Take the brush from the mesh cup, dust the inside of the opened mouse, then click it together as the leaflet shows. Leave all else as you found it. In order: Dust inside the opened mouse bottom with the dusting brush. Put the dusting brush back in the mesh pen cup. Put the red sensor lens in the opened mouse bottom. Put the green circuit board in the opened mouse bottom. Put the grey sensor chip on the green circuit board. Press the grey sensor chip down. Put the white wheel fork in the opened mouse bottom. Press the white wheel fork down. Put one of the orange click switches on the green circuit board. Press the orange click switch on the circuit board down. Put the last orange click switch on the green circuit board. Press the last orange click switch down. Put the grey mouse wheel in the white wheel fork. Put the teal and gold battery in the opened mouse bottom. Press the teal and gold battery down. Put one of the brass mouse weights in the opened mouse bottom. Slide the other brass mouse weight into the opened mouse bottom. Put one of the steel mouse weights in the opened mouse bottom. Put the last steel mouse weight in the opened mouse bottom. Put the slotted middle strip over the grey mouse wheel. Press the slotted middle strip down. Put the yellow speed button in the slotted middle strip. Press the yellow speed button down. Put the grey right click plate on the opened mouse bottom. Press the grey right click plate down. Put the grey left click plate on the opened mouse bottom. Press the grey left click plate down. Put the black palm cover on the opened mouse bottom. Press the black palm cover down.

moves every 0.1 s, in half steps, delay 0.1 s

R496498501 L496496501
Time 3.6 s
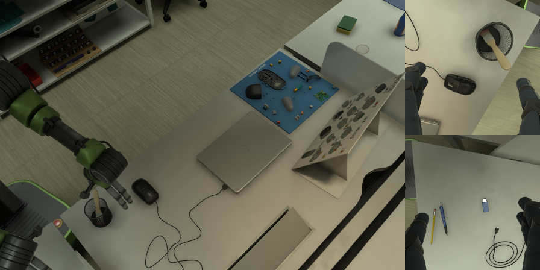C556 R371775331500600500585500447126t500425646i512574647m488574647e308690345 L418775387500600500415500553126t500575645i512426647m488426647e365684420

R506492499497500494500
R517480495496502487500
R521468494488502474500
R512456498479502461500
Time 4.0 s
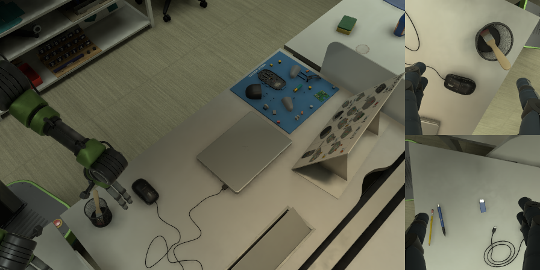C556 R374773330506600498584494447126t500425646i512574647m488574647e305693346 L418775387500600500415500553126t500575645i512426647m488426647e365684420

R493444505470500450500
R471436511463500445500 L494496503
R463434512463500445500
R469438509466500451500
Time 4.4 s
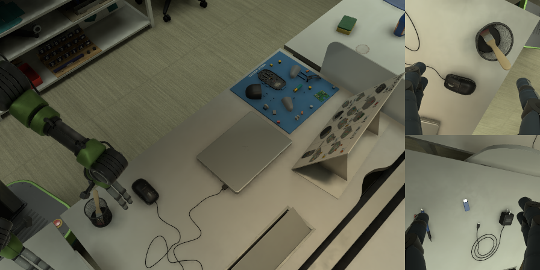C556 R373765330529594483580466450126t500425646i512574647m488574647e290703351 L418775387500600500415500553126t500575645i512426647m488426647e365684420

R483450505473500462500
R492470501484500476500
hold
hold
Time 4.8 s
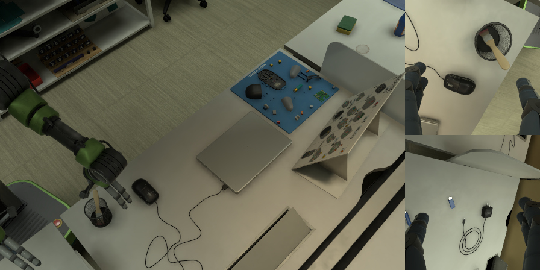C556 R371758331547583471571445456126t500425646i512574647m488574647e273710357 L417775388500600500415500553126t500575645i512426647m488426647e366683420

R498498500
hold
hold
hold
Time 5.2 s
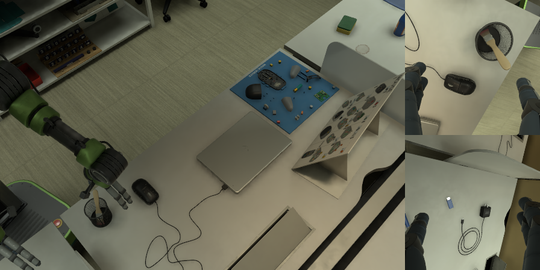C556 R371757331548583470570444456126t500425646i512574647m488574647e272710357 L418775387500600500415500553126t500575645i512426647m488426647e365684420

R496498501
R496498501
hold
R496498503
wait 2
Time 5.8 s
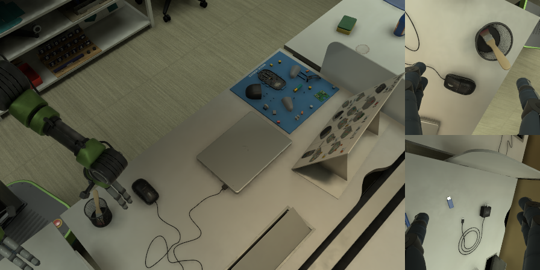C556 R371757331547583470570444456126t500425646i512574647m488574647e272710357 L418775387500600500415500553126t500575645i512426647m488426647e365684420

hold
hold
B500502499
B500506497
R498498500 B500511494
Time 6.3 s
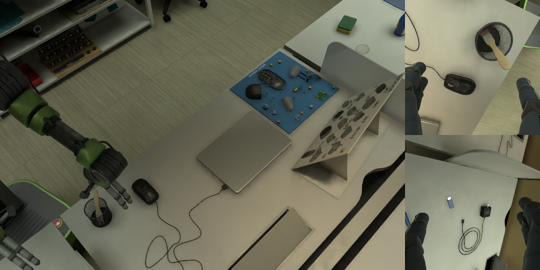C556 R371757331547583470570444456126t500425646i512574647m488574647e272710358 L418775387500600500415500553126t500575645i512426647m488426647e366684420

B501516492
B501521490
B501525488
B501529485
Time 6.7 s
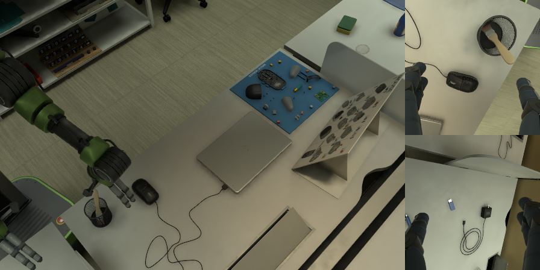C556 R372757334547583469569444454126t500425646i512574647m488574647e274710363 L421775389500600500417500555126t500575645i512426647m488426647e369683423

B502534483
B502538481
B502542479
B502545477
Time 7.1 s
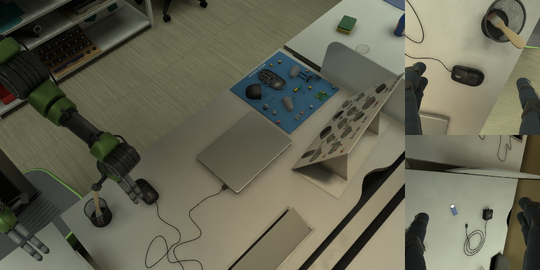C556 R376757341545583467566444451126t500425646i512574647m488574647e279710373 L428775393500600500419500559126t500575645i512426647m488426647e377683429

B503549476
B503553474
B503556472
B503559471
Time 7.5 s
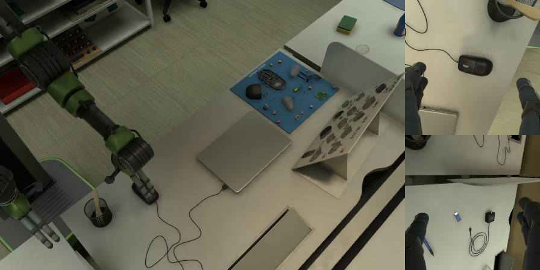C556 R383757350543583463563444446126t500425646i512574647m488574647e288710389 L438775398500600500424500565126t500575645i512426647m488426647e389683437

B504561470
B504564468
B504566467
B504568466
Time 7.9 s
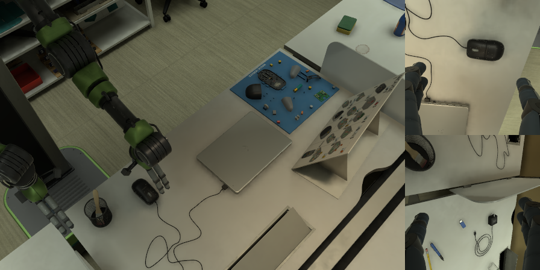C556 R393757362538583459557444440126t500425646i512574647m488574647e304710412 L452775404500600500431500573126t500575645i512426647m488426647e410683449

B504569466
B504570465
L498498502 B504571464
B505571464
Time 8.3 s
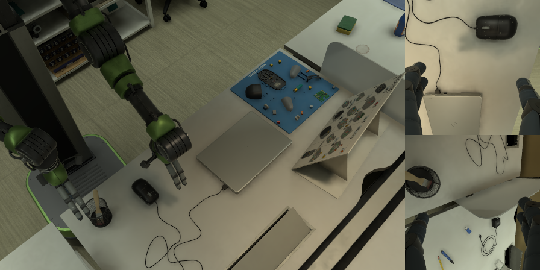C556 R404757372534583455550444434126t500425646i512574647m488574647e321710432 L467775409500600500439500579126t500575645i512426647m488426647e430683457

B505571464
B505571465
B504571465
B504570465
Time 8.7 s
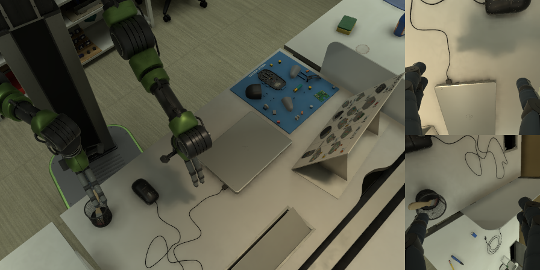C556 R416757382529583452543444429126t500425646i512574647m488574647e340710450 L483775411500600500448500585126t500575645i512426647m488426647e451683463

B504569465
B504568466
B504566467
B504564468
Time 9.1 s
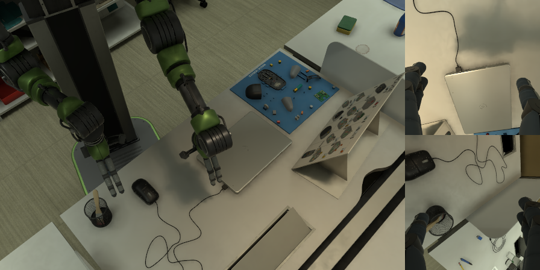C556 R428757390524583449536444425126t500425646i512574647m488574647e359710465 L498775412500600500457500590126t500575645i512426647m488426647e472683467

B504561469
B503559471
B503556472
B503553474
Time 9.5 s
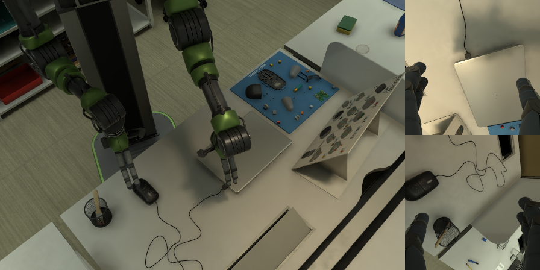C556 R440757395519583447529444423126t500425646i512574647m488574647e378710476 L512775412500600500465500594126t500575645i512426647m488426647e490683469

B503550475
B502546477
B502542479
B502538481
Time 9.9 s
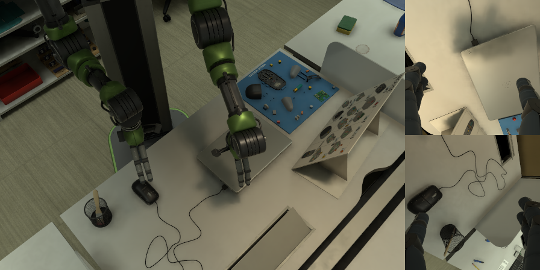C556 R450757399516583446524444421126t500425646i512574647m488574647e393710484 L522775411500600500471500596126t500575645i512426647m488426647e504683469

B502534483
B501530485
B501525487
B501520489
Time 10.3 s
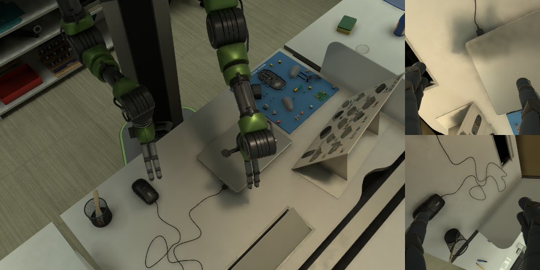C556 R456757401513583445520444420126t500425646i512574647m488574647e403710489 L529775409500600500476500597126t500575645i512426647m488426647e514683469

B501516492
B500512495
B500507497
hold
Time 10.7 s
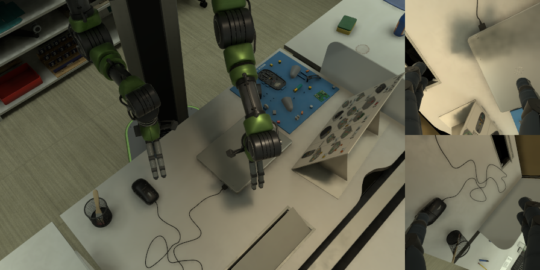C556 R459757402512583445519444419126t500425646i512574647m488574647e407710491 L532775409500600500477500597126t500575645i512426647m488426647e518683469

hold
hold
hold
hold
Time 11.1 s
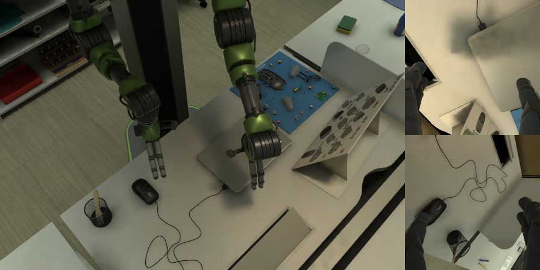C556 R458757402512583445519444419126t500425646i512574647m488574647e407710491 L531775409500600500477500597126t500575645i512426647m488426647e518683469

hold
hold
R498506502e501508496 L499506504e501502494
R498522502e502522498 L499520504e501518494
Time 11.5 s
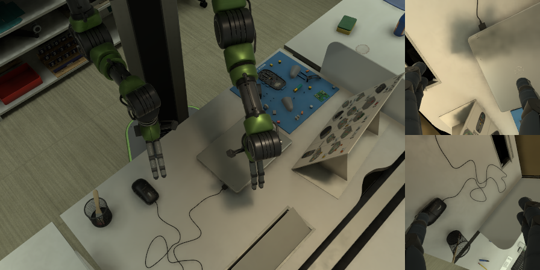C556 R459757402512583445519444419126t500425646i512574647m488574647e407710491 L532775409500600500477500597126t500575645i512426647m488426647e518683469

R498540502e502538498 L498538502e501532494
R498552502e502550498 L498550502e501544494
R498550502e501552496 L498548502e501548496
R498536502e501540496 L499536504e500538498
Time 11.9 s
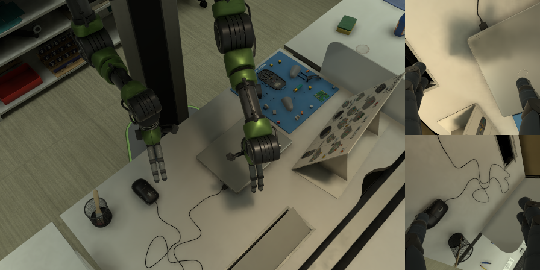C556 R458764402512583445519444419126t500425646i512574647m488574647e407715491 L532781409500600500477500597126t500575645i512426647m488426647e518688468

Le500520498
hold
hold
hold
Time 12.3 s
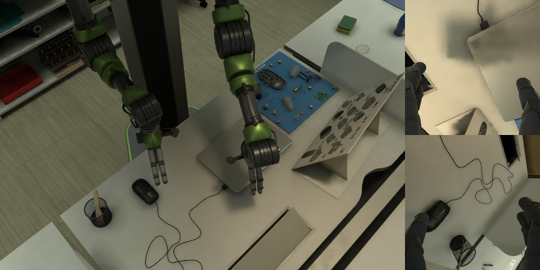C556 R458767402512583445519444419126t500425646i512574647m488574647e407720491 L532785409500600500477500597126t500575645i512426647m488426647e518693469

R500500500 L498498502
R500500500
R498500500500498500500t500504500i500496500m500496500 L500498502498498500500
R484502499507486503500t500512500i500488500m500488500 L512504500485490496500
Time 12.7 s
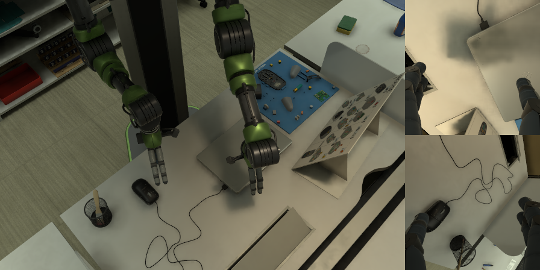C556 R458767402513583445519444419126t500426646i512573647m488573647e407720491 L532785409500600500477500597126t500575645i512426647m488426647e518693469

R466504491511472506500 L529508501473478494500
R456504469512448510500t500511499i500489499m500489499 L546508521464454492500
R453504447509428517500t500511499i500490499m500490499 L560504547463432494500
R452508439508414527500t500511500i500489500m500489500 L566498578467412499500
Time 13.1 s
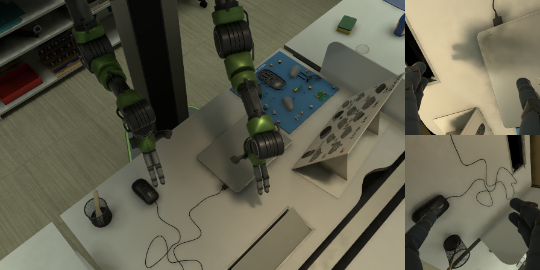C556 R453768398520586454540449423101t500440645i512558647m488558647e408719487 L538786410505599485458516590126t500575645i512426647m488426647e518705483

R449512448510408539500t500512500i500488500m500488500 L565492601474400504500
R446516468514408550500t500513500i500487500m500487500 L559488622486394510500
R442518489518410558500t500512500i500488500m500488500 L553484635492392515500
R435516511523414565500t500512500i500488500m500488500 L544484647499394518500
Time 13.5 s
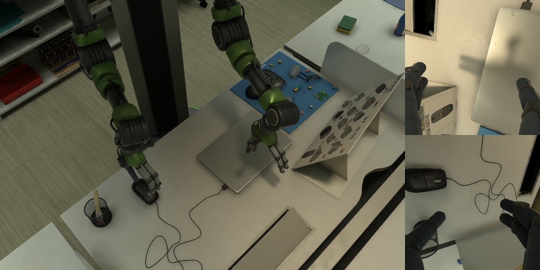C556 R445771392518594470582469452072t500455645i512544646m488544646e411715478 L548785427512597479417521551126t500575645i512426647m488426647e517717507

R430514530526418571500t500512500i500488500m500488500 L537484654503398520500
R423510547526424575500t500512500i500488500m500488500 L530484657508402521500
R418510558523426577500t500504500i500497500m500497500 L526484660509408521500
R421510547510422573500t500517496i500487498m500487498 L520486661511412520500
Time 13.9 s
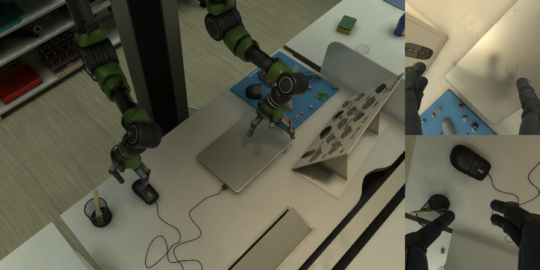C556 R432773398489598486599509491047t500467646i512532647m488532647e413716479 L554783452510599488401510499126t500575645i512426647m488426647e510722526

R426512530497416567500t500502500i500499500m500499500 L516486661511414518500
R427514514484412561500t500516496i500487498m500487498 L512486660511416516500
R424516506475410555500t500496502i500501501m500501501 L512486660511416516500
R419518503469414548500 L518486659508416513500
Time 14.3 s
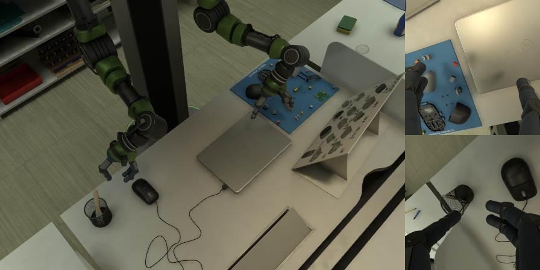C556 R420775401465589470583544534028t500478643i512524646m488524646e406721494 L557781478503600496411501454126t500575645i512426647m488426647e499723537

R421522501470422539500 L528488656506416509500
R434530493476444526500 L544492645505424503500
R451534486486468512500 L563496625504440501500
R471528486 L596504581504470499500
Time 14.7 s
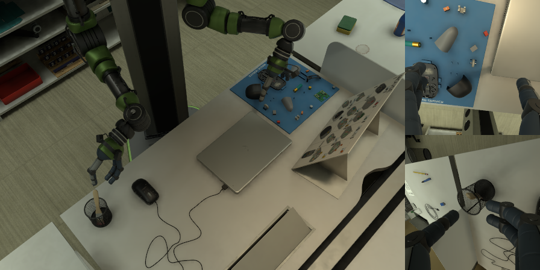C556 R409779399465577447559562552039t500471646i512528647m488528647e396723509 L563779501500600499438499421126t500575645i512426647m488426647e491722538

L628512538502500498500
L651518504501522496500
L660518490501530492500
L661518484501536492500
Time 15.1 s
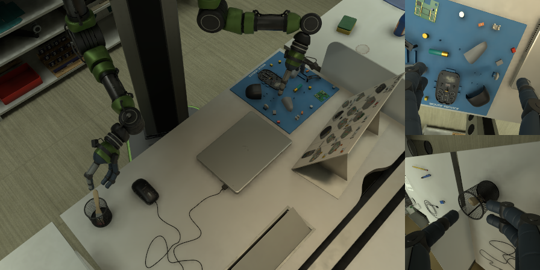C556 R407781398466577446557563553039t500471646i512528647m488528647e395723509 L584782505501600499435500424126t500575645i512426647m488426647e510722534

L660516484501540492500
L654516487501544496500
L648514488502546500500
L628510491503540504500
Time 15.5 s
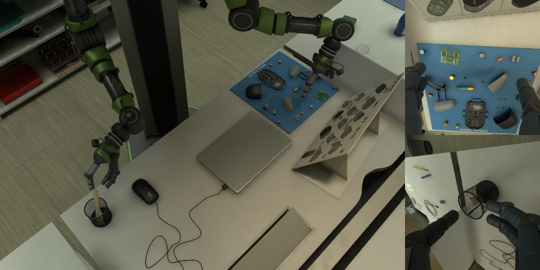C556 R407781398466577445558563552039t500471646i512528647m488528647e395723509 L610785503503600499420502440126t500575645i512426647m488426647e538715529

L602506493501532506500
L562502498501520506500
hold
hold
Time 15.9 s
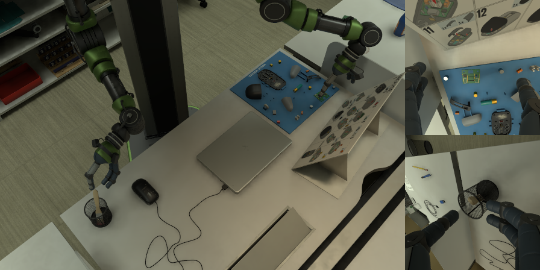C556 R408781398466577445558563552039t500471646i512528647m488528647e395723509 L623786502500600500412500452126t500575645i512426647m488426647e558704525

hold
hold
hold
hold
hold
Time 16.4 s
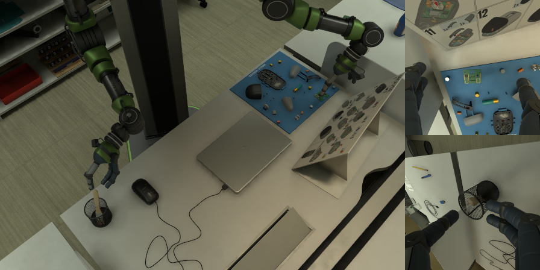C556 R407781398466577445558563552039t500471646i512528647m488528647e395723509 L623786502500600500412500453126t500575645i512426647m488426647e558704525

R498500498 L496496503
hold
hold
hold
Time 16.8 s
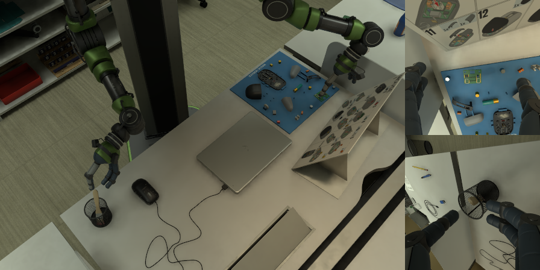C556 R407781398466577445558563552039t500471646i512528647m488528647e395723509 L623786502500600500412500453126t500575645i512426647m488426647e558704525

hold
R495508495500498500500t500505500i500496500m500496500
R492520489502496500500t500506500i500495500m500495500
R487530482504492499500i500495500m500495500
R485534480504492499500t500502500i500499500m500499500
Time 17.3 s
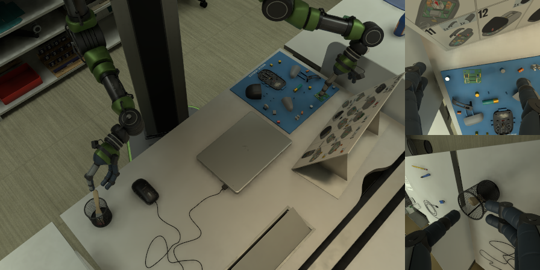C556 R407783397467577446557563553032t500476646i512524647m488524647e396723508 L623786502500600500412500453126t500575645i512426647m488426647e558704525

R485532480504492499500t500509497i500494498m500494498
R488526486t500501500i500498500m500498500
R490516491t500507498i500495499m500495499
Rt500497501i500500501m500500501
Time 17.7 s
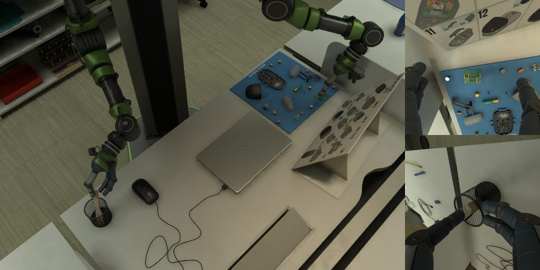C556 R405788393469578446555561557023t500481645i512521646m488521646e397723506 L623786502500600500412500453126t500575645i512426647m488426647e558704525

hold
R498500500
hold
hold
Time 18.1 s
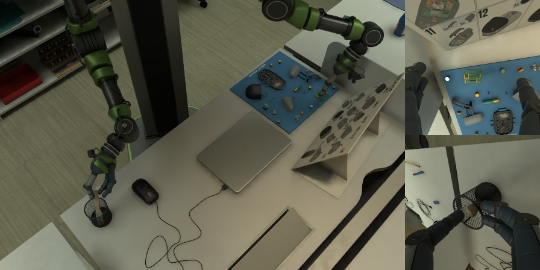C556 R405789393469578446555561557025t500478645i512521647m488521647e397723505 L623786502500600500412500453126t500575645i512426647m488426647e558704525

Rt500504500i500495500m500495500
hold
Rt500505500i500495500m500495500
Rt500505500i500495500m500495500
Rt500504500i500495500m500495500
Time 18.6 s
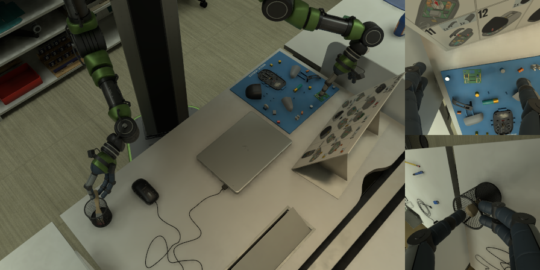C556 R405789393469578446555561557016t500483645i512516647m488516647e397723505 L623786502500600500412500453126t500575645i512426647m488426647e558704525

Rt500505500i500495500m500495500
Rt500505500i500495500m500495500
Ri500495500m500495500
Rt500505500i500495500m500495500
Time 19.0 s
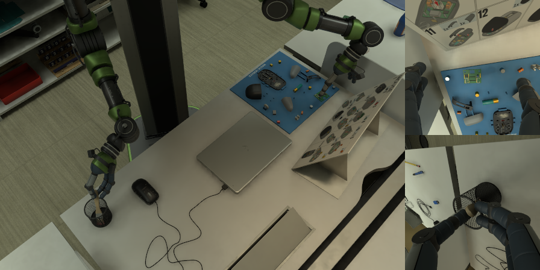C556 R405789393469578446555561557005t500488645i512511647m488511647e397723505 L623786502500600500412500453126t500575645i512426647m488426647e558704525

Rt500505500i500494500m500494500
Rt500505500
Rt500502499i500497499m500498499
Rt500507496i500493496m500495497
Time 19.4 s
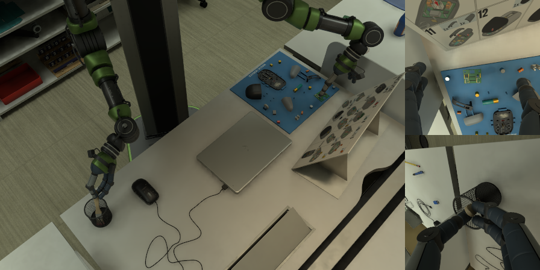C556 R405789393469578446555561557000t500492646i512507648m488505647e397723505 L623786502500600500412500453126t500575645i512426647m488426647e558704525

Rt500512493i500488494m500492495
Rt500513493i500488494m500492496
Ri500487494m500492496
hold
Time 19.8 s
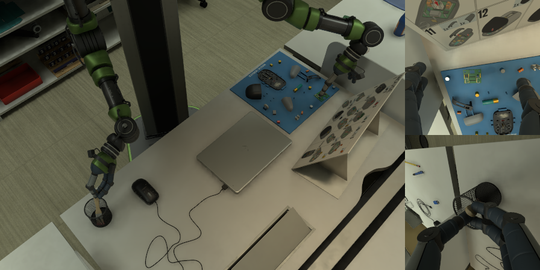C556 R405789393469578446555561557000t500494644i512507647m488502644e397723505 L623786502500600500412500453126t500575645i512426647m488426647e558704525

R498496502
R499474504t500511495
R499450506
R499430508
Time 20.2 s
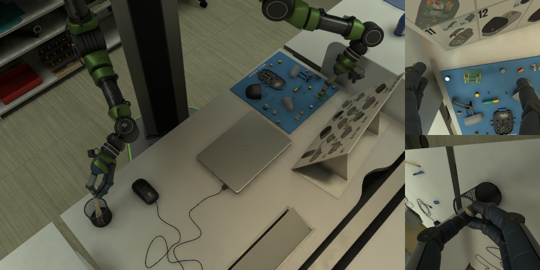C556 R405787393469578446555561557000t500494644i512507647m488501644e396723507 L623786502500600500412500453126t500575645i512426647m488426647e558704525

R500422510
R498426511
R497432509
R500440510
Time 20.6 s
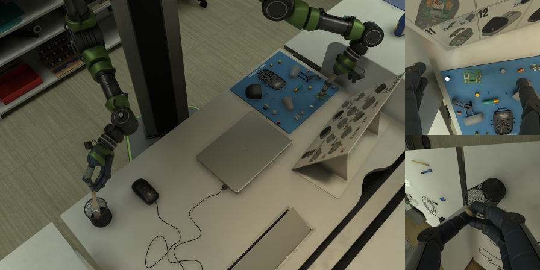C556 R405775394469578446555561557000t500494644i512507647m488501644e394723511 L623786502500600500412500453126t500575645i512426647m488426647e558704525

R502444512
R509448517
R518456523500498500500
R534468535500494500500
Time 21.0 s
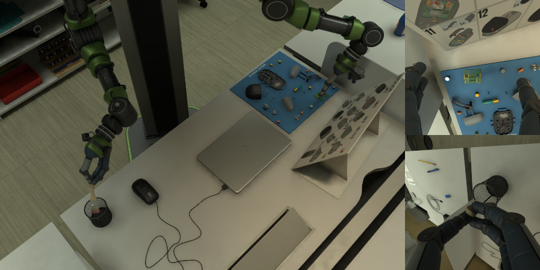C556 R406766396469578446555561557000t500494644i512507647m488501644e393723513 L623786502500600500412500453126t500575645i512426647m488426647e558704525

R550480547500488500500
R571492563502480500500i500486493
R588502579502472500500
R604506590504466499500
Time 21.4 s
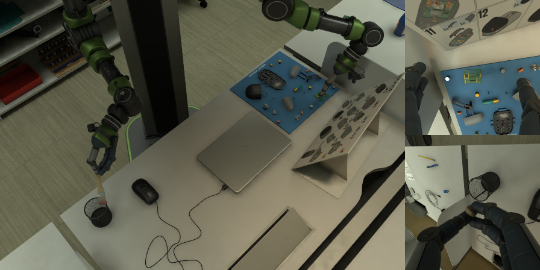C556 R413763402472578444552561560000t500494644i512507647m488501644e391723516 L623786502500600500412500453126t500575645i512426647m488426647e558704525

R612510599504460501500
R618510602504456501500
R621510606504452501500
R621510606504448501500
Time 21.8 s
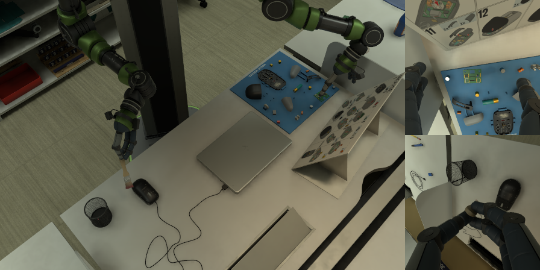C556 R433765419484579441535560572000t500494644i512506647m488501644e382721520 L623786502500600500412500453126t500575645i512426647m488426647e558704525

R623510606506446501500
R621512606506444501500
R623510606506442501500
R623510606506440501500
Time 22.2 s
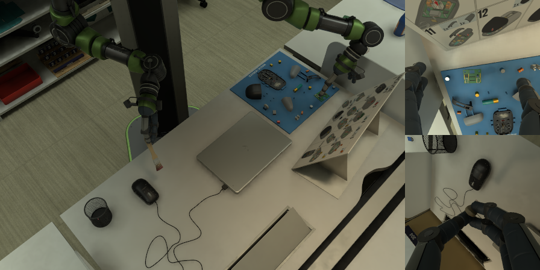C556 R453766436500581441512559580000t500494644i512506647m488501644e377721518 L623786502500600500412500453126t500575645i512426647m488426647e558704525

R623510606505438503500
R623510606505438503500
R623510606505436503500
R625510605505436503500
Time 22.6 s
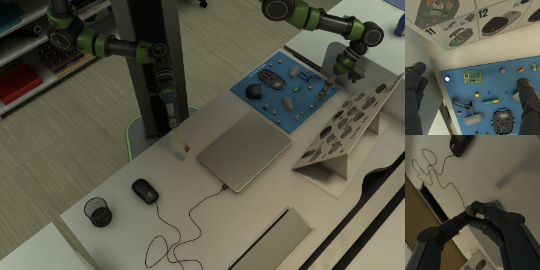C556 R473768452517582446484557581000t500494644i512506647m488501644e377721513 L623786502500600500412500453126t500575645i512426647m488426647e558704525

R625510605503436506500
R625510605503436506500
R625510605503436504500
R625510605503436504500
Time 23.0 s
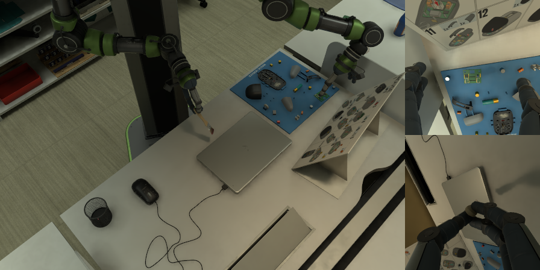C556 R493770469532584455456555571000t500494644i512506647m488501644e383722511 L623786502500600500412500453126t500575645i512426647m488426647e558704525

R625508605503436504500
R625508605501438504500t500510496i500485493
R625508605501440504500
R626508603501440504500
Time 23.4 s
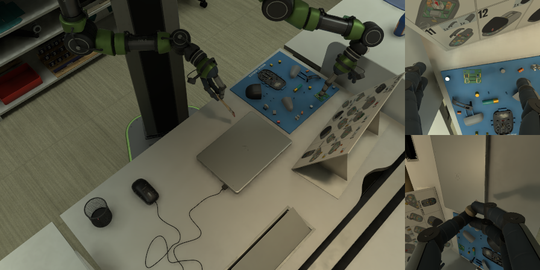C556 R514772485542585469433553552000t500494644i512506647m488501644e394723510 L623786502500600500412500453126t500575645i512426647m488426647e558704525

R626508603501442504500
R628506603501444504500
R626506603498448502500
R627506605498450502500
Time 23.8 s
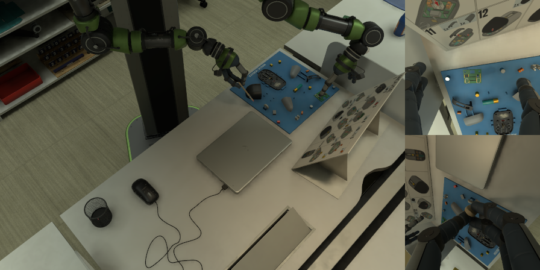C556 R534774502547586482419550529000t500494644i512506647m488501644e410722512 L623786502500600500412500453126t500575645i512426647m488426647e558704525

R627508605498452502500
R624506601498456502500
R619506596500462502500
R600508581500470500500
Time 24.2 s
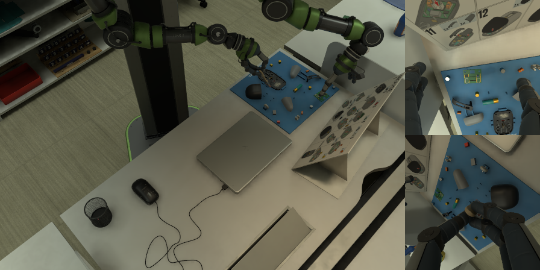C556 R554775519548587493413549506000t500494644i512506647m488501644e430716515 L623786502500600500412500453126t500575645i512426647m488426647e557704525

R579510562500478500500
R547508541
R524504520
hold
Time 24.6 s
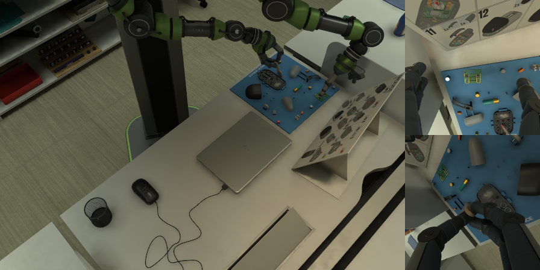C556 R566777528548587498413548496000t500494644i512506647m488501644e442710517 L623786502500600500412500453126t500575645i512426647m488426647e557704525

hold
R498498500
hold
hold
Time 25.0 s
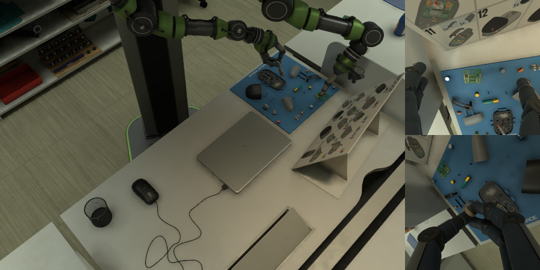C556 R567777529549587499413549496000t500494644i512506647m488501644e443709517 L623786502500600500412500453126t500575645i512426647m488426647e557704525

R497512505497508505500
R495526505493518509500
R495534507493518507500
R495534505
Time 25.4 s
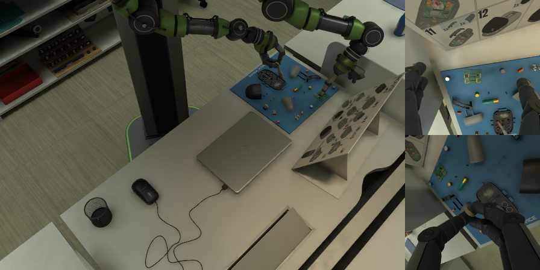C556 R567781529545589494411545501000t500494644i512506647m488501644e446707519 L623786502500600500412500453126t500575645i512426647m488426647e557704525

R495532505498506500500
R494528501
R491518497
R489512494
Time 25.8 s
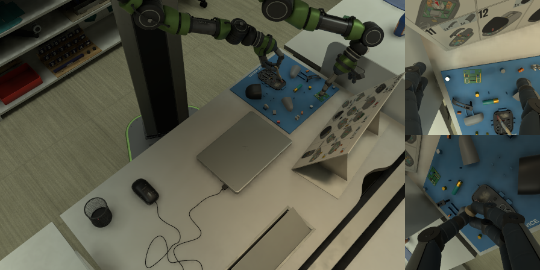C556 R566786529545589492411545502000t500494644i512506647m488501644e449705520 L623786502500600500412500453126t500575645i512426647m488426647e557704525

R484506490
R482502489
R482498487
R484496486
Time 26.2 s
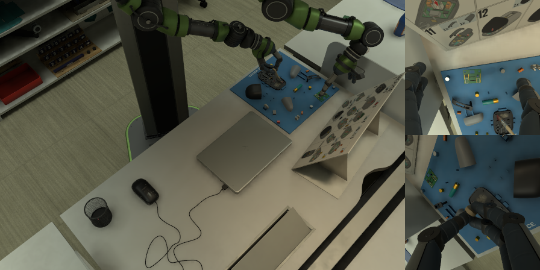C556 R564787528545589492411545503000t500494644i512506647m488501644e447707519 L623786502500600500412500453126t500575645i512426647m488426647e557704525

R482498487
R482498487
R482498487
R482498487
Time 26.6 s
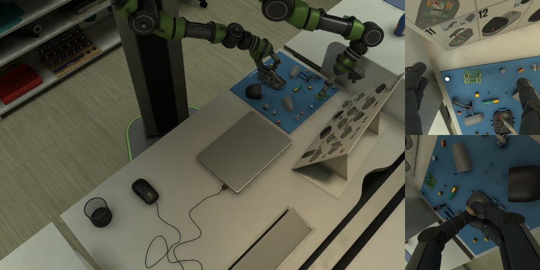C556 R562787525545589492411545503000t500494644i512507647m488501644e443709518 L623786502500600500412500453126t500575645i512426647m488426647e557704525

R482496487
R482498487i500484492
R482498487
R484496486
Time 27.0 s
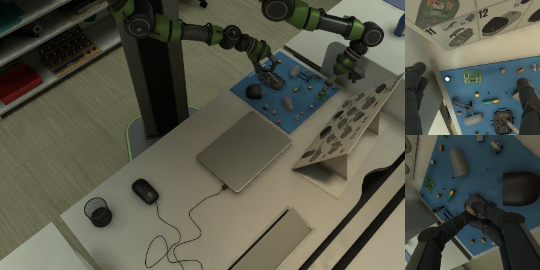C556 R559787523545589492411545503000t500494644i512507647m488501644e439711517 L623786502500600500412500453126t500575645i512426647m488426647e557704525

R484490488
R490480491
R502472498505500503500
R519468507508500509500
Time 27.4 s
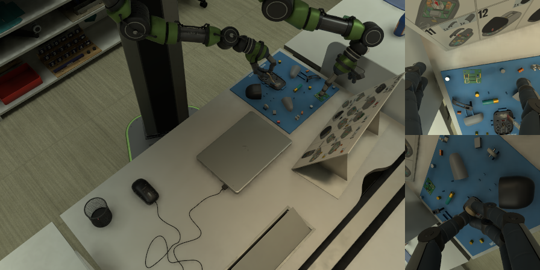C556 R558785521544589492411545503000t500494644i512506647m488501644e436713516 L623786502500600500412500453126t500575645i512426647m488426647e557704525

R542472521512500510500
R558482533512500512500
R550492530510500509500
hold
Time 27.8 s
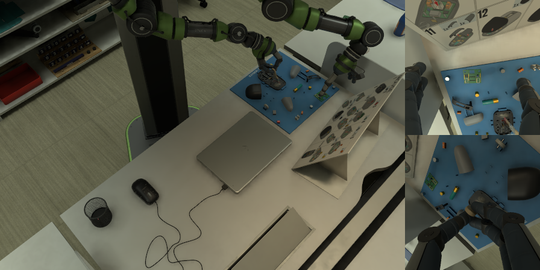C556 R565782525539592498408539506000t500494644i512506647m488501644e447707517 L623786502500600500412500453126t500575645i512426647m488426647e557704525

hold
hold
hold
hold
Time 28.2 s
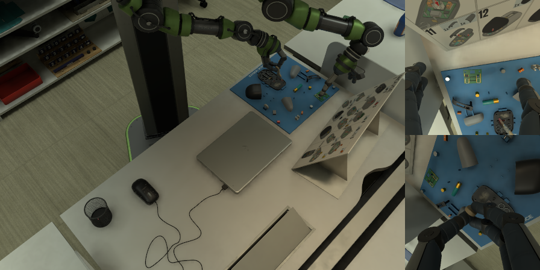C556 R567782526538592499408538506000t500494644i512506647m488501644e449705517 L623786502500600500412500453126t500575645i512426647m488426647e557704525

hold
R505502507
R510506513
R510512513
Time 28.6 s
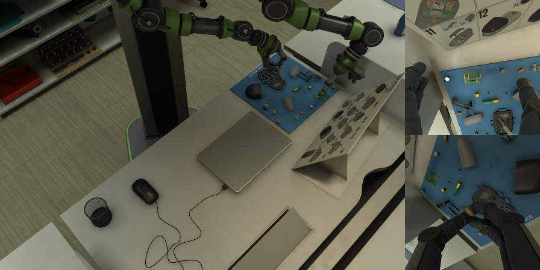C556 R568782527538592499408538506000t500494644i512506647m488501644e450704518 L623786502500600500412500453126t500575645i512426647m488426647e557704525

R503516508
R496516503
R492518499
R489512496
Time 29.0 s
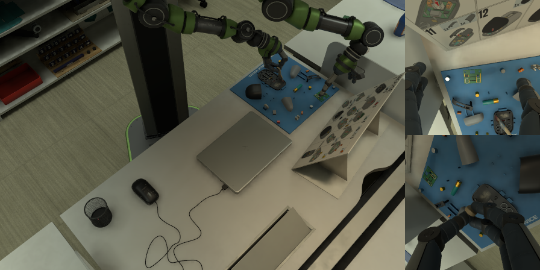C556 R568785528538592499408538506000t500494644i512506647m488501644e454701519 L623786502500600500412500453126t500575645i512426647m488426647e557704525

R489508492
R484504490
R482502489
R482498487t500509496i500483491
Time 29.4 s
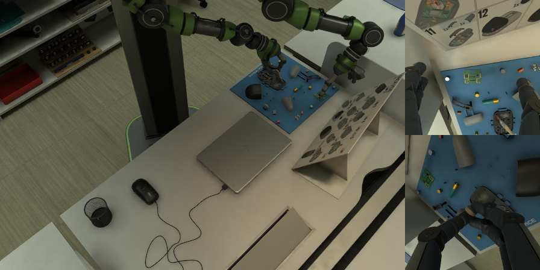C556 R567787526538592499408538506000t500494644i512506647m488501644e452703518 L623786502500600500412500453126t500575645i512426647m488426647e557704525

R480498487
R482496487
R482498487
R482498487
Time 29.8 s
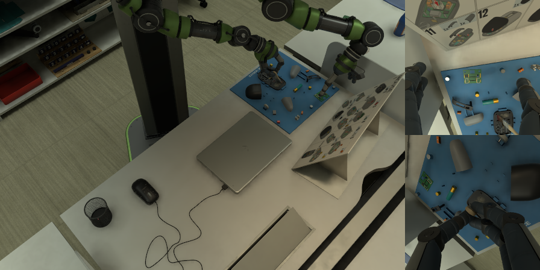C556 R564787524538592499408538506000t500494644i512506647m488501644e449705517 L623786502500600500412500453126t500575645i512426647m488426647e557704525

R481498485
R481498485
R482496487
R482498487
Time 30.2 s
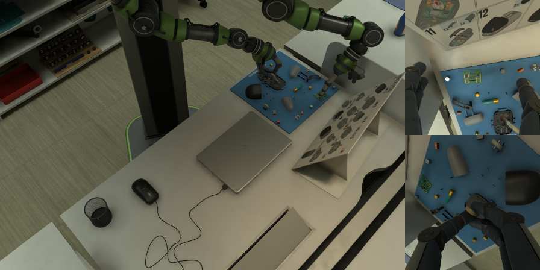C556 R562787521538592499408538506000t500494644i512506647m488501644e444708515 L623786502500600500412500453126t500575645i512426647m488426647e557704525

R482496487
R486488488
R489478492
R493466495
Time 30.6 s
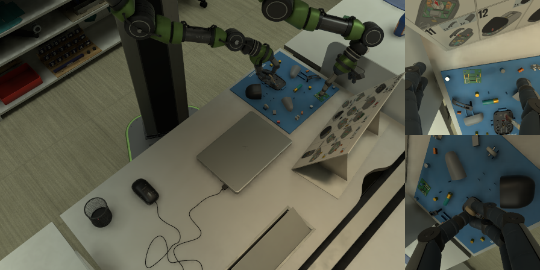C556 R560785519538592499408538506000t500494644i512506647m488501644e441711514 L623786502500600500412500453126t500575645i512426647m488426647e557704525

R494460499
R496456501
R496456501
R498466500
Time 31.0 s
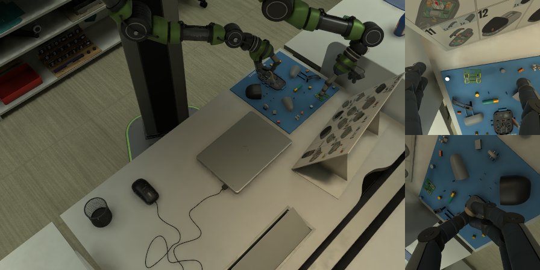C556 R559779519538592499408538506000t500494645i512506647m488501644e438712514 L623786502500600500412500453126t500575645i512426647m488426647e557704525

hold
hold
hold
hold
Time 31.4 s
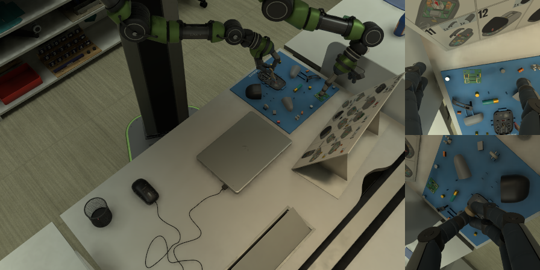C556 R559777519538592499408538506000t500494645i512506647m488501644e437713514 L623786502500600500412500453126t500575645i512426647m488426647e557704525

hold
hold
R496498503
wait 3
R506508513498500498500
R514518526493502497500
R525526541489502496500
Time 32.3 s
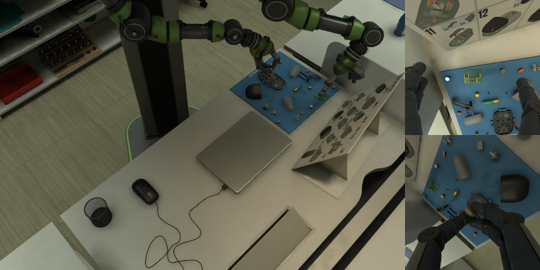C556 R560777520539592498408539506000t500494645i512506647m488501644e439712515 L623786502500600500412500453126t500575645i512426647m488426647e557704525

R530530550487504494500
R530528550
R526526544
R515524528
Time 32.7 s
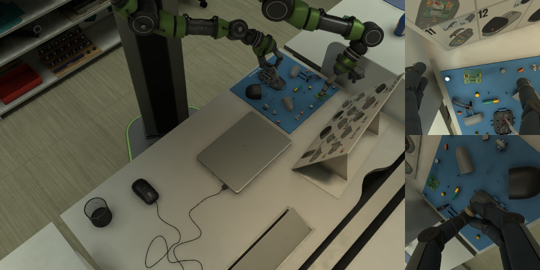C556 R565782526541591492409541505000t500494645i512506647m488501644e447706519 L623786502500600500412500453126t500575645i512426647m488426647e557704525

R504522513
R494516501
R489510496
R487504492
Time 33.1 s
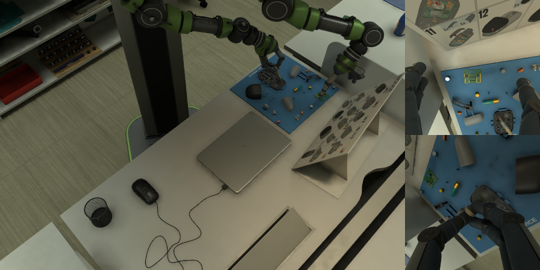C556 R566786529541591492409542505000t500494645i512506646m488501644e451704521 L623786502500600500412500453126t500575645i512426647m488426647e557704525

R486500490
R486498490
R486500490
R487498492
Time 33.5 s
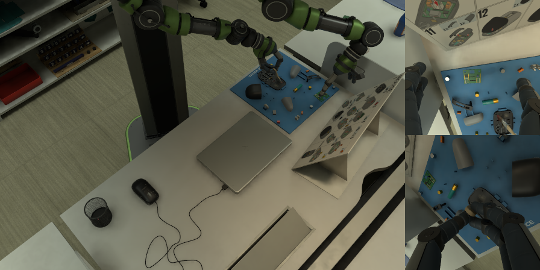C556 R564787527541591492409542505000t500494645i512506647m488501644e448706519 L623786502500600500412500453126t500575645i512426647m488426647e557704525

R487498492
R487498492
R487498492
R487496492
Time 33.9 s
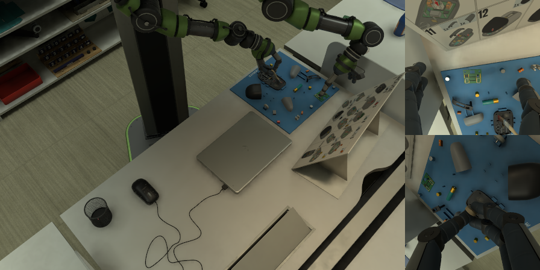C556 R563787526541591492409542505000t500494644i512506647m488501644e445707519 L623786502500600500412500453126t500575645i512426647m488426647e557704525

R487498492
R486498490
R486498490
R486496490
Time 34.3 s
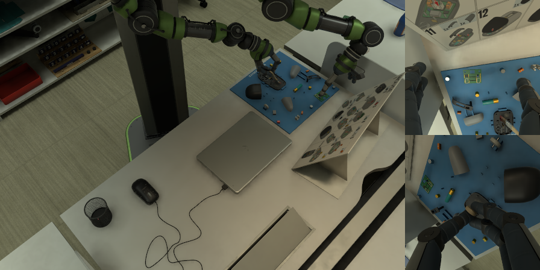C556 R561787525541591492409542505000t500494644i512506647m488501644e444709518 L623786502500600500412500453126t500575645i512426647m488426647e557704525

R487498492
R487498492
R489498492
R489498492
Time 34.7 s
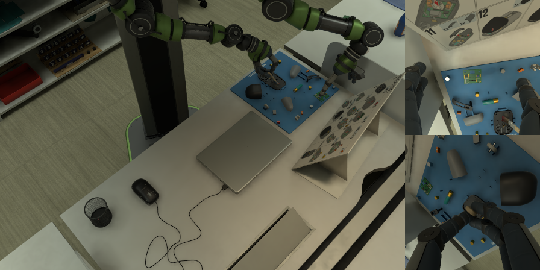C556 R559787523541591492409542505000t500494644i512506647m488501644e440711517 L623786502500600500412500453126t500575645i512426647m488426647e557704525

R489496492
R489488492
R491478493
R504470501502498502500
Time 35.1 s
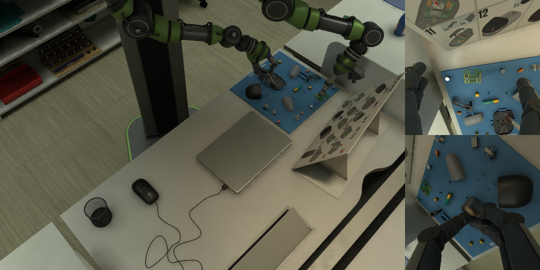C556 R558786521541591492409542505000t500494644i512506647m488501644e438712516 L623786502500600500412500453126t500575645i512426647m488426647e557704525

R513468508505498503500
R516476510
R511484508503500504500
hold
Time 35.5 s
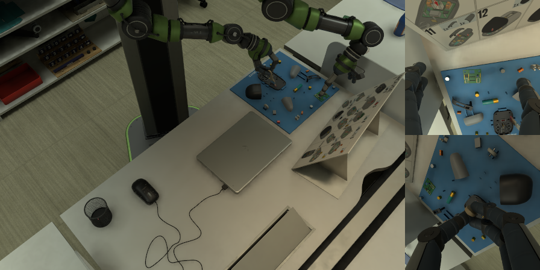C556 R560782522540592494409540505000t500494645i512506646m488501644e440711516 L623786502500600500412500453126t500575645i512426647m488426647e557704525

hold
hold
R496498501
Rt500508497i500483490
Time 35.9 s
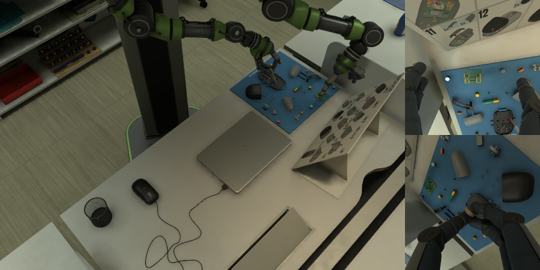C556 R560781522539592494408539506000t500494645i512506646m488501644e440711516 L623786502500600500412500453126t500575645i512426647m488426647e557704525

R510500509
R532498525503500504500
R546500535505500505500
R544502535t500510495i500484491
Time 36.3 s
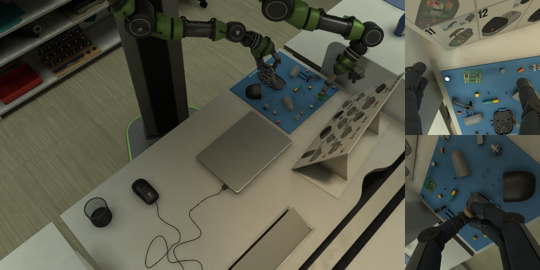C556 R563782524538592495408538506000t500493645i512505646m488500644e446707518 L623786502500600500412500453126t500575645i512426647m488426647e557704525

R527508526
R510514514
R499516506
R494518499
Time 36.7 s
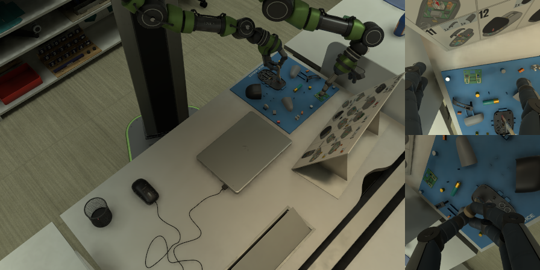C556 R568783528537593496407537507000t500493645i512505646m488500644e453702519 L624786502500600500412500453126t500575645i512426647m488426647e557704525

R491516497
R489512494
R489508492
R486504490
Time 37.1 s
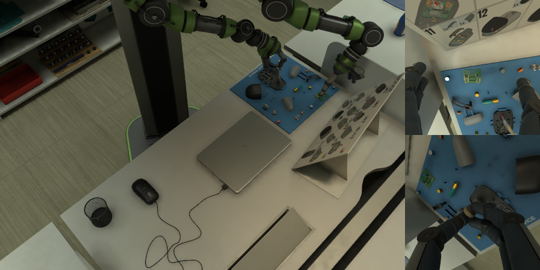C556 R567786528537593496407537507000t500493645i512505646m488500644e454701519 L623786502500600500412500453126t500575645i512426647m488426647e557704525

R486500490
R484498490
R484500490
R487498492
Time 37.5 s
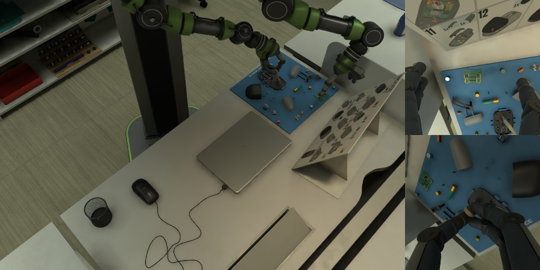C556 R565787526537593496407537507000t500493645i512505646m488500644e451704518 L623786502500600500412500453126t500575645i512426647m488426647e557704525

R489498492
R487498492
R487498492
R487496492
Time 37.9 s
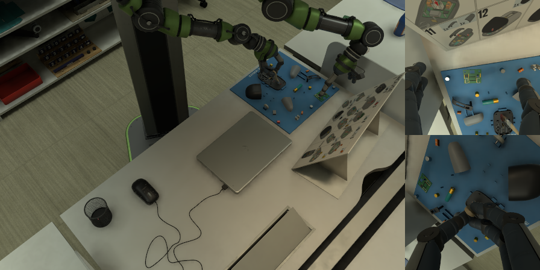C556 R564787524537593496407537507000t500493644i512505646m488500644e448706517 L623786502500600500412500453126t500575645i512426647m488426647e557704525

R487498492
R486498490
R486498490
R488496490
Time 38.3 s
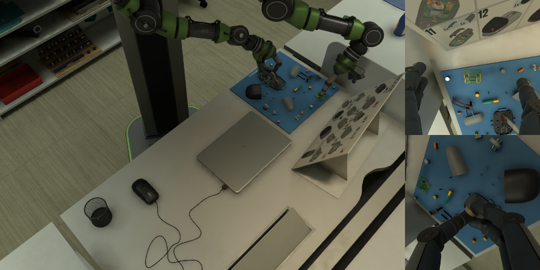C556 R562787523537593496407537507000t500493644i512505646m488500644e445708516 L623786502500600500412500453126t500575645i512426647m488426647e557704525

R486498490
R487498492
R487498492
R489498492
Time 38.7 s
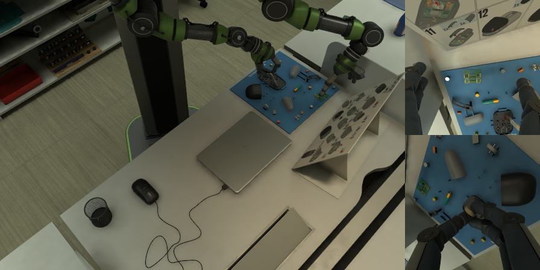C556 R560787521537593496407537507000t500493644i512505646m488500644e443709516 L623786502500600500412500453126t500575645i512426647m488426647e557704525

R489494492
R489484492
R491472495
R493460497
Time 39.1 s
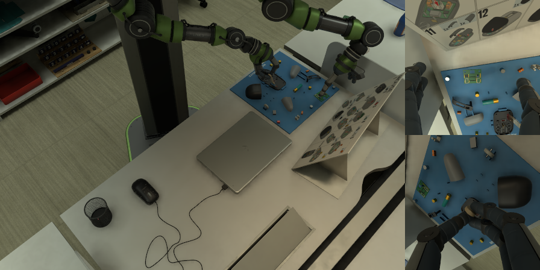C556 R559785520537593496407537507000t500493644i512505646m488500644e440711515 L623786502500600500412500453126t500575645i512426647m488426647e557704525

R496456501
R496454501
R498460502
hold
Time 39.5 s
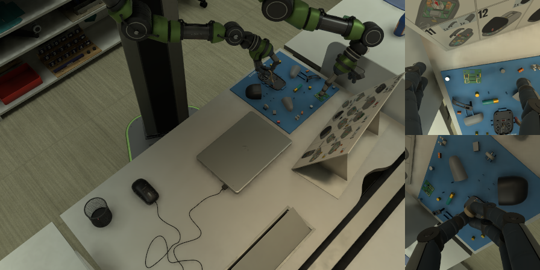C556 R559779519537593496407537507000t500493644i512505646m488500644e438712515 L623786502500600500412500453126t500575645i512426647m488426647e557704525

hold
hold
hold
hold
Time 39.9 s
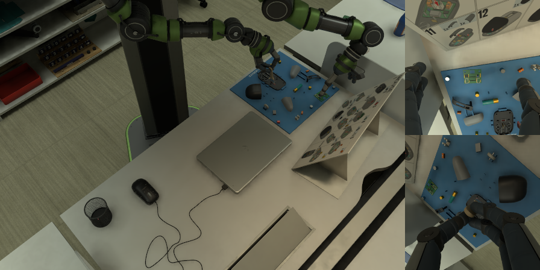C556 R559777519537593496407537507000t500493644i512505646m488500644e437712515 L623786502500600500412500453126t500575645i512426647m488426647e557704525

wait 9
R487482494500504498500 Lt500496500i500504500m500504500
R473468482500508498500t500510496i500485492 Lt500488500i500512500m500512500
R445466458502516498500 Lt500488500i500512500m500512500
R417472439502524498500 Lt500489500i500511500m500511500
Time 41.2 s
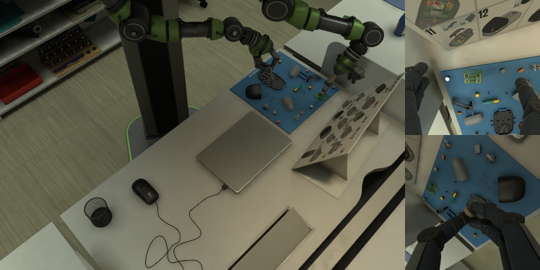C556 R557775518537593496408537508000t500493644i512505646m488500644e435713514 L623786502500600500412500453123t500571646i512431647m488431647e557704525

R394482420502532498500 Lt500489500i500511500m500511500
R380486410501540496500 Lt500489500i500511500m500511500
R375488405503544495500 Lt500489500i500511500m500511500
R373488403501548494500 Lt500489499i500511499m500511499
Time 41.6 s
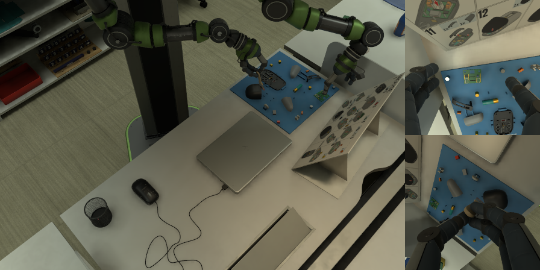C556 R543771507537592491410538522000t500493645i512505646m488500644e420719512 L623786502500600500412500453094t500556646i512445647m488445647e557704525

R373488403501552494500 Lt500489496i500511495m500511495
R373488403501554494500 Lt500489491i500512490m500512490
R373488403501556494500 Lt500486485i500513485m500513485
R373490403501558494500 Lt500488487i500512488m500512488
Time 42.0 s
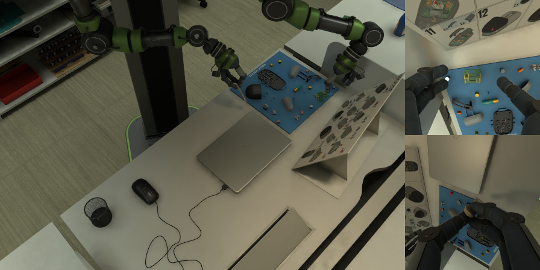C556 R520769489536591481423541549000t500493645i512505646m488500644e398723510 L623786502500600500412500453062t500541640i512462640m488462640e558704525

R373490403499560494500 Lt500489492i500511493m500511493
R373490403499562494500 Lt500490497i500510498m500510498
R373490403497564494500 Lt500490499i500512499m500512499
R373490403497564492500 Lt500487499i500512499m500512499
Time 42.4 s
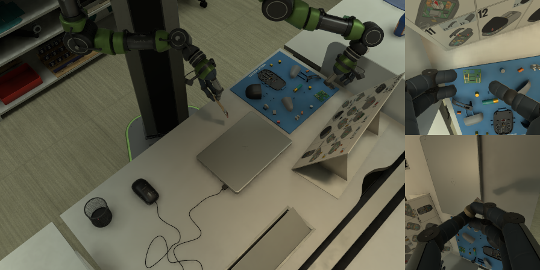C556 R500768473532590471444543571000t500493645i512505646m488500644e385722511 L623786502500600500412500453035t500527630i512475631m488475631e558704525

R373490403495566493500 Lt500496498i500503499m500503499
R373490403495566495500 Lt500489494i500508497m500508497
R373488403495566495500 Lt500498500i500501500m500501500
R373490403495566495500 Lt500491496i500507497m500507497
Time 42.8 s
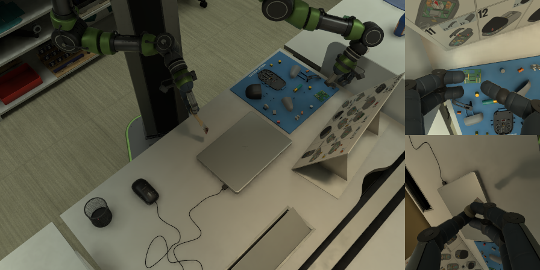C556 R483766460524589461470545584000t500493645i512505646m488500644e379722513 L623786502500600500412500453019t500518628i512482630m488482630e558704525

R375490403495564495500 Lt500501503i500501501m500501501
R375490403493564495500 Lt500496499i500504499m500504499
R374490401493562497500 Lt500490495i500509497m500509497
R374490401493562497500 Lt500499500i500501500m500501500
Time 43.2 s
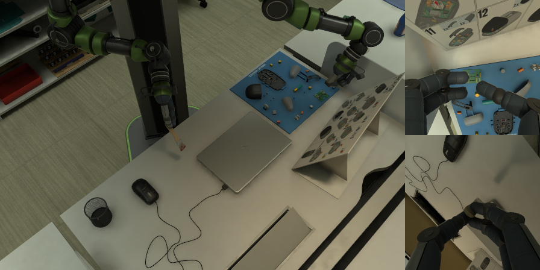C556 R460764442510587452506548588000t500493645i512505646m488500644e376721519 L623786502500600500412500453008t500513627i512487629m488487629e558704525

R372490401493560497500 Lt500504503i500497502m500497502
R372490401493558497500 Lt500508505
R372492401492556499500
R374490401492554499500
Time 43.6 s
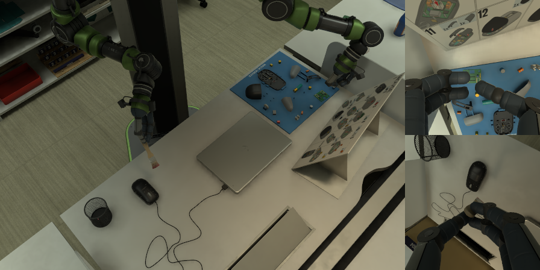C556 R443763428498586449532549581000t500493645i512505646m488500644e379721521 L623786502500600500412500453009t500513628i512487630m488487630e558704525

R374490399492550501500
R374490401494548501500
R376490401494544501500
R384494408496540501500
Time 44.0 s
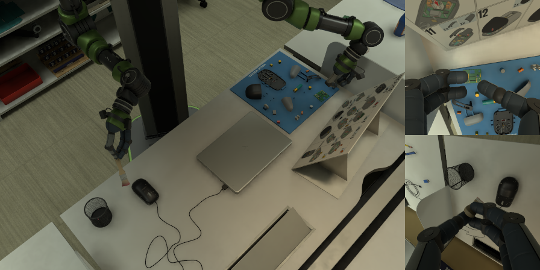C556 R423761412484584448553552567000t500493645i512505646m488500644e387722520 L623786502500600500412500453012t500515629i512486630m488486630e558704525

R405508424496530501500
R430522447496520501500
R458524468498512500500
hold
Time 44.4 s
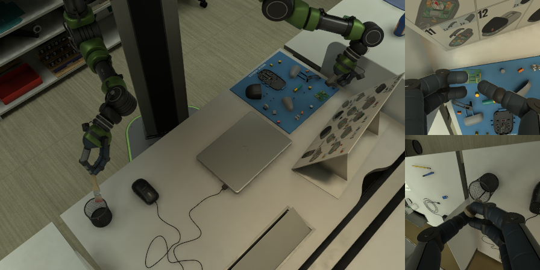C556 R405763399474583450565553555000t500493645i512505646m488500644e393723513 L623786502500600500412500453012t500515629i512486630m488486630e558704525

hold
hold
hold
hold
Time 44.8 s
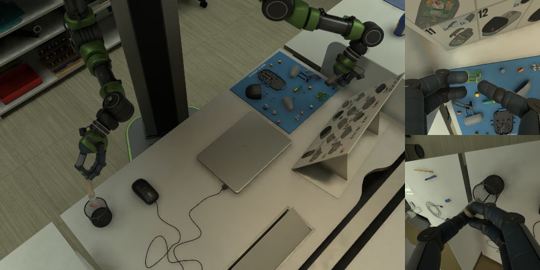C556 R404764397473583451566553553000t500493645i512505646m488500644e394723512 L623786502500600500412500453012t500515629i512486630m488486630e558704525

hold
R500520498
R501544494
R502570488
R500584486
R499590484
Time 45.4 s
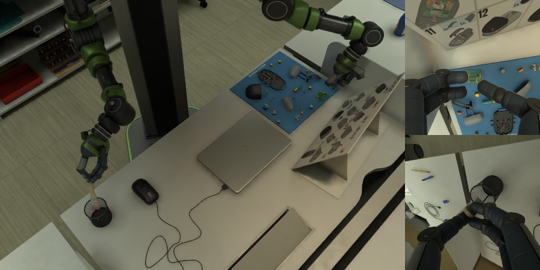C556 R404769396473583451566553553000t500493645i512505646m488500644e394723511 L623786502500600500412500453012t500515629i512486630m488486630e558704525

R498588488
R499574492
R497558496t500511495i500486493
R498536500
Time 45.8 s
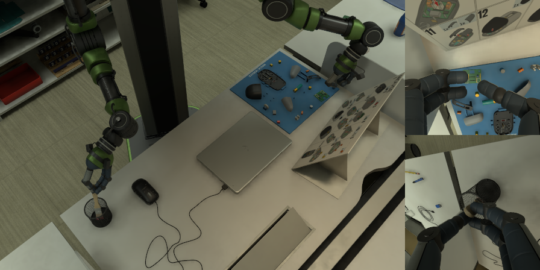C556 R405785394473583451566553553000t500493645i512505646m488500644e397723506 L623786502500600500412500453012t500515629i512486630m488486630e558704525

hold
hold
hold
hold
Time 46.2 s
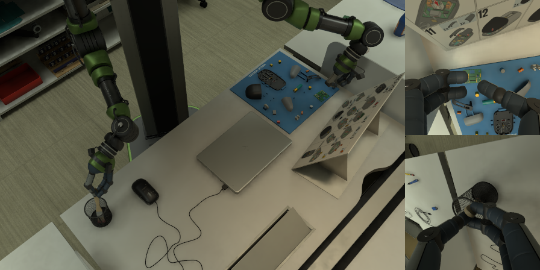C556 R405788394473583451566553553000t500493645i512505646m488500644e397723505 L623786502500600500412500453012t500515629i512486630m488486630e558704525

Rt500505498i500493497m500497499 L478504512500490500500
R498498502t500501500i500499500m500499500 L456512526500476500500
R501488508t500498500i500501500m500502500 L424522543500454500500
R505472517t500497500i500502500m500503500 L404526554500436500500
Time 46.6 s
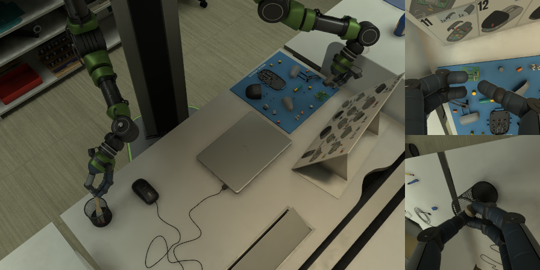C556 R405788394473583451566553553000t500493645i512507647m488501645e397723505 L620787504500600500416500447012t500515629i512486630m488486630e554706527

R510450527t500496499i500503499m500504499 L389530563500418500500
R513430532t500492500i500508500m500510501 L383532564500406500500
R513406528t500486500i500514500m500517502 L383532564500398500500
R510388523t500489501m500516502 L386532561500396500500
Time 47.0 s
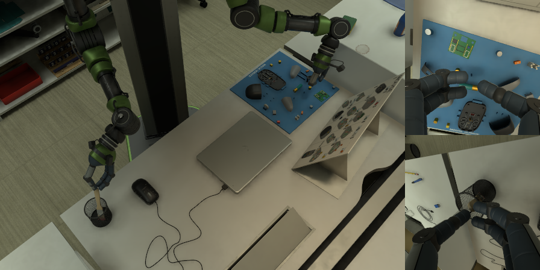C556 R407778398473583451566553553010t500484645i512514646m488510645e395723510 L601793515500600500453500412012t500515629i512486630m488486630e525720534

R506376513i500508500 L390532561500394500500
R501376508 L390532559500394500500
R499388506t500499500m500503500 L388532561500394500500
R499406504 L385532563500396498500
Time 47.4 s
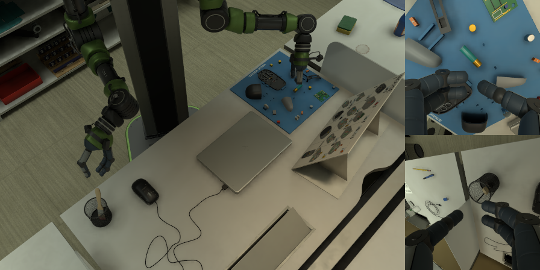C556 R408759400473583451566553553026t500477645i512522646m488521646e393723513 L583799524499600500510500400012t500515629i512486630m488486630e499723535

R499438504 L383534564500402498500
R498466502498500500500 L385534563502410500500
L398530555502428500500
L418524546502448500500
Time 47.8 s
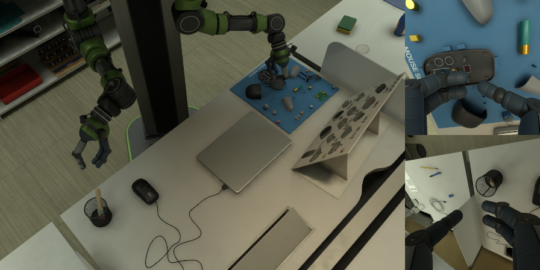C556 R408751400473583450566553553027t500477645i512522646m488522646e393723513 L565804534500600499558500418012t500515629i512486630m488486630e477719529

L448516529502468500500
L472508517
hold
hold
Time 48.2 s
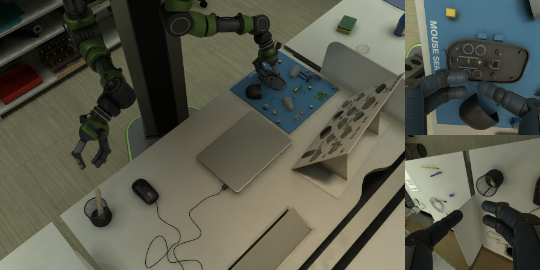C556 R408751400473582450566554553027t500477645i512522646m488522646e393723513 L559806538500600500568500427012t500515629i512486630m488486630e472717525

hold
hold
L500500500
hold
R500500502
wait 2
R500498502 L503500479498504500500
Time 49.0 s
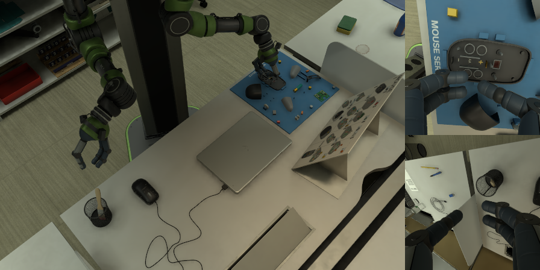C556 R408751400473582450566554553027t500477645i512522646m488522646e393723513 L559806538500600500568500427012t500515629i512486630m488486630e472717525

L506500452496510503500
L512500415493520505500
L518498388491530508500
L522498365489540510500
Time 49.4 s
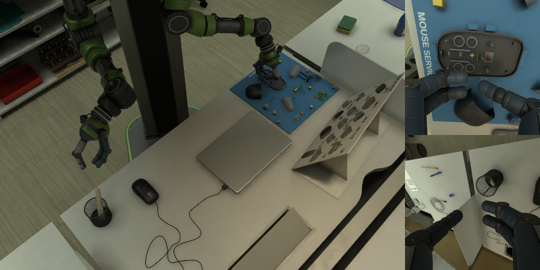C556 R408751400473582450566554553027t500477645i512522646m488522646e393723513 L560806529498600498564500423012t500515629i512486630m488486630e472718531

L522500350486546512500
L523500342486550514500
L524500340486550516500
L523498344488548516500
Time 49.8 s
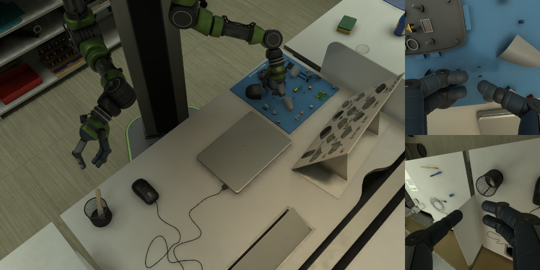C556 R408751400473582450566554553027t500477645i512522646m488522646e393723513 L563806509492599495546499411012t500515629i512486630m488486630e480720538

L521500357490542514500
L515506384492530511500
L511512417493520507500
L504512453
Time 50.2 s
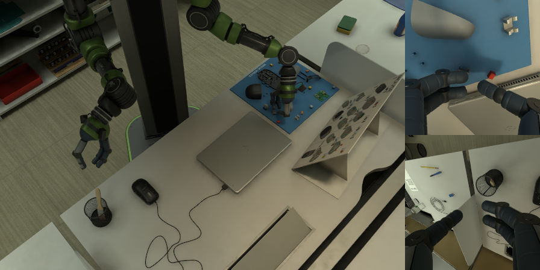C556 R408751400473582450566554553027t500477645i512522646m488522646e393723513 L567807484482598493522497403012t500515629i512486630m488486630e500723536

hold
hold
hold
L500500500500500500500
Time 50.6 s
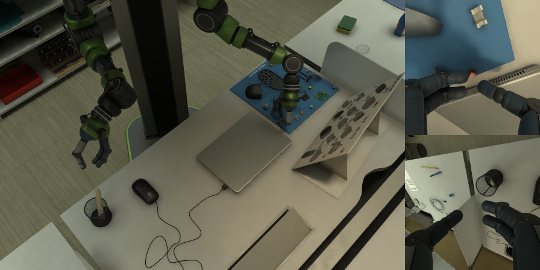C556 R408751400473582450566554553027t500477645i512522646m488522646e393723513 L567808480480598492519496402012t500515629i512486630m488486630e502723535

hold
hold
L498508500
L496516501500502500500
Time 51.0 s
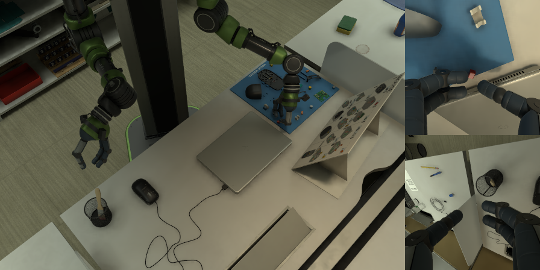C556 R408751400473582450566554553027t500477645i512522646m488522646e393723513 L567808480480598492519496402012t500515629i512486630m488486630e502723535

L494520501
L496520501
L496514501
hold
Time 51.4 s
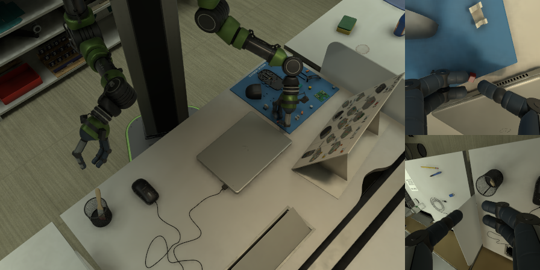C556 R408751400473582450566554553027t500477645i512522646m488522646e393723513 L567812479480598493519496402012t500515629i512486630m488486630e504723535

hold
hold
hold
Lt500495500i500505500m500505500
hold
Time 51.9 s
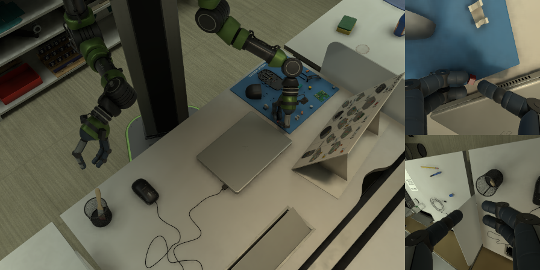C556 R408751400473582450566554553027t500477645i512522646m488522646e393723513 L567812479480598493519496402011t500515629i512487630m488487630e504723535

hold
Lt500495500i500505500m500505500
Lt500495500i500505500m500505500
hold
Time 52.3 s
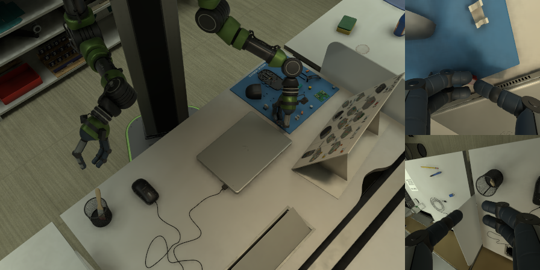C556 R408751400473582450566554553027t500477645i512522646m488522646e393723513 L567812479480598493519496402000t500508629i512492631m488493630e504723535

Lt500499500i500501500m500501500
Lt500499500i500501500m500501500
hold
hold
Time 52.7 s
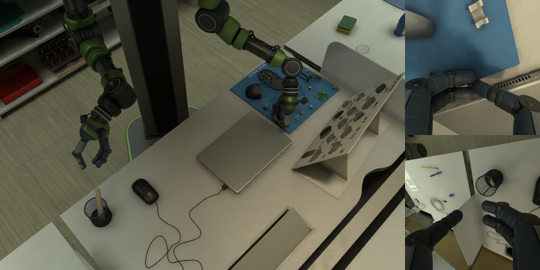C556 R408751400473582450566554553027t500477645i512522646m488522646e393723513 L567812479480598493519496402000t500506629i512494630m488494630e504723535

hold
Lt500499499
hold
Li500501500
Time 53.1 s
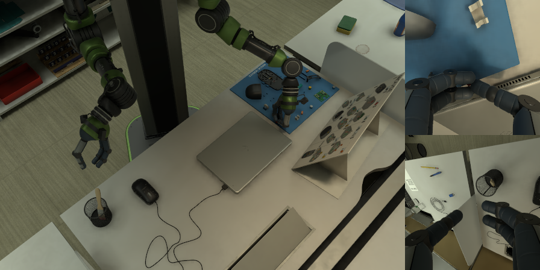C556 R408751400473582450566554553027t500477645i512522646m488522646e393723513 L567812479480598493519496402000t500506629i512495630m488495630e504723535

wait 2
Lt500501500i500500499
Lt500504500i500496500m500496500
Lt500508501i500492500m500493500
Lt500508500i500491500m500491500
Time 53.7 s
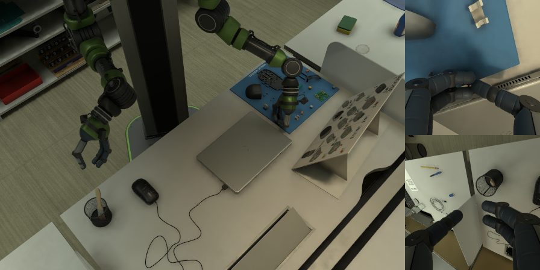C556 R408751400473582450566554553027t500477645i512522646m488522646e393723513 L567812479480598493519496402000t500509629i512492630m488492630e504723535

hold
Lt500503500
hold
hold
hold
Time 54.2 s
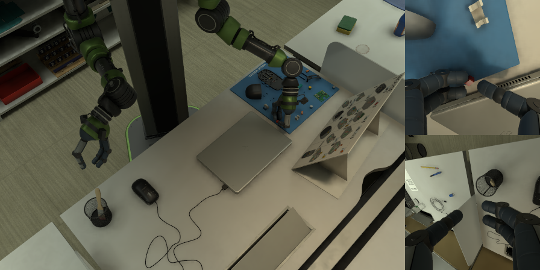C556 R408751400473582450566554553027t500477645i512522646m488522646e393723513 L567812479480598493519496402012t500515629i512486630m488485630e504723535

hold
L498496502
L500488502
L500480502
L500476502
L500478502
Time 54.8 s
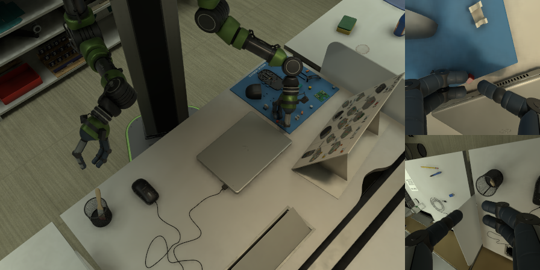C556 R408751400473582450566554553027t500477645i512522646m488522646e393723513 L567810479480598493519496402012t500515629i512486630m488485630e503723535

hold
L500492502
hold
hold
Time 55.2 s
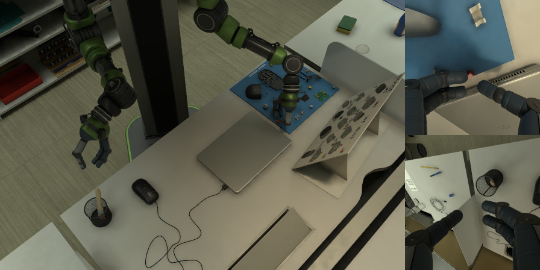C556 R408751400473582450566554553027t500477645i512522646m488522646e393723513 L567808480480598493519496402012t500515629i512486630m488485630e502723535

L498496502500512500500
L496496503500526500500
L496496503500542500500
L496496503500552500500
L498498502498548500500
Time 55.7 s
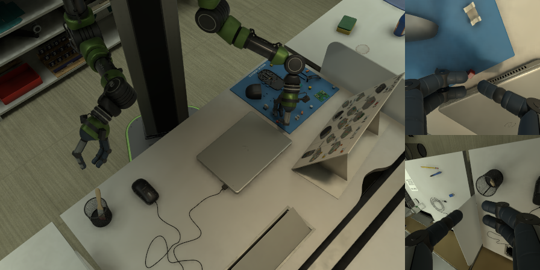C556 R408751400473582450566554553027t500477645i512522646m488522646e393723513 L567808480479598495508496400012t500515629i512486630m488485630e504723534

L496500503498540500500
hold
L496500503500512500500
hold
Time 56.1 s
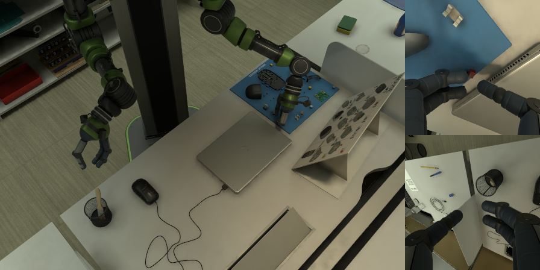C556 R408751400473582450566554553027t500477645i512522646m488522646e393723513 L566808480479598499484496401012t500515629i512486630m488485630e509723532

hold
hold
L498508502500502500500
L498516502
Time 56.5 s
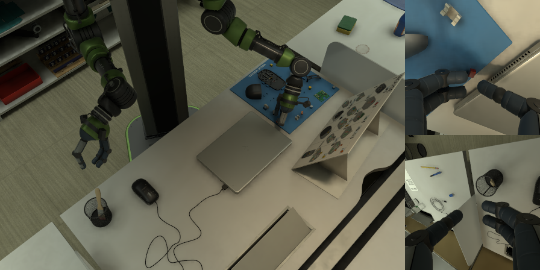C556 R408751400473582450566554553027t500477645i512522646m488522646e393723513 L566808480479598500482496402012t500515629i512486630m488485630e509723532

L496522503
L496520501
L496514501
hold
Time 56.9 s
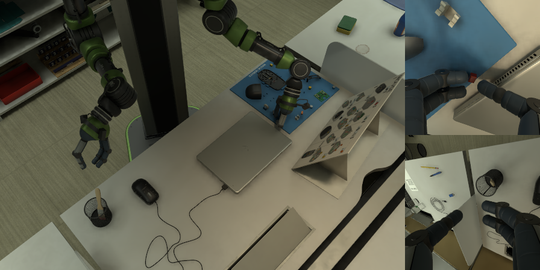C556 R408751400473582450566554553027t500477645i512522646m488522646e393723513 L566812480479598500482496402012t500515629i512486630m488485630e510722532

hold
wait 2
Lt500495500i500504500m500505500
hold
Li500504500m500505500
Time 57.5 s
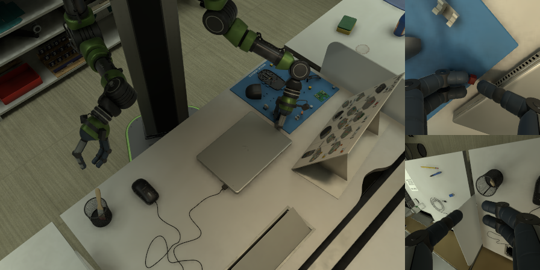C556 R408751400473582450566554553027t500477645i512522646m488522646e393723513 L566812480479598500482496402007t500512629i512488630m488488631e510722532

Lt500495500i500505500m500505500
Lt500495500m500505500
Lt500495500i500505500m500505500
Lt500500499i500501500m500500499
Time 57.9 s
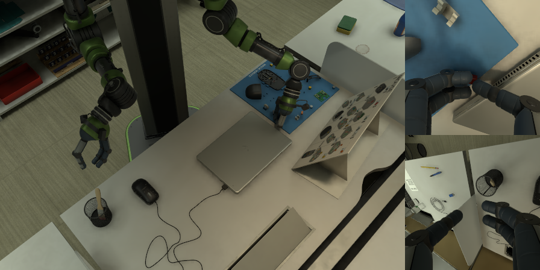C556 R408751400473582450566554553027t500477645i512522646m488522646e393723513 L566812480479598500482496402000t500508630i512491631m488494631e510722532

Lt500499499i500501499m500500499
hold
Lt500498499i500503498m500501500
hold
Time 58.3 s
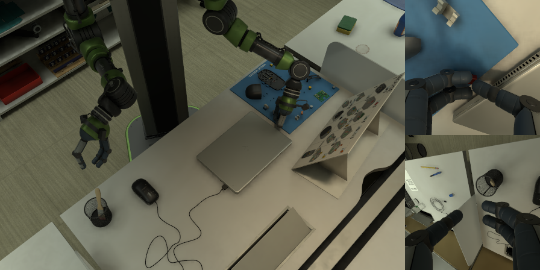C556 R408751400473582450566554553027t500477645i512522646m488522646e393723513 L566812480479598500482496402000t500508629i512491631m488494630e510722532

hold
L499484508
L501472518502494500500
L502470552504476501500
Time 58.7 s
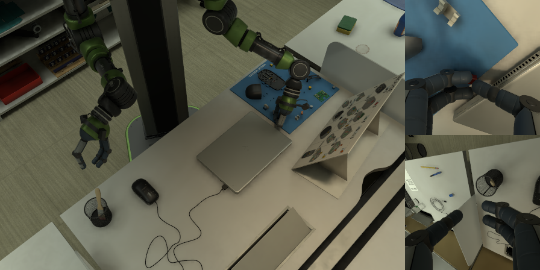C556 R408751400473582450566554553027t500477645i512522646m488522646e393723513 L566811481479598500482496402000t500508629i512491631m488494630e510722532

L502478589509452503500
L504486623513428506500
L505492641515410508500
L506494649516398512500
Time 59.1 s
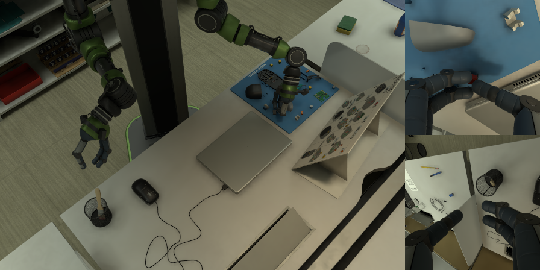C556 R408751400473582450566554553027t500477645i512522646m488522646e393723513 L567808494477597499508501400000t500508629i512491631m488495630e502723535

L504496649514394514500
L506496645512398514500
L505496639510408514500
L505498619508426513500
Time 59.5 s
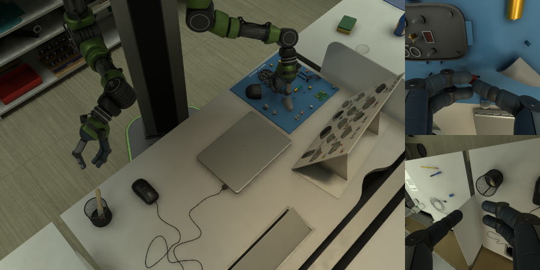C556 R408751400473582450566554553027t500477645i512522646m488522646e393723513 L568807520472595490565511424000t500508629i512491631m488495630e491722535

L503500595506446511500
L501510567505466507500
L501518544505480503500
L500518524
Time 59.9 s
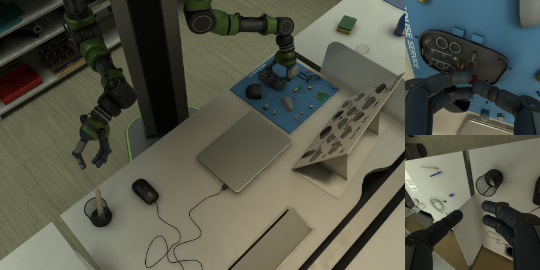C556 R408751400473582450566554553027t500477645i512522646m488522646e393723513 L568808533470594484581516443000t500508629i512491631m488495630e492722533

hold
hold
hold
hold
L500504502498500500500
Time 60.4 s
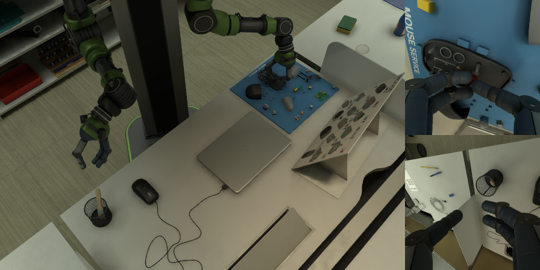C556 R408751400473582450566554553027t500477645i512522646m488522646e393723513 L568810534471594485582516444000t500508629i512491631m488495630e493722533

L500508500
L502508500
L504506499
hold
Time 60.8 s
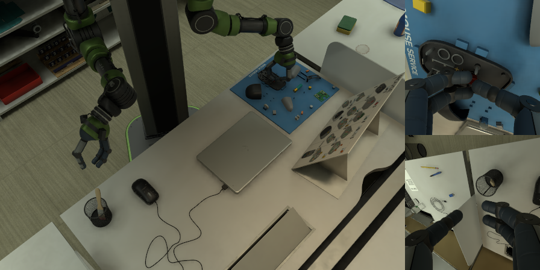C556 R408751400473582450566554553027t500477645i512522646m488522646e393723513 L569811534470594484582516444000t500508629i512491631m488495630e494722533

hold
hold
hold
Lt500499500i500502499
Lt500500499i500501500
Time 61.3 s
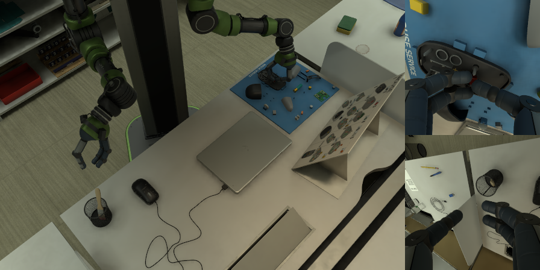C556 R408751400473582450566554553027t500477645i512522646m488522646e393723513 L569811534470594484582516444000t500508629i512491631m488495630e494722533

Lt500502500i500498500m500498500
Lt500503500i500497500m500497500
Lt500505500i500495500m500495500
Lt500506500m500493500
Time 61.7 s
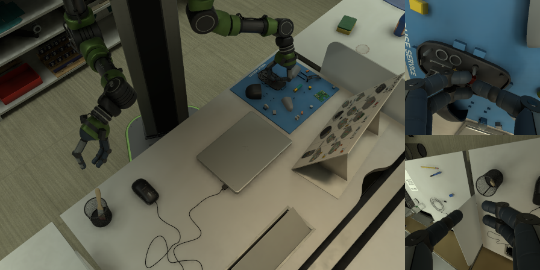C556 R408751400473582450566554553027t500477645i512522646m488522646e393723513 L569811534471594484582516444002t500510629i512489631m488493630e494722533

Lm500494501
hold
hold
hold
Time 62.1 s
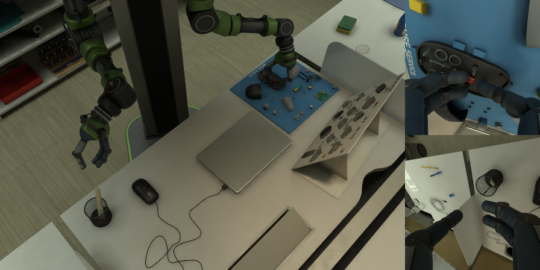C556 R408751400473582450566554553027t500477645i512522646m488522646e393723513 L569811534470594484582516444012t500515629i512486631m488486631e494722533

L498492502
L498482502
L498476502
hold
hold
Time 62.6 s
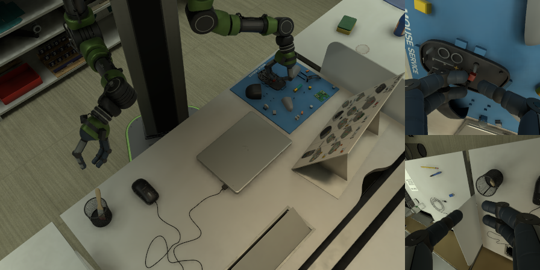C556 R408751400473582450566554553027t500477645i512522646m488522646e393723513 L569809534471594484582516444012t500515629i512486631m488486631e493722533

hold
hold
hold
L500476502
L500454502
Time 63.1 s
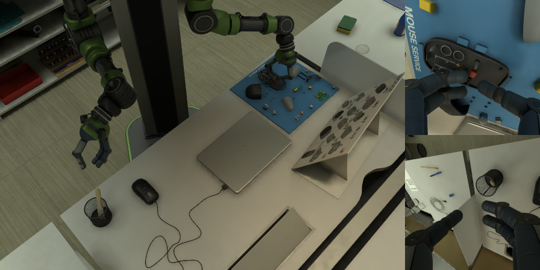C556 R408751400473582450566554553027t500477645i512522646m488522646e393723513 L569807534470594484582516444012t500515629i512486631m488486631e493722533

L498432502
L498426500
L498444500
L498466500
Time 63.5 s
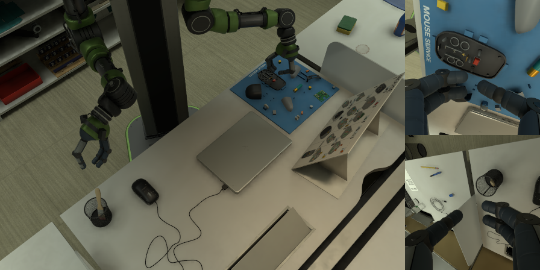C556 R408751400473582450566554553027t500477645i512522646m488522646e393723513 L569797534471594484582516444012t500515629i512486631m488486631e490722532

L498488500500500502500
hold
L500498502
hold
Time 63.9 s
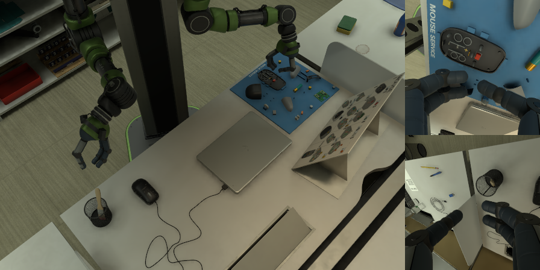C556 R408751400473582450566554553027t500477645i512522646m488522646e393723513 L569796534470594484581517444012t500515629i512486631m488486631e490722532

R498494502 L500494502
R498482502e500484500 L498482502e500484500
R498464502e500466500 L498464502e500466500
R500452502e500450500 L498452502e500450500
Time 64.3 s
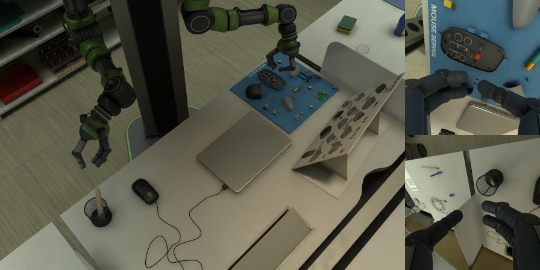C556 R408749400473582450566554553027t500477645i512522646m488522646e393723513 L569794534470594484581517444012t500515629i512486631m488486631e490722532

R498452502e500450500 L498454502e500450500
R498466502e500464500 L498466500e500464500
hold
L500492500
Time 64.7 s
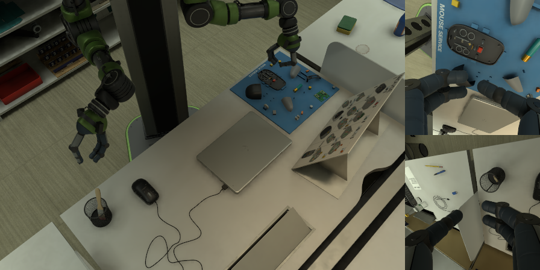C556 R408743400473582450566554553027t500477645i512522646m488522646e393714513 L569787534470594484581517444012t500515629i512486631m488486631e490714532

hold
hold
L510502496500516498500t500505500i500495499m500495500
L519508493500534498500t500513500i500487499m500486500
L528512487501560496500t500515500i500485500m500485500
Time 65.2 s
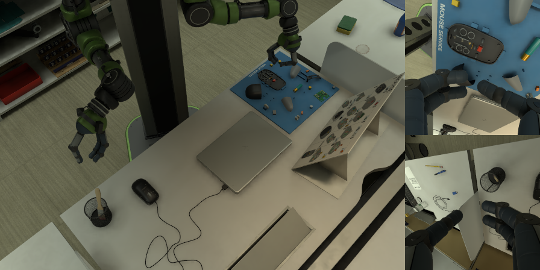C556 R408742400473582450566554553027t500477645i512522646m488522646e393714513 L570787533470594486579517442016t500517629i512484631m488484631e492714533

L534516484501578494500m500488500
L538516482501594492500
L538516482499604492500
L534514482497608492500
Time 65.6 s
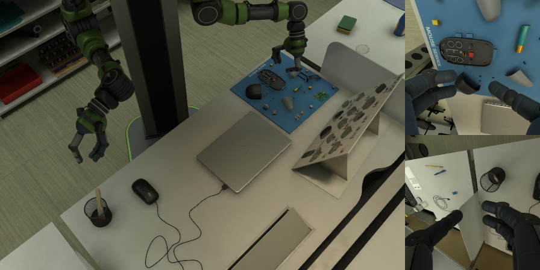C556 R408742400473582450566554553027t500477645i512522646m488522646e393714513 L575790531470595500548515414042t500530629i512471631m488471631e502714535

L532514483497610494500
L530514485495610495500
L530512485495610495500
L528512485493610495500
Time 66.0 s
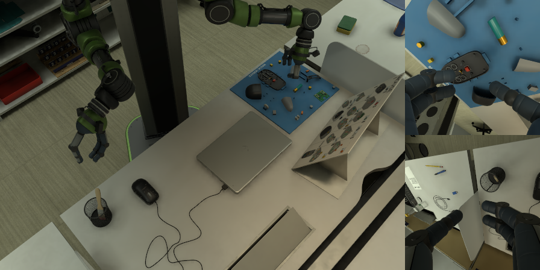C556 R408742400473582450566554553027t500477645i512522646m488522646e393714513 L581793529478596515491513401043t500531629i512470631m488470631e513714536

L528512485493610495500
L526512488491610495500
L526512488491610497500
L524512488492610499500
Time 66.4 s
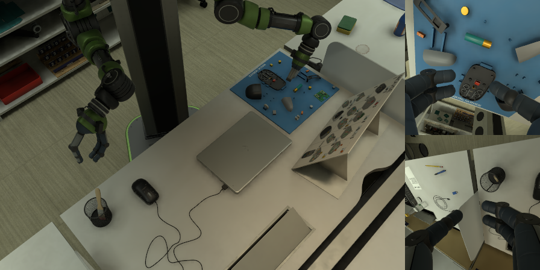C556 R408742400473582450566554553027t500477645i512522646m488522646e393714513 L586795527492597521436511424043t500531629i512470631m488470631e520713534

L526510488492612499500
L525510490492612501500
L525510490492612501500
L525512490492610503500
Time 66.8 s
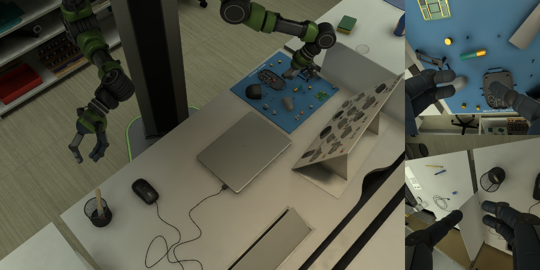C556 R408742400473582450566554553027t500477645i512522646m488522646e393714513 L590797525505598518404509475043t500531629i512470631m488470631e525712532

L525510490495610505500
L525510490495610505500
L525512490495612507500
L527512490497612507500
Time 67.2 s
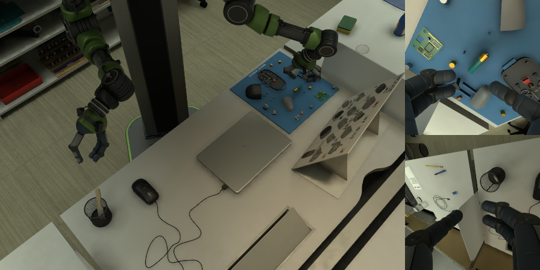C556 R408742400473582450566554553027t500477645i512522646m488522646e393714513 L595799523511599509406507534043t500531629i512470631m488470631e527711529

L527512490497612507500
L527510490499612508500
L527512490501610508500
L529512489501610508500
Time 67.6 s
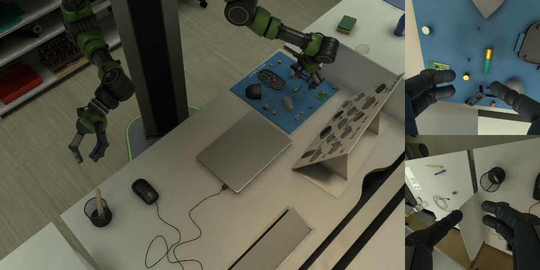C556 R408742400473582450566554553027t500477645i512522646m488522646e393714513 L600801521510599501443505582043t500531629i512470631m488470631e528710528

L530512487503610506500
L530512487503612506500
L530514487505612505500
L532514487505612505500
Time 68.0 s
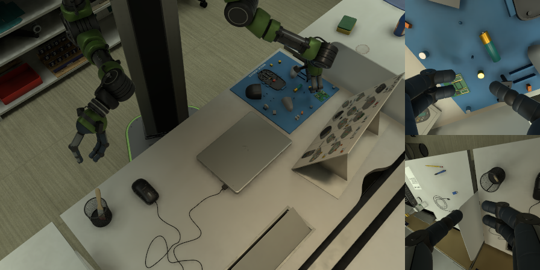C556 R408742400473582450566554553027t500477645i512522646m488522646e393714513 L605804518505600497501503600043t500531629i512470631m488470631e528711527

L534516486507610503500
L536516486507606503500
L536518486506598501500
L534518486506580499500
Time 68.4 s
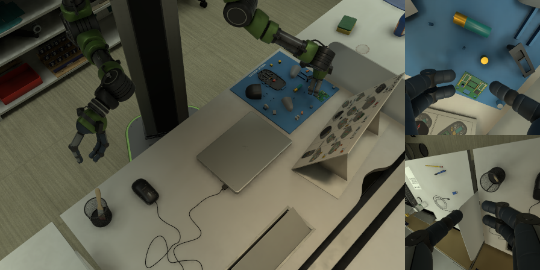C556 R408742400473582450566554553027t500477645i512522646m488522646e393714513 L610807516501600499557501582043t500531629i512470631m488470631e528710527

L528518487504558499500
L517512493502534500500
L510506496
L502500500500506498500
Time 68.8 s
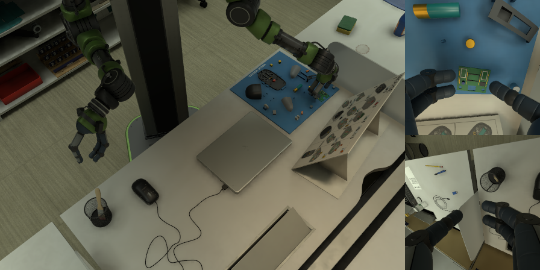C556 R408742400473582450566554553027t500477645i512522646m488522646e393714513 L615809514500600501580500560043t500531629i512470631m488470631e530710526

hold
hold
hold
L496508501
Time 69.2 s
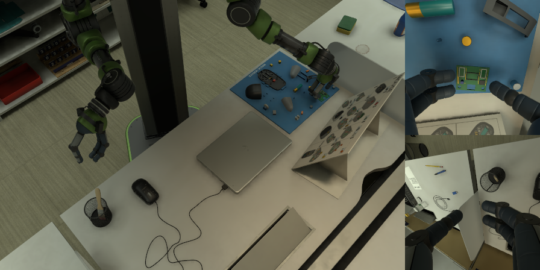C556 R408742400473582450566554553027t500477645i512522646m488522646e393714513 L615810514501600501581499559043t500531629i512470631m488470631e530710526

L496516501500500498500
L496522501
L496522503
hold
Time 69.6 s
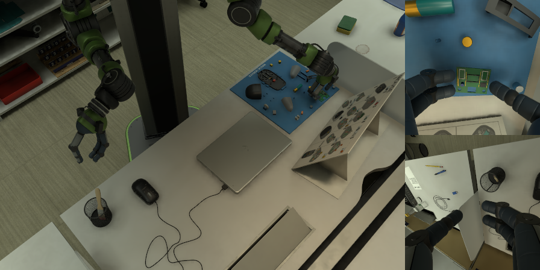C556 R408742400473582450566554553027t500477645i512522646m488522646e393714513 L615812514501600501581499559043t500531629i512470631m488470631e531709526

hold
hold
hold
L498498500t500496500i500504500m500504500
Lt500495500i500505500m500505500
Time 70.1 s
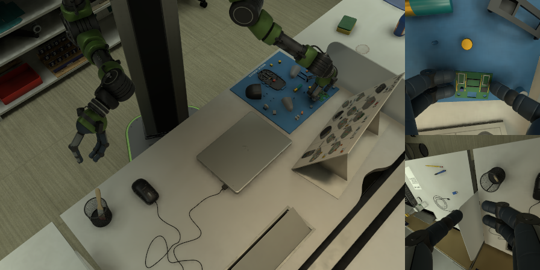C556 R408742400473582450566554553027t500477645i512522646m488522646e393714513 L615814514502600501581498559042t500530629i512471631m488471631e532709526

Lt500495500i500505500m500505500
Lt500495500i500505500m500505500
Lt500498499i500502499m500502499
Lt500496497i500503498m500503498
hold
Lt500494498i500504499
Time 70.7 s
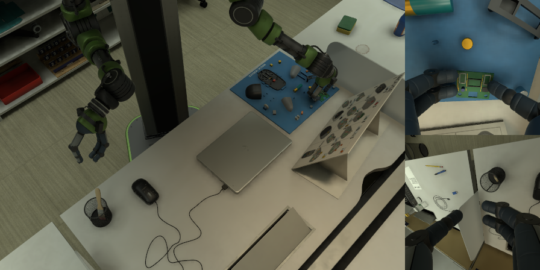C556 R408742400473582450566554553027t500477645i512522646m488522646e393714513 L615814514502600501581498559038t500528630i512473631m488473631e532709526

Lm500504499
hold
hold
L498480500
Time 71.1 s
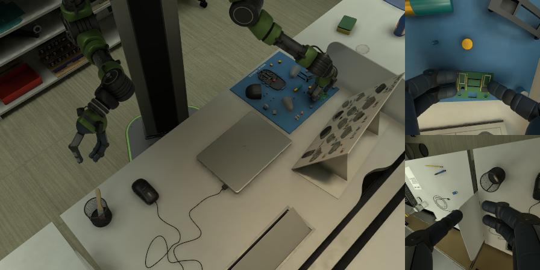C556 R408742400473582450566554553027t500477645i512522646m488522646e393714513 L615814514502600501581498559038t500528630i512473631m488473631e532709526

L496464503500496500500
L485458507500474500500
L470464513500448500500
L458476517500422500500
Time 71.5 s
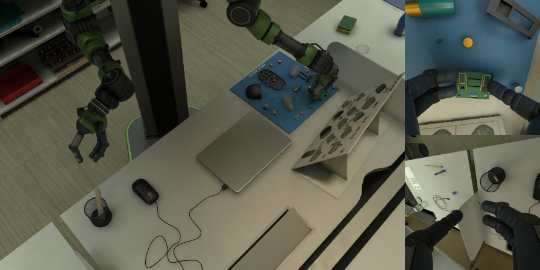C556 R408742400473582450566554553027t500477645i512522646m488522646e393714513 L614809515501600501577498564038t500528630i512473631m488473631e528710527

L451486520500406500500
L449494521500398500500
L451498520500394502500
L453498520500392502500
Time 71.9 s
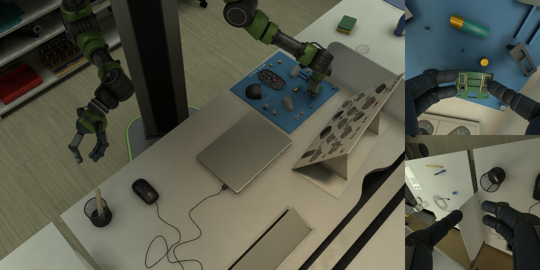C556 R408742400473582450566554553027t500477645i512522646m488522646e393714513 L607807517501600501536499593038t500528630i512473631m488473631e528710526

L455498520500392502500
L457498519500392502500
L457498519500392502500
L459498519500392502500
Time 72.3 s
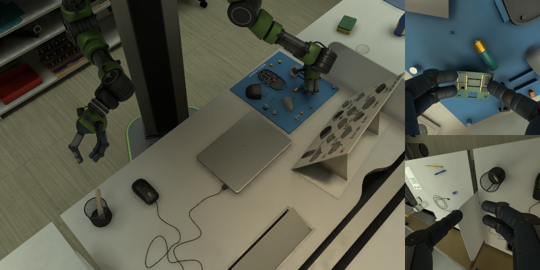C556 R408742400473582450566554553027t500477645i512522646m488522646e393714513 L599807520500600501477499597038t500528630i512473631m488473631e532709526

L459496519500394502500
L458496517500394502500
L456498517498394502500
L457498519498392500500
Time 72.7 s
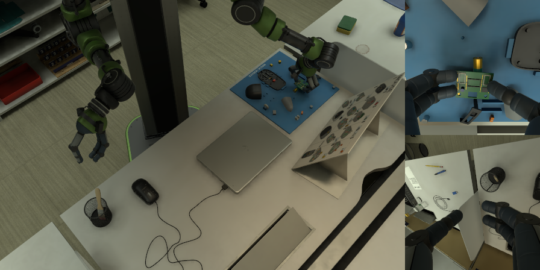C556 R408742400473582450566554553027t500477645i512522646m488522646e393714513 L593807523499600501427499568038t500528630i512473631m488473631e533709528

L457498519498392500500
L455498520500392500500
L453498520500392502500
L453498520500392502500
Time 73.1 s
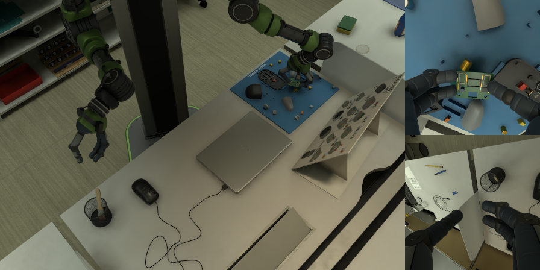C556 R408742400473582450566554553027t500477645i512522646m488522646e393714513 L586807526499600500401499515038t500528630i512473631m488473631e528711533

L451498520498394500500
L449500521498400500500
L449500521498408500500
L453502520500426500500
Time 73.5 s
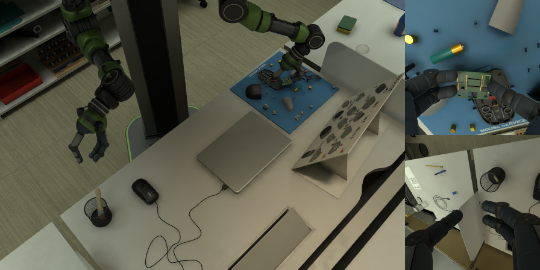C556 R408742400473582450566554553027t500477645i512522646m488522646e393714513 L579807529499600499409499458038t500528630i512473631m488473631e517713536

L458506517500448500500
L471506511500470500500
hold
hold
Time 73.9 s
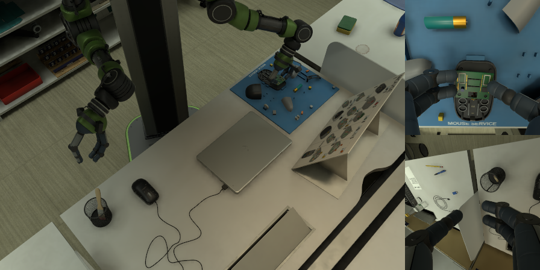C556 R408742400473582450566554553027t500477645i512522646m488522646e393714513 L573808531499600499425499434038t500528630i512473631m488473631e510714536

hold
hold
L498506500500500500500
L498514500
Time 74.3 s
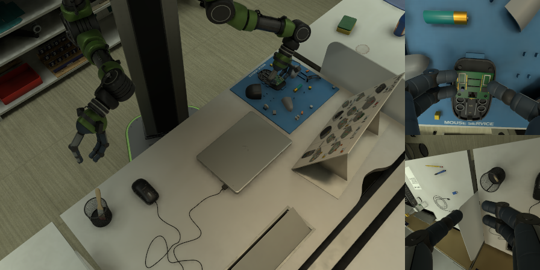C556 R408742400473582450566554553027t500477645i512522646m488522646e393714513 L573808531499600499426499433038t500528630i512473631m488473631e509714536

L500520500
L500520500
L500514500
hold
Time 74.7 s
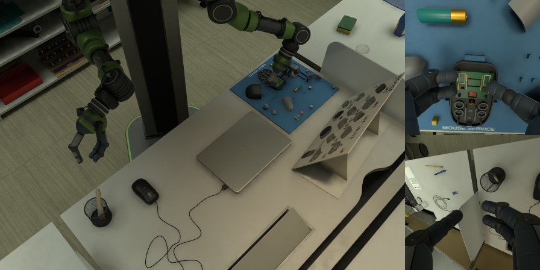C556 R408742400473582450566554553027t500477645i512522646m488522646e393714513 L573811531499600499426499433038t500528630i512473631m488473631e511714536

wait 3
Lt500498499i500502499m500502499
Lt500501500i500501500m500501500
Lt500502500i500498500m500498500
Lt500502500
hold
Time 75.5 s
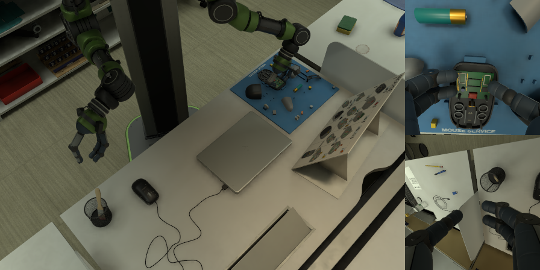C556 R408742400473582450566554553027t500477645i512522646m488522646e393714513 L573812531499600499426499433040t500529630i512472631m488472631e512714536

Li500498500
L498492500m500499500
L498482500
L498478500
L498482502
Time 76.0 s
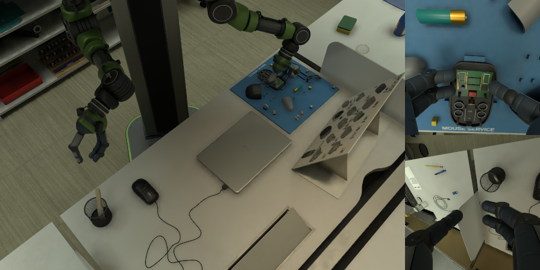C556 R408742400473582450566554553027t500477645i512522646m488522646e393714513 L573811531499600499426499433042t500530630i512471631m488471631e511714536

hold
Li500501500
hold
Lm500501500
L498496498t500496500i500505500m500505500
L496484488500504500500t500488500i500512500m500512500
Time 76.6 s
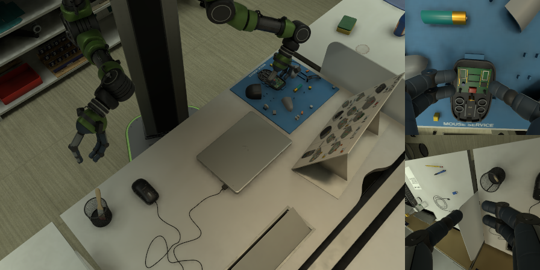C556 R408742400473582450566554553027t500477645i512522646m488522646e393714513 L573809531499600499426499433042t500530630i512471631m488471631e510714536

L493472471500512500500t500497499i500502499m500502499
L486472437500534502500t500498499i500503499m500503499
L476480403498554502500t500499499i500501499m500501499
L471490373498576502500t500496499i500504499m500503499
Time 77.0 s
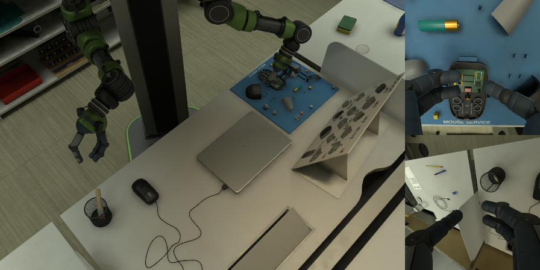C556 R408742400473582450566554553027t500477645i512522646m488522646e393714513 L572806525499600499419499441030t500524629i512477630m488477630e508714535

L469496357498588502500t500498500i500503500m500503500
L469500357498590502500t500496500i500505500m500505500
L468504365499580504500t500500501i500500501m500500501
L475518399498558502500t500499500i500501500m500501500
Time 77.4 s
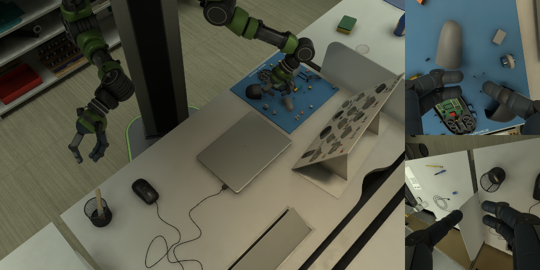C556 R408742400473582450566554553027t500477645i512522646m488522646e393714513 L567805506498600500403498477024t500521629i512481630m488480630e511714533

L483530436498536502500t500498500i500502500m500502500
R498498502 L489528469t500498499i500502499m500502499
L496516488
Lt500499500i500501500m500501500
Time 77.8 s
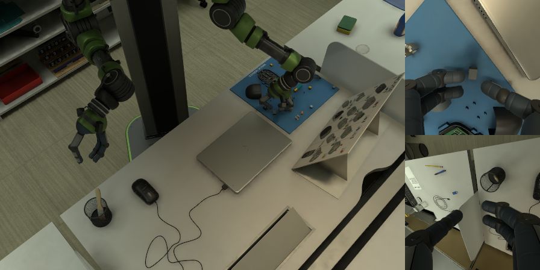C556 R408742400473582450566554553027t500477645i512522646m488522646e393714513 L564809492496600501400496504019t500519629i512483630m488482630e517713527

hold
hold
Lt500499500i500501500m500501500
L498504502
L498514500500498500500t500500501i500500501
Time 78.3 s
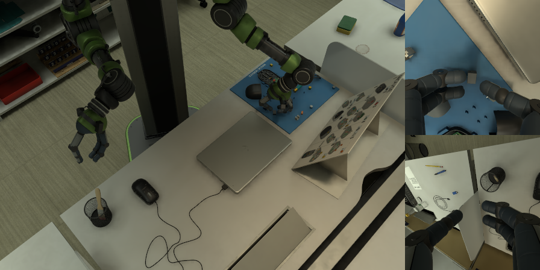C556 R408742400473582450566554553027t500477645i512522646m488522646e393714513 L564810492496600500400496504017t500518629i512484630m488483630e518713527

L498520500500496500500
L498522500
L496518501
hold
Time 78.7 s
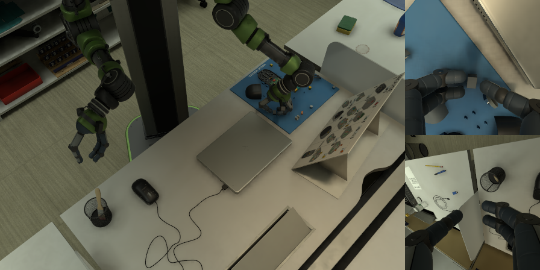C556 R408742400473582450566554553027t500477645i512522646m488522646e393714513 L564813492496600500400496502018t500518630i512483631m488483630e519712526

hold
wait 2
Lt500495500i500506500m500504501
hold
Lt500495499i500506499m500505500
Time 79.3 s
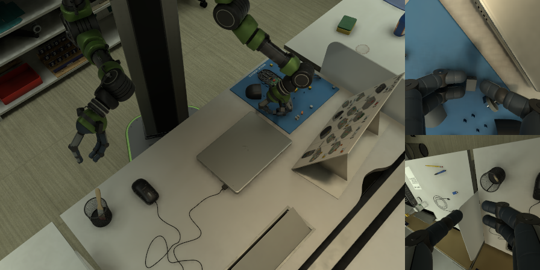C556 R408742400473582450566554553027t500477645i512522646m488522646e393714513 L564814492496600500400496502014t500516630i512486631m488485631e520712526

Lt500495500i500506499m500505500
Lt500498499i500502499m500501499
Lm500501499
hold
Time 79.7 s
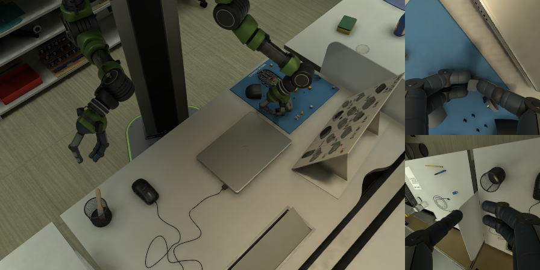C556 R408742400473582450566554553027t500477645i512522646m488522646e393714513 L564814492496600500400496502009t500514630i512488632m488487631e520712526

L500500502
hold
hold
hold
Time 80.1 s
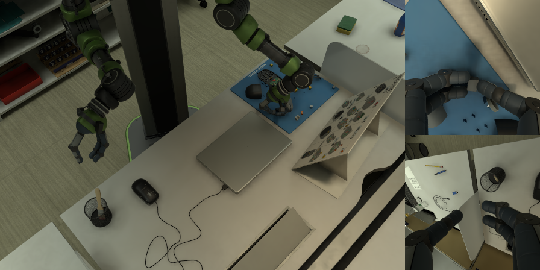C556 R408742400473582450566554553027t500477645i512522646m488522646e393714513 L564814492496600500400496502009t500514630i512488631m488487631e520712526

L499484506500496500500
L500472512500490500500
L501470530500468500500
L502476548500444500500
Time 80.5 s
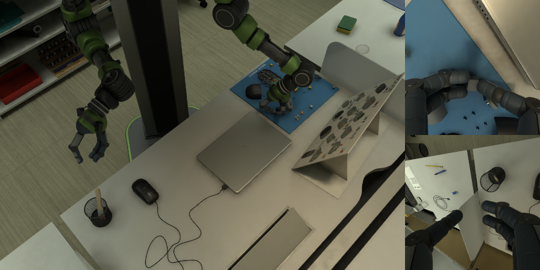C556 R408742400473582450566554553027t500477645i512522646m488522646e393714513 L564811492496600500400496499009t500514630i512488631m488487631e517713528

L504486562500420500500
L505490566500404500500
L505494566500396500500
L504494562500392500500
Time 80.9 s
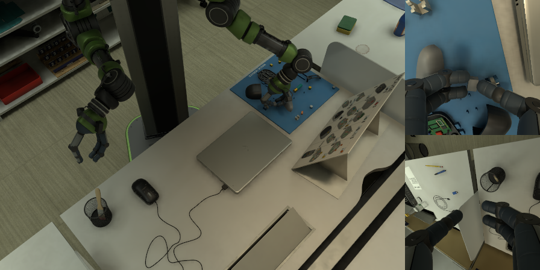C556 R408742400473582450566554553027t500477645i512522646m488522646e393714513 L565809502496600498410496458009t500514630i512488631m488487631e509714533

L504494560500392502500
L501494559500392502500
L501496559500392500500
L501496559500392500500
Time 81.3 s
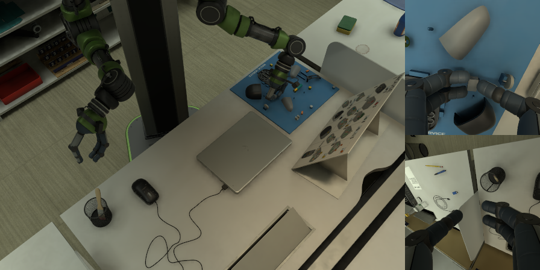C556 R408742400473582450566554553027t500477645i512522646m488522646e393714513 L566808510496600497443495418009t500514630i512488631m488487631e502714535

L503496558500392500500
L504494560500392500500
L504494562500392500500
L504494564500394500500
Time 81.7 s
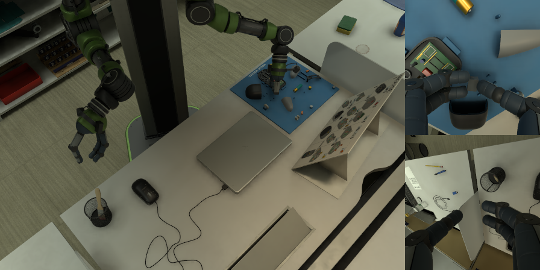C556 R408742400473582450566554553027t500477645i512522646m488522646e393714513 L567808519498600495499495400009t500514630i512488631m488487631e491714535

L505496566500398498500
L505498566500408498500
L503508556500428498500
L503516542500452500500
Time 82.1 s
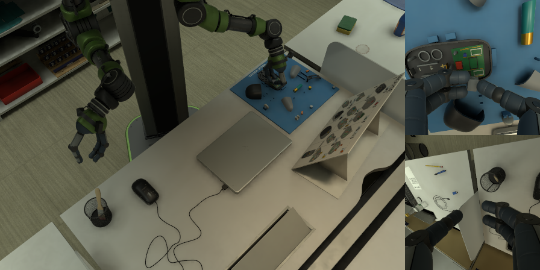C556 R408742400473582450566554553027t500477645i512522646m488522646e393714513 L568807531501600494558494419009t500514630i512488631m488487631e482712530

L500518524502474500500
hold
hold
L500500502
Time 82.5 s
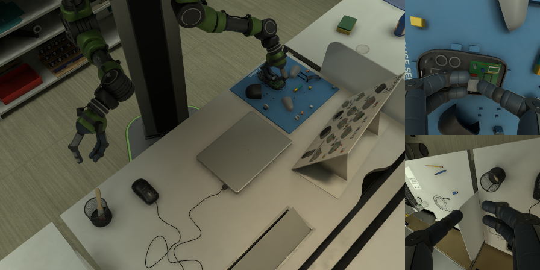C556 R408742400473582450566554553027t500477645i512522646m488522646e393714513 L568810534502600495571495429009t500514630i512488631m488487631e482712530

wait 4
L500500502
hold
hold
L502506500507504503500
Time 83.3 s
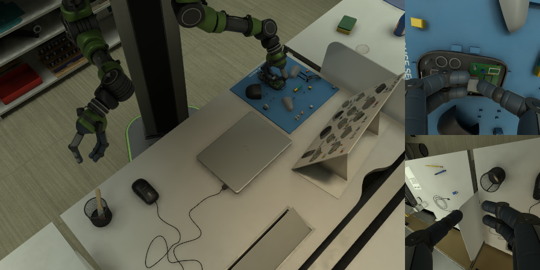C556 R408742400473582450566554553027t500477645i512522646m488522646e393714513 L568810535502600495570495429009t500514630i512488631m488487631e482712530

L504510499513506508500
L504510499513506508500
L502506500
hold
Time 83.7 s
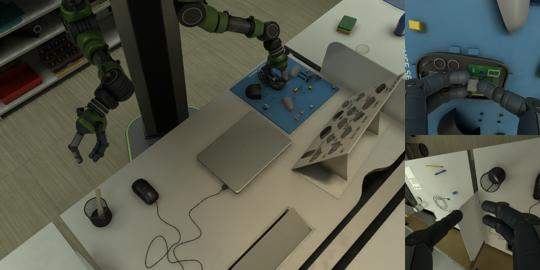C556 R408742400473582450566554553027t500477645i512522646m488522646e393714513 L569811534499600501569502427009t500514630i512488631m488487631e484713532

hold
hold
hold
hold
hold
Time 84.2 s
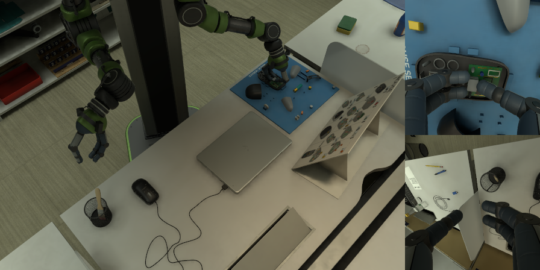C556 R408742400473582450566554553027t500477645i512522646m488522646e393714513 L569811534499600502568502427009t500514630i512488631m488487631e484713532

L498502502
hold
hold
L498500500
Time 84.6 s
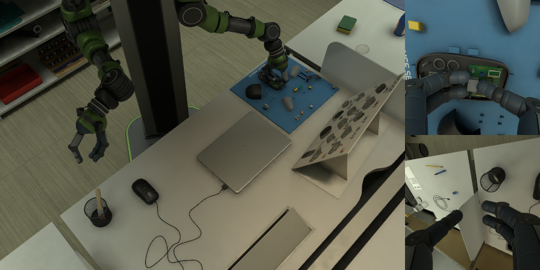C556 R408742400473582450566554553027t500477645i512522646m488522646e393714513 L569811534499600502568502427009t500514629i512488631m488487631e484713532

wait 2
Lm500501500
Lt500499500i500501500m500501500
Lt500501500i500499500m500499500
Lt500503500i500498500m500498500
Lt500503500i500497500m500497500
hold
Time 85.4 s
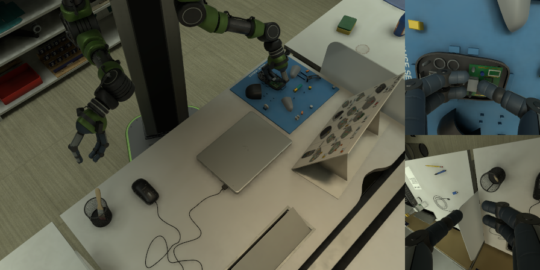C556 R408742400473582450566554553027t500477645i512522646m488522646e393714513 L569811534499600502568502427013t500515629i512487631m488485631e484713532

L500498502m500499500
L500488502
L499478504t500502501
L490470512502502502500t500501500i500499499
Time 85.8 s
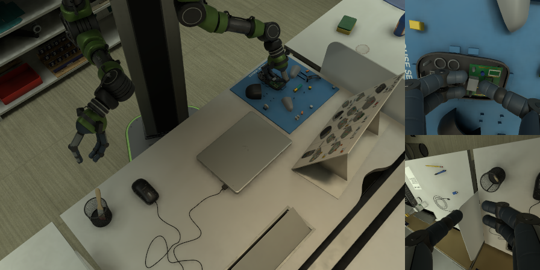C556 R408742400473582450566554553027t500477645i512522646m488522646e393714513 L569810534499600502568502427015t500517630i512485631m488484631e483712532

L481470521503502506500
L472478529505504505500
L471488533505504505500t500499500
L478496526
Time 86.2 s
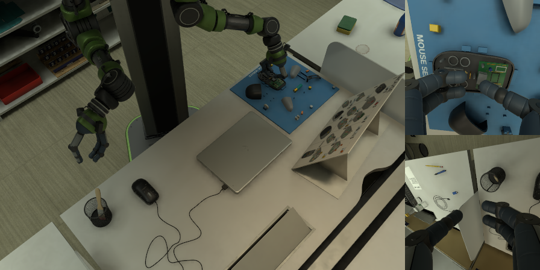C556 R408742400473582450566554553027t500477645i512522646m488522646e393714513 L565806538497600504567505426016t500517629i512484631m488484631e481712530

hold
L493500507500500502500
hold
hold
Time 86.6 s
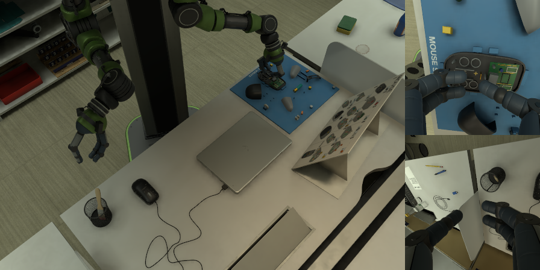C556 R408742400473582450566554553027t500477645i512522646m488522646e393714513 L564806540495600505567507426015t500517629i512484631m488484631e480712529

L500500500
L500502500t500509500i500492500m500492500
L500506500t500516500i500485500m500485500
L498510500
L498512500t500509500
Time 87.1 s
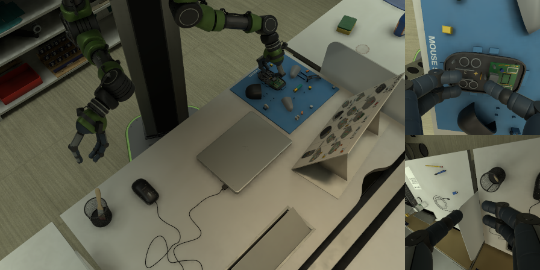C556 R408742400473582450566554553027t500477645i512522646m488522646e393714513 L564807540495600505567507426039t500529630i512473631m488473631e481712529

L498512500
L498512500
L498512500
L498512500
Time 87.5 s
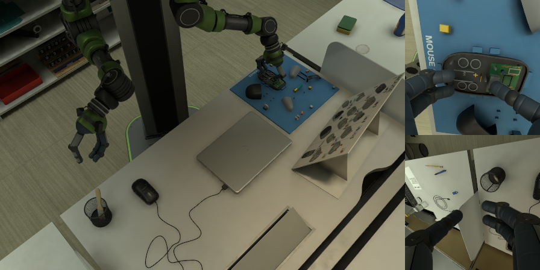C556 R408742400473582450566554553027t500477645i512522646m488522646e393714513 L564809540496600505567506426045t500531629i512469631m488469631e481712529

L496516501
L494520501502500502500
L494522499t500502502
L492524499
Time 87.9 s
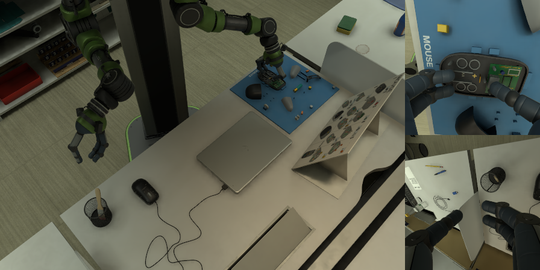C556 R408742400473582450566554553027t500477645i512522646m488522646e393714513 L564810539497600504567506426044t500530627i512469631m488469631e481712529

L490528500t500503503
L490532500t500504504
L488532500t500505505
L488532500t500506506
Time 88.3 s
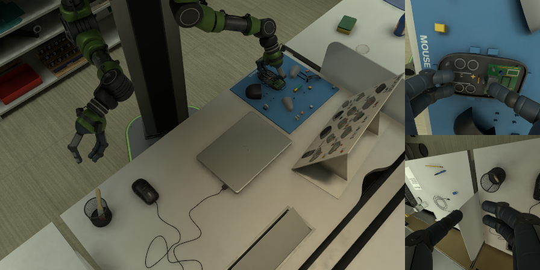C556 R407742400473582450566553553027t500477645i512522646m488522646e393714513 L564810539498600504567504426042t500529625i512469631m488469631e482712530

L488526502t500507507
L488520502t500508508
L490514504t500509509
L493508505
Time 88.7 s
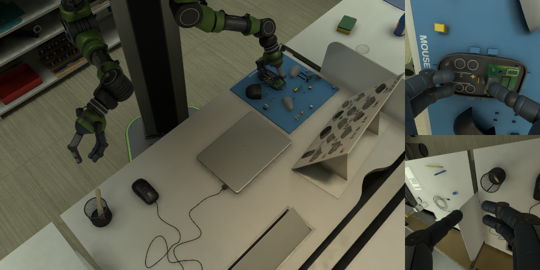C556 R407742400473582450566553553027t500477645i512522646m488522646e393714513 L564810539498600504567504426043t500529627i512469631m488469631e481712529

L495504505t500509508
L497500505t500509507
L499498504t500509505
L501496504
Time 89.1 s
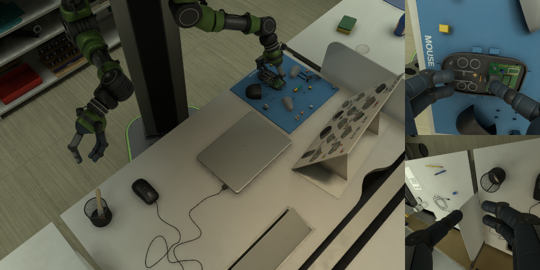C556 R408742400473582450566554553027t500477645i512522646m488522646e393714513 L563808540497600504567505426046t500532633i512469631m488469631e481712529

L500492502
L500490502t500506501
L500490500t500504499
Lt500497497
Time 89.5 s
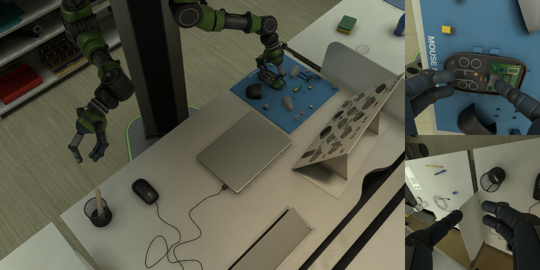C556 R408742400473582450566554553027t500477645i512522646m488522646e393714513 L564807540495600505567507426053t500539634i512469631m488469631e480712529

Lt500494496
L498498502t500494496
hold
Lt500498499
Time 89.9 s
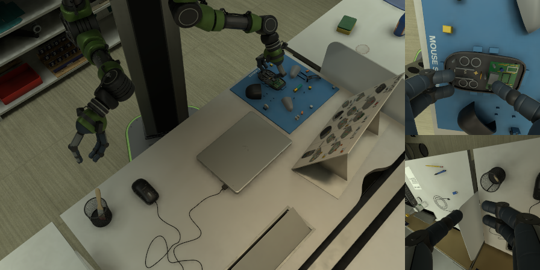C556 R408742400473582450566554553027t500477645i512522646m488522646e393714512 L564806540495600505567507426046t500533630i512469631m488469631e480712529

L502498498500502500500t500496500i500504500m500505500
L509498478500514500500t500488500i500512500m500513499
L517500457498530500500t500488500i500512500
L527500431498554500500i500508500m500508500
L536500411498576500500t500497499i500502499m500502499
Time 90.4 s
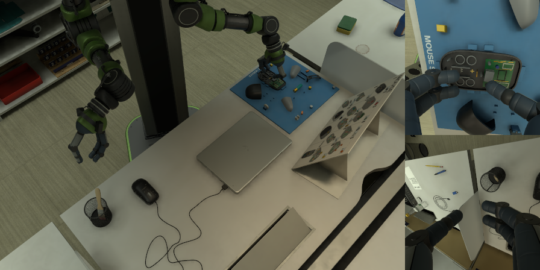C556 R408742400473582450566554553027t500477645i512522646m488522646e393714513 L565806536495600506559507420026t500522630i512479631m488480631e482712532

L541500402496594501500t500497500i500503500m500503500
L540500398496604501500t500498499i500501499m500501499
L538500400494610501500i500502500m500502500
L537498403494612501500
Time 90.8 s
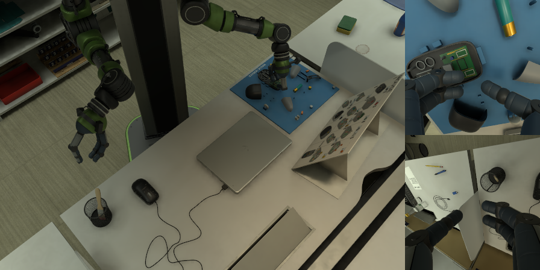C556 R408742400473582450566554553027t500477645i512522646m488522646e393714513 L571807521498600507514507401020t500519629i512482630m488482630e493714536

L537498405494612501500t500498500i500501500m500501500
L537498405496612503500t500500501
L539498404496612503500t500499500i500501500m500501500
L540496400497610505500
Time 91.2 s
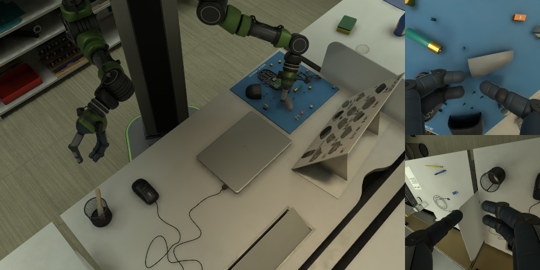C556 R408742400473582450566554553027t500477645i512522646m488522646e393714513 L577807507501600505460506408018t500518629i512482630m488483630e506714535

L540496396497606505500t500498499i500501500m500501500
L540498396499598504500t500499500
L534506411498576502500t500500501
L526514433498554502500
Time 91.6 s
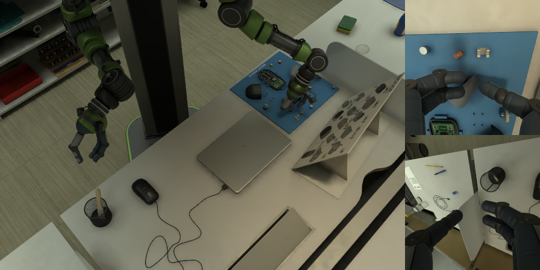C556 R408742400473582450566554553027t500477645i512522646m488522646e393714513 L584807489502600503413504452016t500517629i512483630m488484630e530709523

L514512461498530502500
L505506481
hold
hold
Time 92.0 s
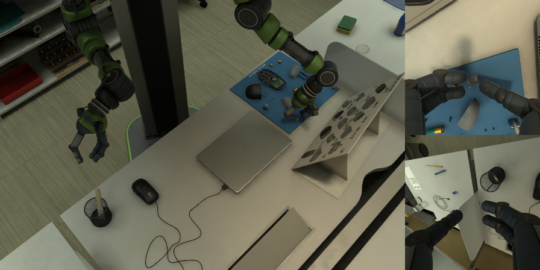C556 R408742400473582450566554553027t500477645i512522646m488522646e393714513 L587809482502600503405502468017t500517630i512483630m488484630e537706518

hold
hold
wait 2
L498496502
hold
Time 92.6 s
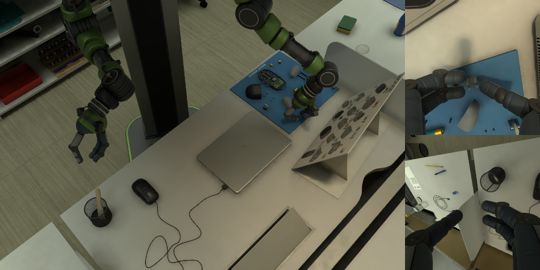C556 R408742400473582450566554553027t500477645i512522646m488522646e393714513 L587809482502600502405502468017t500517630i512483630m488484630e538706518

hold
hold
hold
L496508503500502498500
L494516503
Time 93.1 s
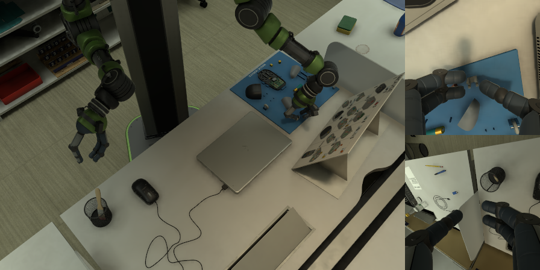C556 R408742400473582450566554553027t500477645i512522646m488522646e393714513 L587809482502600502405502468017t500517630i512483630m488484630e537706518

L493522505
L494520503
L496514503
hold
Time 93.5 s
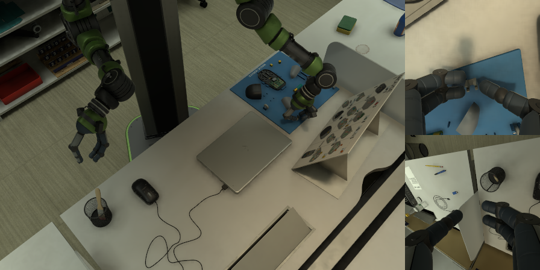C556 R408742400473582450566554553027t500477645i512522646m488522646e393714513 L586812482502600502405503469017t500517630i512483630m488484630e539705517

hold
hold
hold
Lt500495500i500504501m500504501
hold
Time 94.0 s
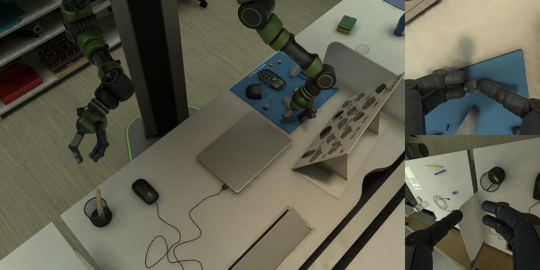C556 R408742400473582450566554553027t500477645i512522646m488522646e393714513 L586813482502600502405503469016t500517630i512484630m488484630e540705517

Lt500495499i500505500m500505500
Lt500500499i500505500m500500499
Lt500501500i500505500
Li500505500m500500499
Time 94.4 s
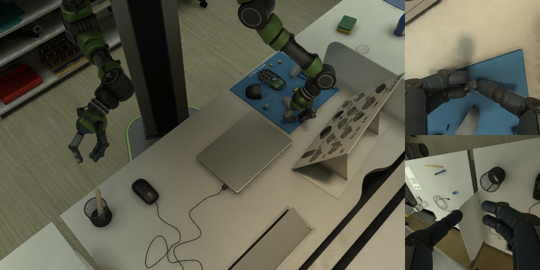C556 R408742400473582450566554553027t500477645i512522646m488522646e393714513 L586813482502600502405503469010t500515629i512490631m488486631e540705517

Li500505500
Lt500499500i500501500
Lt500497498i500500499m500501499
hold
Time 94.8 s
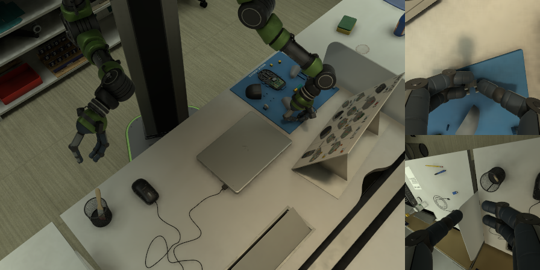C556 R408742400473582450566554553027t500477645i512522646m488522646e393714513 L586813482502600502405503469008t500514630i512493631m488485630e540705517

Li500501499m500502499
Lt500498500
Lt500499500
hold
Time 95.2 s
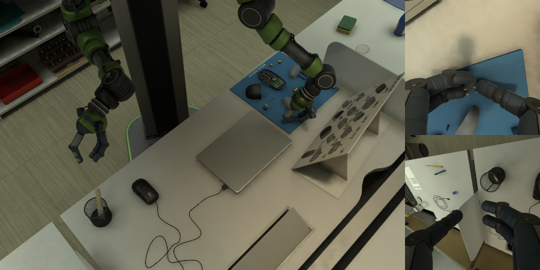C556 R408742400473582450566554553027t500477645i512522646m488522646e393714513 L586813482502600502405503469007t500513629i512493630m488485630e540705517

hold
L498480500
L497460507
L489448534500500498500
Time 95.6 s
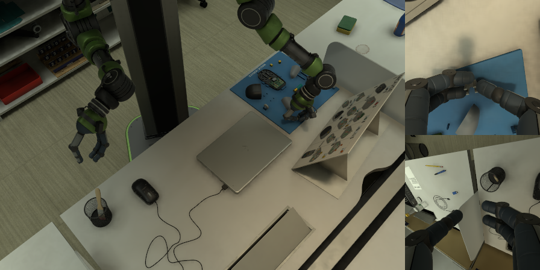C556 R408742400473582450566554553027t500477645i512522646m488522646e393714513 L586811482502600502405503469007t500513629i512494630m488485630e538706518

L477448571
L464464611
L456478639
L450492654502500500500
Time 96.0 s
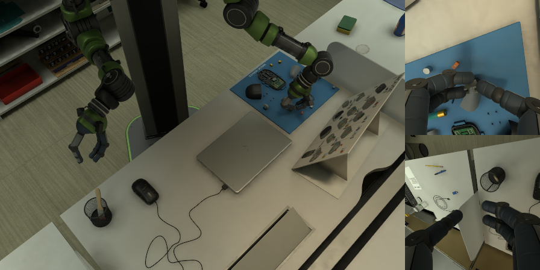C556 R408742400473582450566554553027t500477645i512522646m488522646e393714513 L582804496503600502405503469007t500513629i512494630m488485630e524712528

L449498658
L452502652502500498500
L456506641
L465520605
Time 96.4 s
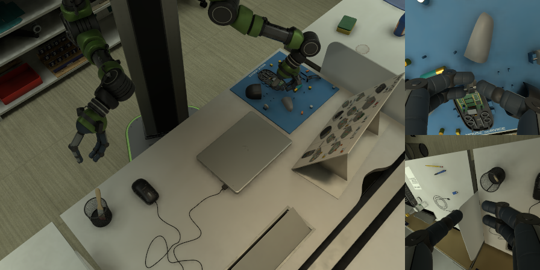C556 R408742400473582450566554553027t500477645i512522646m488522646e393714513 L576804517504600502405504469007t500513629i512494630m488485630e514714533

L477532569
L487530534
L494520515
hold
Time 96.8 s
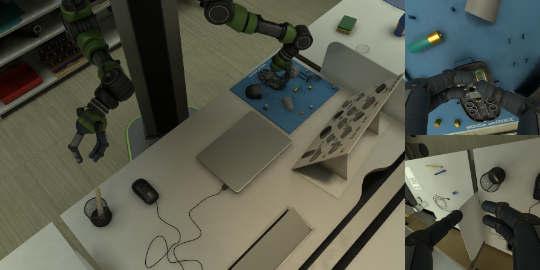C556 R408742400473582450566554553027t500477645i512522646m488522646e393714513 L572809529504600502405504469007t500513629i512494630m488485630e509714535

hold
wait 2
L498504502
L500508502498500498500
L500508502
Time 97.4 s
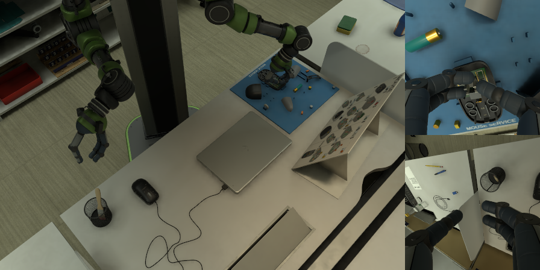C556 R408742400473582450566554553027t500477645i512522646m488522646e393714513 L572809529504600502405505469007t500513629i512494630m488485630e510714535

L500504502
L500500502500502498500
hold
hold
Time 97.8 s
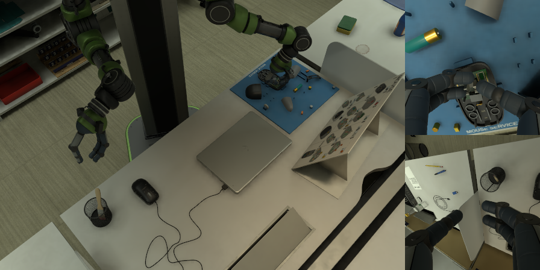C556 R408742400473582450566554553027t500477645i512522646m488522646e393714513 L573810529505600502405505469007t500513629i512494630m488485630e510714535

hold
hold
Lt500499500m500501500
Lt500502500i500498500m500498500
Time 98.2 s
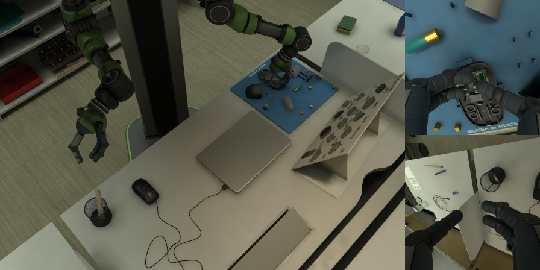C556 R408742400473582450566554553027t500477645i512522646m488522646e393714513 L573810529505600502405505470007t500513629i512494630m488485630e510714535

Lt500503500i500497500m500497500
Lt500505500i500495500m500495500
Lt500508500i500487500m500492500
Lt500515500i500480501m500485501
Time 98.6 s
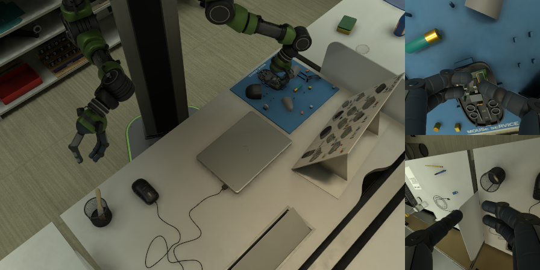C556 R408742400473582450566554553027t500477645i512522646m488522646e393714513 L573810529505600502405505470014t500517629i512490630m488482630e510714535

Lt500514500i500481501
Lm500492500
hold
Li500497500
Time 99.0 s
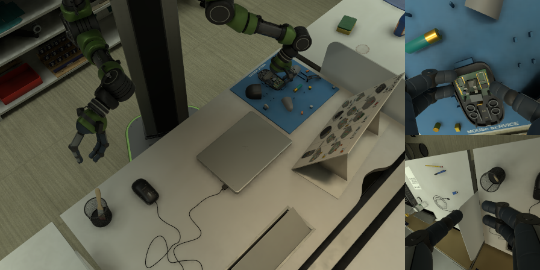C556 R408742400473582450566554553027t500477645i512522646m488522646e393714513 L573810529505600502405505470045t500532629i512470631m488469631e510714535

hold
L498496500
L498488500
L498482500
L498480502
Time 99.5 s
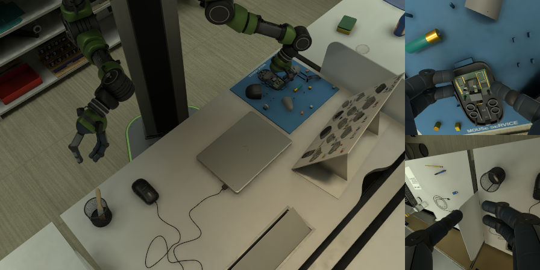C556 R408742400473582450566554553027t500477645i512522646m488522646e393714513 L573809529505600502405506470046t500532629i512469631m488469631e509714535

L499482504
L503484506498498502500
L507488507498496502500
L511492508
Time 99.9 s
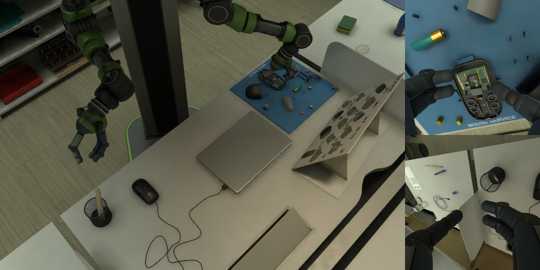C556 R408742400473582450566554553027t500477645i512522646m488522646e393714513 L573806529505600501405505469046t500532629i512469631m488469631e509714535

L514494512499494504500
L518496513499494504500
L523498517499492506500
L530498519499492506500
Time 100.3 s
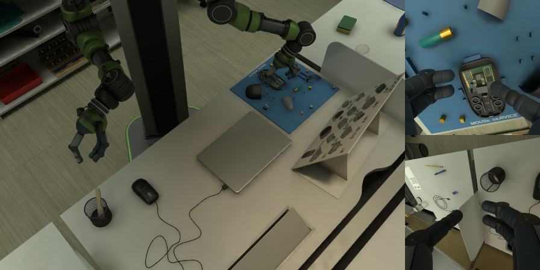C556 R408742400473582450566554553027t500477645i512522646m488522646e393714513 L576806531502600501406502466046t500532629i512469631m488469631e513714536

L526500520499492506500
hold
hold
hold
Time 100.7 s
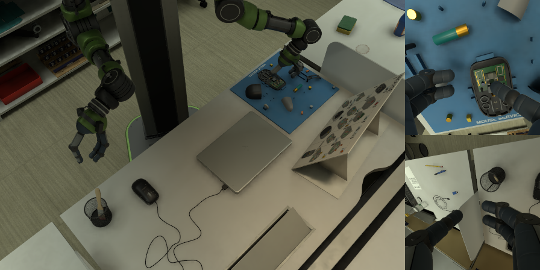C556 R408742400473582450566554553027t500477645i512522646m488522646e393714513 L579806533499600500407500463046t500532629i512469631m488469631e518713536

hold
L498506500
L498516500500500498500
L498518500
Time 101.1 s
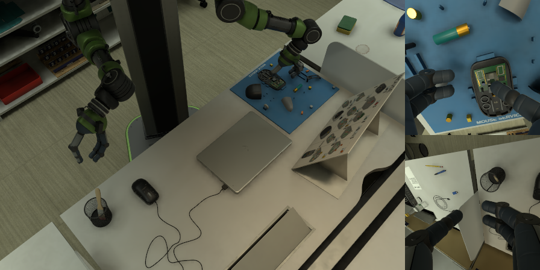C556 R408742400473582450566554553027t500477645i512522646m488522646e393714513 L579807533500600500407500463046t500532629i512469631m488469631e519713536

L498516502
L498510500
L498512500
L496514499
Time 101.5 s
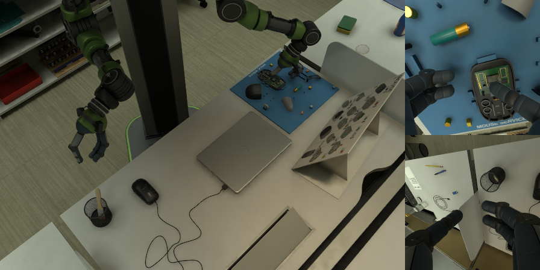C556 R408742400473582450566554553027t500477645i512522646m488522646e393714513 L579809533500600500407500463045t500531628i512469631m488469631e519713536

L496518499t500502502
L496522499t500503503
L496526499t500504504
L496526499
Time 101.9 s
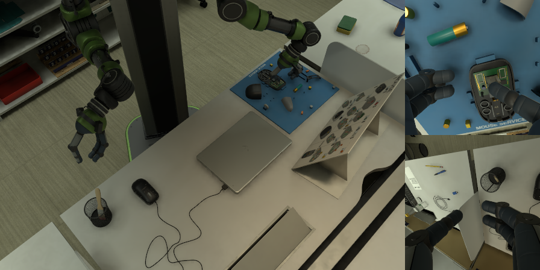C556 R408742400473582450566554553027t500477645i512522646m488522646e393714513 L579809533499600500407499463043t500529627i512469631m488469631e521712536

Lt500506505
L498516500t500507506
L500508502t500508507
L502500502t500509507
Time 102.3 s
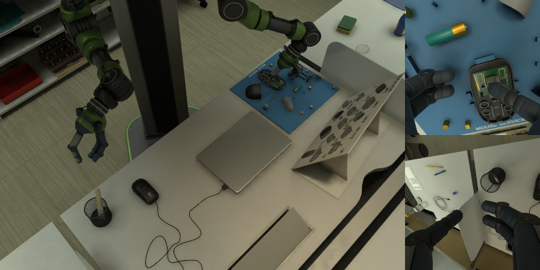C556 R408742400473582450566554553027t500477645i512522646m488522646e393714513 L579809533498600499407498463043t500529627i512469631m488469631e521712536

L502494502
L500492502t500508505
L498488500t500507504
L496486499t500506502
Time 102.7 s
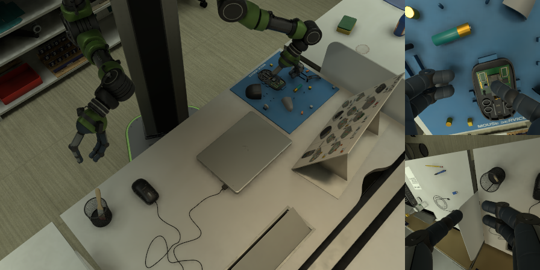C556 R408742400473582450566554553027t500477645i512522646m488522646e393714513 L580808534499600500407499463047t500533632i512469631m488469631e520713536

L496486499
L496488499t500503500
Lt500501499
Lt500496497
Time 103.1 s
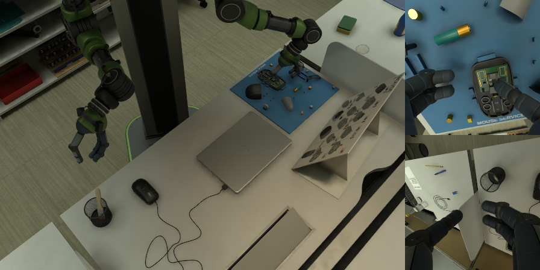C556 R408742400473582450566554553027t500477645i512522646m488522646e393714513 L579806533500600500407500463052t500538633i512469631m488469631e518713536

Lt500495497
Lt500495497
hold
L501496492500494500500t500492499i500508500m500509500
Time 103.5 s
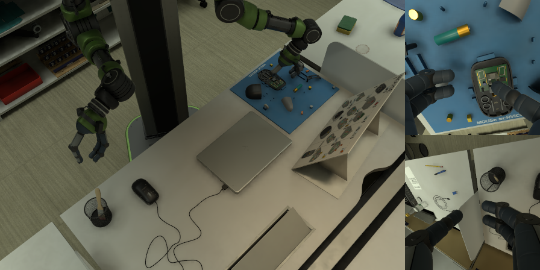C556 R408742400473582450566554553027t500477645i512522646m488522646e393714512 L579806533500600500407500463046t500532630i512469631m488469631e518713536

L506490473500484500500t500488500i500512500m500512500
L512488447500464500500t500488500i500512500m500512500
L518494422500440500500t500488500i500511500m500511500
L523500405500418498500t500499499i500501499m500501499
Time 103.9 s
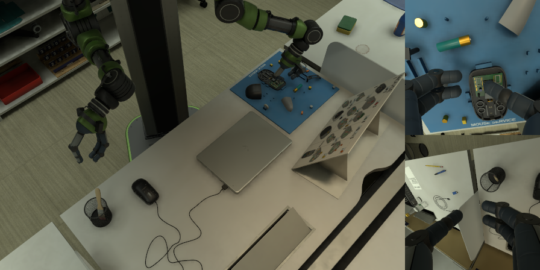C556 R408742400473582450566554553027t500477645i512522646m488522646e393714513 L581805526500600501414501448022t500520629i512481631m488481631e518713535

L526504397498402498500t500498500i500503500m500503500
L525504395498394498500t500499500
L525504393498390498500i500502500m500502500
L525506391498392498500t500500501i500501500m500501500
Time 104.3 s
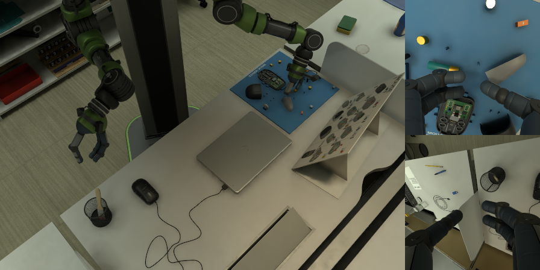C556 R408742400473582450566554553027t500477645i512522646m488522646e393714513 L586806510500600502454502411017t500518629i512483631m488484631e516713534

L526506388498396498500t500499500i500501500m500501500
L522512399498412498500t500498500i500502500m500502500
L517520420498436498500t500499500i500501500m500501500
L512522447497460496500t500499500
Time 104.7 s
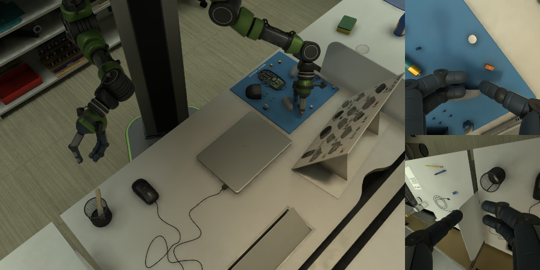C556 R408742400473582450566554553027t500477645i512522646m488522646e393714513 L589808494499600502502502400015t500516629i512485631m488485631e515713532

L508516472t500499500i500501500m500501500
hold
hold
hold
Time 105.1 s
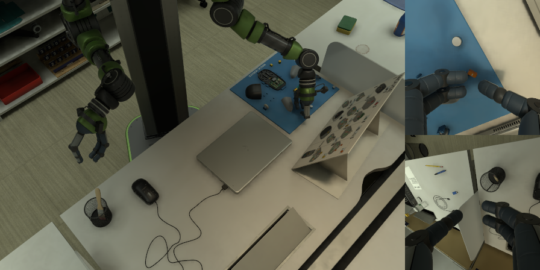C556 R408742400473582450566554553027t500477645i512522646m488522646e393714513 L591810490500600501511501401013t500516629i512485631m488486631e516713531

hold
L498508502498496500500
L499516504498492500500
L499522504
L498522502
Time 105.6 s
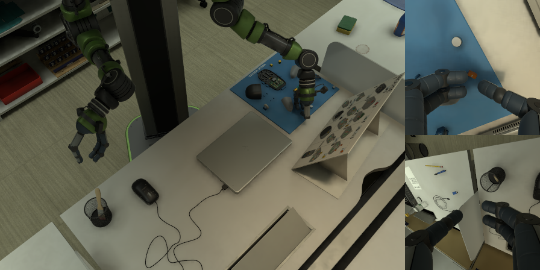C556 R408742400473582450566554553027t500477645i512522646m488522646e393714513 L591811490500600501513501401013t500516629i512486631m488486631e516713531

hold
hold
hold
hold
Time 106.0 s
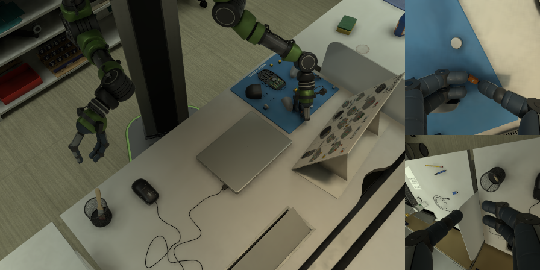C556 R408742400473582450566554553027t500477645i512522646m488522646e393714513 L591814490500600500515500401013t500515629i512486631m488486631e518713530

Lt500496500i500504500m500504500
Lt500495500i500505500m500505500
Lt500495500i500505500m500505500
Lt500501500i500501500m500505500
L498500502t500501500i500500499m500505500
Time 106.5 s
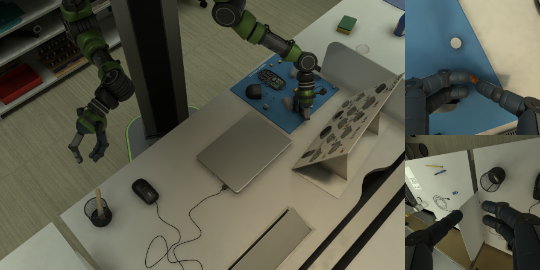C556 R408742400473582450566554553027t500477645i512522646m488522646e393714513 L591814490500600500515500401006t500512630i512488631m488490631e518713530

Lm500505500
Lt500497499i500502499m500500499
hold
hold
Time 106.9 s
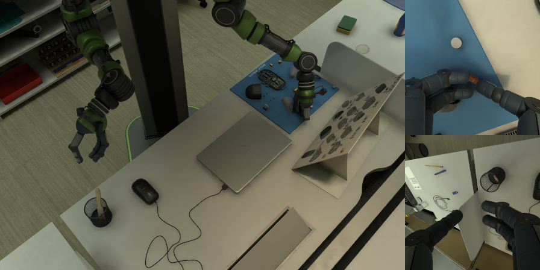C556 R408742400473582450566554553027t500477645i512522646m488522646e393714513 L591814490500600500515500401005t500513629i512488631m488494630e518713530

Lm500498500
hold
Lt500499500
hold
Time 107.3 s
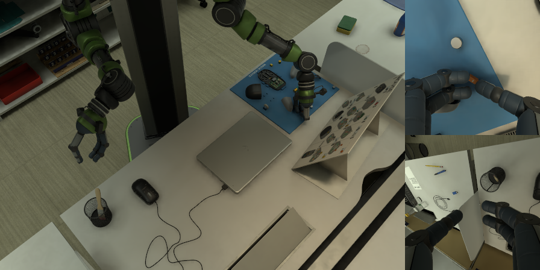C556 R408742400473582450566554553027t500477645i512522646m488522646e393714513 L591814490500600500515500401005t500512629i512488631m488492630e518713530

hold
L498484500
L497468505500498500500
L485458523502484500500
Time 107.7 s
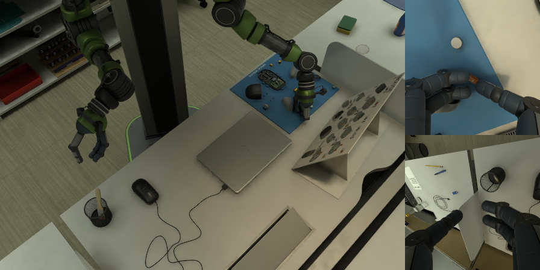C556 R408742400473582450566554553027t500477645i512522646m488522646e393714513 L591813490500600500515500401005t500512630i512488631m488492630e517713531

L471460545506466499500
L460472563508448499500
L455482570510438498500
L453492573510432498500
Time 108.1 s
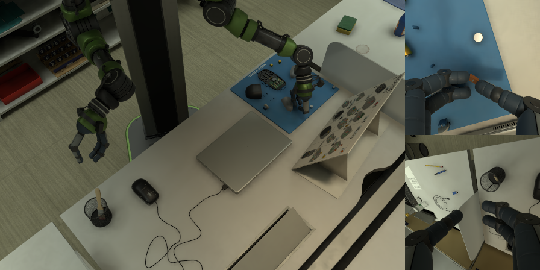C556 R408742400473582450566554553027t500477645i512522646m488522646e393714513 L586808497500600503533503406005t500512630i512488631m488492630e504714535

L453496573510430500500
L452500579512422502500
L449500585512416502500
L446500590513414504500
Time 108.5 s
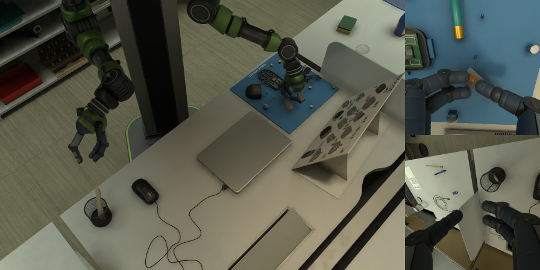C556 R408742400473582450566554553027t500477645i512522646m488522646e393714513 L579807509497600509567509426005t500512630i512488631m488492630e492714538

L446502590511420504500
L455510572509440503500
L468520552507462503500
L481518530
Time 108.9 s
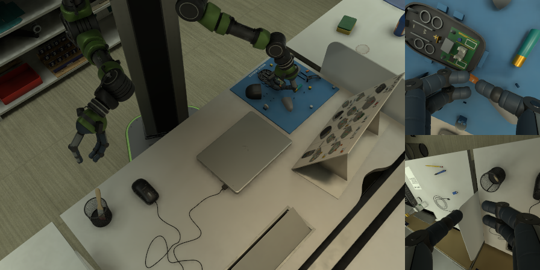C556 R408742400473582450566554553027t500477645i512522646m488522646e393714512 L571808522490599512590514460005t500512630i512488631m488492630e484713539

L492512513502492502500
hold
hold
hold
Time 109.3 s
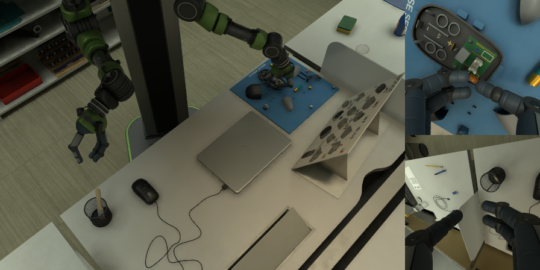C556 R408742400473582450566554553027t500477645i512522646m488522646e393714513 L569810525489599512592515465005t500512630i512488631m488492630e484713539

hold
L498504502498500502500
L498508502497500507500
L499508504
hold
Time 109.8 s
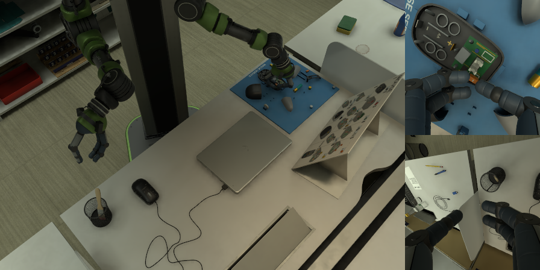C556 R408742400473582450566554553027t500477645i512522646m488522646e393714513 L569811525487598512592517465005t500512630i512488631m488492630e485713538

L498502502498500502500
hold
hold
hold
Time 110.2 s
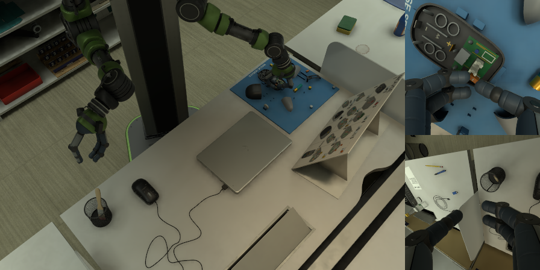C556 R408742400473582450566554553027t500477645i512522646m488522646e393714513 L569811525486598511592517465004t500512629i512488631m488492630e486713538

hold
Li500501500
Li500501500
Lt500502500i500498500m500498500
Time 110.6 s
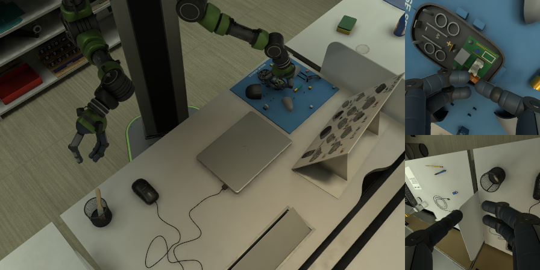C556 R408742400473582450566554553027t500477645i512522646m488522646e393714513 L569811525485598511592518465004t500511629i512488631m488492630e486713538

Lt500503500i500497500m500497500
Lt500504500i500496500m500496500
hold
Li500499500
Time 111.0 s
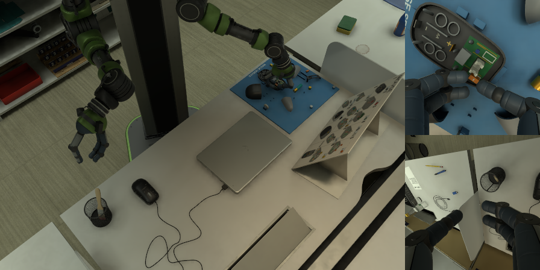C556 R408742400473582450566554553027t500477645i512522646m488522646e393714513 L569811525485598511592518465010t500514629i512485631m488489630e486713538

Li500501500m500498500
L500492502
L500482502
L493472505498500498500
L480466513494498499500
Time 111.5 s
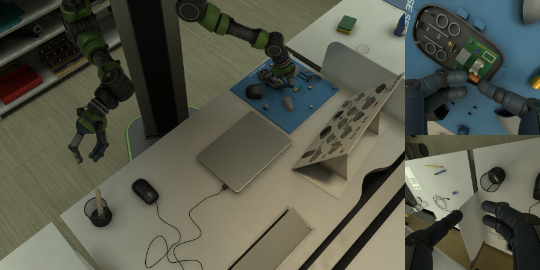C556 R408742400473582450566554553027t500477645i512522646m488522646e393714513 L569810525485598511592518465012t500515629i512486631m488487630e486713538

L467472522491496497500
L460482527489494498500
L463492524m500499501
L476498516
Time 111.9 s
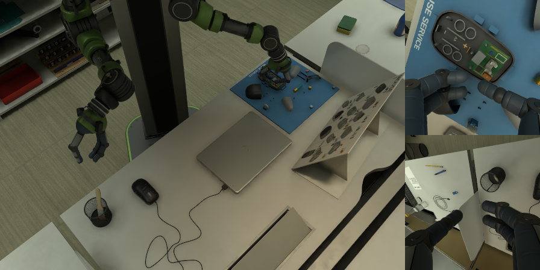C556 R408742400473582450566554553027t500477645i512522646m488522646e393714513 L564806528486599505593515466012t500515629i512486631m488486630e477711537

hold
hold
L498500502
hold
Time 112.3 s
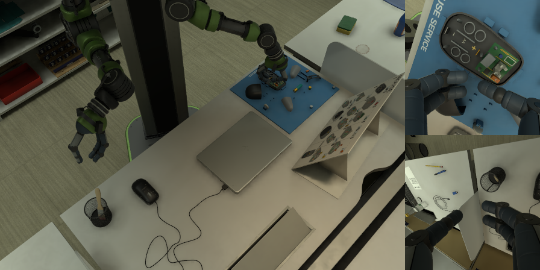C556 R408742400473582450566554553027t500477645i512522646m488522646e393714513 L562806529487599505593514466013t500515629i512486631m488486631e476711537

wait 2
L500504502498498498500t500508500i500492500m500492500
L502508502498496498500t500517500i500483500m500483500
L502512502
L502512500500496500500t500510500
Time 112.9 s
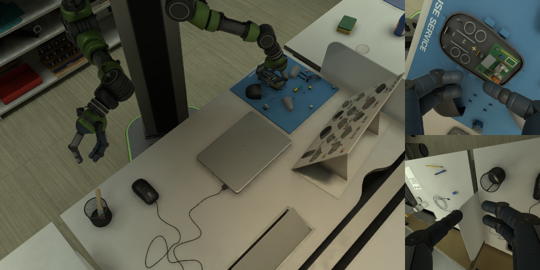C556 R408742400473582450566554553027t500477645i512522646m488522646e393714513 L562807529487599504594514468038t500528630i512473631m488474631e476711537

L500512500
L498512500
L498512500
L496514501
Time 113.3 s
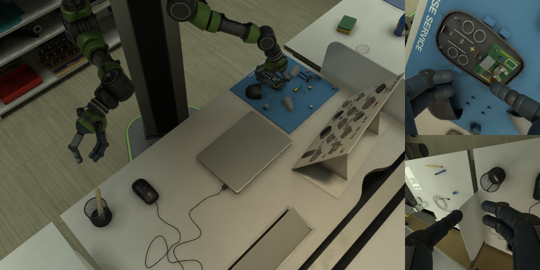C556 R408742400473582450566554553027t500477645i512522646m488522646e393714513 L563808529487599504594513469045t500530629i512469631m488469631e477711537

L494518501t500502501
L492520501t500503502
L492524501
L490526502t500505504
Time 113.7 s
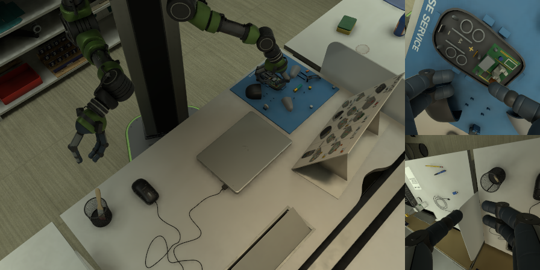C556 R408742400473582450566554553027t500477645i512522646m488522646e393714513 L563809529489599504594512469042t500528627i512469631m488469631e477711537

L488530502t500507505
L490530502
L490530502t500511507
L492526501t500514508
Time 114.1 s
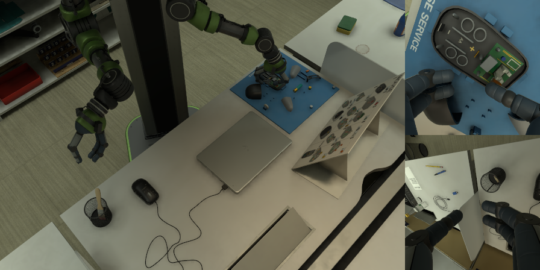C556 R407742400473582450566553553027t500477645i512522646m488522646e393714513 L562811529490599504594511469038t500523625i512469631m488469631e477711537

L498516502t500517508
L501508504t500519509
L503502504t500521508
L505496503t500522508
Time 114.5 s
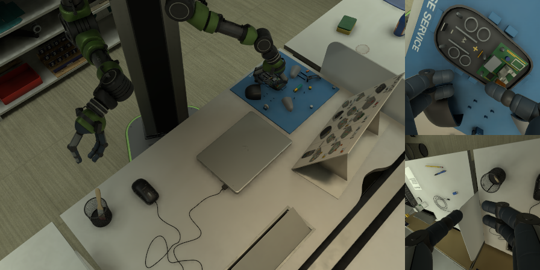C556 R407742400473582450566553553027t500477645i512522646m488522646e393714513 L561810529489599504594511469040t500526628i512469631m488469631e476711537

L509492503t500522507
L512488502t500521505
L512488502t500520504
L510488500
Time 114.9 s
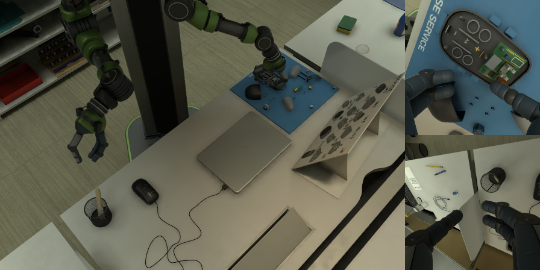C556 R407742400473582450566553553027t500477645i512522646m488522646e393714513 L561808529488599504594513469047t500533631i512469631m488469631e476711537

L512486500t500516502
L506490501t500512501
Lt500509500
Lt500491497
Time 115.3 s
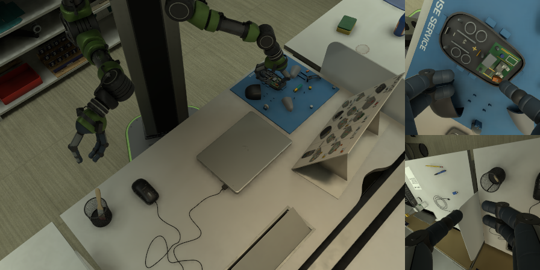C556 R408742400473582450566554553027t500477645i512522646m488522646e393714513 L563806529487599504594514469059t500545634i512469631m488469631e476711537

L498496500t500488496
Lt500489497
Lt500493498
hold
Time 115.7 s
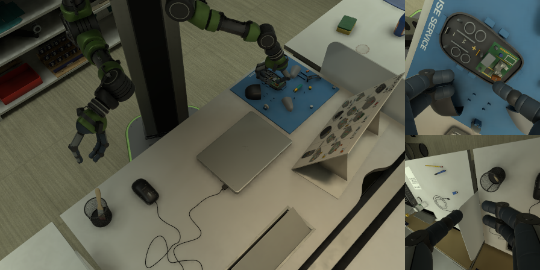C556 R408742400473582450566554553027t500477645i512522646m488522646e393714512 L563806529487599504594514469048t500534630i512469631m488469631e476711537

L506500499496494501500t500492500i500509500m500509500
L518498497488484502500t500489500i500512500m500512500
L527498494476468504500t500488500i500512500m500512500
L533500491464454506500t500490500i500508500m500508500
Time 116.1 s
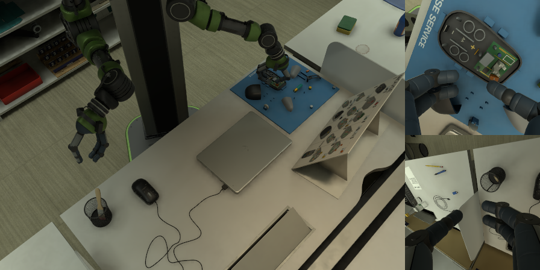C556 R408742400473582450566554553027t500477645i512522646m488522646e393714512 L564806528486599500595513473031t500525630i512477631m488477631e477711537

L535504490460450504500t500498499i500501499m500501499
L535506490466456502500t500497500i500503500m500503500
L527506492476468500500t500498499i500501499m500501499
L515504495486482500500
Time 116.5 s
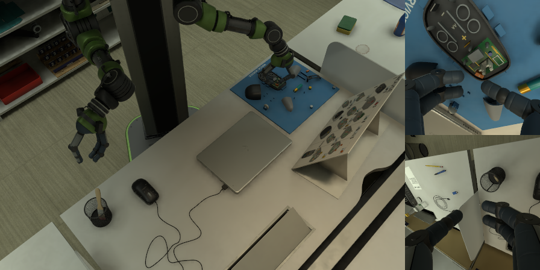C556 R408742400473582450566554553027t500477645i512522646m488522646e393714513 L569806526487596477599512495021t500519630i512481631m488482631e482712534

Lt500499500
Li500501500m500501500
L500500502t500498501i500503501m500503501
Lt500499499i500500501m500500501
Lt500499499i500501500m500501500
Lt500499499m500501499
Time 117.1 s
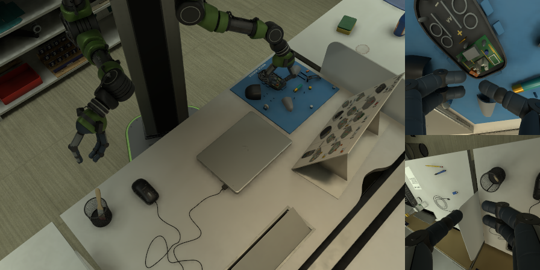C556 R408742400473582450566554553027t500477645i512522646m488522646e393714513 L571807525488595473599512500014t500516629i512484630m488485630e484713534

Lt500499500
Li500501500m500501500
hold
L500508500t500500501i500502501m500501501
L500516500t500499500i500501500m500501500
L498522498t500501500m500500501
L497520496t500500501m500501500
L498514498t500500501
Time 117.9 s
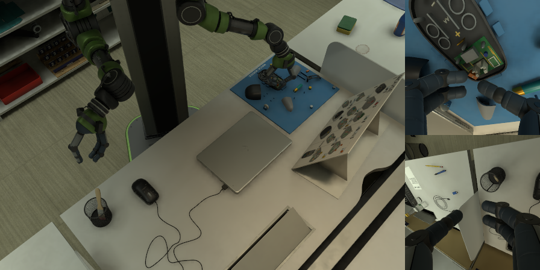C556 R408742400473582450566554553027t500477645i512522646m488522646e393714513 L571809525488595473599513500013t500515629i512485631m488485631e484713534

hold
hold
Lt500500499
hold
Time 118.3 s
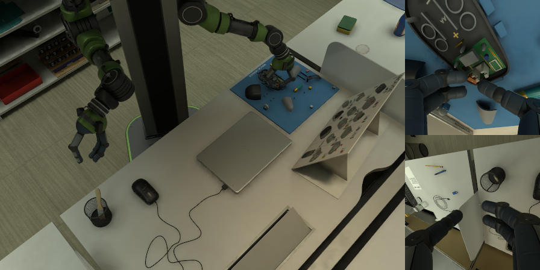C556 R408742400473582450566554553027t500477645i512522646m488522646e393714513 L571811525488595473599512500013t500515629i512485630m488486631e485713534

hold
Lt500495500i500505500m500505500
hold
Li500505500m500505500
Lt500501500i500499500m500505500
Lm500505500
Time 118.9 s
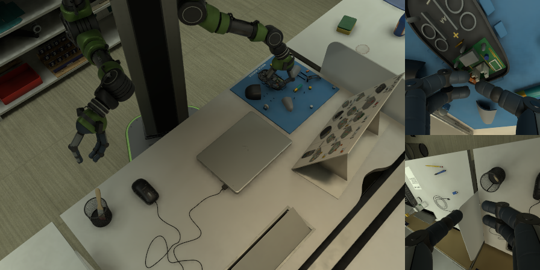C556 R408742400473582450566554553027t500477645i512522646m488522646e393714513 L571811525488595473599512500006t500512630i512488631m488491631e485713534

Lt500498499i500502499m500501499
Lm500499499
hold
hold
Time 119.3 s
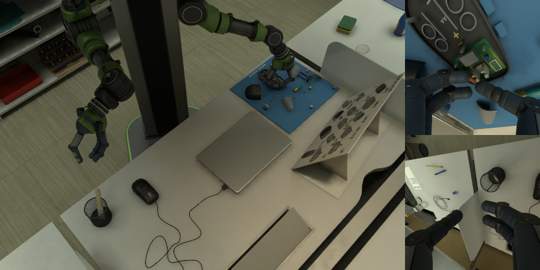C556 R408742400473582450566554553027t500477645i512522646m488522646e393714513 L571811525488595473599512500005t500512629i512488631m488493630e485713534

L498486500
L498472500500502502500
L500464500505518507500
L500466500510536513500
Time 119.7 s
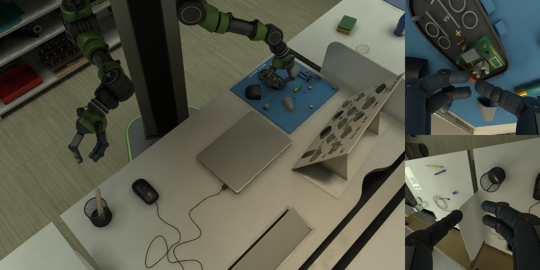C556 R408742400473582450566554553027t500477645i512522646m488522646e393714513 L570808525486595473599514498005t500512629i512488631m488492630e484713534

L502480502515552518500
L500496502515556518500
L500516502512546514500
L498528500508530509500
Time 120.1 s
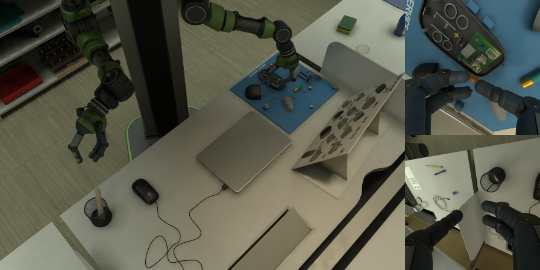C556 R408742400473582450566554553027t500477645i512522646m488522646e393714513 L570806525472595487593523472005t500511629i512488631m488492630e491714535

L498524500
L498514500
hold
L498500502500500500500
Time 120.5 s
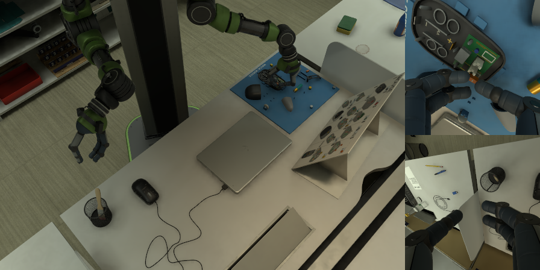C556 R408742400473582450566554553027t500477645i512522646m488522646e393714513 L570809525470595490591526467005t500511629i512488631m488492630e494714535

L498500502
hold
L498504500502498502500
L500508500507496505500
L500510500507496507500
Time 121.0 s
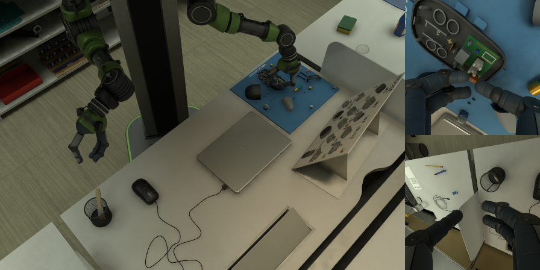C556 R408742400473582450566554553027t500477645i512522646m488522646e393714513 L570810525469595491591526467005t500511629i512488631m488492630e494714535

hold
hold
Lt500499500
L498500500
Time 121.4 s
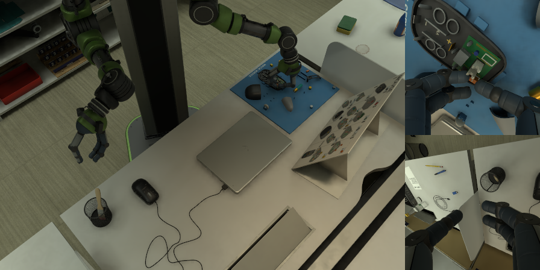C556 R408742400473582450566554553027t500477645i512522646m488522646e393714513 L570811525467594493590530470004t500511629i512488631m488492630e496714535

hold
hold
hold
hold
L498502502
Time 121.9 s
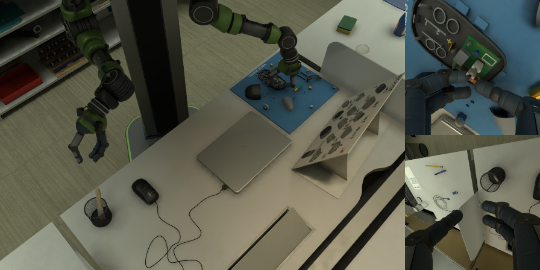C556 R408742400473582450566554553027t500477645i512522646m488522646e393714513 L570811525467594493590530470004t500511630i512488631m488492630e496714536

hold
hold
L498500500
hold
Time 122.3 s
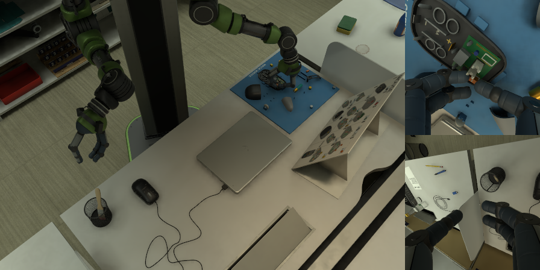C556 R408742400473582450566554553027t500477645i512522646m488522646e393714513 L570811525467594493590530470004t500511629i512488631m488492630e496714535

hold
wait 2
L500500500500496500500
L500500500500494500500
L500500500500494500500
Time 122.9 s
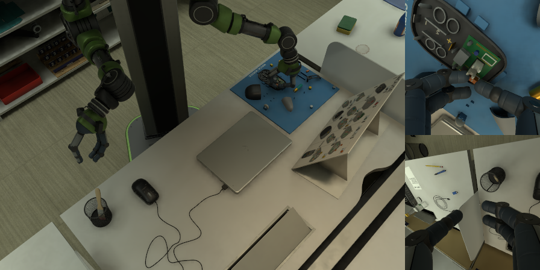C556 R408742400473582450566554553027t500477645i512522646m488522646e393714513 L570811525467594493591530470004t500511629i512488631m488492630e496714536

hold
hold
hold
hold
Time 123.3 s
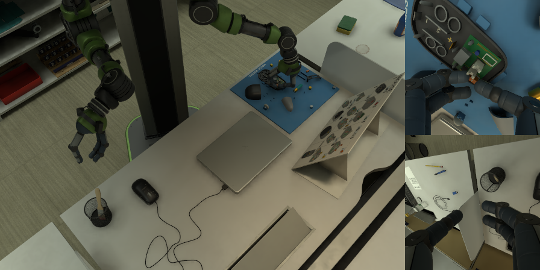C556 R408742400473582450566554553027t500477645i512522646m488522646e393714513 L570811525467594492591530472004t500511629i512487631m488492630e496714536

L500498502
hold
hold
hold
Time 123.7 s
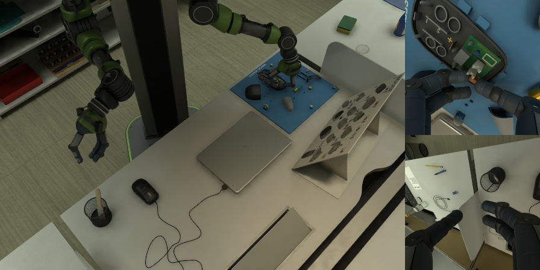C556 R408742400473582450566554553027t500477645i512522646m488522646e393714513 L570811525467594492591530472004t500511630i512487631m488492630e496714536

hold
hold
hold
L500498502
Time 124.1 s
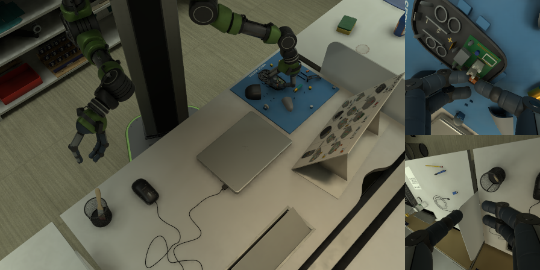C556 R408742400473582450566554553027t500477645i512522646m488522646e393714513 L570811525467594492591530472004t500511630i512487631m488492630e496714536

hold
hold
Li500501499
Li500501500
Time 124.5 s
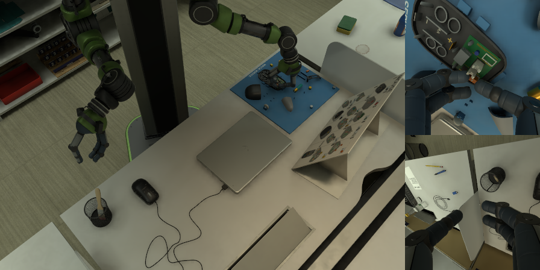C556 R408742400473582450566554553027t500477645i512522646m488522646e393714513 L570811525467594492591530472004t500511630i512487631m488492630e496714536

Lt500502500i500498500m500498500
Lt500503500i500497500m500497500
Lt500504500i500496500m500496500
hold
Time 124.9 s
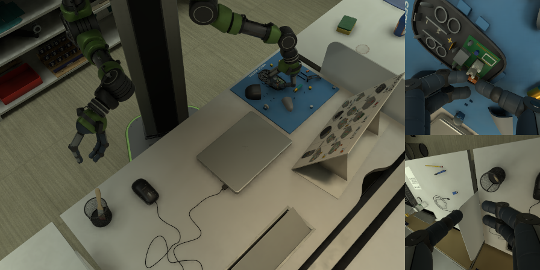C556 R408742400473582450566554553027t500477645i512522646m488522646e393714513 L570811525467594492591530472008t500513630i512485632m488490630e496714536

Li500500499m500497500
Li500502499m500497500
L498494500
L498482500
L491476506502506489500
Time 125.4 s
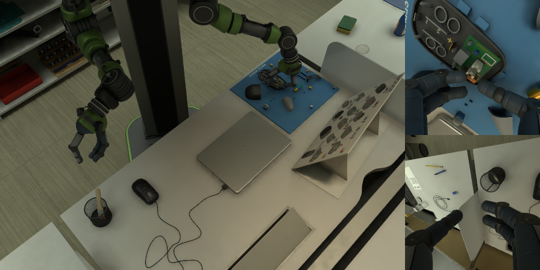C556 R408742400473582450566554553027t500477645i512522646m488522646e393714513 L570810525467594492591530472013t500515630i512485631m488486630e495714536

L476474516508518472500
L459480525512528460500
L454488530513532455500
L460492527510526462500
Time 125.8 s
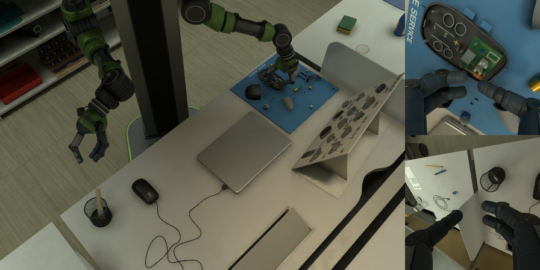C556 R408742400473582450566554553027t500477645i512522646m488522646e393714513 L567807527480598499592518464013t500515630i512485631m488486630e482712536

hold
L489498510
hold
hold
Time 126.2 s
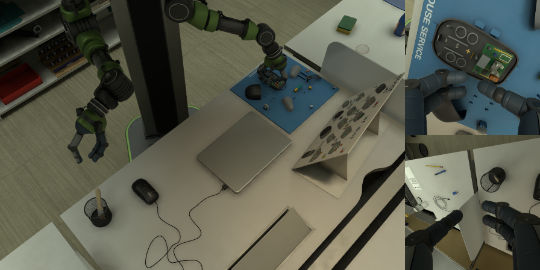C556 R408742400473582450566554553027t500477645i512522646m488522646e393714513 L563806530493600503590507457013t500515630i512485631m488486630e475710535

hold
L498504502t500504500i500496500m500496501
L498508502500498500500t500513500i500488500m500488501
L500512502t500516500i500484500m500484501
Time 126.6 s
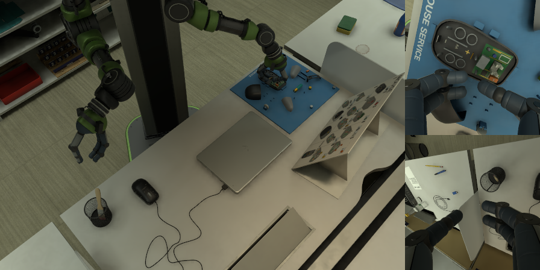C556 R408742400473582450566554553027t500477645i512522646m488522646e393714513 L564807530493600503590507457016t500517630i512484631m488484630e475710535

L500514502m500487500
L500514502
L500512500
L498512500
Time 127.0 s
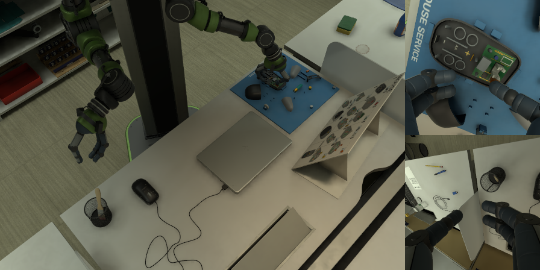C556 R408742400473582450566554553027t500477645i512522646m488522646e393714513 L564809530493600503590507457043t500530629i512470631m488470631e476711535

L496514501
L494518501t500504501
L494520499
L494524499t500506503
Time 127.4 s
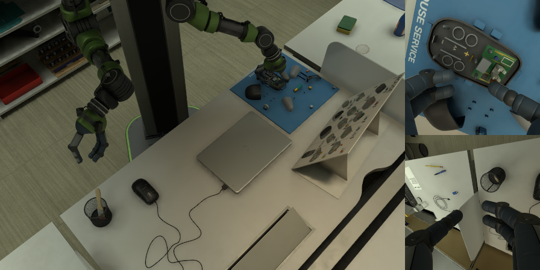C556 R408742400473582450566554553027t500477645i512522646m488522646e393714513 L564810530495600503590506457042t500529627i512469631m488469631e476711535

L492528499
L490530500t500508505
L488534500t500509506
Lt500511507
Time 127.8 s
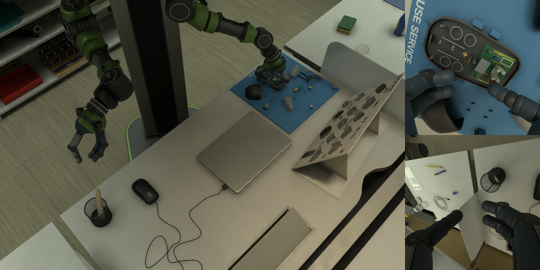C556 R407742400473582450566553553027t500477645i512522646m488522646e393714513 L564810530497600503590504458041t500527626i512469631m488469631e476711535

Lt500512507
L488524502t500513508
L490518502t500514509
L492510501502500510500t500515509
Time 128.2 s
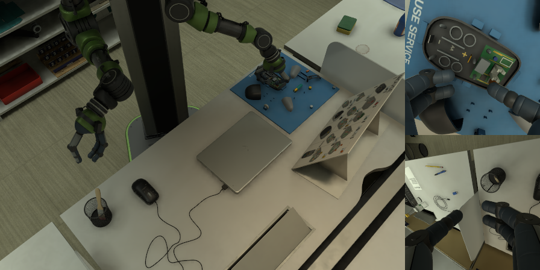C556 R407742400473582450566553553027t500477645i512522646m488522646e393714513 L564810530498600502591503458042t500528626i512469631m488469631e476711535

L496506501t500515509
L498500502t500515508
L502496502t500515507
L504494501t500515505
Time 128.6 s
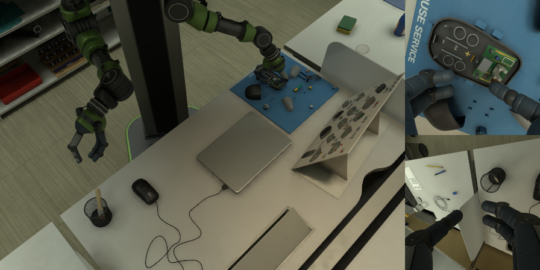C556 R407742400473582450566554553027t500477645i512522646m488522646e393714513 L563809530496600502591505458045t500531631i512469631m488469631e475710535

L504492499
L506492499t500512502
L506490499t500511501
L506492499t500510500
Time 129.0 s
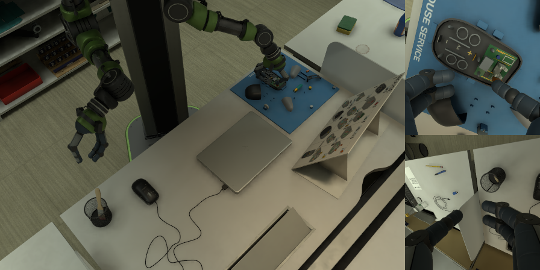C556 R408742400473582450566554553027t500477645i512522646m488522646e393714513 L563807530494600503590507458049t500535633i512469631m488469631e474710535

Lt500508500
Lt500506499
Lt500504499
Lt500499498
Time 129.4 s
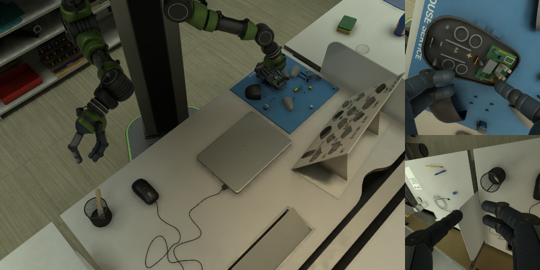C556 R408742400473582450566554553027t500477645i512522646m488522646e393714512 L563806530494600503590507458053t500539633i512469631m488469631e474710535

Lt500492498
Lt500492498
L498504502500502500500t500493499
L499512504500506500500
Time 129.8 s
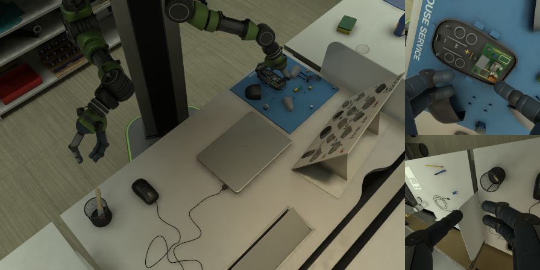C556 R408742400473582450566554553027t500477645i512522646m488522646e393714512 L564807530493600503590507458048t500535630i512469631m488469631e475710535

L499518504
L499518504
L498516502
L496514503
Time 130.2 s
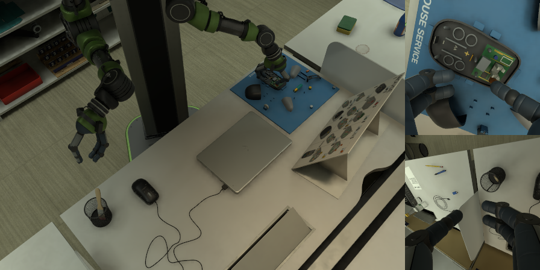C556 R408742400473582450566554553027t500477645i512522646m488522646e393714512 L564809530494600503589507455045t500532630i512469631m488469631e476711535

L494516501t500501500
L492520501
L490522502t500502501
L490524502t500502502
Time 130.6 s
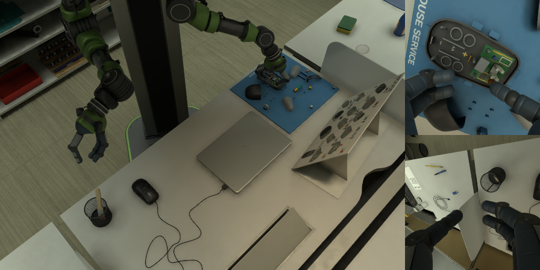C556 R408742400473582450566554553027t500477645i512522646m488522646e393714513 L564810530495600503589506455044t500531628i512469631m488469631e476711535

L488528502t500503503
L486530500t500503504
L484534501t500504505
L482538501t500505506
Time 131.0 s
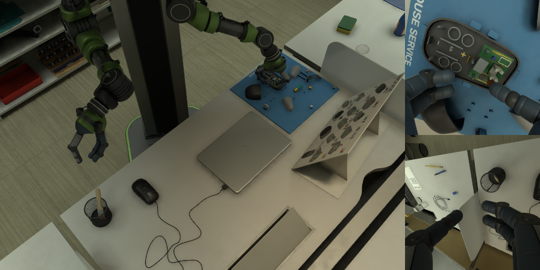C556 R407742400473582450566553553027t500477645i512522646m488522646e393714513 L564810530497600503589504455043t500529626i512469631m488469631e476711535

hold
L480538503t500507508
L482534503t500508508
L484526503t500508509
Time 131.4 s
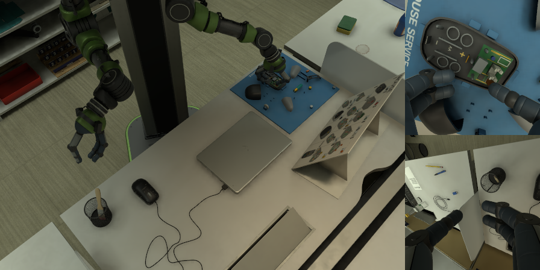C556 R407742400473582450566553553027t500477645i512522646m488522646e393714513 L565810530499600502590502455043t500529626i512469631m488469631e476711535

L487518504t500509509
L488512504t500510509
L491506506
L495500505t500510507
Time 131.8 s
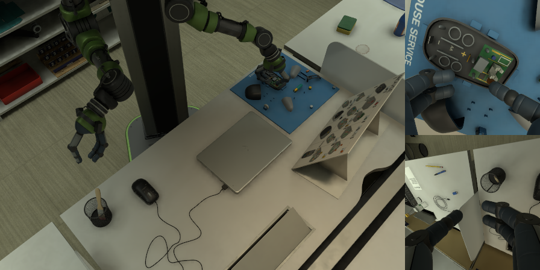C556 R407742400473582450566553553027t500477645i512522646m488522646e393714513 L564809530498600502589503455044t500531630i512469631m488469631e475711535

L499498504t500509505
L500496502
L500494502t500506502
L500490502t500503500
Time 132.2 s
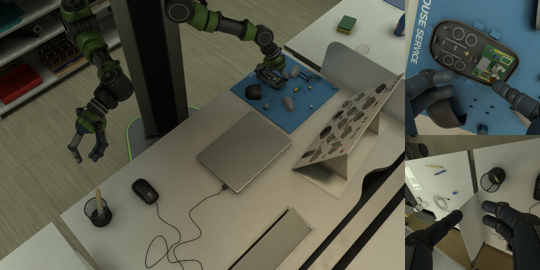C556 R408742400473582450566554553027t500477645i512522646m488522646e393715513 L564808530495600503589505455050t500536634i512469631m488469631e475711535

L500488502t500498497
Lt500495496
Lt500494496
Lt500495497
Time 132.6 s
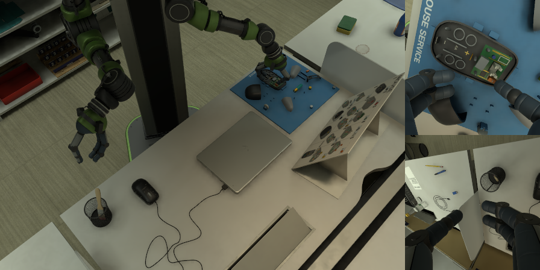C556 R408742400473582450566554553027t500477645i512522646m488522646e393714512 L564807530494600503589507455050t500537633i512469631m488469631e475710535

hold
hold
L498508502
L496516501
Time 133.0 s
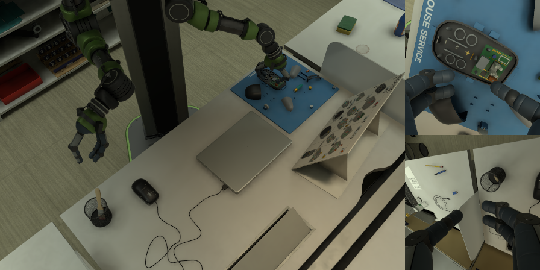C556 R408742400473582450566554553027t500477645i512522646m488522646e393714512 L564806530493600503589507455046t500532630i512469631m488469631e475710535

L496520501
L496518501
L498514500
L496516501
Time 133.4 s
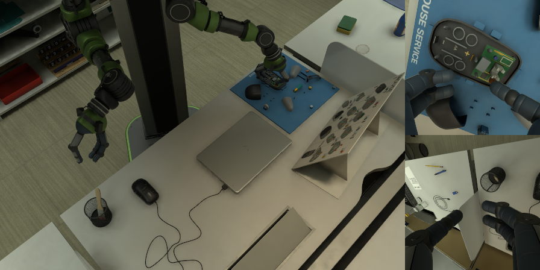C556 R408742400473582450566554553027t500477645i512522646m488522646e393714513 L564809530494600503589507455045t500531629i512469631m488469631e476711535

L494518501
L492522501t500502502
L488526502t500503502
L486530500t500504503
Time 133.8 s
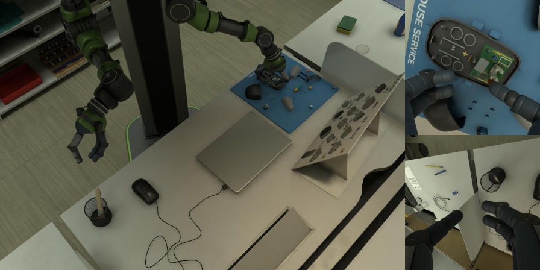C556 R408742400473582450566554553027t500477645i512522646m488522646e393714513 L564810530496600503589505455043t500530627i512469631m488469631e476711535

L486532500
L484536501t500505505
L482540501t500506506
L480542501t500507507
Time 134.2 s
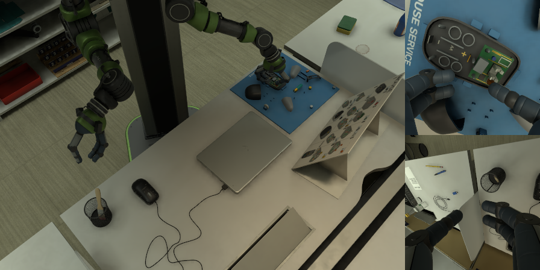C556 R407742400473582450566553553027t500477645i512522646m488522646e393714513 L564810530498600502590503456042t500528625i512469631m488469631e476711535

L480544501502502510500t500508508
L480542501t500510509
L480536503
L482528503t500512510
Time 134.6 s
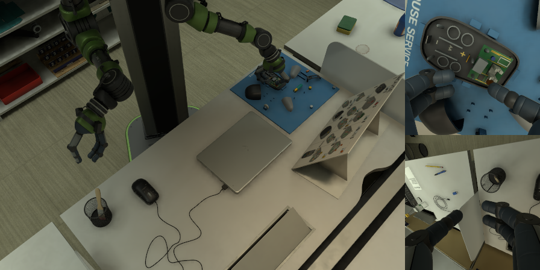C556 R407742400473582450566553553027t500477645i512522646m488522646e393714513 L564810530499600502589501455042t500528625i512469631m488469631e476711535

L484522503t500513510
L487518504t500513510
L490514504
L492510503
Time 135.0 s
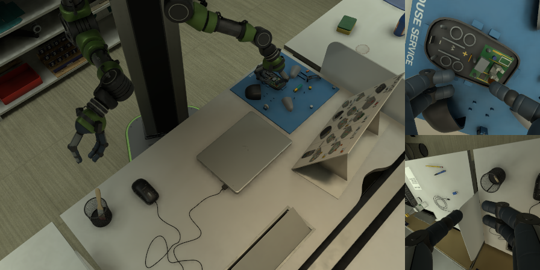C556 R407742400473582450566553553027t500477645i512522646m488522646e393714513 L564809530498600502589502455044t500531629i512469631m488469631e475711534

L496506503t500511506
L500502502
L500498502
L500496502t500508503
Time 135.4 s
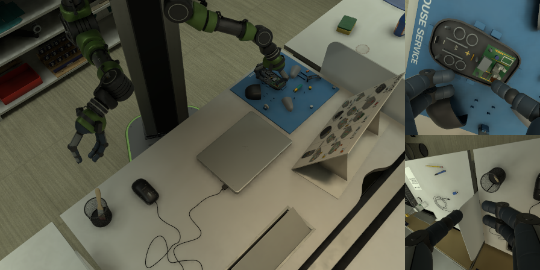C556 R408742400473582450566554553027t500477645i512522646m488522646e393714513 L563808530496600502589505455048t500534633i512469631m488469631e475710534

L502492502t500505500
L500490502t500502499
L500490502t500498497
Lt500494496
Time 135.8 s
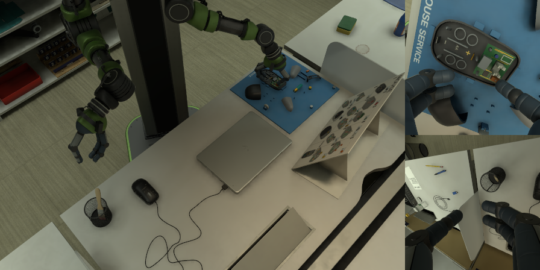C556 R408742400473582450566554553027t500477645i512522646m488522646e393714512 L563807530494600503589507455053t500539634i512469631m488469631e475710535

Lt500493496
hold
hold
hold
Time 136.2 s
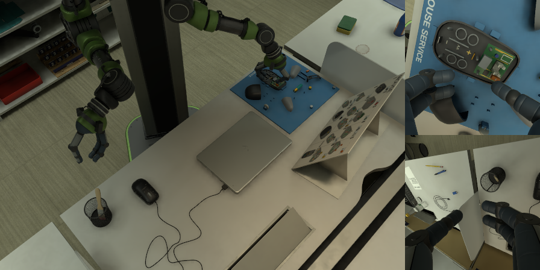C556 R408742400473582450566554553027t500477645i512522646m488522646e393714512 L563806530493600503589507455046t500533630i512469631m488469631e475710535

L515492506502506498500t500492500i500509500m500509500
L533486513506514497500t500488500i500512500m500512500
L563486524513532492500t500488500i500512500m500512500
L587492534518550487500t500491500i500508500
L604500542523568480500t500498499i500502499m500502499
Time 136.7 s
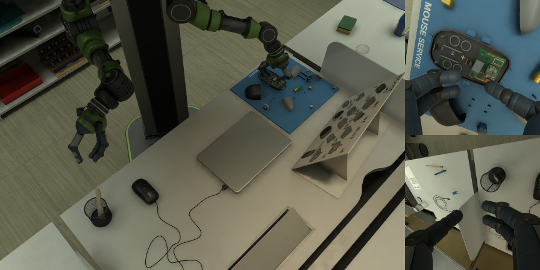C556 R408742400473582450566554553027t500477645i512522646m488522646e393714512 L568805532496600506586507449027t500523630i512479631m488479631e477711534

L615502546526580473500t500497500i500503500m500503500
L620502549525586468500t500498499i500501499m500502499
L620502549522588464500
L618502550517582465500
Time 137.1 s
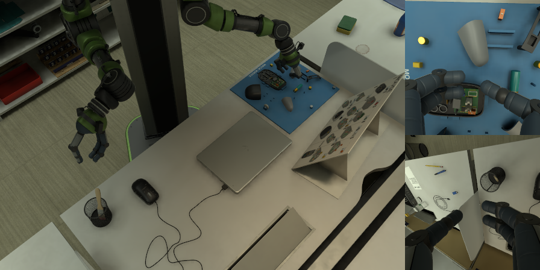C556 R408742400473582450566554553027t500477645i512522646m488522646e393714513 L588805540516597518555507417018t500518629i512483630m488483630e493714534

L609504547513570467500i500501500
L585512537508550476500t500498501i500503501m500502501
L559520525504532485500t500499500i500500501m500501500
L531518515501518492500i500501500
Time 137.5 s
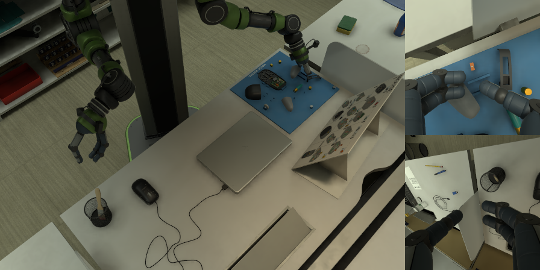C556 R408742400473582450566554553027t500477645i512522646m488522646e393714513 L605807547538591515523506403016t500517629i512484630m488484630e507714537

L513510508t500499500i500501500m500501500
Lt500499500
hold
hold
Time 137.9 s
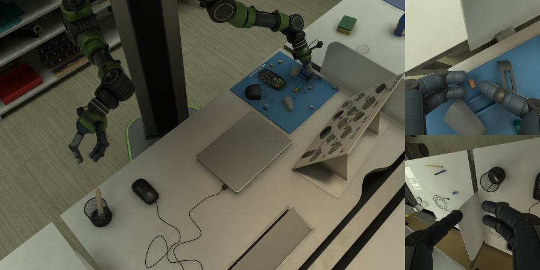C556 R408742400473582450566554553027t500477645i512522646m488522646e393714513 L608808548541590513518506402014t500516629i512485631m488485630e510714538

hold
L498508502502496500500
L498516502502494500500
L498520502
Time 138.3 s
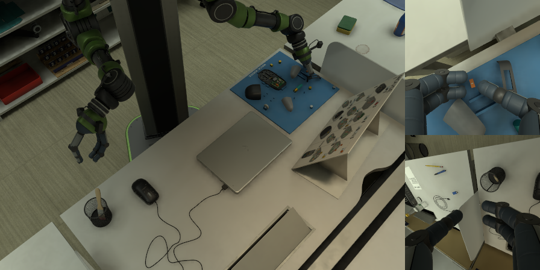C556 R408742400473582450566554553027t500477645i512522646m488522646e393714513 L608809548541590514519506402013t500515629i512485631m488485630e510714538

L502518502
hold
L500506502
hold
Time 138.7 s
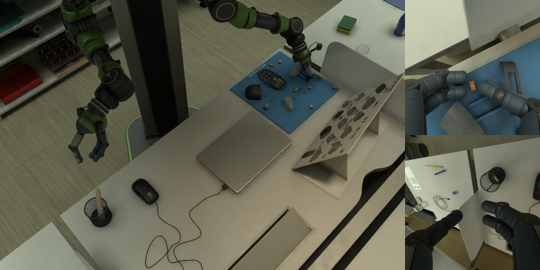C556 R408742400473582450566554553027t500477645i512522646m488522646e393714513 L608812548541590515520507402013t500515629i512485631m488485630e512714538

L498500502
Lt500500501
hold
Lt500496500i500505500m500505500
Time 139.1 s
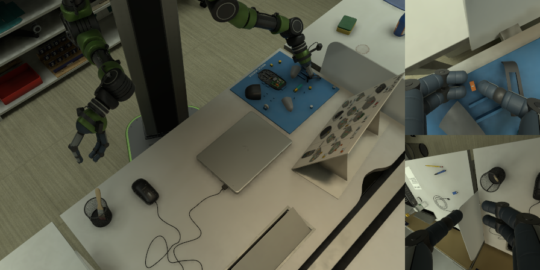C556 R408742400473582450566554553027t500477645i512522646m488522646e393714513 L608812548541590515520507402013t500515629i512485631m488485630e512714538

Lt500495500
Lt500495500i500505500m500505500
Lt500495500i500505500m500505500
Lt500495500i500505500m500505500
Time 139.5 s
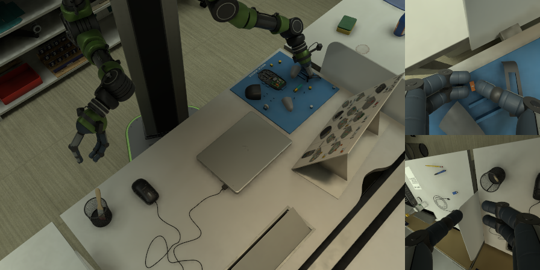C556 R408742400473582450566554553027t500477645i512522646m488522646e393714513 L608812548541590515520507402005t500511629i512489631m488490630e512714538

Lt500495500i500505500m500505500
Lt500499499i500501499m500501499
Lt500498499i500501499m500501499
Li500501499m500503498
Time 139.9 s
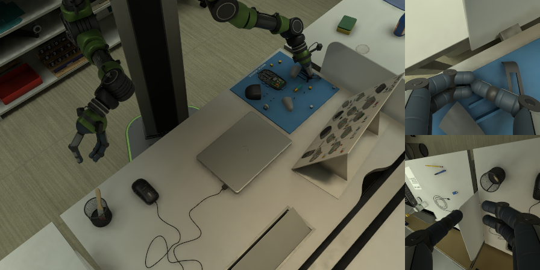C556 R408742400473582450566554553027t500477645i512522646m488522646e393714513 L608812548541590515520507402000t500507630i512494631m488493631e512714538

Lm500503499
Lt500498499
hold
L498496500
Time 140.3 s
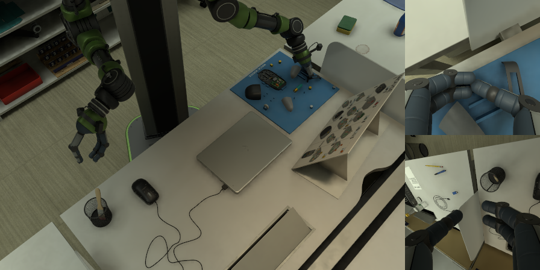C556 R408742400473582450566554553027t500477645i512522646m488522646e393714513 L608812548541590515520507402000t500507630i512495630m488493631e512714538

L498484500
L496470503500498500500
L484456513500490500500
L470452525500480500500
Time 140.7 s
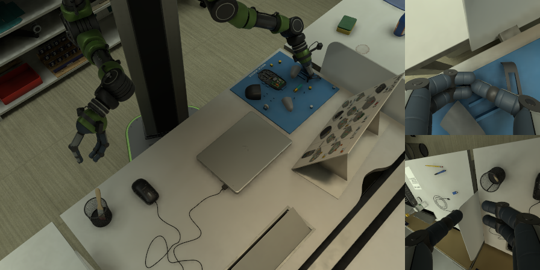C556 R408742400473582450566554553027t500477645i512522646m488522646e393714513 L608809548540590515521507402000t500507630i512495630m488493631e509714537

L448460543500466500500
L432476556500454500500
L422490566500446500500
L422500566500446500500
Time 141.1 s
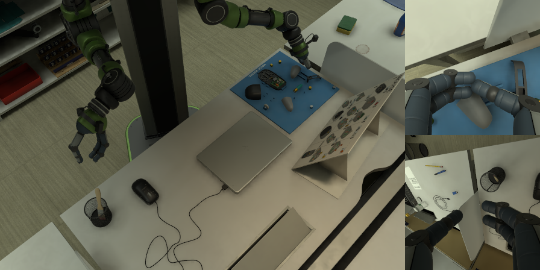C556 R408742400473582450566554553027t500477645i512522646m488522646e393714513 L600804555537590522538507408000t500507630i512495630m488493631e498714534

L436520555502456500500
L454540540502468500500
L473548523
L488544512
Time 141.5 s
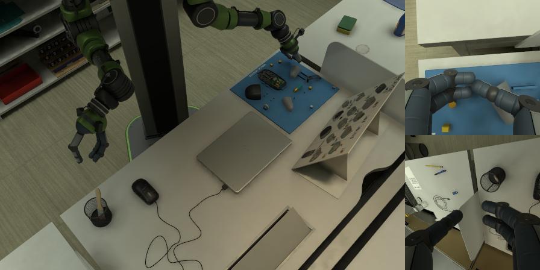C556 R408742400473582450566554553027t500477645i512522646m488522646e393714513 L590807563531590530559507420000t500507630i512495630m488493631e493714532

L495528505
hold
hold
hold
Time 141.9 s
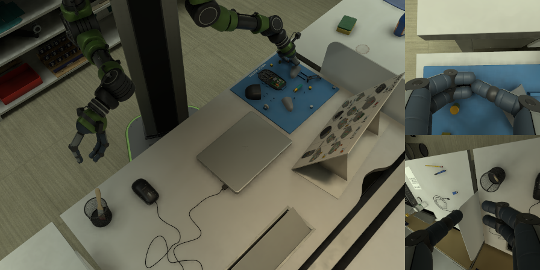C556 R408742400473582450566554553027t500477645i512522646m488522646e393714513 L589812564530590531561507421000t500507630i512495630m488493631e495714532

hold
Lt500499499m500501499
Lt500500499m500501500
Lt500502500i500498500m500498500
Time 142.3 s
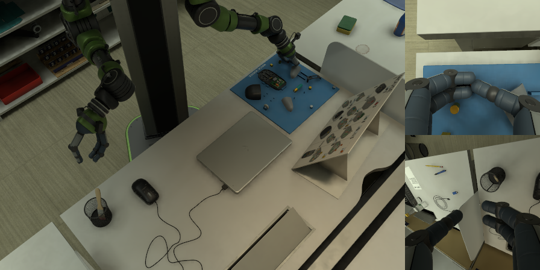C556 R408742400473582450566554553027t500477645i512522646m488522646e393714513 L589812564530590531561507421000t500507629i512495630m488493631e495714532

Lt500503500i500497500m500497500
Lt500505500i500495500m500495500
Lt500507500i500492500m500494500
Li500493501
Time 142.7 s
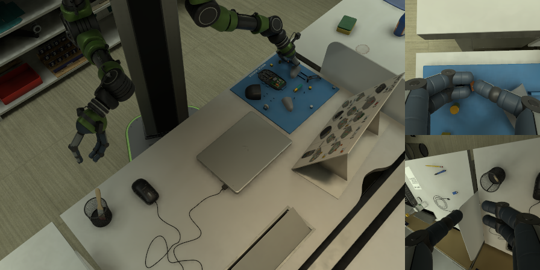C556 R408742400473582450566554553027t500477645i512522646m488522646e393714513 L589812564530590531561507421005t500512629i512491630m488489631e495714532

hold
hold
hold
L498496502
L498490502
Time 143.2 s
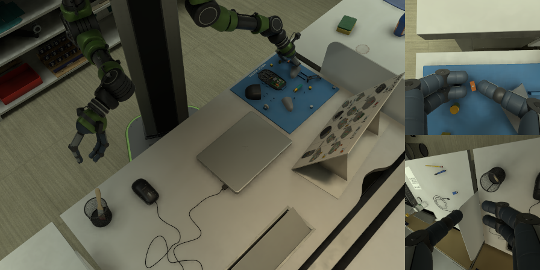C556 R408742400473582450566554553027t500477645i512522646m488522646e393714513 L589812564530590531561507421012t500515629i512486631m488486631e495714532

L498482500
L495478497
L495478497
hold
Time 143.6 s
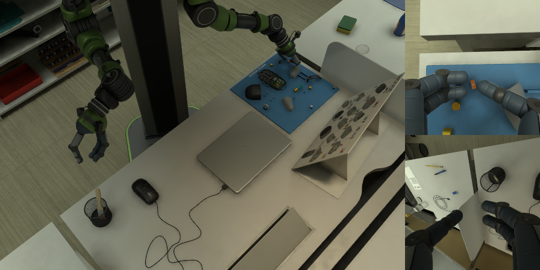C556 R408742400473582450566554553027t500477645i512522646m488522646e393714513 L589809564530590531561507421012t500515629i512486631m488486631e494714532

hold
hold
hold
L504500501496514503500
L511500502495532507500
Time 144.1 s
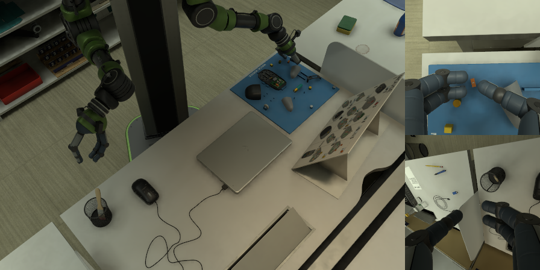C556 R408742400473582450566554553027t500477645i512522646m488522646e393714513 L589808564530590531560507421012t500515629i512486631m488486631e493714531

L534500511492558513500
L558500519489578518500
L579500528488594524500
L586500530490602528500
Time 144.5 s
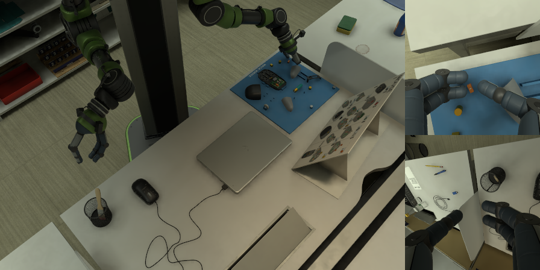C556 R408742400473582450566554553027t500477645i512522646m488522646e393714513 L594809565531593518532507406012t500515629i512486631m488486631e508714538

L565496524493608530500
L530494511497610531500
L479494493501610530500
L438494480507608529500
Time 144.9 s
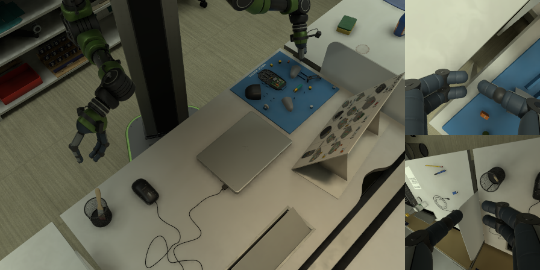C556 R408742400473582450566554553027t500477645i512522646m488522646e393714513 L604809568521598499473505404012t500515629i512486631m488486631e533708552

L417496473511604529500
L419498473514598524500
L442502477513580520500
L465508483510560514500
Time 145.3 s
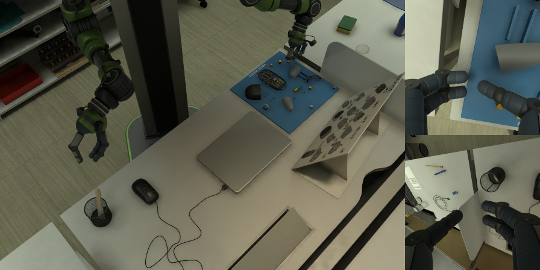C556 R408742400473582450566554553027t500477645i512522646m488522646e393714513 L593809564507600497429503429012t500515629i512486631m488486631e534708549

hold
L495504497503516504500
hold
hold
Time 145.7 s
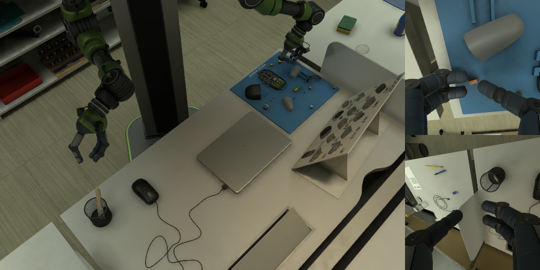C556 R408742400473582450566554553027t500477645i512522646m488522646e393714513 L589810562500600500413500450012t500515629i512486631m488486631e536708547

hold
hold
hold
L498500500
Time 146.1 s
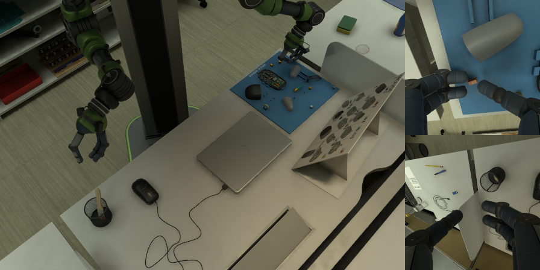C556 R408742400473582450566554553027t500477645i512522646m488522646e393714513 L589810562500600500413500451012t500515629i512486631m488486631e536708547

L496500501
hold
L496498501
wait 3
L498508500
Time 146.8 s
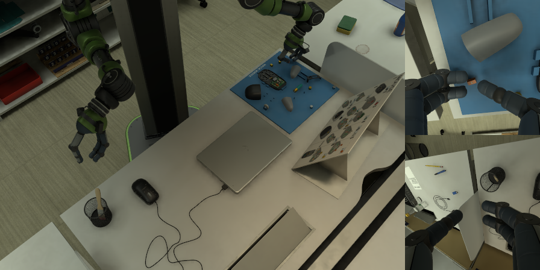C556 R408742400473582450566554553027t500477645i512522646m488522646e393714513 L589810562500600500413500451012t500515629i512486631m488486631e535708547

L496516501
L496520501
L496518501500502500500
L498512502
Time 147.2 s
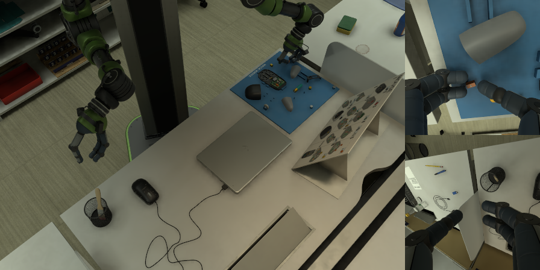C556 R408742400473582450566554553027t500477645i512522646m488522646e393714513 L588813562500600500413500451012t500515629i512486631m488486631e537707548

hold
hold
hold
hold
Lt500495500i500505500m500505500
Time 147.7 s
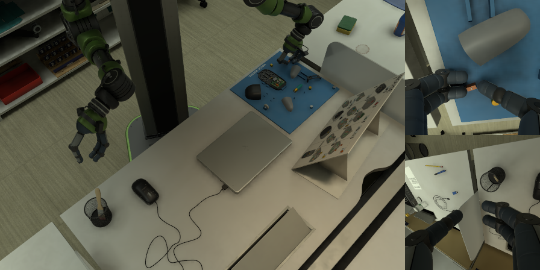C556 R408742400473582450566554553027t500477645i512522646m488522646e393714513 L589814562500600501413501451012t500515629i512486631m488486631e538706548

hold
Li500505500m500505500
Lt500501500i500505500m500500499
Li500505500
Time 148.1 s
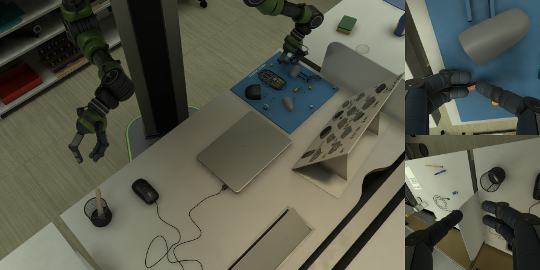C556 R408742400473582450566554553027t500477645i512522646m488522646e393714513 L589814562500600501413501451006t500512630i512491631m488488632e538706548

Li500505500
Lt500498499i500499499m500503499
hold
hold
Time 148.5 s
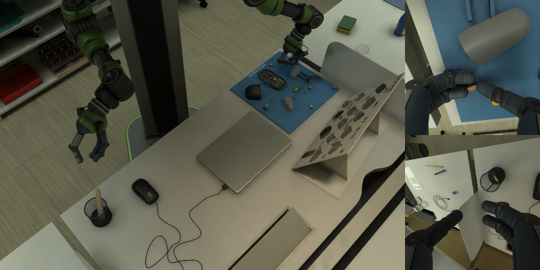C556 R408742400473582450566554553027t500477645i512522646m488522646e393714513 L589814562500600501413500451005t500513629i512493630m488488631e538706548

hold
L498482500
L497468496500496500500
L493458481502476498500
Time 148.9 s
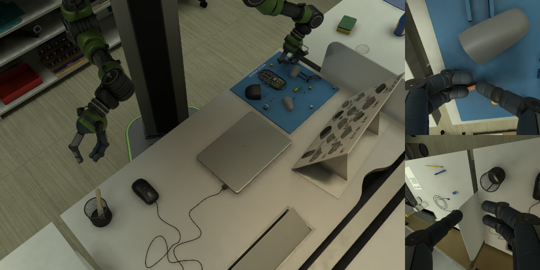C556 R408742400473582450566554553027t500477645i512522646m488522646e393714513 L589812562500600501413500451005t500512629i512492630m488488631e536707547

L484460462506454497500
L477472445508430497500
L473484435508414497500
L473494432508402497500
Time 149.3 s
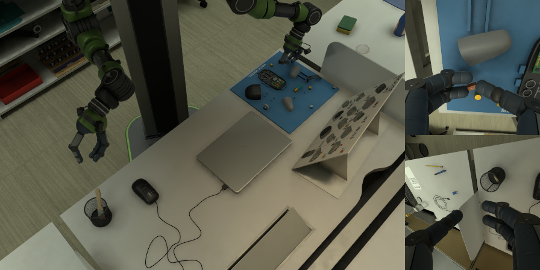C556 R408742400473582450566554553027t500477645i512522646m488522646e393714513 L586807555501600505432504426005t500512629i512492630m488488631e524712542

L473498432508398497500
L473498432508396499500
L473498432508398501500
L472498430509404503500
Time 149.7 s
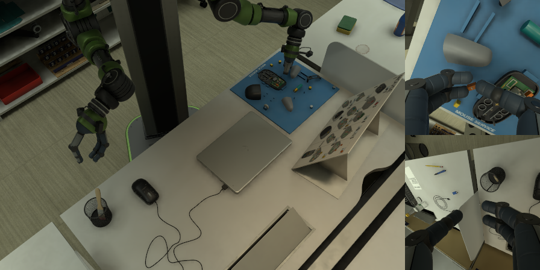C556 R408742400473582450566554553027t500477645i512522646m488522646e393714513 L582807544498599510482509402005t500512629i512492630m488488631e510714537

L475502433507414503500
L479510445504434501500
L483520460502456500500
L490518477500476500500
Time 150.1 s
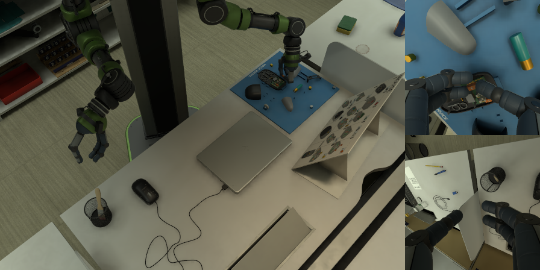C556 R408742400473582450566554553027t500477645i512522646m488522646e393714513 L579808534492599512522513403005t500512629i512492630m488488631e502714535

L494512491
hold
hold
hold
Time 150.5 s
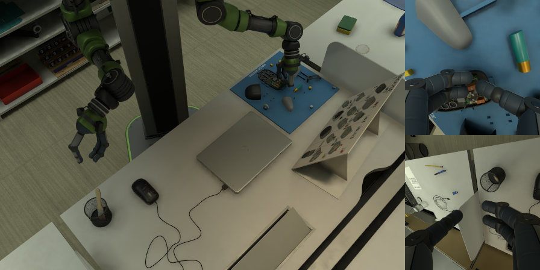C556 R408742400473582450566554553027t500477645i512522646m488522646e393714513 L578810533491599511527513404005t500512629i512492630m488488631e501714535

L498504500502502502500
L500508500505502505500
L500508500
hold
L498502502
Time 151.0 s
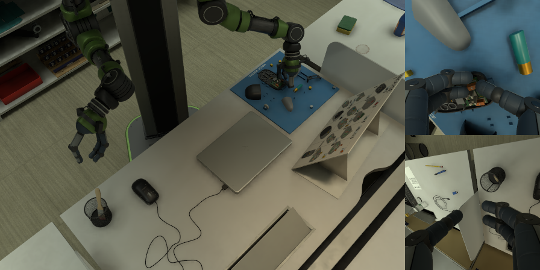C556 R408742400473582450566554553027t500477645i512522646m488522646e393714513 L578811533489599513525515405005t500512629i512492630m488488631e503714535

Lt500499500
hold
hold
Lm500501499
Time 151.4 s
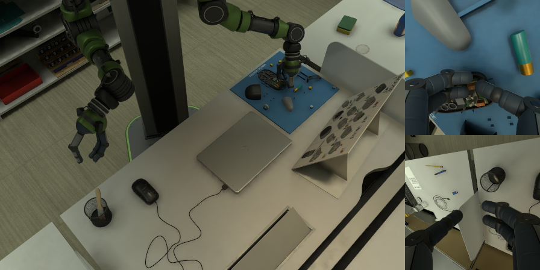C556 R408742400473582450566554553027t500477645i512522646m488522646e393714513 L578811533489598513525516405005t500512629i512492630m488488631e503714536

Lt500500499m500500501
Lt500502500i500498500m500498500
Lt500503500i500497500m500497500
Lt500503500i500497500
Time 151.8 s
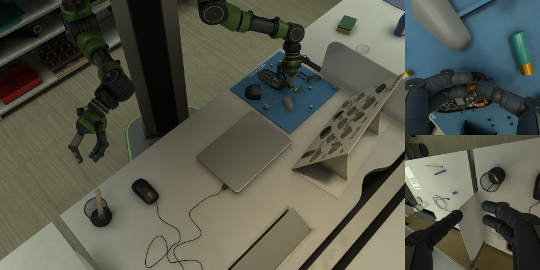C556 R408742400473582450566554553027t500477645i512522646m488522646e393714513 L578811533489598513525516405007t500513629i512490630m488487631e503714536

hold
Li500497500
hold
L498494502t500500501i500498501
L498486502
L497478505i500499501
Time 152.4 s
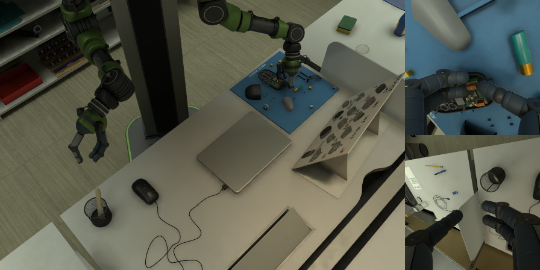C556 R408742400473582450566554553027t500477645i512522646m488522646e393714513 L578811533489598513525516405012t500515629i512487630m488485631e503714535

L493472507500498498500m500500499
L488474514497492492500
L482480525492484489500
L477488532491480485500
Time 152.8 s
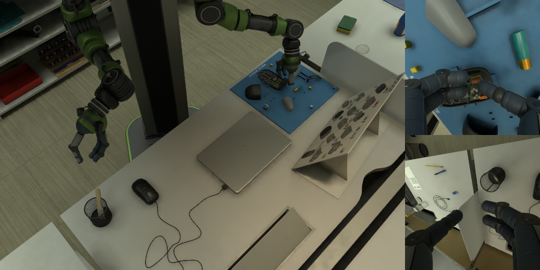C556 R408742400473582450566554553027t500477645i512522646m488522646e393714513 L577807534491599512528514405012t500515630i512486631m488486630e500714535

L476496536491480485500
L479500532494486489500
hold
hold
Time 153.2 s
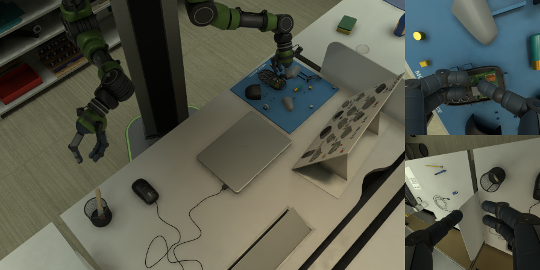C556 R408742400473582450566554553027t500477645i512522646m488522646e393714513 L574806539497600507538507408012t500515630i512486631m488485630e493714533

hold
hold
L500504502t500504500i500496500m500496500
L500508502t500513500i500487500m500488500
L500510502t500517500i500483500m500484500
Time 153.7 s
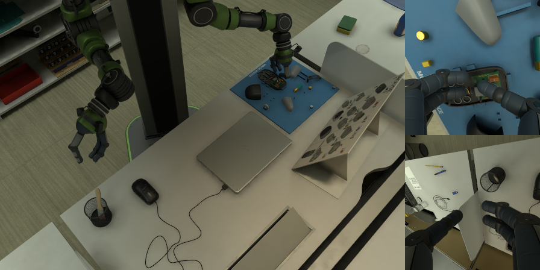C556 R408742400473582450566554553027t500477645i512522646m488522646e393714513 L574807539497600507538507408015t500517630i512485631m488484630e493714533

L500512502
L498512500
L498512500
L496512499t500501500
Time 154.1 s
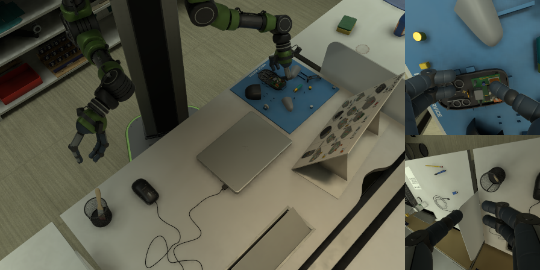C556 R408742400473582450566554553027t500477645i512522646m488522646e393714513 L574809540497600507538507408044t500531629i512469631m488470630e494714533

L496514499
L494518499t500502501
L494522499t500503502
L492526499500498502500t500504503
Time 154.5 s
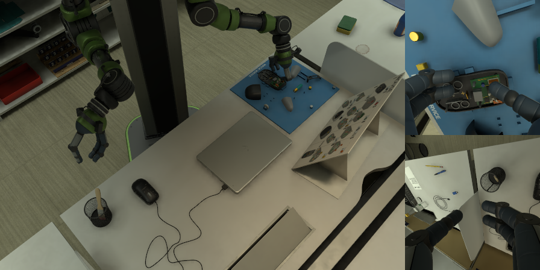C556 R408742400473582450566554553027t500477645i512522646m488522646e393714513 L574810539498600506538506408043t500529627i512469631m488469630e494714533

L489528498t500506504
L489530498t500508505
L488534498t500509506
L488534498t500511507
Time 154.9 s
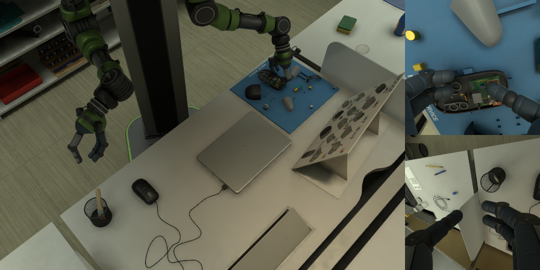C556 R407742400473582450566553553027t500477645i512522646m488522646e393714513 L574810539499600505539505408040t500526625i512469631m488469630e495714533

Lt500513508
L488526500t500514509
L490518502t500516509
L492510503t500517509
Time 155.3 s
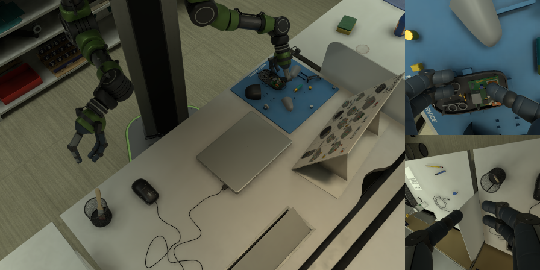C556 R407742400473582450566553553027t500477645i512522646m488522646e393714513 L574811539500600504540504408040t500526625i512469631m488469630e494714533

L494504503t500518509
L498500502t500518508
L500494500t500517507
L502492500
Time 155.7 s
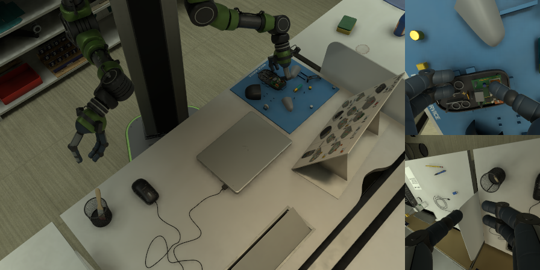C556 R408742400473582450566554553027t500477645i512522646m488522646e393714513 L574809540498600505539505408045t500531630i512469631m488469630e494714533

L500492498
L502490498
L501490496t500511502
L501492496t500510501
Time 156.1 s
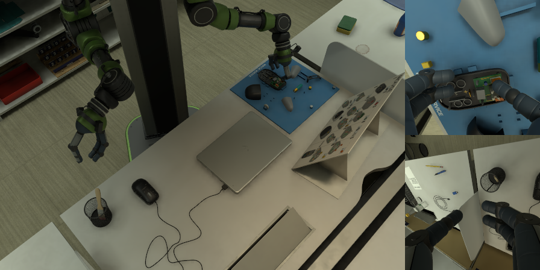C556 R408742400473582450566554553027t500477645i512522646m488522646e393714513 L574807540497600506539506408050t500536633i512469631m488469630e493714533

Lt500508500
Lt500506499
Lt500504499
Lt500503499
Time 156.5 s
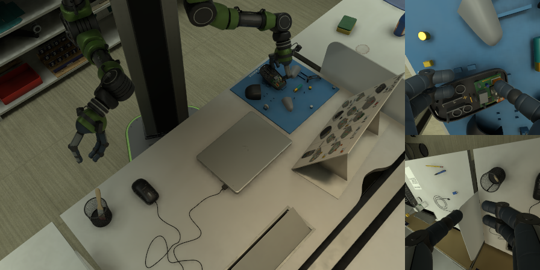C556 R408742400473582450566554553027t500477645i512522646m488522646e393714513 L574806540497600506539507408054t500540633i512469631m488469630e493714533

Lt500493497
Lt500491497
hold
L499498504t500496499
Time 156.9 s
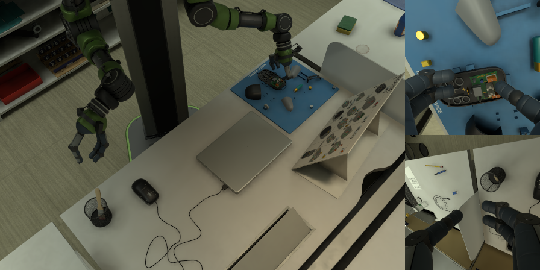C556 R408742400473582450566554553027t500477645i512522646m488522646e393714512 L574807539497600506539507408050t500536630i512469631m488469630e493714533

hold
hold
hold
L496508503500496500500
L494516503500492500500
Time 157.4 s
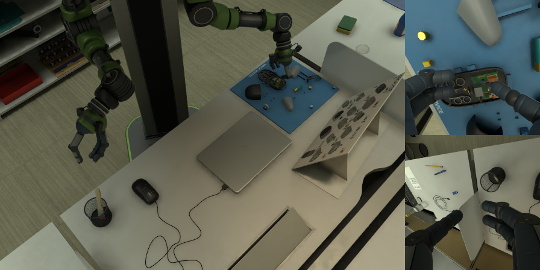C556 R408742400473582450566554553027t500477645i512522646m488522646e393714512 L574806540497600506539507408047t500533630i512469631m488469630e493714533

L494520503500490500500
L496518503
L498514500
L496514501
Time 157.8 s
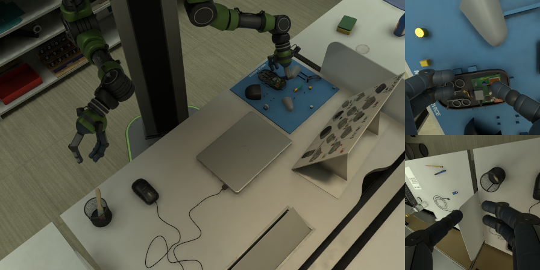C556 R408742400473582450566554553027t500477645i512522646m488522646e393714513 L573809540497600506543507410046t500532629i512469631m488469630e493714533

L496518501
L494520501
L494524499t500502502
L492526499t500503503
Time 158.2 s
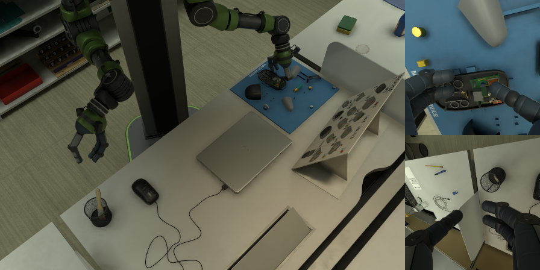C556 R408742400473582450566554553027t500477645i512522646m488522646e393714513 L574810539498600505543506410044t500530627i512469631m488469630e493714533

L492528499t500503504
L490532500t500505505
L488536500t500506506
L486538502t500507507
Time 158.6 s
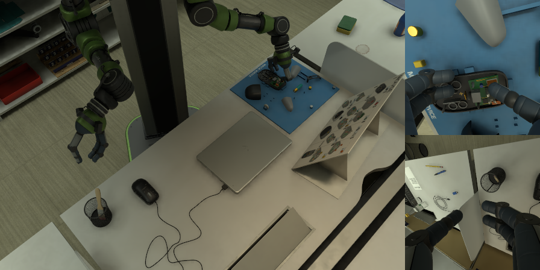C556 R407742400473582450566553553027t500477645i512522646m488522646e393714513 L574810539499600504544504410042t500528625i512469631m488469630e494714533

L486538502t500509508
L486536502t500510509
L488530504t500511510
L490522504t500512510
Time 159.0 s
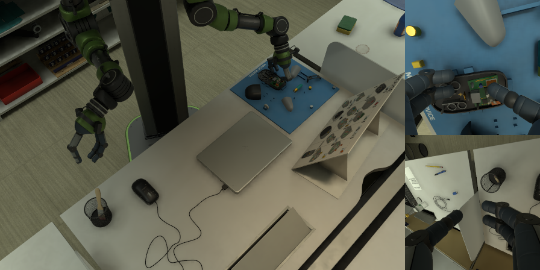C556 R407743400473583450566553553027t500477645i512522646m488522646e393714513 L574810539500600503544503410042t500528625i512469631m488469630e494714533

L493514505t500513511
L495508505
L497504507t500512508
L499500506t500511506
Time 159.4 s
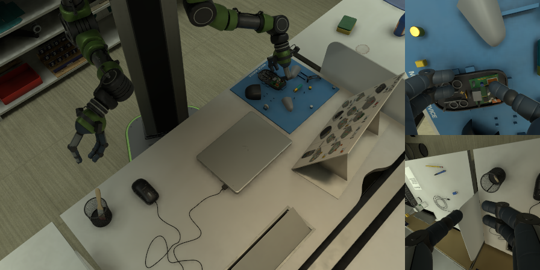C556 R407742400473582450566553553027t500477645i512522646m488522646e393714513 L573809540499600503544504410045t500531631i512469631m488469630e493714533

L499498504
L500494502t500509503
L500492500t500507501
L500490500t500502499
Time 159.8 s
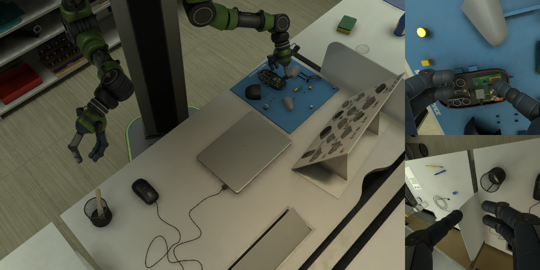C556 R408742400473582450566554553027t500477645i512522646m488522646e393715513 L573808540498600505543505410051t500537635i512469631m488469630e492714533

L498490500t500498497
Lt500493495
Lt500493496
Lt500495497
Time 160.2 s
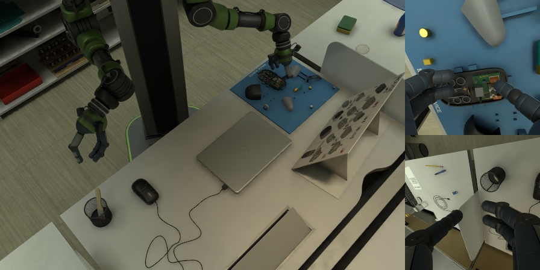C556 R408742400473582450566554553027t500477645i512522646m488522646e393714512 L573806540497600506543507410050t500536632i512469631m488469630e492714533

hold
L500500502
hold
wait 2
L500500500
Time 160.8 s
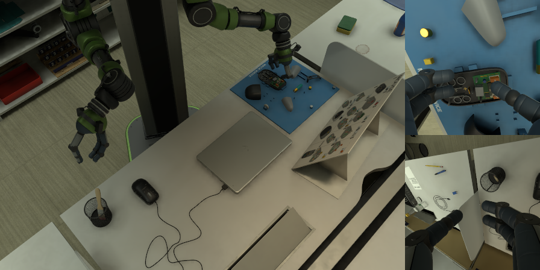C556 R408742400473582450566554553027t500477645i512522646m488522646e393714512 L574806540497600506543507410046t500532630i512469631m488469630e492714533

hold
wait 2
L493492485t500496500i500505500m500504500
L484486462t500492500i500508500m500507500
L472484428498502500500t500497499i500502499m500502500
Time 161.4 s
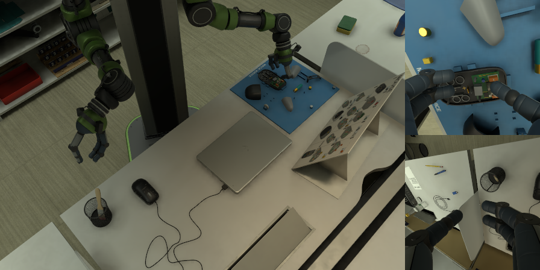C556 R408742400473582450566554553027t500477645i512522646m488522646e393714513 L573806538496600506543507410040t500529630i512472631m488472630e490714533

L461488397t500497500i500503500m500502500
L453492372496500499500t500495500i500505500m500505500
L447496361496500499500t500495500i500505500m500505500
L446498359494500499500t500495500i500505500m500505500
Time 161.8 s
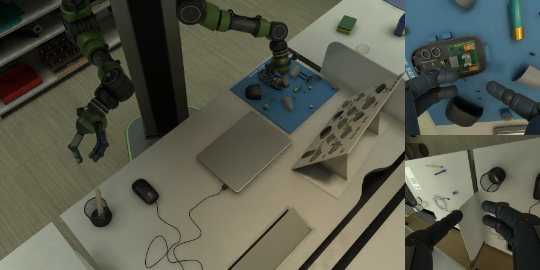C556 R408742400473582450566554553027t500477645i512522646m488522646e393714513 L566804520497600506543507410030t500524629i512477631m488476630e482712536

L450500368494500499500t500499500i500501500m500501500
L461508395t500498499i500502499m500501500
L472518426t500499500i500501500
L483518458t500498499i500502499m500501499
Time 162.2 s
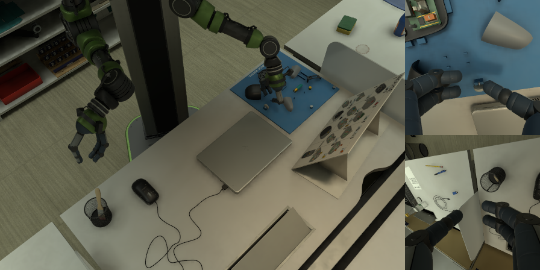C556 R408742400473582450566554553027t500477645i512522646m488522646e393714512 L560805501497600504543505410026t500522629i512479630m488478630e481712544

Lm500501500
Lt500500501i500500501
Lt500501501i500499501
hold
hold
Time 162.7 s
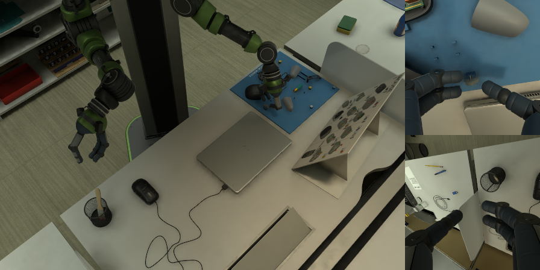C556 R408742400473582450566554553027t500477645i512522646m488522646e393714513 L559807499497600503543504410025t500521629i512479631m488479630e482712544

L498510502
L498518502500502500500
L496526503
L496528503498504498500
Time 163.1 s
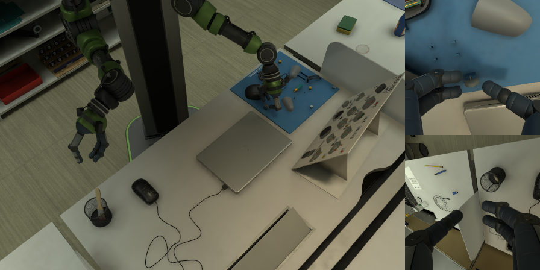C556 R408742400473582450566554553027t500477645i512522646m488522646e393714513 L559809499497600503542504410025t500521629i512479631m488479630e483712544

L496528503
L496524503
L498516502
L498508502500500500500
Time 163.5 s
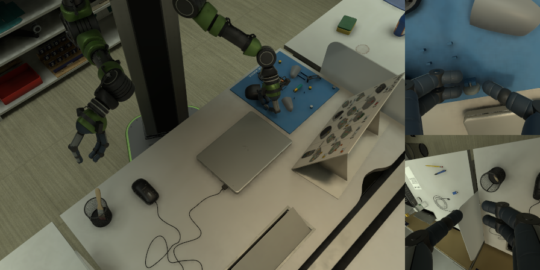C556 R408742400473582450566554553027t500477645i512522646m488522646e393714513 L558813499497600502541503409025t500521629i512479631m488479630e484712543

hold
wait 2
Lt500495500i500505500m500504501
hold
Lt500495500i500505500m500505500
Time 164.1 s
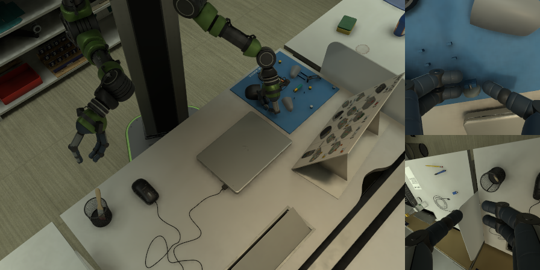C556 R408742400473582450566554553027t500477645i512522646m488522646e393714513 L558813499497600502541503409024t500521629i512480631m488480630e485712543

Lt500495500i500505500m500505500
Lt500501500i500505500m500500499
Li500505500
Lt500501499i500505500m500500499
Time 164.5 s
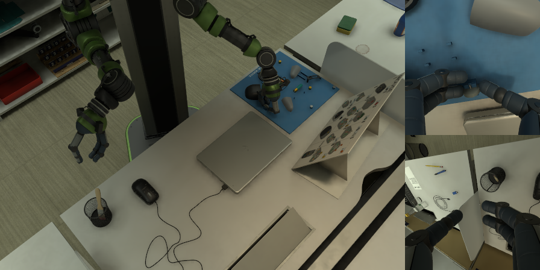C556 R408742400473582450566554553027t500477645i512522646m488522646e393714513 L558813499497600502541503409016t500517630i512487631m488482631e485712543

Li500505500
Li500505500
Li500505500
Lt500499499i500501499m500501499
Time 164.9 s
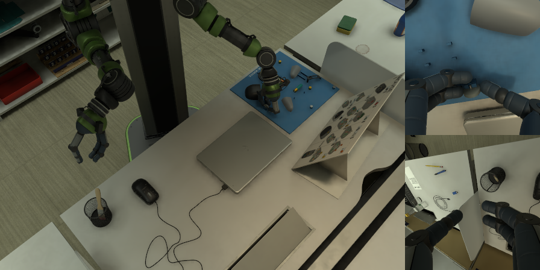C556 R408742400473582450566554553027t500477645i512522646m488522646e393714513 L558813499497600502541503409014t500518629i512492631m488482631e485712543

Lt500498499m500502499
Lt500497499i500500499
hold
Lm500502500
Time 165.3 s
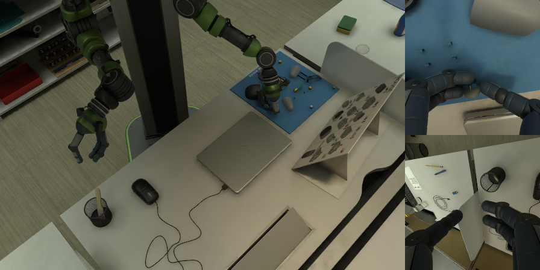C556 R408742400473582450566554553027t500477645i512522646m488522646e393714513 L558813499497600502541503409013t500517629i512493630m488482630e485712543

hold
Lt500499500
Lm500503499
L500496500
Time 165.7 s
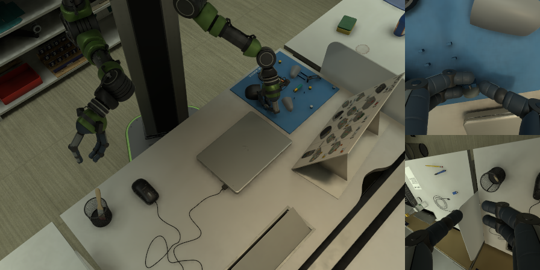C556 R408742400473582450566554553027t500477645i512522646m488522646e393714513 L558813499497600502541503409012t500517629i512494630m488482631e485712543

L500482500
L500468502
L504458512502500502500
L510458527503500504500
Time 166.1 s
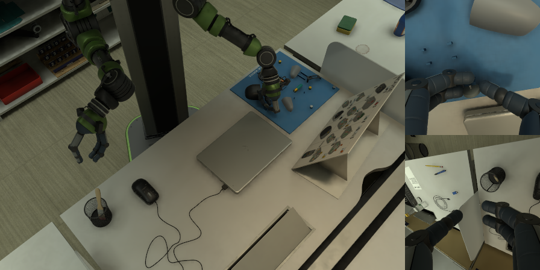C556 R408742400473582450566554553027t500477645i512522646m488522646e393714513 L558811499497600503541503409012t500517629i512494630m488482631e484712543

L522468547505500507500
L531480566508500511500
L545490590512500514500
L552496607515500518500
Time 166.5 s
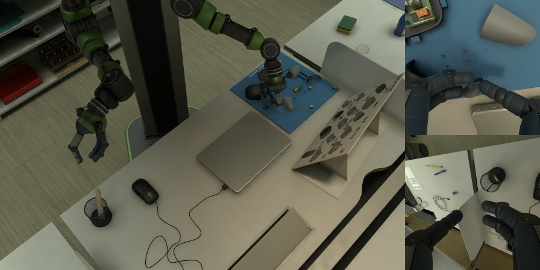C556 R408742400473582450566554553027t500477645i512522646m488522646e393714513 L562806506494600505541508409012t500517629i512494630m488482631e484713540

L553498611515500518500
L549500603515500518500
L538500583512500512500
L528500562510500509500
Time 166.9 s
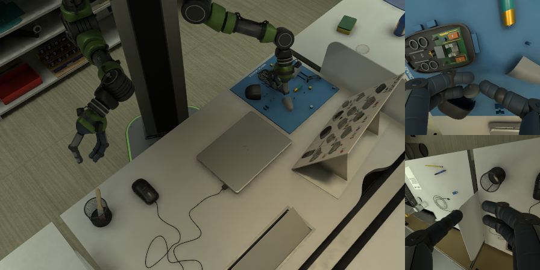C556 R408742400473582450566554553027t500477645i512522646m488522646e393714513 L570806523484598513540518410012t500517629i512494630m488482631e494714536

L519500543505500505500
L513502532505500503500
L510504523
L505506515502502502500
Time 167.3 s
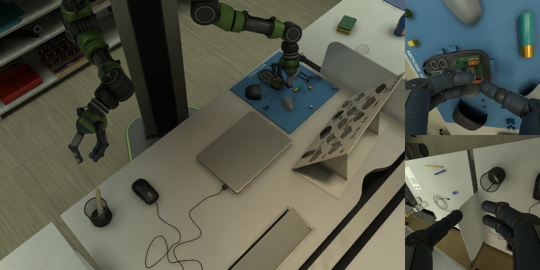C556 R408742400473582450566554553027t500477645i512522646m488522646e393714513 L573806530481597516539522411012t500517629i512494630m488482631e498714535

L504508512
L503508508
L501510504
L498510502
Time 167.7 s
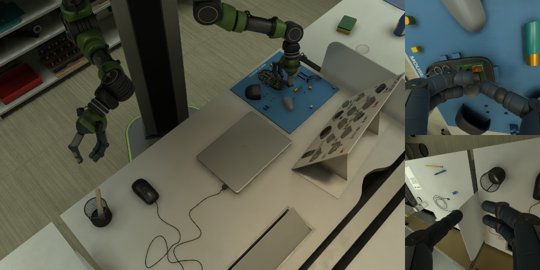C556 R408742400473582450566554553027t500477645i512522646m488522646e393714513 L574807532480597517538523411012t500517629i512494630m488482631e499714535

hold
hold
hold
hold
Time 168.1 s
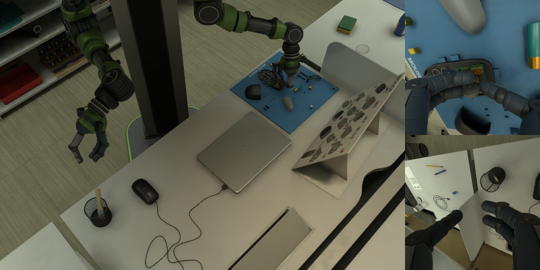C556 R408742400473582450566554553027t500477645i512522646m488522646e393714513 L574809532481597517538523411012t500517629i512494630m488482631e500714535

hold
hold
L498500500
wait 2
L498504500
L500508500502502498500
L500510500
L500510500502502498500
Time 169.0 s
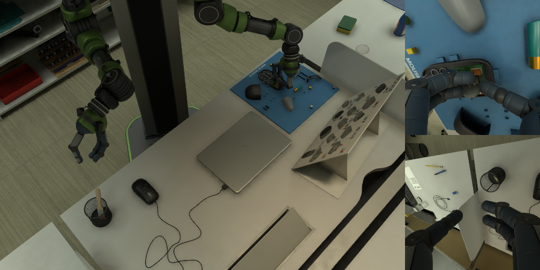C556 R408742400473582450566554553027t500477645i512522646m488522646e393714513 L574810531481597518538524411012t500517629i512494630m488482631e500714535

hold
hold
hold
hold
Lt500499500m500501500
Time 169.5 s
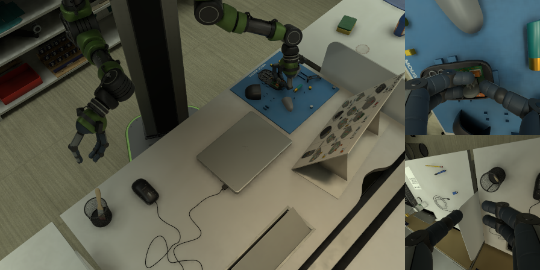C556 R408742400473582450566554553027t500477645i512522646m488522646e393714513 L574810531482597518538524411012t500517629i512494629m488482631e500714535

Lt500501500i500499500m500499500
Lt500502500i500498500m500498500
Lt500504500i500496501m500496500
Lt500504500i500495501m500496500
Lt500502500m500498500
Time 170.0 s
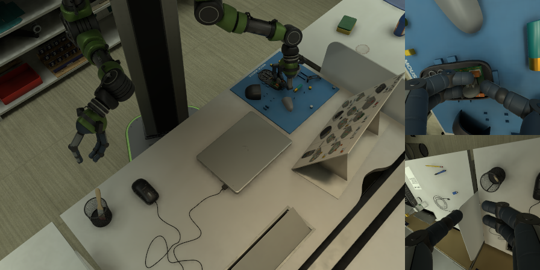C556 R408742400473582450566554553027t500477645i512522646m488522646e393714513 L574811531482597518538524411015t500519630i512493628m488480631e500714535

Li500496501m500501500
Lt500499500i500497501
L498490502i500497502
L498478502
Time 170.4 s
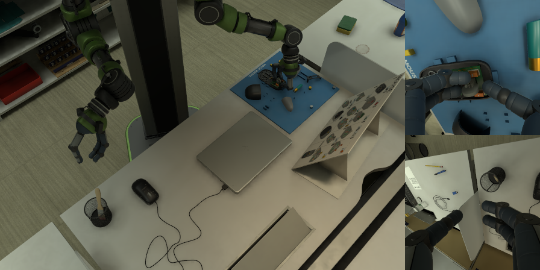C556 R408742400473582450566554553027t500477645i512522646m488522646e393714513 L574811531482597518538524410020t500521630i512489629m488479631e500714535

L498464502i500496501
L500456502i500494500
L500466502i500494500m500501500
hold
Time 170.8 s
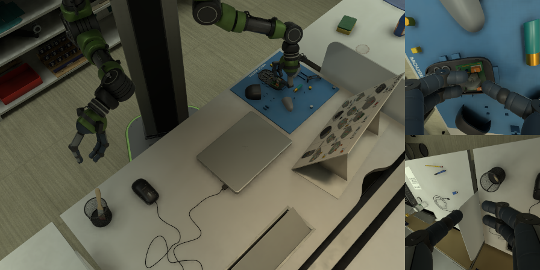C556 R408742400473582450566554553027t500477645i512522646m488522646e393714513 L574805531482597518538524410021t500520630i512484630m488480631e498714535

hold
hold
hold
hold
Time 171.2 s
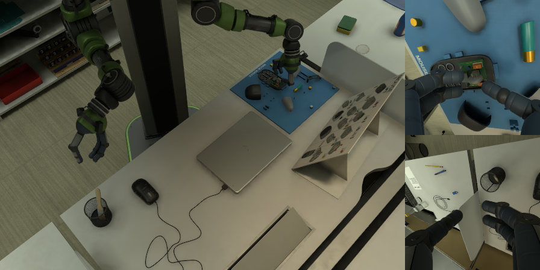C556 R408742400473582450566554553027t500477645i512522646m488522646e393714513 L574804532482597518538524411023t500520630i512481630m488481631e497714535

hold
hold
hold
hold
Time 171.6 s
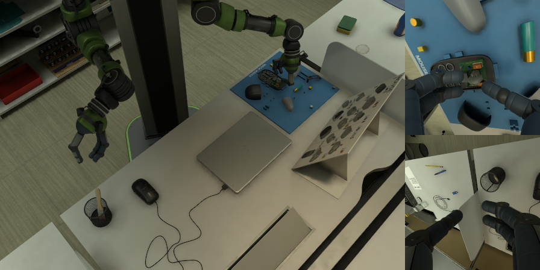C556 R408742400473582450566554553027t500477645i512522646m488522646e393714513 L574804531482597518538524410023t500520630i512481630m488481631e497714535

hold
hold
hold
hold
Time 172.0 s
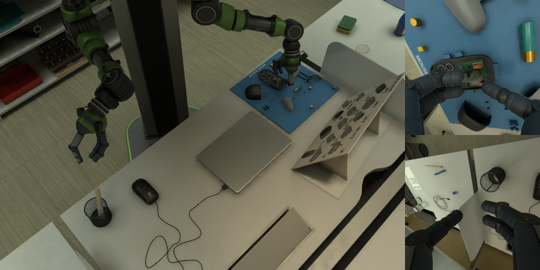C556 R408742400473582450566554553027t500477645i512522646m488522646e393714513 L574804531482597518538524410023t500520630i512481630m488481631e497714535

L513498492497494496500t500499500i500501500m500501500
L532498483492484491500t500498499m500502499
L552498471487470484500t500499500i500500501m500501500
L567498463482456477500i500501500
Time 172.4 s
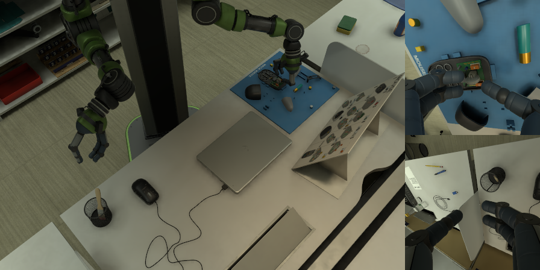C556 R408742400473582450566554553027t500477645i512522646m488522646e393714513 L577804530483597515542521412021t500519629i512481630m488482631e499714535

L574502457481448471500
L574510457481448471500
L556522469486462476500
L532532483491478485500
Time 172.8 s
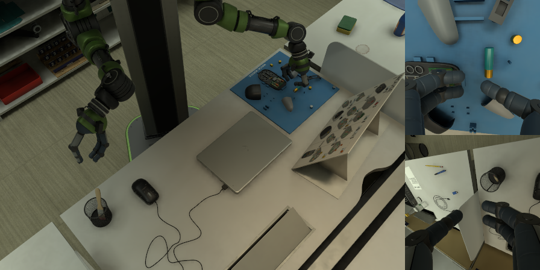C556 R408742400473582450566554553027t500477645i512522646m488522646e393714513 L589805523495600503566505425020t500519629i512482631m488482631e501714535

L513528494497490492500
L504518499
hold
hold
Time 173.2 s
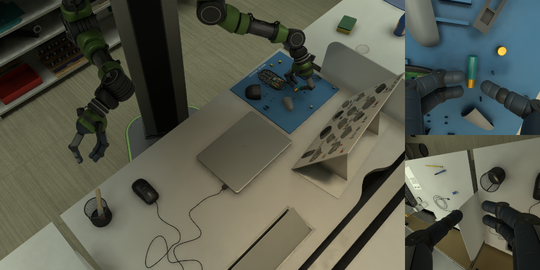C556 R408742400473582450566554553027t500477645i512522646m488522646e393714513 L592809521499600500571501430020t500519629i512482631m488482631e502714535

hold
hold
L496508503
L494518503
L496524503
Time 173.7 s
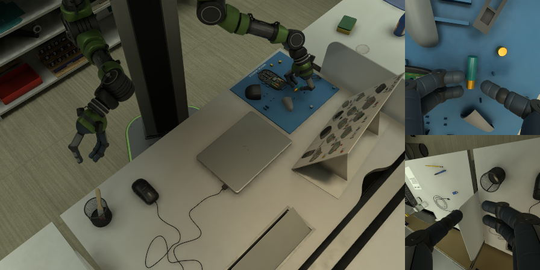C556 R408742400473582450566554553027t500477645i512522646m488522646e393714513 L591810521500600500571501430020t500519629i512482631m488482631e503714535

L496522503500500498500
L498516502
L498508502
hold
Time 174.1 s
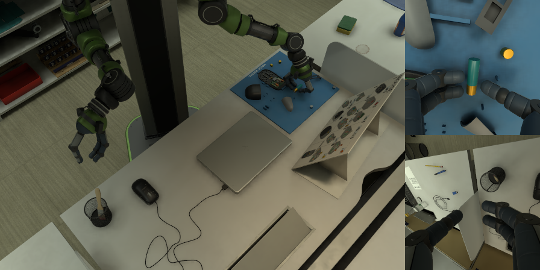C556 R408742400473582450566554553027t500477645i512522646m488522646e393714513 L591814521500600500571500430020t500519629i512482631m488482631e504714535

hold
hold
Lt500495500i500505500m500505500
hold
Lt500495500i500505500m500505500
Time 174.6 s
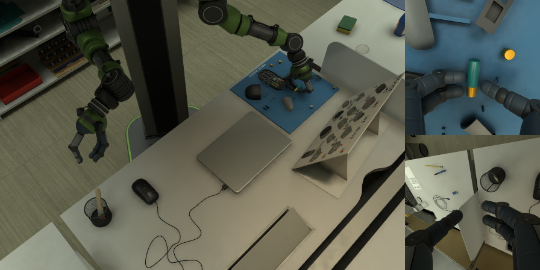C556 R408742400473582450566554553027t500477645i512522646m488522646e393714513 L591814521500600500571500430017t500517629i512484631m488483631e504714535

Lt500495500i500505500m500505500
Lt500499500i500502500m500505500
Lt500498499i500501499m500501499
Lt500496497i500502498m500502498
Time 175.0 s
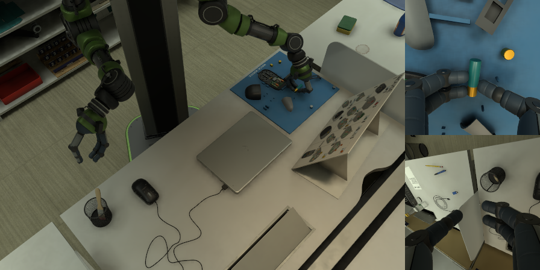C556 R408742400473582450566554553027t500477645i512522646m488522646e393714513 L591814521500600500571500430011t500515630i512487631m488487632e504714535

Li500503498
Lt500495497m500504498
hold
Lt500496498
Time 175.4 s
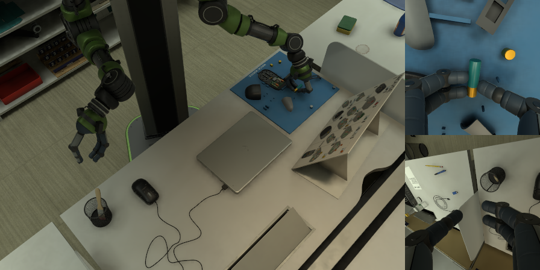C556 R408742400473582450566554553027t500477645i512522646m488522646e393714513 L591814521500600500571500430010t500514629i512487630m488487631e504714535

hold
hold
L498480502
L498464502500504500500
L495454505500524500500
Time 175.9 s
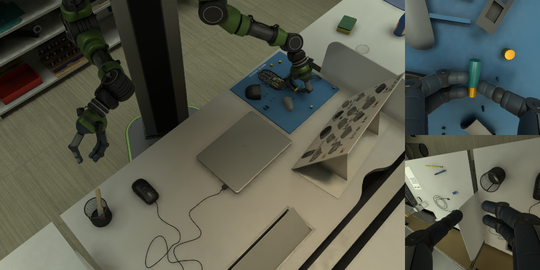C556 R408742400473582450566554553027t500477645i512522646m488522646e393714513 L591813521500600500571500430010t500514629i512487630m488487631e503714535

L489458508500550500500
L482468513500576500500
L478476516500594500500
L475484518498604500500
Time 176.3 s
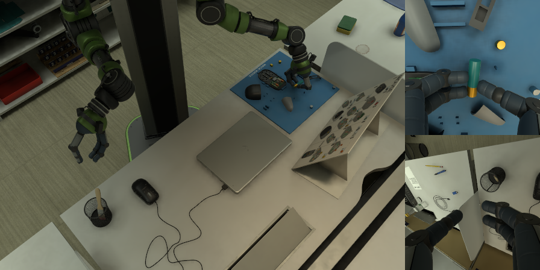C556 R408742400473582450566554553027t500477645i512522646m488522646e393714513 L589807523500600501550500413010t500514629i512487630m488487631e503714535

L475490518498608500500
L475492518498610502500
L476494516500610500500
L476494516500610502500
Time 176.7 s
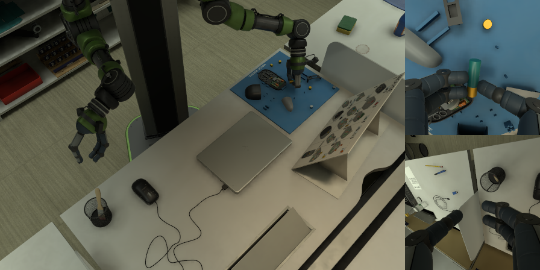C556 R408742400473582450566554553027t500477645i512522646m488522646e393714513 L586805525501600500492500400010t500514629i512487630m488487631e509714536

L476494516500610502500
L476494516500610502500
L476496516500610502500
L478496514500608502500
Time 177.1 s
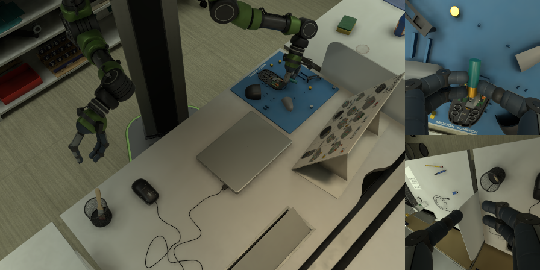C556 R408742400473582450566554553027t500477645i512522646m488522646e393714513 L582804528501600500437501423010t500514629i512487630m488487631e514714536

L478496514500608502500
L478496514500608502500
L478496516500610502500
L478494514500610500500
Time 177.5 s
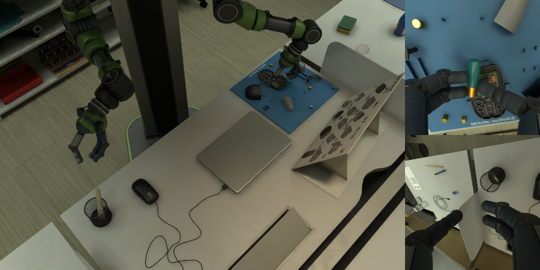C556 R408742400473582450566554553027t500477645i512522646m488522646e393714513 L579804530501600500406501465010t500514629i512487630m488487631e516713536

L478494514500610500500
L478494514500610500500
L478496516500610502500
L476496516500610502500
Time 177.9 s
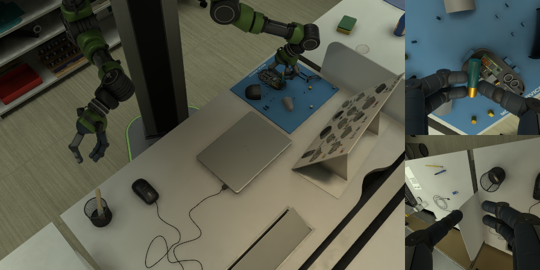C556 R408742400473582450566554553027t500477645i512522646m488522646e393714513 L576804532501600499405501532010t500514629i512487630m488487631e512714534

L476496516500610502500
L476496516500610500500
L476496516500610500500
L476496516502608500500
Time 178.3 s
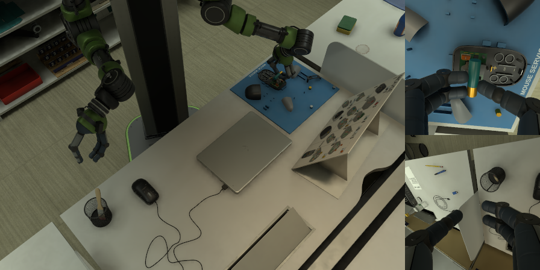C556 R408742400473582450566554553027t500477645i512522646m488522646e393714513 L572803534500600499441501580010t500514629i512487630m488487631e503714535

L474494516502608500500
L474496516502610500500
L473496519500610500500
L473498519500610500500
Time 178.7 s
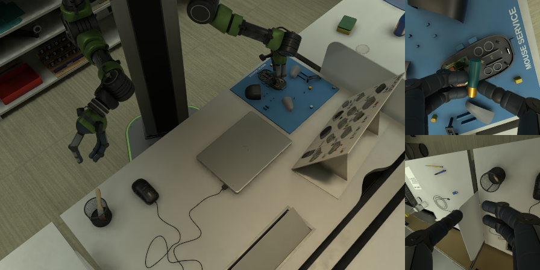C556 R408742400473582450566554553027t500477645i512522646m488522646e393714513 L569803537499600500497500600010t500514629i512487630m488487631e491714538

L471500521500608500500
L473506519502604500500
L475514518502594498500
L484528513502568498500
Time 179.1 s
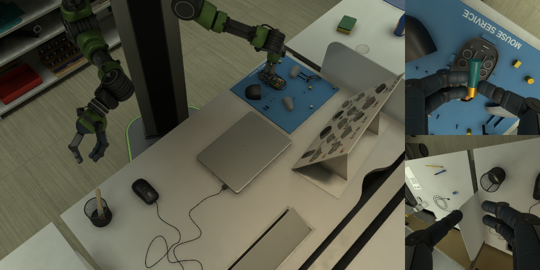C556 R408742400473582450566554553027t500477645i512522646m488522646e393714512 L565803539498600500547501588010t500514629i512487630m488487631e480712540

L491540508500542498500
L496534503
hold
hold
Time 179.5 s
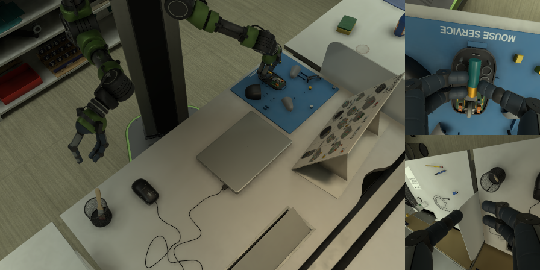C556 R408742400473582450566554553027t500477645i512522646m488522646e393714513 L563809541499600501572500569010t500514629i512487630m488487631e476711539

hold
hold
L498506502500502500500
L498512502502502500500
L500514502
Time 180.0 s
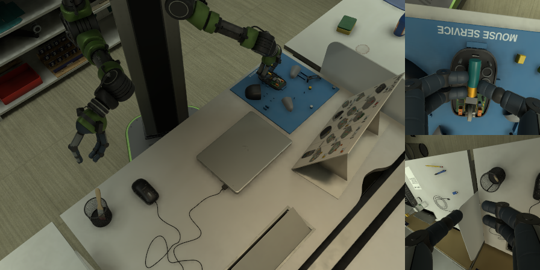C556 R408742400473582450566554553027t500477645i512522646m488522646e393714513 L563809541499600501573500569010t500514629i512487630m488487631e477711539

L500514502
L500510502
hold
hold
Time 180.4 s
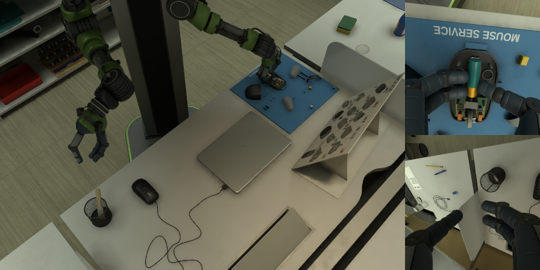C556 R408742400473582450566554553027t500477645i512522646m488522646e393714513 L563812541499600502573499568010t500514629i512487630m488487631e478711539

hold
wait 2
Lt500498499i500502499m500502499
Lt500501500i500500501m500501500
Lt500502500i500498500m500498500
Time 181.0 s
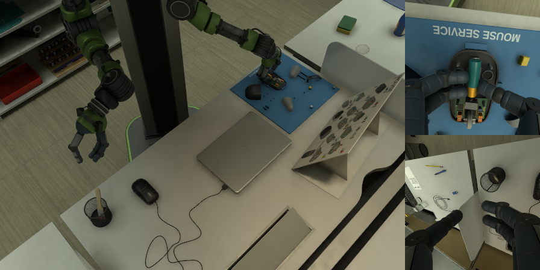C556 R408742400473582450566554553027t500477645i512522646m488522646e393714513 L563812541499600502573499569010t500514629i512487630m488487631e478711539

Lt500503500i500497500m500497500
Lt500504500i500495500m500495500
Lt500508500i500491500m500491500
Lt500515500i500484500m500484500
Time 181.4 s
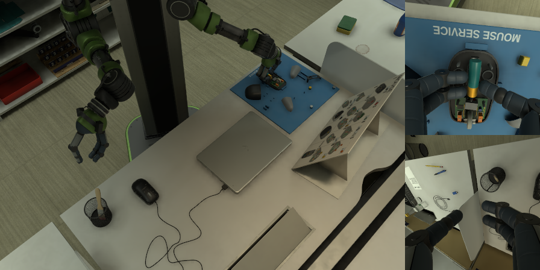C556 R408742400473582450566554553027t500477645i512522646m488522646e393714513 L563812541499600502573499569015t500517629i512485630m488485631e478711539

hold
Lt500509500
Li500496500
hold
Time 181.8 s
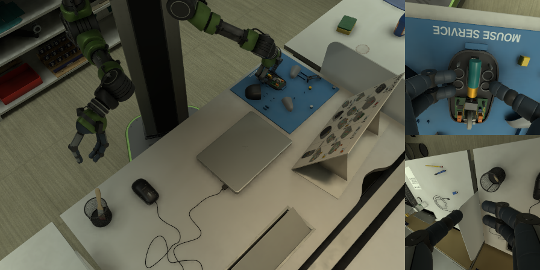C556 R408742400473582450566554553027t500477645i512522646m488522646e393714513 L563812541499600502573499569045t500531629i512470630m488470631e478711539

hold
L498492500
L498480502
L498468500500486500500
L500464498498458502500
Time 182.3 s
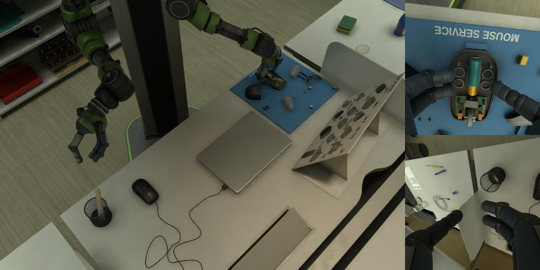C556 R408742400473582450566554553027t500477645i512522646m488522646e393714513 L563809541499600502572499569046t500532629i512469630m488469631e477711539

L501470494494430503500
L502478489492408503500
L502488486492398501500
L503492483492394501500
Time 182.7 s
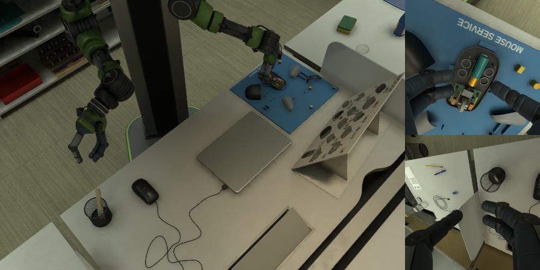C556 R408742400473582450566554553027t500477645i512522646m488522646e393714513 L563806539499600497536503593046t500532629i512469630m488469631e481712540

L501498480494400501500
L500498478494410501500
L501500482496430501500
L500500488
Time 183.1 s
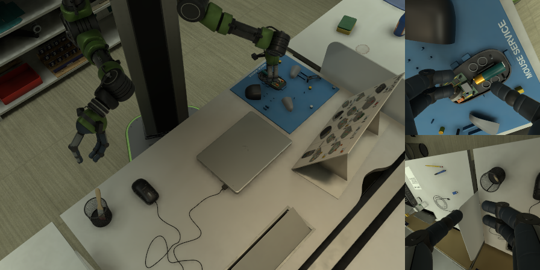C556 R408742400473582450566554553027t500477645i512522646m488522646e393714513 L563805536501600494485506599046t500532629i512469630m488469631e488713538

L499500496498480500500
hold
hold
hold
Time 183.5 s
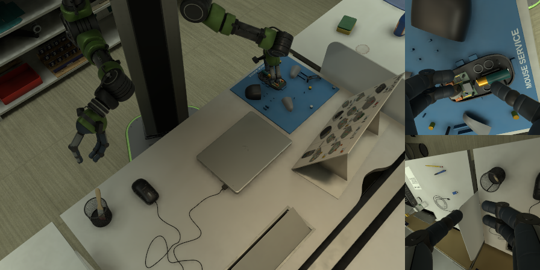C556 R408742400473582450566554553027t500477645i512522646m488522646e393714513 L563805535501600493477507597046t500532629i512469630m488469631e490714538

L500508500
L500516500
L498520500
L498518502
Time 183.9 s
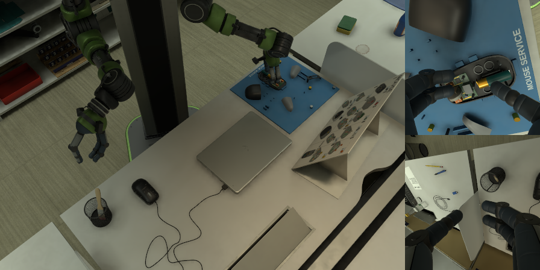C556 R408742400473582450566554553027t500477645i512522646m488522646e393714513 L563807535501600493477507597046t500532629i512469630m488469631e490714538

L496518503
L496518503
L494520503t500501501
L494520503
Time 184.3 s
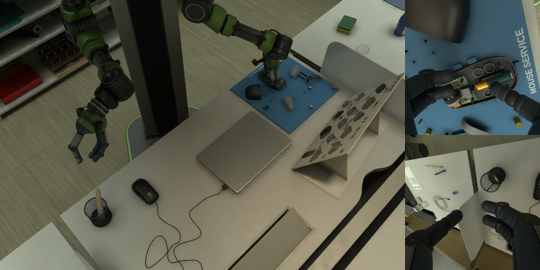C556 R408742400473582450566554553027t500477645i512522646m488522646e393714513 L563810535501600494477506597045t500531628i512469630m488469631e491714538

L494520501t500502502
L494522501t500503503
L492526501t500504504
L492528499t500505505
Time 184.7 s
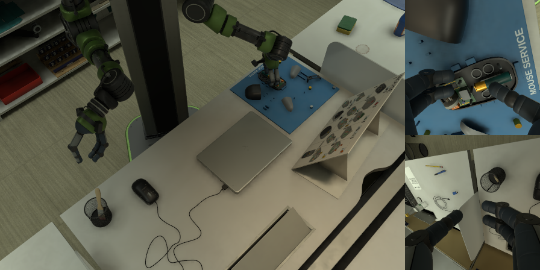C556 R408742400473582450566554553027t500477645i512522646m488522646e393714513 L563810536502600495477505597043t500529626i512469630m488469631e492714538

L492528499t500506506
Lt500508507
L494520499
L495514497t500510508
L497508496
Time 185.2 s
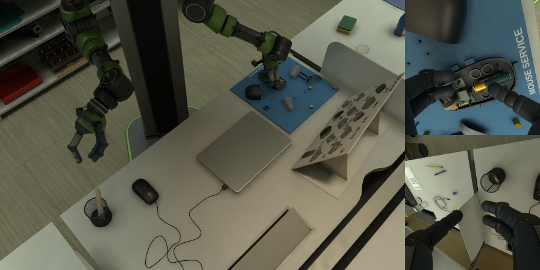C556 R407742400473582450566553553027t500477645i512522646m488522646e393714513 L563810536502600496477504597042t500528626i512469630m488469631e492714538

L498504498t500511508
L500500500
L500496500t500510506
L500492502t500509504
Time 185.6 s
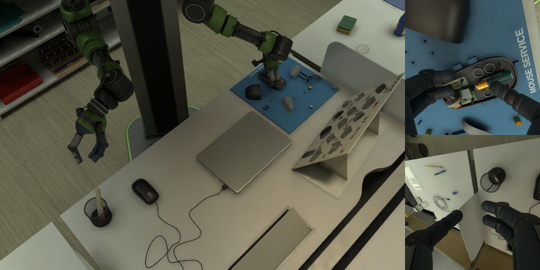C556 R408742400473582450566554553027t500477645i512522646m488522646e393714513 L563809535501600495477505597046t500532631i512469630m488469631e492714538

L499488504
L497484505t500505501
L498480502t500501499
Lt500494496
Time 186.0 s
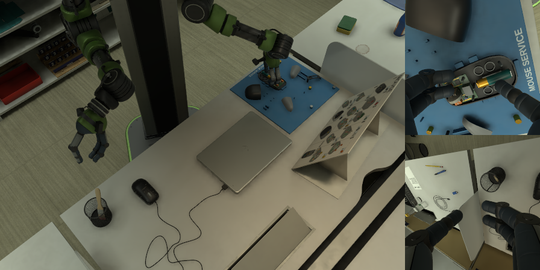C556 R408742400473582450566554553027t500477645i512522646m488522646e393714512 L563807535501600494477506597054t500540634i512469630m488469631e490714538

L498490500t500493496
Lt500494496
Lt500497498
hold
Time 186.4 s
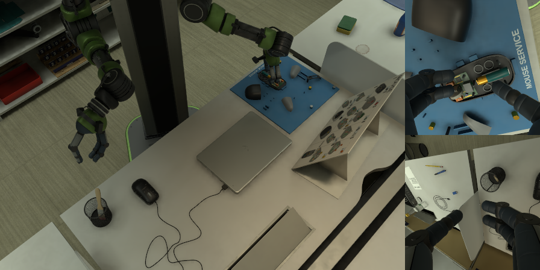C556 R408742400473582450566554553027t500477645i512522646m488522646e393714512 L563805535501600493477507597047t500533630i512469630m488469631e489714538

hold
L518492497500506500500t500492500i500508500m500509500
L539486492500516500500t500488500i500512500m500512500
L574488482502536500500t500488500i500512500m500512500
L601494473504556499500t500489500i500511500m500511500
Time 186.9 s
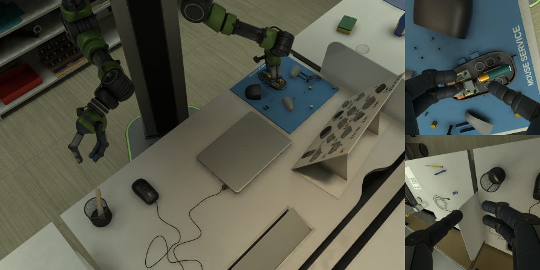C556 R408742400473582450566554553027t500477645i512522646m488522646e393714513 L565805534501600493479507598035t500527630i512474630m488475631e491714538

L624500465506576499500t500498499i500501500m500502499
L636502462508588499500t500497500i500502500m500503500
L630502465508586497500t500499499m500501499
L615502469508574497500t500496499i500503499m500503499
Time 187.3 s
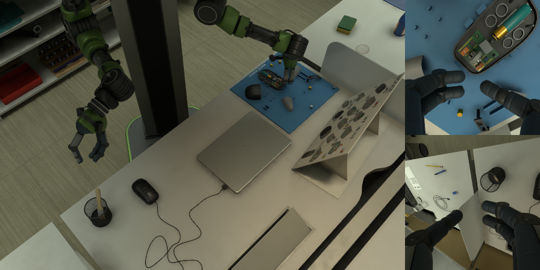C556 R408742400473582450566554553027t500477645i512522646m488522646e393714513 L586804529499600496522504598019t500518629i512482630m488483631e508714534

L587502476506554497500t500499500i500501500m500501500
L564502483504538497500t500498499i500502499m500502499
L545502489502524498500t500499501i500502501m500501501
L533504493500516498500t500499500i500501500m500501500
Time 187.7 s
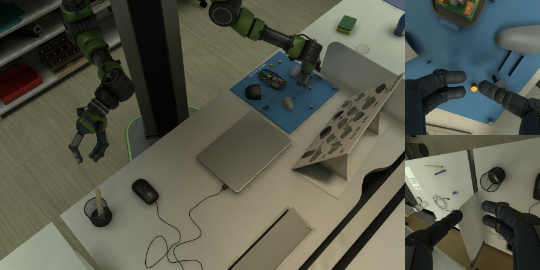C556 R408742400473582450566554553027t500477645i512522646m488522646e393714513 L600805525499600500550501587015t500516629i512484630m488485630e517713531

L521512494500510498500t500498500i500501500m500501500
L512518498t500499500
L504516499t500500501i500501500m500501500
hold
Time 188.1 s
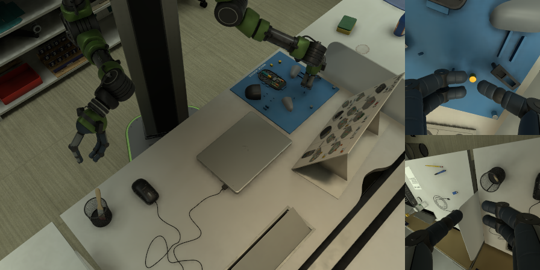C556 R408742400473582450566554553027t500477645i512522646m488522646e393714513 L604807524500600500555500584012t500514629i512485630m488485630e520712530

hold
hold
hold
L498508502
L498516502
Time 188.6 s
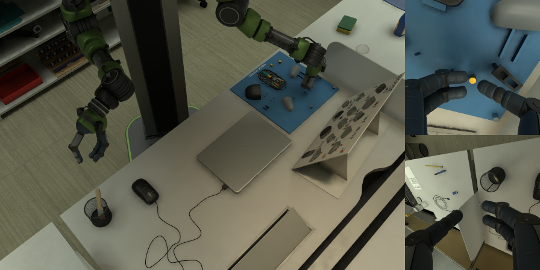C556 R408742400473582450566554553027t500477645i512522646m488522646e393714513 L604808524500600500555500583012t500515630i512486630m488486630e521712530

L498520502
L498520502
hold
hold
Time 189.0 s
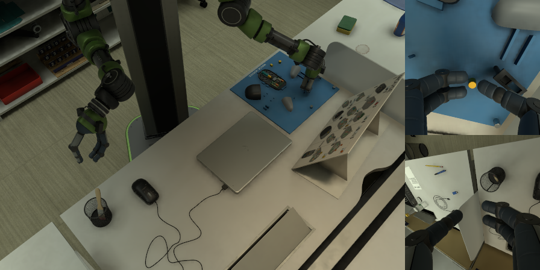C556 R408742400473582450566554553027t500477645i512522646m488522646e393714513 L604811524500600500555500583012t500515630i512486630m488486630e523712530

hold
hold
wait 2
L498500502
hold
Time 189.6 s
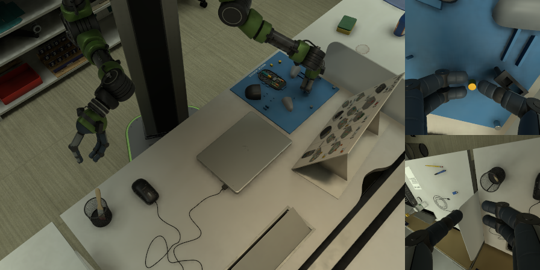C556 R408742400473582450566554553027t500477645i512522646m488522646e393714513 L604812524500600500555500584012t500515630i512486630m488486630e523712530

hold
L500498502
hold
hold
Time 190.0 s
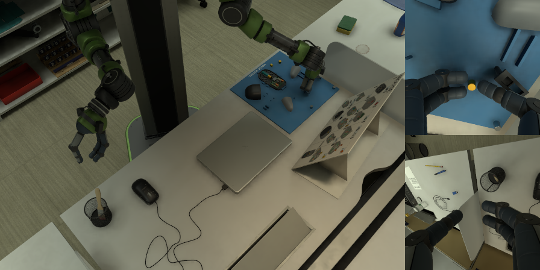C556 R408742400473582450566554553027t500477645i512522646m488522646e393714513 L604812524500600500555500584012t500515630i512486630m488486630e523712530

hold
L498498500
L496498501
hold
hold
L498498500
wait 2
Lt500495499i500505500m500505500
hold
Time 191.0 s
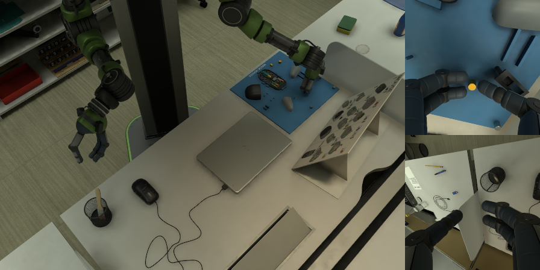C556 R408742400473582450566554553027t500477645i512522646m488522646e393714513 L604812524500600500555500584012t500515630i512486630m488486630e523712530

Lt500495500
Lt500495500i500505500m500505500
Lt500496500i500505500m500505500
Lm500500499
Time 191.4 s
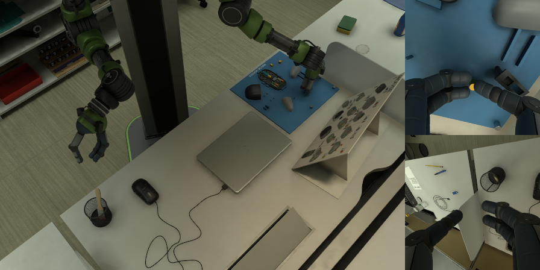C556 R408742400473582450566554553027t500477645i512522646m488522646e393714513 L604812524500600500555500584002t500510630i512492630m488490631e523712529

Lt500499499i500499500m500502499
Lt500497497i500500499m500503497
Lt500498498i500499499
Lt500497498i500501499m500505498
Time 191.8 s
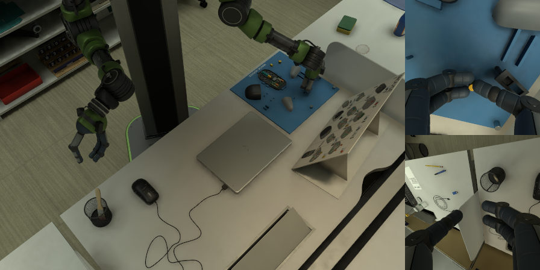C556 R408742400473582450566554553027t500477645i512522646m488522646e393714513 L604812524500600500555500584000t500509629i512493630m488490631e523712530

Lt500497499
hold
hold
L498482502
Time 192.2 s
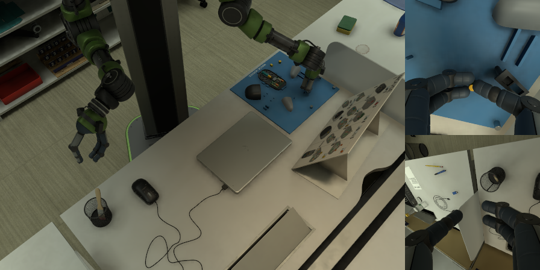C556 R408742400473582450566554553027t500477645i512522646m488522646e393714513 L604812524500600500555500584000t500509630i512494629m488490631e523712530

L494466503500498500500
L483446505500494500500
L461438510500486500500
L426448520500472500500
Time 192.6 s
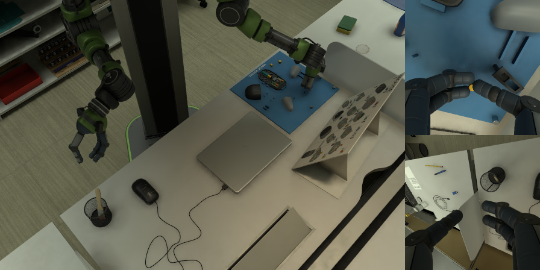C556 R408742400473582450566554553027t500477645i512522646m488522646e393714513 L603808524500600500554500584000t500509630i512494629m488490632e520713530

L393468530500458500500
L370486535500448500500
L360494537500442500500
L358498537500440500500
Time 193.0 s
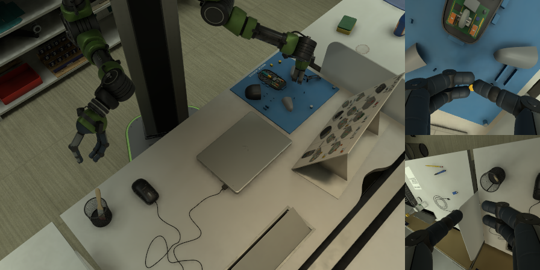C556 R408742400473582450566554553027t500477645i512522646m488522646e393714513 L587801528500600500533500594000t500509630i512494629m488490632e501714536

L360502537500440500500
L374510535500448500500
L391522530500458502500
L426536520500474502500
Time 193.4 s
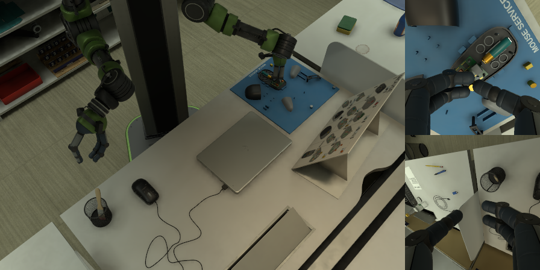C556 R408742400473582450566554553027t500477645i512522646m488522646e393714512 L565802534501600500503500600000t500509630i512494629m488490632e487713540

L461542510
L485534505
L496520503
hold
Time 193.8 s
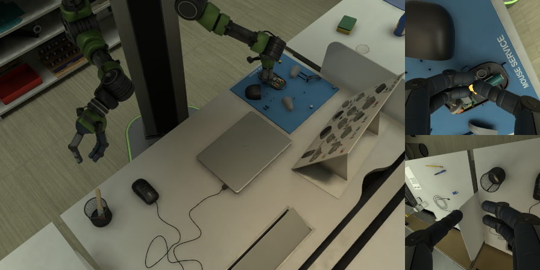C556 R408742400473582450566554553027t500477645i512522646m488522646e393714513 L558808536500600500494500600000t500509630i512494629m488490632e486713540

hold
hold
L500506500500498500500
L502512500
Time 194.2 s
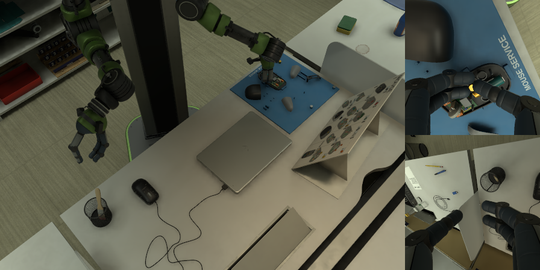C556 R408742400473582450566554553027t500477645i512522646m488522646e393714513 L558809536500600500494500600000t500509630i512494629m488490632e486713540

L502514500
hold
hold
hold
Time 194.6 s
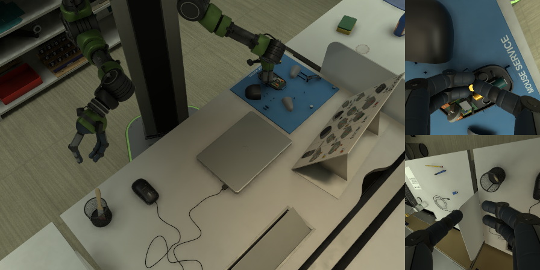C556 R408742400473582450566554553027t500477645i512522646m488522646e393714513 L559811536500600500493500600000t500509630i512494629m488490632e488713540

hold
Lt500499499m500502498
Lt500499500m500501500
Lt500502500i500498500m500498500
Lt500503500i500497500m500497500
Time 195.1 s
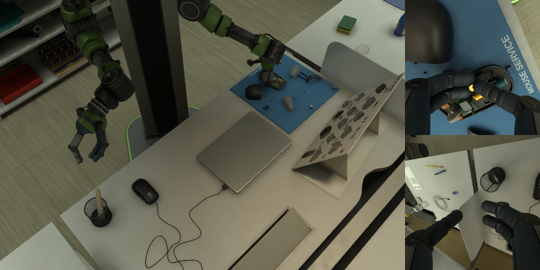C556 R408742400473582450566554553027t500477645i512522646m488522646e393714513 L559811536500600500493500600000t500509630i512494629m488490632e488713540

Lt500506500i500494500m500495500
Li500494501
Li500495501
Lm500499499
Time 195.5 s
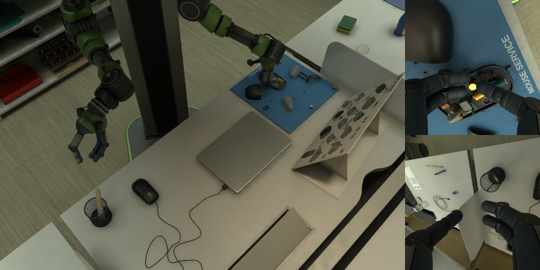C556 R408742400473582450566554553027t500477645i512522646m488522646e393714513 L559811536500600500493500600011t500515630i512487630m488485632e488713540

Lm500500499
hold
L498492502
L498482502
L498478502
L500482502
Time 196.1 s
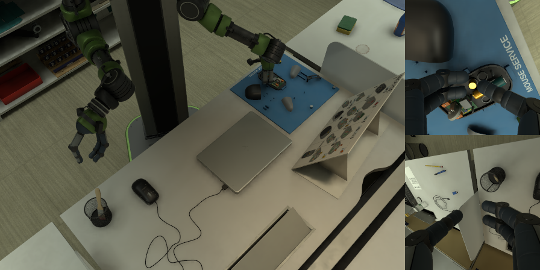C556 R408742400473582450566554553027t500477645i512522646m488522646e393714513 L559809536500600500493500600012t500515630i512487630m488485631e487713540

hold
hold
hold
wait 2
L511496516500488500500
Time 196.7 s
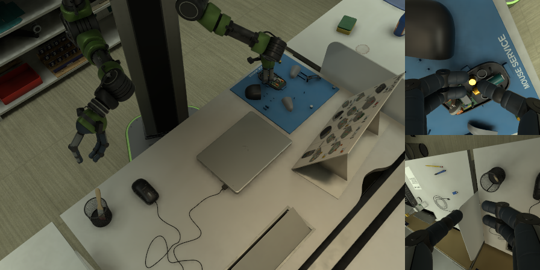C556 R408742400473582450566554553027t500477645i512522646m488522646e393714513 L559808536500600500493500600012t500515630i512487630m488485631e486713540

L522494533500474500500
L537494553500450500500
L547496565500432500500
L553498574500416500500
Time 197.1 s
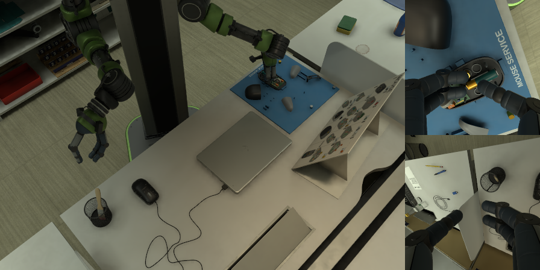C556 R408742400473582450566554553027t500477645i512522646m488522646e393714513 L562807541500600500477500597012t500515630i512487630m488485631e492714537

L555498578500406500500
L555498578502406500500
L553498576502412502500
L546502568500430502500
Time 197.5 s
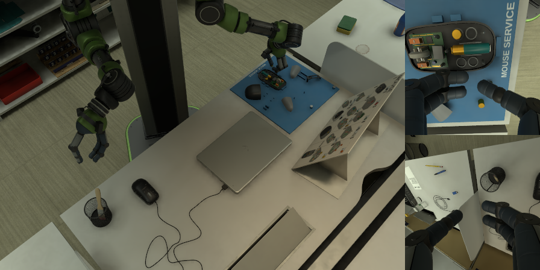C556 R408742400473582450566554553027t500477645i512522646m488522646e393714513 L571807553500600500433500574012t500515630i512487630m488485631e507714536

L538504557500450500500
L523504539500472500500
L511502520
hold
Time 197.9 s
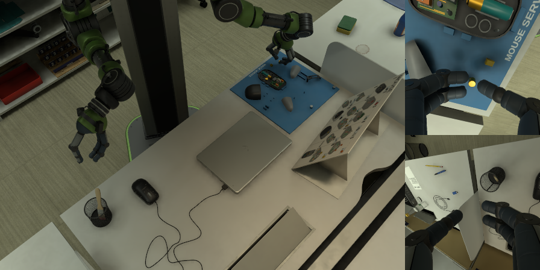C556 R408742400473582450566554553027t500477645i512522646m488522646e393714513 L577808561500600500416500554012t500515630i512487630m488485631e516713538

hold
hold
hold
L498508500
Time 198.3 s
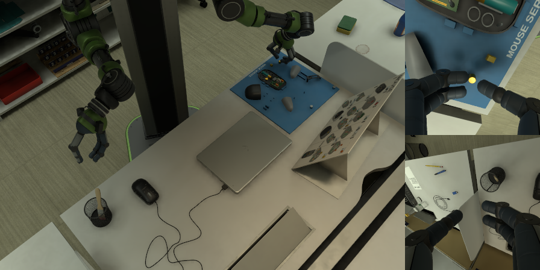C556 R408742400473582450566554553027t500477645i512522646m488522646e393714513 L578808561500600500415500553012t500515630i512487630m488485631e517713538

L496516501
L498522500
L498520500
L498514500
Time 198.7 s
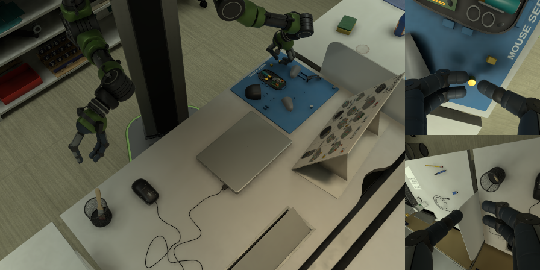C556 R408742400473582450566554553027t500477645i512522646m488522646e393714513 L577810561500600500415500553012t500515630i512487630m488485631e519713538

hold
hold
hold
Lt500495500i500504501m500504500
Lm500505500
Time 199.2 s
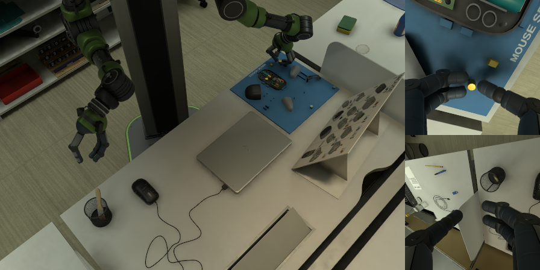C556 R408742400473582450566554553027t500477645i512522646m488522646e393714513 L577812561500600500415500553012t500515630i512487630m488486631e519713539

Lt500495500i500505500m500505500
Lt500494500i500505500m500505500
Lt500495500i500505500m500505500
Lt500499499i500500499m500501499
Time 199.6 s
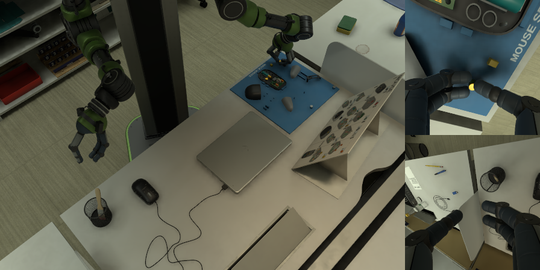C556 R408742400473582450566554553027t500477645i512522646m488522646e393714513 L577812561500600500415500553001t500509630i512492631m488490631e519713539

Lt500498497i500501498m500503497
Li500500499
Lt500496498i500502500m500504498
hold
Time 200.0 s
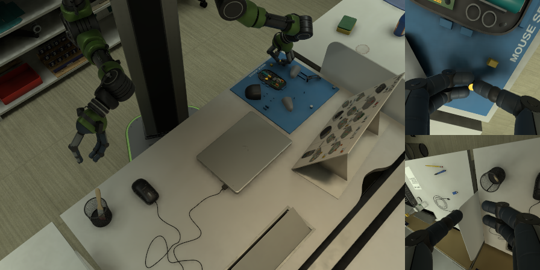C556 R408742400473582450566554553027t500477645i512522646m488522646e393714513 L577812561500600500415500553001t500509629i512493630m488489631e519713539

hold
L495492495500494498500t500498499
L492484487500484500500
L488484478500462500500i500499500
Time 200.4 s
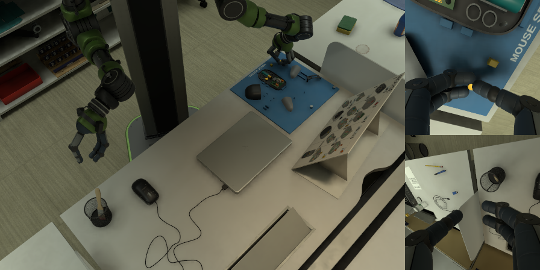C556 R408742400473582450566554553027t500477645i512522646m488522646e393714513 L577811561500600500414500552000t500508630i512495630m488489632e518713538

L487486472500440500500
L485492470500418500500
L485494470500404500500
L485494472498394500500
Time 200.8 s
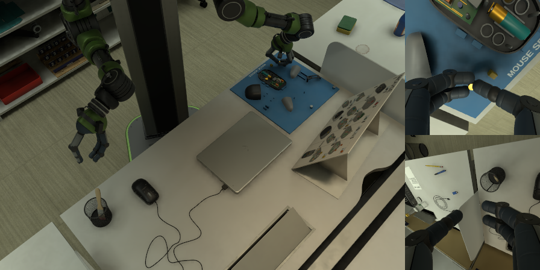C556 R408742400473582450566554553027t500477645i512522646m488522646e393714513 L575809556500600501402500521000t500509630i512494630m488489631e518713538

L485494472498392500500
L483494472498390500500
L483494472500390500500
L485494472500390500500
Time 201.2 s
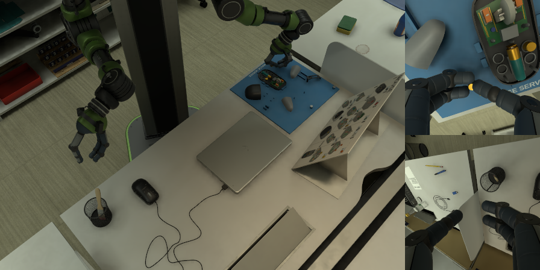C556 R408742400473582450566554553027t500477645i512522646m488522646e393714513 L573809552500600501407500462000t500509630i512494630m488489631e515714539

L485496472498392500500
L483496470498396500500
L483496470498404500500
L485498472498424500500i500501500
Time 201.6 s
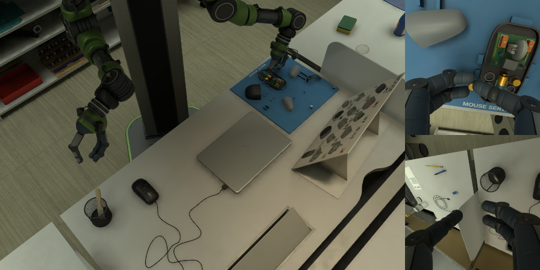C556 R408742400473582450566554553027t500477645i512522646m488522646e393714513 L571808547500600501444500417000t500509630i512494630m488489631e507714537

L486502476498446500500
L491504483500470500500
L494502491
L497500496500496498500
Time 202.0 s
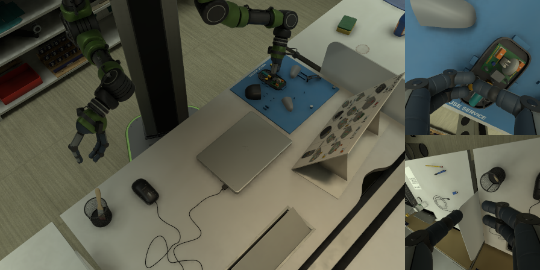C556 R408742400473582450566554553027t500477645i512522646m488522646e393714513 L569809543499600500471500404000t500509630i512495630m488489631e502714535

hold
hold
hold
L500506500501500504500
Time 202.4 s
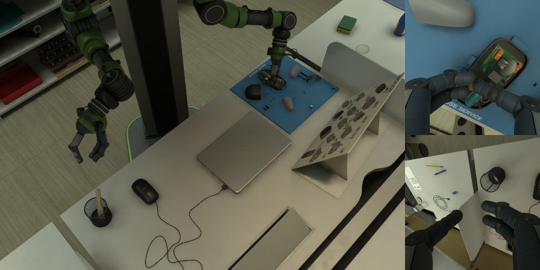C556 R408742400473582450566554553027t500477645i512522646m488522646e393714513 L569809543500600500472500404000t500509630i512495630m488489631e501714535

L500512500503500506500m500505497
L500512500
hold
hold
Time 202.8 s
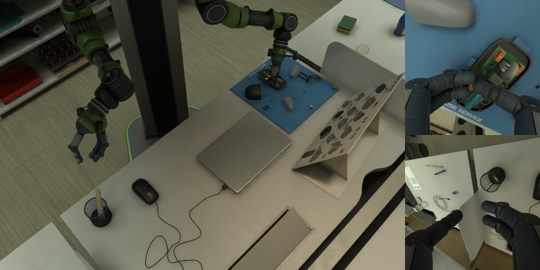C556 R408742400473582450566554553027t500477645i512522646m488522646e393714513 L570810543497600501472500404000t500509630i512495630m488489631e503714536

hold
hold
Lt500499500m500503499
Lt500499500m500501500
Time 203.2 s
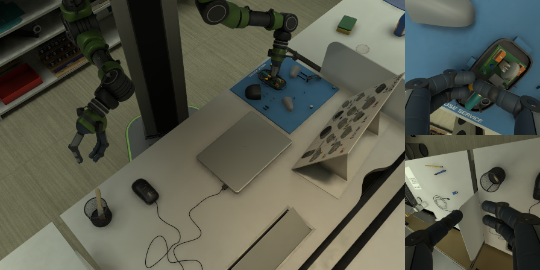C556 R408742400473582450566554553027t500477645i512522646m488522646e393714513 L569810543497600501472501404000t500509630i512495630m488489631e503714536

Lt500502500i500498500m500498500
Lt500503500i500497500m500496500
Lt500505500i500495500m500495500
Lt500505500i500493501
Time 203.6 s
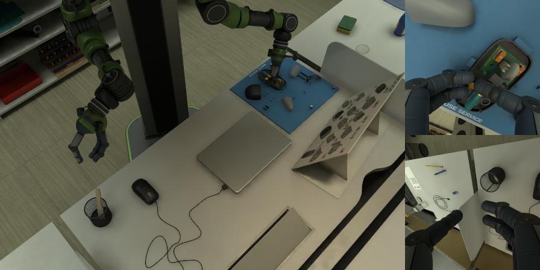C556 R408742400473582450566554553027t500477645i512522646m488522646e393714513 L569810543497600501472500404005t500512630i512492630m488487631e503714536

Lm500499500
Lm500500499
Li500498500
hold
Li500499500
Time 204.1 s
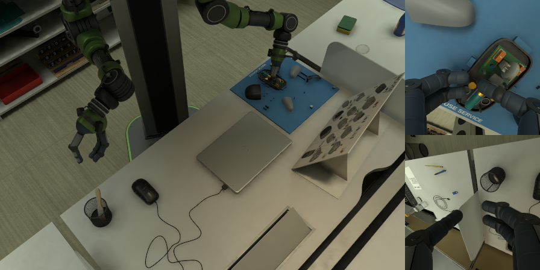C556 R408742400473582450566554553027t500477645i512522646m488522646e393714513 L569810543497600501472500404012t500515630i512486631m488486630e503714536

hold
L500494502
L500482502
L498478500
L498482500
hold
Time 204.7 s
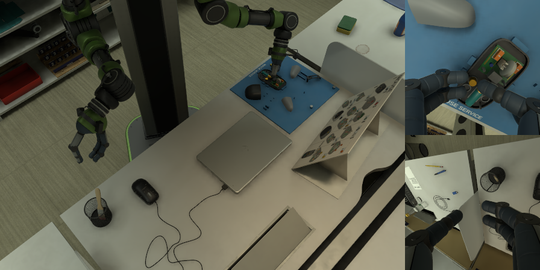C556 R408742400473582450566554553027t500477645i512522646m488522646e393714513 L569808543497600501472500404012t500515630i512486631m488486630e502714535

hold
hold
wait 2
L498476502
L498454502
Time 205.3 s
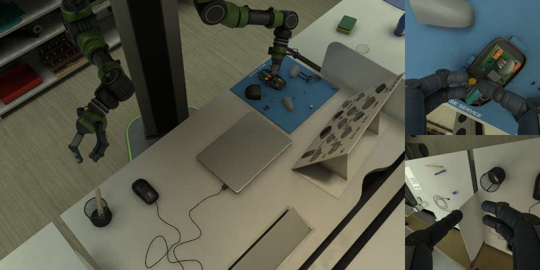C556 R408742400473582450566554553027t500477645i512522646m488522646e393714513 L570807543497600501472500404012t500515630i512486631m488486630e502714535

L498432502
L498426500
L498444500
hold
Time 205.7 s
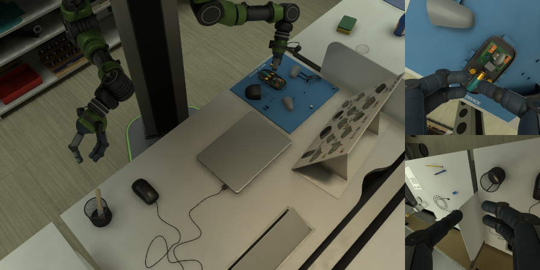C556 R408742400473582450566554553027t500477645i512522646m488522646e393714513 L569797543498600501472501404012t500515630i512486631m488486630e498714534

hold
hold
L500498502
hold
B500502503
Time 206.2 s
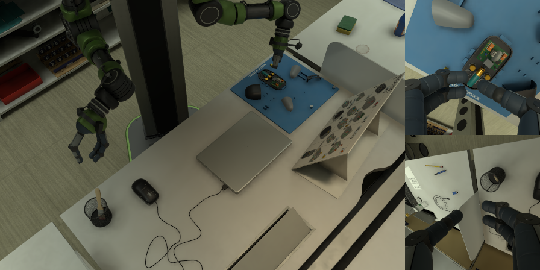C556 R408742400473582450566554553027t500477645i512522646m488522646e393714513 L570795543497600501472500404012t500515630i512486631m488486630e497714534

B498507513
B496515528
B493522543
B491529555
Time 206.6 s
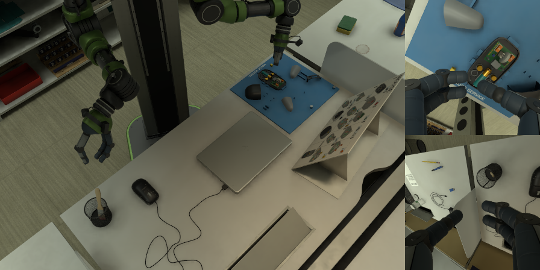C556 R418743400476583449563553557027t500477645i512522646m488522646e400714512 L572794551498600501477501403012t500515630i512486631m488486630e503714541

B489534564
B488538571
B487539575
B487539575
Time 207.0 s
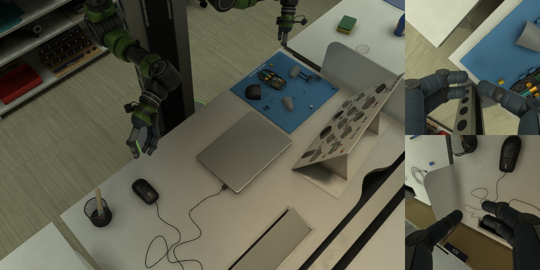C556 R460742407486582445551554568027t500477645i512522646m488522646e421714513 L582795585497600501496501400012t500515630i512486631m488486630e516714561

B487537572
B489534566
B490530557
B493524545
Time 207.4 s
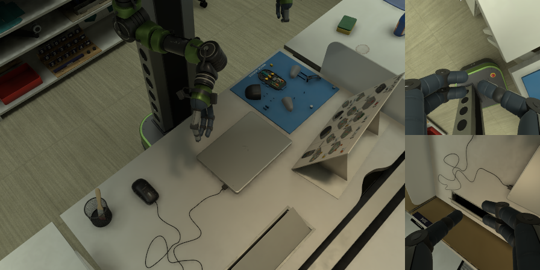C556 R501742422497582443536554576027t500477645i512522646m488522646e440714517 L584795621497600500517500401012t500515630i512486631m488486630e523714583

B495516531
B498508516
L495496495
hold
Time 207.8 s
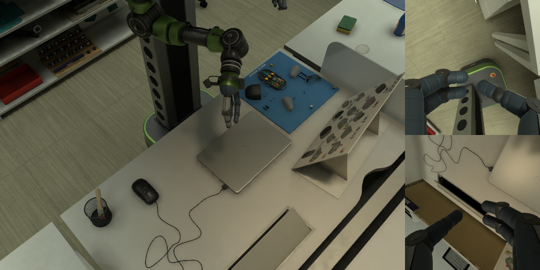C556 R516742430502582443530554579027t500477645i512522646m488522646e446714519 L583795635497600499524500403012t500515630i512486631m488486630e524714590

hold
hold
hold
hold
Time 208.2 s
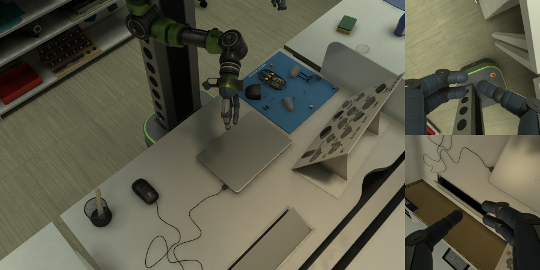C556 R515742429502582443530554579027t500477645i512522646m488522646e446714519 L582795634497600500524501403012t500515630i512486631m488486630e525714590

hold
hold
hold
R498502498 L498500498
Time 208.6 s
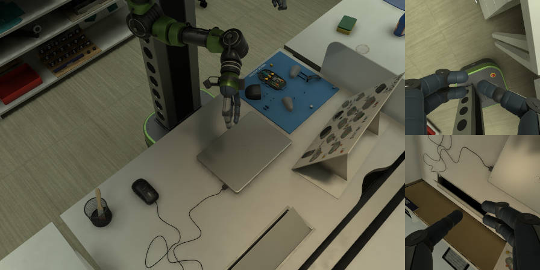C556 R515742430502582443530554579027t500477645i512522646m488522646e446714519 L583795634497600500524500403012t500515630i512486631m488486630e525714590

R498512500e500512500 L498510500e500512500
R498526502e500528500 L498528500e500528500
R498542502e500544500 L498542502e500544500
R498546500e500548500 L498546502e500548500
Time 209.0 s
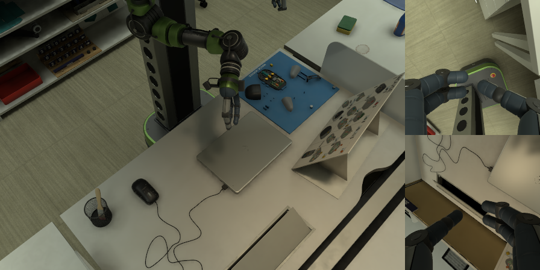C556 R515744430502582443530554579027t500477645i512522646m488522646e446716519 L582797634497600500524500403012t500515630i512486631m488486630e525716590

R498536500e500540500 L498536500e500540500
hold
hold
hold
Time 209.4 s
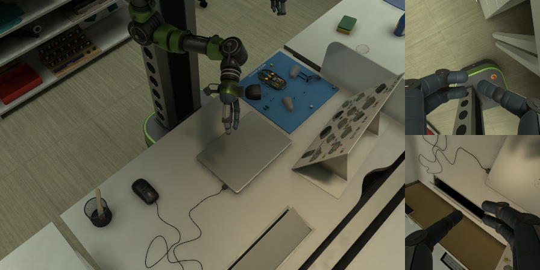C556 R515750430502582443530554579027t500477645i512522646m488522646e446723519 L582803634497600500524500403012t500515630i512486631m488486630e525723590

hold
R498504500 L498504500
R498516500e500516500 L500516500e500516500
R498534500e500534500 L500532500e500534500
R498552500e500550500 L498552500e500550502
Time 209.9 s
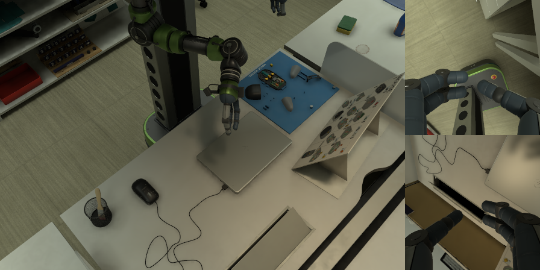C556 R515752430502582443530554579027t500477645i512522646m488522646e446724519 L583805634497600500524500403012t500515630i512486631m488486630e525724590

R498564500e498556500 L498564500e502556502
R498566500e498556500 L498566502e502556502
R498560500e498556500 L498560502e502556502
R498548500e500556500 L498548502e500556498
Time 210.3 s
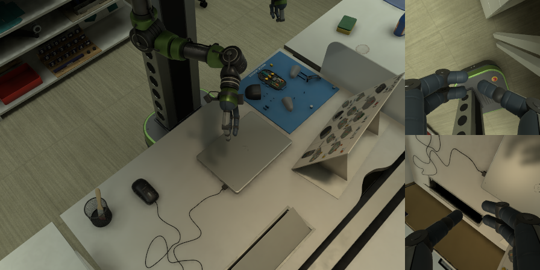C556 R515760430502582443530554579027t500477645i512522646m488522646e446731519 L582813634497600500524500403012t500515630i512486631m488486630e525731591

R498532500e500546500 L498532500e497546496
hold
hold
hold
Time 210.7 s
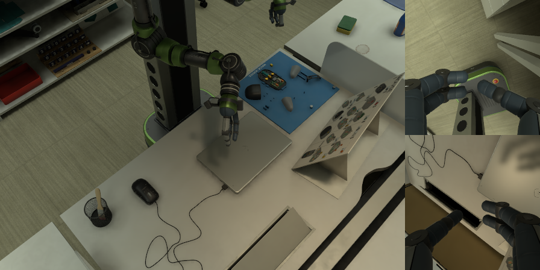C556 R515767430502582443530554579027t500477645i512522646m488522646e446739519 L582820634497600500524501403012t500515630i512486631m488486630e525739590

hold
L498484500
L498468500
L498454500
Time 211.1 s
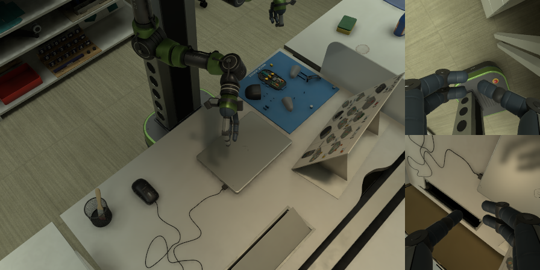C556 R515767430502582443530554579027t500477645i512522646m488522646e446739519 L582818634497600500524501403012t500515630i512486631m488486630e524739590

L500448500500502500500
L501446496502510498500
L508444487504520497500
L516450459507536493500
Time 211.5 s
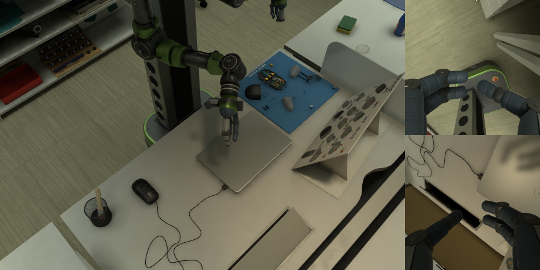C556 R515767430502582443530554579027t500477645i512522646m488522646e446739519 L583810634498600501520501402012t500515630i512486631m488486630e523739588

L524458425510552488500
L527474390510570486500
L526486364510584486500
L524496350508596489500
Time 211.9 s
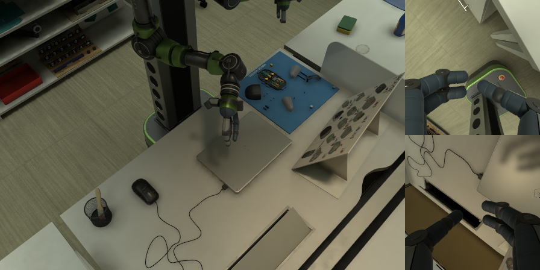C556 R515767430502582443530554579027t500477645i512522646m488522646e446739519 L587804619505600506487507401012t500515630i512486631m488486630e516738586

L521502345508602489500
L521504345506604489500
R498498502 L521504343504604487500
L519504343504604487500
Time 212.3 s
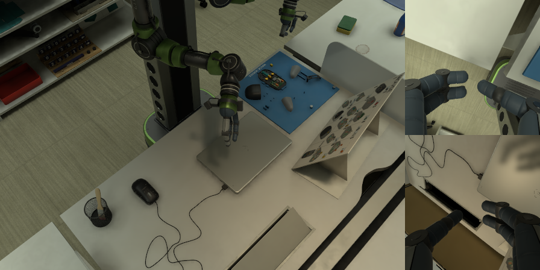C556 R515767430502582443530554579027t500477645i512522646m488522646e446739519 L591805594515599506437514424012t500515630i512486631m488486630e510737591

L521502343504604485500
L525502344503604483500
L534502347503604483500
L547504353503604483500
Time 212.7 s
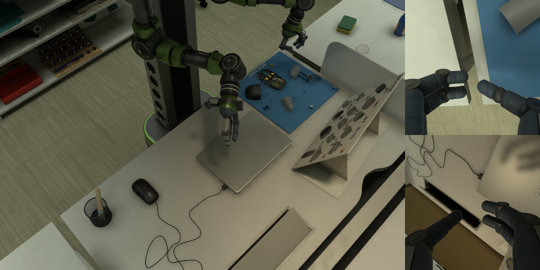C556 R515767430502582443530554579027t500477645i512522646m488522646e446739519 L596805569524597498407522470012t500515630i512486631m488486630e515738597

L560502360505604481500
L571502375509606482500
L575500390511606482500
L574498407516606487500
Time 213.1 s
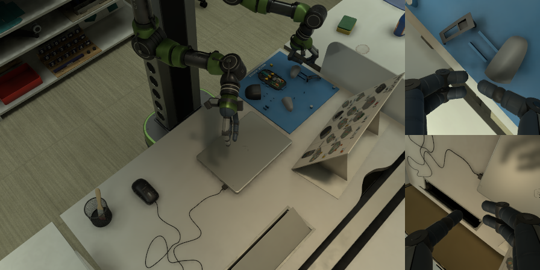C556 R515767430502582443530554579027t500477645i512522646m488522646e446739519 L606806548529595486409532527012t500515630i512486631m488486630e531739592

L570498418521606491500
L563496427526606498500
L556494434529604505500
L549490439533602515500
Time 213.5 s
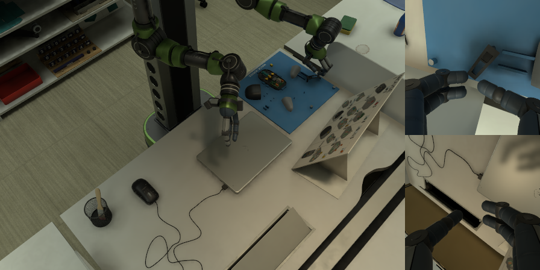C556 R515767430502582443530554579027t500477645i512522646m488522646e446739519 L616806537524596483436529571012t500515630i512486631m488486630e542738585

L546486444536598520500
L548486444536590524500
L552490445532578523500
L543506454521556517500
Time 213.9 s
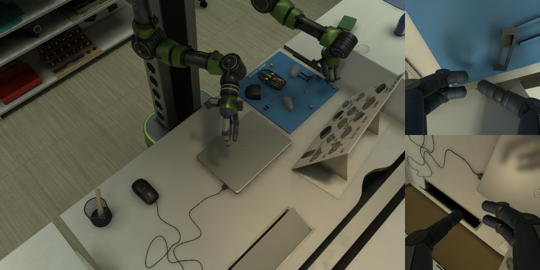C556 R515767430502582443530554579027t500477645i512522646m488522646e446739519 L625805527504600495485505599012t500515630i512486631m488486630e560729566

L531522469512536510500
L516524483
L507516493
hold
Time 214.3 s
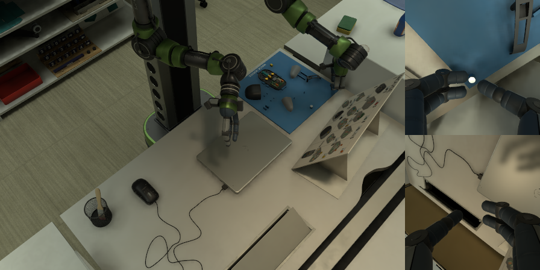C556 R515767430502582443530554579027t500477645i512522646m488522646e445739519 L629808523499600500500500600012t500515630i512486631m488486630e568722559

hold
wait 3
L498498502
L501498504
hold
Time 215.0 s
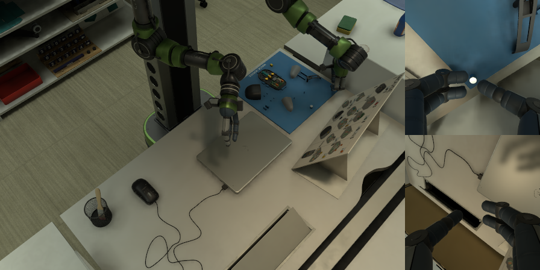C556 R515767430502582443530554579027t500477645i512522646m488522646e445739519 L629808523499600500500500600012t500515630i512486631m488486630e568722558

hold
hold
L498498500
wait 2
L496506501500502498500
L494514501
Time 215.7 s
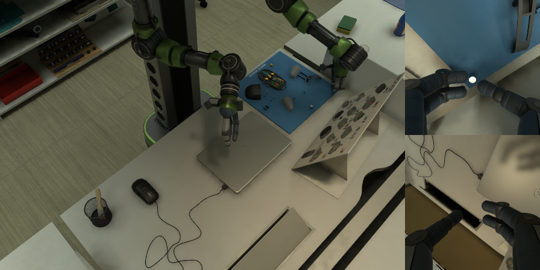C556 R515767430502582443530554579027t500477645i512522646m488522646e445739519 L629808523500600500501500600012t500515630i512486631m488486630e568722558

L492520501
L494518501
L496512503
hold
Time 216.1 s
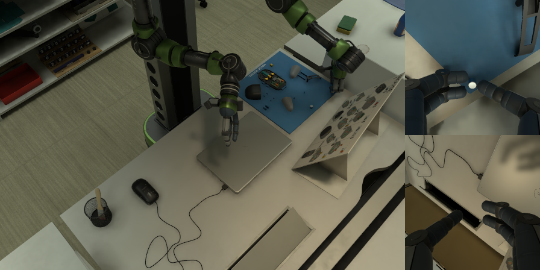C556 R515767430502582443530554579027t500477645i512522646m488522646e445739519 L629811523500600500501500600012t500515630i512486631m488486630e568722558

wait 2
L498498500
hold
Lt500494499i500505500m500505500
hold
Li500505500
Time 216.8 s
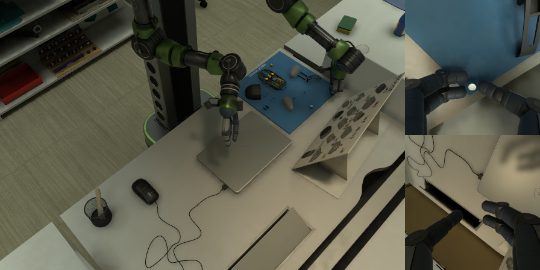C556 R515767430502582443530554579027t500477645i512522646m488522646e445739519 L629812523500600500501500600008t500513630i512488631m488487631e569722558

Lt500495500i500505500m500505500
Lt500496500i500505500m500505500
Lt500499500i500501500m500501500
Lt500499498i500500499m500502498
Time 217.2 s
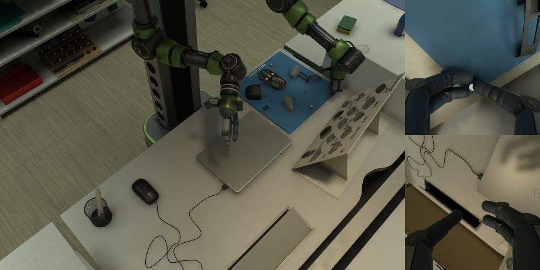C556 R515767430502582443530554579027t500477645i512522646m488522646e445739519 L629812523500600500501500600000t500509630i512493631m488490632e569722558

hold
Lt500496498i500502499m500504498
hold
hold
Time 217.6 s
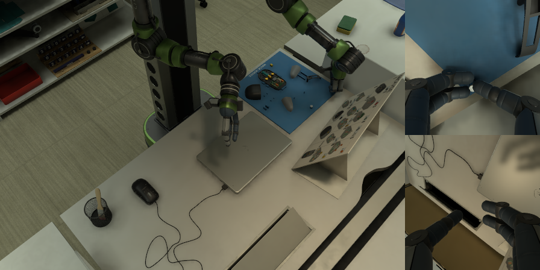C556 R515767430502582443530554579027t500477645i512522646m488522646e445739519 L629812523500600500501500600000t500509629i512494630m488490631e569722558

L498480502m500505498
L494462503500502500500
L469452509500508500500
L434452517500514500500
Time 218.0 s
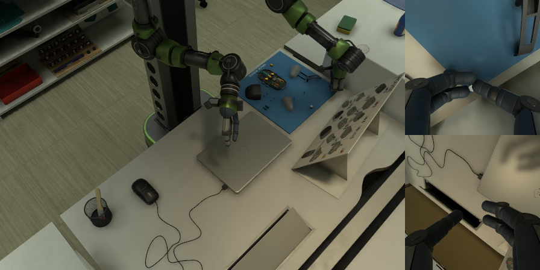C556 R515767430502582443530554579027t500477645i512522646m488522646e445739519 L628809523500600500502500600000t500508630i512495630m488490632e566724560

L395464525500522500500
L365476532498530498500
L348488535498538498500
L342492536498544498500
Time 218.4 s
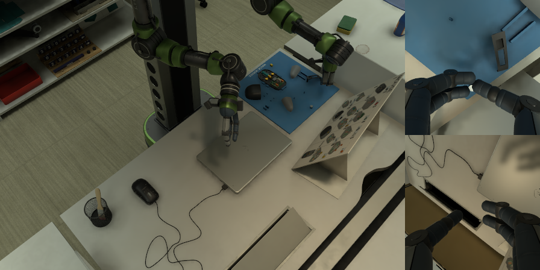C556 R515767430502582443530554579027t500477645i512522646m488522646e445739519 L613803526501600499514501599000t500508630i512495630m488490632e548734573

L340494536500546498500
L342496538500546500500
L342496536498546500500
L344496536498544500500
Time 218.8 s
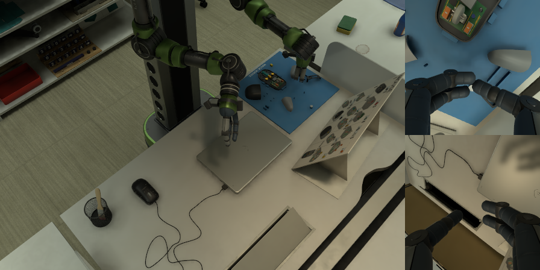C556 R515767430502582443530554579027t500477645i512522646m488522646e446739519 L588802532502600499538501592000t500508630i512495630m488490632e530739590

L349498531496540499500
L361502527496536499500
L388512524496526501500
L418522521500516502500
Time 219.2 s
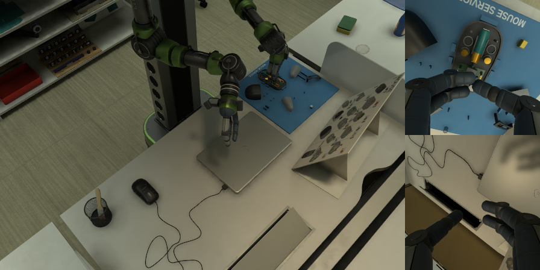C556 R515767430502582443530554579027t500477645i512522646m488522646e446739519 L564802536503600496557501582000t500508630i512495630m488490632e524738607

L452526518503506504500
L474526516505500503500
L488524514505498503500
L492522513505498503500
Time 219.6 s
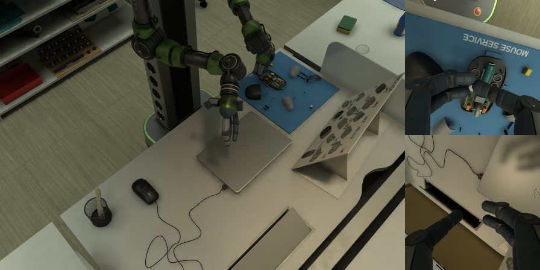C556 R515767430502582443530554579027t500477645i512522646m488522646e446739519 L556806539501600498561501579000t500508630i512495630m488490632e524738609

hold
hold
L498502502
hold
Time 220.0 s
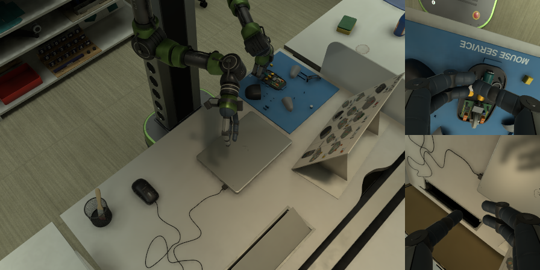C556 R515767430502582443530554579027t500477645i512522646m488522646e446739519 L555808541500600499560500580000t500508630i512495630m488490632e524738609

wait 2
L500506502498498498500
L500512502497496496500
L500512502t500497499m500506497
L500508500498498498500
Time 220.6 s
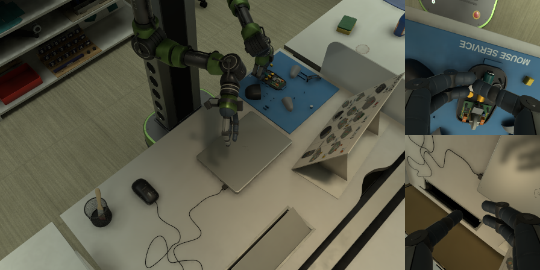C556 R515767430502582443530554579027t500477645i512522646m488522646e446739519 L556809541501600499560501580000t500508630i512495630m488490632e524738609

hold
hold
hold
Lt500498499m500504498
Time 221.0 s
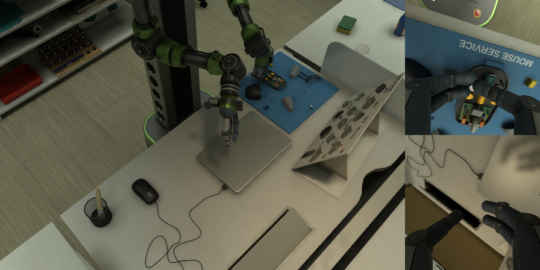C556 R515767430502582443530554579027t500477645i512522646m488522646e446739519 L556811540501600498559501581000t500509630i512495630m488490632e524738609

Lt500499499m500501499
Lt500501500i500499500m500499500
Lt500502500i500497500m500498500
Lt500504500i500496500m500496500
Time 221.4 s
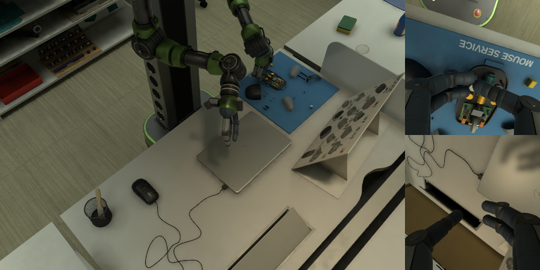C556 R515767430502582443530554579027t500477645i512522646m488522646e446739519 L556811540501600498559501581000t500509630i512494630m488490632e524738609

Lt500505500i500495500m500495500
Lt500506500i500493501
Lt500504499m500498499
hold
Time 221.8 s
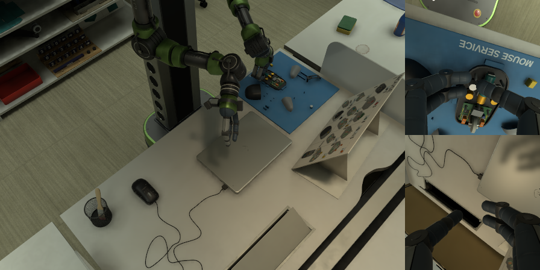C556 R515767430502582443530554579027t500477645i512522646m488522646e446739519 L556810540501600498559501581011t500515630i512488630m488485631e524738609

hold
hold
hold
L498498502
L498488502
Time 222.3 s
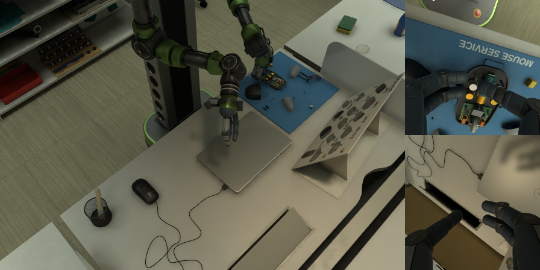C556 R515767430502582443530554579027t500477645i512522646m488522646e446739519 L556811540501600498559501581013t500516629i512486631m488485631e524738609

L498478502
L500478502
hold
hold
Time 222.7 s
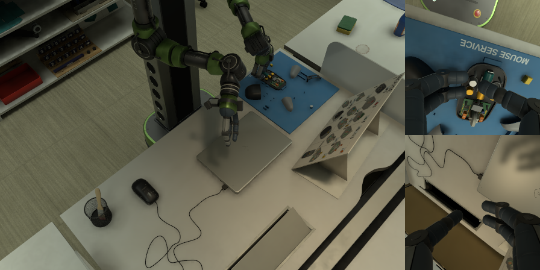C556 R515767430502582443530554579027t500477645i512522646m488522646e446739519 L556808541501600498559501581013t500516629i512486631m488485631e524738610

hold
Lt500499500
hold
L503490495500504500500
L514476488500510500500
L535470468500526500500
L564476443500550500500
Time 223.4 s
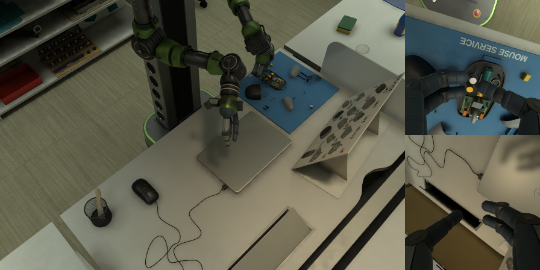C556 R515767430502582443530554579027t500477645i512522646m488522646e446739519 L557806539501600498561501579012t500515629i512486631m488485631e524738609

L589486423502574500500
L605492410502592500500
L610494407502604498500
L608496407502610498500
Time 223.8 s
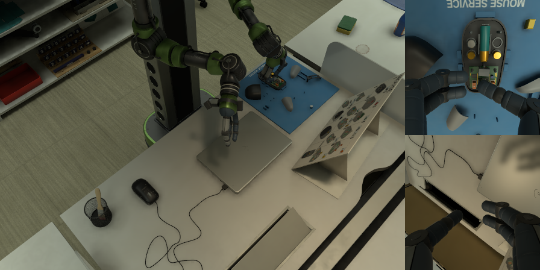C556 R515767429502582443530554579027t500477645i512522646m488522646e446739519 L570804527499600498587502549012t500515629i512486631m488485631e526739599

L608496407502612498500
L610496405500612498500
L612498405499608496500
L612500405497598496500
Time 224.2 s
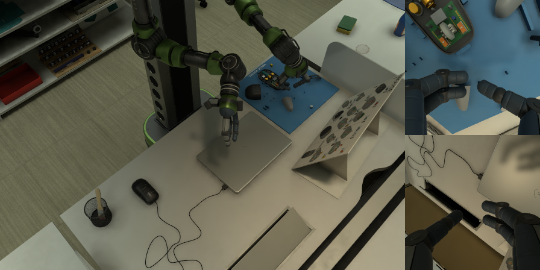C556 R515767430502582443530554579027t500477645i512522646m488522646e446739519 L585803514498600500600502498012t500515629i512486631m488485631e530739591

L596508419497578496500
L570524442497554496500
L539530467498530498500
L518524485498514498500
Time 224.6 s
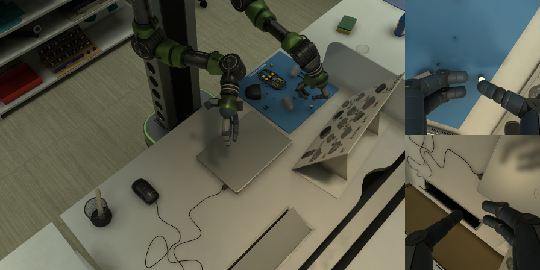C556 R515767429502582443530554579027t500477645i512522646m488522646e446739519 L602806500499600501587501451012t500515629i512486631m488485631e539737578

hold
hold
L498500500
hold
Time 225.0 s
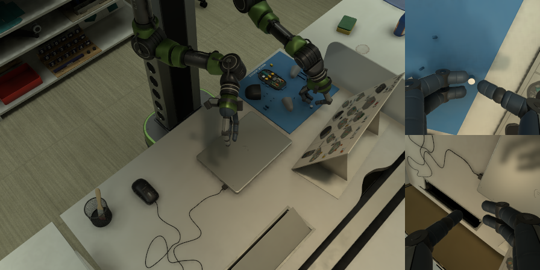C556 R515767430502582443530554579027t500477645i512522646m488522646e446739519 L604808499500600500585500448012t500515629i512486631m488485631e540737577

L498500500
L496508501
L496516501
L496520501
L496520501500502500500
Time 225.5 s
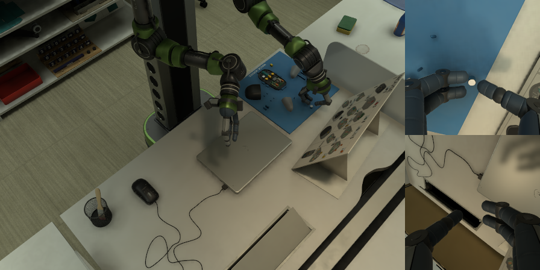C556 R515767430502582443530554579027t500477645i512522646m488522646e446739519 L603810499500600500585500448012t500515629i512486631m488485631e540737577

hold
hold
L498502502
hold
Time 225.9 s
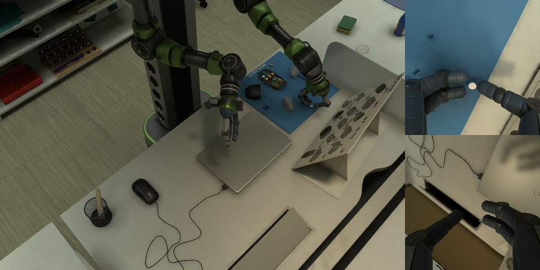C556 R515767430502582443530554579027t500477645i512522646m488522646e446739519 L603812499500600500585500447012t500515629i512486631m488485631e540737577

hold
hold
L500500500
hold
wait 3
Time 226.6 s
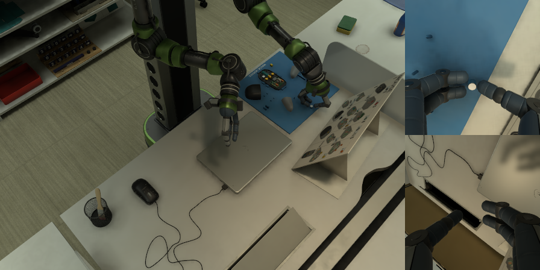C556 R515767430502582443530554579027t500477645i512522646m488522646e446739519 L603812499500600500585500447012t500515629i512486631m488485631e540737577

L498498502
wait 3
Lt500496500i500504500m500504500
Lt500495500i500505500m500505500
Li500505500m500505500
Lt500495500i500505500m500505500
Lt500495500i500505500m500505500
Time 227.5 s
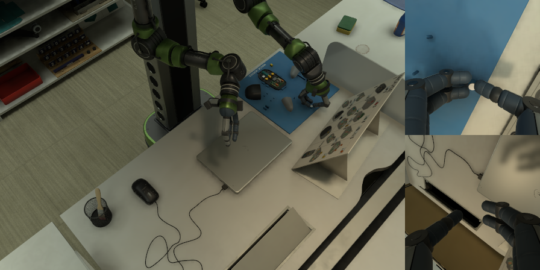C556 R515767430502582443530554579027t500477645i512522646m488522646e446739519 L603812499500600500585500447003t500510629i512491631m488490631e540737577

Lt500500499i500501500m500501500
Lt500499498i500500499m500503498
Li500500499m500503497
Lt500497499i500501499m500504498
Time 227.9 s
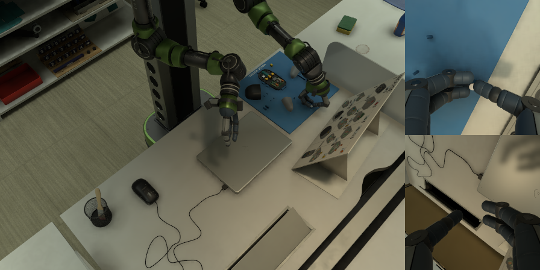C556 R515767430502582443530554579027t500477645i512522646m488522646e446739519 L603812499500600500585500447001t500510629i512493630m488490631e540737577

hold
hold
L498482502
L497466505
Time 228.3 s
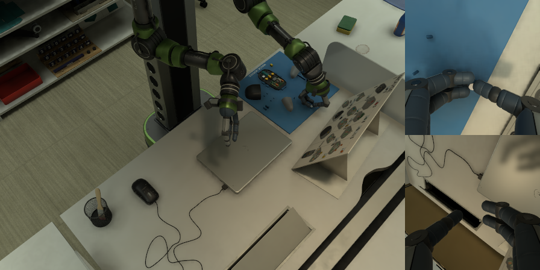C556 R515767430502582443530554579027t500477645i512522646m488522646e446739519 L603812499500600500585500447000t500509629i512494630m488490632e540737577

L483452521
L468450542
L445460572500504500500
L426474595500506500500
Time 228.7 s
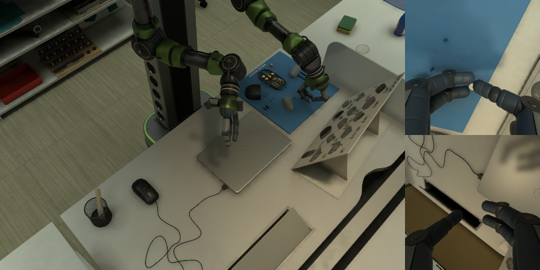C556 R515767429502582443530554579027t500477645i512522646m488522646e446739519 L599804504500600500585500447000t500509629i512494630m488490632e535738584

L415486611500506500500
L410492616498506500500
L408494618500508500500
L408494618500508500500
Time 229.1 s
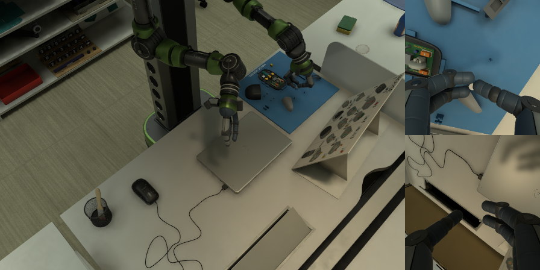C556 R515767430502582443530554579027t500477645i512522646m488522646e446739519 L586803522500600499583499444000t500509629i512494630m488490632e522738603

L408494618500508500500
L410496616500506502500
L416506607500506502500
L428518593
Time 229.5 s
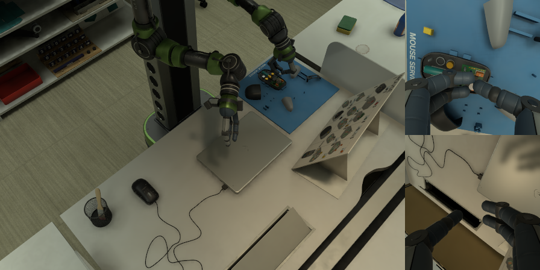C556 R515767430502582443530554579027t500477645i512522646m488522646e446739519 L571802540500600499580500440000t500509629i512494630m488490632e509733621

L451534563500504500500
L473542535
L490536512
L496520503
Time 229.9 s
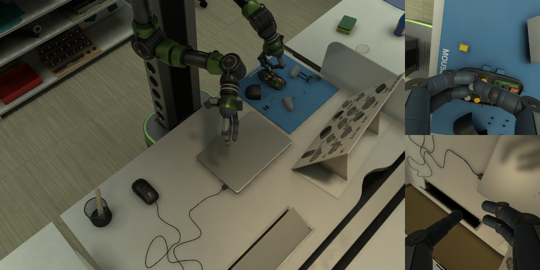C556 R515767430502582443530554579027t500477645i512522646m488522646e446739519 L565807548500600499579500439000t500509629i512494630m488490632e505730628

Lt500498499m500505497
hold
hold
L500506500500498500500
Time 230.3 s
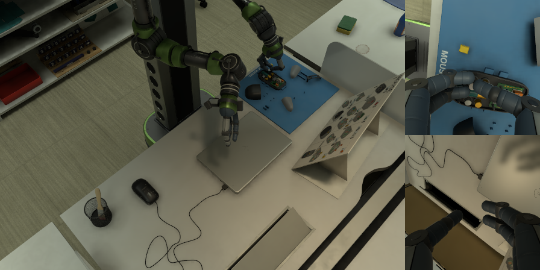C556 R515767430502582443530554579027t500477645i512522646m488522646e446739519 L565809548500600499579500439000t500509630i512494630m488490631e505730628

L502512498500496500500
L502514498
hold
hold
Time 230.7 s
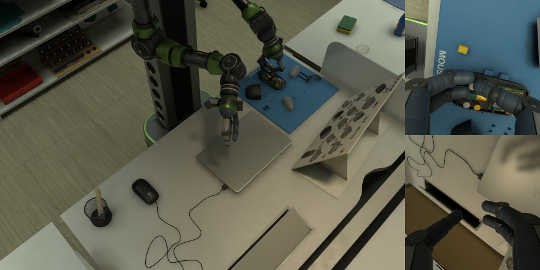C556 R515767430502582443530554579027t500477645i512522646m488522646e446739519 L565811548500600499580500440000t500509630i512494630m488490631e506730627

hold
hold
hold
Lt500498499m500503498
Lt500499500m500501499
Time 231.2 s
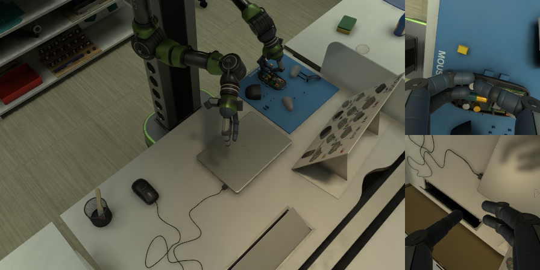C556 R515767430502582443530554579027t500477645i512522646m488522646e446739519 L565811548500600500580500440000t500509630i512494630m488490631e506730627

Lt500501500i500499500m500499500
Lt500502500i500497500m500498500
Lt500504500i500496500m500496500
Lt500505500i500493500m500496500
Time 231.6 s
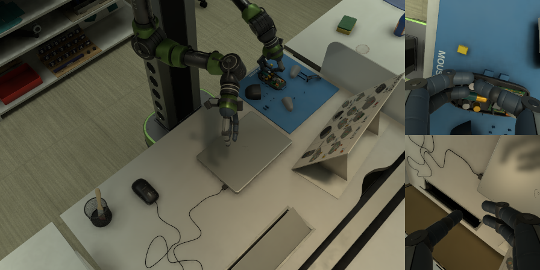C556 R515767430502582443530554579027t500477645i512522646m488522646e446739519 L565811548500600500580500440004t500511630i512492630m488489631e506730627

Li500494501
Lt500504500
hold
Lt500503500
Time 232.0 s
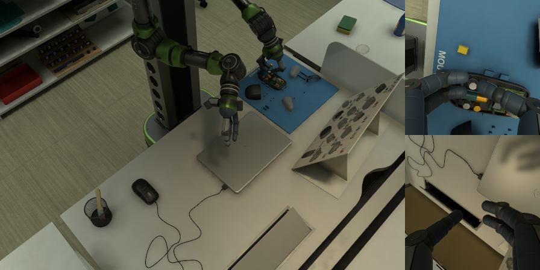C556 R515767430502582443530554579027t500477645i512522646m488522646e446739519 L565811548500600499580500440012t500515629i512486630m488486631e506730627

L500498500m500500499
L500488500t500502501
L498478500
L498478500
Lt500499500
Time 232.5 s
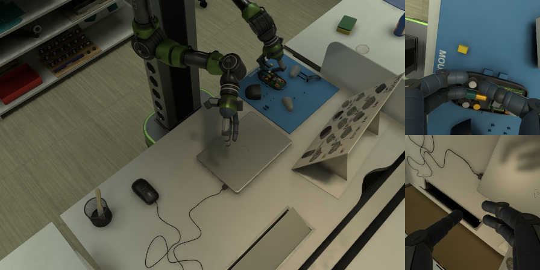C556 R515767430502582443530554579027t500477645i512522646m488522646e446739519 L565809548500600499580500441014t500517630i512486631m488486630e506730628

hold
hold
hold
R498494500 L500496502
R498482500e500484500 L500482502e498482500
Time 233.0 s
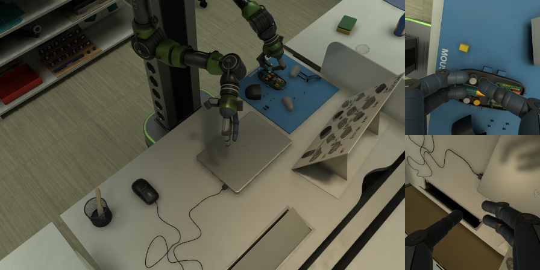C556 R515767430502582443530554579027t500477645i512522646m488522646e446739519 L565808547500600500580500440013t500516629i512486631m488486630e506730628

R498464500e500466500 L498464502e498464500
R498444502e500450500 L498444500e498448500
R498434502e502444500 L498434500e498442502
R498434502e500444500 L498434500e498442500
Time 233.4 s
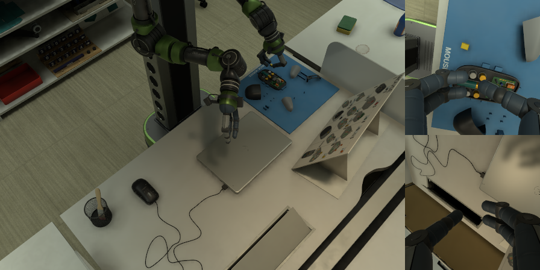C556 R515761430502582443530554579027t500477645i512522646m488522646e446735519 L565802548500600500580500440013t500516629i512486631m488486630e505726628

R500438500e500444500 L498438500e498442500
R500450500e500444500 L498450500e500444498
R500466500e500454500 L500468500e500456498
hold
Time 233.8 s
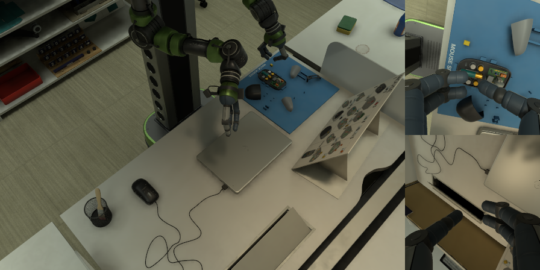C556 R515751430502582443530554579027t500477645i512522646m488522646e446724519 L565792548500600499580500440013t500516629i512486631m488486630e505715628

hold
hold
hold
L512502498500486500500t500506500i500494500m500494500
L525508494502468500500
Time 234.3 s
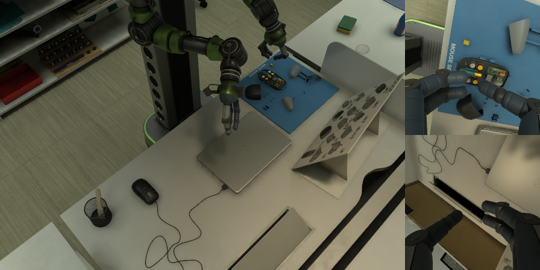C556 R515750430502582443530554579027t500477645i512522646m488522646e446723519 L566791547500600499580500441013t500516629i512486631m488486630e506713628

L542512487504444499500t500505500
R498500500 L552514483504424497500
L558516480506408497500
L558516480508400497500
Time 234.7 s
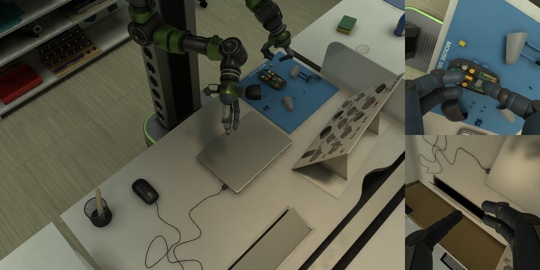C556 R515750430502582443530554579027t500477645i512522646m488522646e446723519 L572794546500600501595501467024t500521630i512480631m488480630e512717620

L556516481508394499500
L554514483508392501500
L554514483508390501500
R498498502 L552512485509392503500
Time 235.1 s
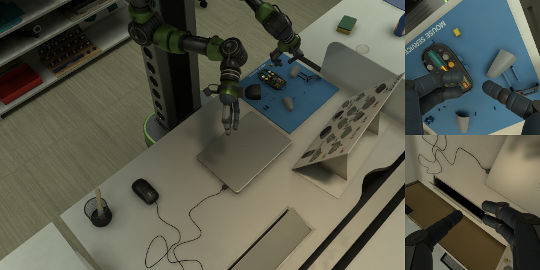C556 R515751429502582443530554579027t500477645i512522646m488522646e446723519 L581797543498600504597501525024t500521630i512480631m488480630e521722605

L550512486507392503500
L550512486507392505500
L550514486505392505500
L552514485505392507500
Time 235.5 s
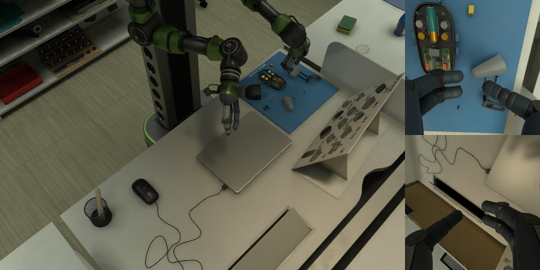C556 R515750430502582443530554579027t500477645i512522646m488522646e446723519 L589799540492600505566501575024t500521630i512480631m488480630e532722589

L554514485503392508500
L559514486503392508500
L559516486501398508500
L559516486501406508500
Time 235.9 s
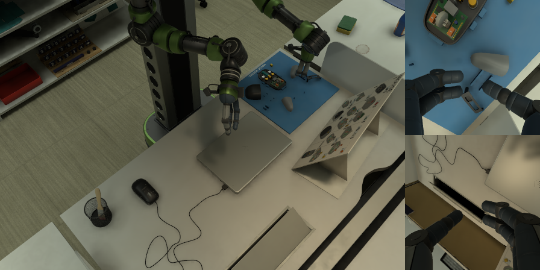C556 R515750430502582443530554579027t500477645i512522646m488522646e446723519 L598802537486599500512502599024t500521630i512480631m488480630e547719576

L553518487501424506500
L545516489501444504500
L527512494500466502500
hold
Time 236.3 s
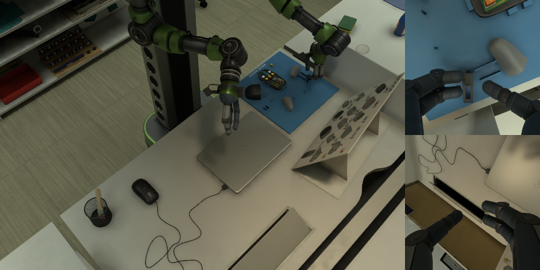C556 R515750430502582443530554579027t500477645i512522646m488522646e445723519 L605805535484599495474501596024t500521630i512480631m488480630e557715571

hold
hold
hold
hold
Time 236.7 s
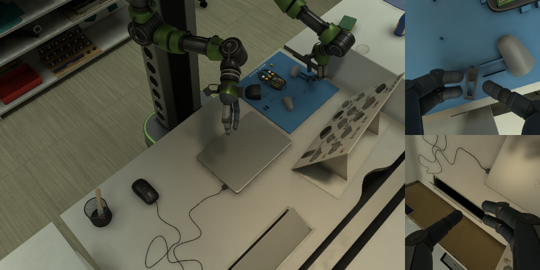C556 R515750430502582443530554579027t500477645i512522646m488522646e445722519 L607805535484599494467501594024t500521630i512480631m488480630e560714569

L500510500500502500500
L498522500
L498528498500504500500
L496526499
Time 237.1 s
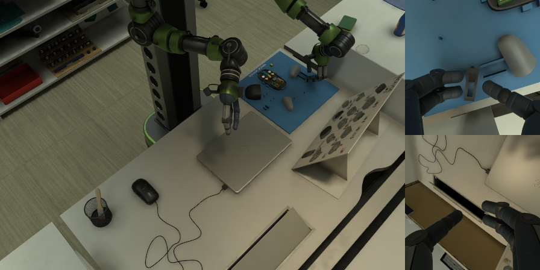C556 R515750430502582443530554579027t500477645i512522646m488522646e445723519 L607808535484599494467500595024t500521630i512480631m488480630e561713568

L496516499
L496508501
hold
L498500502
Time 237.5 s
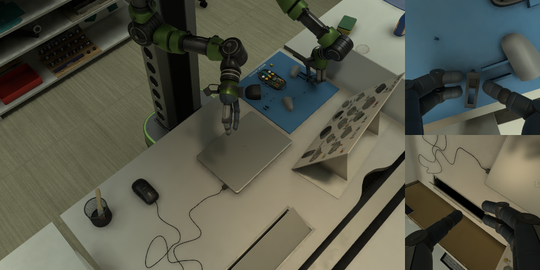C556 R515750430502582443530554579027t500477645i512522646m488522646e445723519 L607810534484599494468500595024t500521630i512480631m488480630e562712567

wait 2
Lt500495500i500505500m500505500
hold
Lt500495500i500505500
Lt500495500i500505500m500505500
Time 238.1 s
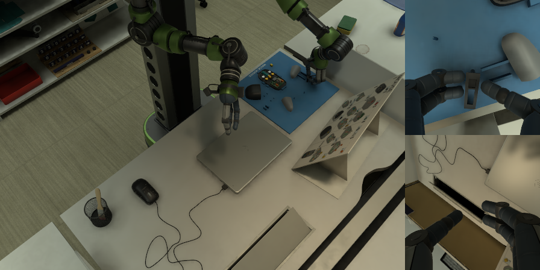C556 R515750430502582443530554579027t500477645i512522646m488522646e445723519 L607811535484599494468501595017t500518630i512484631m488484630e563712567

Lt500497500i500505500m500505500
Lt500499499i500501499m500501500
Lt500497498i500502499m500501499
Li500501498
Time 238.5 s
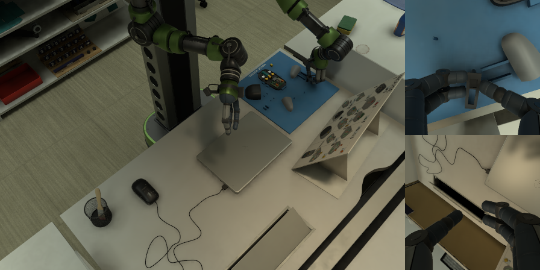C556 R515750430502582443530554579027t500477645i512522646m488522646e445723519 L607811535484599494468501595014t500517630i512486631m488486631e563712567

Lt500496498i500502499m500502499
hold
hold
L498480500
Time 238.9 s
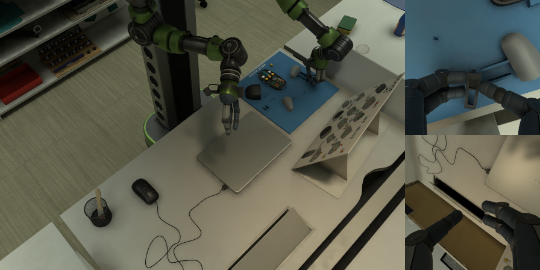C556 R515750430502582443530554579027t500477645i512522646m488522646e445723519 L607811535484599494468501595013t500515629i512486631m488485631e562712567

L494462501500504500500
L472450501498522500500
L443448501498546502500
L415462500499572504500
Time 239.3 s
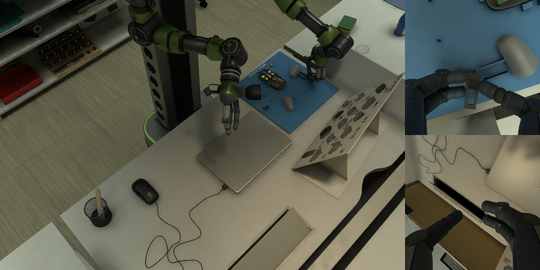C556 R515750430502582443530554579027t500477645i512522646m488522646e445723519 L605805534484598495474501597013t500515629i512486631m488485631e556715571

L396476499499590506500
L388490498499602506500
L386496498499606508500
L389500500501602508500
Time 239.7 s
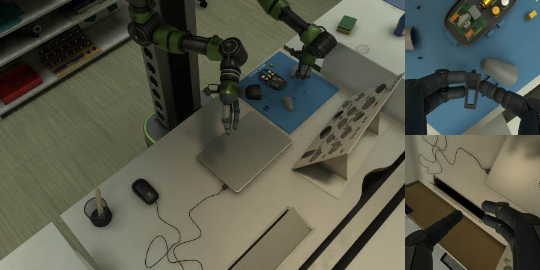C556 R515750430502582443530554579027t500477645i512522646m488522646e445723519 L589802534480598503522502598013t500515629i512486631m488485631e541720578

L393500501501594506500
L407504501501572504500
L425506502501550504500
L452506502500528502500
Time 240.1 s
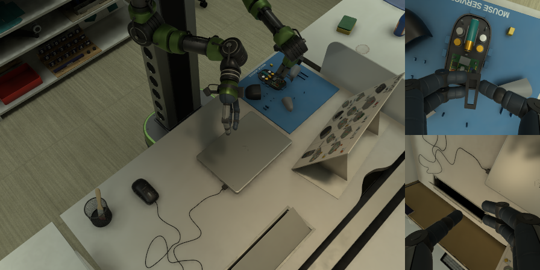C556 R515750430502582443530554579027t500477645i512522646m488522646e446723519 L573802534481597513565502576013t500515629i512486631m488485631e532722586

hold
hold
L496500501
Lt500498499i500503499m500503498
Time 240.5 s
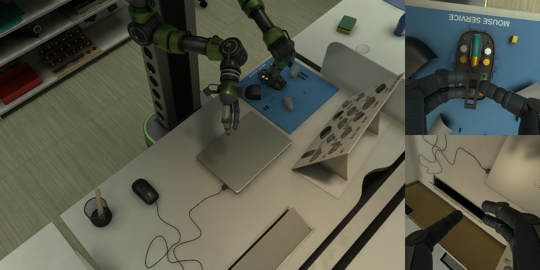C556 R515750429502582443530554579027t500477645i512522646m488522646e446723519 L569803534482597515572502570013t500515629i512486631m488485631e531722588

hold
L500502502
L500508502
L502516502498500502500
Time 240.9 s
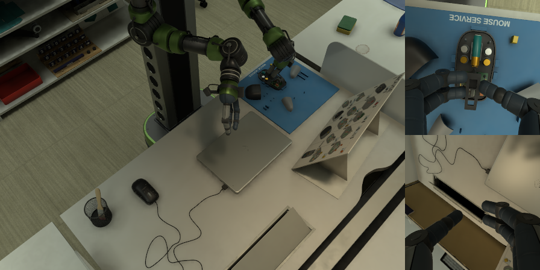C556 R515750430502582443530554579027t500477645i512522646m488522646e446723519 L569803534482597515572503570013t500516629i512486631m488486630e531722588

L502520500
L502520500498498502500
L500518500
L500514500
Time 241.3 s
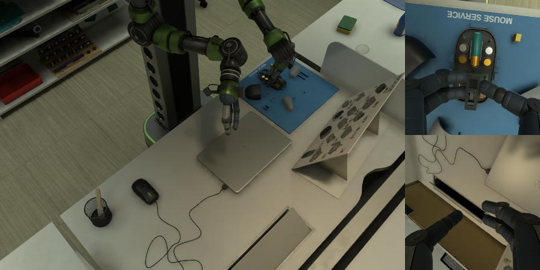C556 R515750430502582443530554579027t500477645i512522646m488522646e446723519 L569806534480597515571504570013t500516629i512486631m488486630e532722587

hold
hold
hold
hold
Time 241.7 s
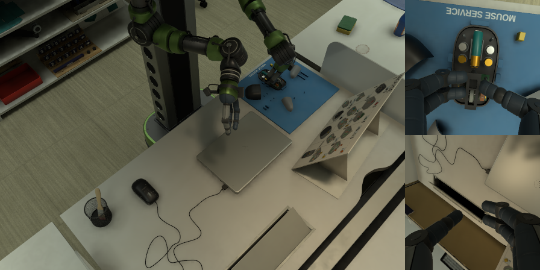C556 R515750430502582443530554579027t500477645i512522646m488522646e446723519 L569807534480597514571504570013t500516629i512486631m488486630e532722586

Lt500499500i500501500m500501500
Lt500501500i500501500m500501500
Lt500502500i500498500m500498500
Lt500503500i500497500m500497500
L498500502t500504500i500495500m500495500
Lt500507500i500491500m500492500
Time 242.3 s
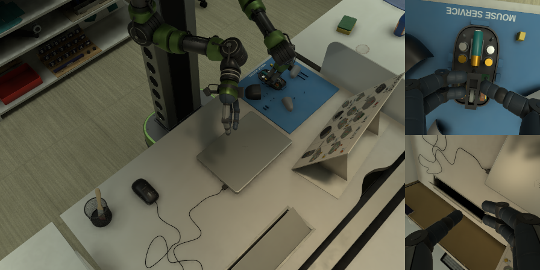C556 R515750430502582443530554579027t500477645i512522646m488522646e446723519 L569807534480597514571504570017t500518630i512484631m488484630e532722586

Lt500513500i500486500m500486500
hold
hold
hold
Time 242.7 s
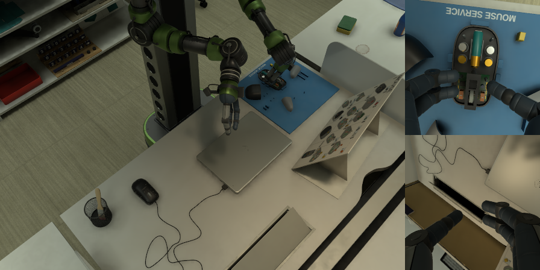C556 R515750430502582443530554579027t500477645i512522646m488522646e446723519 L569808534480597514571504570039t500529630i512473631m488473630e532722586

hold
hold
L498494502
L498486502
L498478502500504498500
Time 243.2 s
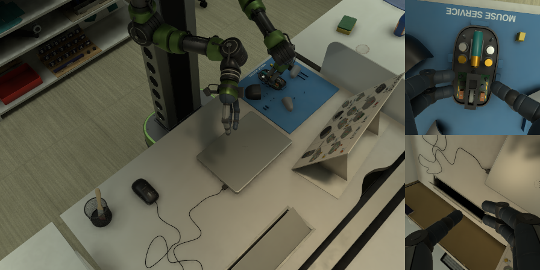C556 R515750430502582443530554579027t500477645i512522646m488522646e446723519 L569807534480597514571504570045t500532630i512469631m488469630e532722587

L498474502498510498500
L496476503496522499500
L495482505495534497500
L491488506493548495500
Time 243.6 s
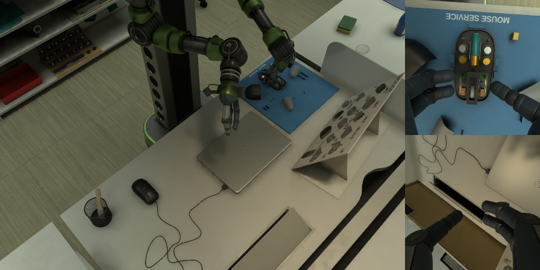C556 R515750430502582443530554579027t500477645i512522646m488522646e446723519 L569803535482597515577504563045t500532630i512469631m488469630e530722590

L489492508489564496500
L486494510487578496500
L486496512483586497500
L484496513483592497500
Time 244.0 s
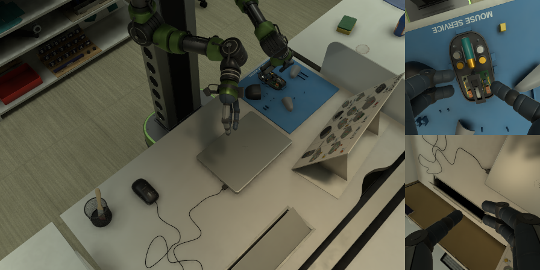C556 R515750430502582443530554579027t500477645i512522646m488522646e446723519 L567802536490599514596506529045t500532630i512469631m488469630e525722600

L484498513482594501500
L484498513482594503500
L486498512483594505500
L486498512485588505500
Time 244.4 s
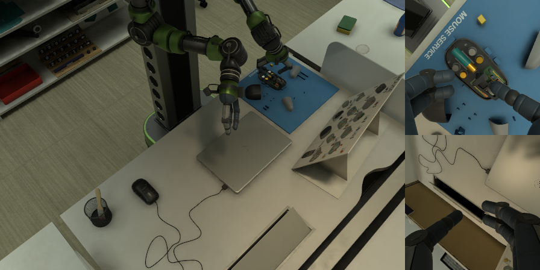C556 R515750430502582443530554579027t500477645i512522646m488522646e446723519 L565802537494599509598507483045t500532630i512469631m488469630e522721610

L484500515487578504500
L486500512488560504500
L491500510492536501500
hold
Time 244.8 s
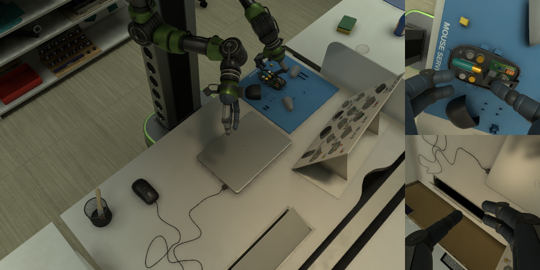C556 R515750430502582443530554579027t500477645i512522646m488522646e446723519 L563802539494600504582507443046t500532630i512469631m488469630e515718620

hold
hold
hold
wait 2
L496500501
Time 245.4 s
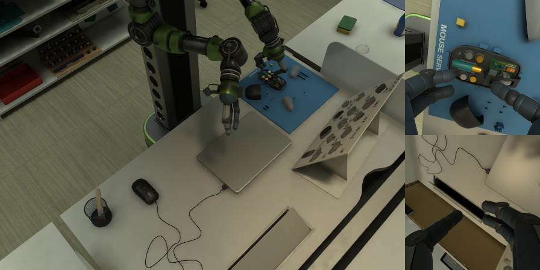C556 R515750430502582443530554579027t500477645i512522646m488522646e446723519 L563802539495600504580506441046t500532630i512469631m488469630e514718620

L496500503
hold
hold
hold
L498508500500502502500
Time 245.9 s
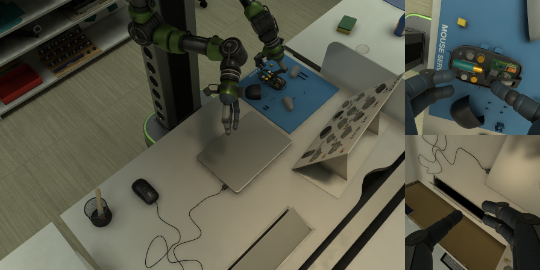C556 R515750430502582443530554579027t500477645i512522646m488522646e446723519 L563802539495600504581507441046t500532630i512469631m488469630e514718621

L498516500
L500518500
L500516502
L499518504502500500500
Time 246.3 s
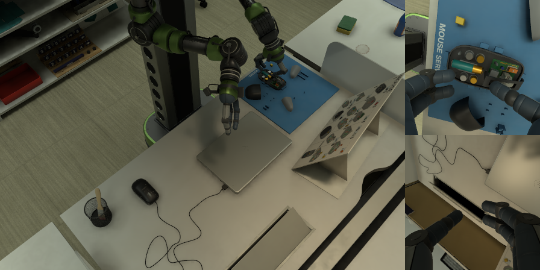C556 R515750430502582443530554579027t500477645i512522646m488522646e446722519 L563804539494600503580507440044t500530628i512469631m488469630e515718620

L499520506t500502501
L497522509t500503502
L498526511t500505503
L496528513t500505504
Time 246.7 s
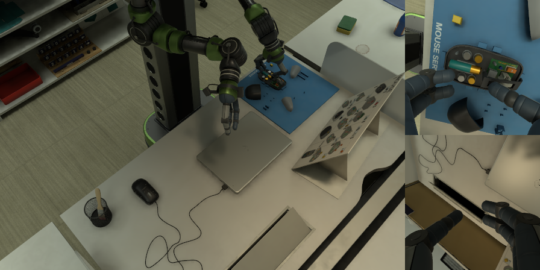C556 R515750430502582443530554579027t500477645i512522646m488522646e446722519 L563805538495600503580505440042t500529626i512469631m488469630e515718619

L496530515t500506505
L495534517t500507506
L495538517t500508507
L495542519t500509507
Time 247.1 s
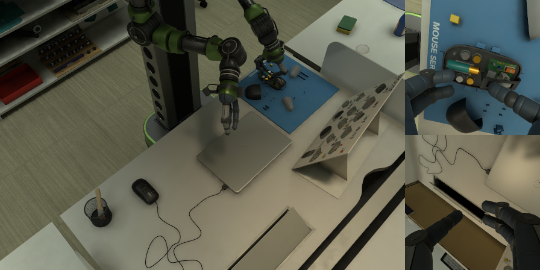C556 R515750430502582443530554579027t500477645i512522646m488522646e446722519 L563805538497600501580503440041t500528626i512469631m488469630e515718620

L493544519t500511508
L493544521t500512509
Lt500514510
L493536519t500515510
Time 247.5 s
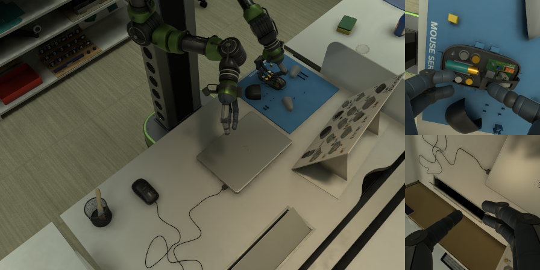C556 R514750430502582443530554579027t500477645i512522646m488522646e446722519 L564806538498600500580502440041t500527625i512469631m488469630e515718620

L493528517t500516511
L492520515
L494514511
L495510509
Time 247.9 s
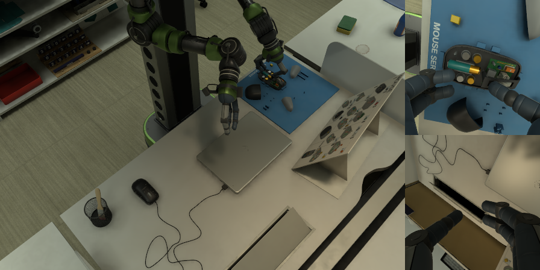C556 R515750430502582443530554579027t500477645i512522646m488522646e446723519 L563804539497600501580503440044t500530629i512469631m488469630e514718621

L497504505
L497502505t500513505
L498498502
L500496502t500509502
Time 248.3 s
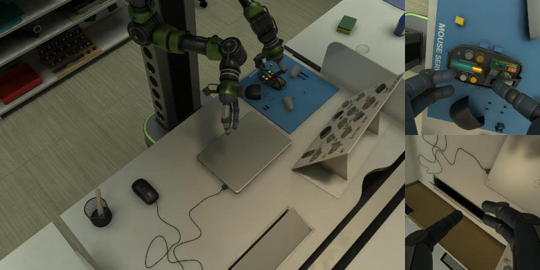C556 R515750430502582443530554579027t500477645i512522646m488522646e446723519 L562803539495600503580505440051t500537634i512469631m488469630e514718621

L500492502t500505501
Lt500501499
Lt500494497
Lt500491496
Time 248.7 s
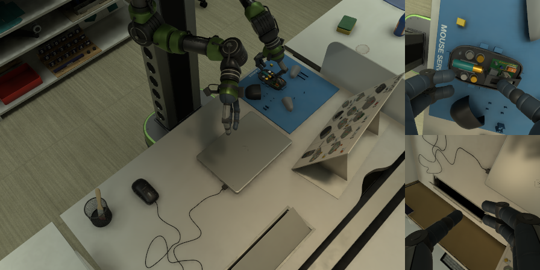C556 R515750430502582443530554579027t500477645i512522646m488522646e446723519 L563803539494600504580507440054t500541634i512469631m488469630e515718620

Lt500492496
hold
hold
L503498518500486500500t500492499i500509499m500508500
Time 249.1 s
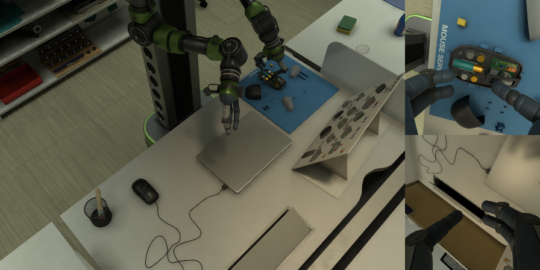C556 R515750430502582443530554579027t500477645i512522646m488522646e446723519 L563802539494600504580508441047t500533630i512469631m488469630e515718620

L508496535498470498500t500488500i500512500m500512501
L514504559497444496500t500488500i500512500m500512500
L518514574497422494500t500488500i500511500m500511500
L522522584497408494500t500498499i500502499m500502499
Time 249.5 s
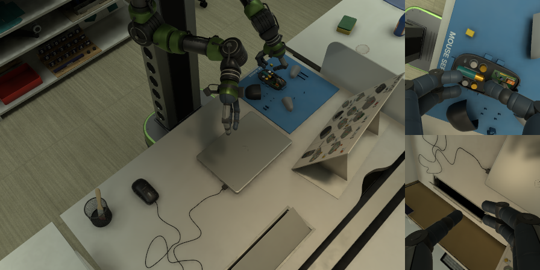C556 R515750430502582443530554579027t500477645i512522646m488522646e446723519 L564803546494600502592506462022t500520630i512482631m488481631e512717623

L523526581499404492500t500497500i500503500m500503500
L520534570499422494500t500499500i500501500
L515536552501444494500t500497500i500502500m500502500
L507530533499468496500t500499500i500501500m500501500
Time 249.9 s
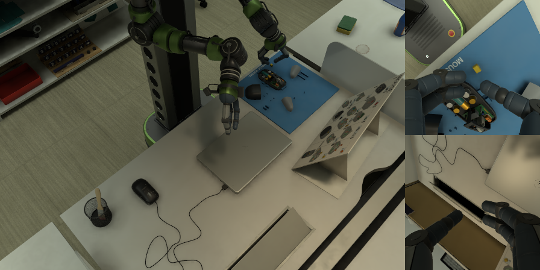C556 R515750430502582443530554579027t500477645i512522646m488522646e446723519 L568807557496600499600504503017t500518629i512484631m488483631e509716623

Lt500498499i500502499m500501499
Lt500498500i500501500m500502500
Lm500501500
Lt500499500i500501500m500501500
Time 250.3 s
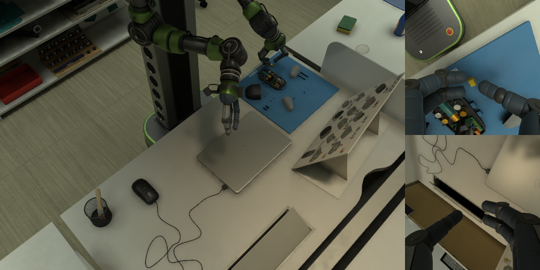C556 R515750430502582443530554579027t500477645i512522646m488522646e446723519 L568810560498600498599502513012t500515629i512486630m488486630e508716623

Lm500501500
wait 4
L500498500
hold
hold
L500500500
hold
hold
hold
L498508500502496500500
L498516500502494500500
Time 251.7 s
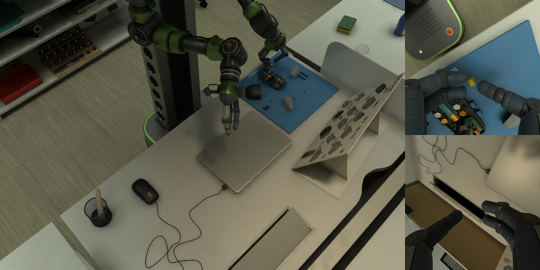C556 R515750430502582443530554579027t500477645i512522646m488522646e446723519 L568810560498600499599502513012t500515629i512486630m488486630e509716622

L498522500
L498522500500496500500
L498514500
hold
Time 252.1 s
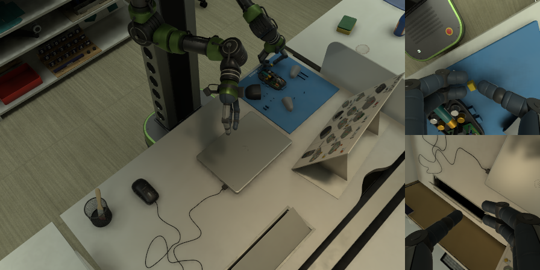C556 R515750430502582443530554579027t500477645i512522646m488522646e446723519 L568814560498600499599502516012t500515629i512486630m488486630e510717621

hold
hold
Lt500496500i500504500m500504500
Li500505500
Lt500496500m500505500
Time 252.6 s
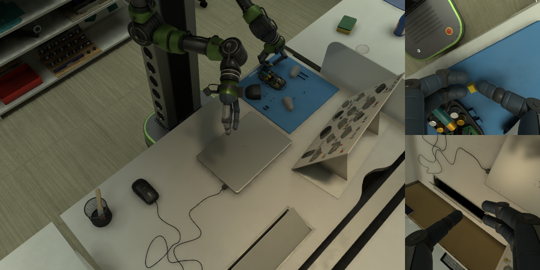C556 R515750430502582443530554579027t500477645i512522646m488522646e446723519 L568814560498600499599502516009t500514629i512487630m488487630e510717621

Lt500496500i500505500m500505500
Lt500496500i500505500m500505500
Lt500501500i500505500m500499500
Lt500499499i500500499m500501499
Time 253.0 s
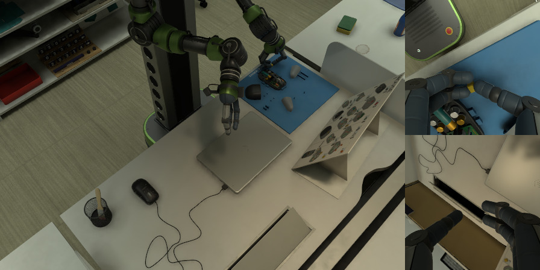C556 R515750430502582443530554579027t500477645i512522646m488522646e446722519 L568814560498600499599502516001t500510630i512494630m488490631e510717621

Lm500502499
Lt500497499i500499500
hold
Lt500498500
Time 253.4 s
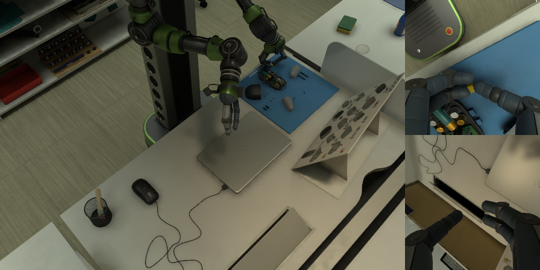C556 R515750430502582443530554579027t500477645i512522646m488522646e446723519 L568814560498600499599502516001t500510629i512493630m488490631e510717621

Lm500503499
hold
hold
L500486500
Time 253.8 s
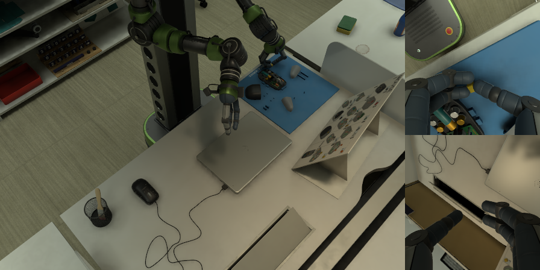C556 R515750430502582443530554579027t500477645i512522646m488522646e446723519 L568814560498600499599502516001t500510629i512493630m488490631e510717621

L500470500
L499446494502500498500
L499432484503500495500
L500438449507498491500
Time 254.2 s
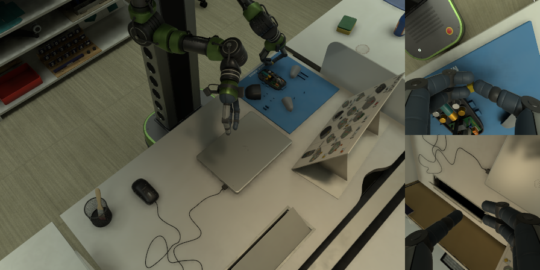C556 R515750430502582443530554579027t500477645i512522646m488522646e446723519 L568807559499600499599501516001t500510630i512493630m488490631e510716623

L500456415510498486500
L501476392512496486500
L500490391512496486500
L502500411509498490500
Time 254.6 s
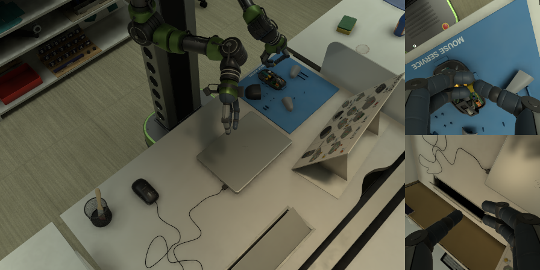C556 R515750430502582443530554579027t500477645i512522646m488522646e446723519 L569802545506600505598493517001t500510630i512493630m488490631e520720615

L499504433507498493500
L500504462
hold
hold
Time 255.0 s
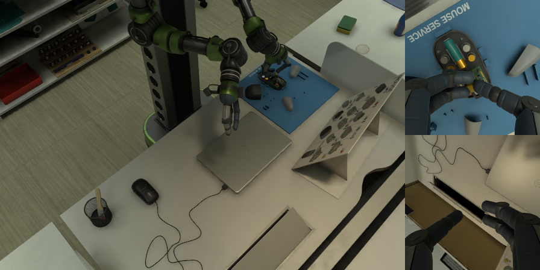C556 R515750429502582443530554579027t500477645i512522646m488522646e446723519 L569802536509599509598489518001t500510630i512493630m488490631e524722607

hold
hold
L498506500494502503500
L498510500490502504500
L496510503
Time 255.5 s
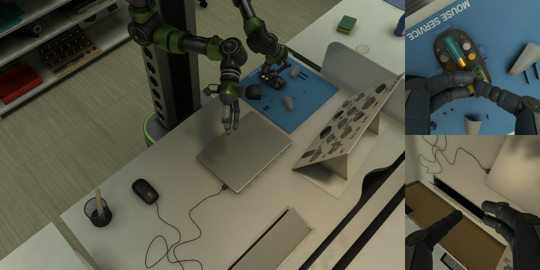C556 R515750429502582443530554579027t500477645i512522646m488522646e446723519 L569803536509599507598490518001t500510630i512493630m488490631e524722607

L494508503
hold
hold
hold
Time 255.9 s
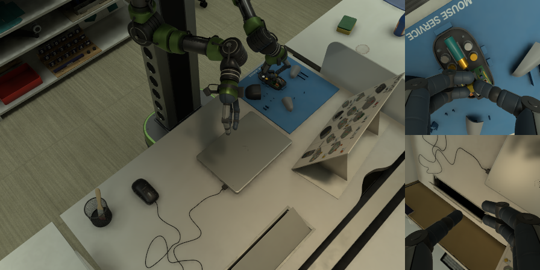C556 R515750430502582443530554579027t500477645i512522646m488522646e446723519 L569804536508600504598492518001t500510630i512494630m488490631e524721608

Lt500499499
Lt500499500m500501500
Lt500501500i500499500m500499500
Lt500502500i500497500m500497500
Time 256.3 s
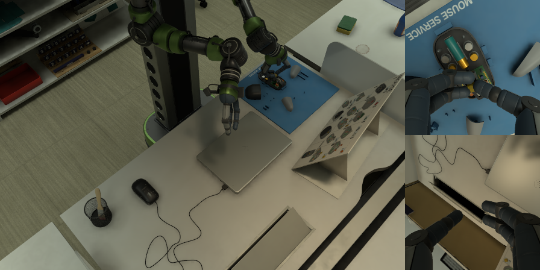C556 R515750430502582443530554579027t500477645i512522646m488522646e446723519 L569804536508600504598492518001t500510630i512494630m488490631e524721608

Lt500504500i500496500m500496500
Lt500505500i500495500m500495500
Li500494501m500495500
Li500494501
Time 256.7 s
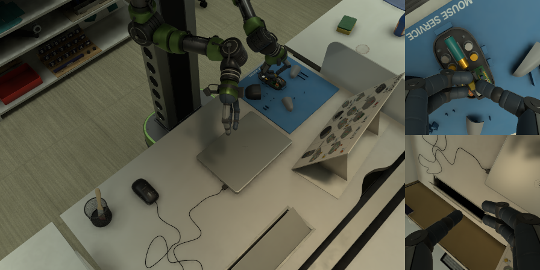C556 R515750429502582443530554579027t500477645i512522646m488522646e446723519 L569804536508600504598492518009t500514630i512490630m488487631e524721608

L498498500m500498500
L500490500m500501499
L498482500
L496476499498496502500
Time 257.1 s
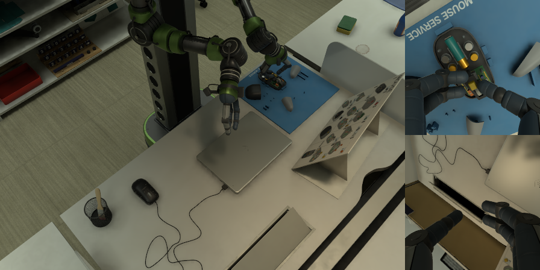C556 R515750430502582443530554579027t500477645i512522646m488522646e446723519 L569804536508600504598492517014t500516630i512485630m488485631e524721608

L489476496497492507500i500501500m500501500
L482482491496482511500
L475488486493474517500
L471496482491468520500
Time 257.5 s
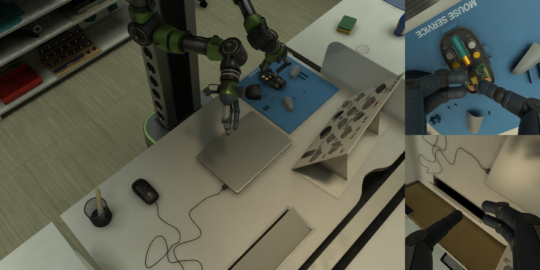C556 R515750430502582443530554579027t500477645i512522646m488522646e446723519 L567800535504600503597496523013t500516630i512486630m488486630e524721608

L467500481489470520500
L473500486492478513500
hold
hold
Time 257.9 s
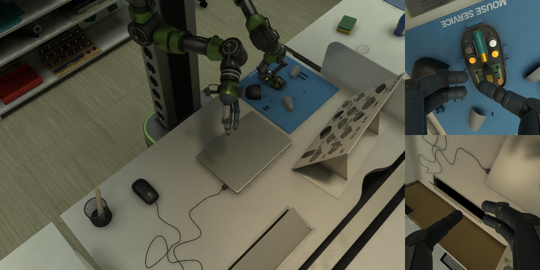C556 R515750429502582443530554579027t500477645i512522646m488522646e446723519 L562800532494600498593506537013t500516630i512486630m488486630e524722606

hold
hold
L498504500500498502500t500504499i500495500m500496500
L498508500t500512499i500487500m500487500
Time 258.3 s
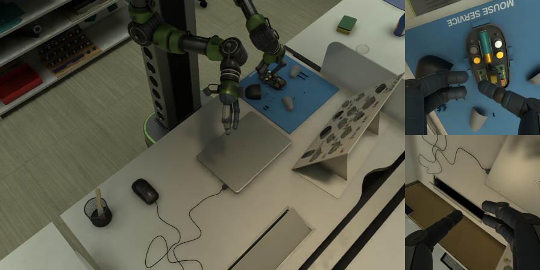C556 R515750430502582443530554579027t500477645i512522646m488522646e446723519 L562800532493600497592507539014t500516630i512486630m488485630e524722606

L498512502t500516500i500483500m500484500
L500512502
L500512502
L500512502i500497500
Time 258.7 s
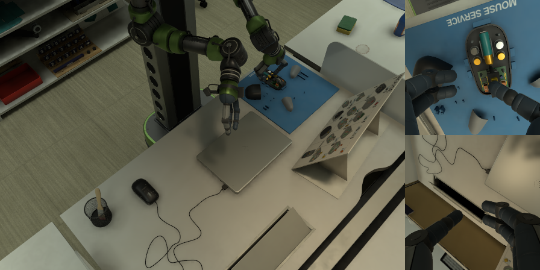C556 R515750430502582443530554579027t500477645i512522646m488522646e446723519 L562802531493600498592508539044t500531630i512470630m488470631e524722605

L499512504
L499514506
L499518506t500502501
L499520508t500503502
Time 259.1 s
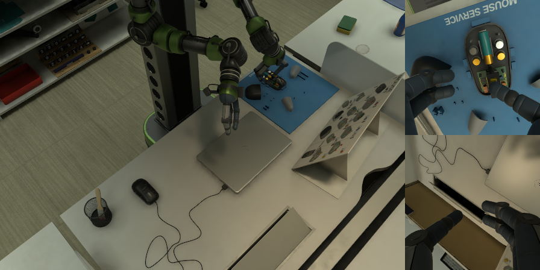C556 R515750430502582443530554579027t500477645i512522646m488522646e446722519 L562803532494600497592507539043t500530628i512469630m488469631e525722605

L499524508
L497526509498500502500t500505503
L498530511t500506504
L498534511t500507506
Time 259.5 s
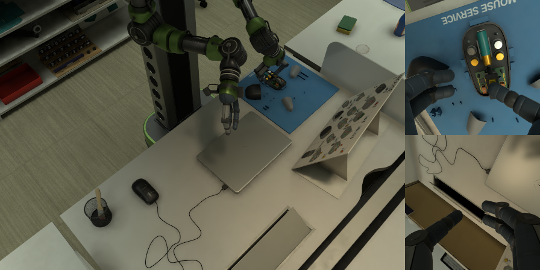C556 R515750430502582443530554579027t500477645i512522646m488522646e446722519 L563804532495600497592506539042t500528626i512469630m488469631e525722605

Lt500508507
Lt500510508
L493524507t500512509
L493516505t500513510
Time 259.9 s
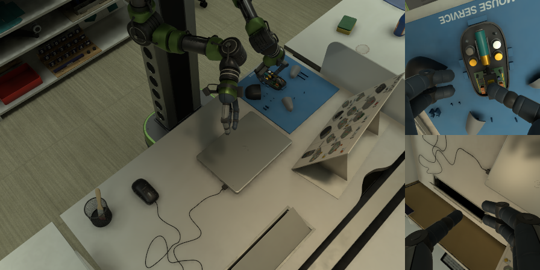C556 R515750430502582443530554579027t500477645i512522646m488522646e446722519 L563804532496600497592504539040t500527625i512469630m488469631e525722605

L492510503t500515510
L492506503t500515510
L494502501t500515508
L496498501
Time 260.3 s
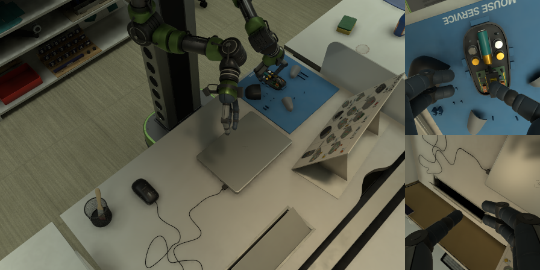C556 R515750430502582443530554579027t500477645i512522646m488522646e446723519 L562803531496600497592505539045t500531631i512469630m488469631e525722605

L498496502
L501494504
L501492504
L500488502t500501499
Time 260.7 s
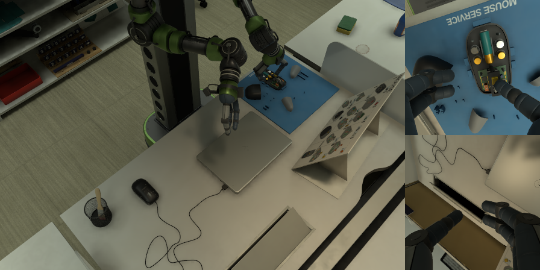C556 R515750429502582443530554579027t500477645i512522646m488522646e446723519 L562802532494600497592507539054t500541635i512469630m488469631e524722605

Lt500492495
Lt500490495
hold
Lt500496498
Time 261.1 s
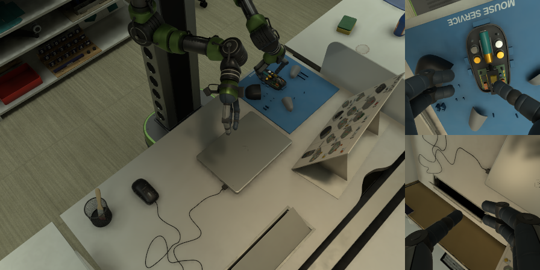C556 R515750430502582443530554579027t500477645i512522646m488522646e446723519 L562800531493600497592508539047t500534631i512469630m488469631e524722606

hold
hold
L498488502
L498476502
L498466502
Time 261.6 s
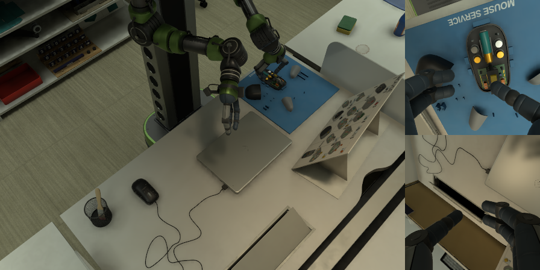C556 R515750430502582443530554579027t500477645i512522646m488522646e446723519 L562799531493600497592508539046t500532630i512469630m488469631e524722606

L498464502
L498474502
hold
hold
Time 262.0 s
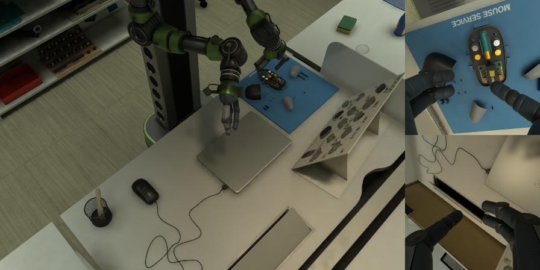C556 R515750430502582443530554579027t500477645i512522646m488522646e446723519 L562794532493600497592508539046t500532630i512469630m488469631e524722607

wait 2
Lt500502502i500498502m500498502
Lt500512510i500489510m500489510
Lt500527516i500474516m500473516
Lt500536514i500468514m500467514
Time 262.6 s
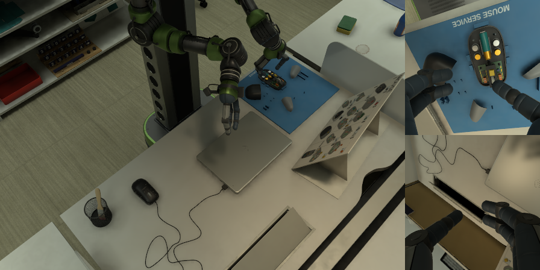C556 R515750430502582443530554579027t500477645i512522646m488522646e446723519 L562794532493600497592508539058t500538635i512463636m488463637e524722607

Lt500530507i500472507m500472507
Lm500485502
Lt500508499i500490499m500490499
Li500494500
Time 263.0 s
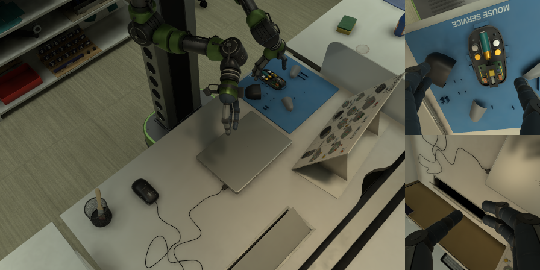C556 R515750430502582443530554579027t500477645i512522646m488522646e446723519 L562794532493600497592508539126t500573646i512430647m488430647e524722607

hold
L502496502500492500500t500491500i500510500m500509500
L509488505500480500500t500488500i500513500m500512500
L518486509500460500500t500488500m500512500
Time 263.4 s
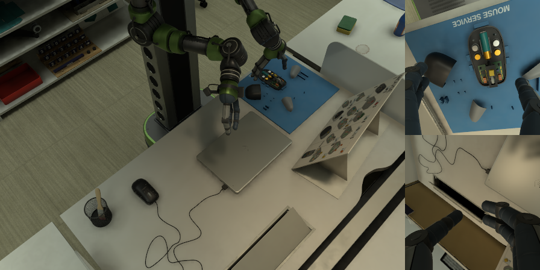C556 R515750430502582443530554579027t500477645i512522646m488522646e446723519 L562794532493600497590508543116t500568646i512435647m488435647e524722607

L525488514500436498500t500489499i500510499m500511499
L529492518500416498500t500489500i500511500m500512500
L531496517500402498500t500488500i500512500m500512500
L534498513498394498500t500488500i500512500m500512500
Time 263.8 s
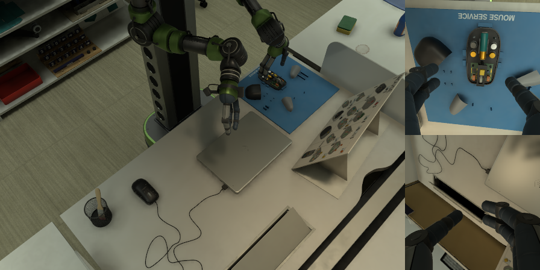C556 R515750430502582443530554579027t500477645i512522646m488522646e446723519 L566792533495600494571508570093t500556645i512445647m488446646e524722604

L541502501491392497500t500498500i500502500m500502500
L549504490485392494500t500496500i500503500m500503500
L557506478479394493500t500499500
L559506476477394494500t500495500i500504500m500504500
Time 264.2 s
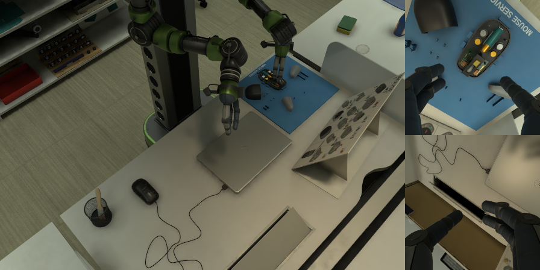C556 R515750430502582443530554579027t500477645i512522646m488522646e446723519 L574793533503599486513513598079t500548646i512452647m488453647e526722597

L557504478475394494500t500497500i500503500
L553504487477392498500m500502500
L546502495480392501500t500496500i500503500m500503500
L539502506485390507500t500498500i500501500m500501500
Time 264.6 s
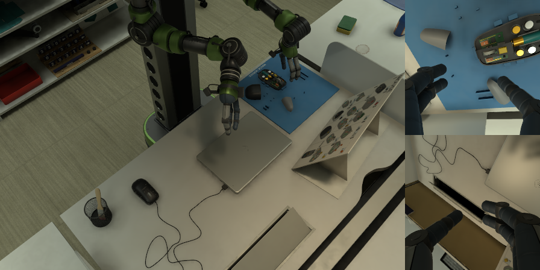C556 R515750430502582443530554579027t500477645i512522646m488522646e446723519 L583794529516597479457526587073t500545646i512455647m488456647e529723593

L533500513489390510500t500499500i500501500
L524498522494390513500t500501500
L515496530497392517500
L506496538502392522500
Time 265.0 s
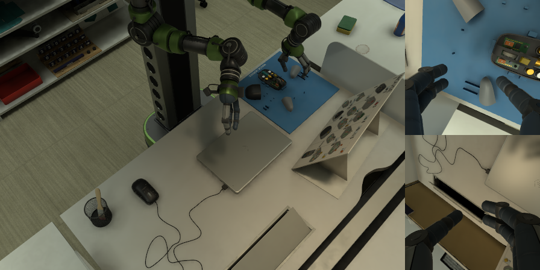C556 R515750430502582443530554579027t500477645i512522646m488522646e446723519 L588794532521597486414525545071t500544646i512456647m488457647e530722592

L499494545506392525500
L492492550508394527500
L486490553511394529500
L492492548510394525500
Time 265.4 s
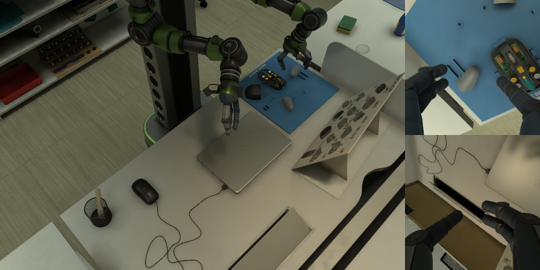C556 R515750430502582443530554579027t500477645i512522646m488522646e446723519 L587793540511599499401511489071t500544646i512456647m488457647e530723592

L504496536507392517500
L516502526504392510500
L526508520501390504500
L525518516500392502500
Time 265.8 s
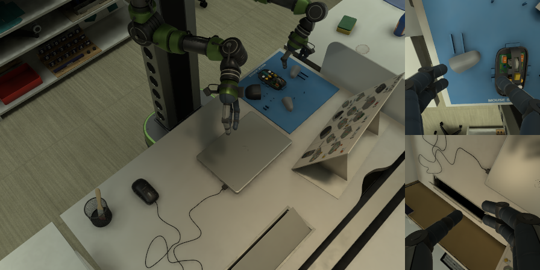C556 R515750430502582443530554579027t500477645i512522646m488522646e446723519 L589793545501600506424505435071t500544646i512456647m488457647e527723594

L520526513500398500500
L513540508500418500500
L505552505500448500500
L502550502
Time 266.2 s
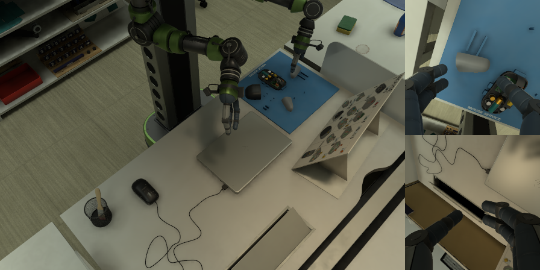C556 R515750430502582443530554579027t500477645i512522646m488522646e446723519 L592799546497600506463504407071t500544646i512456647m488457647e524722596

L500534502
hold
hold
hold
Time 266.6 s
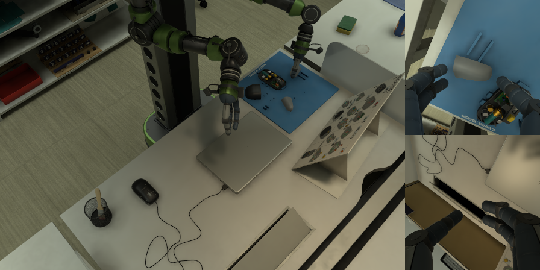C556 R515750430502582443530554579027t500477645i512522646m488522646e446723519 L592803546497600506466504406071t500544646i512456647m488457647e525722595

hold
L496512501
L496524499500500498500
L496532499
L496530501
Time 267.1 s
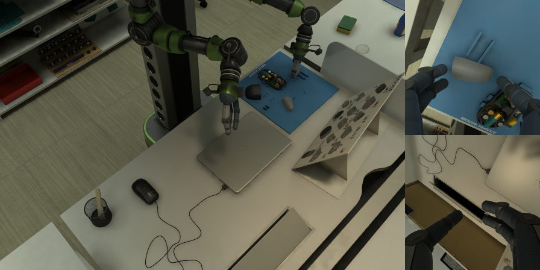C556 R515750430502582443530554579027t500477645i512522646m488522646e446723519 L592806546498600506466504406071t500544646i512456647m488457647e525722595

L496522501
hold
hold
hold
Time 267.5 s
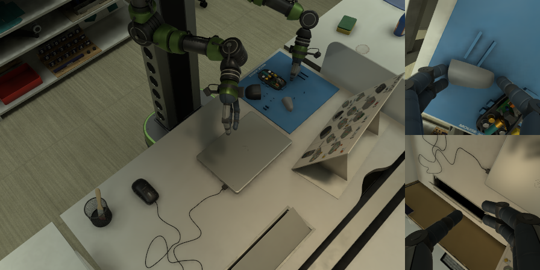C556 R515750430502582443530554579027t500477645i512522646m488522646e446723519 L591809546498600505466505406071t500544646i512456647m488457647e526723595

hold
Lt500495500i500505500m500505500
hold
Lt500495500i500505500m500505500
Lt500495500i500505500m500505500
Lt500499500i500505500m500505500
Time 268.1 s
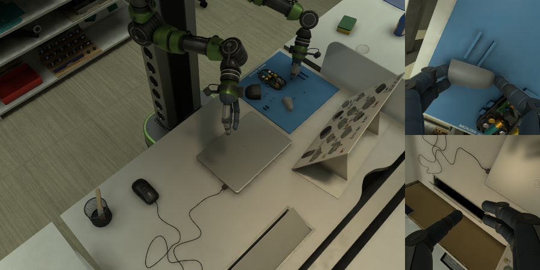C556 R515750430502582443530554579027t500477645i512522646m488522646e446723519 L591809546498600505466505406063t500540646i512460647m488461647e526723595

Li500501500m500500499
Lt500496500i500502500m500502500
hold
Lt500495499
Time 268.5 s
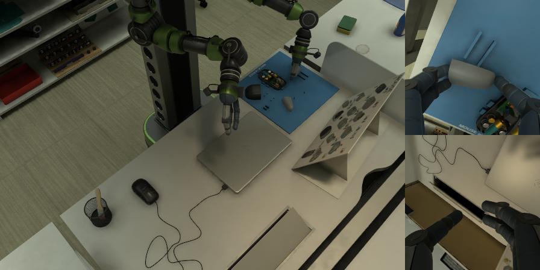C556 R515750430502582443530554579027t500477645i512522646m488522646e446723519 L591809546498600505466504406061t500539646i512462647m488461647e526723595

Lm500504500
hold
Li500503500
hold
hold
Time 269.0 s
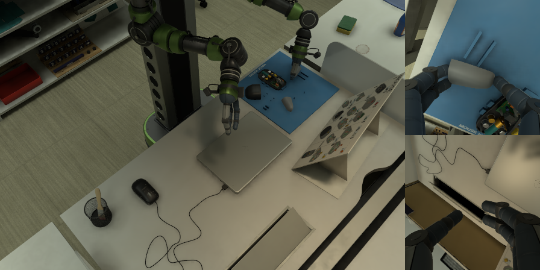C556 R515750430502582443530554579027t500477645i512522646m488522646e446723519 L591809546498600506466505406060t500539645i512462647m488462647e526723595

L500480502
L498462500500504498500
L496454499497528494500
L489460494496554490500
L484470490494582487500
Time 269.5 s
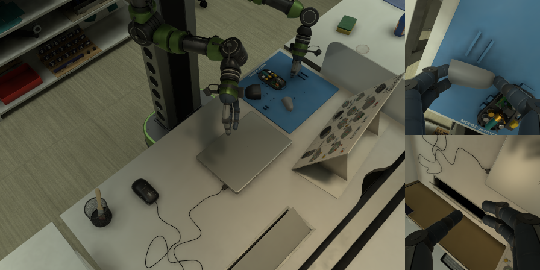C556 R515750430502582443530554579027t500477645i512522646m488522646e446723519 L591805546499600505463505407060t500539645i512462647m488462647e524722596

L478480487491598485500
L478486487490606486500
L475490486486610488500
L478492487484612488500
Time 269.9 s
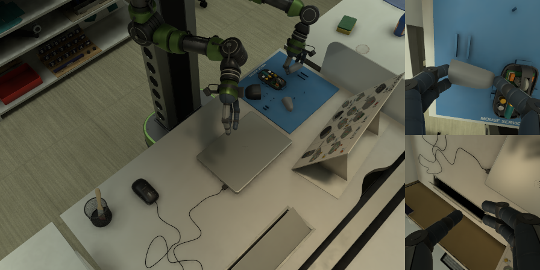C556 R515750430502582443530554579027t500477645i512522646m488522646e446723519 L589801544509600498420506441060t500539645i512462647m488462647e524722596

L480494487482612491500
L482496487481612493500
L487498484481610495500
L496500478478610491500
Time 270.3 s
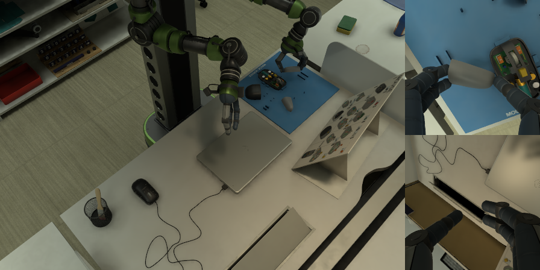C556 R515750430502582443530554579027t500477645i512522646m488522646e446723519 L586800541509598482400508498060t500539645i512462647m488462647e527723594

L507502470476610490500
L511504468478610489500
L509506468480610491500
L502504473485612496500
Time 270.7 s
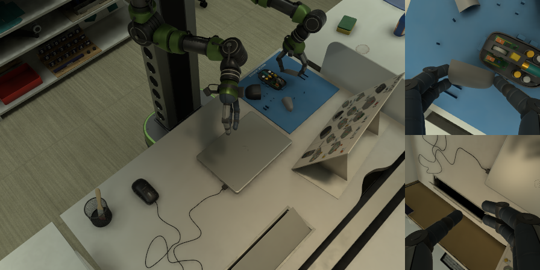C556 R515750430502582443530554579027t500477645i512522646m488522646e446723519 L586801536498595468417517553060t500539645i512462647m488462647e533722590

L494504477488612500500
L487502482493614507500
L480500487498612512500
L472496492505612517500
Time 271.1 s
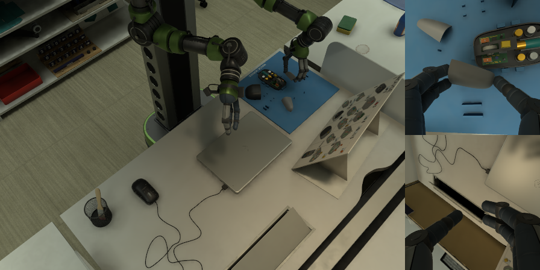C556 R515750430502582443530554579027t500477645i512522646m488522646e446723519 L585802533477592469463521590060t500539645i512462647m488462647e540721584

L467494497509610521500
L464488500514610526500
L460484501517608528500
L461484498519608527500
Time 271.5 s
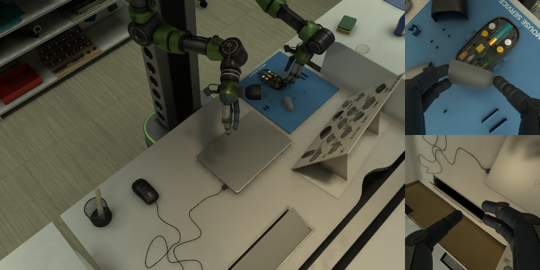C556 R515750430502582443530554579027t500477645i512522646m488522646e446723519 L580801533455589495520516597060t500539645i512462647m488462647e545719576

L466488493518610523500
L471490486517610519500
L475494482515610516500
L475496482516610514500
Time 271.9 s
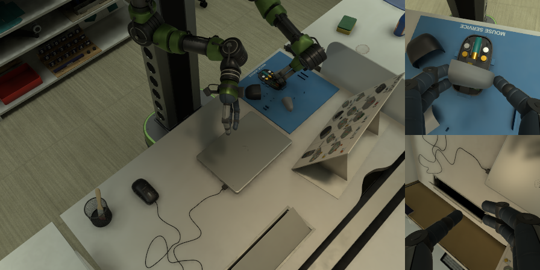C556 R515750430502582443530554579027t500477645i512522646m488522646e445723519 L575799532452581533570513570060t500539645i512462647m488462647e545717567

L474496480516610512500
L472498480517612507500
L471500482519612505500
L469502483520612501500
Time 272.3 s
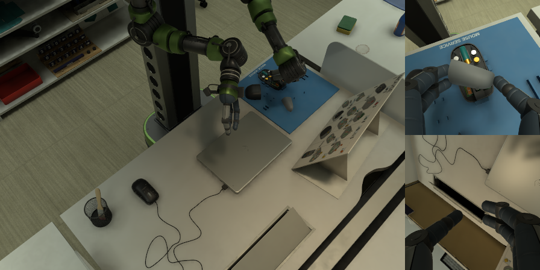C556 R515750429502582443530554579027t500477645i512522646m488522646e445723519 L571798529478574563597514518060t500539645i512462647m488462647e538717565

L469502483520610499500
L469508485520604497500
L473514486515594495500
L481530493512570496500
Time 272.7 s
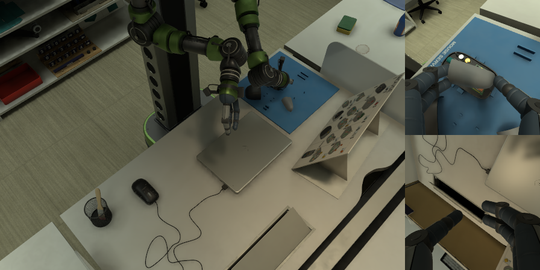C556 R515750429502582443530554579027t500477645i512522646m488522646e446723519 L568799527520566572591515461060t500539645i512462647m488462647e530720570

L489540498506544497500
L496534499
L498522500500508500500
hold
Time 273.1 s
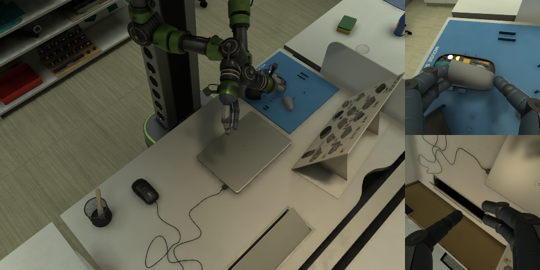C556 R515750430502582443530554579027t500477645i512522646m488522646e446723519 L566804526539563567578516440060t500539645i512462647m488462647e528720571

hold
hold
hold
hold
L502504502
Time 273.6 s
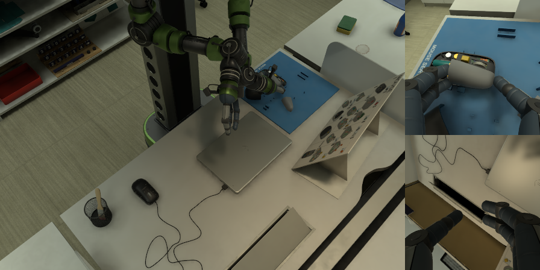C556 R515750430502582443530554579027t500477645i512522646m488522646e446723519 L566805526539563567578515439060t500539645i512462647m488462647e528720571

L503510504
L503512504502498500500
L503510504
L502506502500496500500
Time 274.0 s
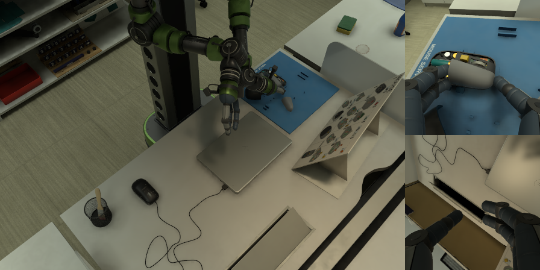C556 R515750429502582443530554579027t500477645i512522646m488522646e446723519 L567807526539563568578516440060t500539645i512462647m488462647e529719570

L502506502
hold
hold
hold
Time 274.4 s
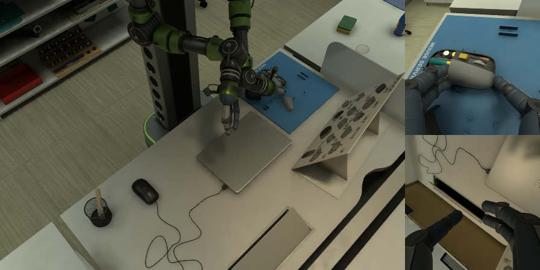C556 R515750429502582443530554579027t500477645i512522646m488522646e446722519 L567807526538563568579515441060t500539645i512461647m488461647e529719569

hold
Lt500499500i500501500m500502500
Lt500501500i500501500m500501500
Lt500502500i500498500m500498500
Lt500503500i500497500m500497500
Lt500502500
L498498502t500502500
hold
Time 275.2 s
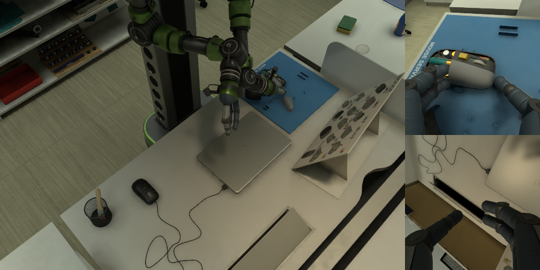C556 R515750429502582443530554579027t500477645i512522646m488522646e446723519 L567808526538563568579516441065t500541645i512459647m488459647e529719569

hold
L500494502
L500488502
L500476502
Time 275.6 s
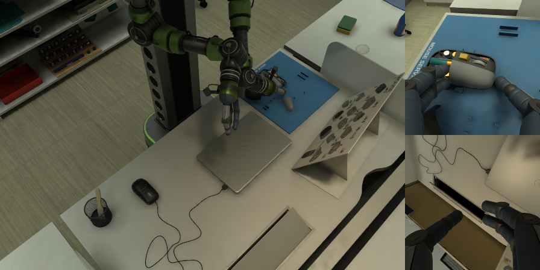C556 R515750429502582443530554579027t500477645i512522646m488522646e446723519 L567807526538563568579516441067t500542645i512459647m488459647e529719569

L498464502
L498458502
L498456502
L498464502
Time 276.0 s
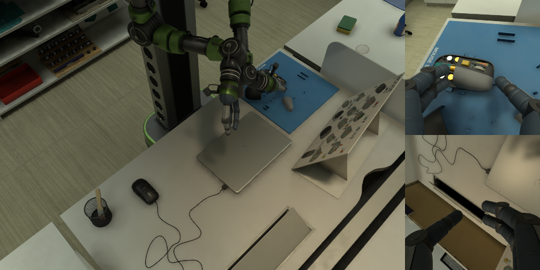C556 R515750429502582443530554579027t500477645i512522646m488522646e446723519 L567802526538563568579516441067t500542645i512459647m488459647e529720573

hold
hold
hold
L500498502
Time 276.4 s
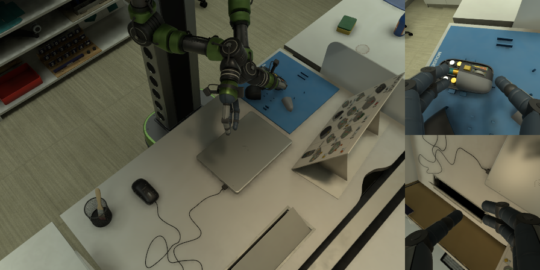C556 R515750429502582443530554579027t500477645i512522646m488522646e446723519 L567798526538563568579516441067t500542645i512459647m488459647e529721575

hold
L499498504498498502500t500496501i500504500m500504500
L495498507491494508500t500488501i500512500m500512500
L490496514478488516500
L487494518462478528500t500496499i500503499m500503499
L483494523445470537500t500483495i500513497m500513497
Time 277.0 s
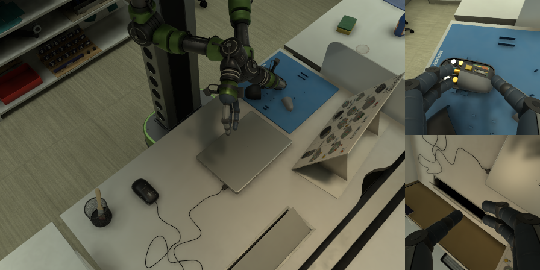C556 R515750429502582443530554579027t500477645i512522646m488522646e446723519 L566798527534567566580516442050t500534646i512467647m488467647e529721578

L484494525432464542500t500495499i500504499m500504499
L484492527424462541500t500482495i500514497m500514497
L482492525425462537500t500505502i500498501m500498501
L482494525430466532500
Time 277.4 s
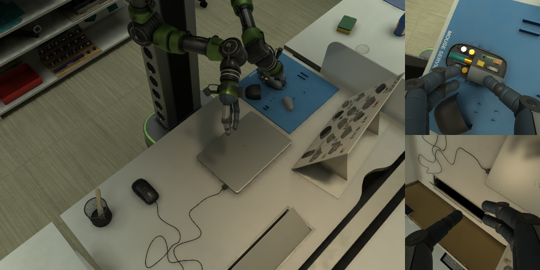C556 R515750430502582443530554579027t500477645i512522646m488522646e446723519 L563798530504592538587516453026t500520643i512477645m488477645e526722601

L481496521445472523500
L483500519460480515500m500497501
L486508512477488508500
L489514510
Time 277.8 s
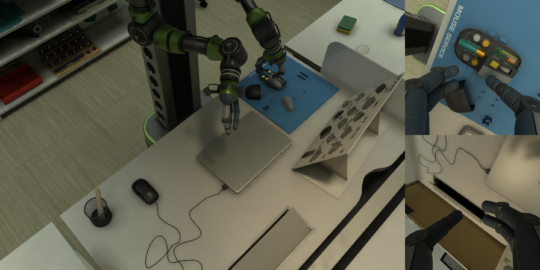C556 R515750430502582443530554579027t500477645i512522646m488522646e446723519 L560798533488599509591515462039t500528645i512472646m488472646e520720614

L495516505
L497516505
L499514504
L499518506t500502501
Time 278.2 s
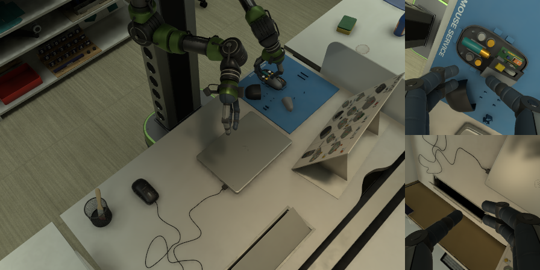C556 R515750430502582443530554579027t500477645i512522646m488522646e446722519 L559800533487599505592514463038t500527645i512472646m488472646e520720614

L499522506t500503501
L497526509
L498530511t500506502
L496534511t500507503
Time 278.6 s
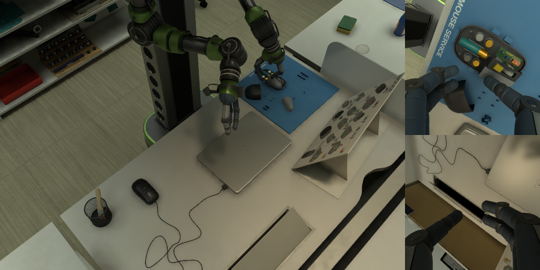C556 R515750430502582443530554579027t500477645i512522646m488522646e446722519 L560800533488599505592513463036t500525644i512472646m488472646e520720614

L496538513t500509504
L494542515t500511504
L494542515t500513505
L492540515t500515505
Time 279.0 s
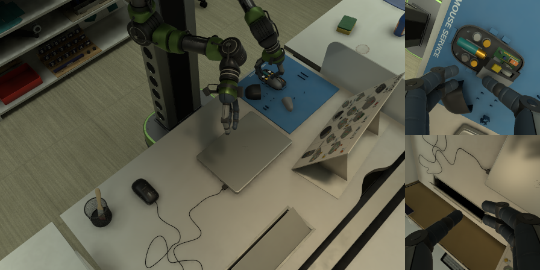C556 R515750430502582443530554579027t500477645i512522646m488522646e446722519 L560801533490599503592510463033t500522642i512472646m488472646e520720614

L490532514t500517506
L490526512t500518506
L489518510t500520506
L491512508t500520506
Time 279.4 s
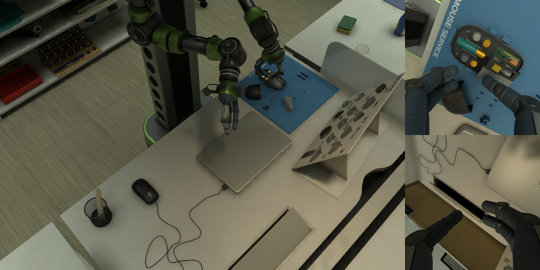C556 R515750430502582443530554579027t500477645i512522646m488522646e446722519 L560801533490599504592510463034t500523643i512472646m488472646e520720615

L493506505503500508500t500520505
L494500503t500519504
L498498502t500518503
L500496502
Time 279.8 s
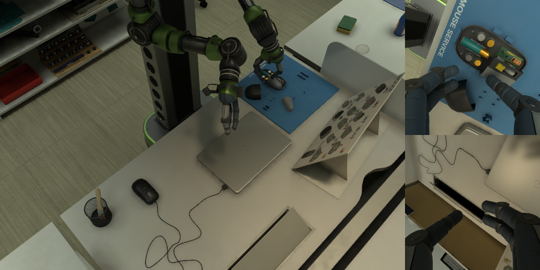C556 R515750430502582443530554579027t500477645i512522646m488522646e446723519 L559799533489599504592512463044t500533648i512472646m488472646e520720615

L500492502t500508500
L498488502t500501499
L498488502t500491498
Lt500487497
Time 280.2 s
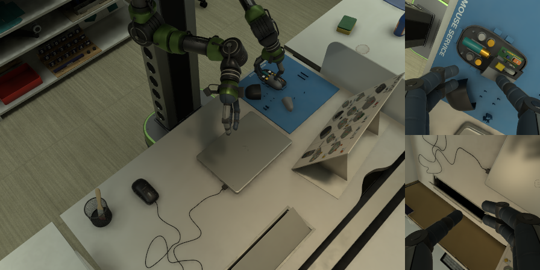C556 R515750429502582443530554579027t500477645i512522646m488522646e446723519 L559798533487599505592514463054t500543648i512472646m488472646e520720615

Lt500488498
Lt500492498
hold
hold
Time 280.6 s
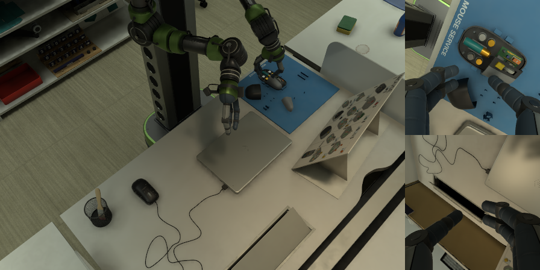C556 R515750430502582443530554579027t500477645i512522646m488522646e446723519 L559798533487599505592514463041t500530645i512472646m488472646e520720615

L501492496500486500500t500508500i500491500m500491500
L506488489502468500500t500515500i500484500m500485500
L511486482504442497500
L514490475506420497500
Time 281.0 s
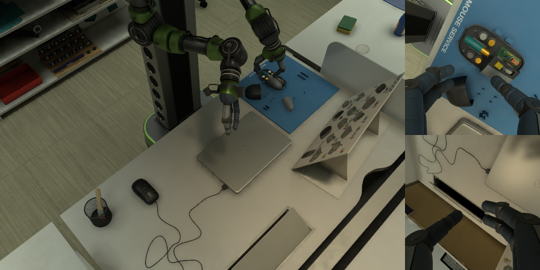C556 R515750430502582443530554579027t500477645i512522646m488522646e446723519 L560796532486599504596514477064t500541645i512460646m488461647e521720613

L516494473506402497500i500496500m500496500
L518496473506392497500
L518498475508388499500
L516498475508386499500
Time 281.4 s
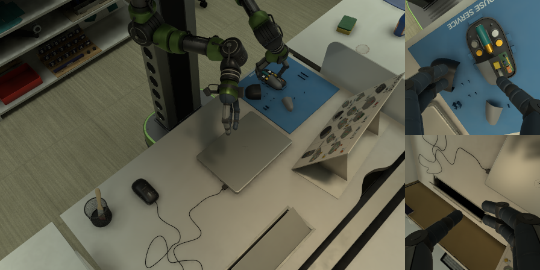C556 R515750429502582443530554579027t500477645i512522646m488522646e446723519 L562796528486599499594513532070t500544645i512457646m488457647e525722602

L516498475508386501500
L516500475506386501500
L519500470503386504500
L522502464496386503500
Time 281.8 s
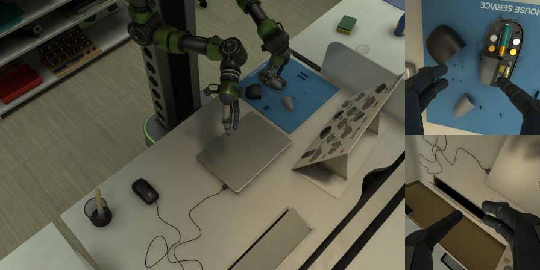C556 R515750430502582443530554579027t500477645i512522646m488522646e446723519 L565796523487599494557512582070t500544645i512456646m488457647e529722590

L529504455490388504500
L534506448484388503500
L534506450483388505500
L530504459485386507500
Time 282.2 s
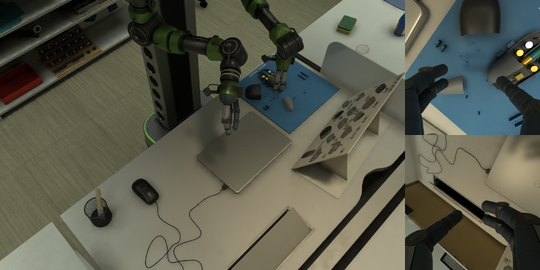C556 R515750429502582443530554579027t500477645i512522646m488522646e446723519 L569797516492598483506518598070t500544645i512456646m488457647e533722584

L522500472489386510500
L514496486494386515500
L504494499501386520500
L495492509506388523500
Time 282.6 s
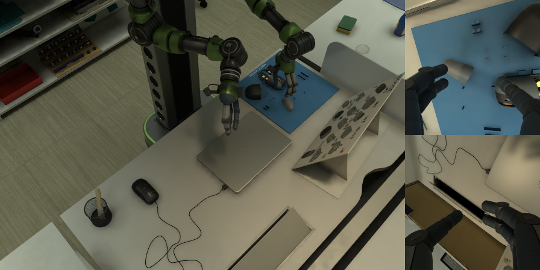C556 R515750430502582443530554579027t500477645i512522646m488522646e446723519 L573797511501597475446522582070t500544645i512456646m488457647e536721582

L490492514508388523500
L490492512508388521500
L494496503503388516500
L501498494498386511500
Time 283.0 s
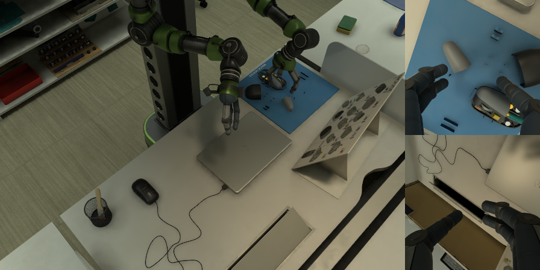C556 R515750430502582443530554579027t500477645i512522646m488522646e446723519 L572796512503598479407511535070t500544645i512456646m488457647e535722584

L508498485495386507500
L509498482492386503500
L511498478492386501500
L511500478492386499500
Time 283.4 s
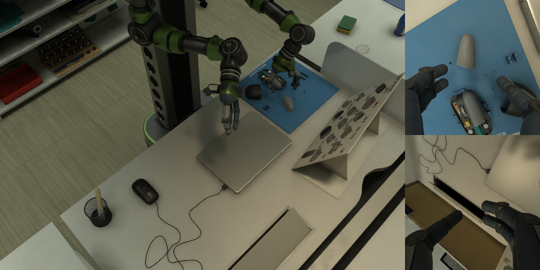C556 R515750430502582443530554579027t500477645i512522646m488522646e446723519 L574796510514598483406507466070t500544645i512456646m488457647e530722591

L510500476492384499500
L512500474491384497500
L514502473493384495500
L516502471493386493500
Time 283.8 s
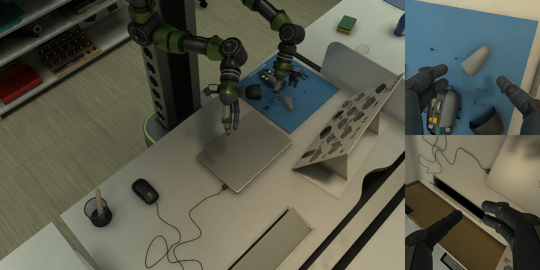C556 R515750430502582443530554579027t500477645i512522646m488522646e446723519 L577796506523597493446507416070t500544645i512456646m488457647e527723595

L514508471493390493500
L512514472493400493500
L506526477493424495500
L503538483495450497500
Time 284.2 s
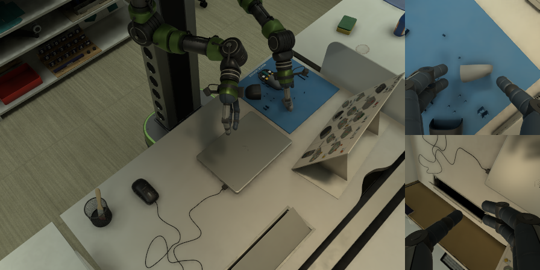C556 R515750430502582443530554579027t500477645i512522646m488522646e446723519 L579799502527596505499505400070t500544645i512456646m488457647e529723593

L499534494
hold
hold
hold
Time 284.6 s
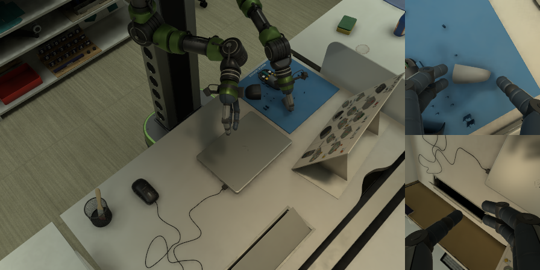C556 R515750429502582443530554579027t500477645i512522646m488522646e446723519 L579803501527596507510504401070t500544645i512456646m488457647e529722590

hold
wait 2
L500508500500498500500
L500516500
L500524500
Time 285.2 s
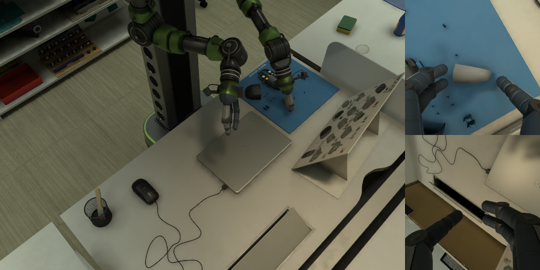C556 R515750430502582443530554579027t500477645i512522646m488522646e446723519 L579803501527596507510504401070t500544645i512456646m488457647e529722590

L498526500
L500526502
L502522502
hold
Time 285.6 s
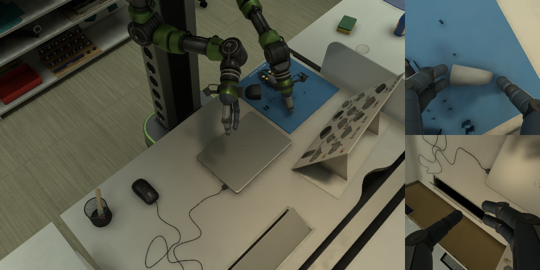C556 R515750430502582443530554579027t500477645i512522646m488522646e446723519 L579808501527596507511504401070t500544645i512456646m488457647e530722588

hold
hold
hold
Lt500495500i500504500m500504500
Li500505500m500505500
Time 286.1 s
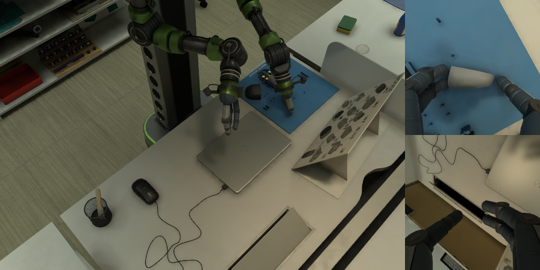C556 R515750430502582443530554579027t500477645i512522646m488522646e446723519 L580809501527596507511504401070t500544645i512457646m488457647e531722588

Lt500495500i500505500
Lt500495500i500505500m500505500
Lt500495500i500505500m500505500
Lt500500501i500505500m500500499
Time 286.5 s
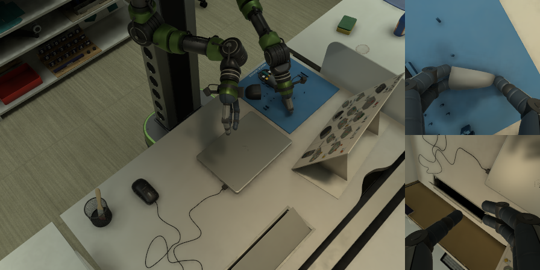C556 R515750430502582443530554579027t500477645i512522646m488522646e446723519 L580809501527596507511504401060t500539645i512462647m488461647e531722588

Lt500497500i500502500m500502500
Lt500496500
Lt500495499
Li500502500m500503500
Li500503500
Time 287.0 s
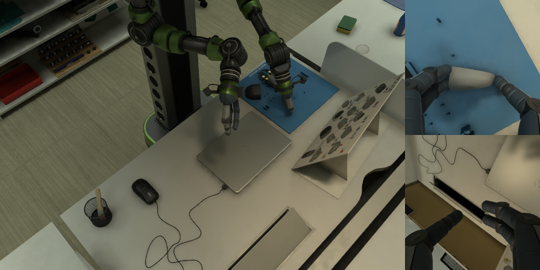C556 R515750430502582443530554579027t500477645i512522646m488522646e446723519 L580809501527596507511504401060t500539646i512462647m488461647e531722588

hold
hold
L498482502
L499466504500498502500
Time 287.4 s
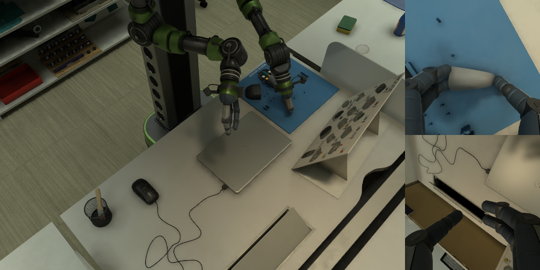C556 R515750430502582443530554579027t500477645i512522646m488522646e446723519 L580809501527596507511504401060t500538645i512461647m488461647e530722588

L499450520501490516500
L501444540500480536500
L502456564495470558500
L503472583490462575500
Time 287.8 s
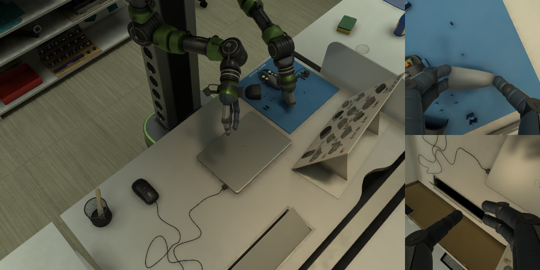C556 R515750429502582443530554579027t500477645i512522646m488522646e446723519 L579801506512599509519506402060t500538645i512461647m488461647e529722592

L503488591483458584500
L503494593478454589500
L501500593472454588500
L499502595467454584500
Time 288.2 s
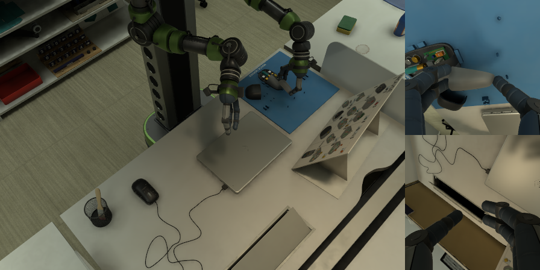C556 R515750430502582443530554579027t500477645i512522646m488522646e446723519 L579800519470595498536510407060t500538645i512461647m488461647e529723593

L497504596464456577500
L497508592464460567500
L497522571472470549500
L499532545482482529500
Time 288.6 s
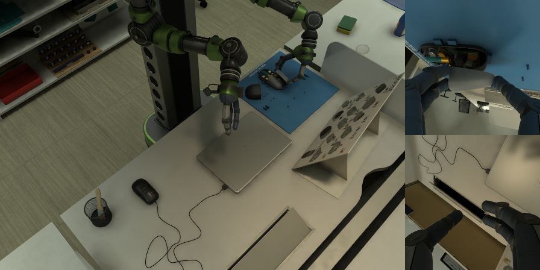C556 R515750430502582443530554579027t500477645i512522646m488522646e446723519 L578801534436570468554511417060t500538645i512461647m488461647e531722593

L500528522492492513500
L497518509
hold
hold
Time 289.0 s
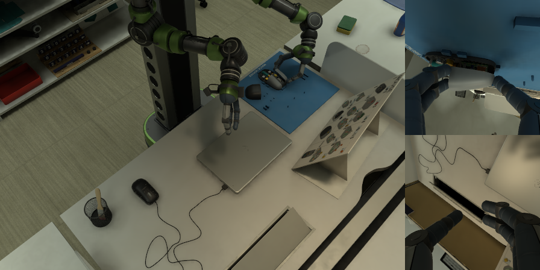C556 R515750430502582443530554579027t500477645i512522646m488522646e446723519 L578805537433564463556512418060t500538645i512461647m488461647e534722592

hold
L498504502502492498500
L498508502504486497500
L498510502
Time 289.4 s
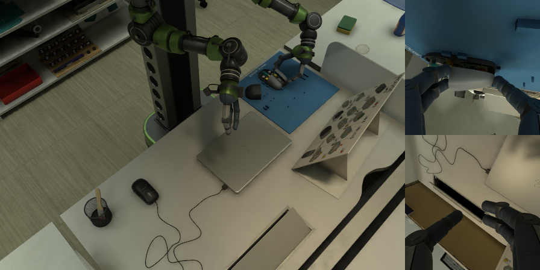C556 R515750430502582443530554579027t500477645i512522646m488522646e446723519 L578806537435565461559512420060t500538645i512461647m488461647e533722593

L498508500502494498500
L498506500
L498506498500502498500
hold
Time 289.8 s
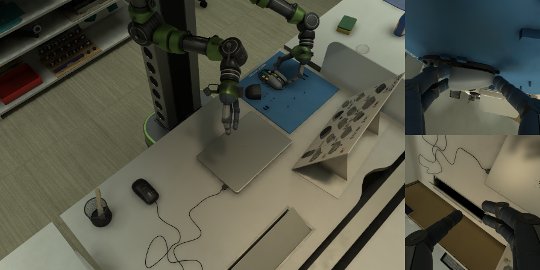C556 R515750430502582443530554579027t500477645i512522646m488522646e446723519 L578807537436566460561512422060t500538645i512461647m488461647e532722593

L498502500
hold
Li500505500m500502500
hold
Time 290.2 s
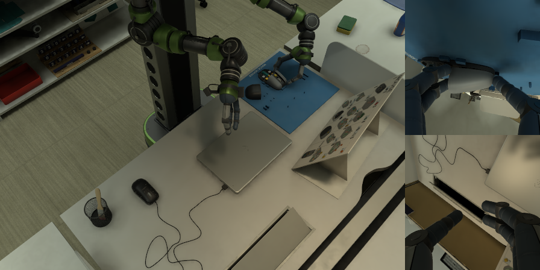C556 R515750430502582443530554579027t500477645i512522646m488522646e446723519 L578807537436566461561512421058t500538645i512462647m488463647e532722593

hold
Lt500498500i500502500m500501500
Lt500499500i500499500m500499500
Lt500502500i500498500m500498500
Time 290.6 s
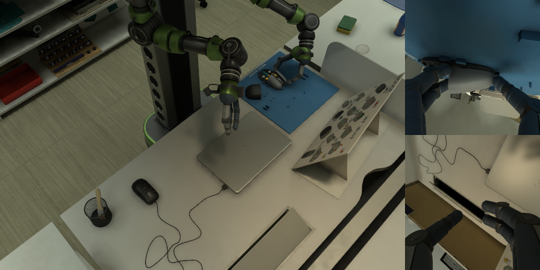C556 R515750430502582443530554579027t500477645i512522646m488522646e446723519 L578807537436566461561512421058t500538645i512462647m488463647e532722593

Lt500503500i500497500m500496500
Lt500504500i500497500m500496500
Lm500496500
Li500499500
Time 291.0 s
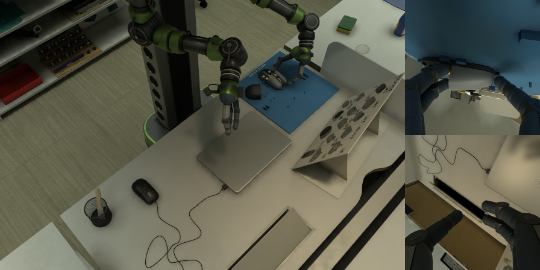C556 R515750430502582443530554579027t500477645i512522646m488522646e446723519 L578807537436566461561512421065t500542645i512459647m488460647e532722593

hold
L498492500t500501500
L498478500
L498462500
L498450500
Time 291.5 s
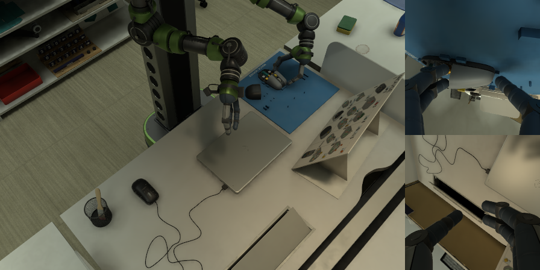C556 R515750430502582443530554579027t500477645i512522646m488522646e446723519 L578806537436566461561512421067t500543645i512458647m488458647e531723593

L498454500
hold
L498484502
hold
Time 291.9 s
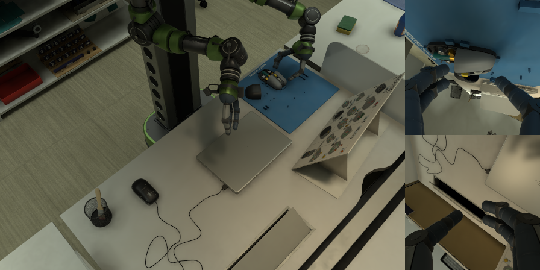C556 R515750430502582443530554579027t500477645i512522646m488522646e446723519 L578799537436566461561512421067t500543645i512458647m488458647e528723594

hold
hold
L495498505507506493500t500496500i500504500m500504500
L487494510515514481500t500488500i500512500m500512500
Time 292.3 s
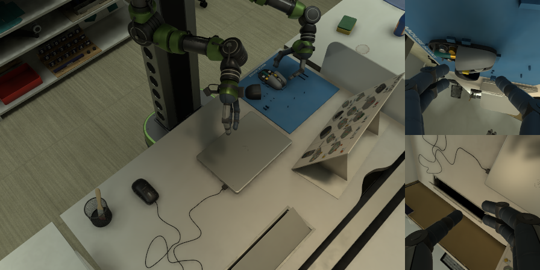C556 R515750430502582443530554579027t500477645i512522646m488522646e446723519 L578799537436566461561512421067t500543645i512458647m488458647e528723594

L482492515527524465500t500488500
L478492516537532451500t500499500i500501500m500501500
L476492516541538439500t500489498i500509498m500508498
L476492516542540432500t500497500i500504500m500504500
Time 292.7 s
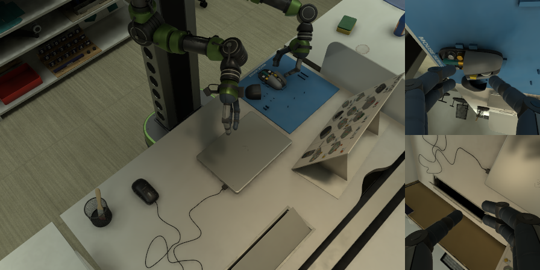C556 R515750430502582443530554579027t500477645i512522646m488522646e446723519 L575799540450585484550514415049t500533645i512467647m488467647e519722598

L478492516535540431500t500488498i500510498m500510498
L480494515530538434500t500477492i500519495m500519495
L482496515522532446500t500501501i500499500m500500501
L484498515516524459500m500495502
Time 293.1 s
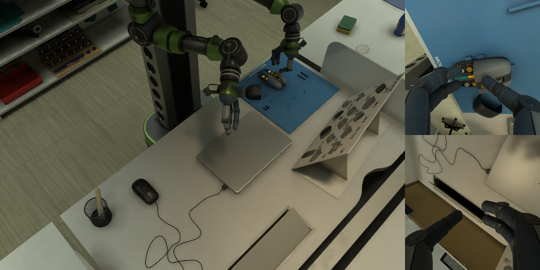C556 R515750430502582443530554579027t500477645i512522646m488522646e446723519 L573798542479598507538514409019t500516641i512481644m488481644e513721605

L486500514510516474500i500490503
L488504514504508485500
L491508510
L493514507t500501500
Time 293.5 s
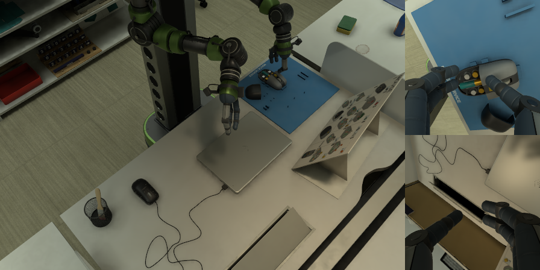C556 R515750430502582443530554579027t500477645i512522646m488522646e446723519 L571798544495599513532514406039t500528646i512472647m488472647e509719612

L497514505
L498514502
L498516502
L497518505t500502501
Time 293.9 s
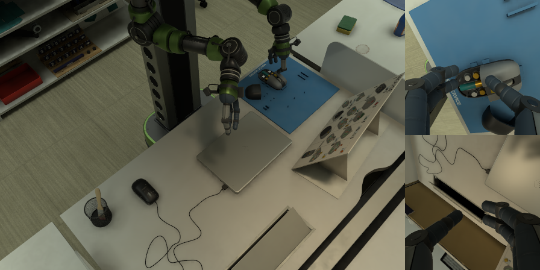C556 R515750430502582443530554579027t500477645i512522646m488522646e446722519 L571800545496599512532513406038t500527645i512472647m488472647e509719613

L497522507t500503501
L495528509504500501500t500505502
L496532511
L494538511t500507503
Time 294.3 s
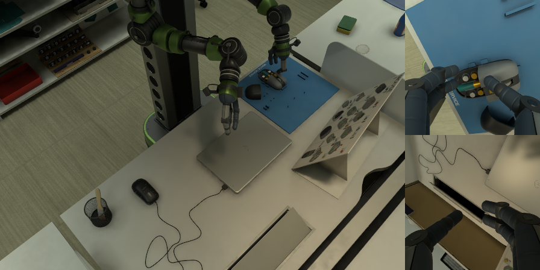C556 R515750430502582443530554579027t500477645i512522646m488522646e446722519 L571800544496599510532511406035t500525643i512472647m488472647e509719613

L494542513t500508503
L494546515t500510504
Lt500512505
Lt500514506
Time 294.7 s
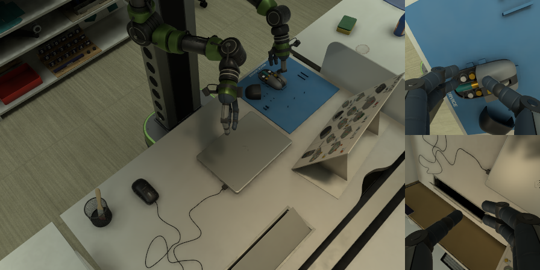C556 R514750430502582443530554579027t500477645i512522646m488522646e446722519 L571801543497600509532509406033t500522642i512472647m488472647e509719612

L493536517t500516506
L493528517t500518506
L494520515t500519506
L496514513t500519506
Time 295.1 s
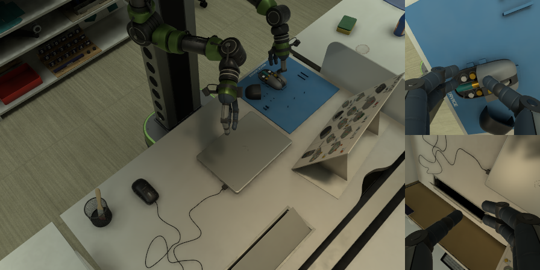C556 R515750430502582443530554579027t500477645i512522646m488522646e446723519 L571801544497600509532509406036t500525644i512472647m488472647e508719613

L495508509t500519505
L497502505t500518504
L498500502t500517503
L500496500
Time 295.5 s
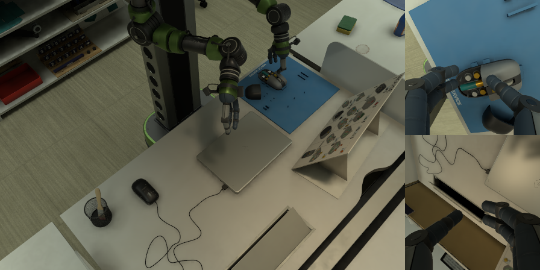C556 R515750430502582443530554579027t500477645i512522646m488522646e446723519 L571799545496599511532512406043t500533648i512472647m488472647e508719613

L500494500t500512501
L498492500t500507500
L498490500t500500499
Lt500489498
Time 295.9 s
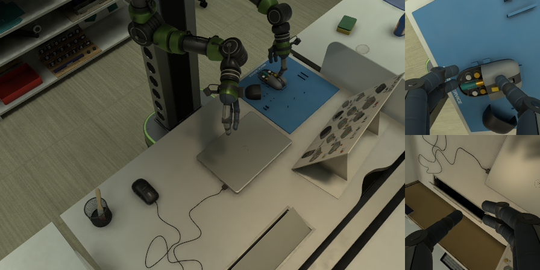C556 R515750429502582443530554579027t500477645i512522646m488522646e446723519 L571798545495599513532514406054t500543648i512472647m488472647e509719613

Lt500487497
Lt500489498
hold
Lt500497499
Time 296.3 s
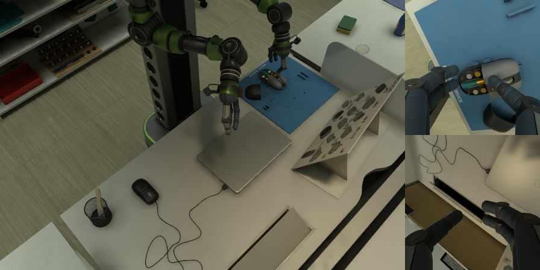C556 R515750430502582443530554579027t500477645i512522646m488522646e446723519 L571798545495599513532514406041t500530646i512472647m488472647e509719613

L500506502
L502514502500502500500
L502518502
L500518502
L500516502
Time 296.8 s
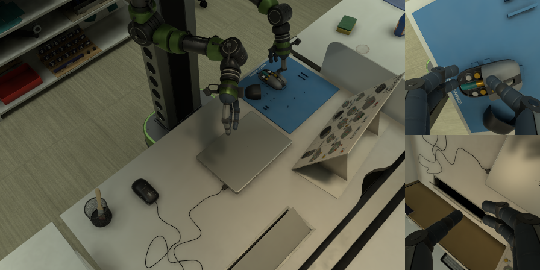C556 R515750430502582443530554579027t500477645i512522646m488522646e446722519 L571800545495599513531514406039t500529645i512472647m488472647e509719612

L497516505
L495520505t500502501
L495522507t500503502
L493526507t500505502
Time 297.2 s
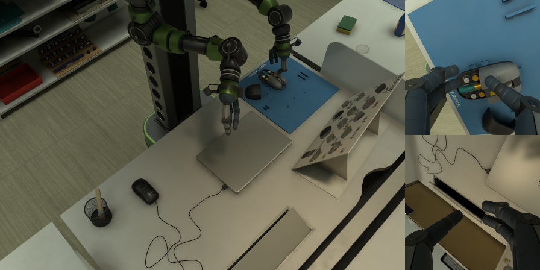C556 R515750430502582443530554579027t500477645i512522646m488522646e446722519 L572800545496599512531513406037t500526644i512472647m488472647e509719612

L491530510t500506503
L489532510t500508503
L490536512t500510504
L490540512t500513504
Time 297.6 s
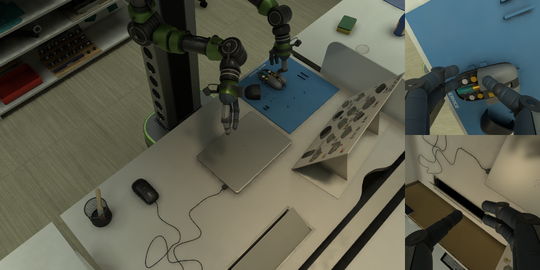C556 R515750430502582443530554579027t500477645i512522646m488522646e446722519 L572801544497599511531511406033t500522643i512472647m488472647e509719612

L488542514t500515505
L486544514t500517505
Lt500519506
L486538514t500521506
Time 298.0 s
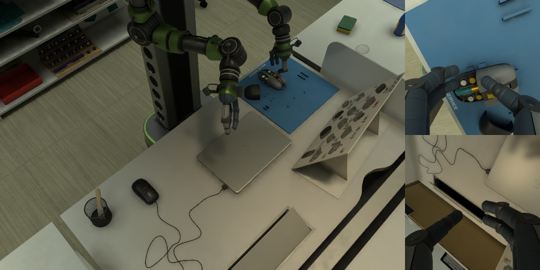C556 R515750430502582443530554579027t500477645i512522646m488522646e446722519 L573802544498600509532509406031t500521642i512472647m488472647e509719612

L486530514t500523506
L486522512t500525506
L487514510t500526506
L489508506t500525505
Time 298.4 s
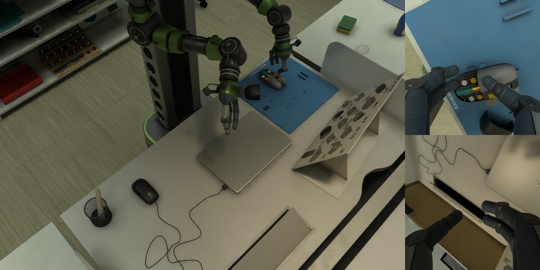C556 R515750430502582443530554579027t500477645i512522646m488522646e446723519 L572801545497599510532510406035t500524644i512472647m488472647e508719612

L490502502t500524504
L491498497
L493494495505502503500t500521502
L495492493t500520501
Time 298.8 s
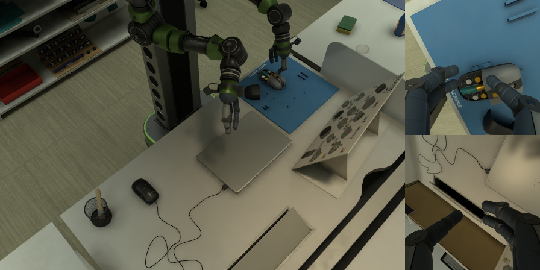C556 R515750430502582443530554579027t500477645i512522646m488522646e446723519 L572800546496599512532513406041t500530647i512472647m488472647e508719613

L495488493
L496488499t500504499
Lt500487498
Lt500482498
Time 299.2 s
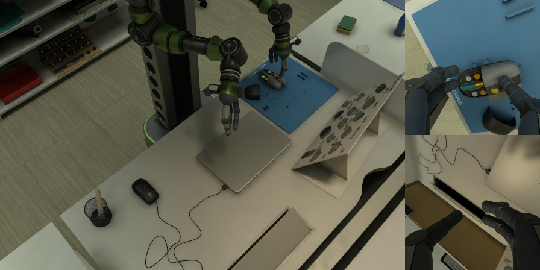C556 R515750429502582443530554579027t500477645i512522646m488522646e446723519 L571798545496599513531514406059t500548648i512472647m488472647e509719613

Lt500484498
hold
hold
L488494488498502500500t500503500i500495500m500496500
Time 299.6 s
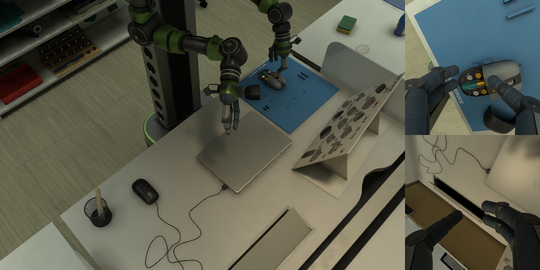C556 R515750430502582443530554579027t500477645i512522646m488522646e446723519 L571798545495599513531514406041t500530646i512472647m488472647e509719613

L476488476498506498500t500512500i500487500m500487500
L456488455493514497500t500518500i500481500m500482500
L439494437491522497500i500485500
L422500420488532498500
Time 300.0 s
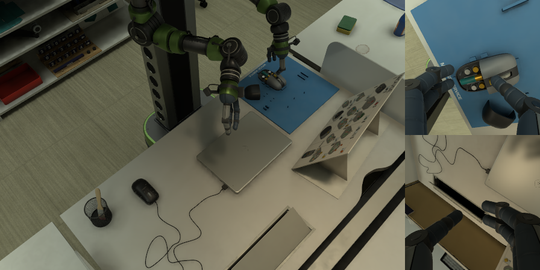C556 R515750430502582443530554579027t500477645i512522646m488522646e446723519 L567796541497599512527512404066t500542646i512459647m488459647e511718616

L412504409484536499500
L412506407484536499500m500498500
L419508414484532499500
L437516435488524500500
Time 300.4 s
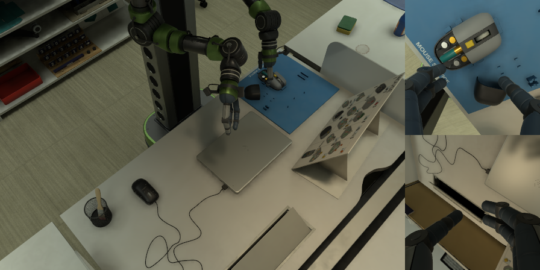C556 R515750430502582443530554579027t500477645i512522646m488522646e446723519 L554797526500600505508505400077t500547646i512454647m488454647e518719617

L456524456
L476520478
L488512490
hold
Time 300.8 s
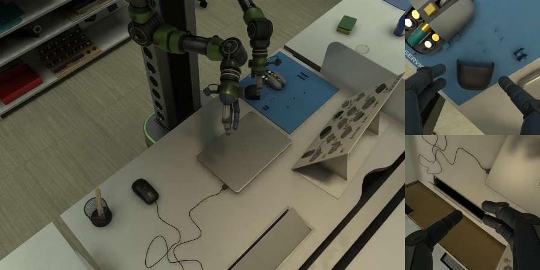C556 R515750429502582443530554579027t500477645i512522646m488522646e446723519 L548800519500600501500501400077t500548646i512454647m488453647e521720615

hold
hold
L492500499
L486500498498500500500
L484500499
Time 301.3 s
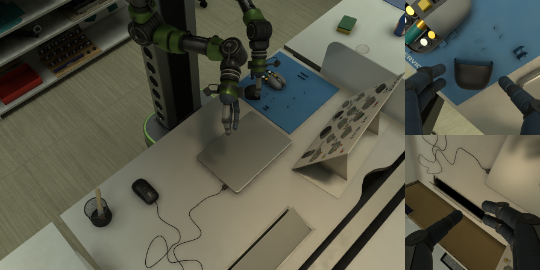C556 R515750430502582443530554579027t500477645i512522646m488522646e446723519 L547801519500600500500500400077t500548646i512454647m488453647e521720615

hold
hold
hold
hold
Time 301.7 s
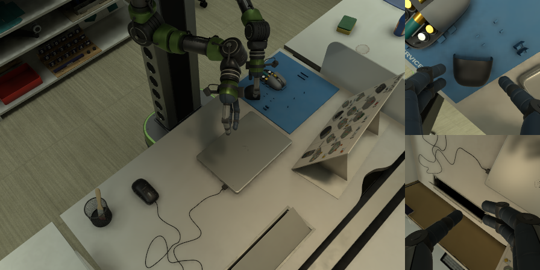C556 R515750430502582443530554579027t500477645i512522646m488522646e446723519 L545801518500600500500500400077t500548646i512454647m488453647e522720615

L500512502
L500524502
L500534502
L498536500
L498536500
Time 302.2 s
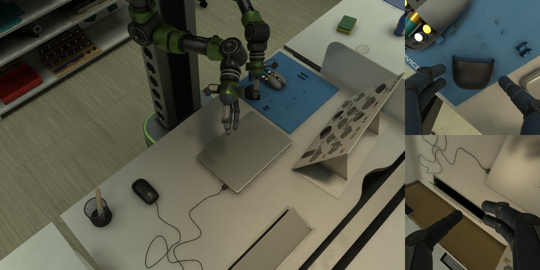C556 R515750430502582443530554579027t500477645i512522646m488522646e446723519 L545804518500600500500500400077t500548646i512454647m488453647e522720614

L498532500
L500522502
L498512502
hold
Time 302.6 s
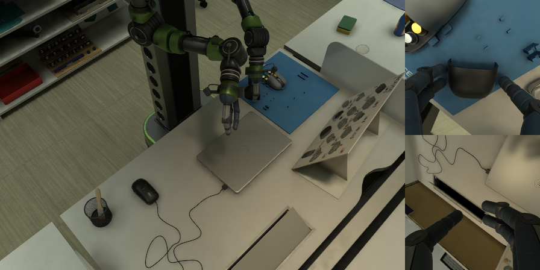C556 R515750429502582443530554579027t500477645i512522646m488522646e446723519 L545809518500600500500500400077t500548646i512454647m488453647e522721612

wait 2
Lt500496500i500504500m500504500
hold
Lt500496500i500505500m500504500
Lt500495500i500505500m500505500
Lt500495500i500505500m500505500
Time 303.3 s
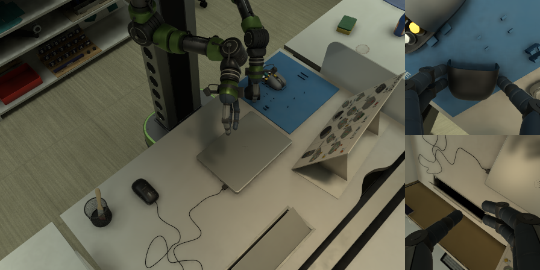C556 R515750430502582443530554579027t500477645i512522646m488522646e446723519 L545810518500600500500500400070t500544646i512457647m488457647e522721612

Lt500500499i500500499m500505500
Lt500500499m500500499
Lt500496500i500503500m500502500
Lt500492500i500505500m500503500
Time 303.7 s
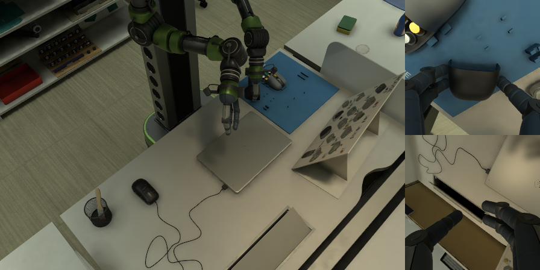C556 R515750430502582443530554579027t500477645i512522646m488522646e446723519 L545810518500600500500500400067t500543645i512458646m488460647e522721612

Lt500493500
Li500505500m500505500
Li500506500
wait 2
L500482500
L503464506502502500500
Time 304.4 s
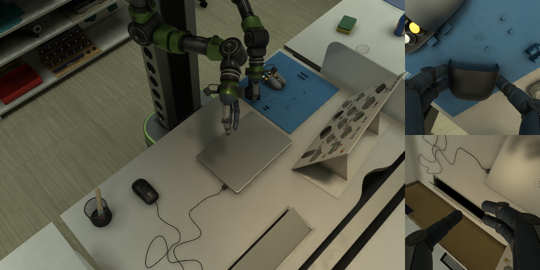C556 R515750430502582443530554579027t500477645i512522646m488522646e446723519 L545810518500600500500500400065t500541645i512459647m488460647e522721612

L516448524502520500500
L530444548502544500500
L548452569500570500500
L556464580498586502500
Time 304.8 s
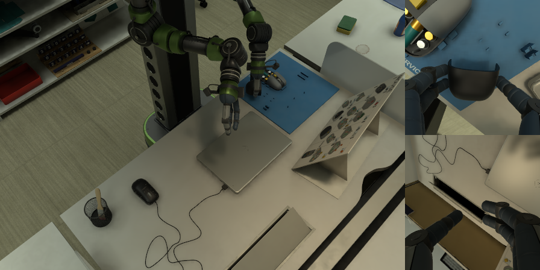C556 R515750429502582443530554579027t500477645i512522646m488522646e446723519 L548802523500600501487501401065t500541645i512459647m488460647e518719616

L558474580498592502500
L555480576498588502500
L547490565498572500500
L539500552500554500500
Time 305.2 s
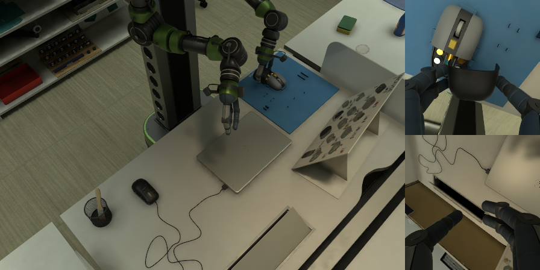C556 R515750430502582443530554579027t500477645i512522646m488522646e446723519 L557798535499600500443500418064t500541645i512459647m488460647e512720611

L527512538500534500500
L516522524502522500500
L506530513
L503532506
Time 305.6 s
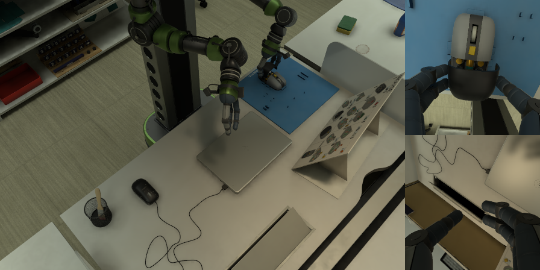C556 R515750430502582443530554579027t500477645i512522646m488522646e446723519 L562800541499600500428499431065t500541645i512459647m488460647e513720607

L500524502
hold
hold
hold
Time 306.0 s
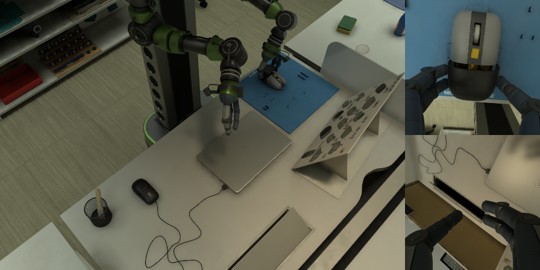C556 R515750430502582443530554579027t500477645i512522646m488522646e446723519 L562804541499600501427500432065t500541645i512459647m488460647e513721606

L498500502
hold
L498502502
L498506500
L498510500
L500512500
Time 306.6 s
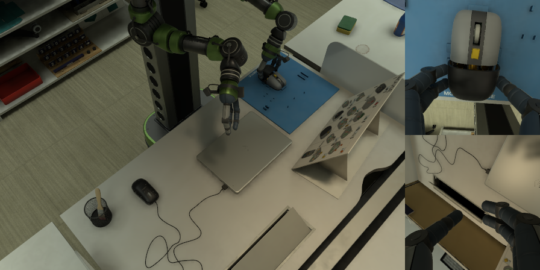C556 R515750430502582443530554579027t500477645i512522646m488522646e446723519 L562804541499600501427500432065t500542645i512459647m488460647e514721606

L500512502500498500500
L500508502
L500508500
L498506500
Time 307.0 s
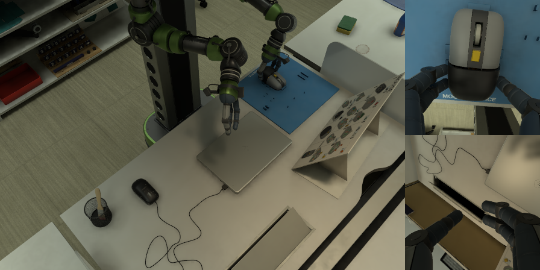C556 R515750430502582443530554579027t500477645i512522646m488522646e446723519 L562806541499600501427500431065t500542645i512459647m488460647e514721606

hold
L498502500
hold
hold
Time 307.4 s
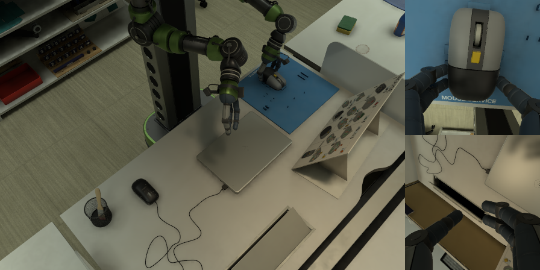C556 R515750430502582443530554579027t500477645i512522646m488522646e446723519 L562807541499600501427500431065t500542645i512459647m488460647e514721606

hold
Lt500497500i500503500m500502500
Lt500499500i500501500m500501500
Lt500501500i500499500m500499500
Lt500503500i500497500m500497500
Lt500503500i500497500m500497500
hold
L498494502i500499500
L498482502
L498470502
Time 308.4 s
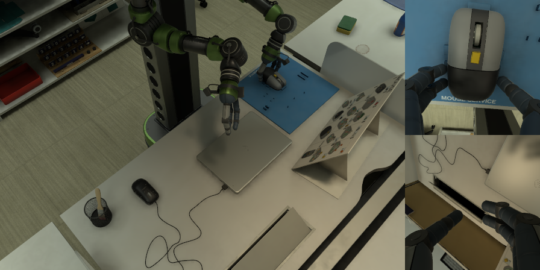C556 R515750430502582443530554579027t500477645i512522646m488522646e446723519 L562807541499600501427500431072t500545646i512456647m488457647e514721606

L498458502
L498460502
L498472502
L498486502
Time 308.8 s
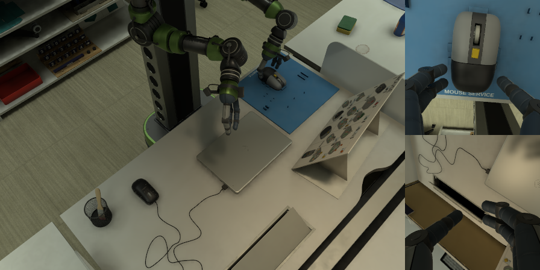C556 R515750430502582443530554579027t500477645i512522646m488522646e446723519 L562802541499600501427500431072t500545645i512456647m488456647e513720607

hold
hold
hold
L500488502502504500500t500492500i500507500m500507500
L500478502502506498500t500488500i500512500m500511500
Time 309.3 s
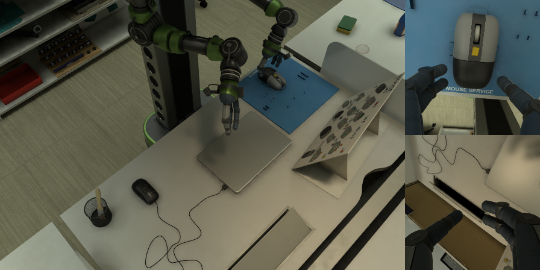C556 R515750430502582443530554579027t500477645i512522646m488522646e446723519 L562800541499600501427500431072t500545645i512456647m488456647e513720607

L503476506503514495500t500488500m500512500
L503482508505522493500t500490500i500512500m500511500
L506490511507528491500t500490498i500508498m500508498
L508494511507530491500t500497500i500503500m500503500
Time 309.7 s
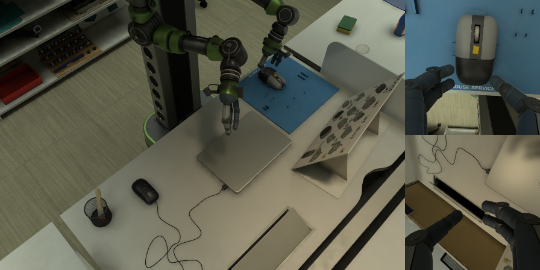C556 R515750430502582443530554579027t500477645i512522646m488522646e446723519 L563797542502600503422503437046t500532646i512469647m488469647e513720607

L508496511506530489500t500492498i500507498m500507498
L508498511504530489500t500482495i500514497m500515497
L508500513504528489500t500501500i500501500m500500501
L509502515505526491500t500506502m500496501
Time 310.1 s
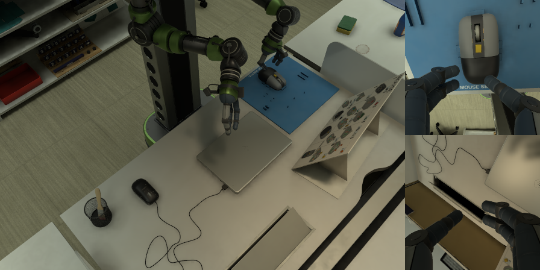C556 R515750430502582443530554579027t500477645i512522646m488522646e446723519 L564797544508600505413510451023t500519643i512479645m488479645e514721607

L509508515503518493500
L508516513i500496501
L506518509
L501516506
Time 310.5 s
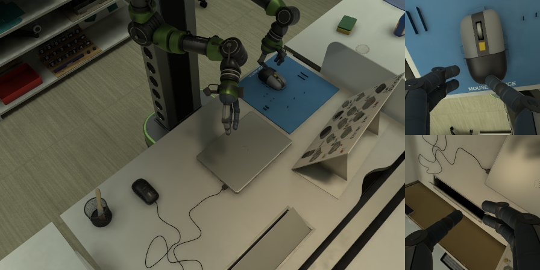C556 R515750430502582443530554579027t500477645i512522646m488522646e446723519 L566798546512599506409513460039t500528646i512473646m488473646e514721607

L499512504
L499514504t500501500
L499518504
L499522506
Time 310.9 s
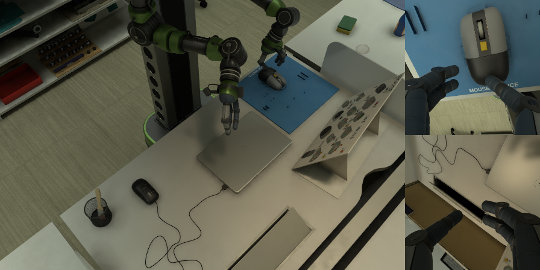C556 R515750430502582443530554579027t500477645i512522646m488522646e446722519 L566799546512599505409513460038t500527644i512472646m488472646e514721607

L499526506t500503502
L499530508t500504502
L499532508t500505503
L500536510t500507503
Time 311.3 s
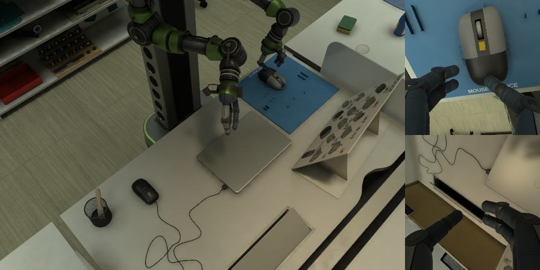C556 R515750430502582443530554579027t500477645i512522646m488522646e446722519 L566800546511599504409512461036t500525643i512472646m488472646e514721606

Lt500508504
Lt500510504
L504528510t500511505
L503522508t500512505
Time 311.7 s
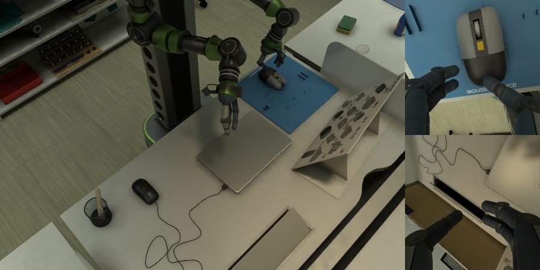C556 R514750430502582443530554579027t500477645i512522646m488522646e446722519 L565800546511599503409511460034t500524643i512472646m488472646e514721606

L503514508t500513506
L503508506t500514505
L503504504t500514505
L500500502
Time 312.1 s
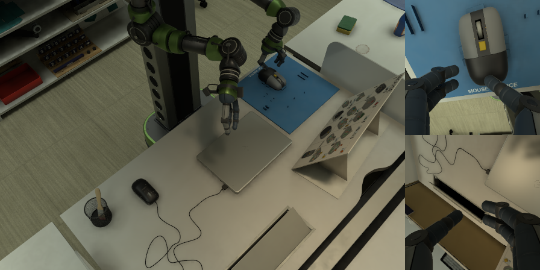C556 R515750430502582443530554579027t500477645i512522646m488522646e446723519 L566799546511599503409511460038t500527646i512472646m488472646e514721606

L498496500t500512503
L498494500
L498490500t500509501
L498488500t500504499
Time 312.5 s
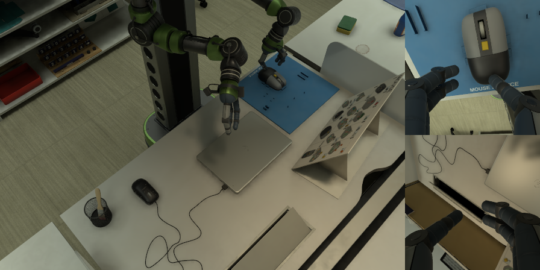C556 R515750430502582443530554579027t500477645i512522646m488522646e446723519 L567798546512599505409513460046t500535649i512472646m488472646e514721607

Lt500496498
L498492502t500491497
L498496502t500491498
hold
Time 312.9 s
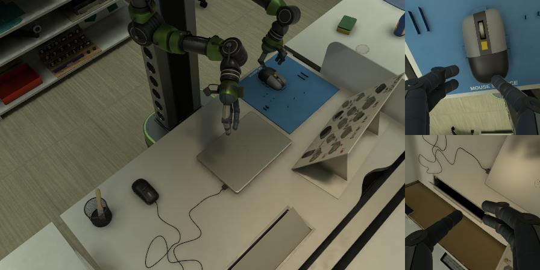C556 R515750429502582443530554579027t500477645i512522646m488522646e446723519 L566797546512599506409514460046t500535647i512472646m488472646e514721607

Lt500497499
hold
L496488501t500508499i500491500m500491500
L494466501t500515500i500485500m500485500
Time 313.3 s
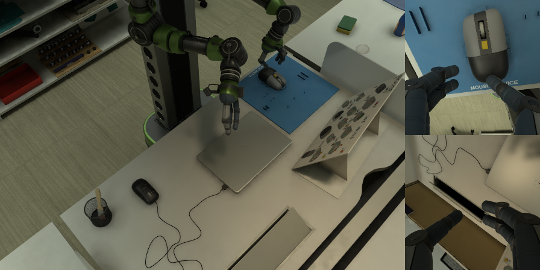C556 R515750430502582443530554579027t500477645i512522646m488522646e446723519 L566796546512599506409514460042t500530645i512471646m488471646e513720607

L484438501i500486500
L468410503
L452390504m500496500
L440378504i500498500
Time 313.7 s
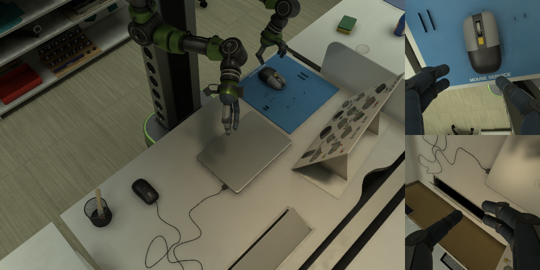C556 R515750430502582443530554579027t500477645i512522646m488522646e446723519 L563784546513599505409514460069t500544646i512458646m488458647e511719611

L438380504
L444394503
L458420503
L474452502
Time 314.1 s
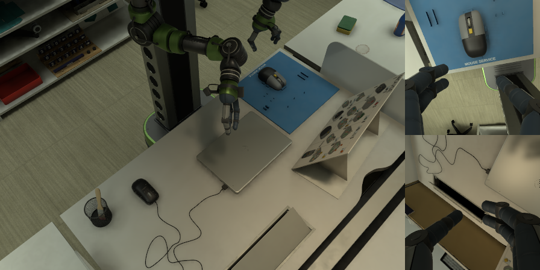C556 R515750430502582443530554579027t500477645i512522646m488522646e446723519 L554767547513599506409514460070t500544646i512457647m488457647e509718618

hold
hold
hold
hold
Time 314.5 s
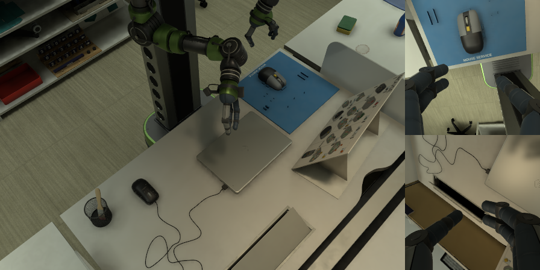C556 R515750430502582443530554579027t500477645i512522646m488522646e446723519 L552764547513599506409514460070t500544646i512457647m488457647e509717618

hold
hold
hold
hold
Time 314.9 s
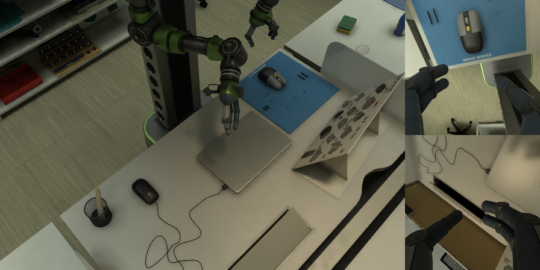C556 R515750430502582443530554579027t500477645i512522646m488522646e446723519 L552764547512599506409514460070t500544646i512457647m488457647e509717618

hold
hold
hold
hold
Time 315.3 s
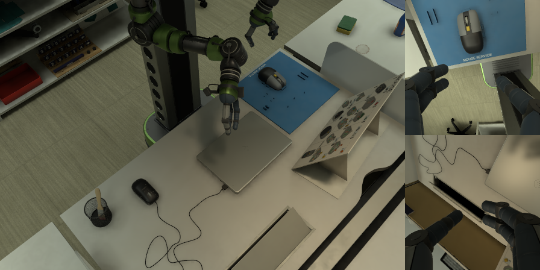C556 R515750430502582443530554579027t500477645i512522646m488522646e446723519 L552764547512599506409514460070t500544646i512457647m488457647e509717618

done
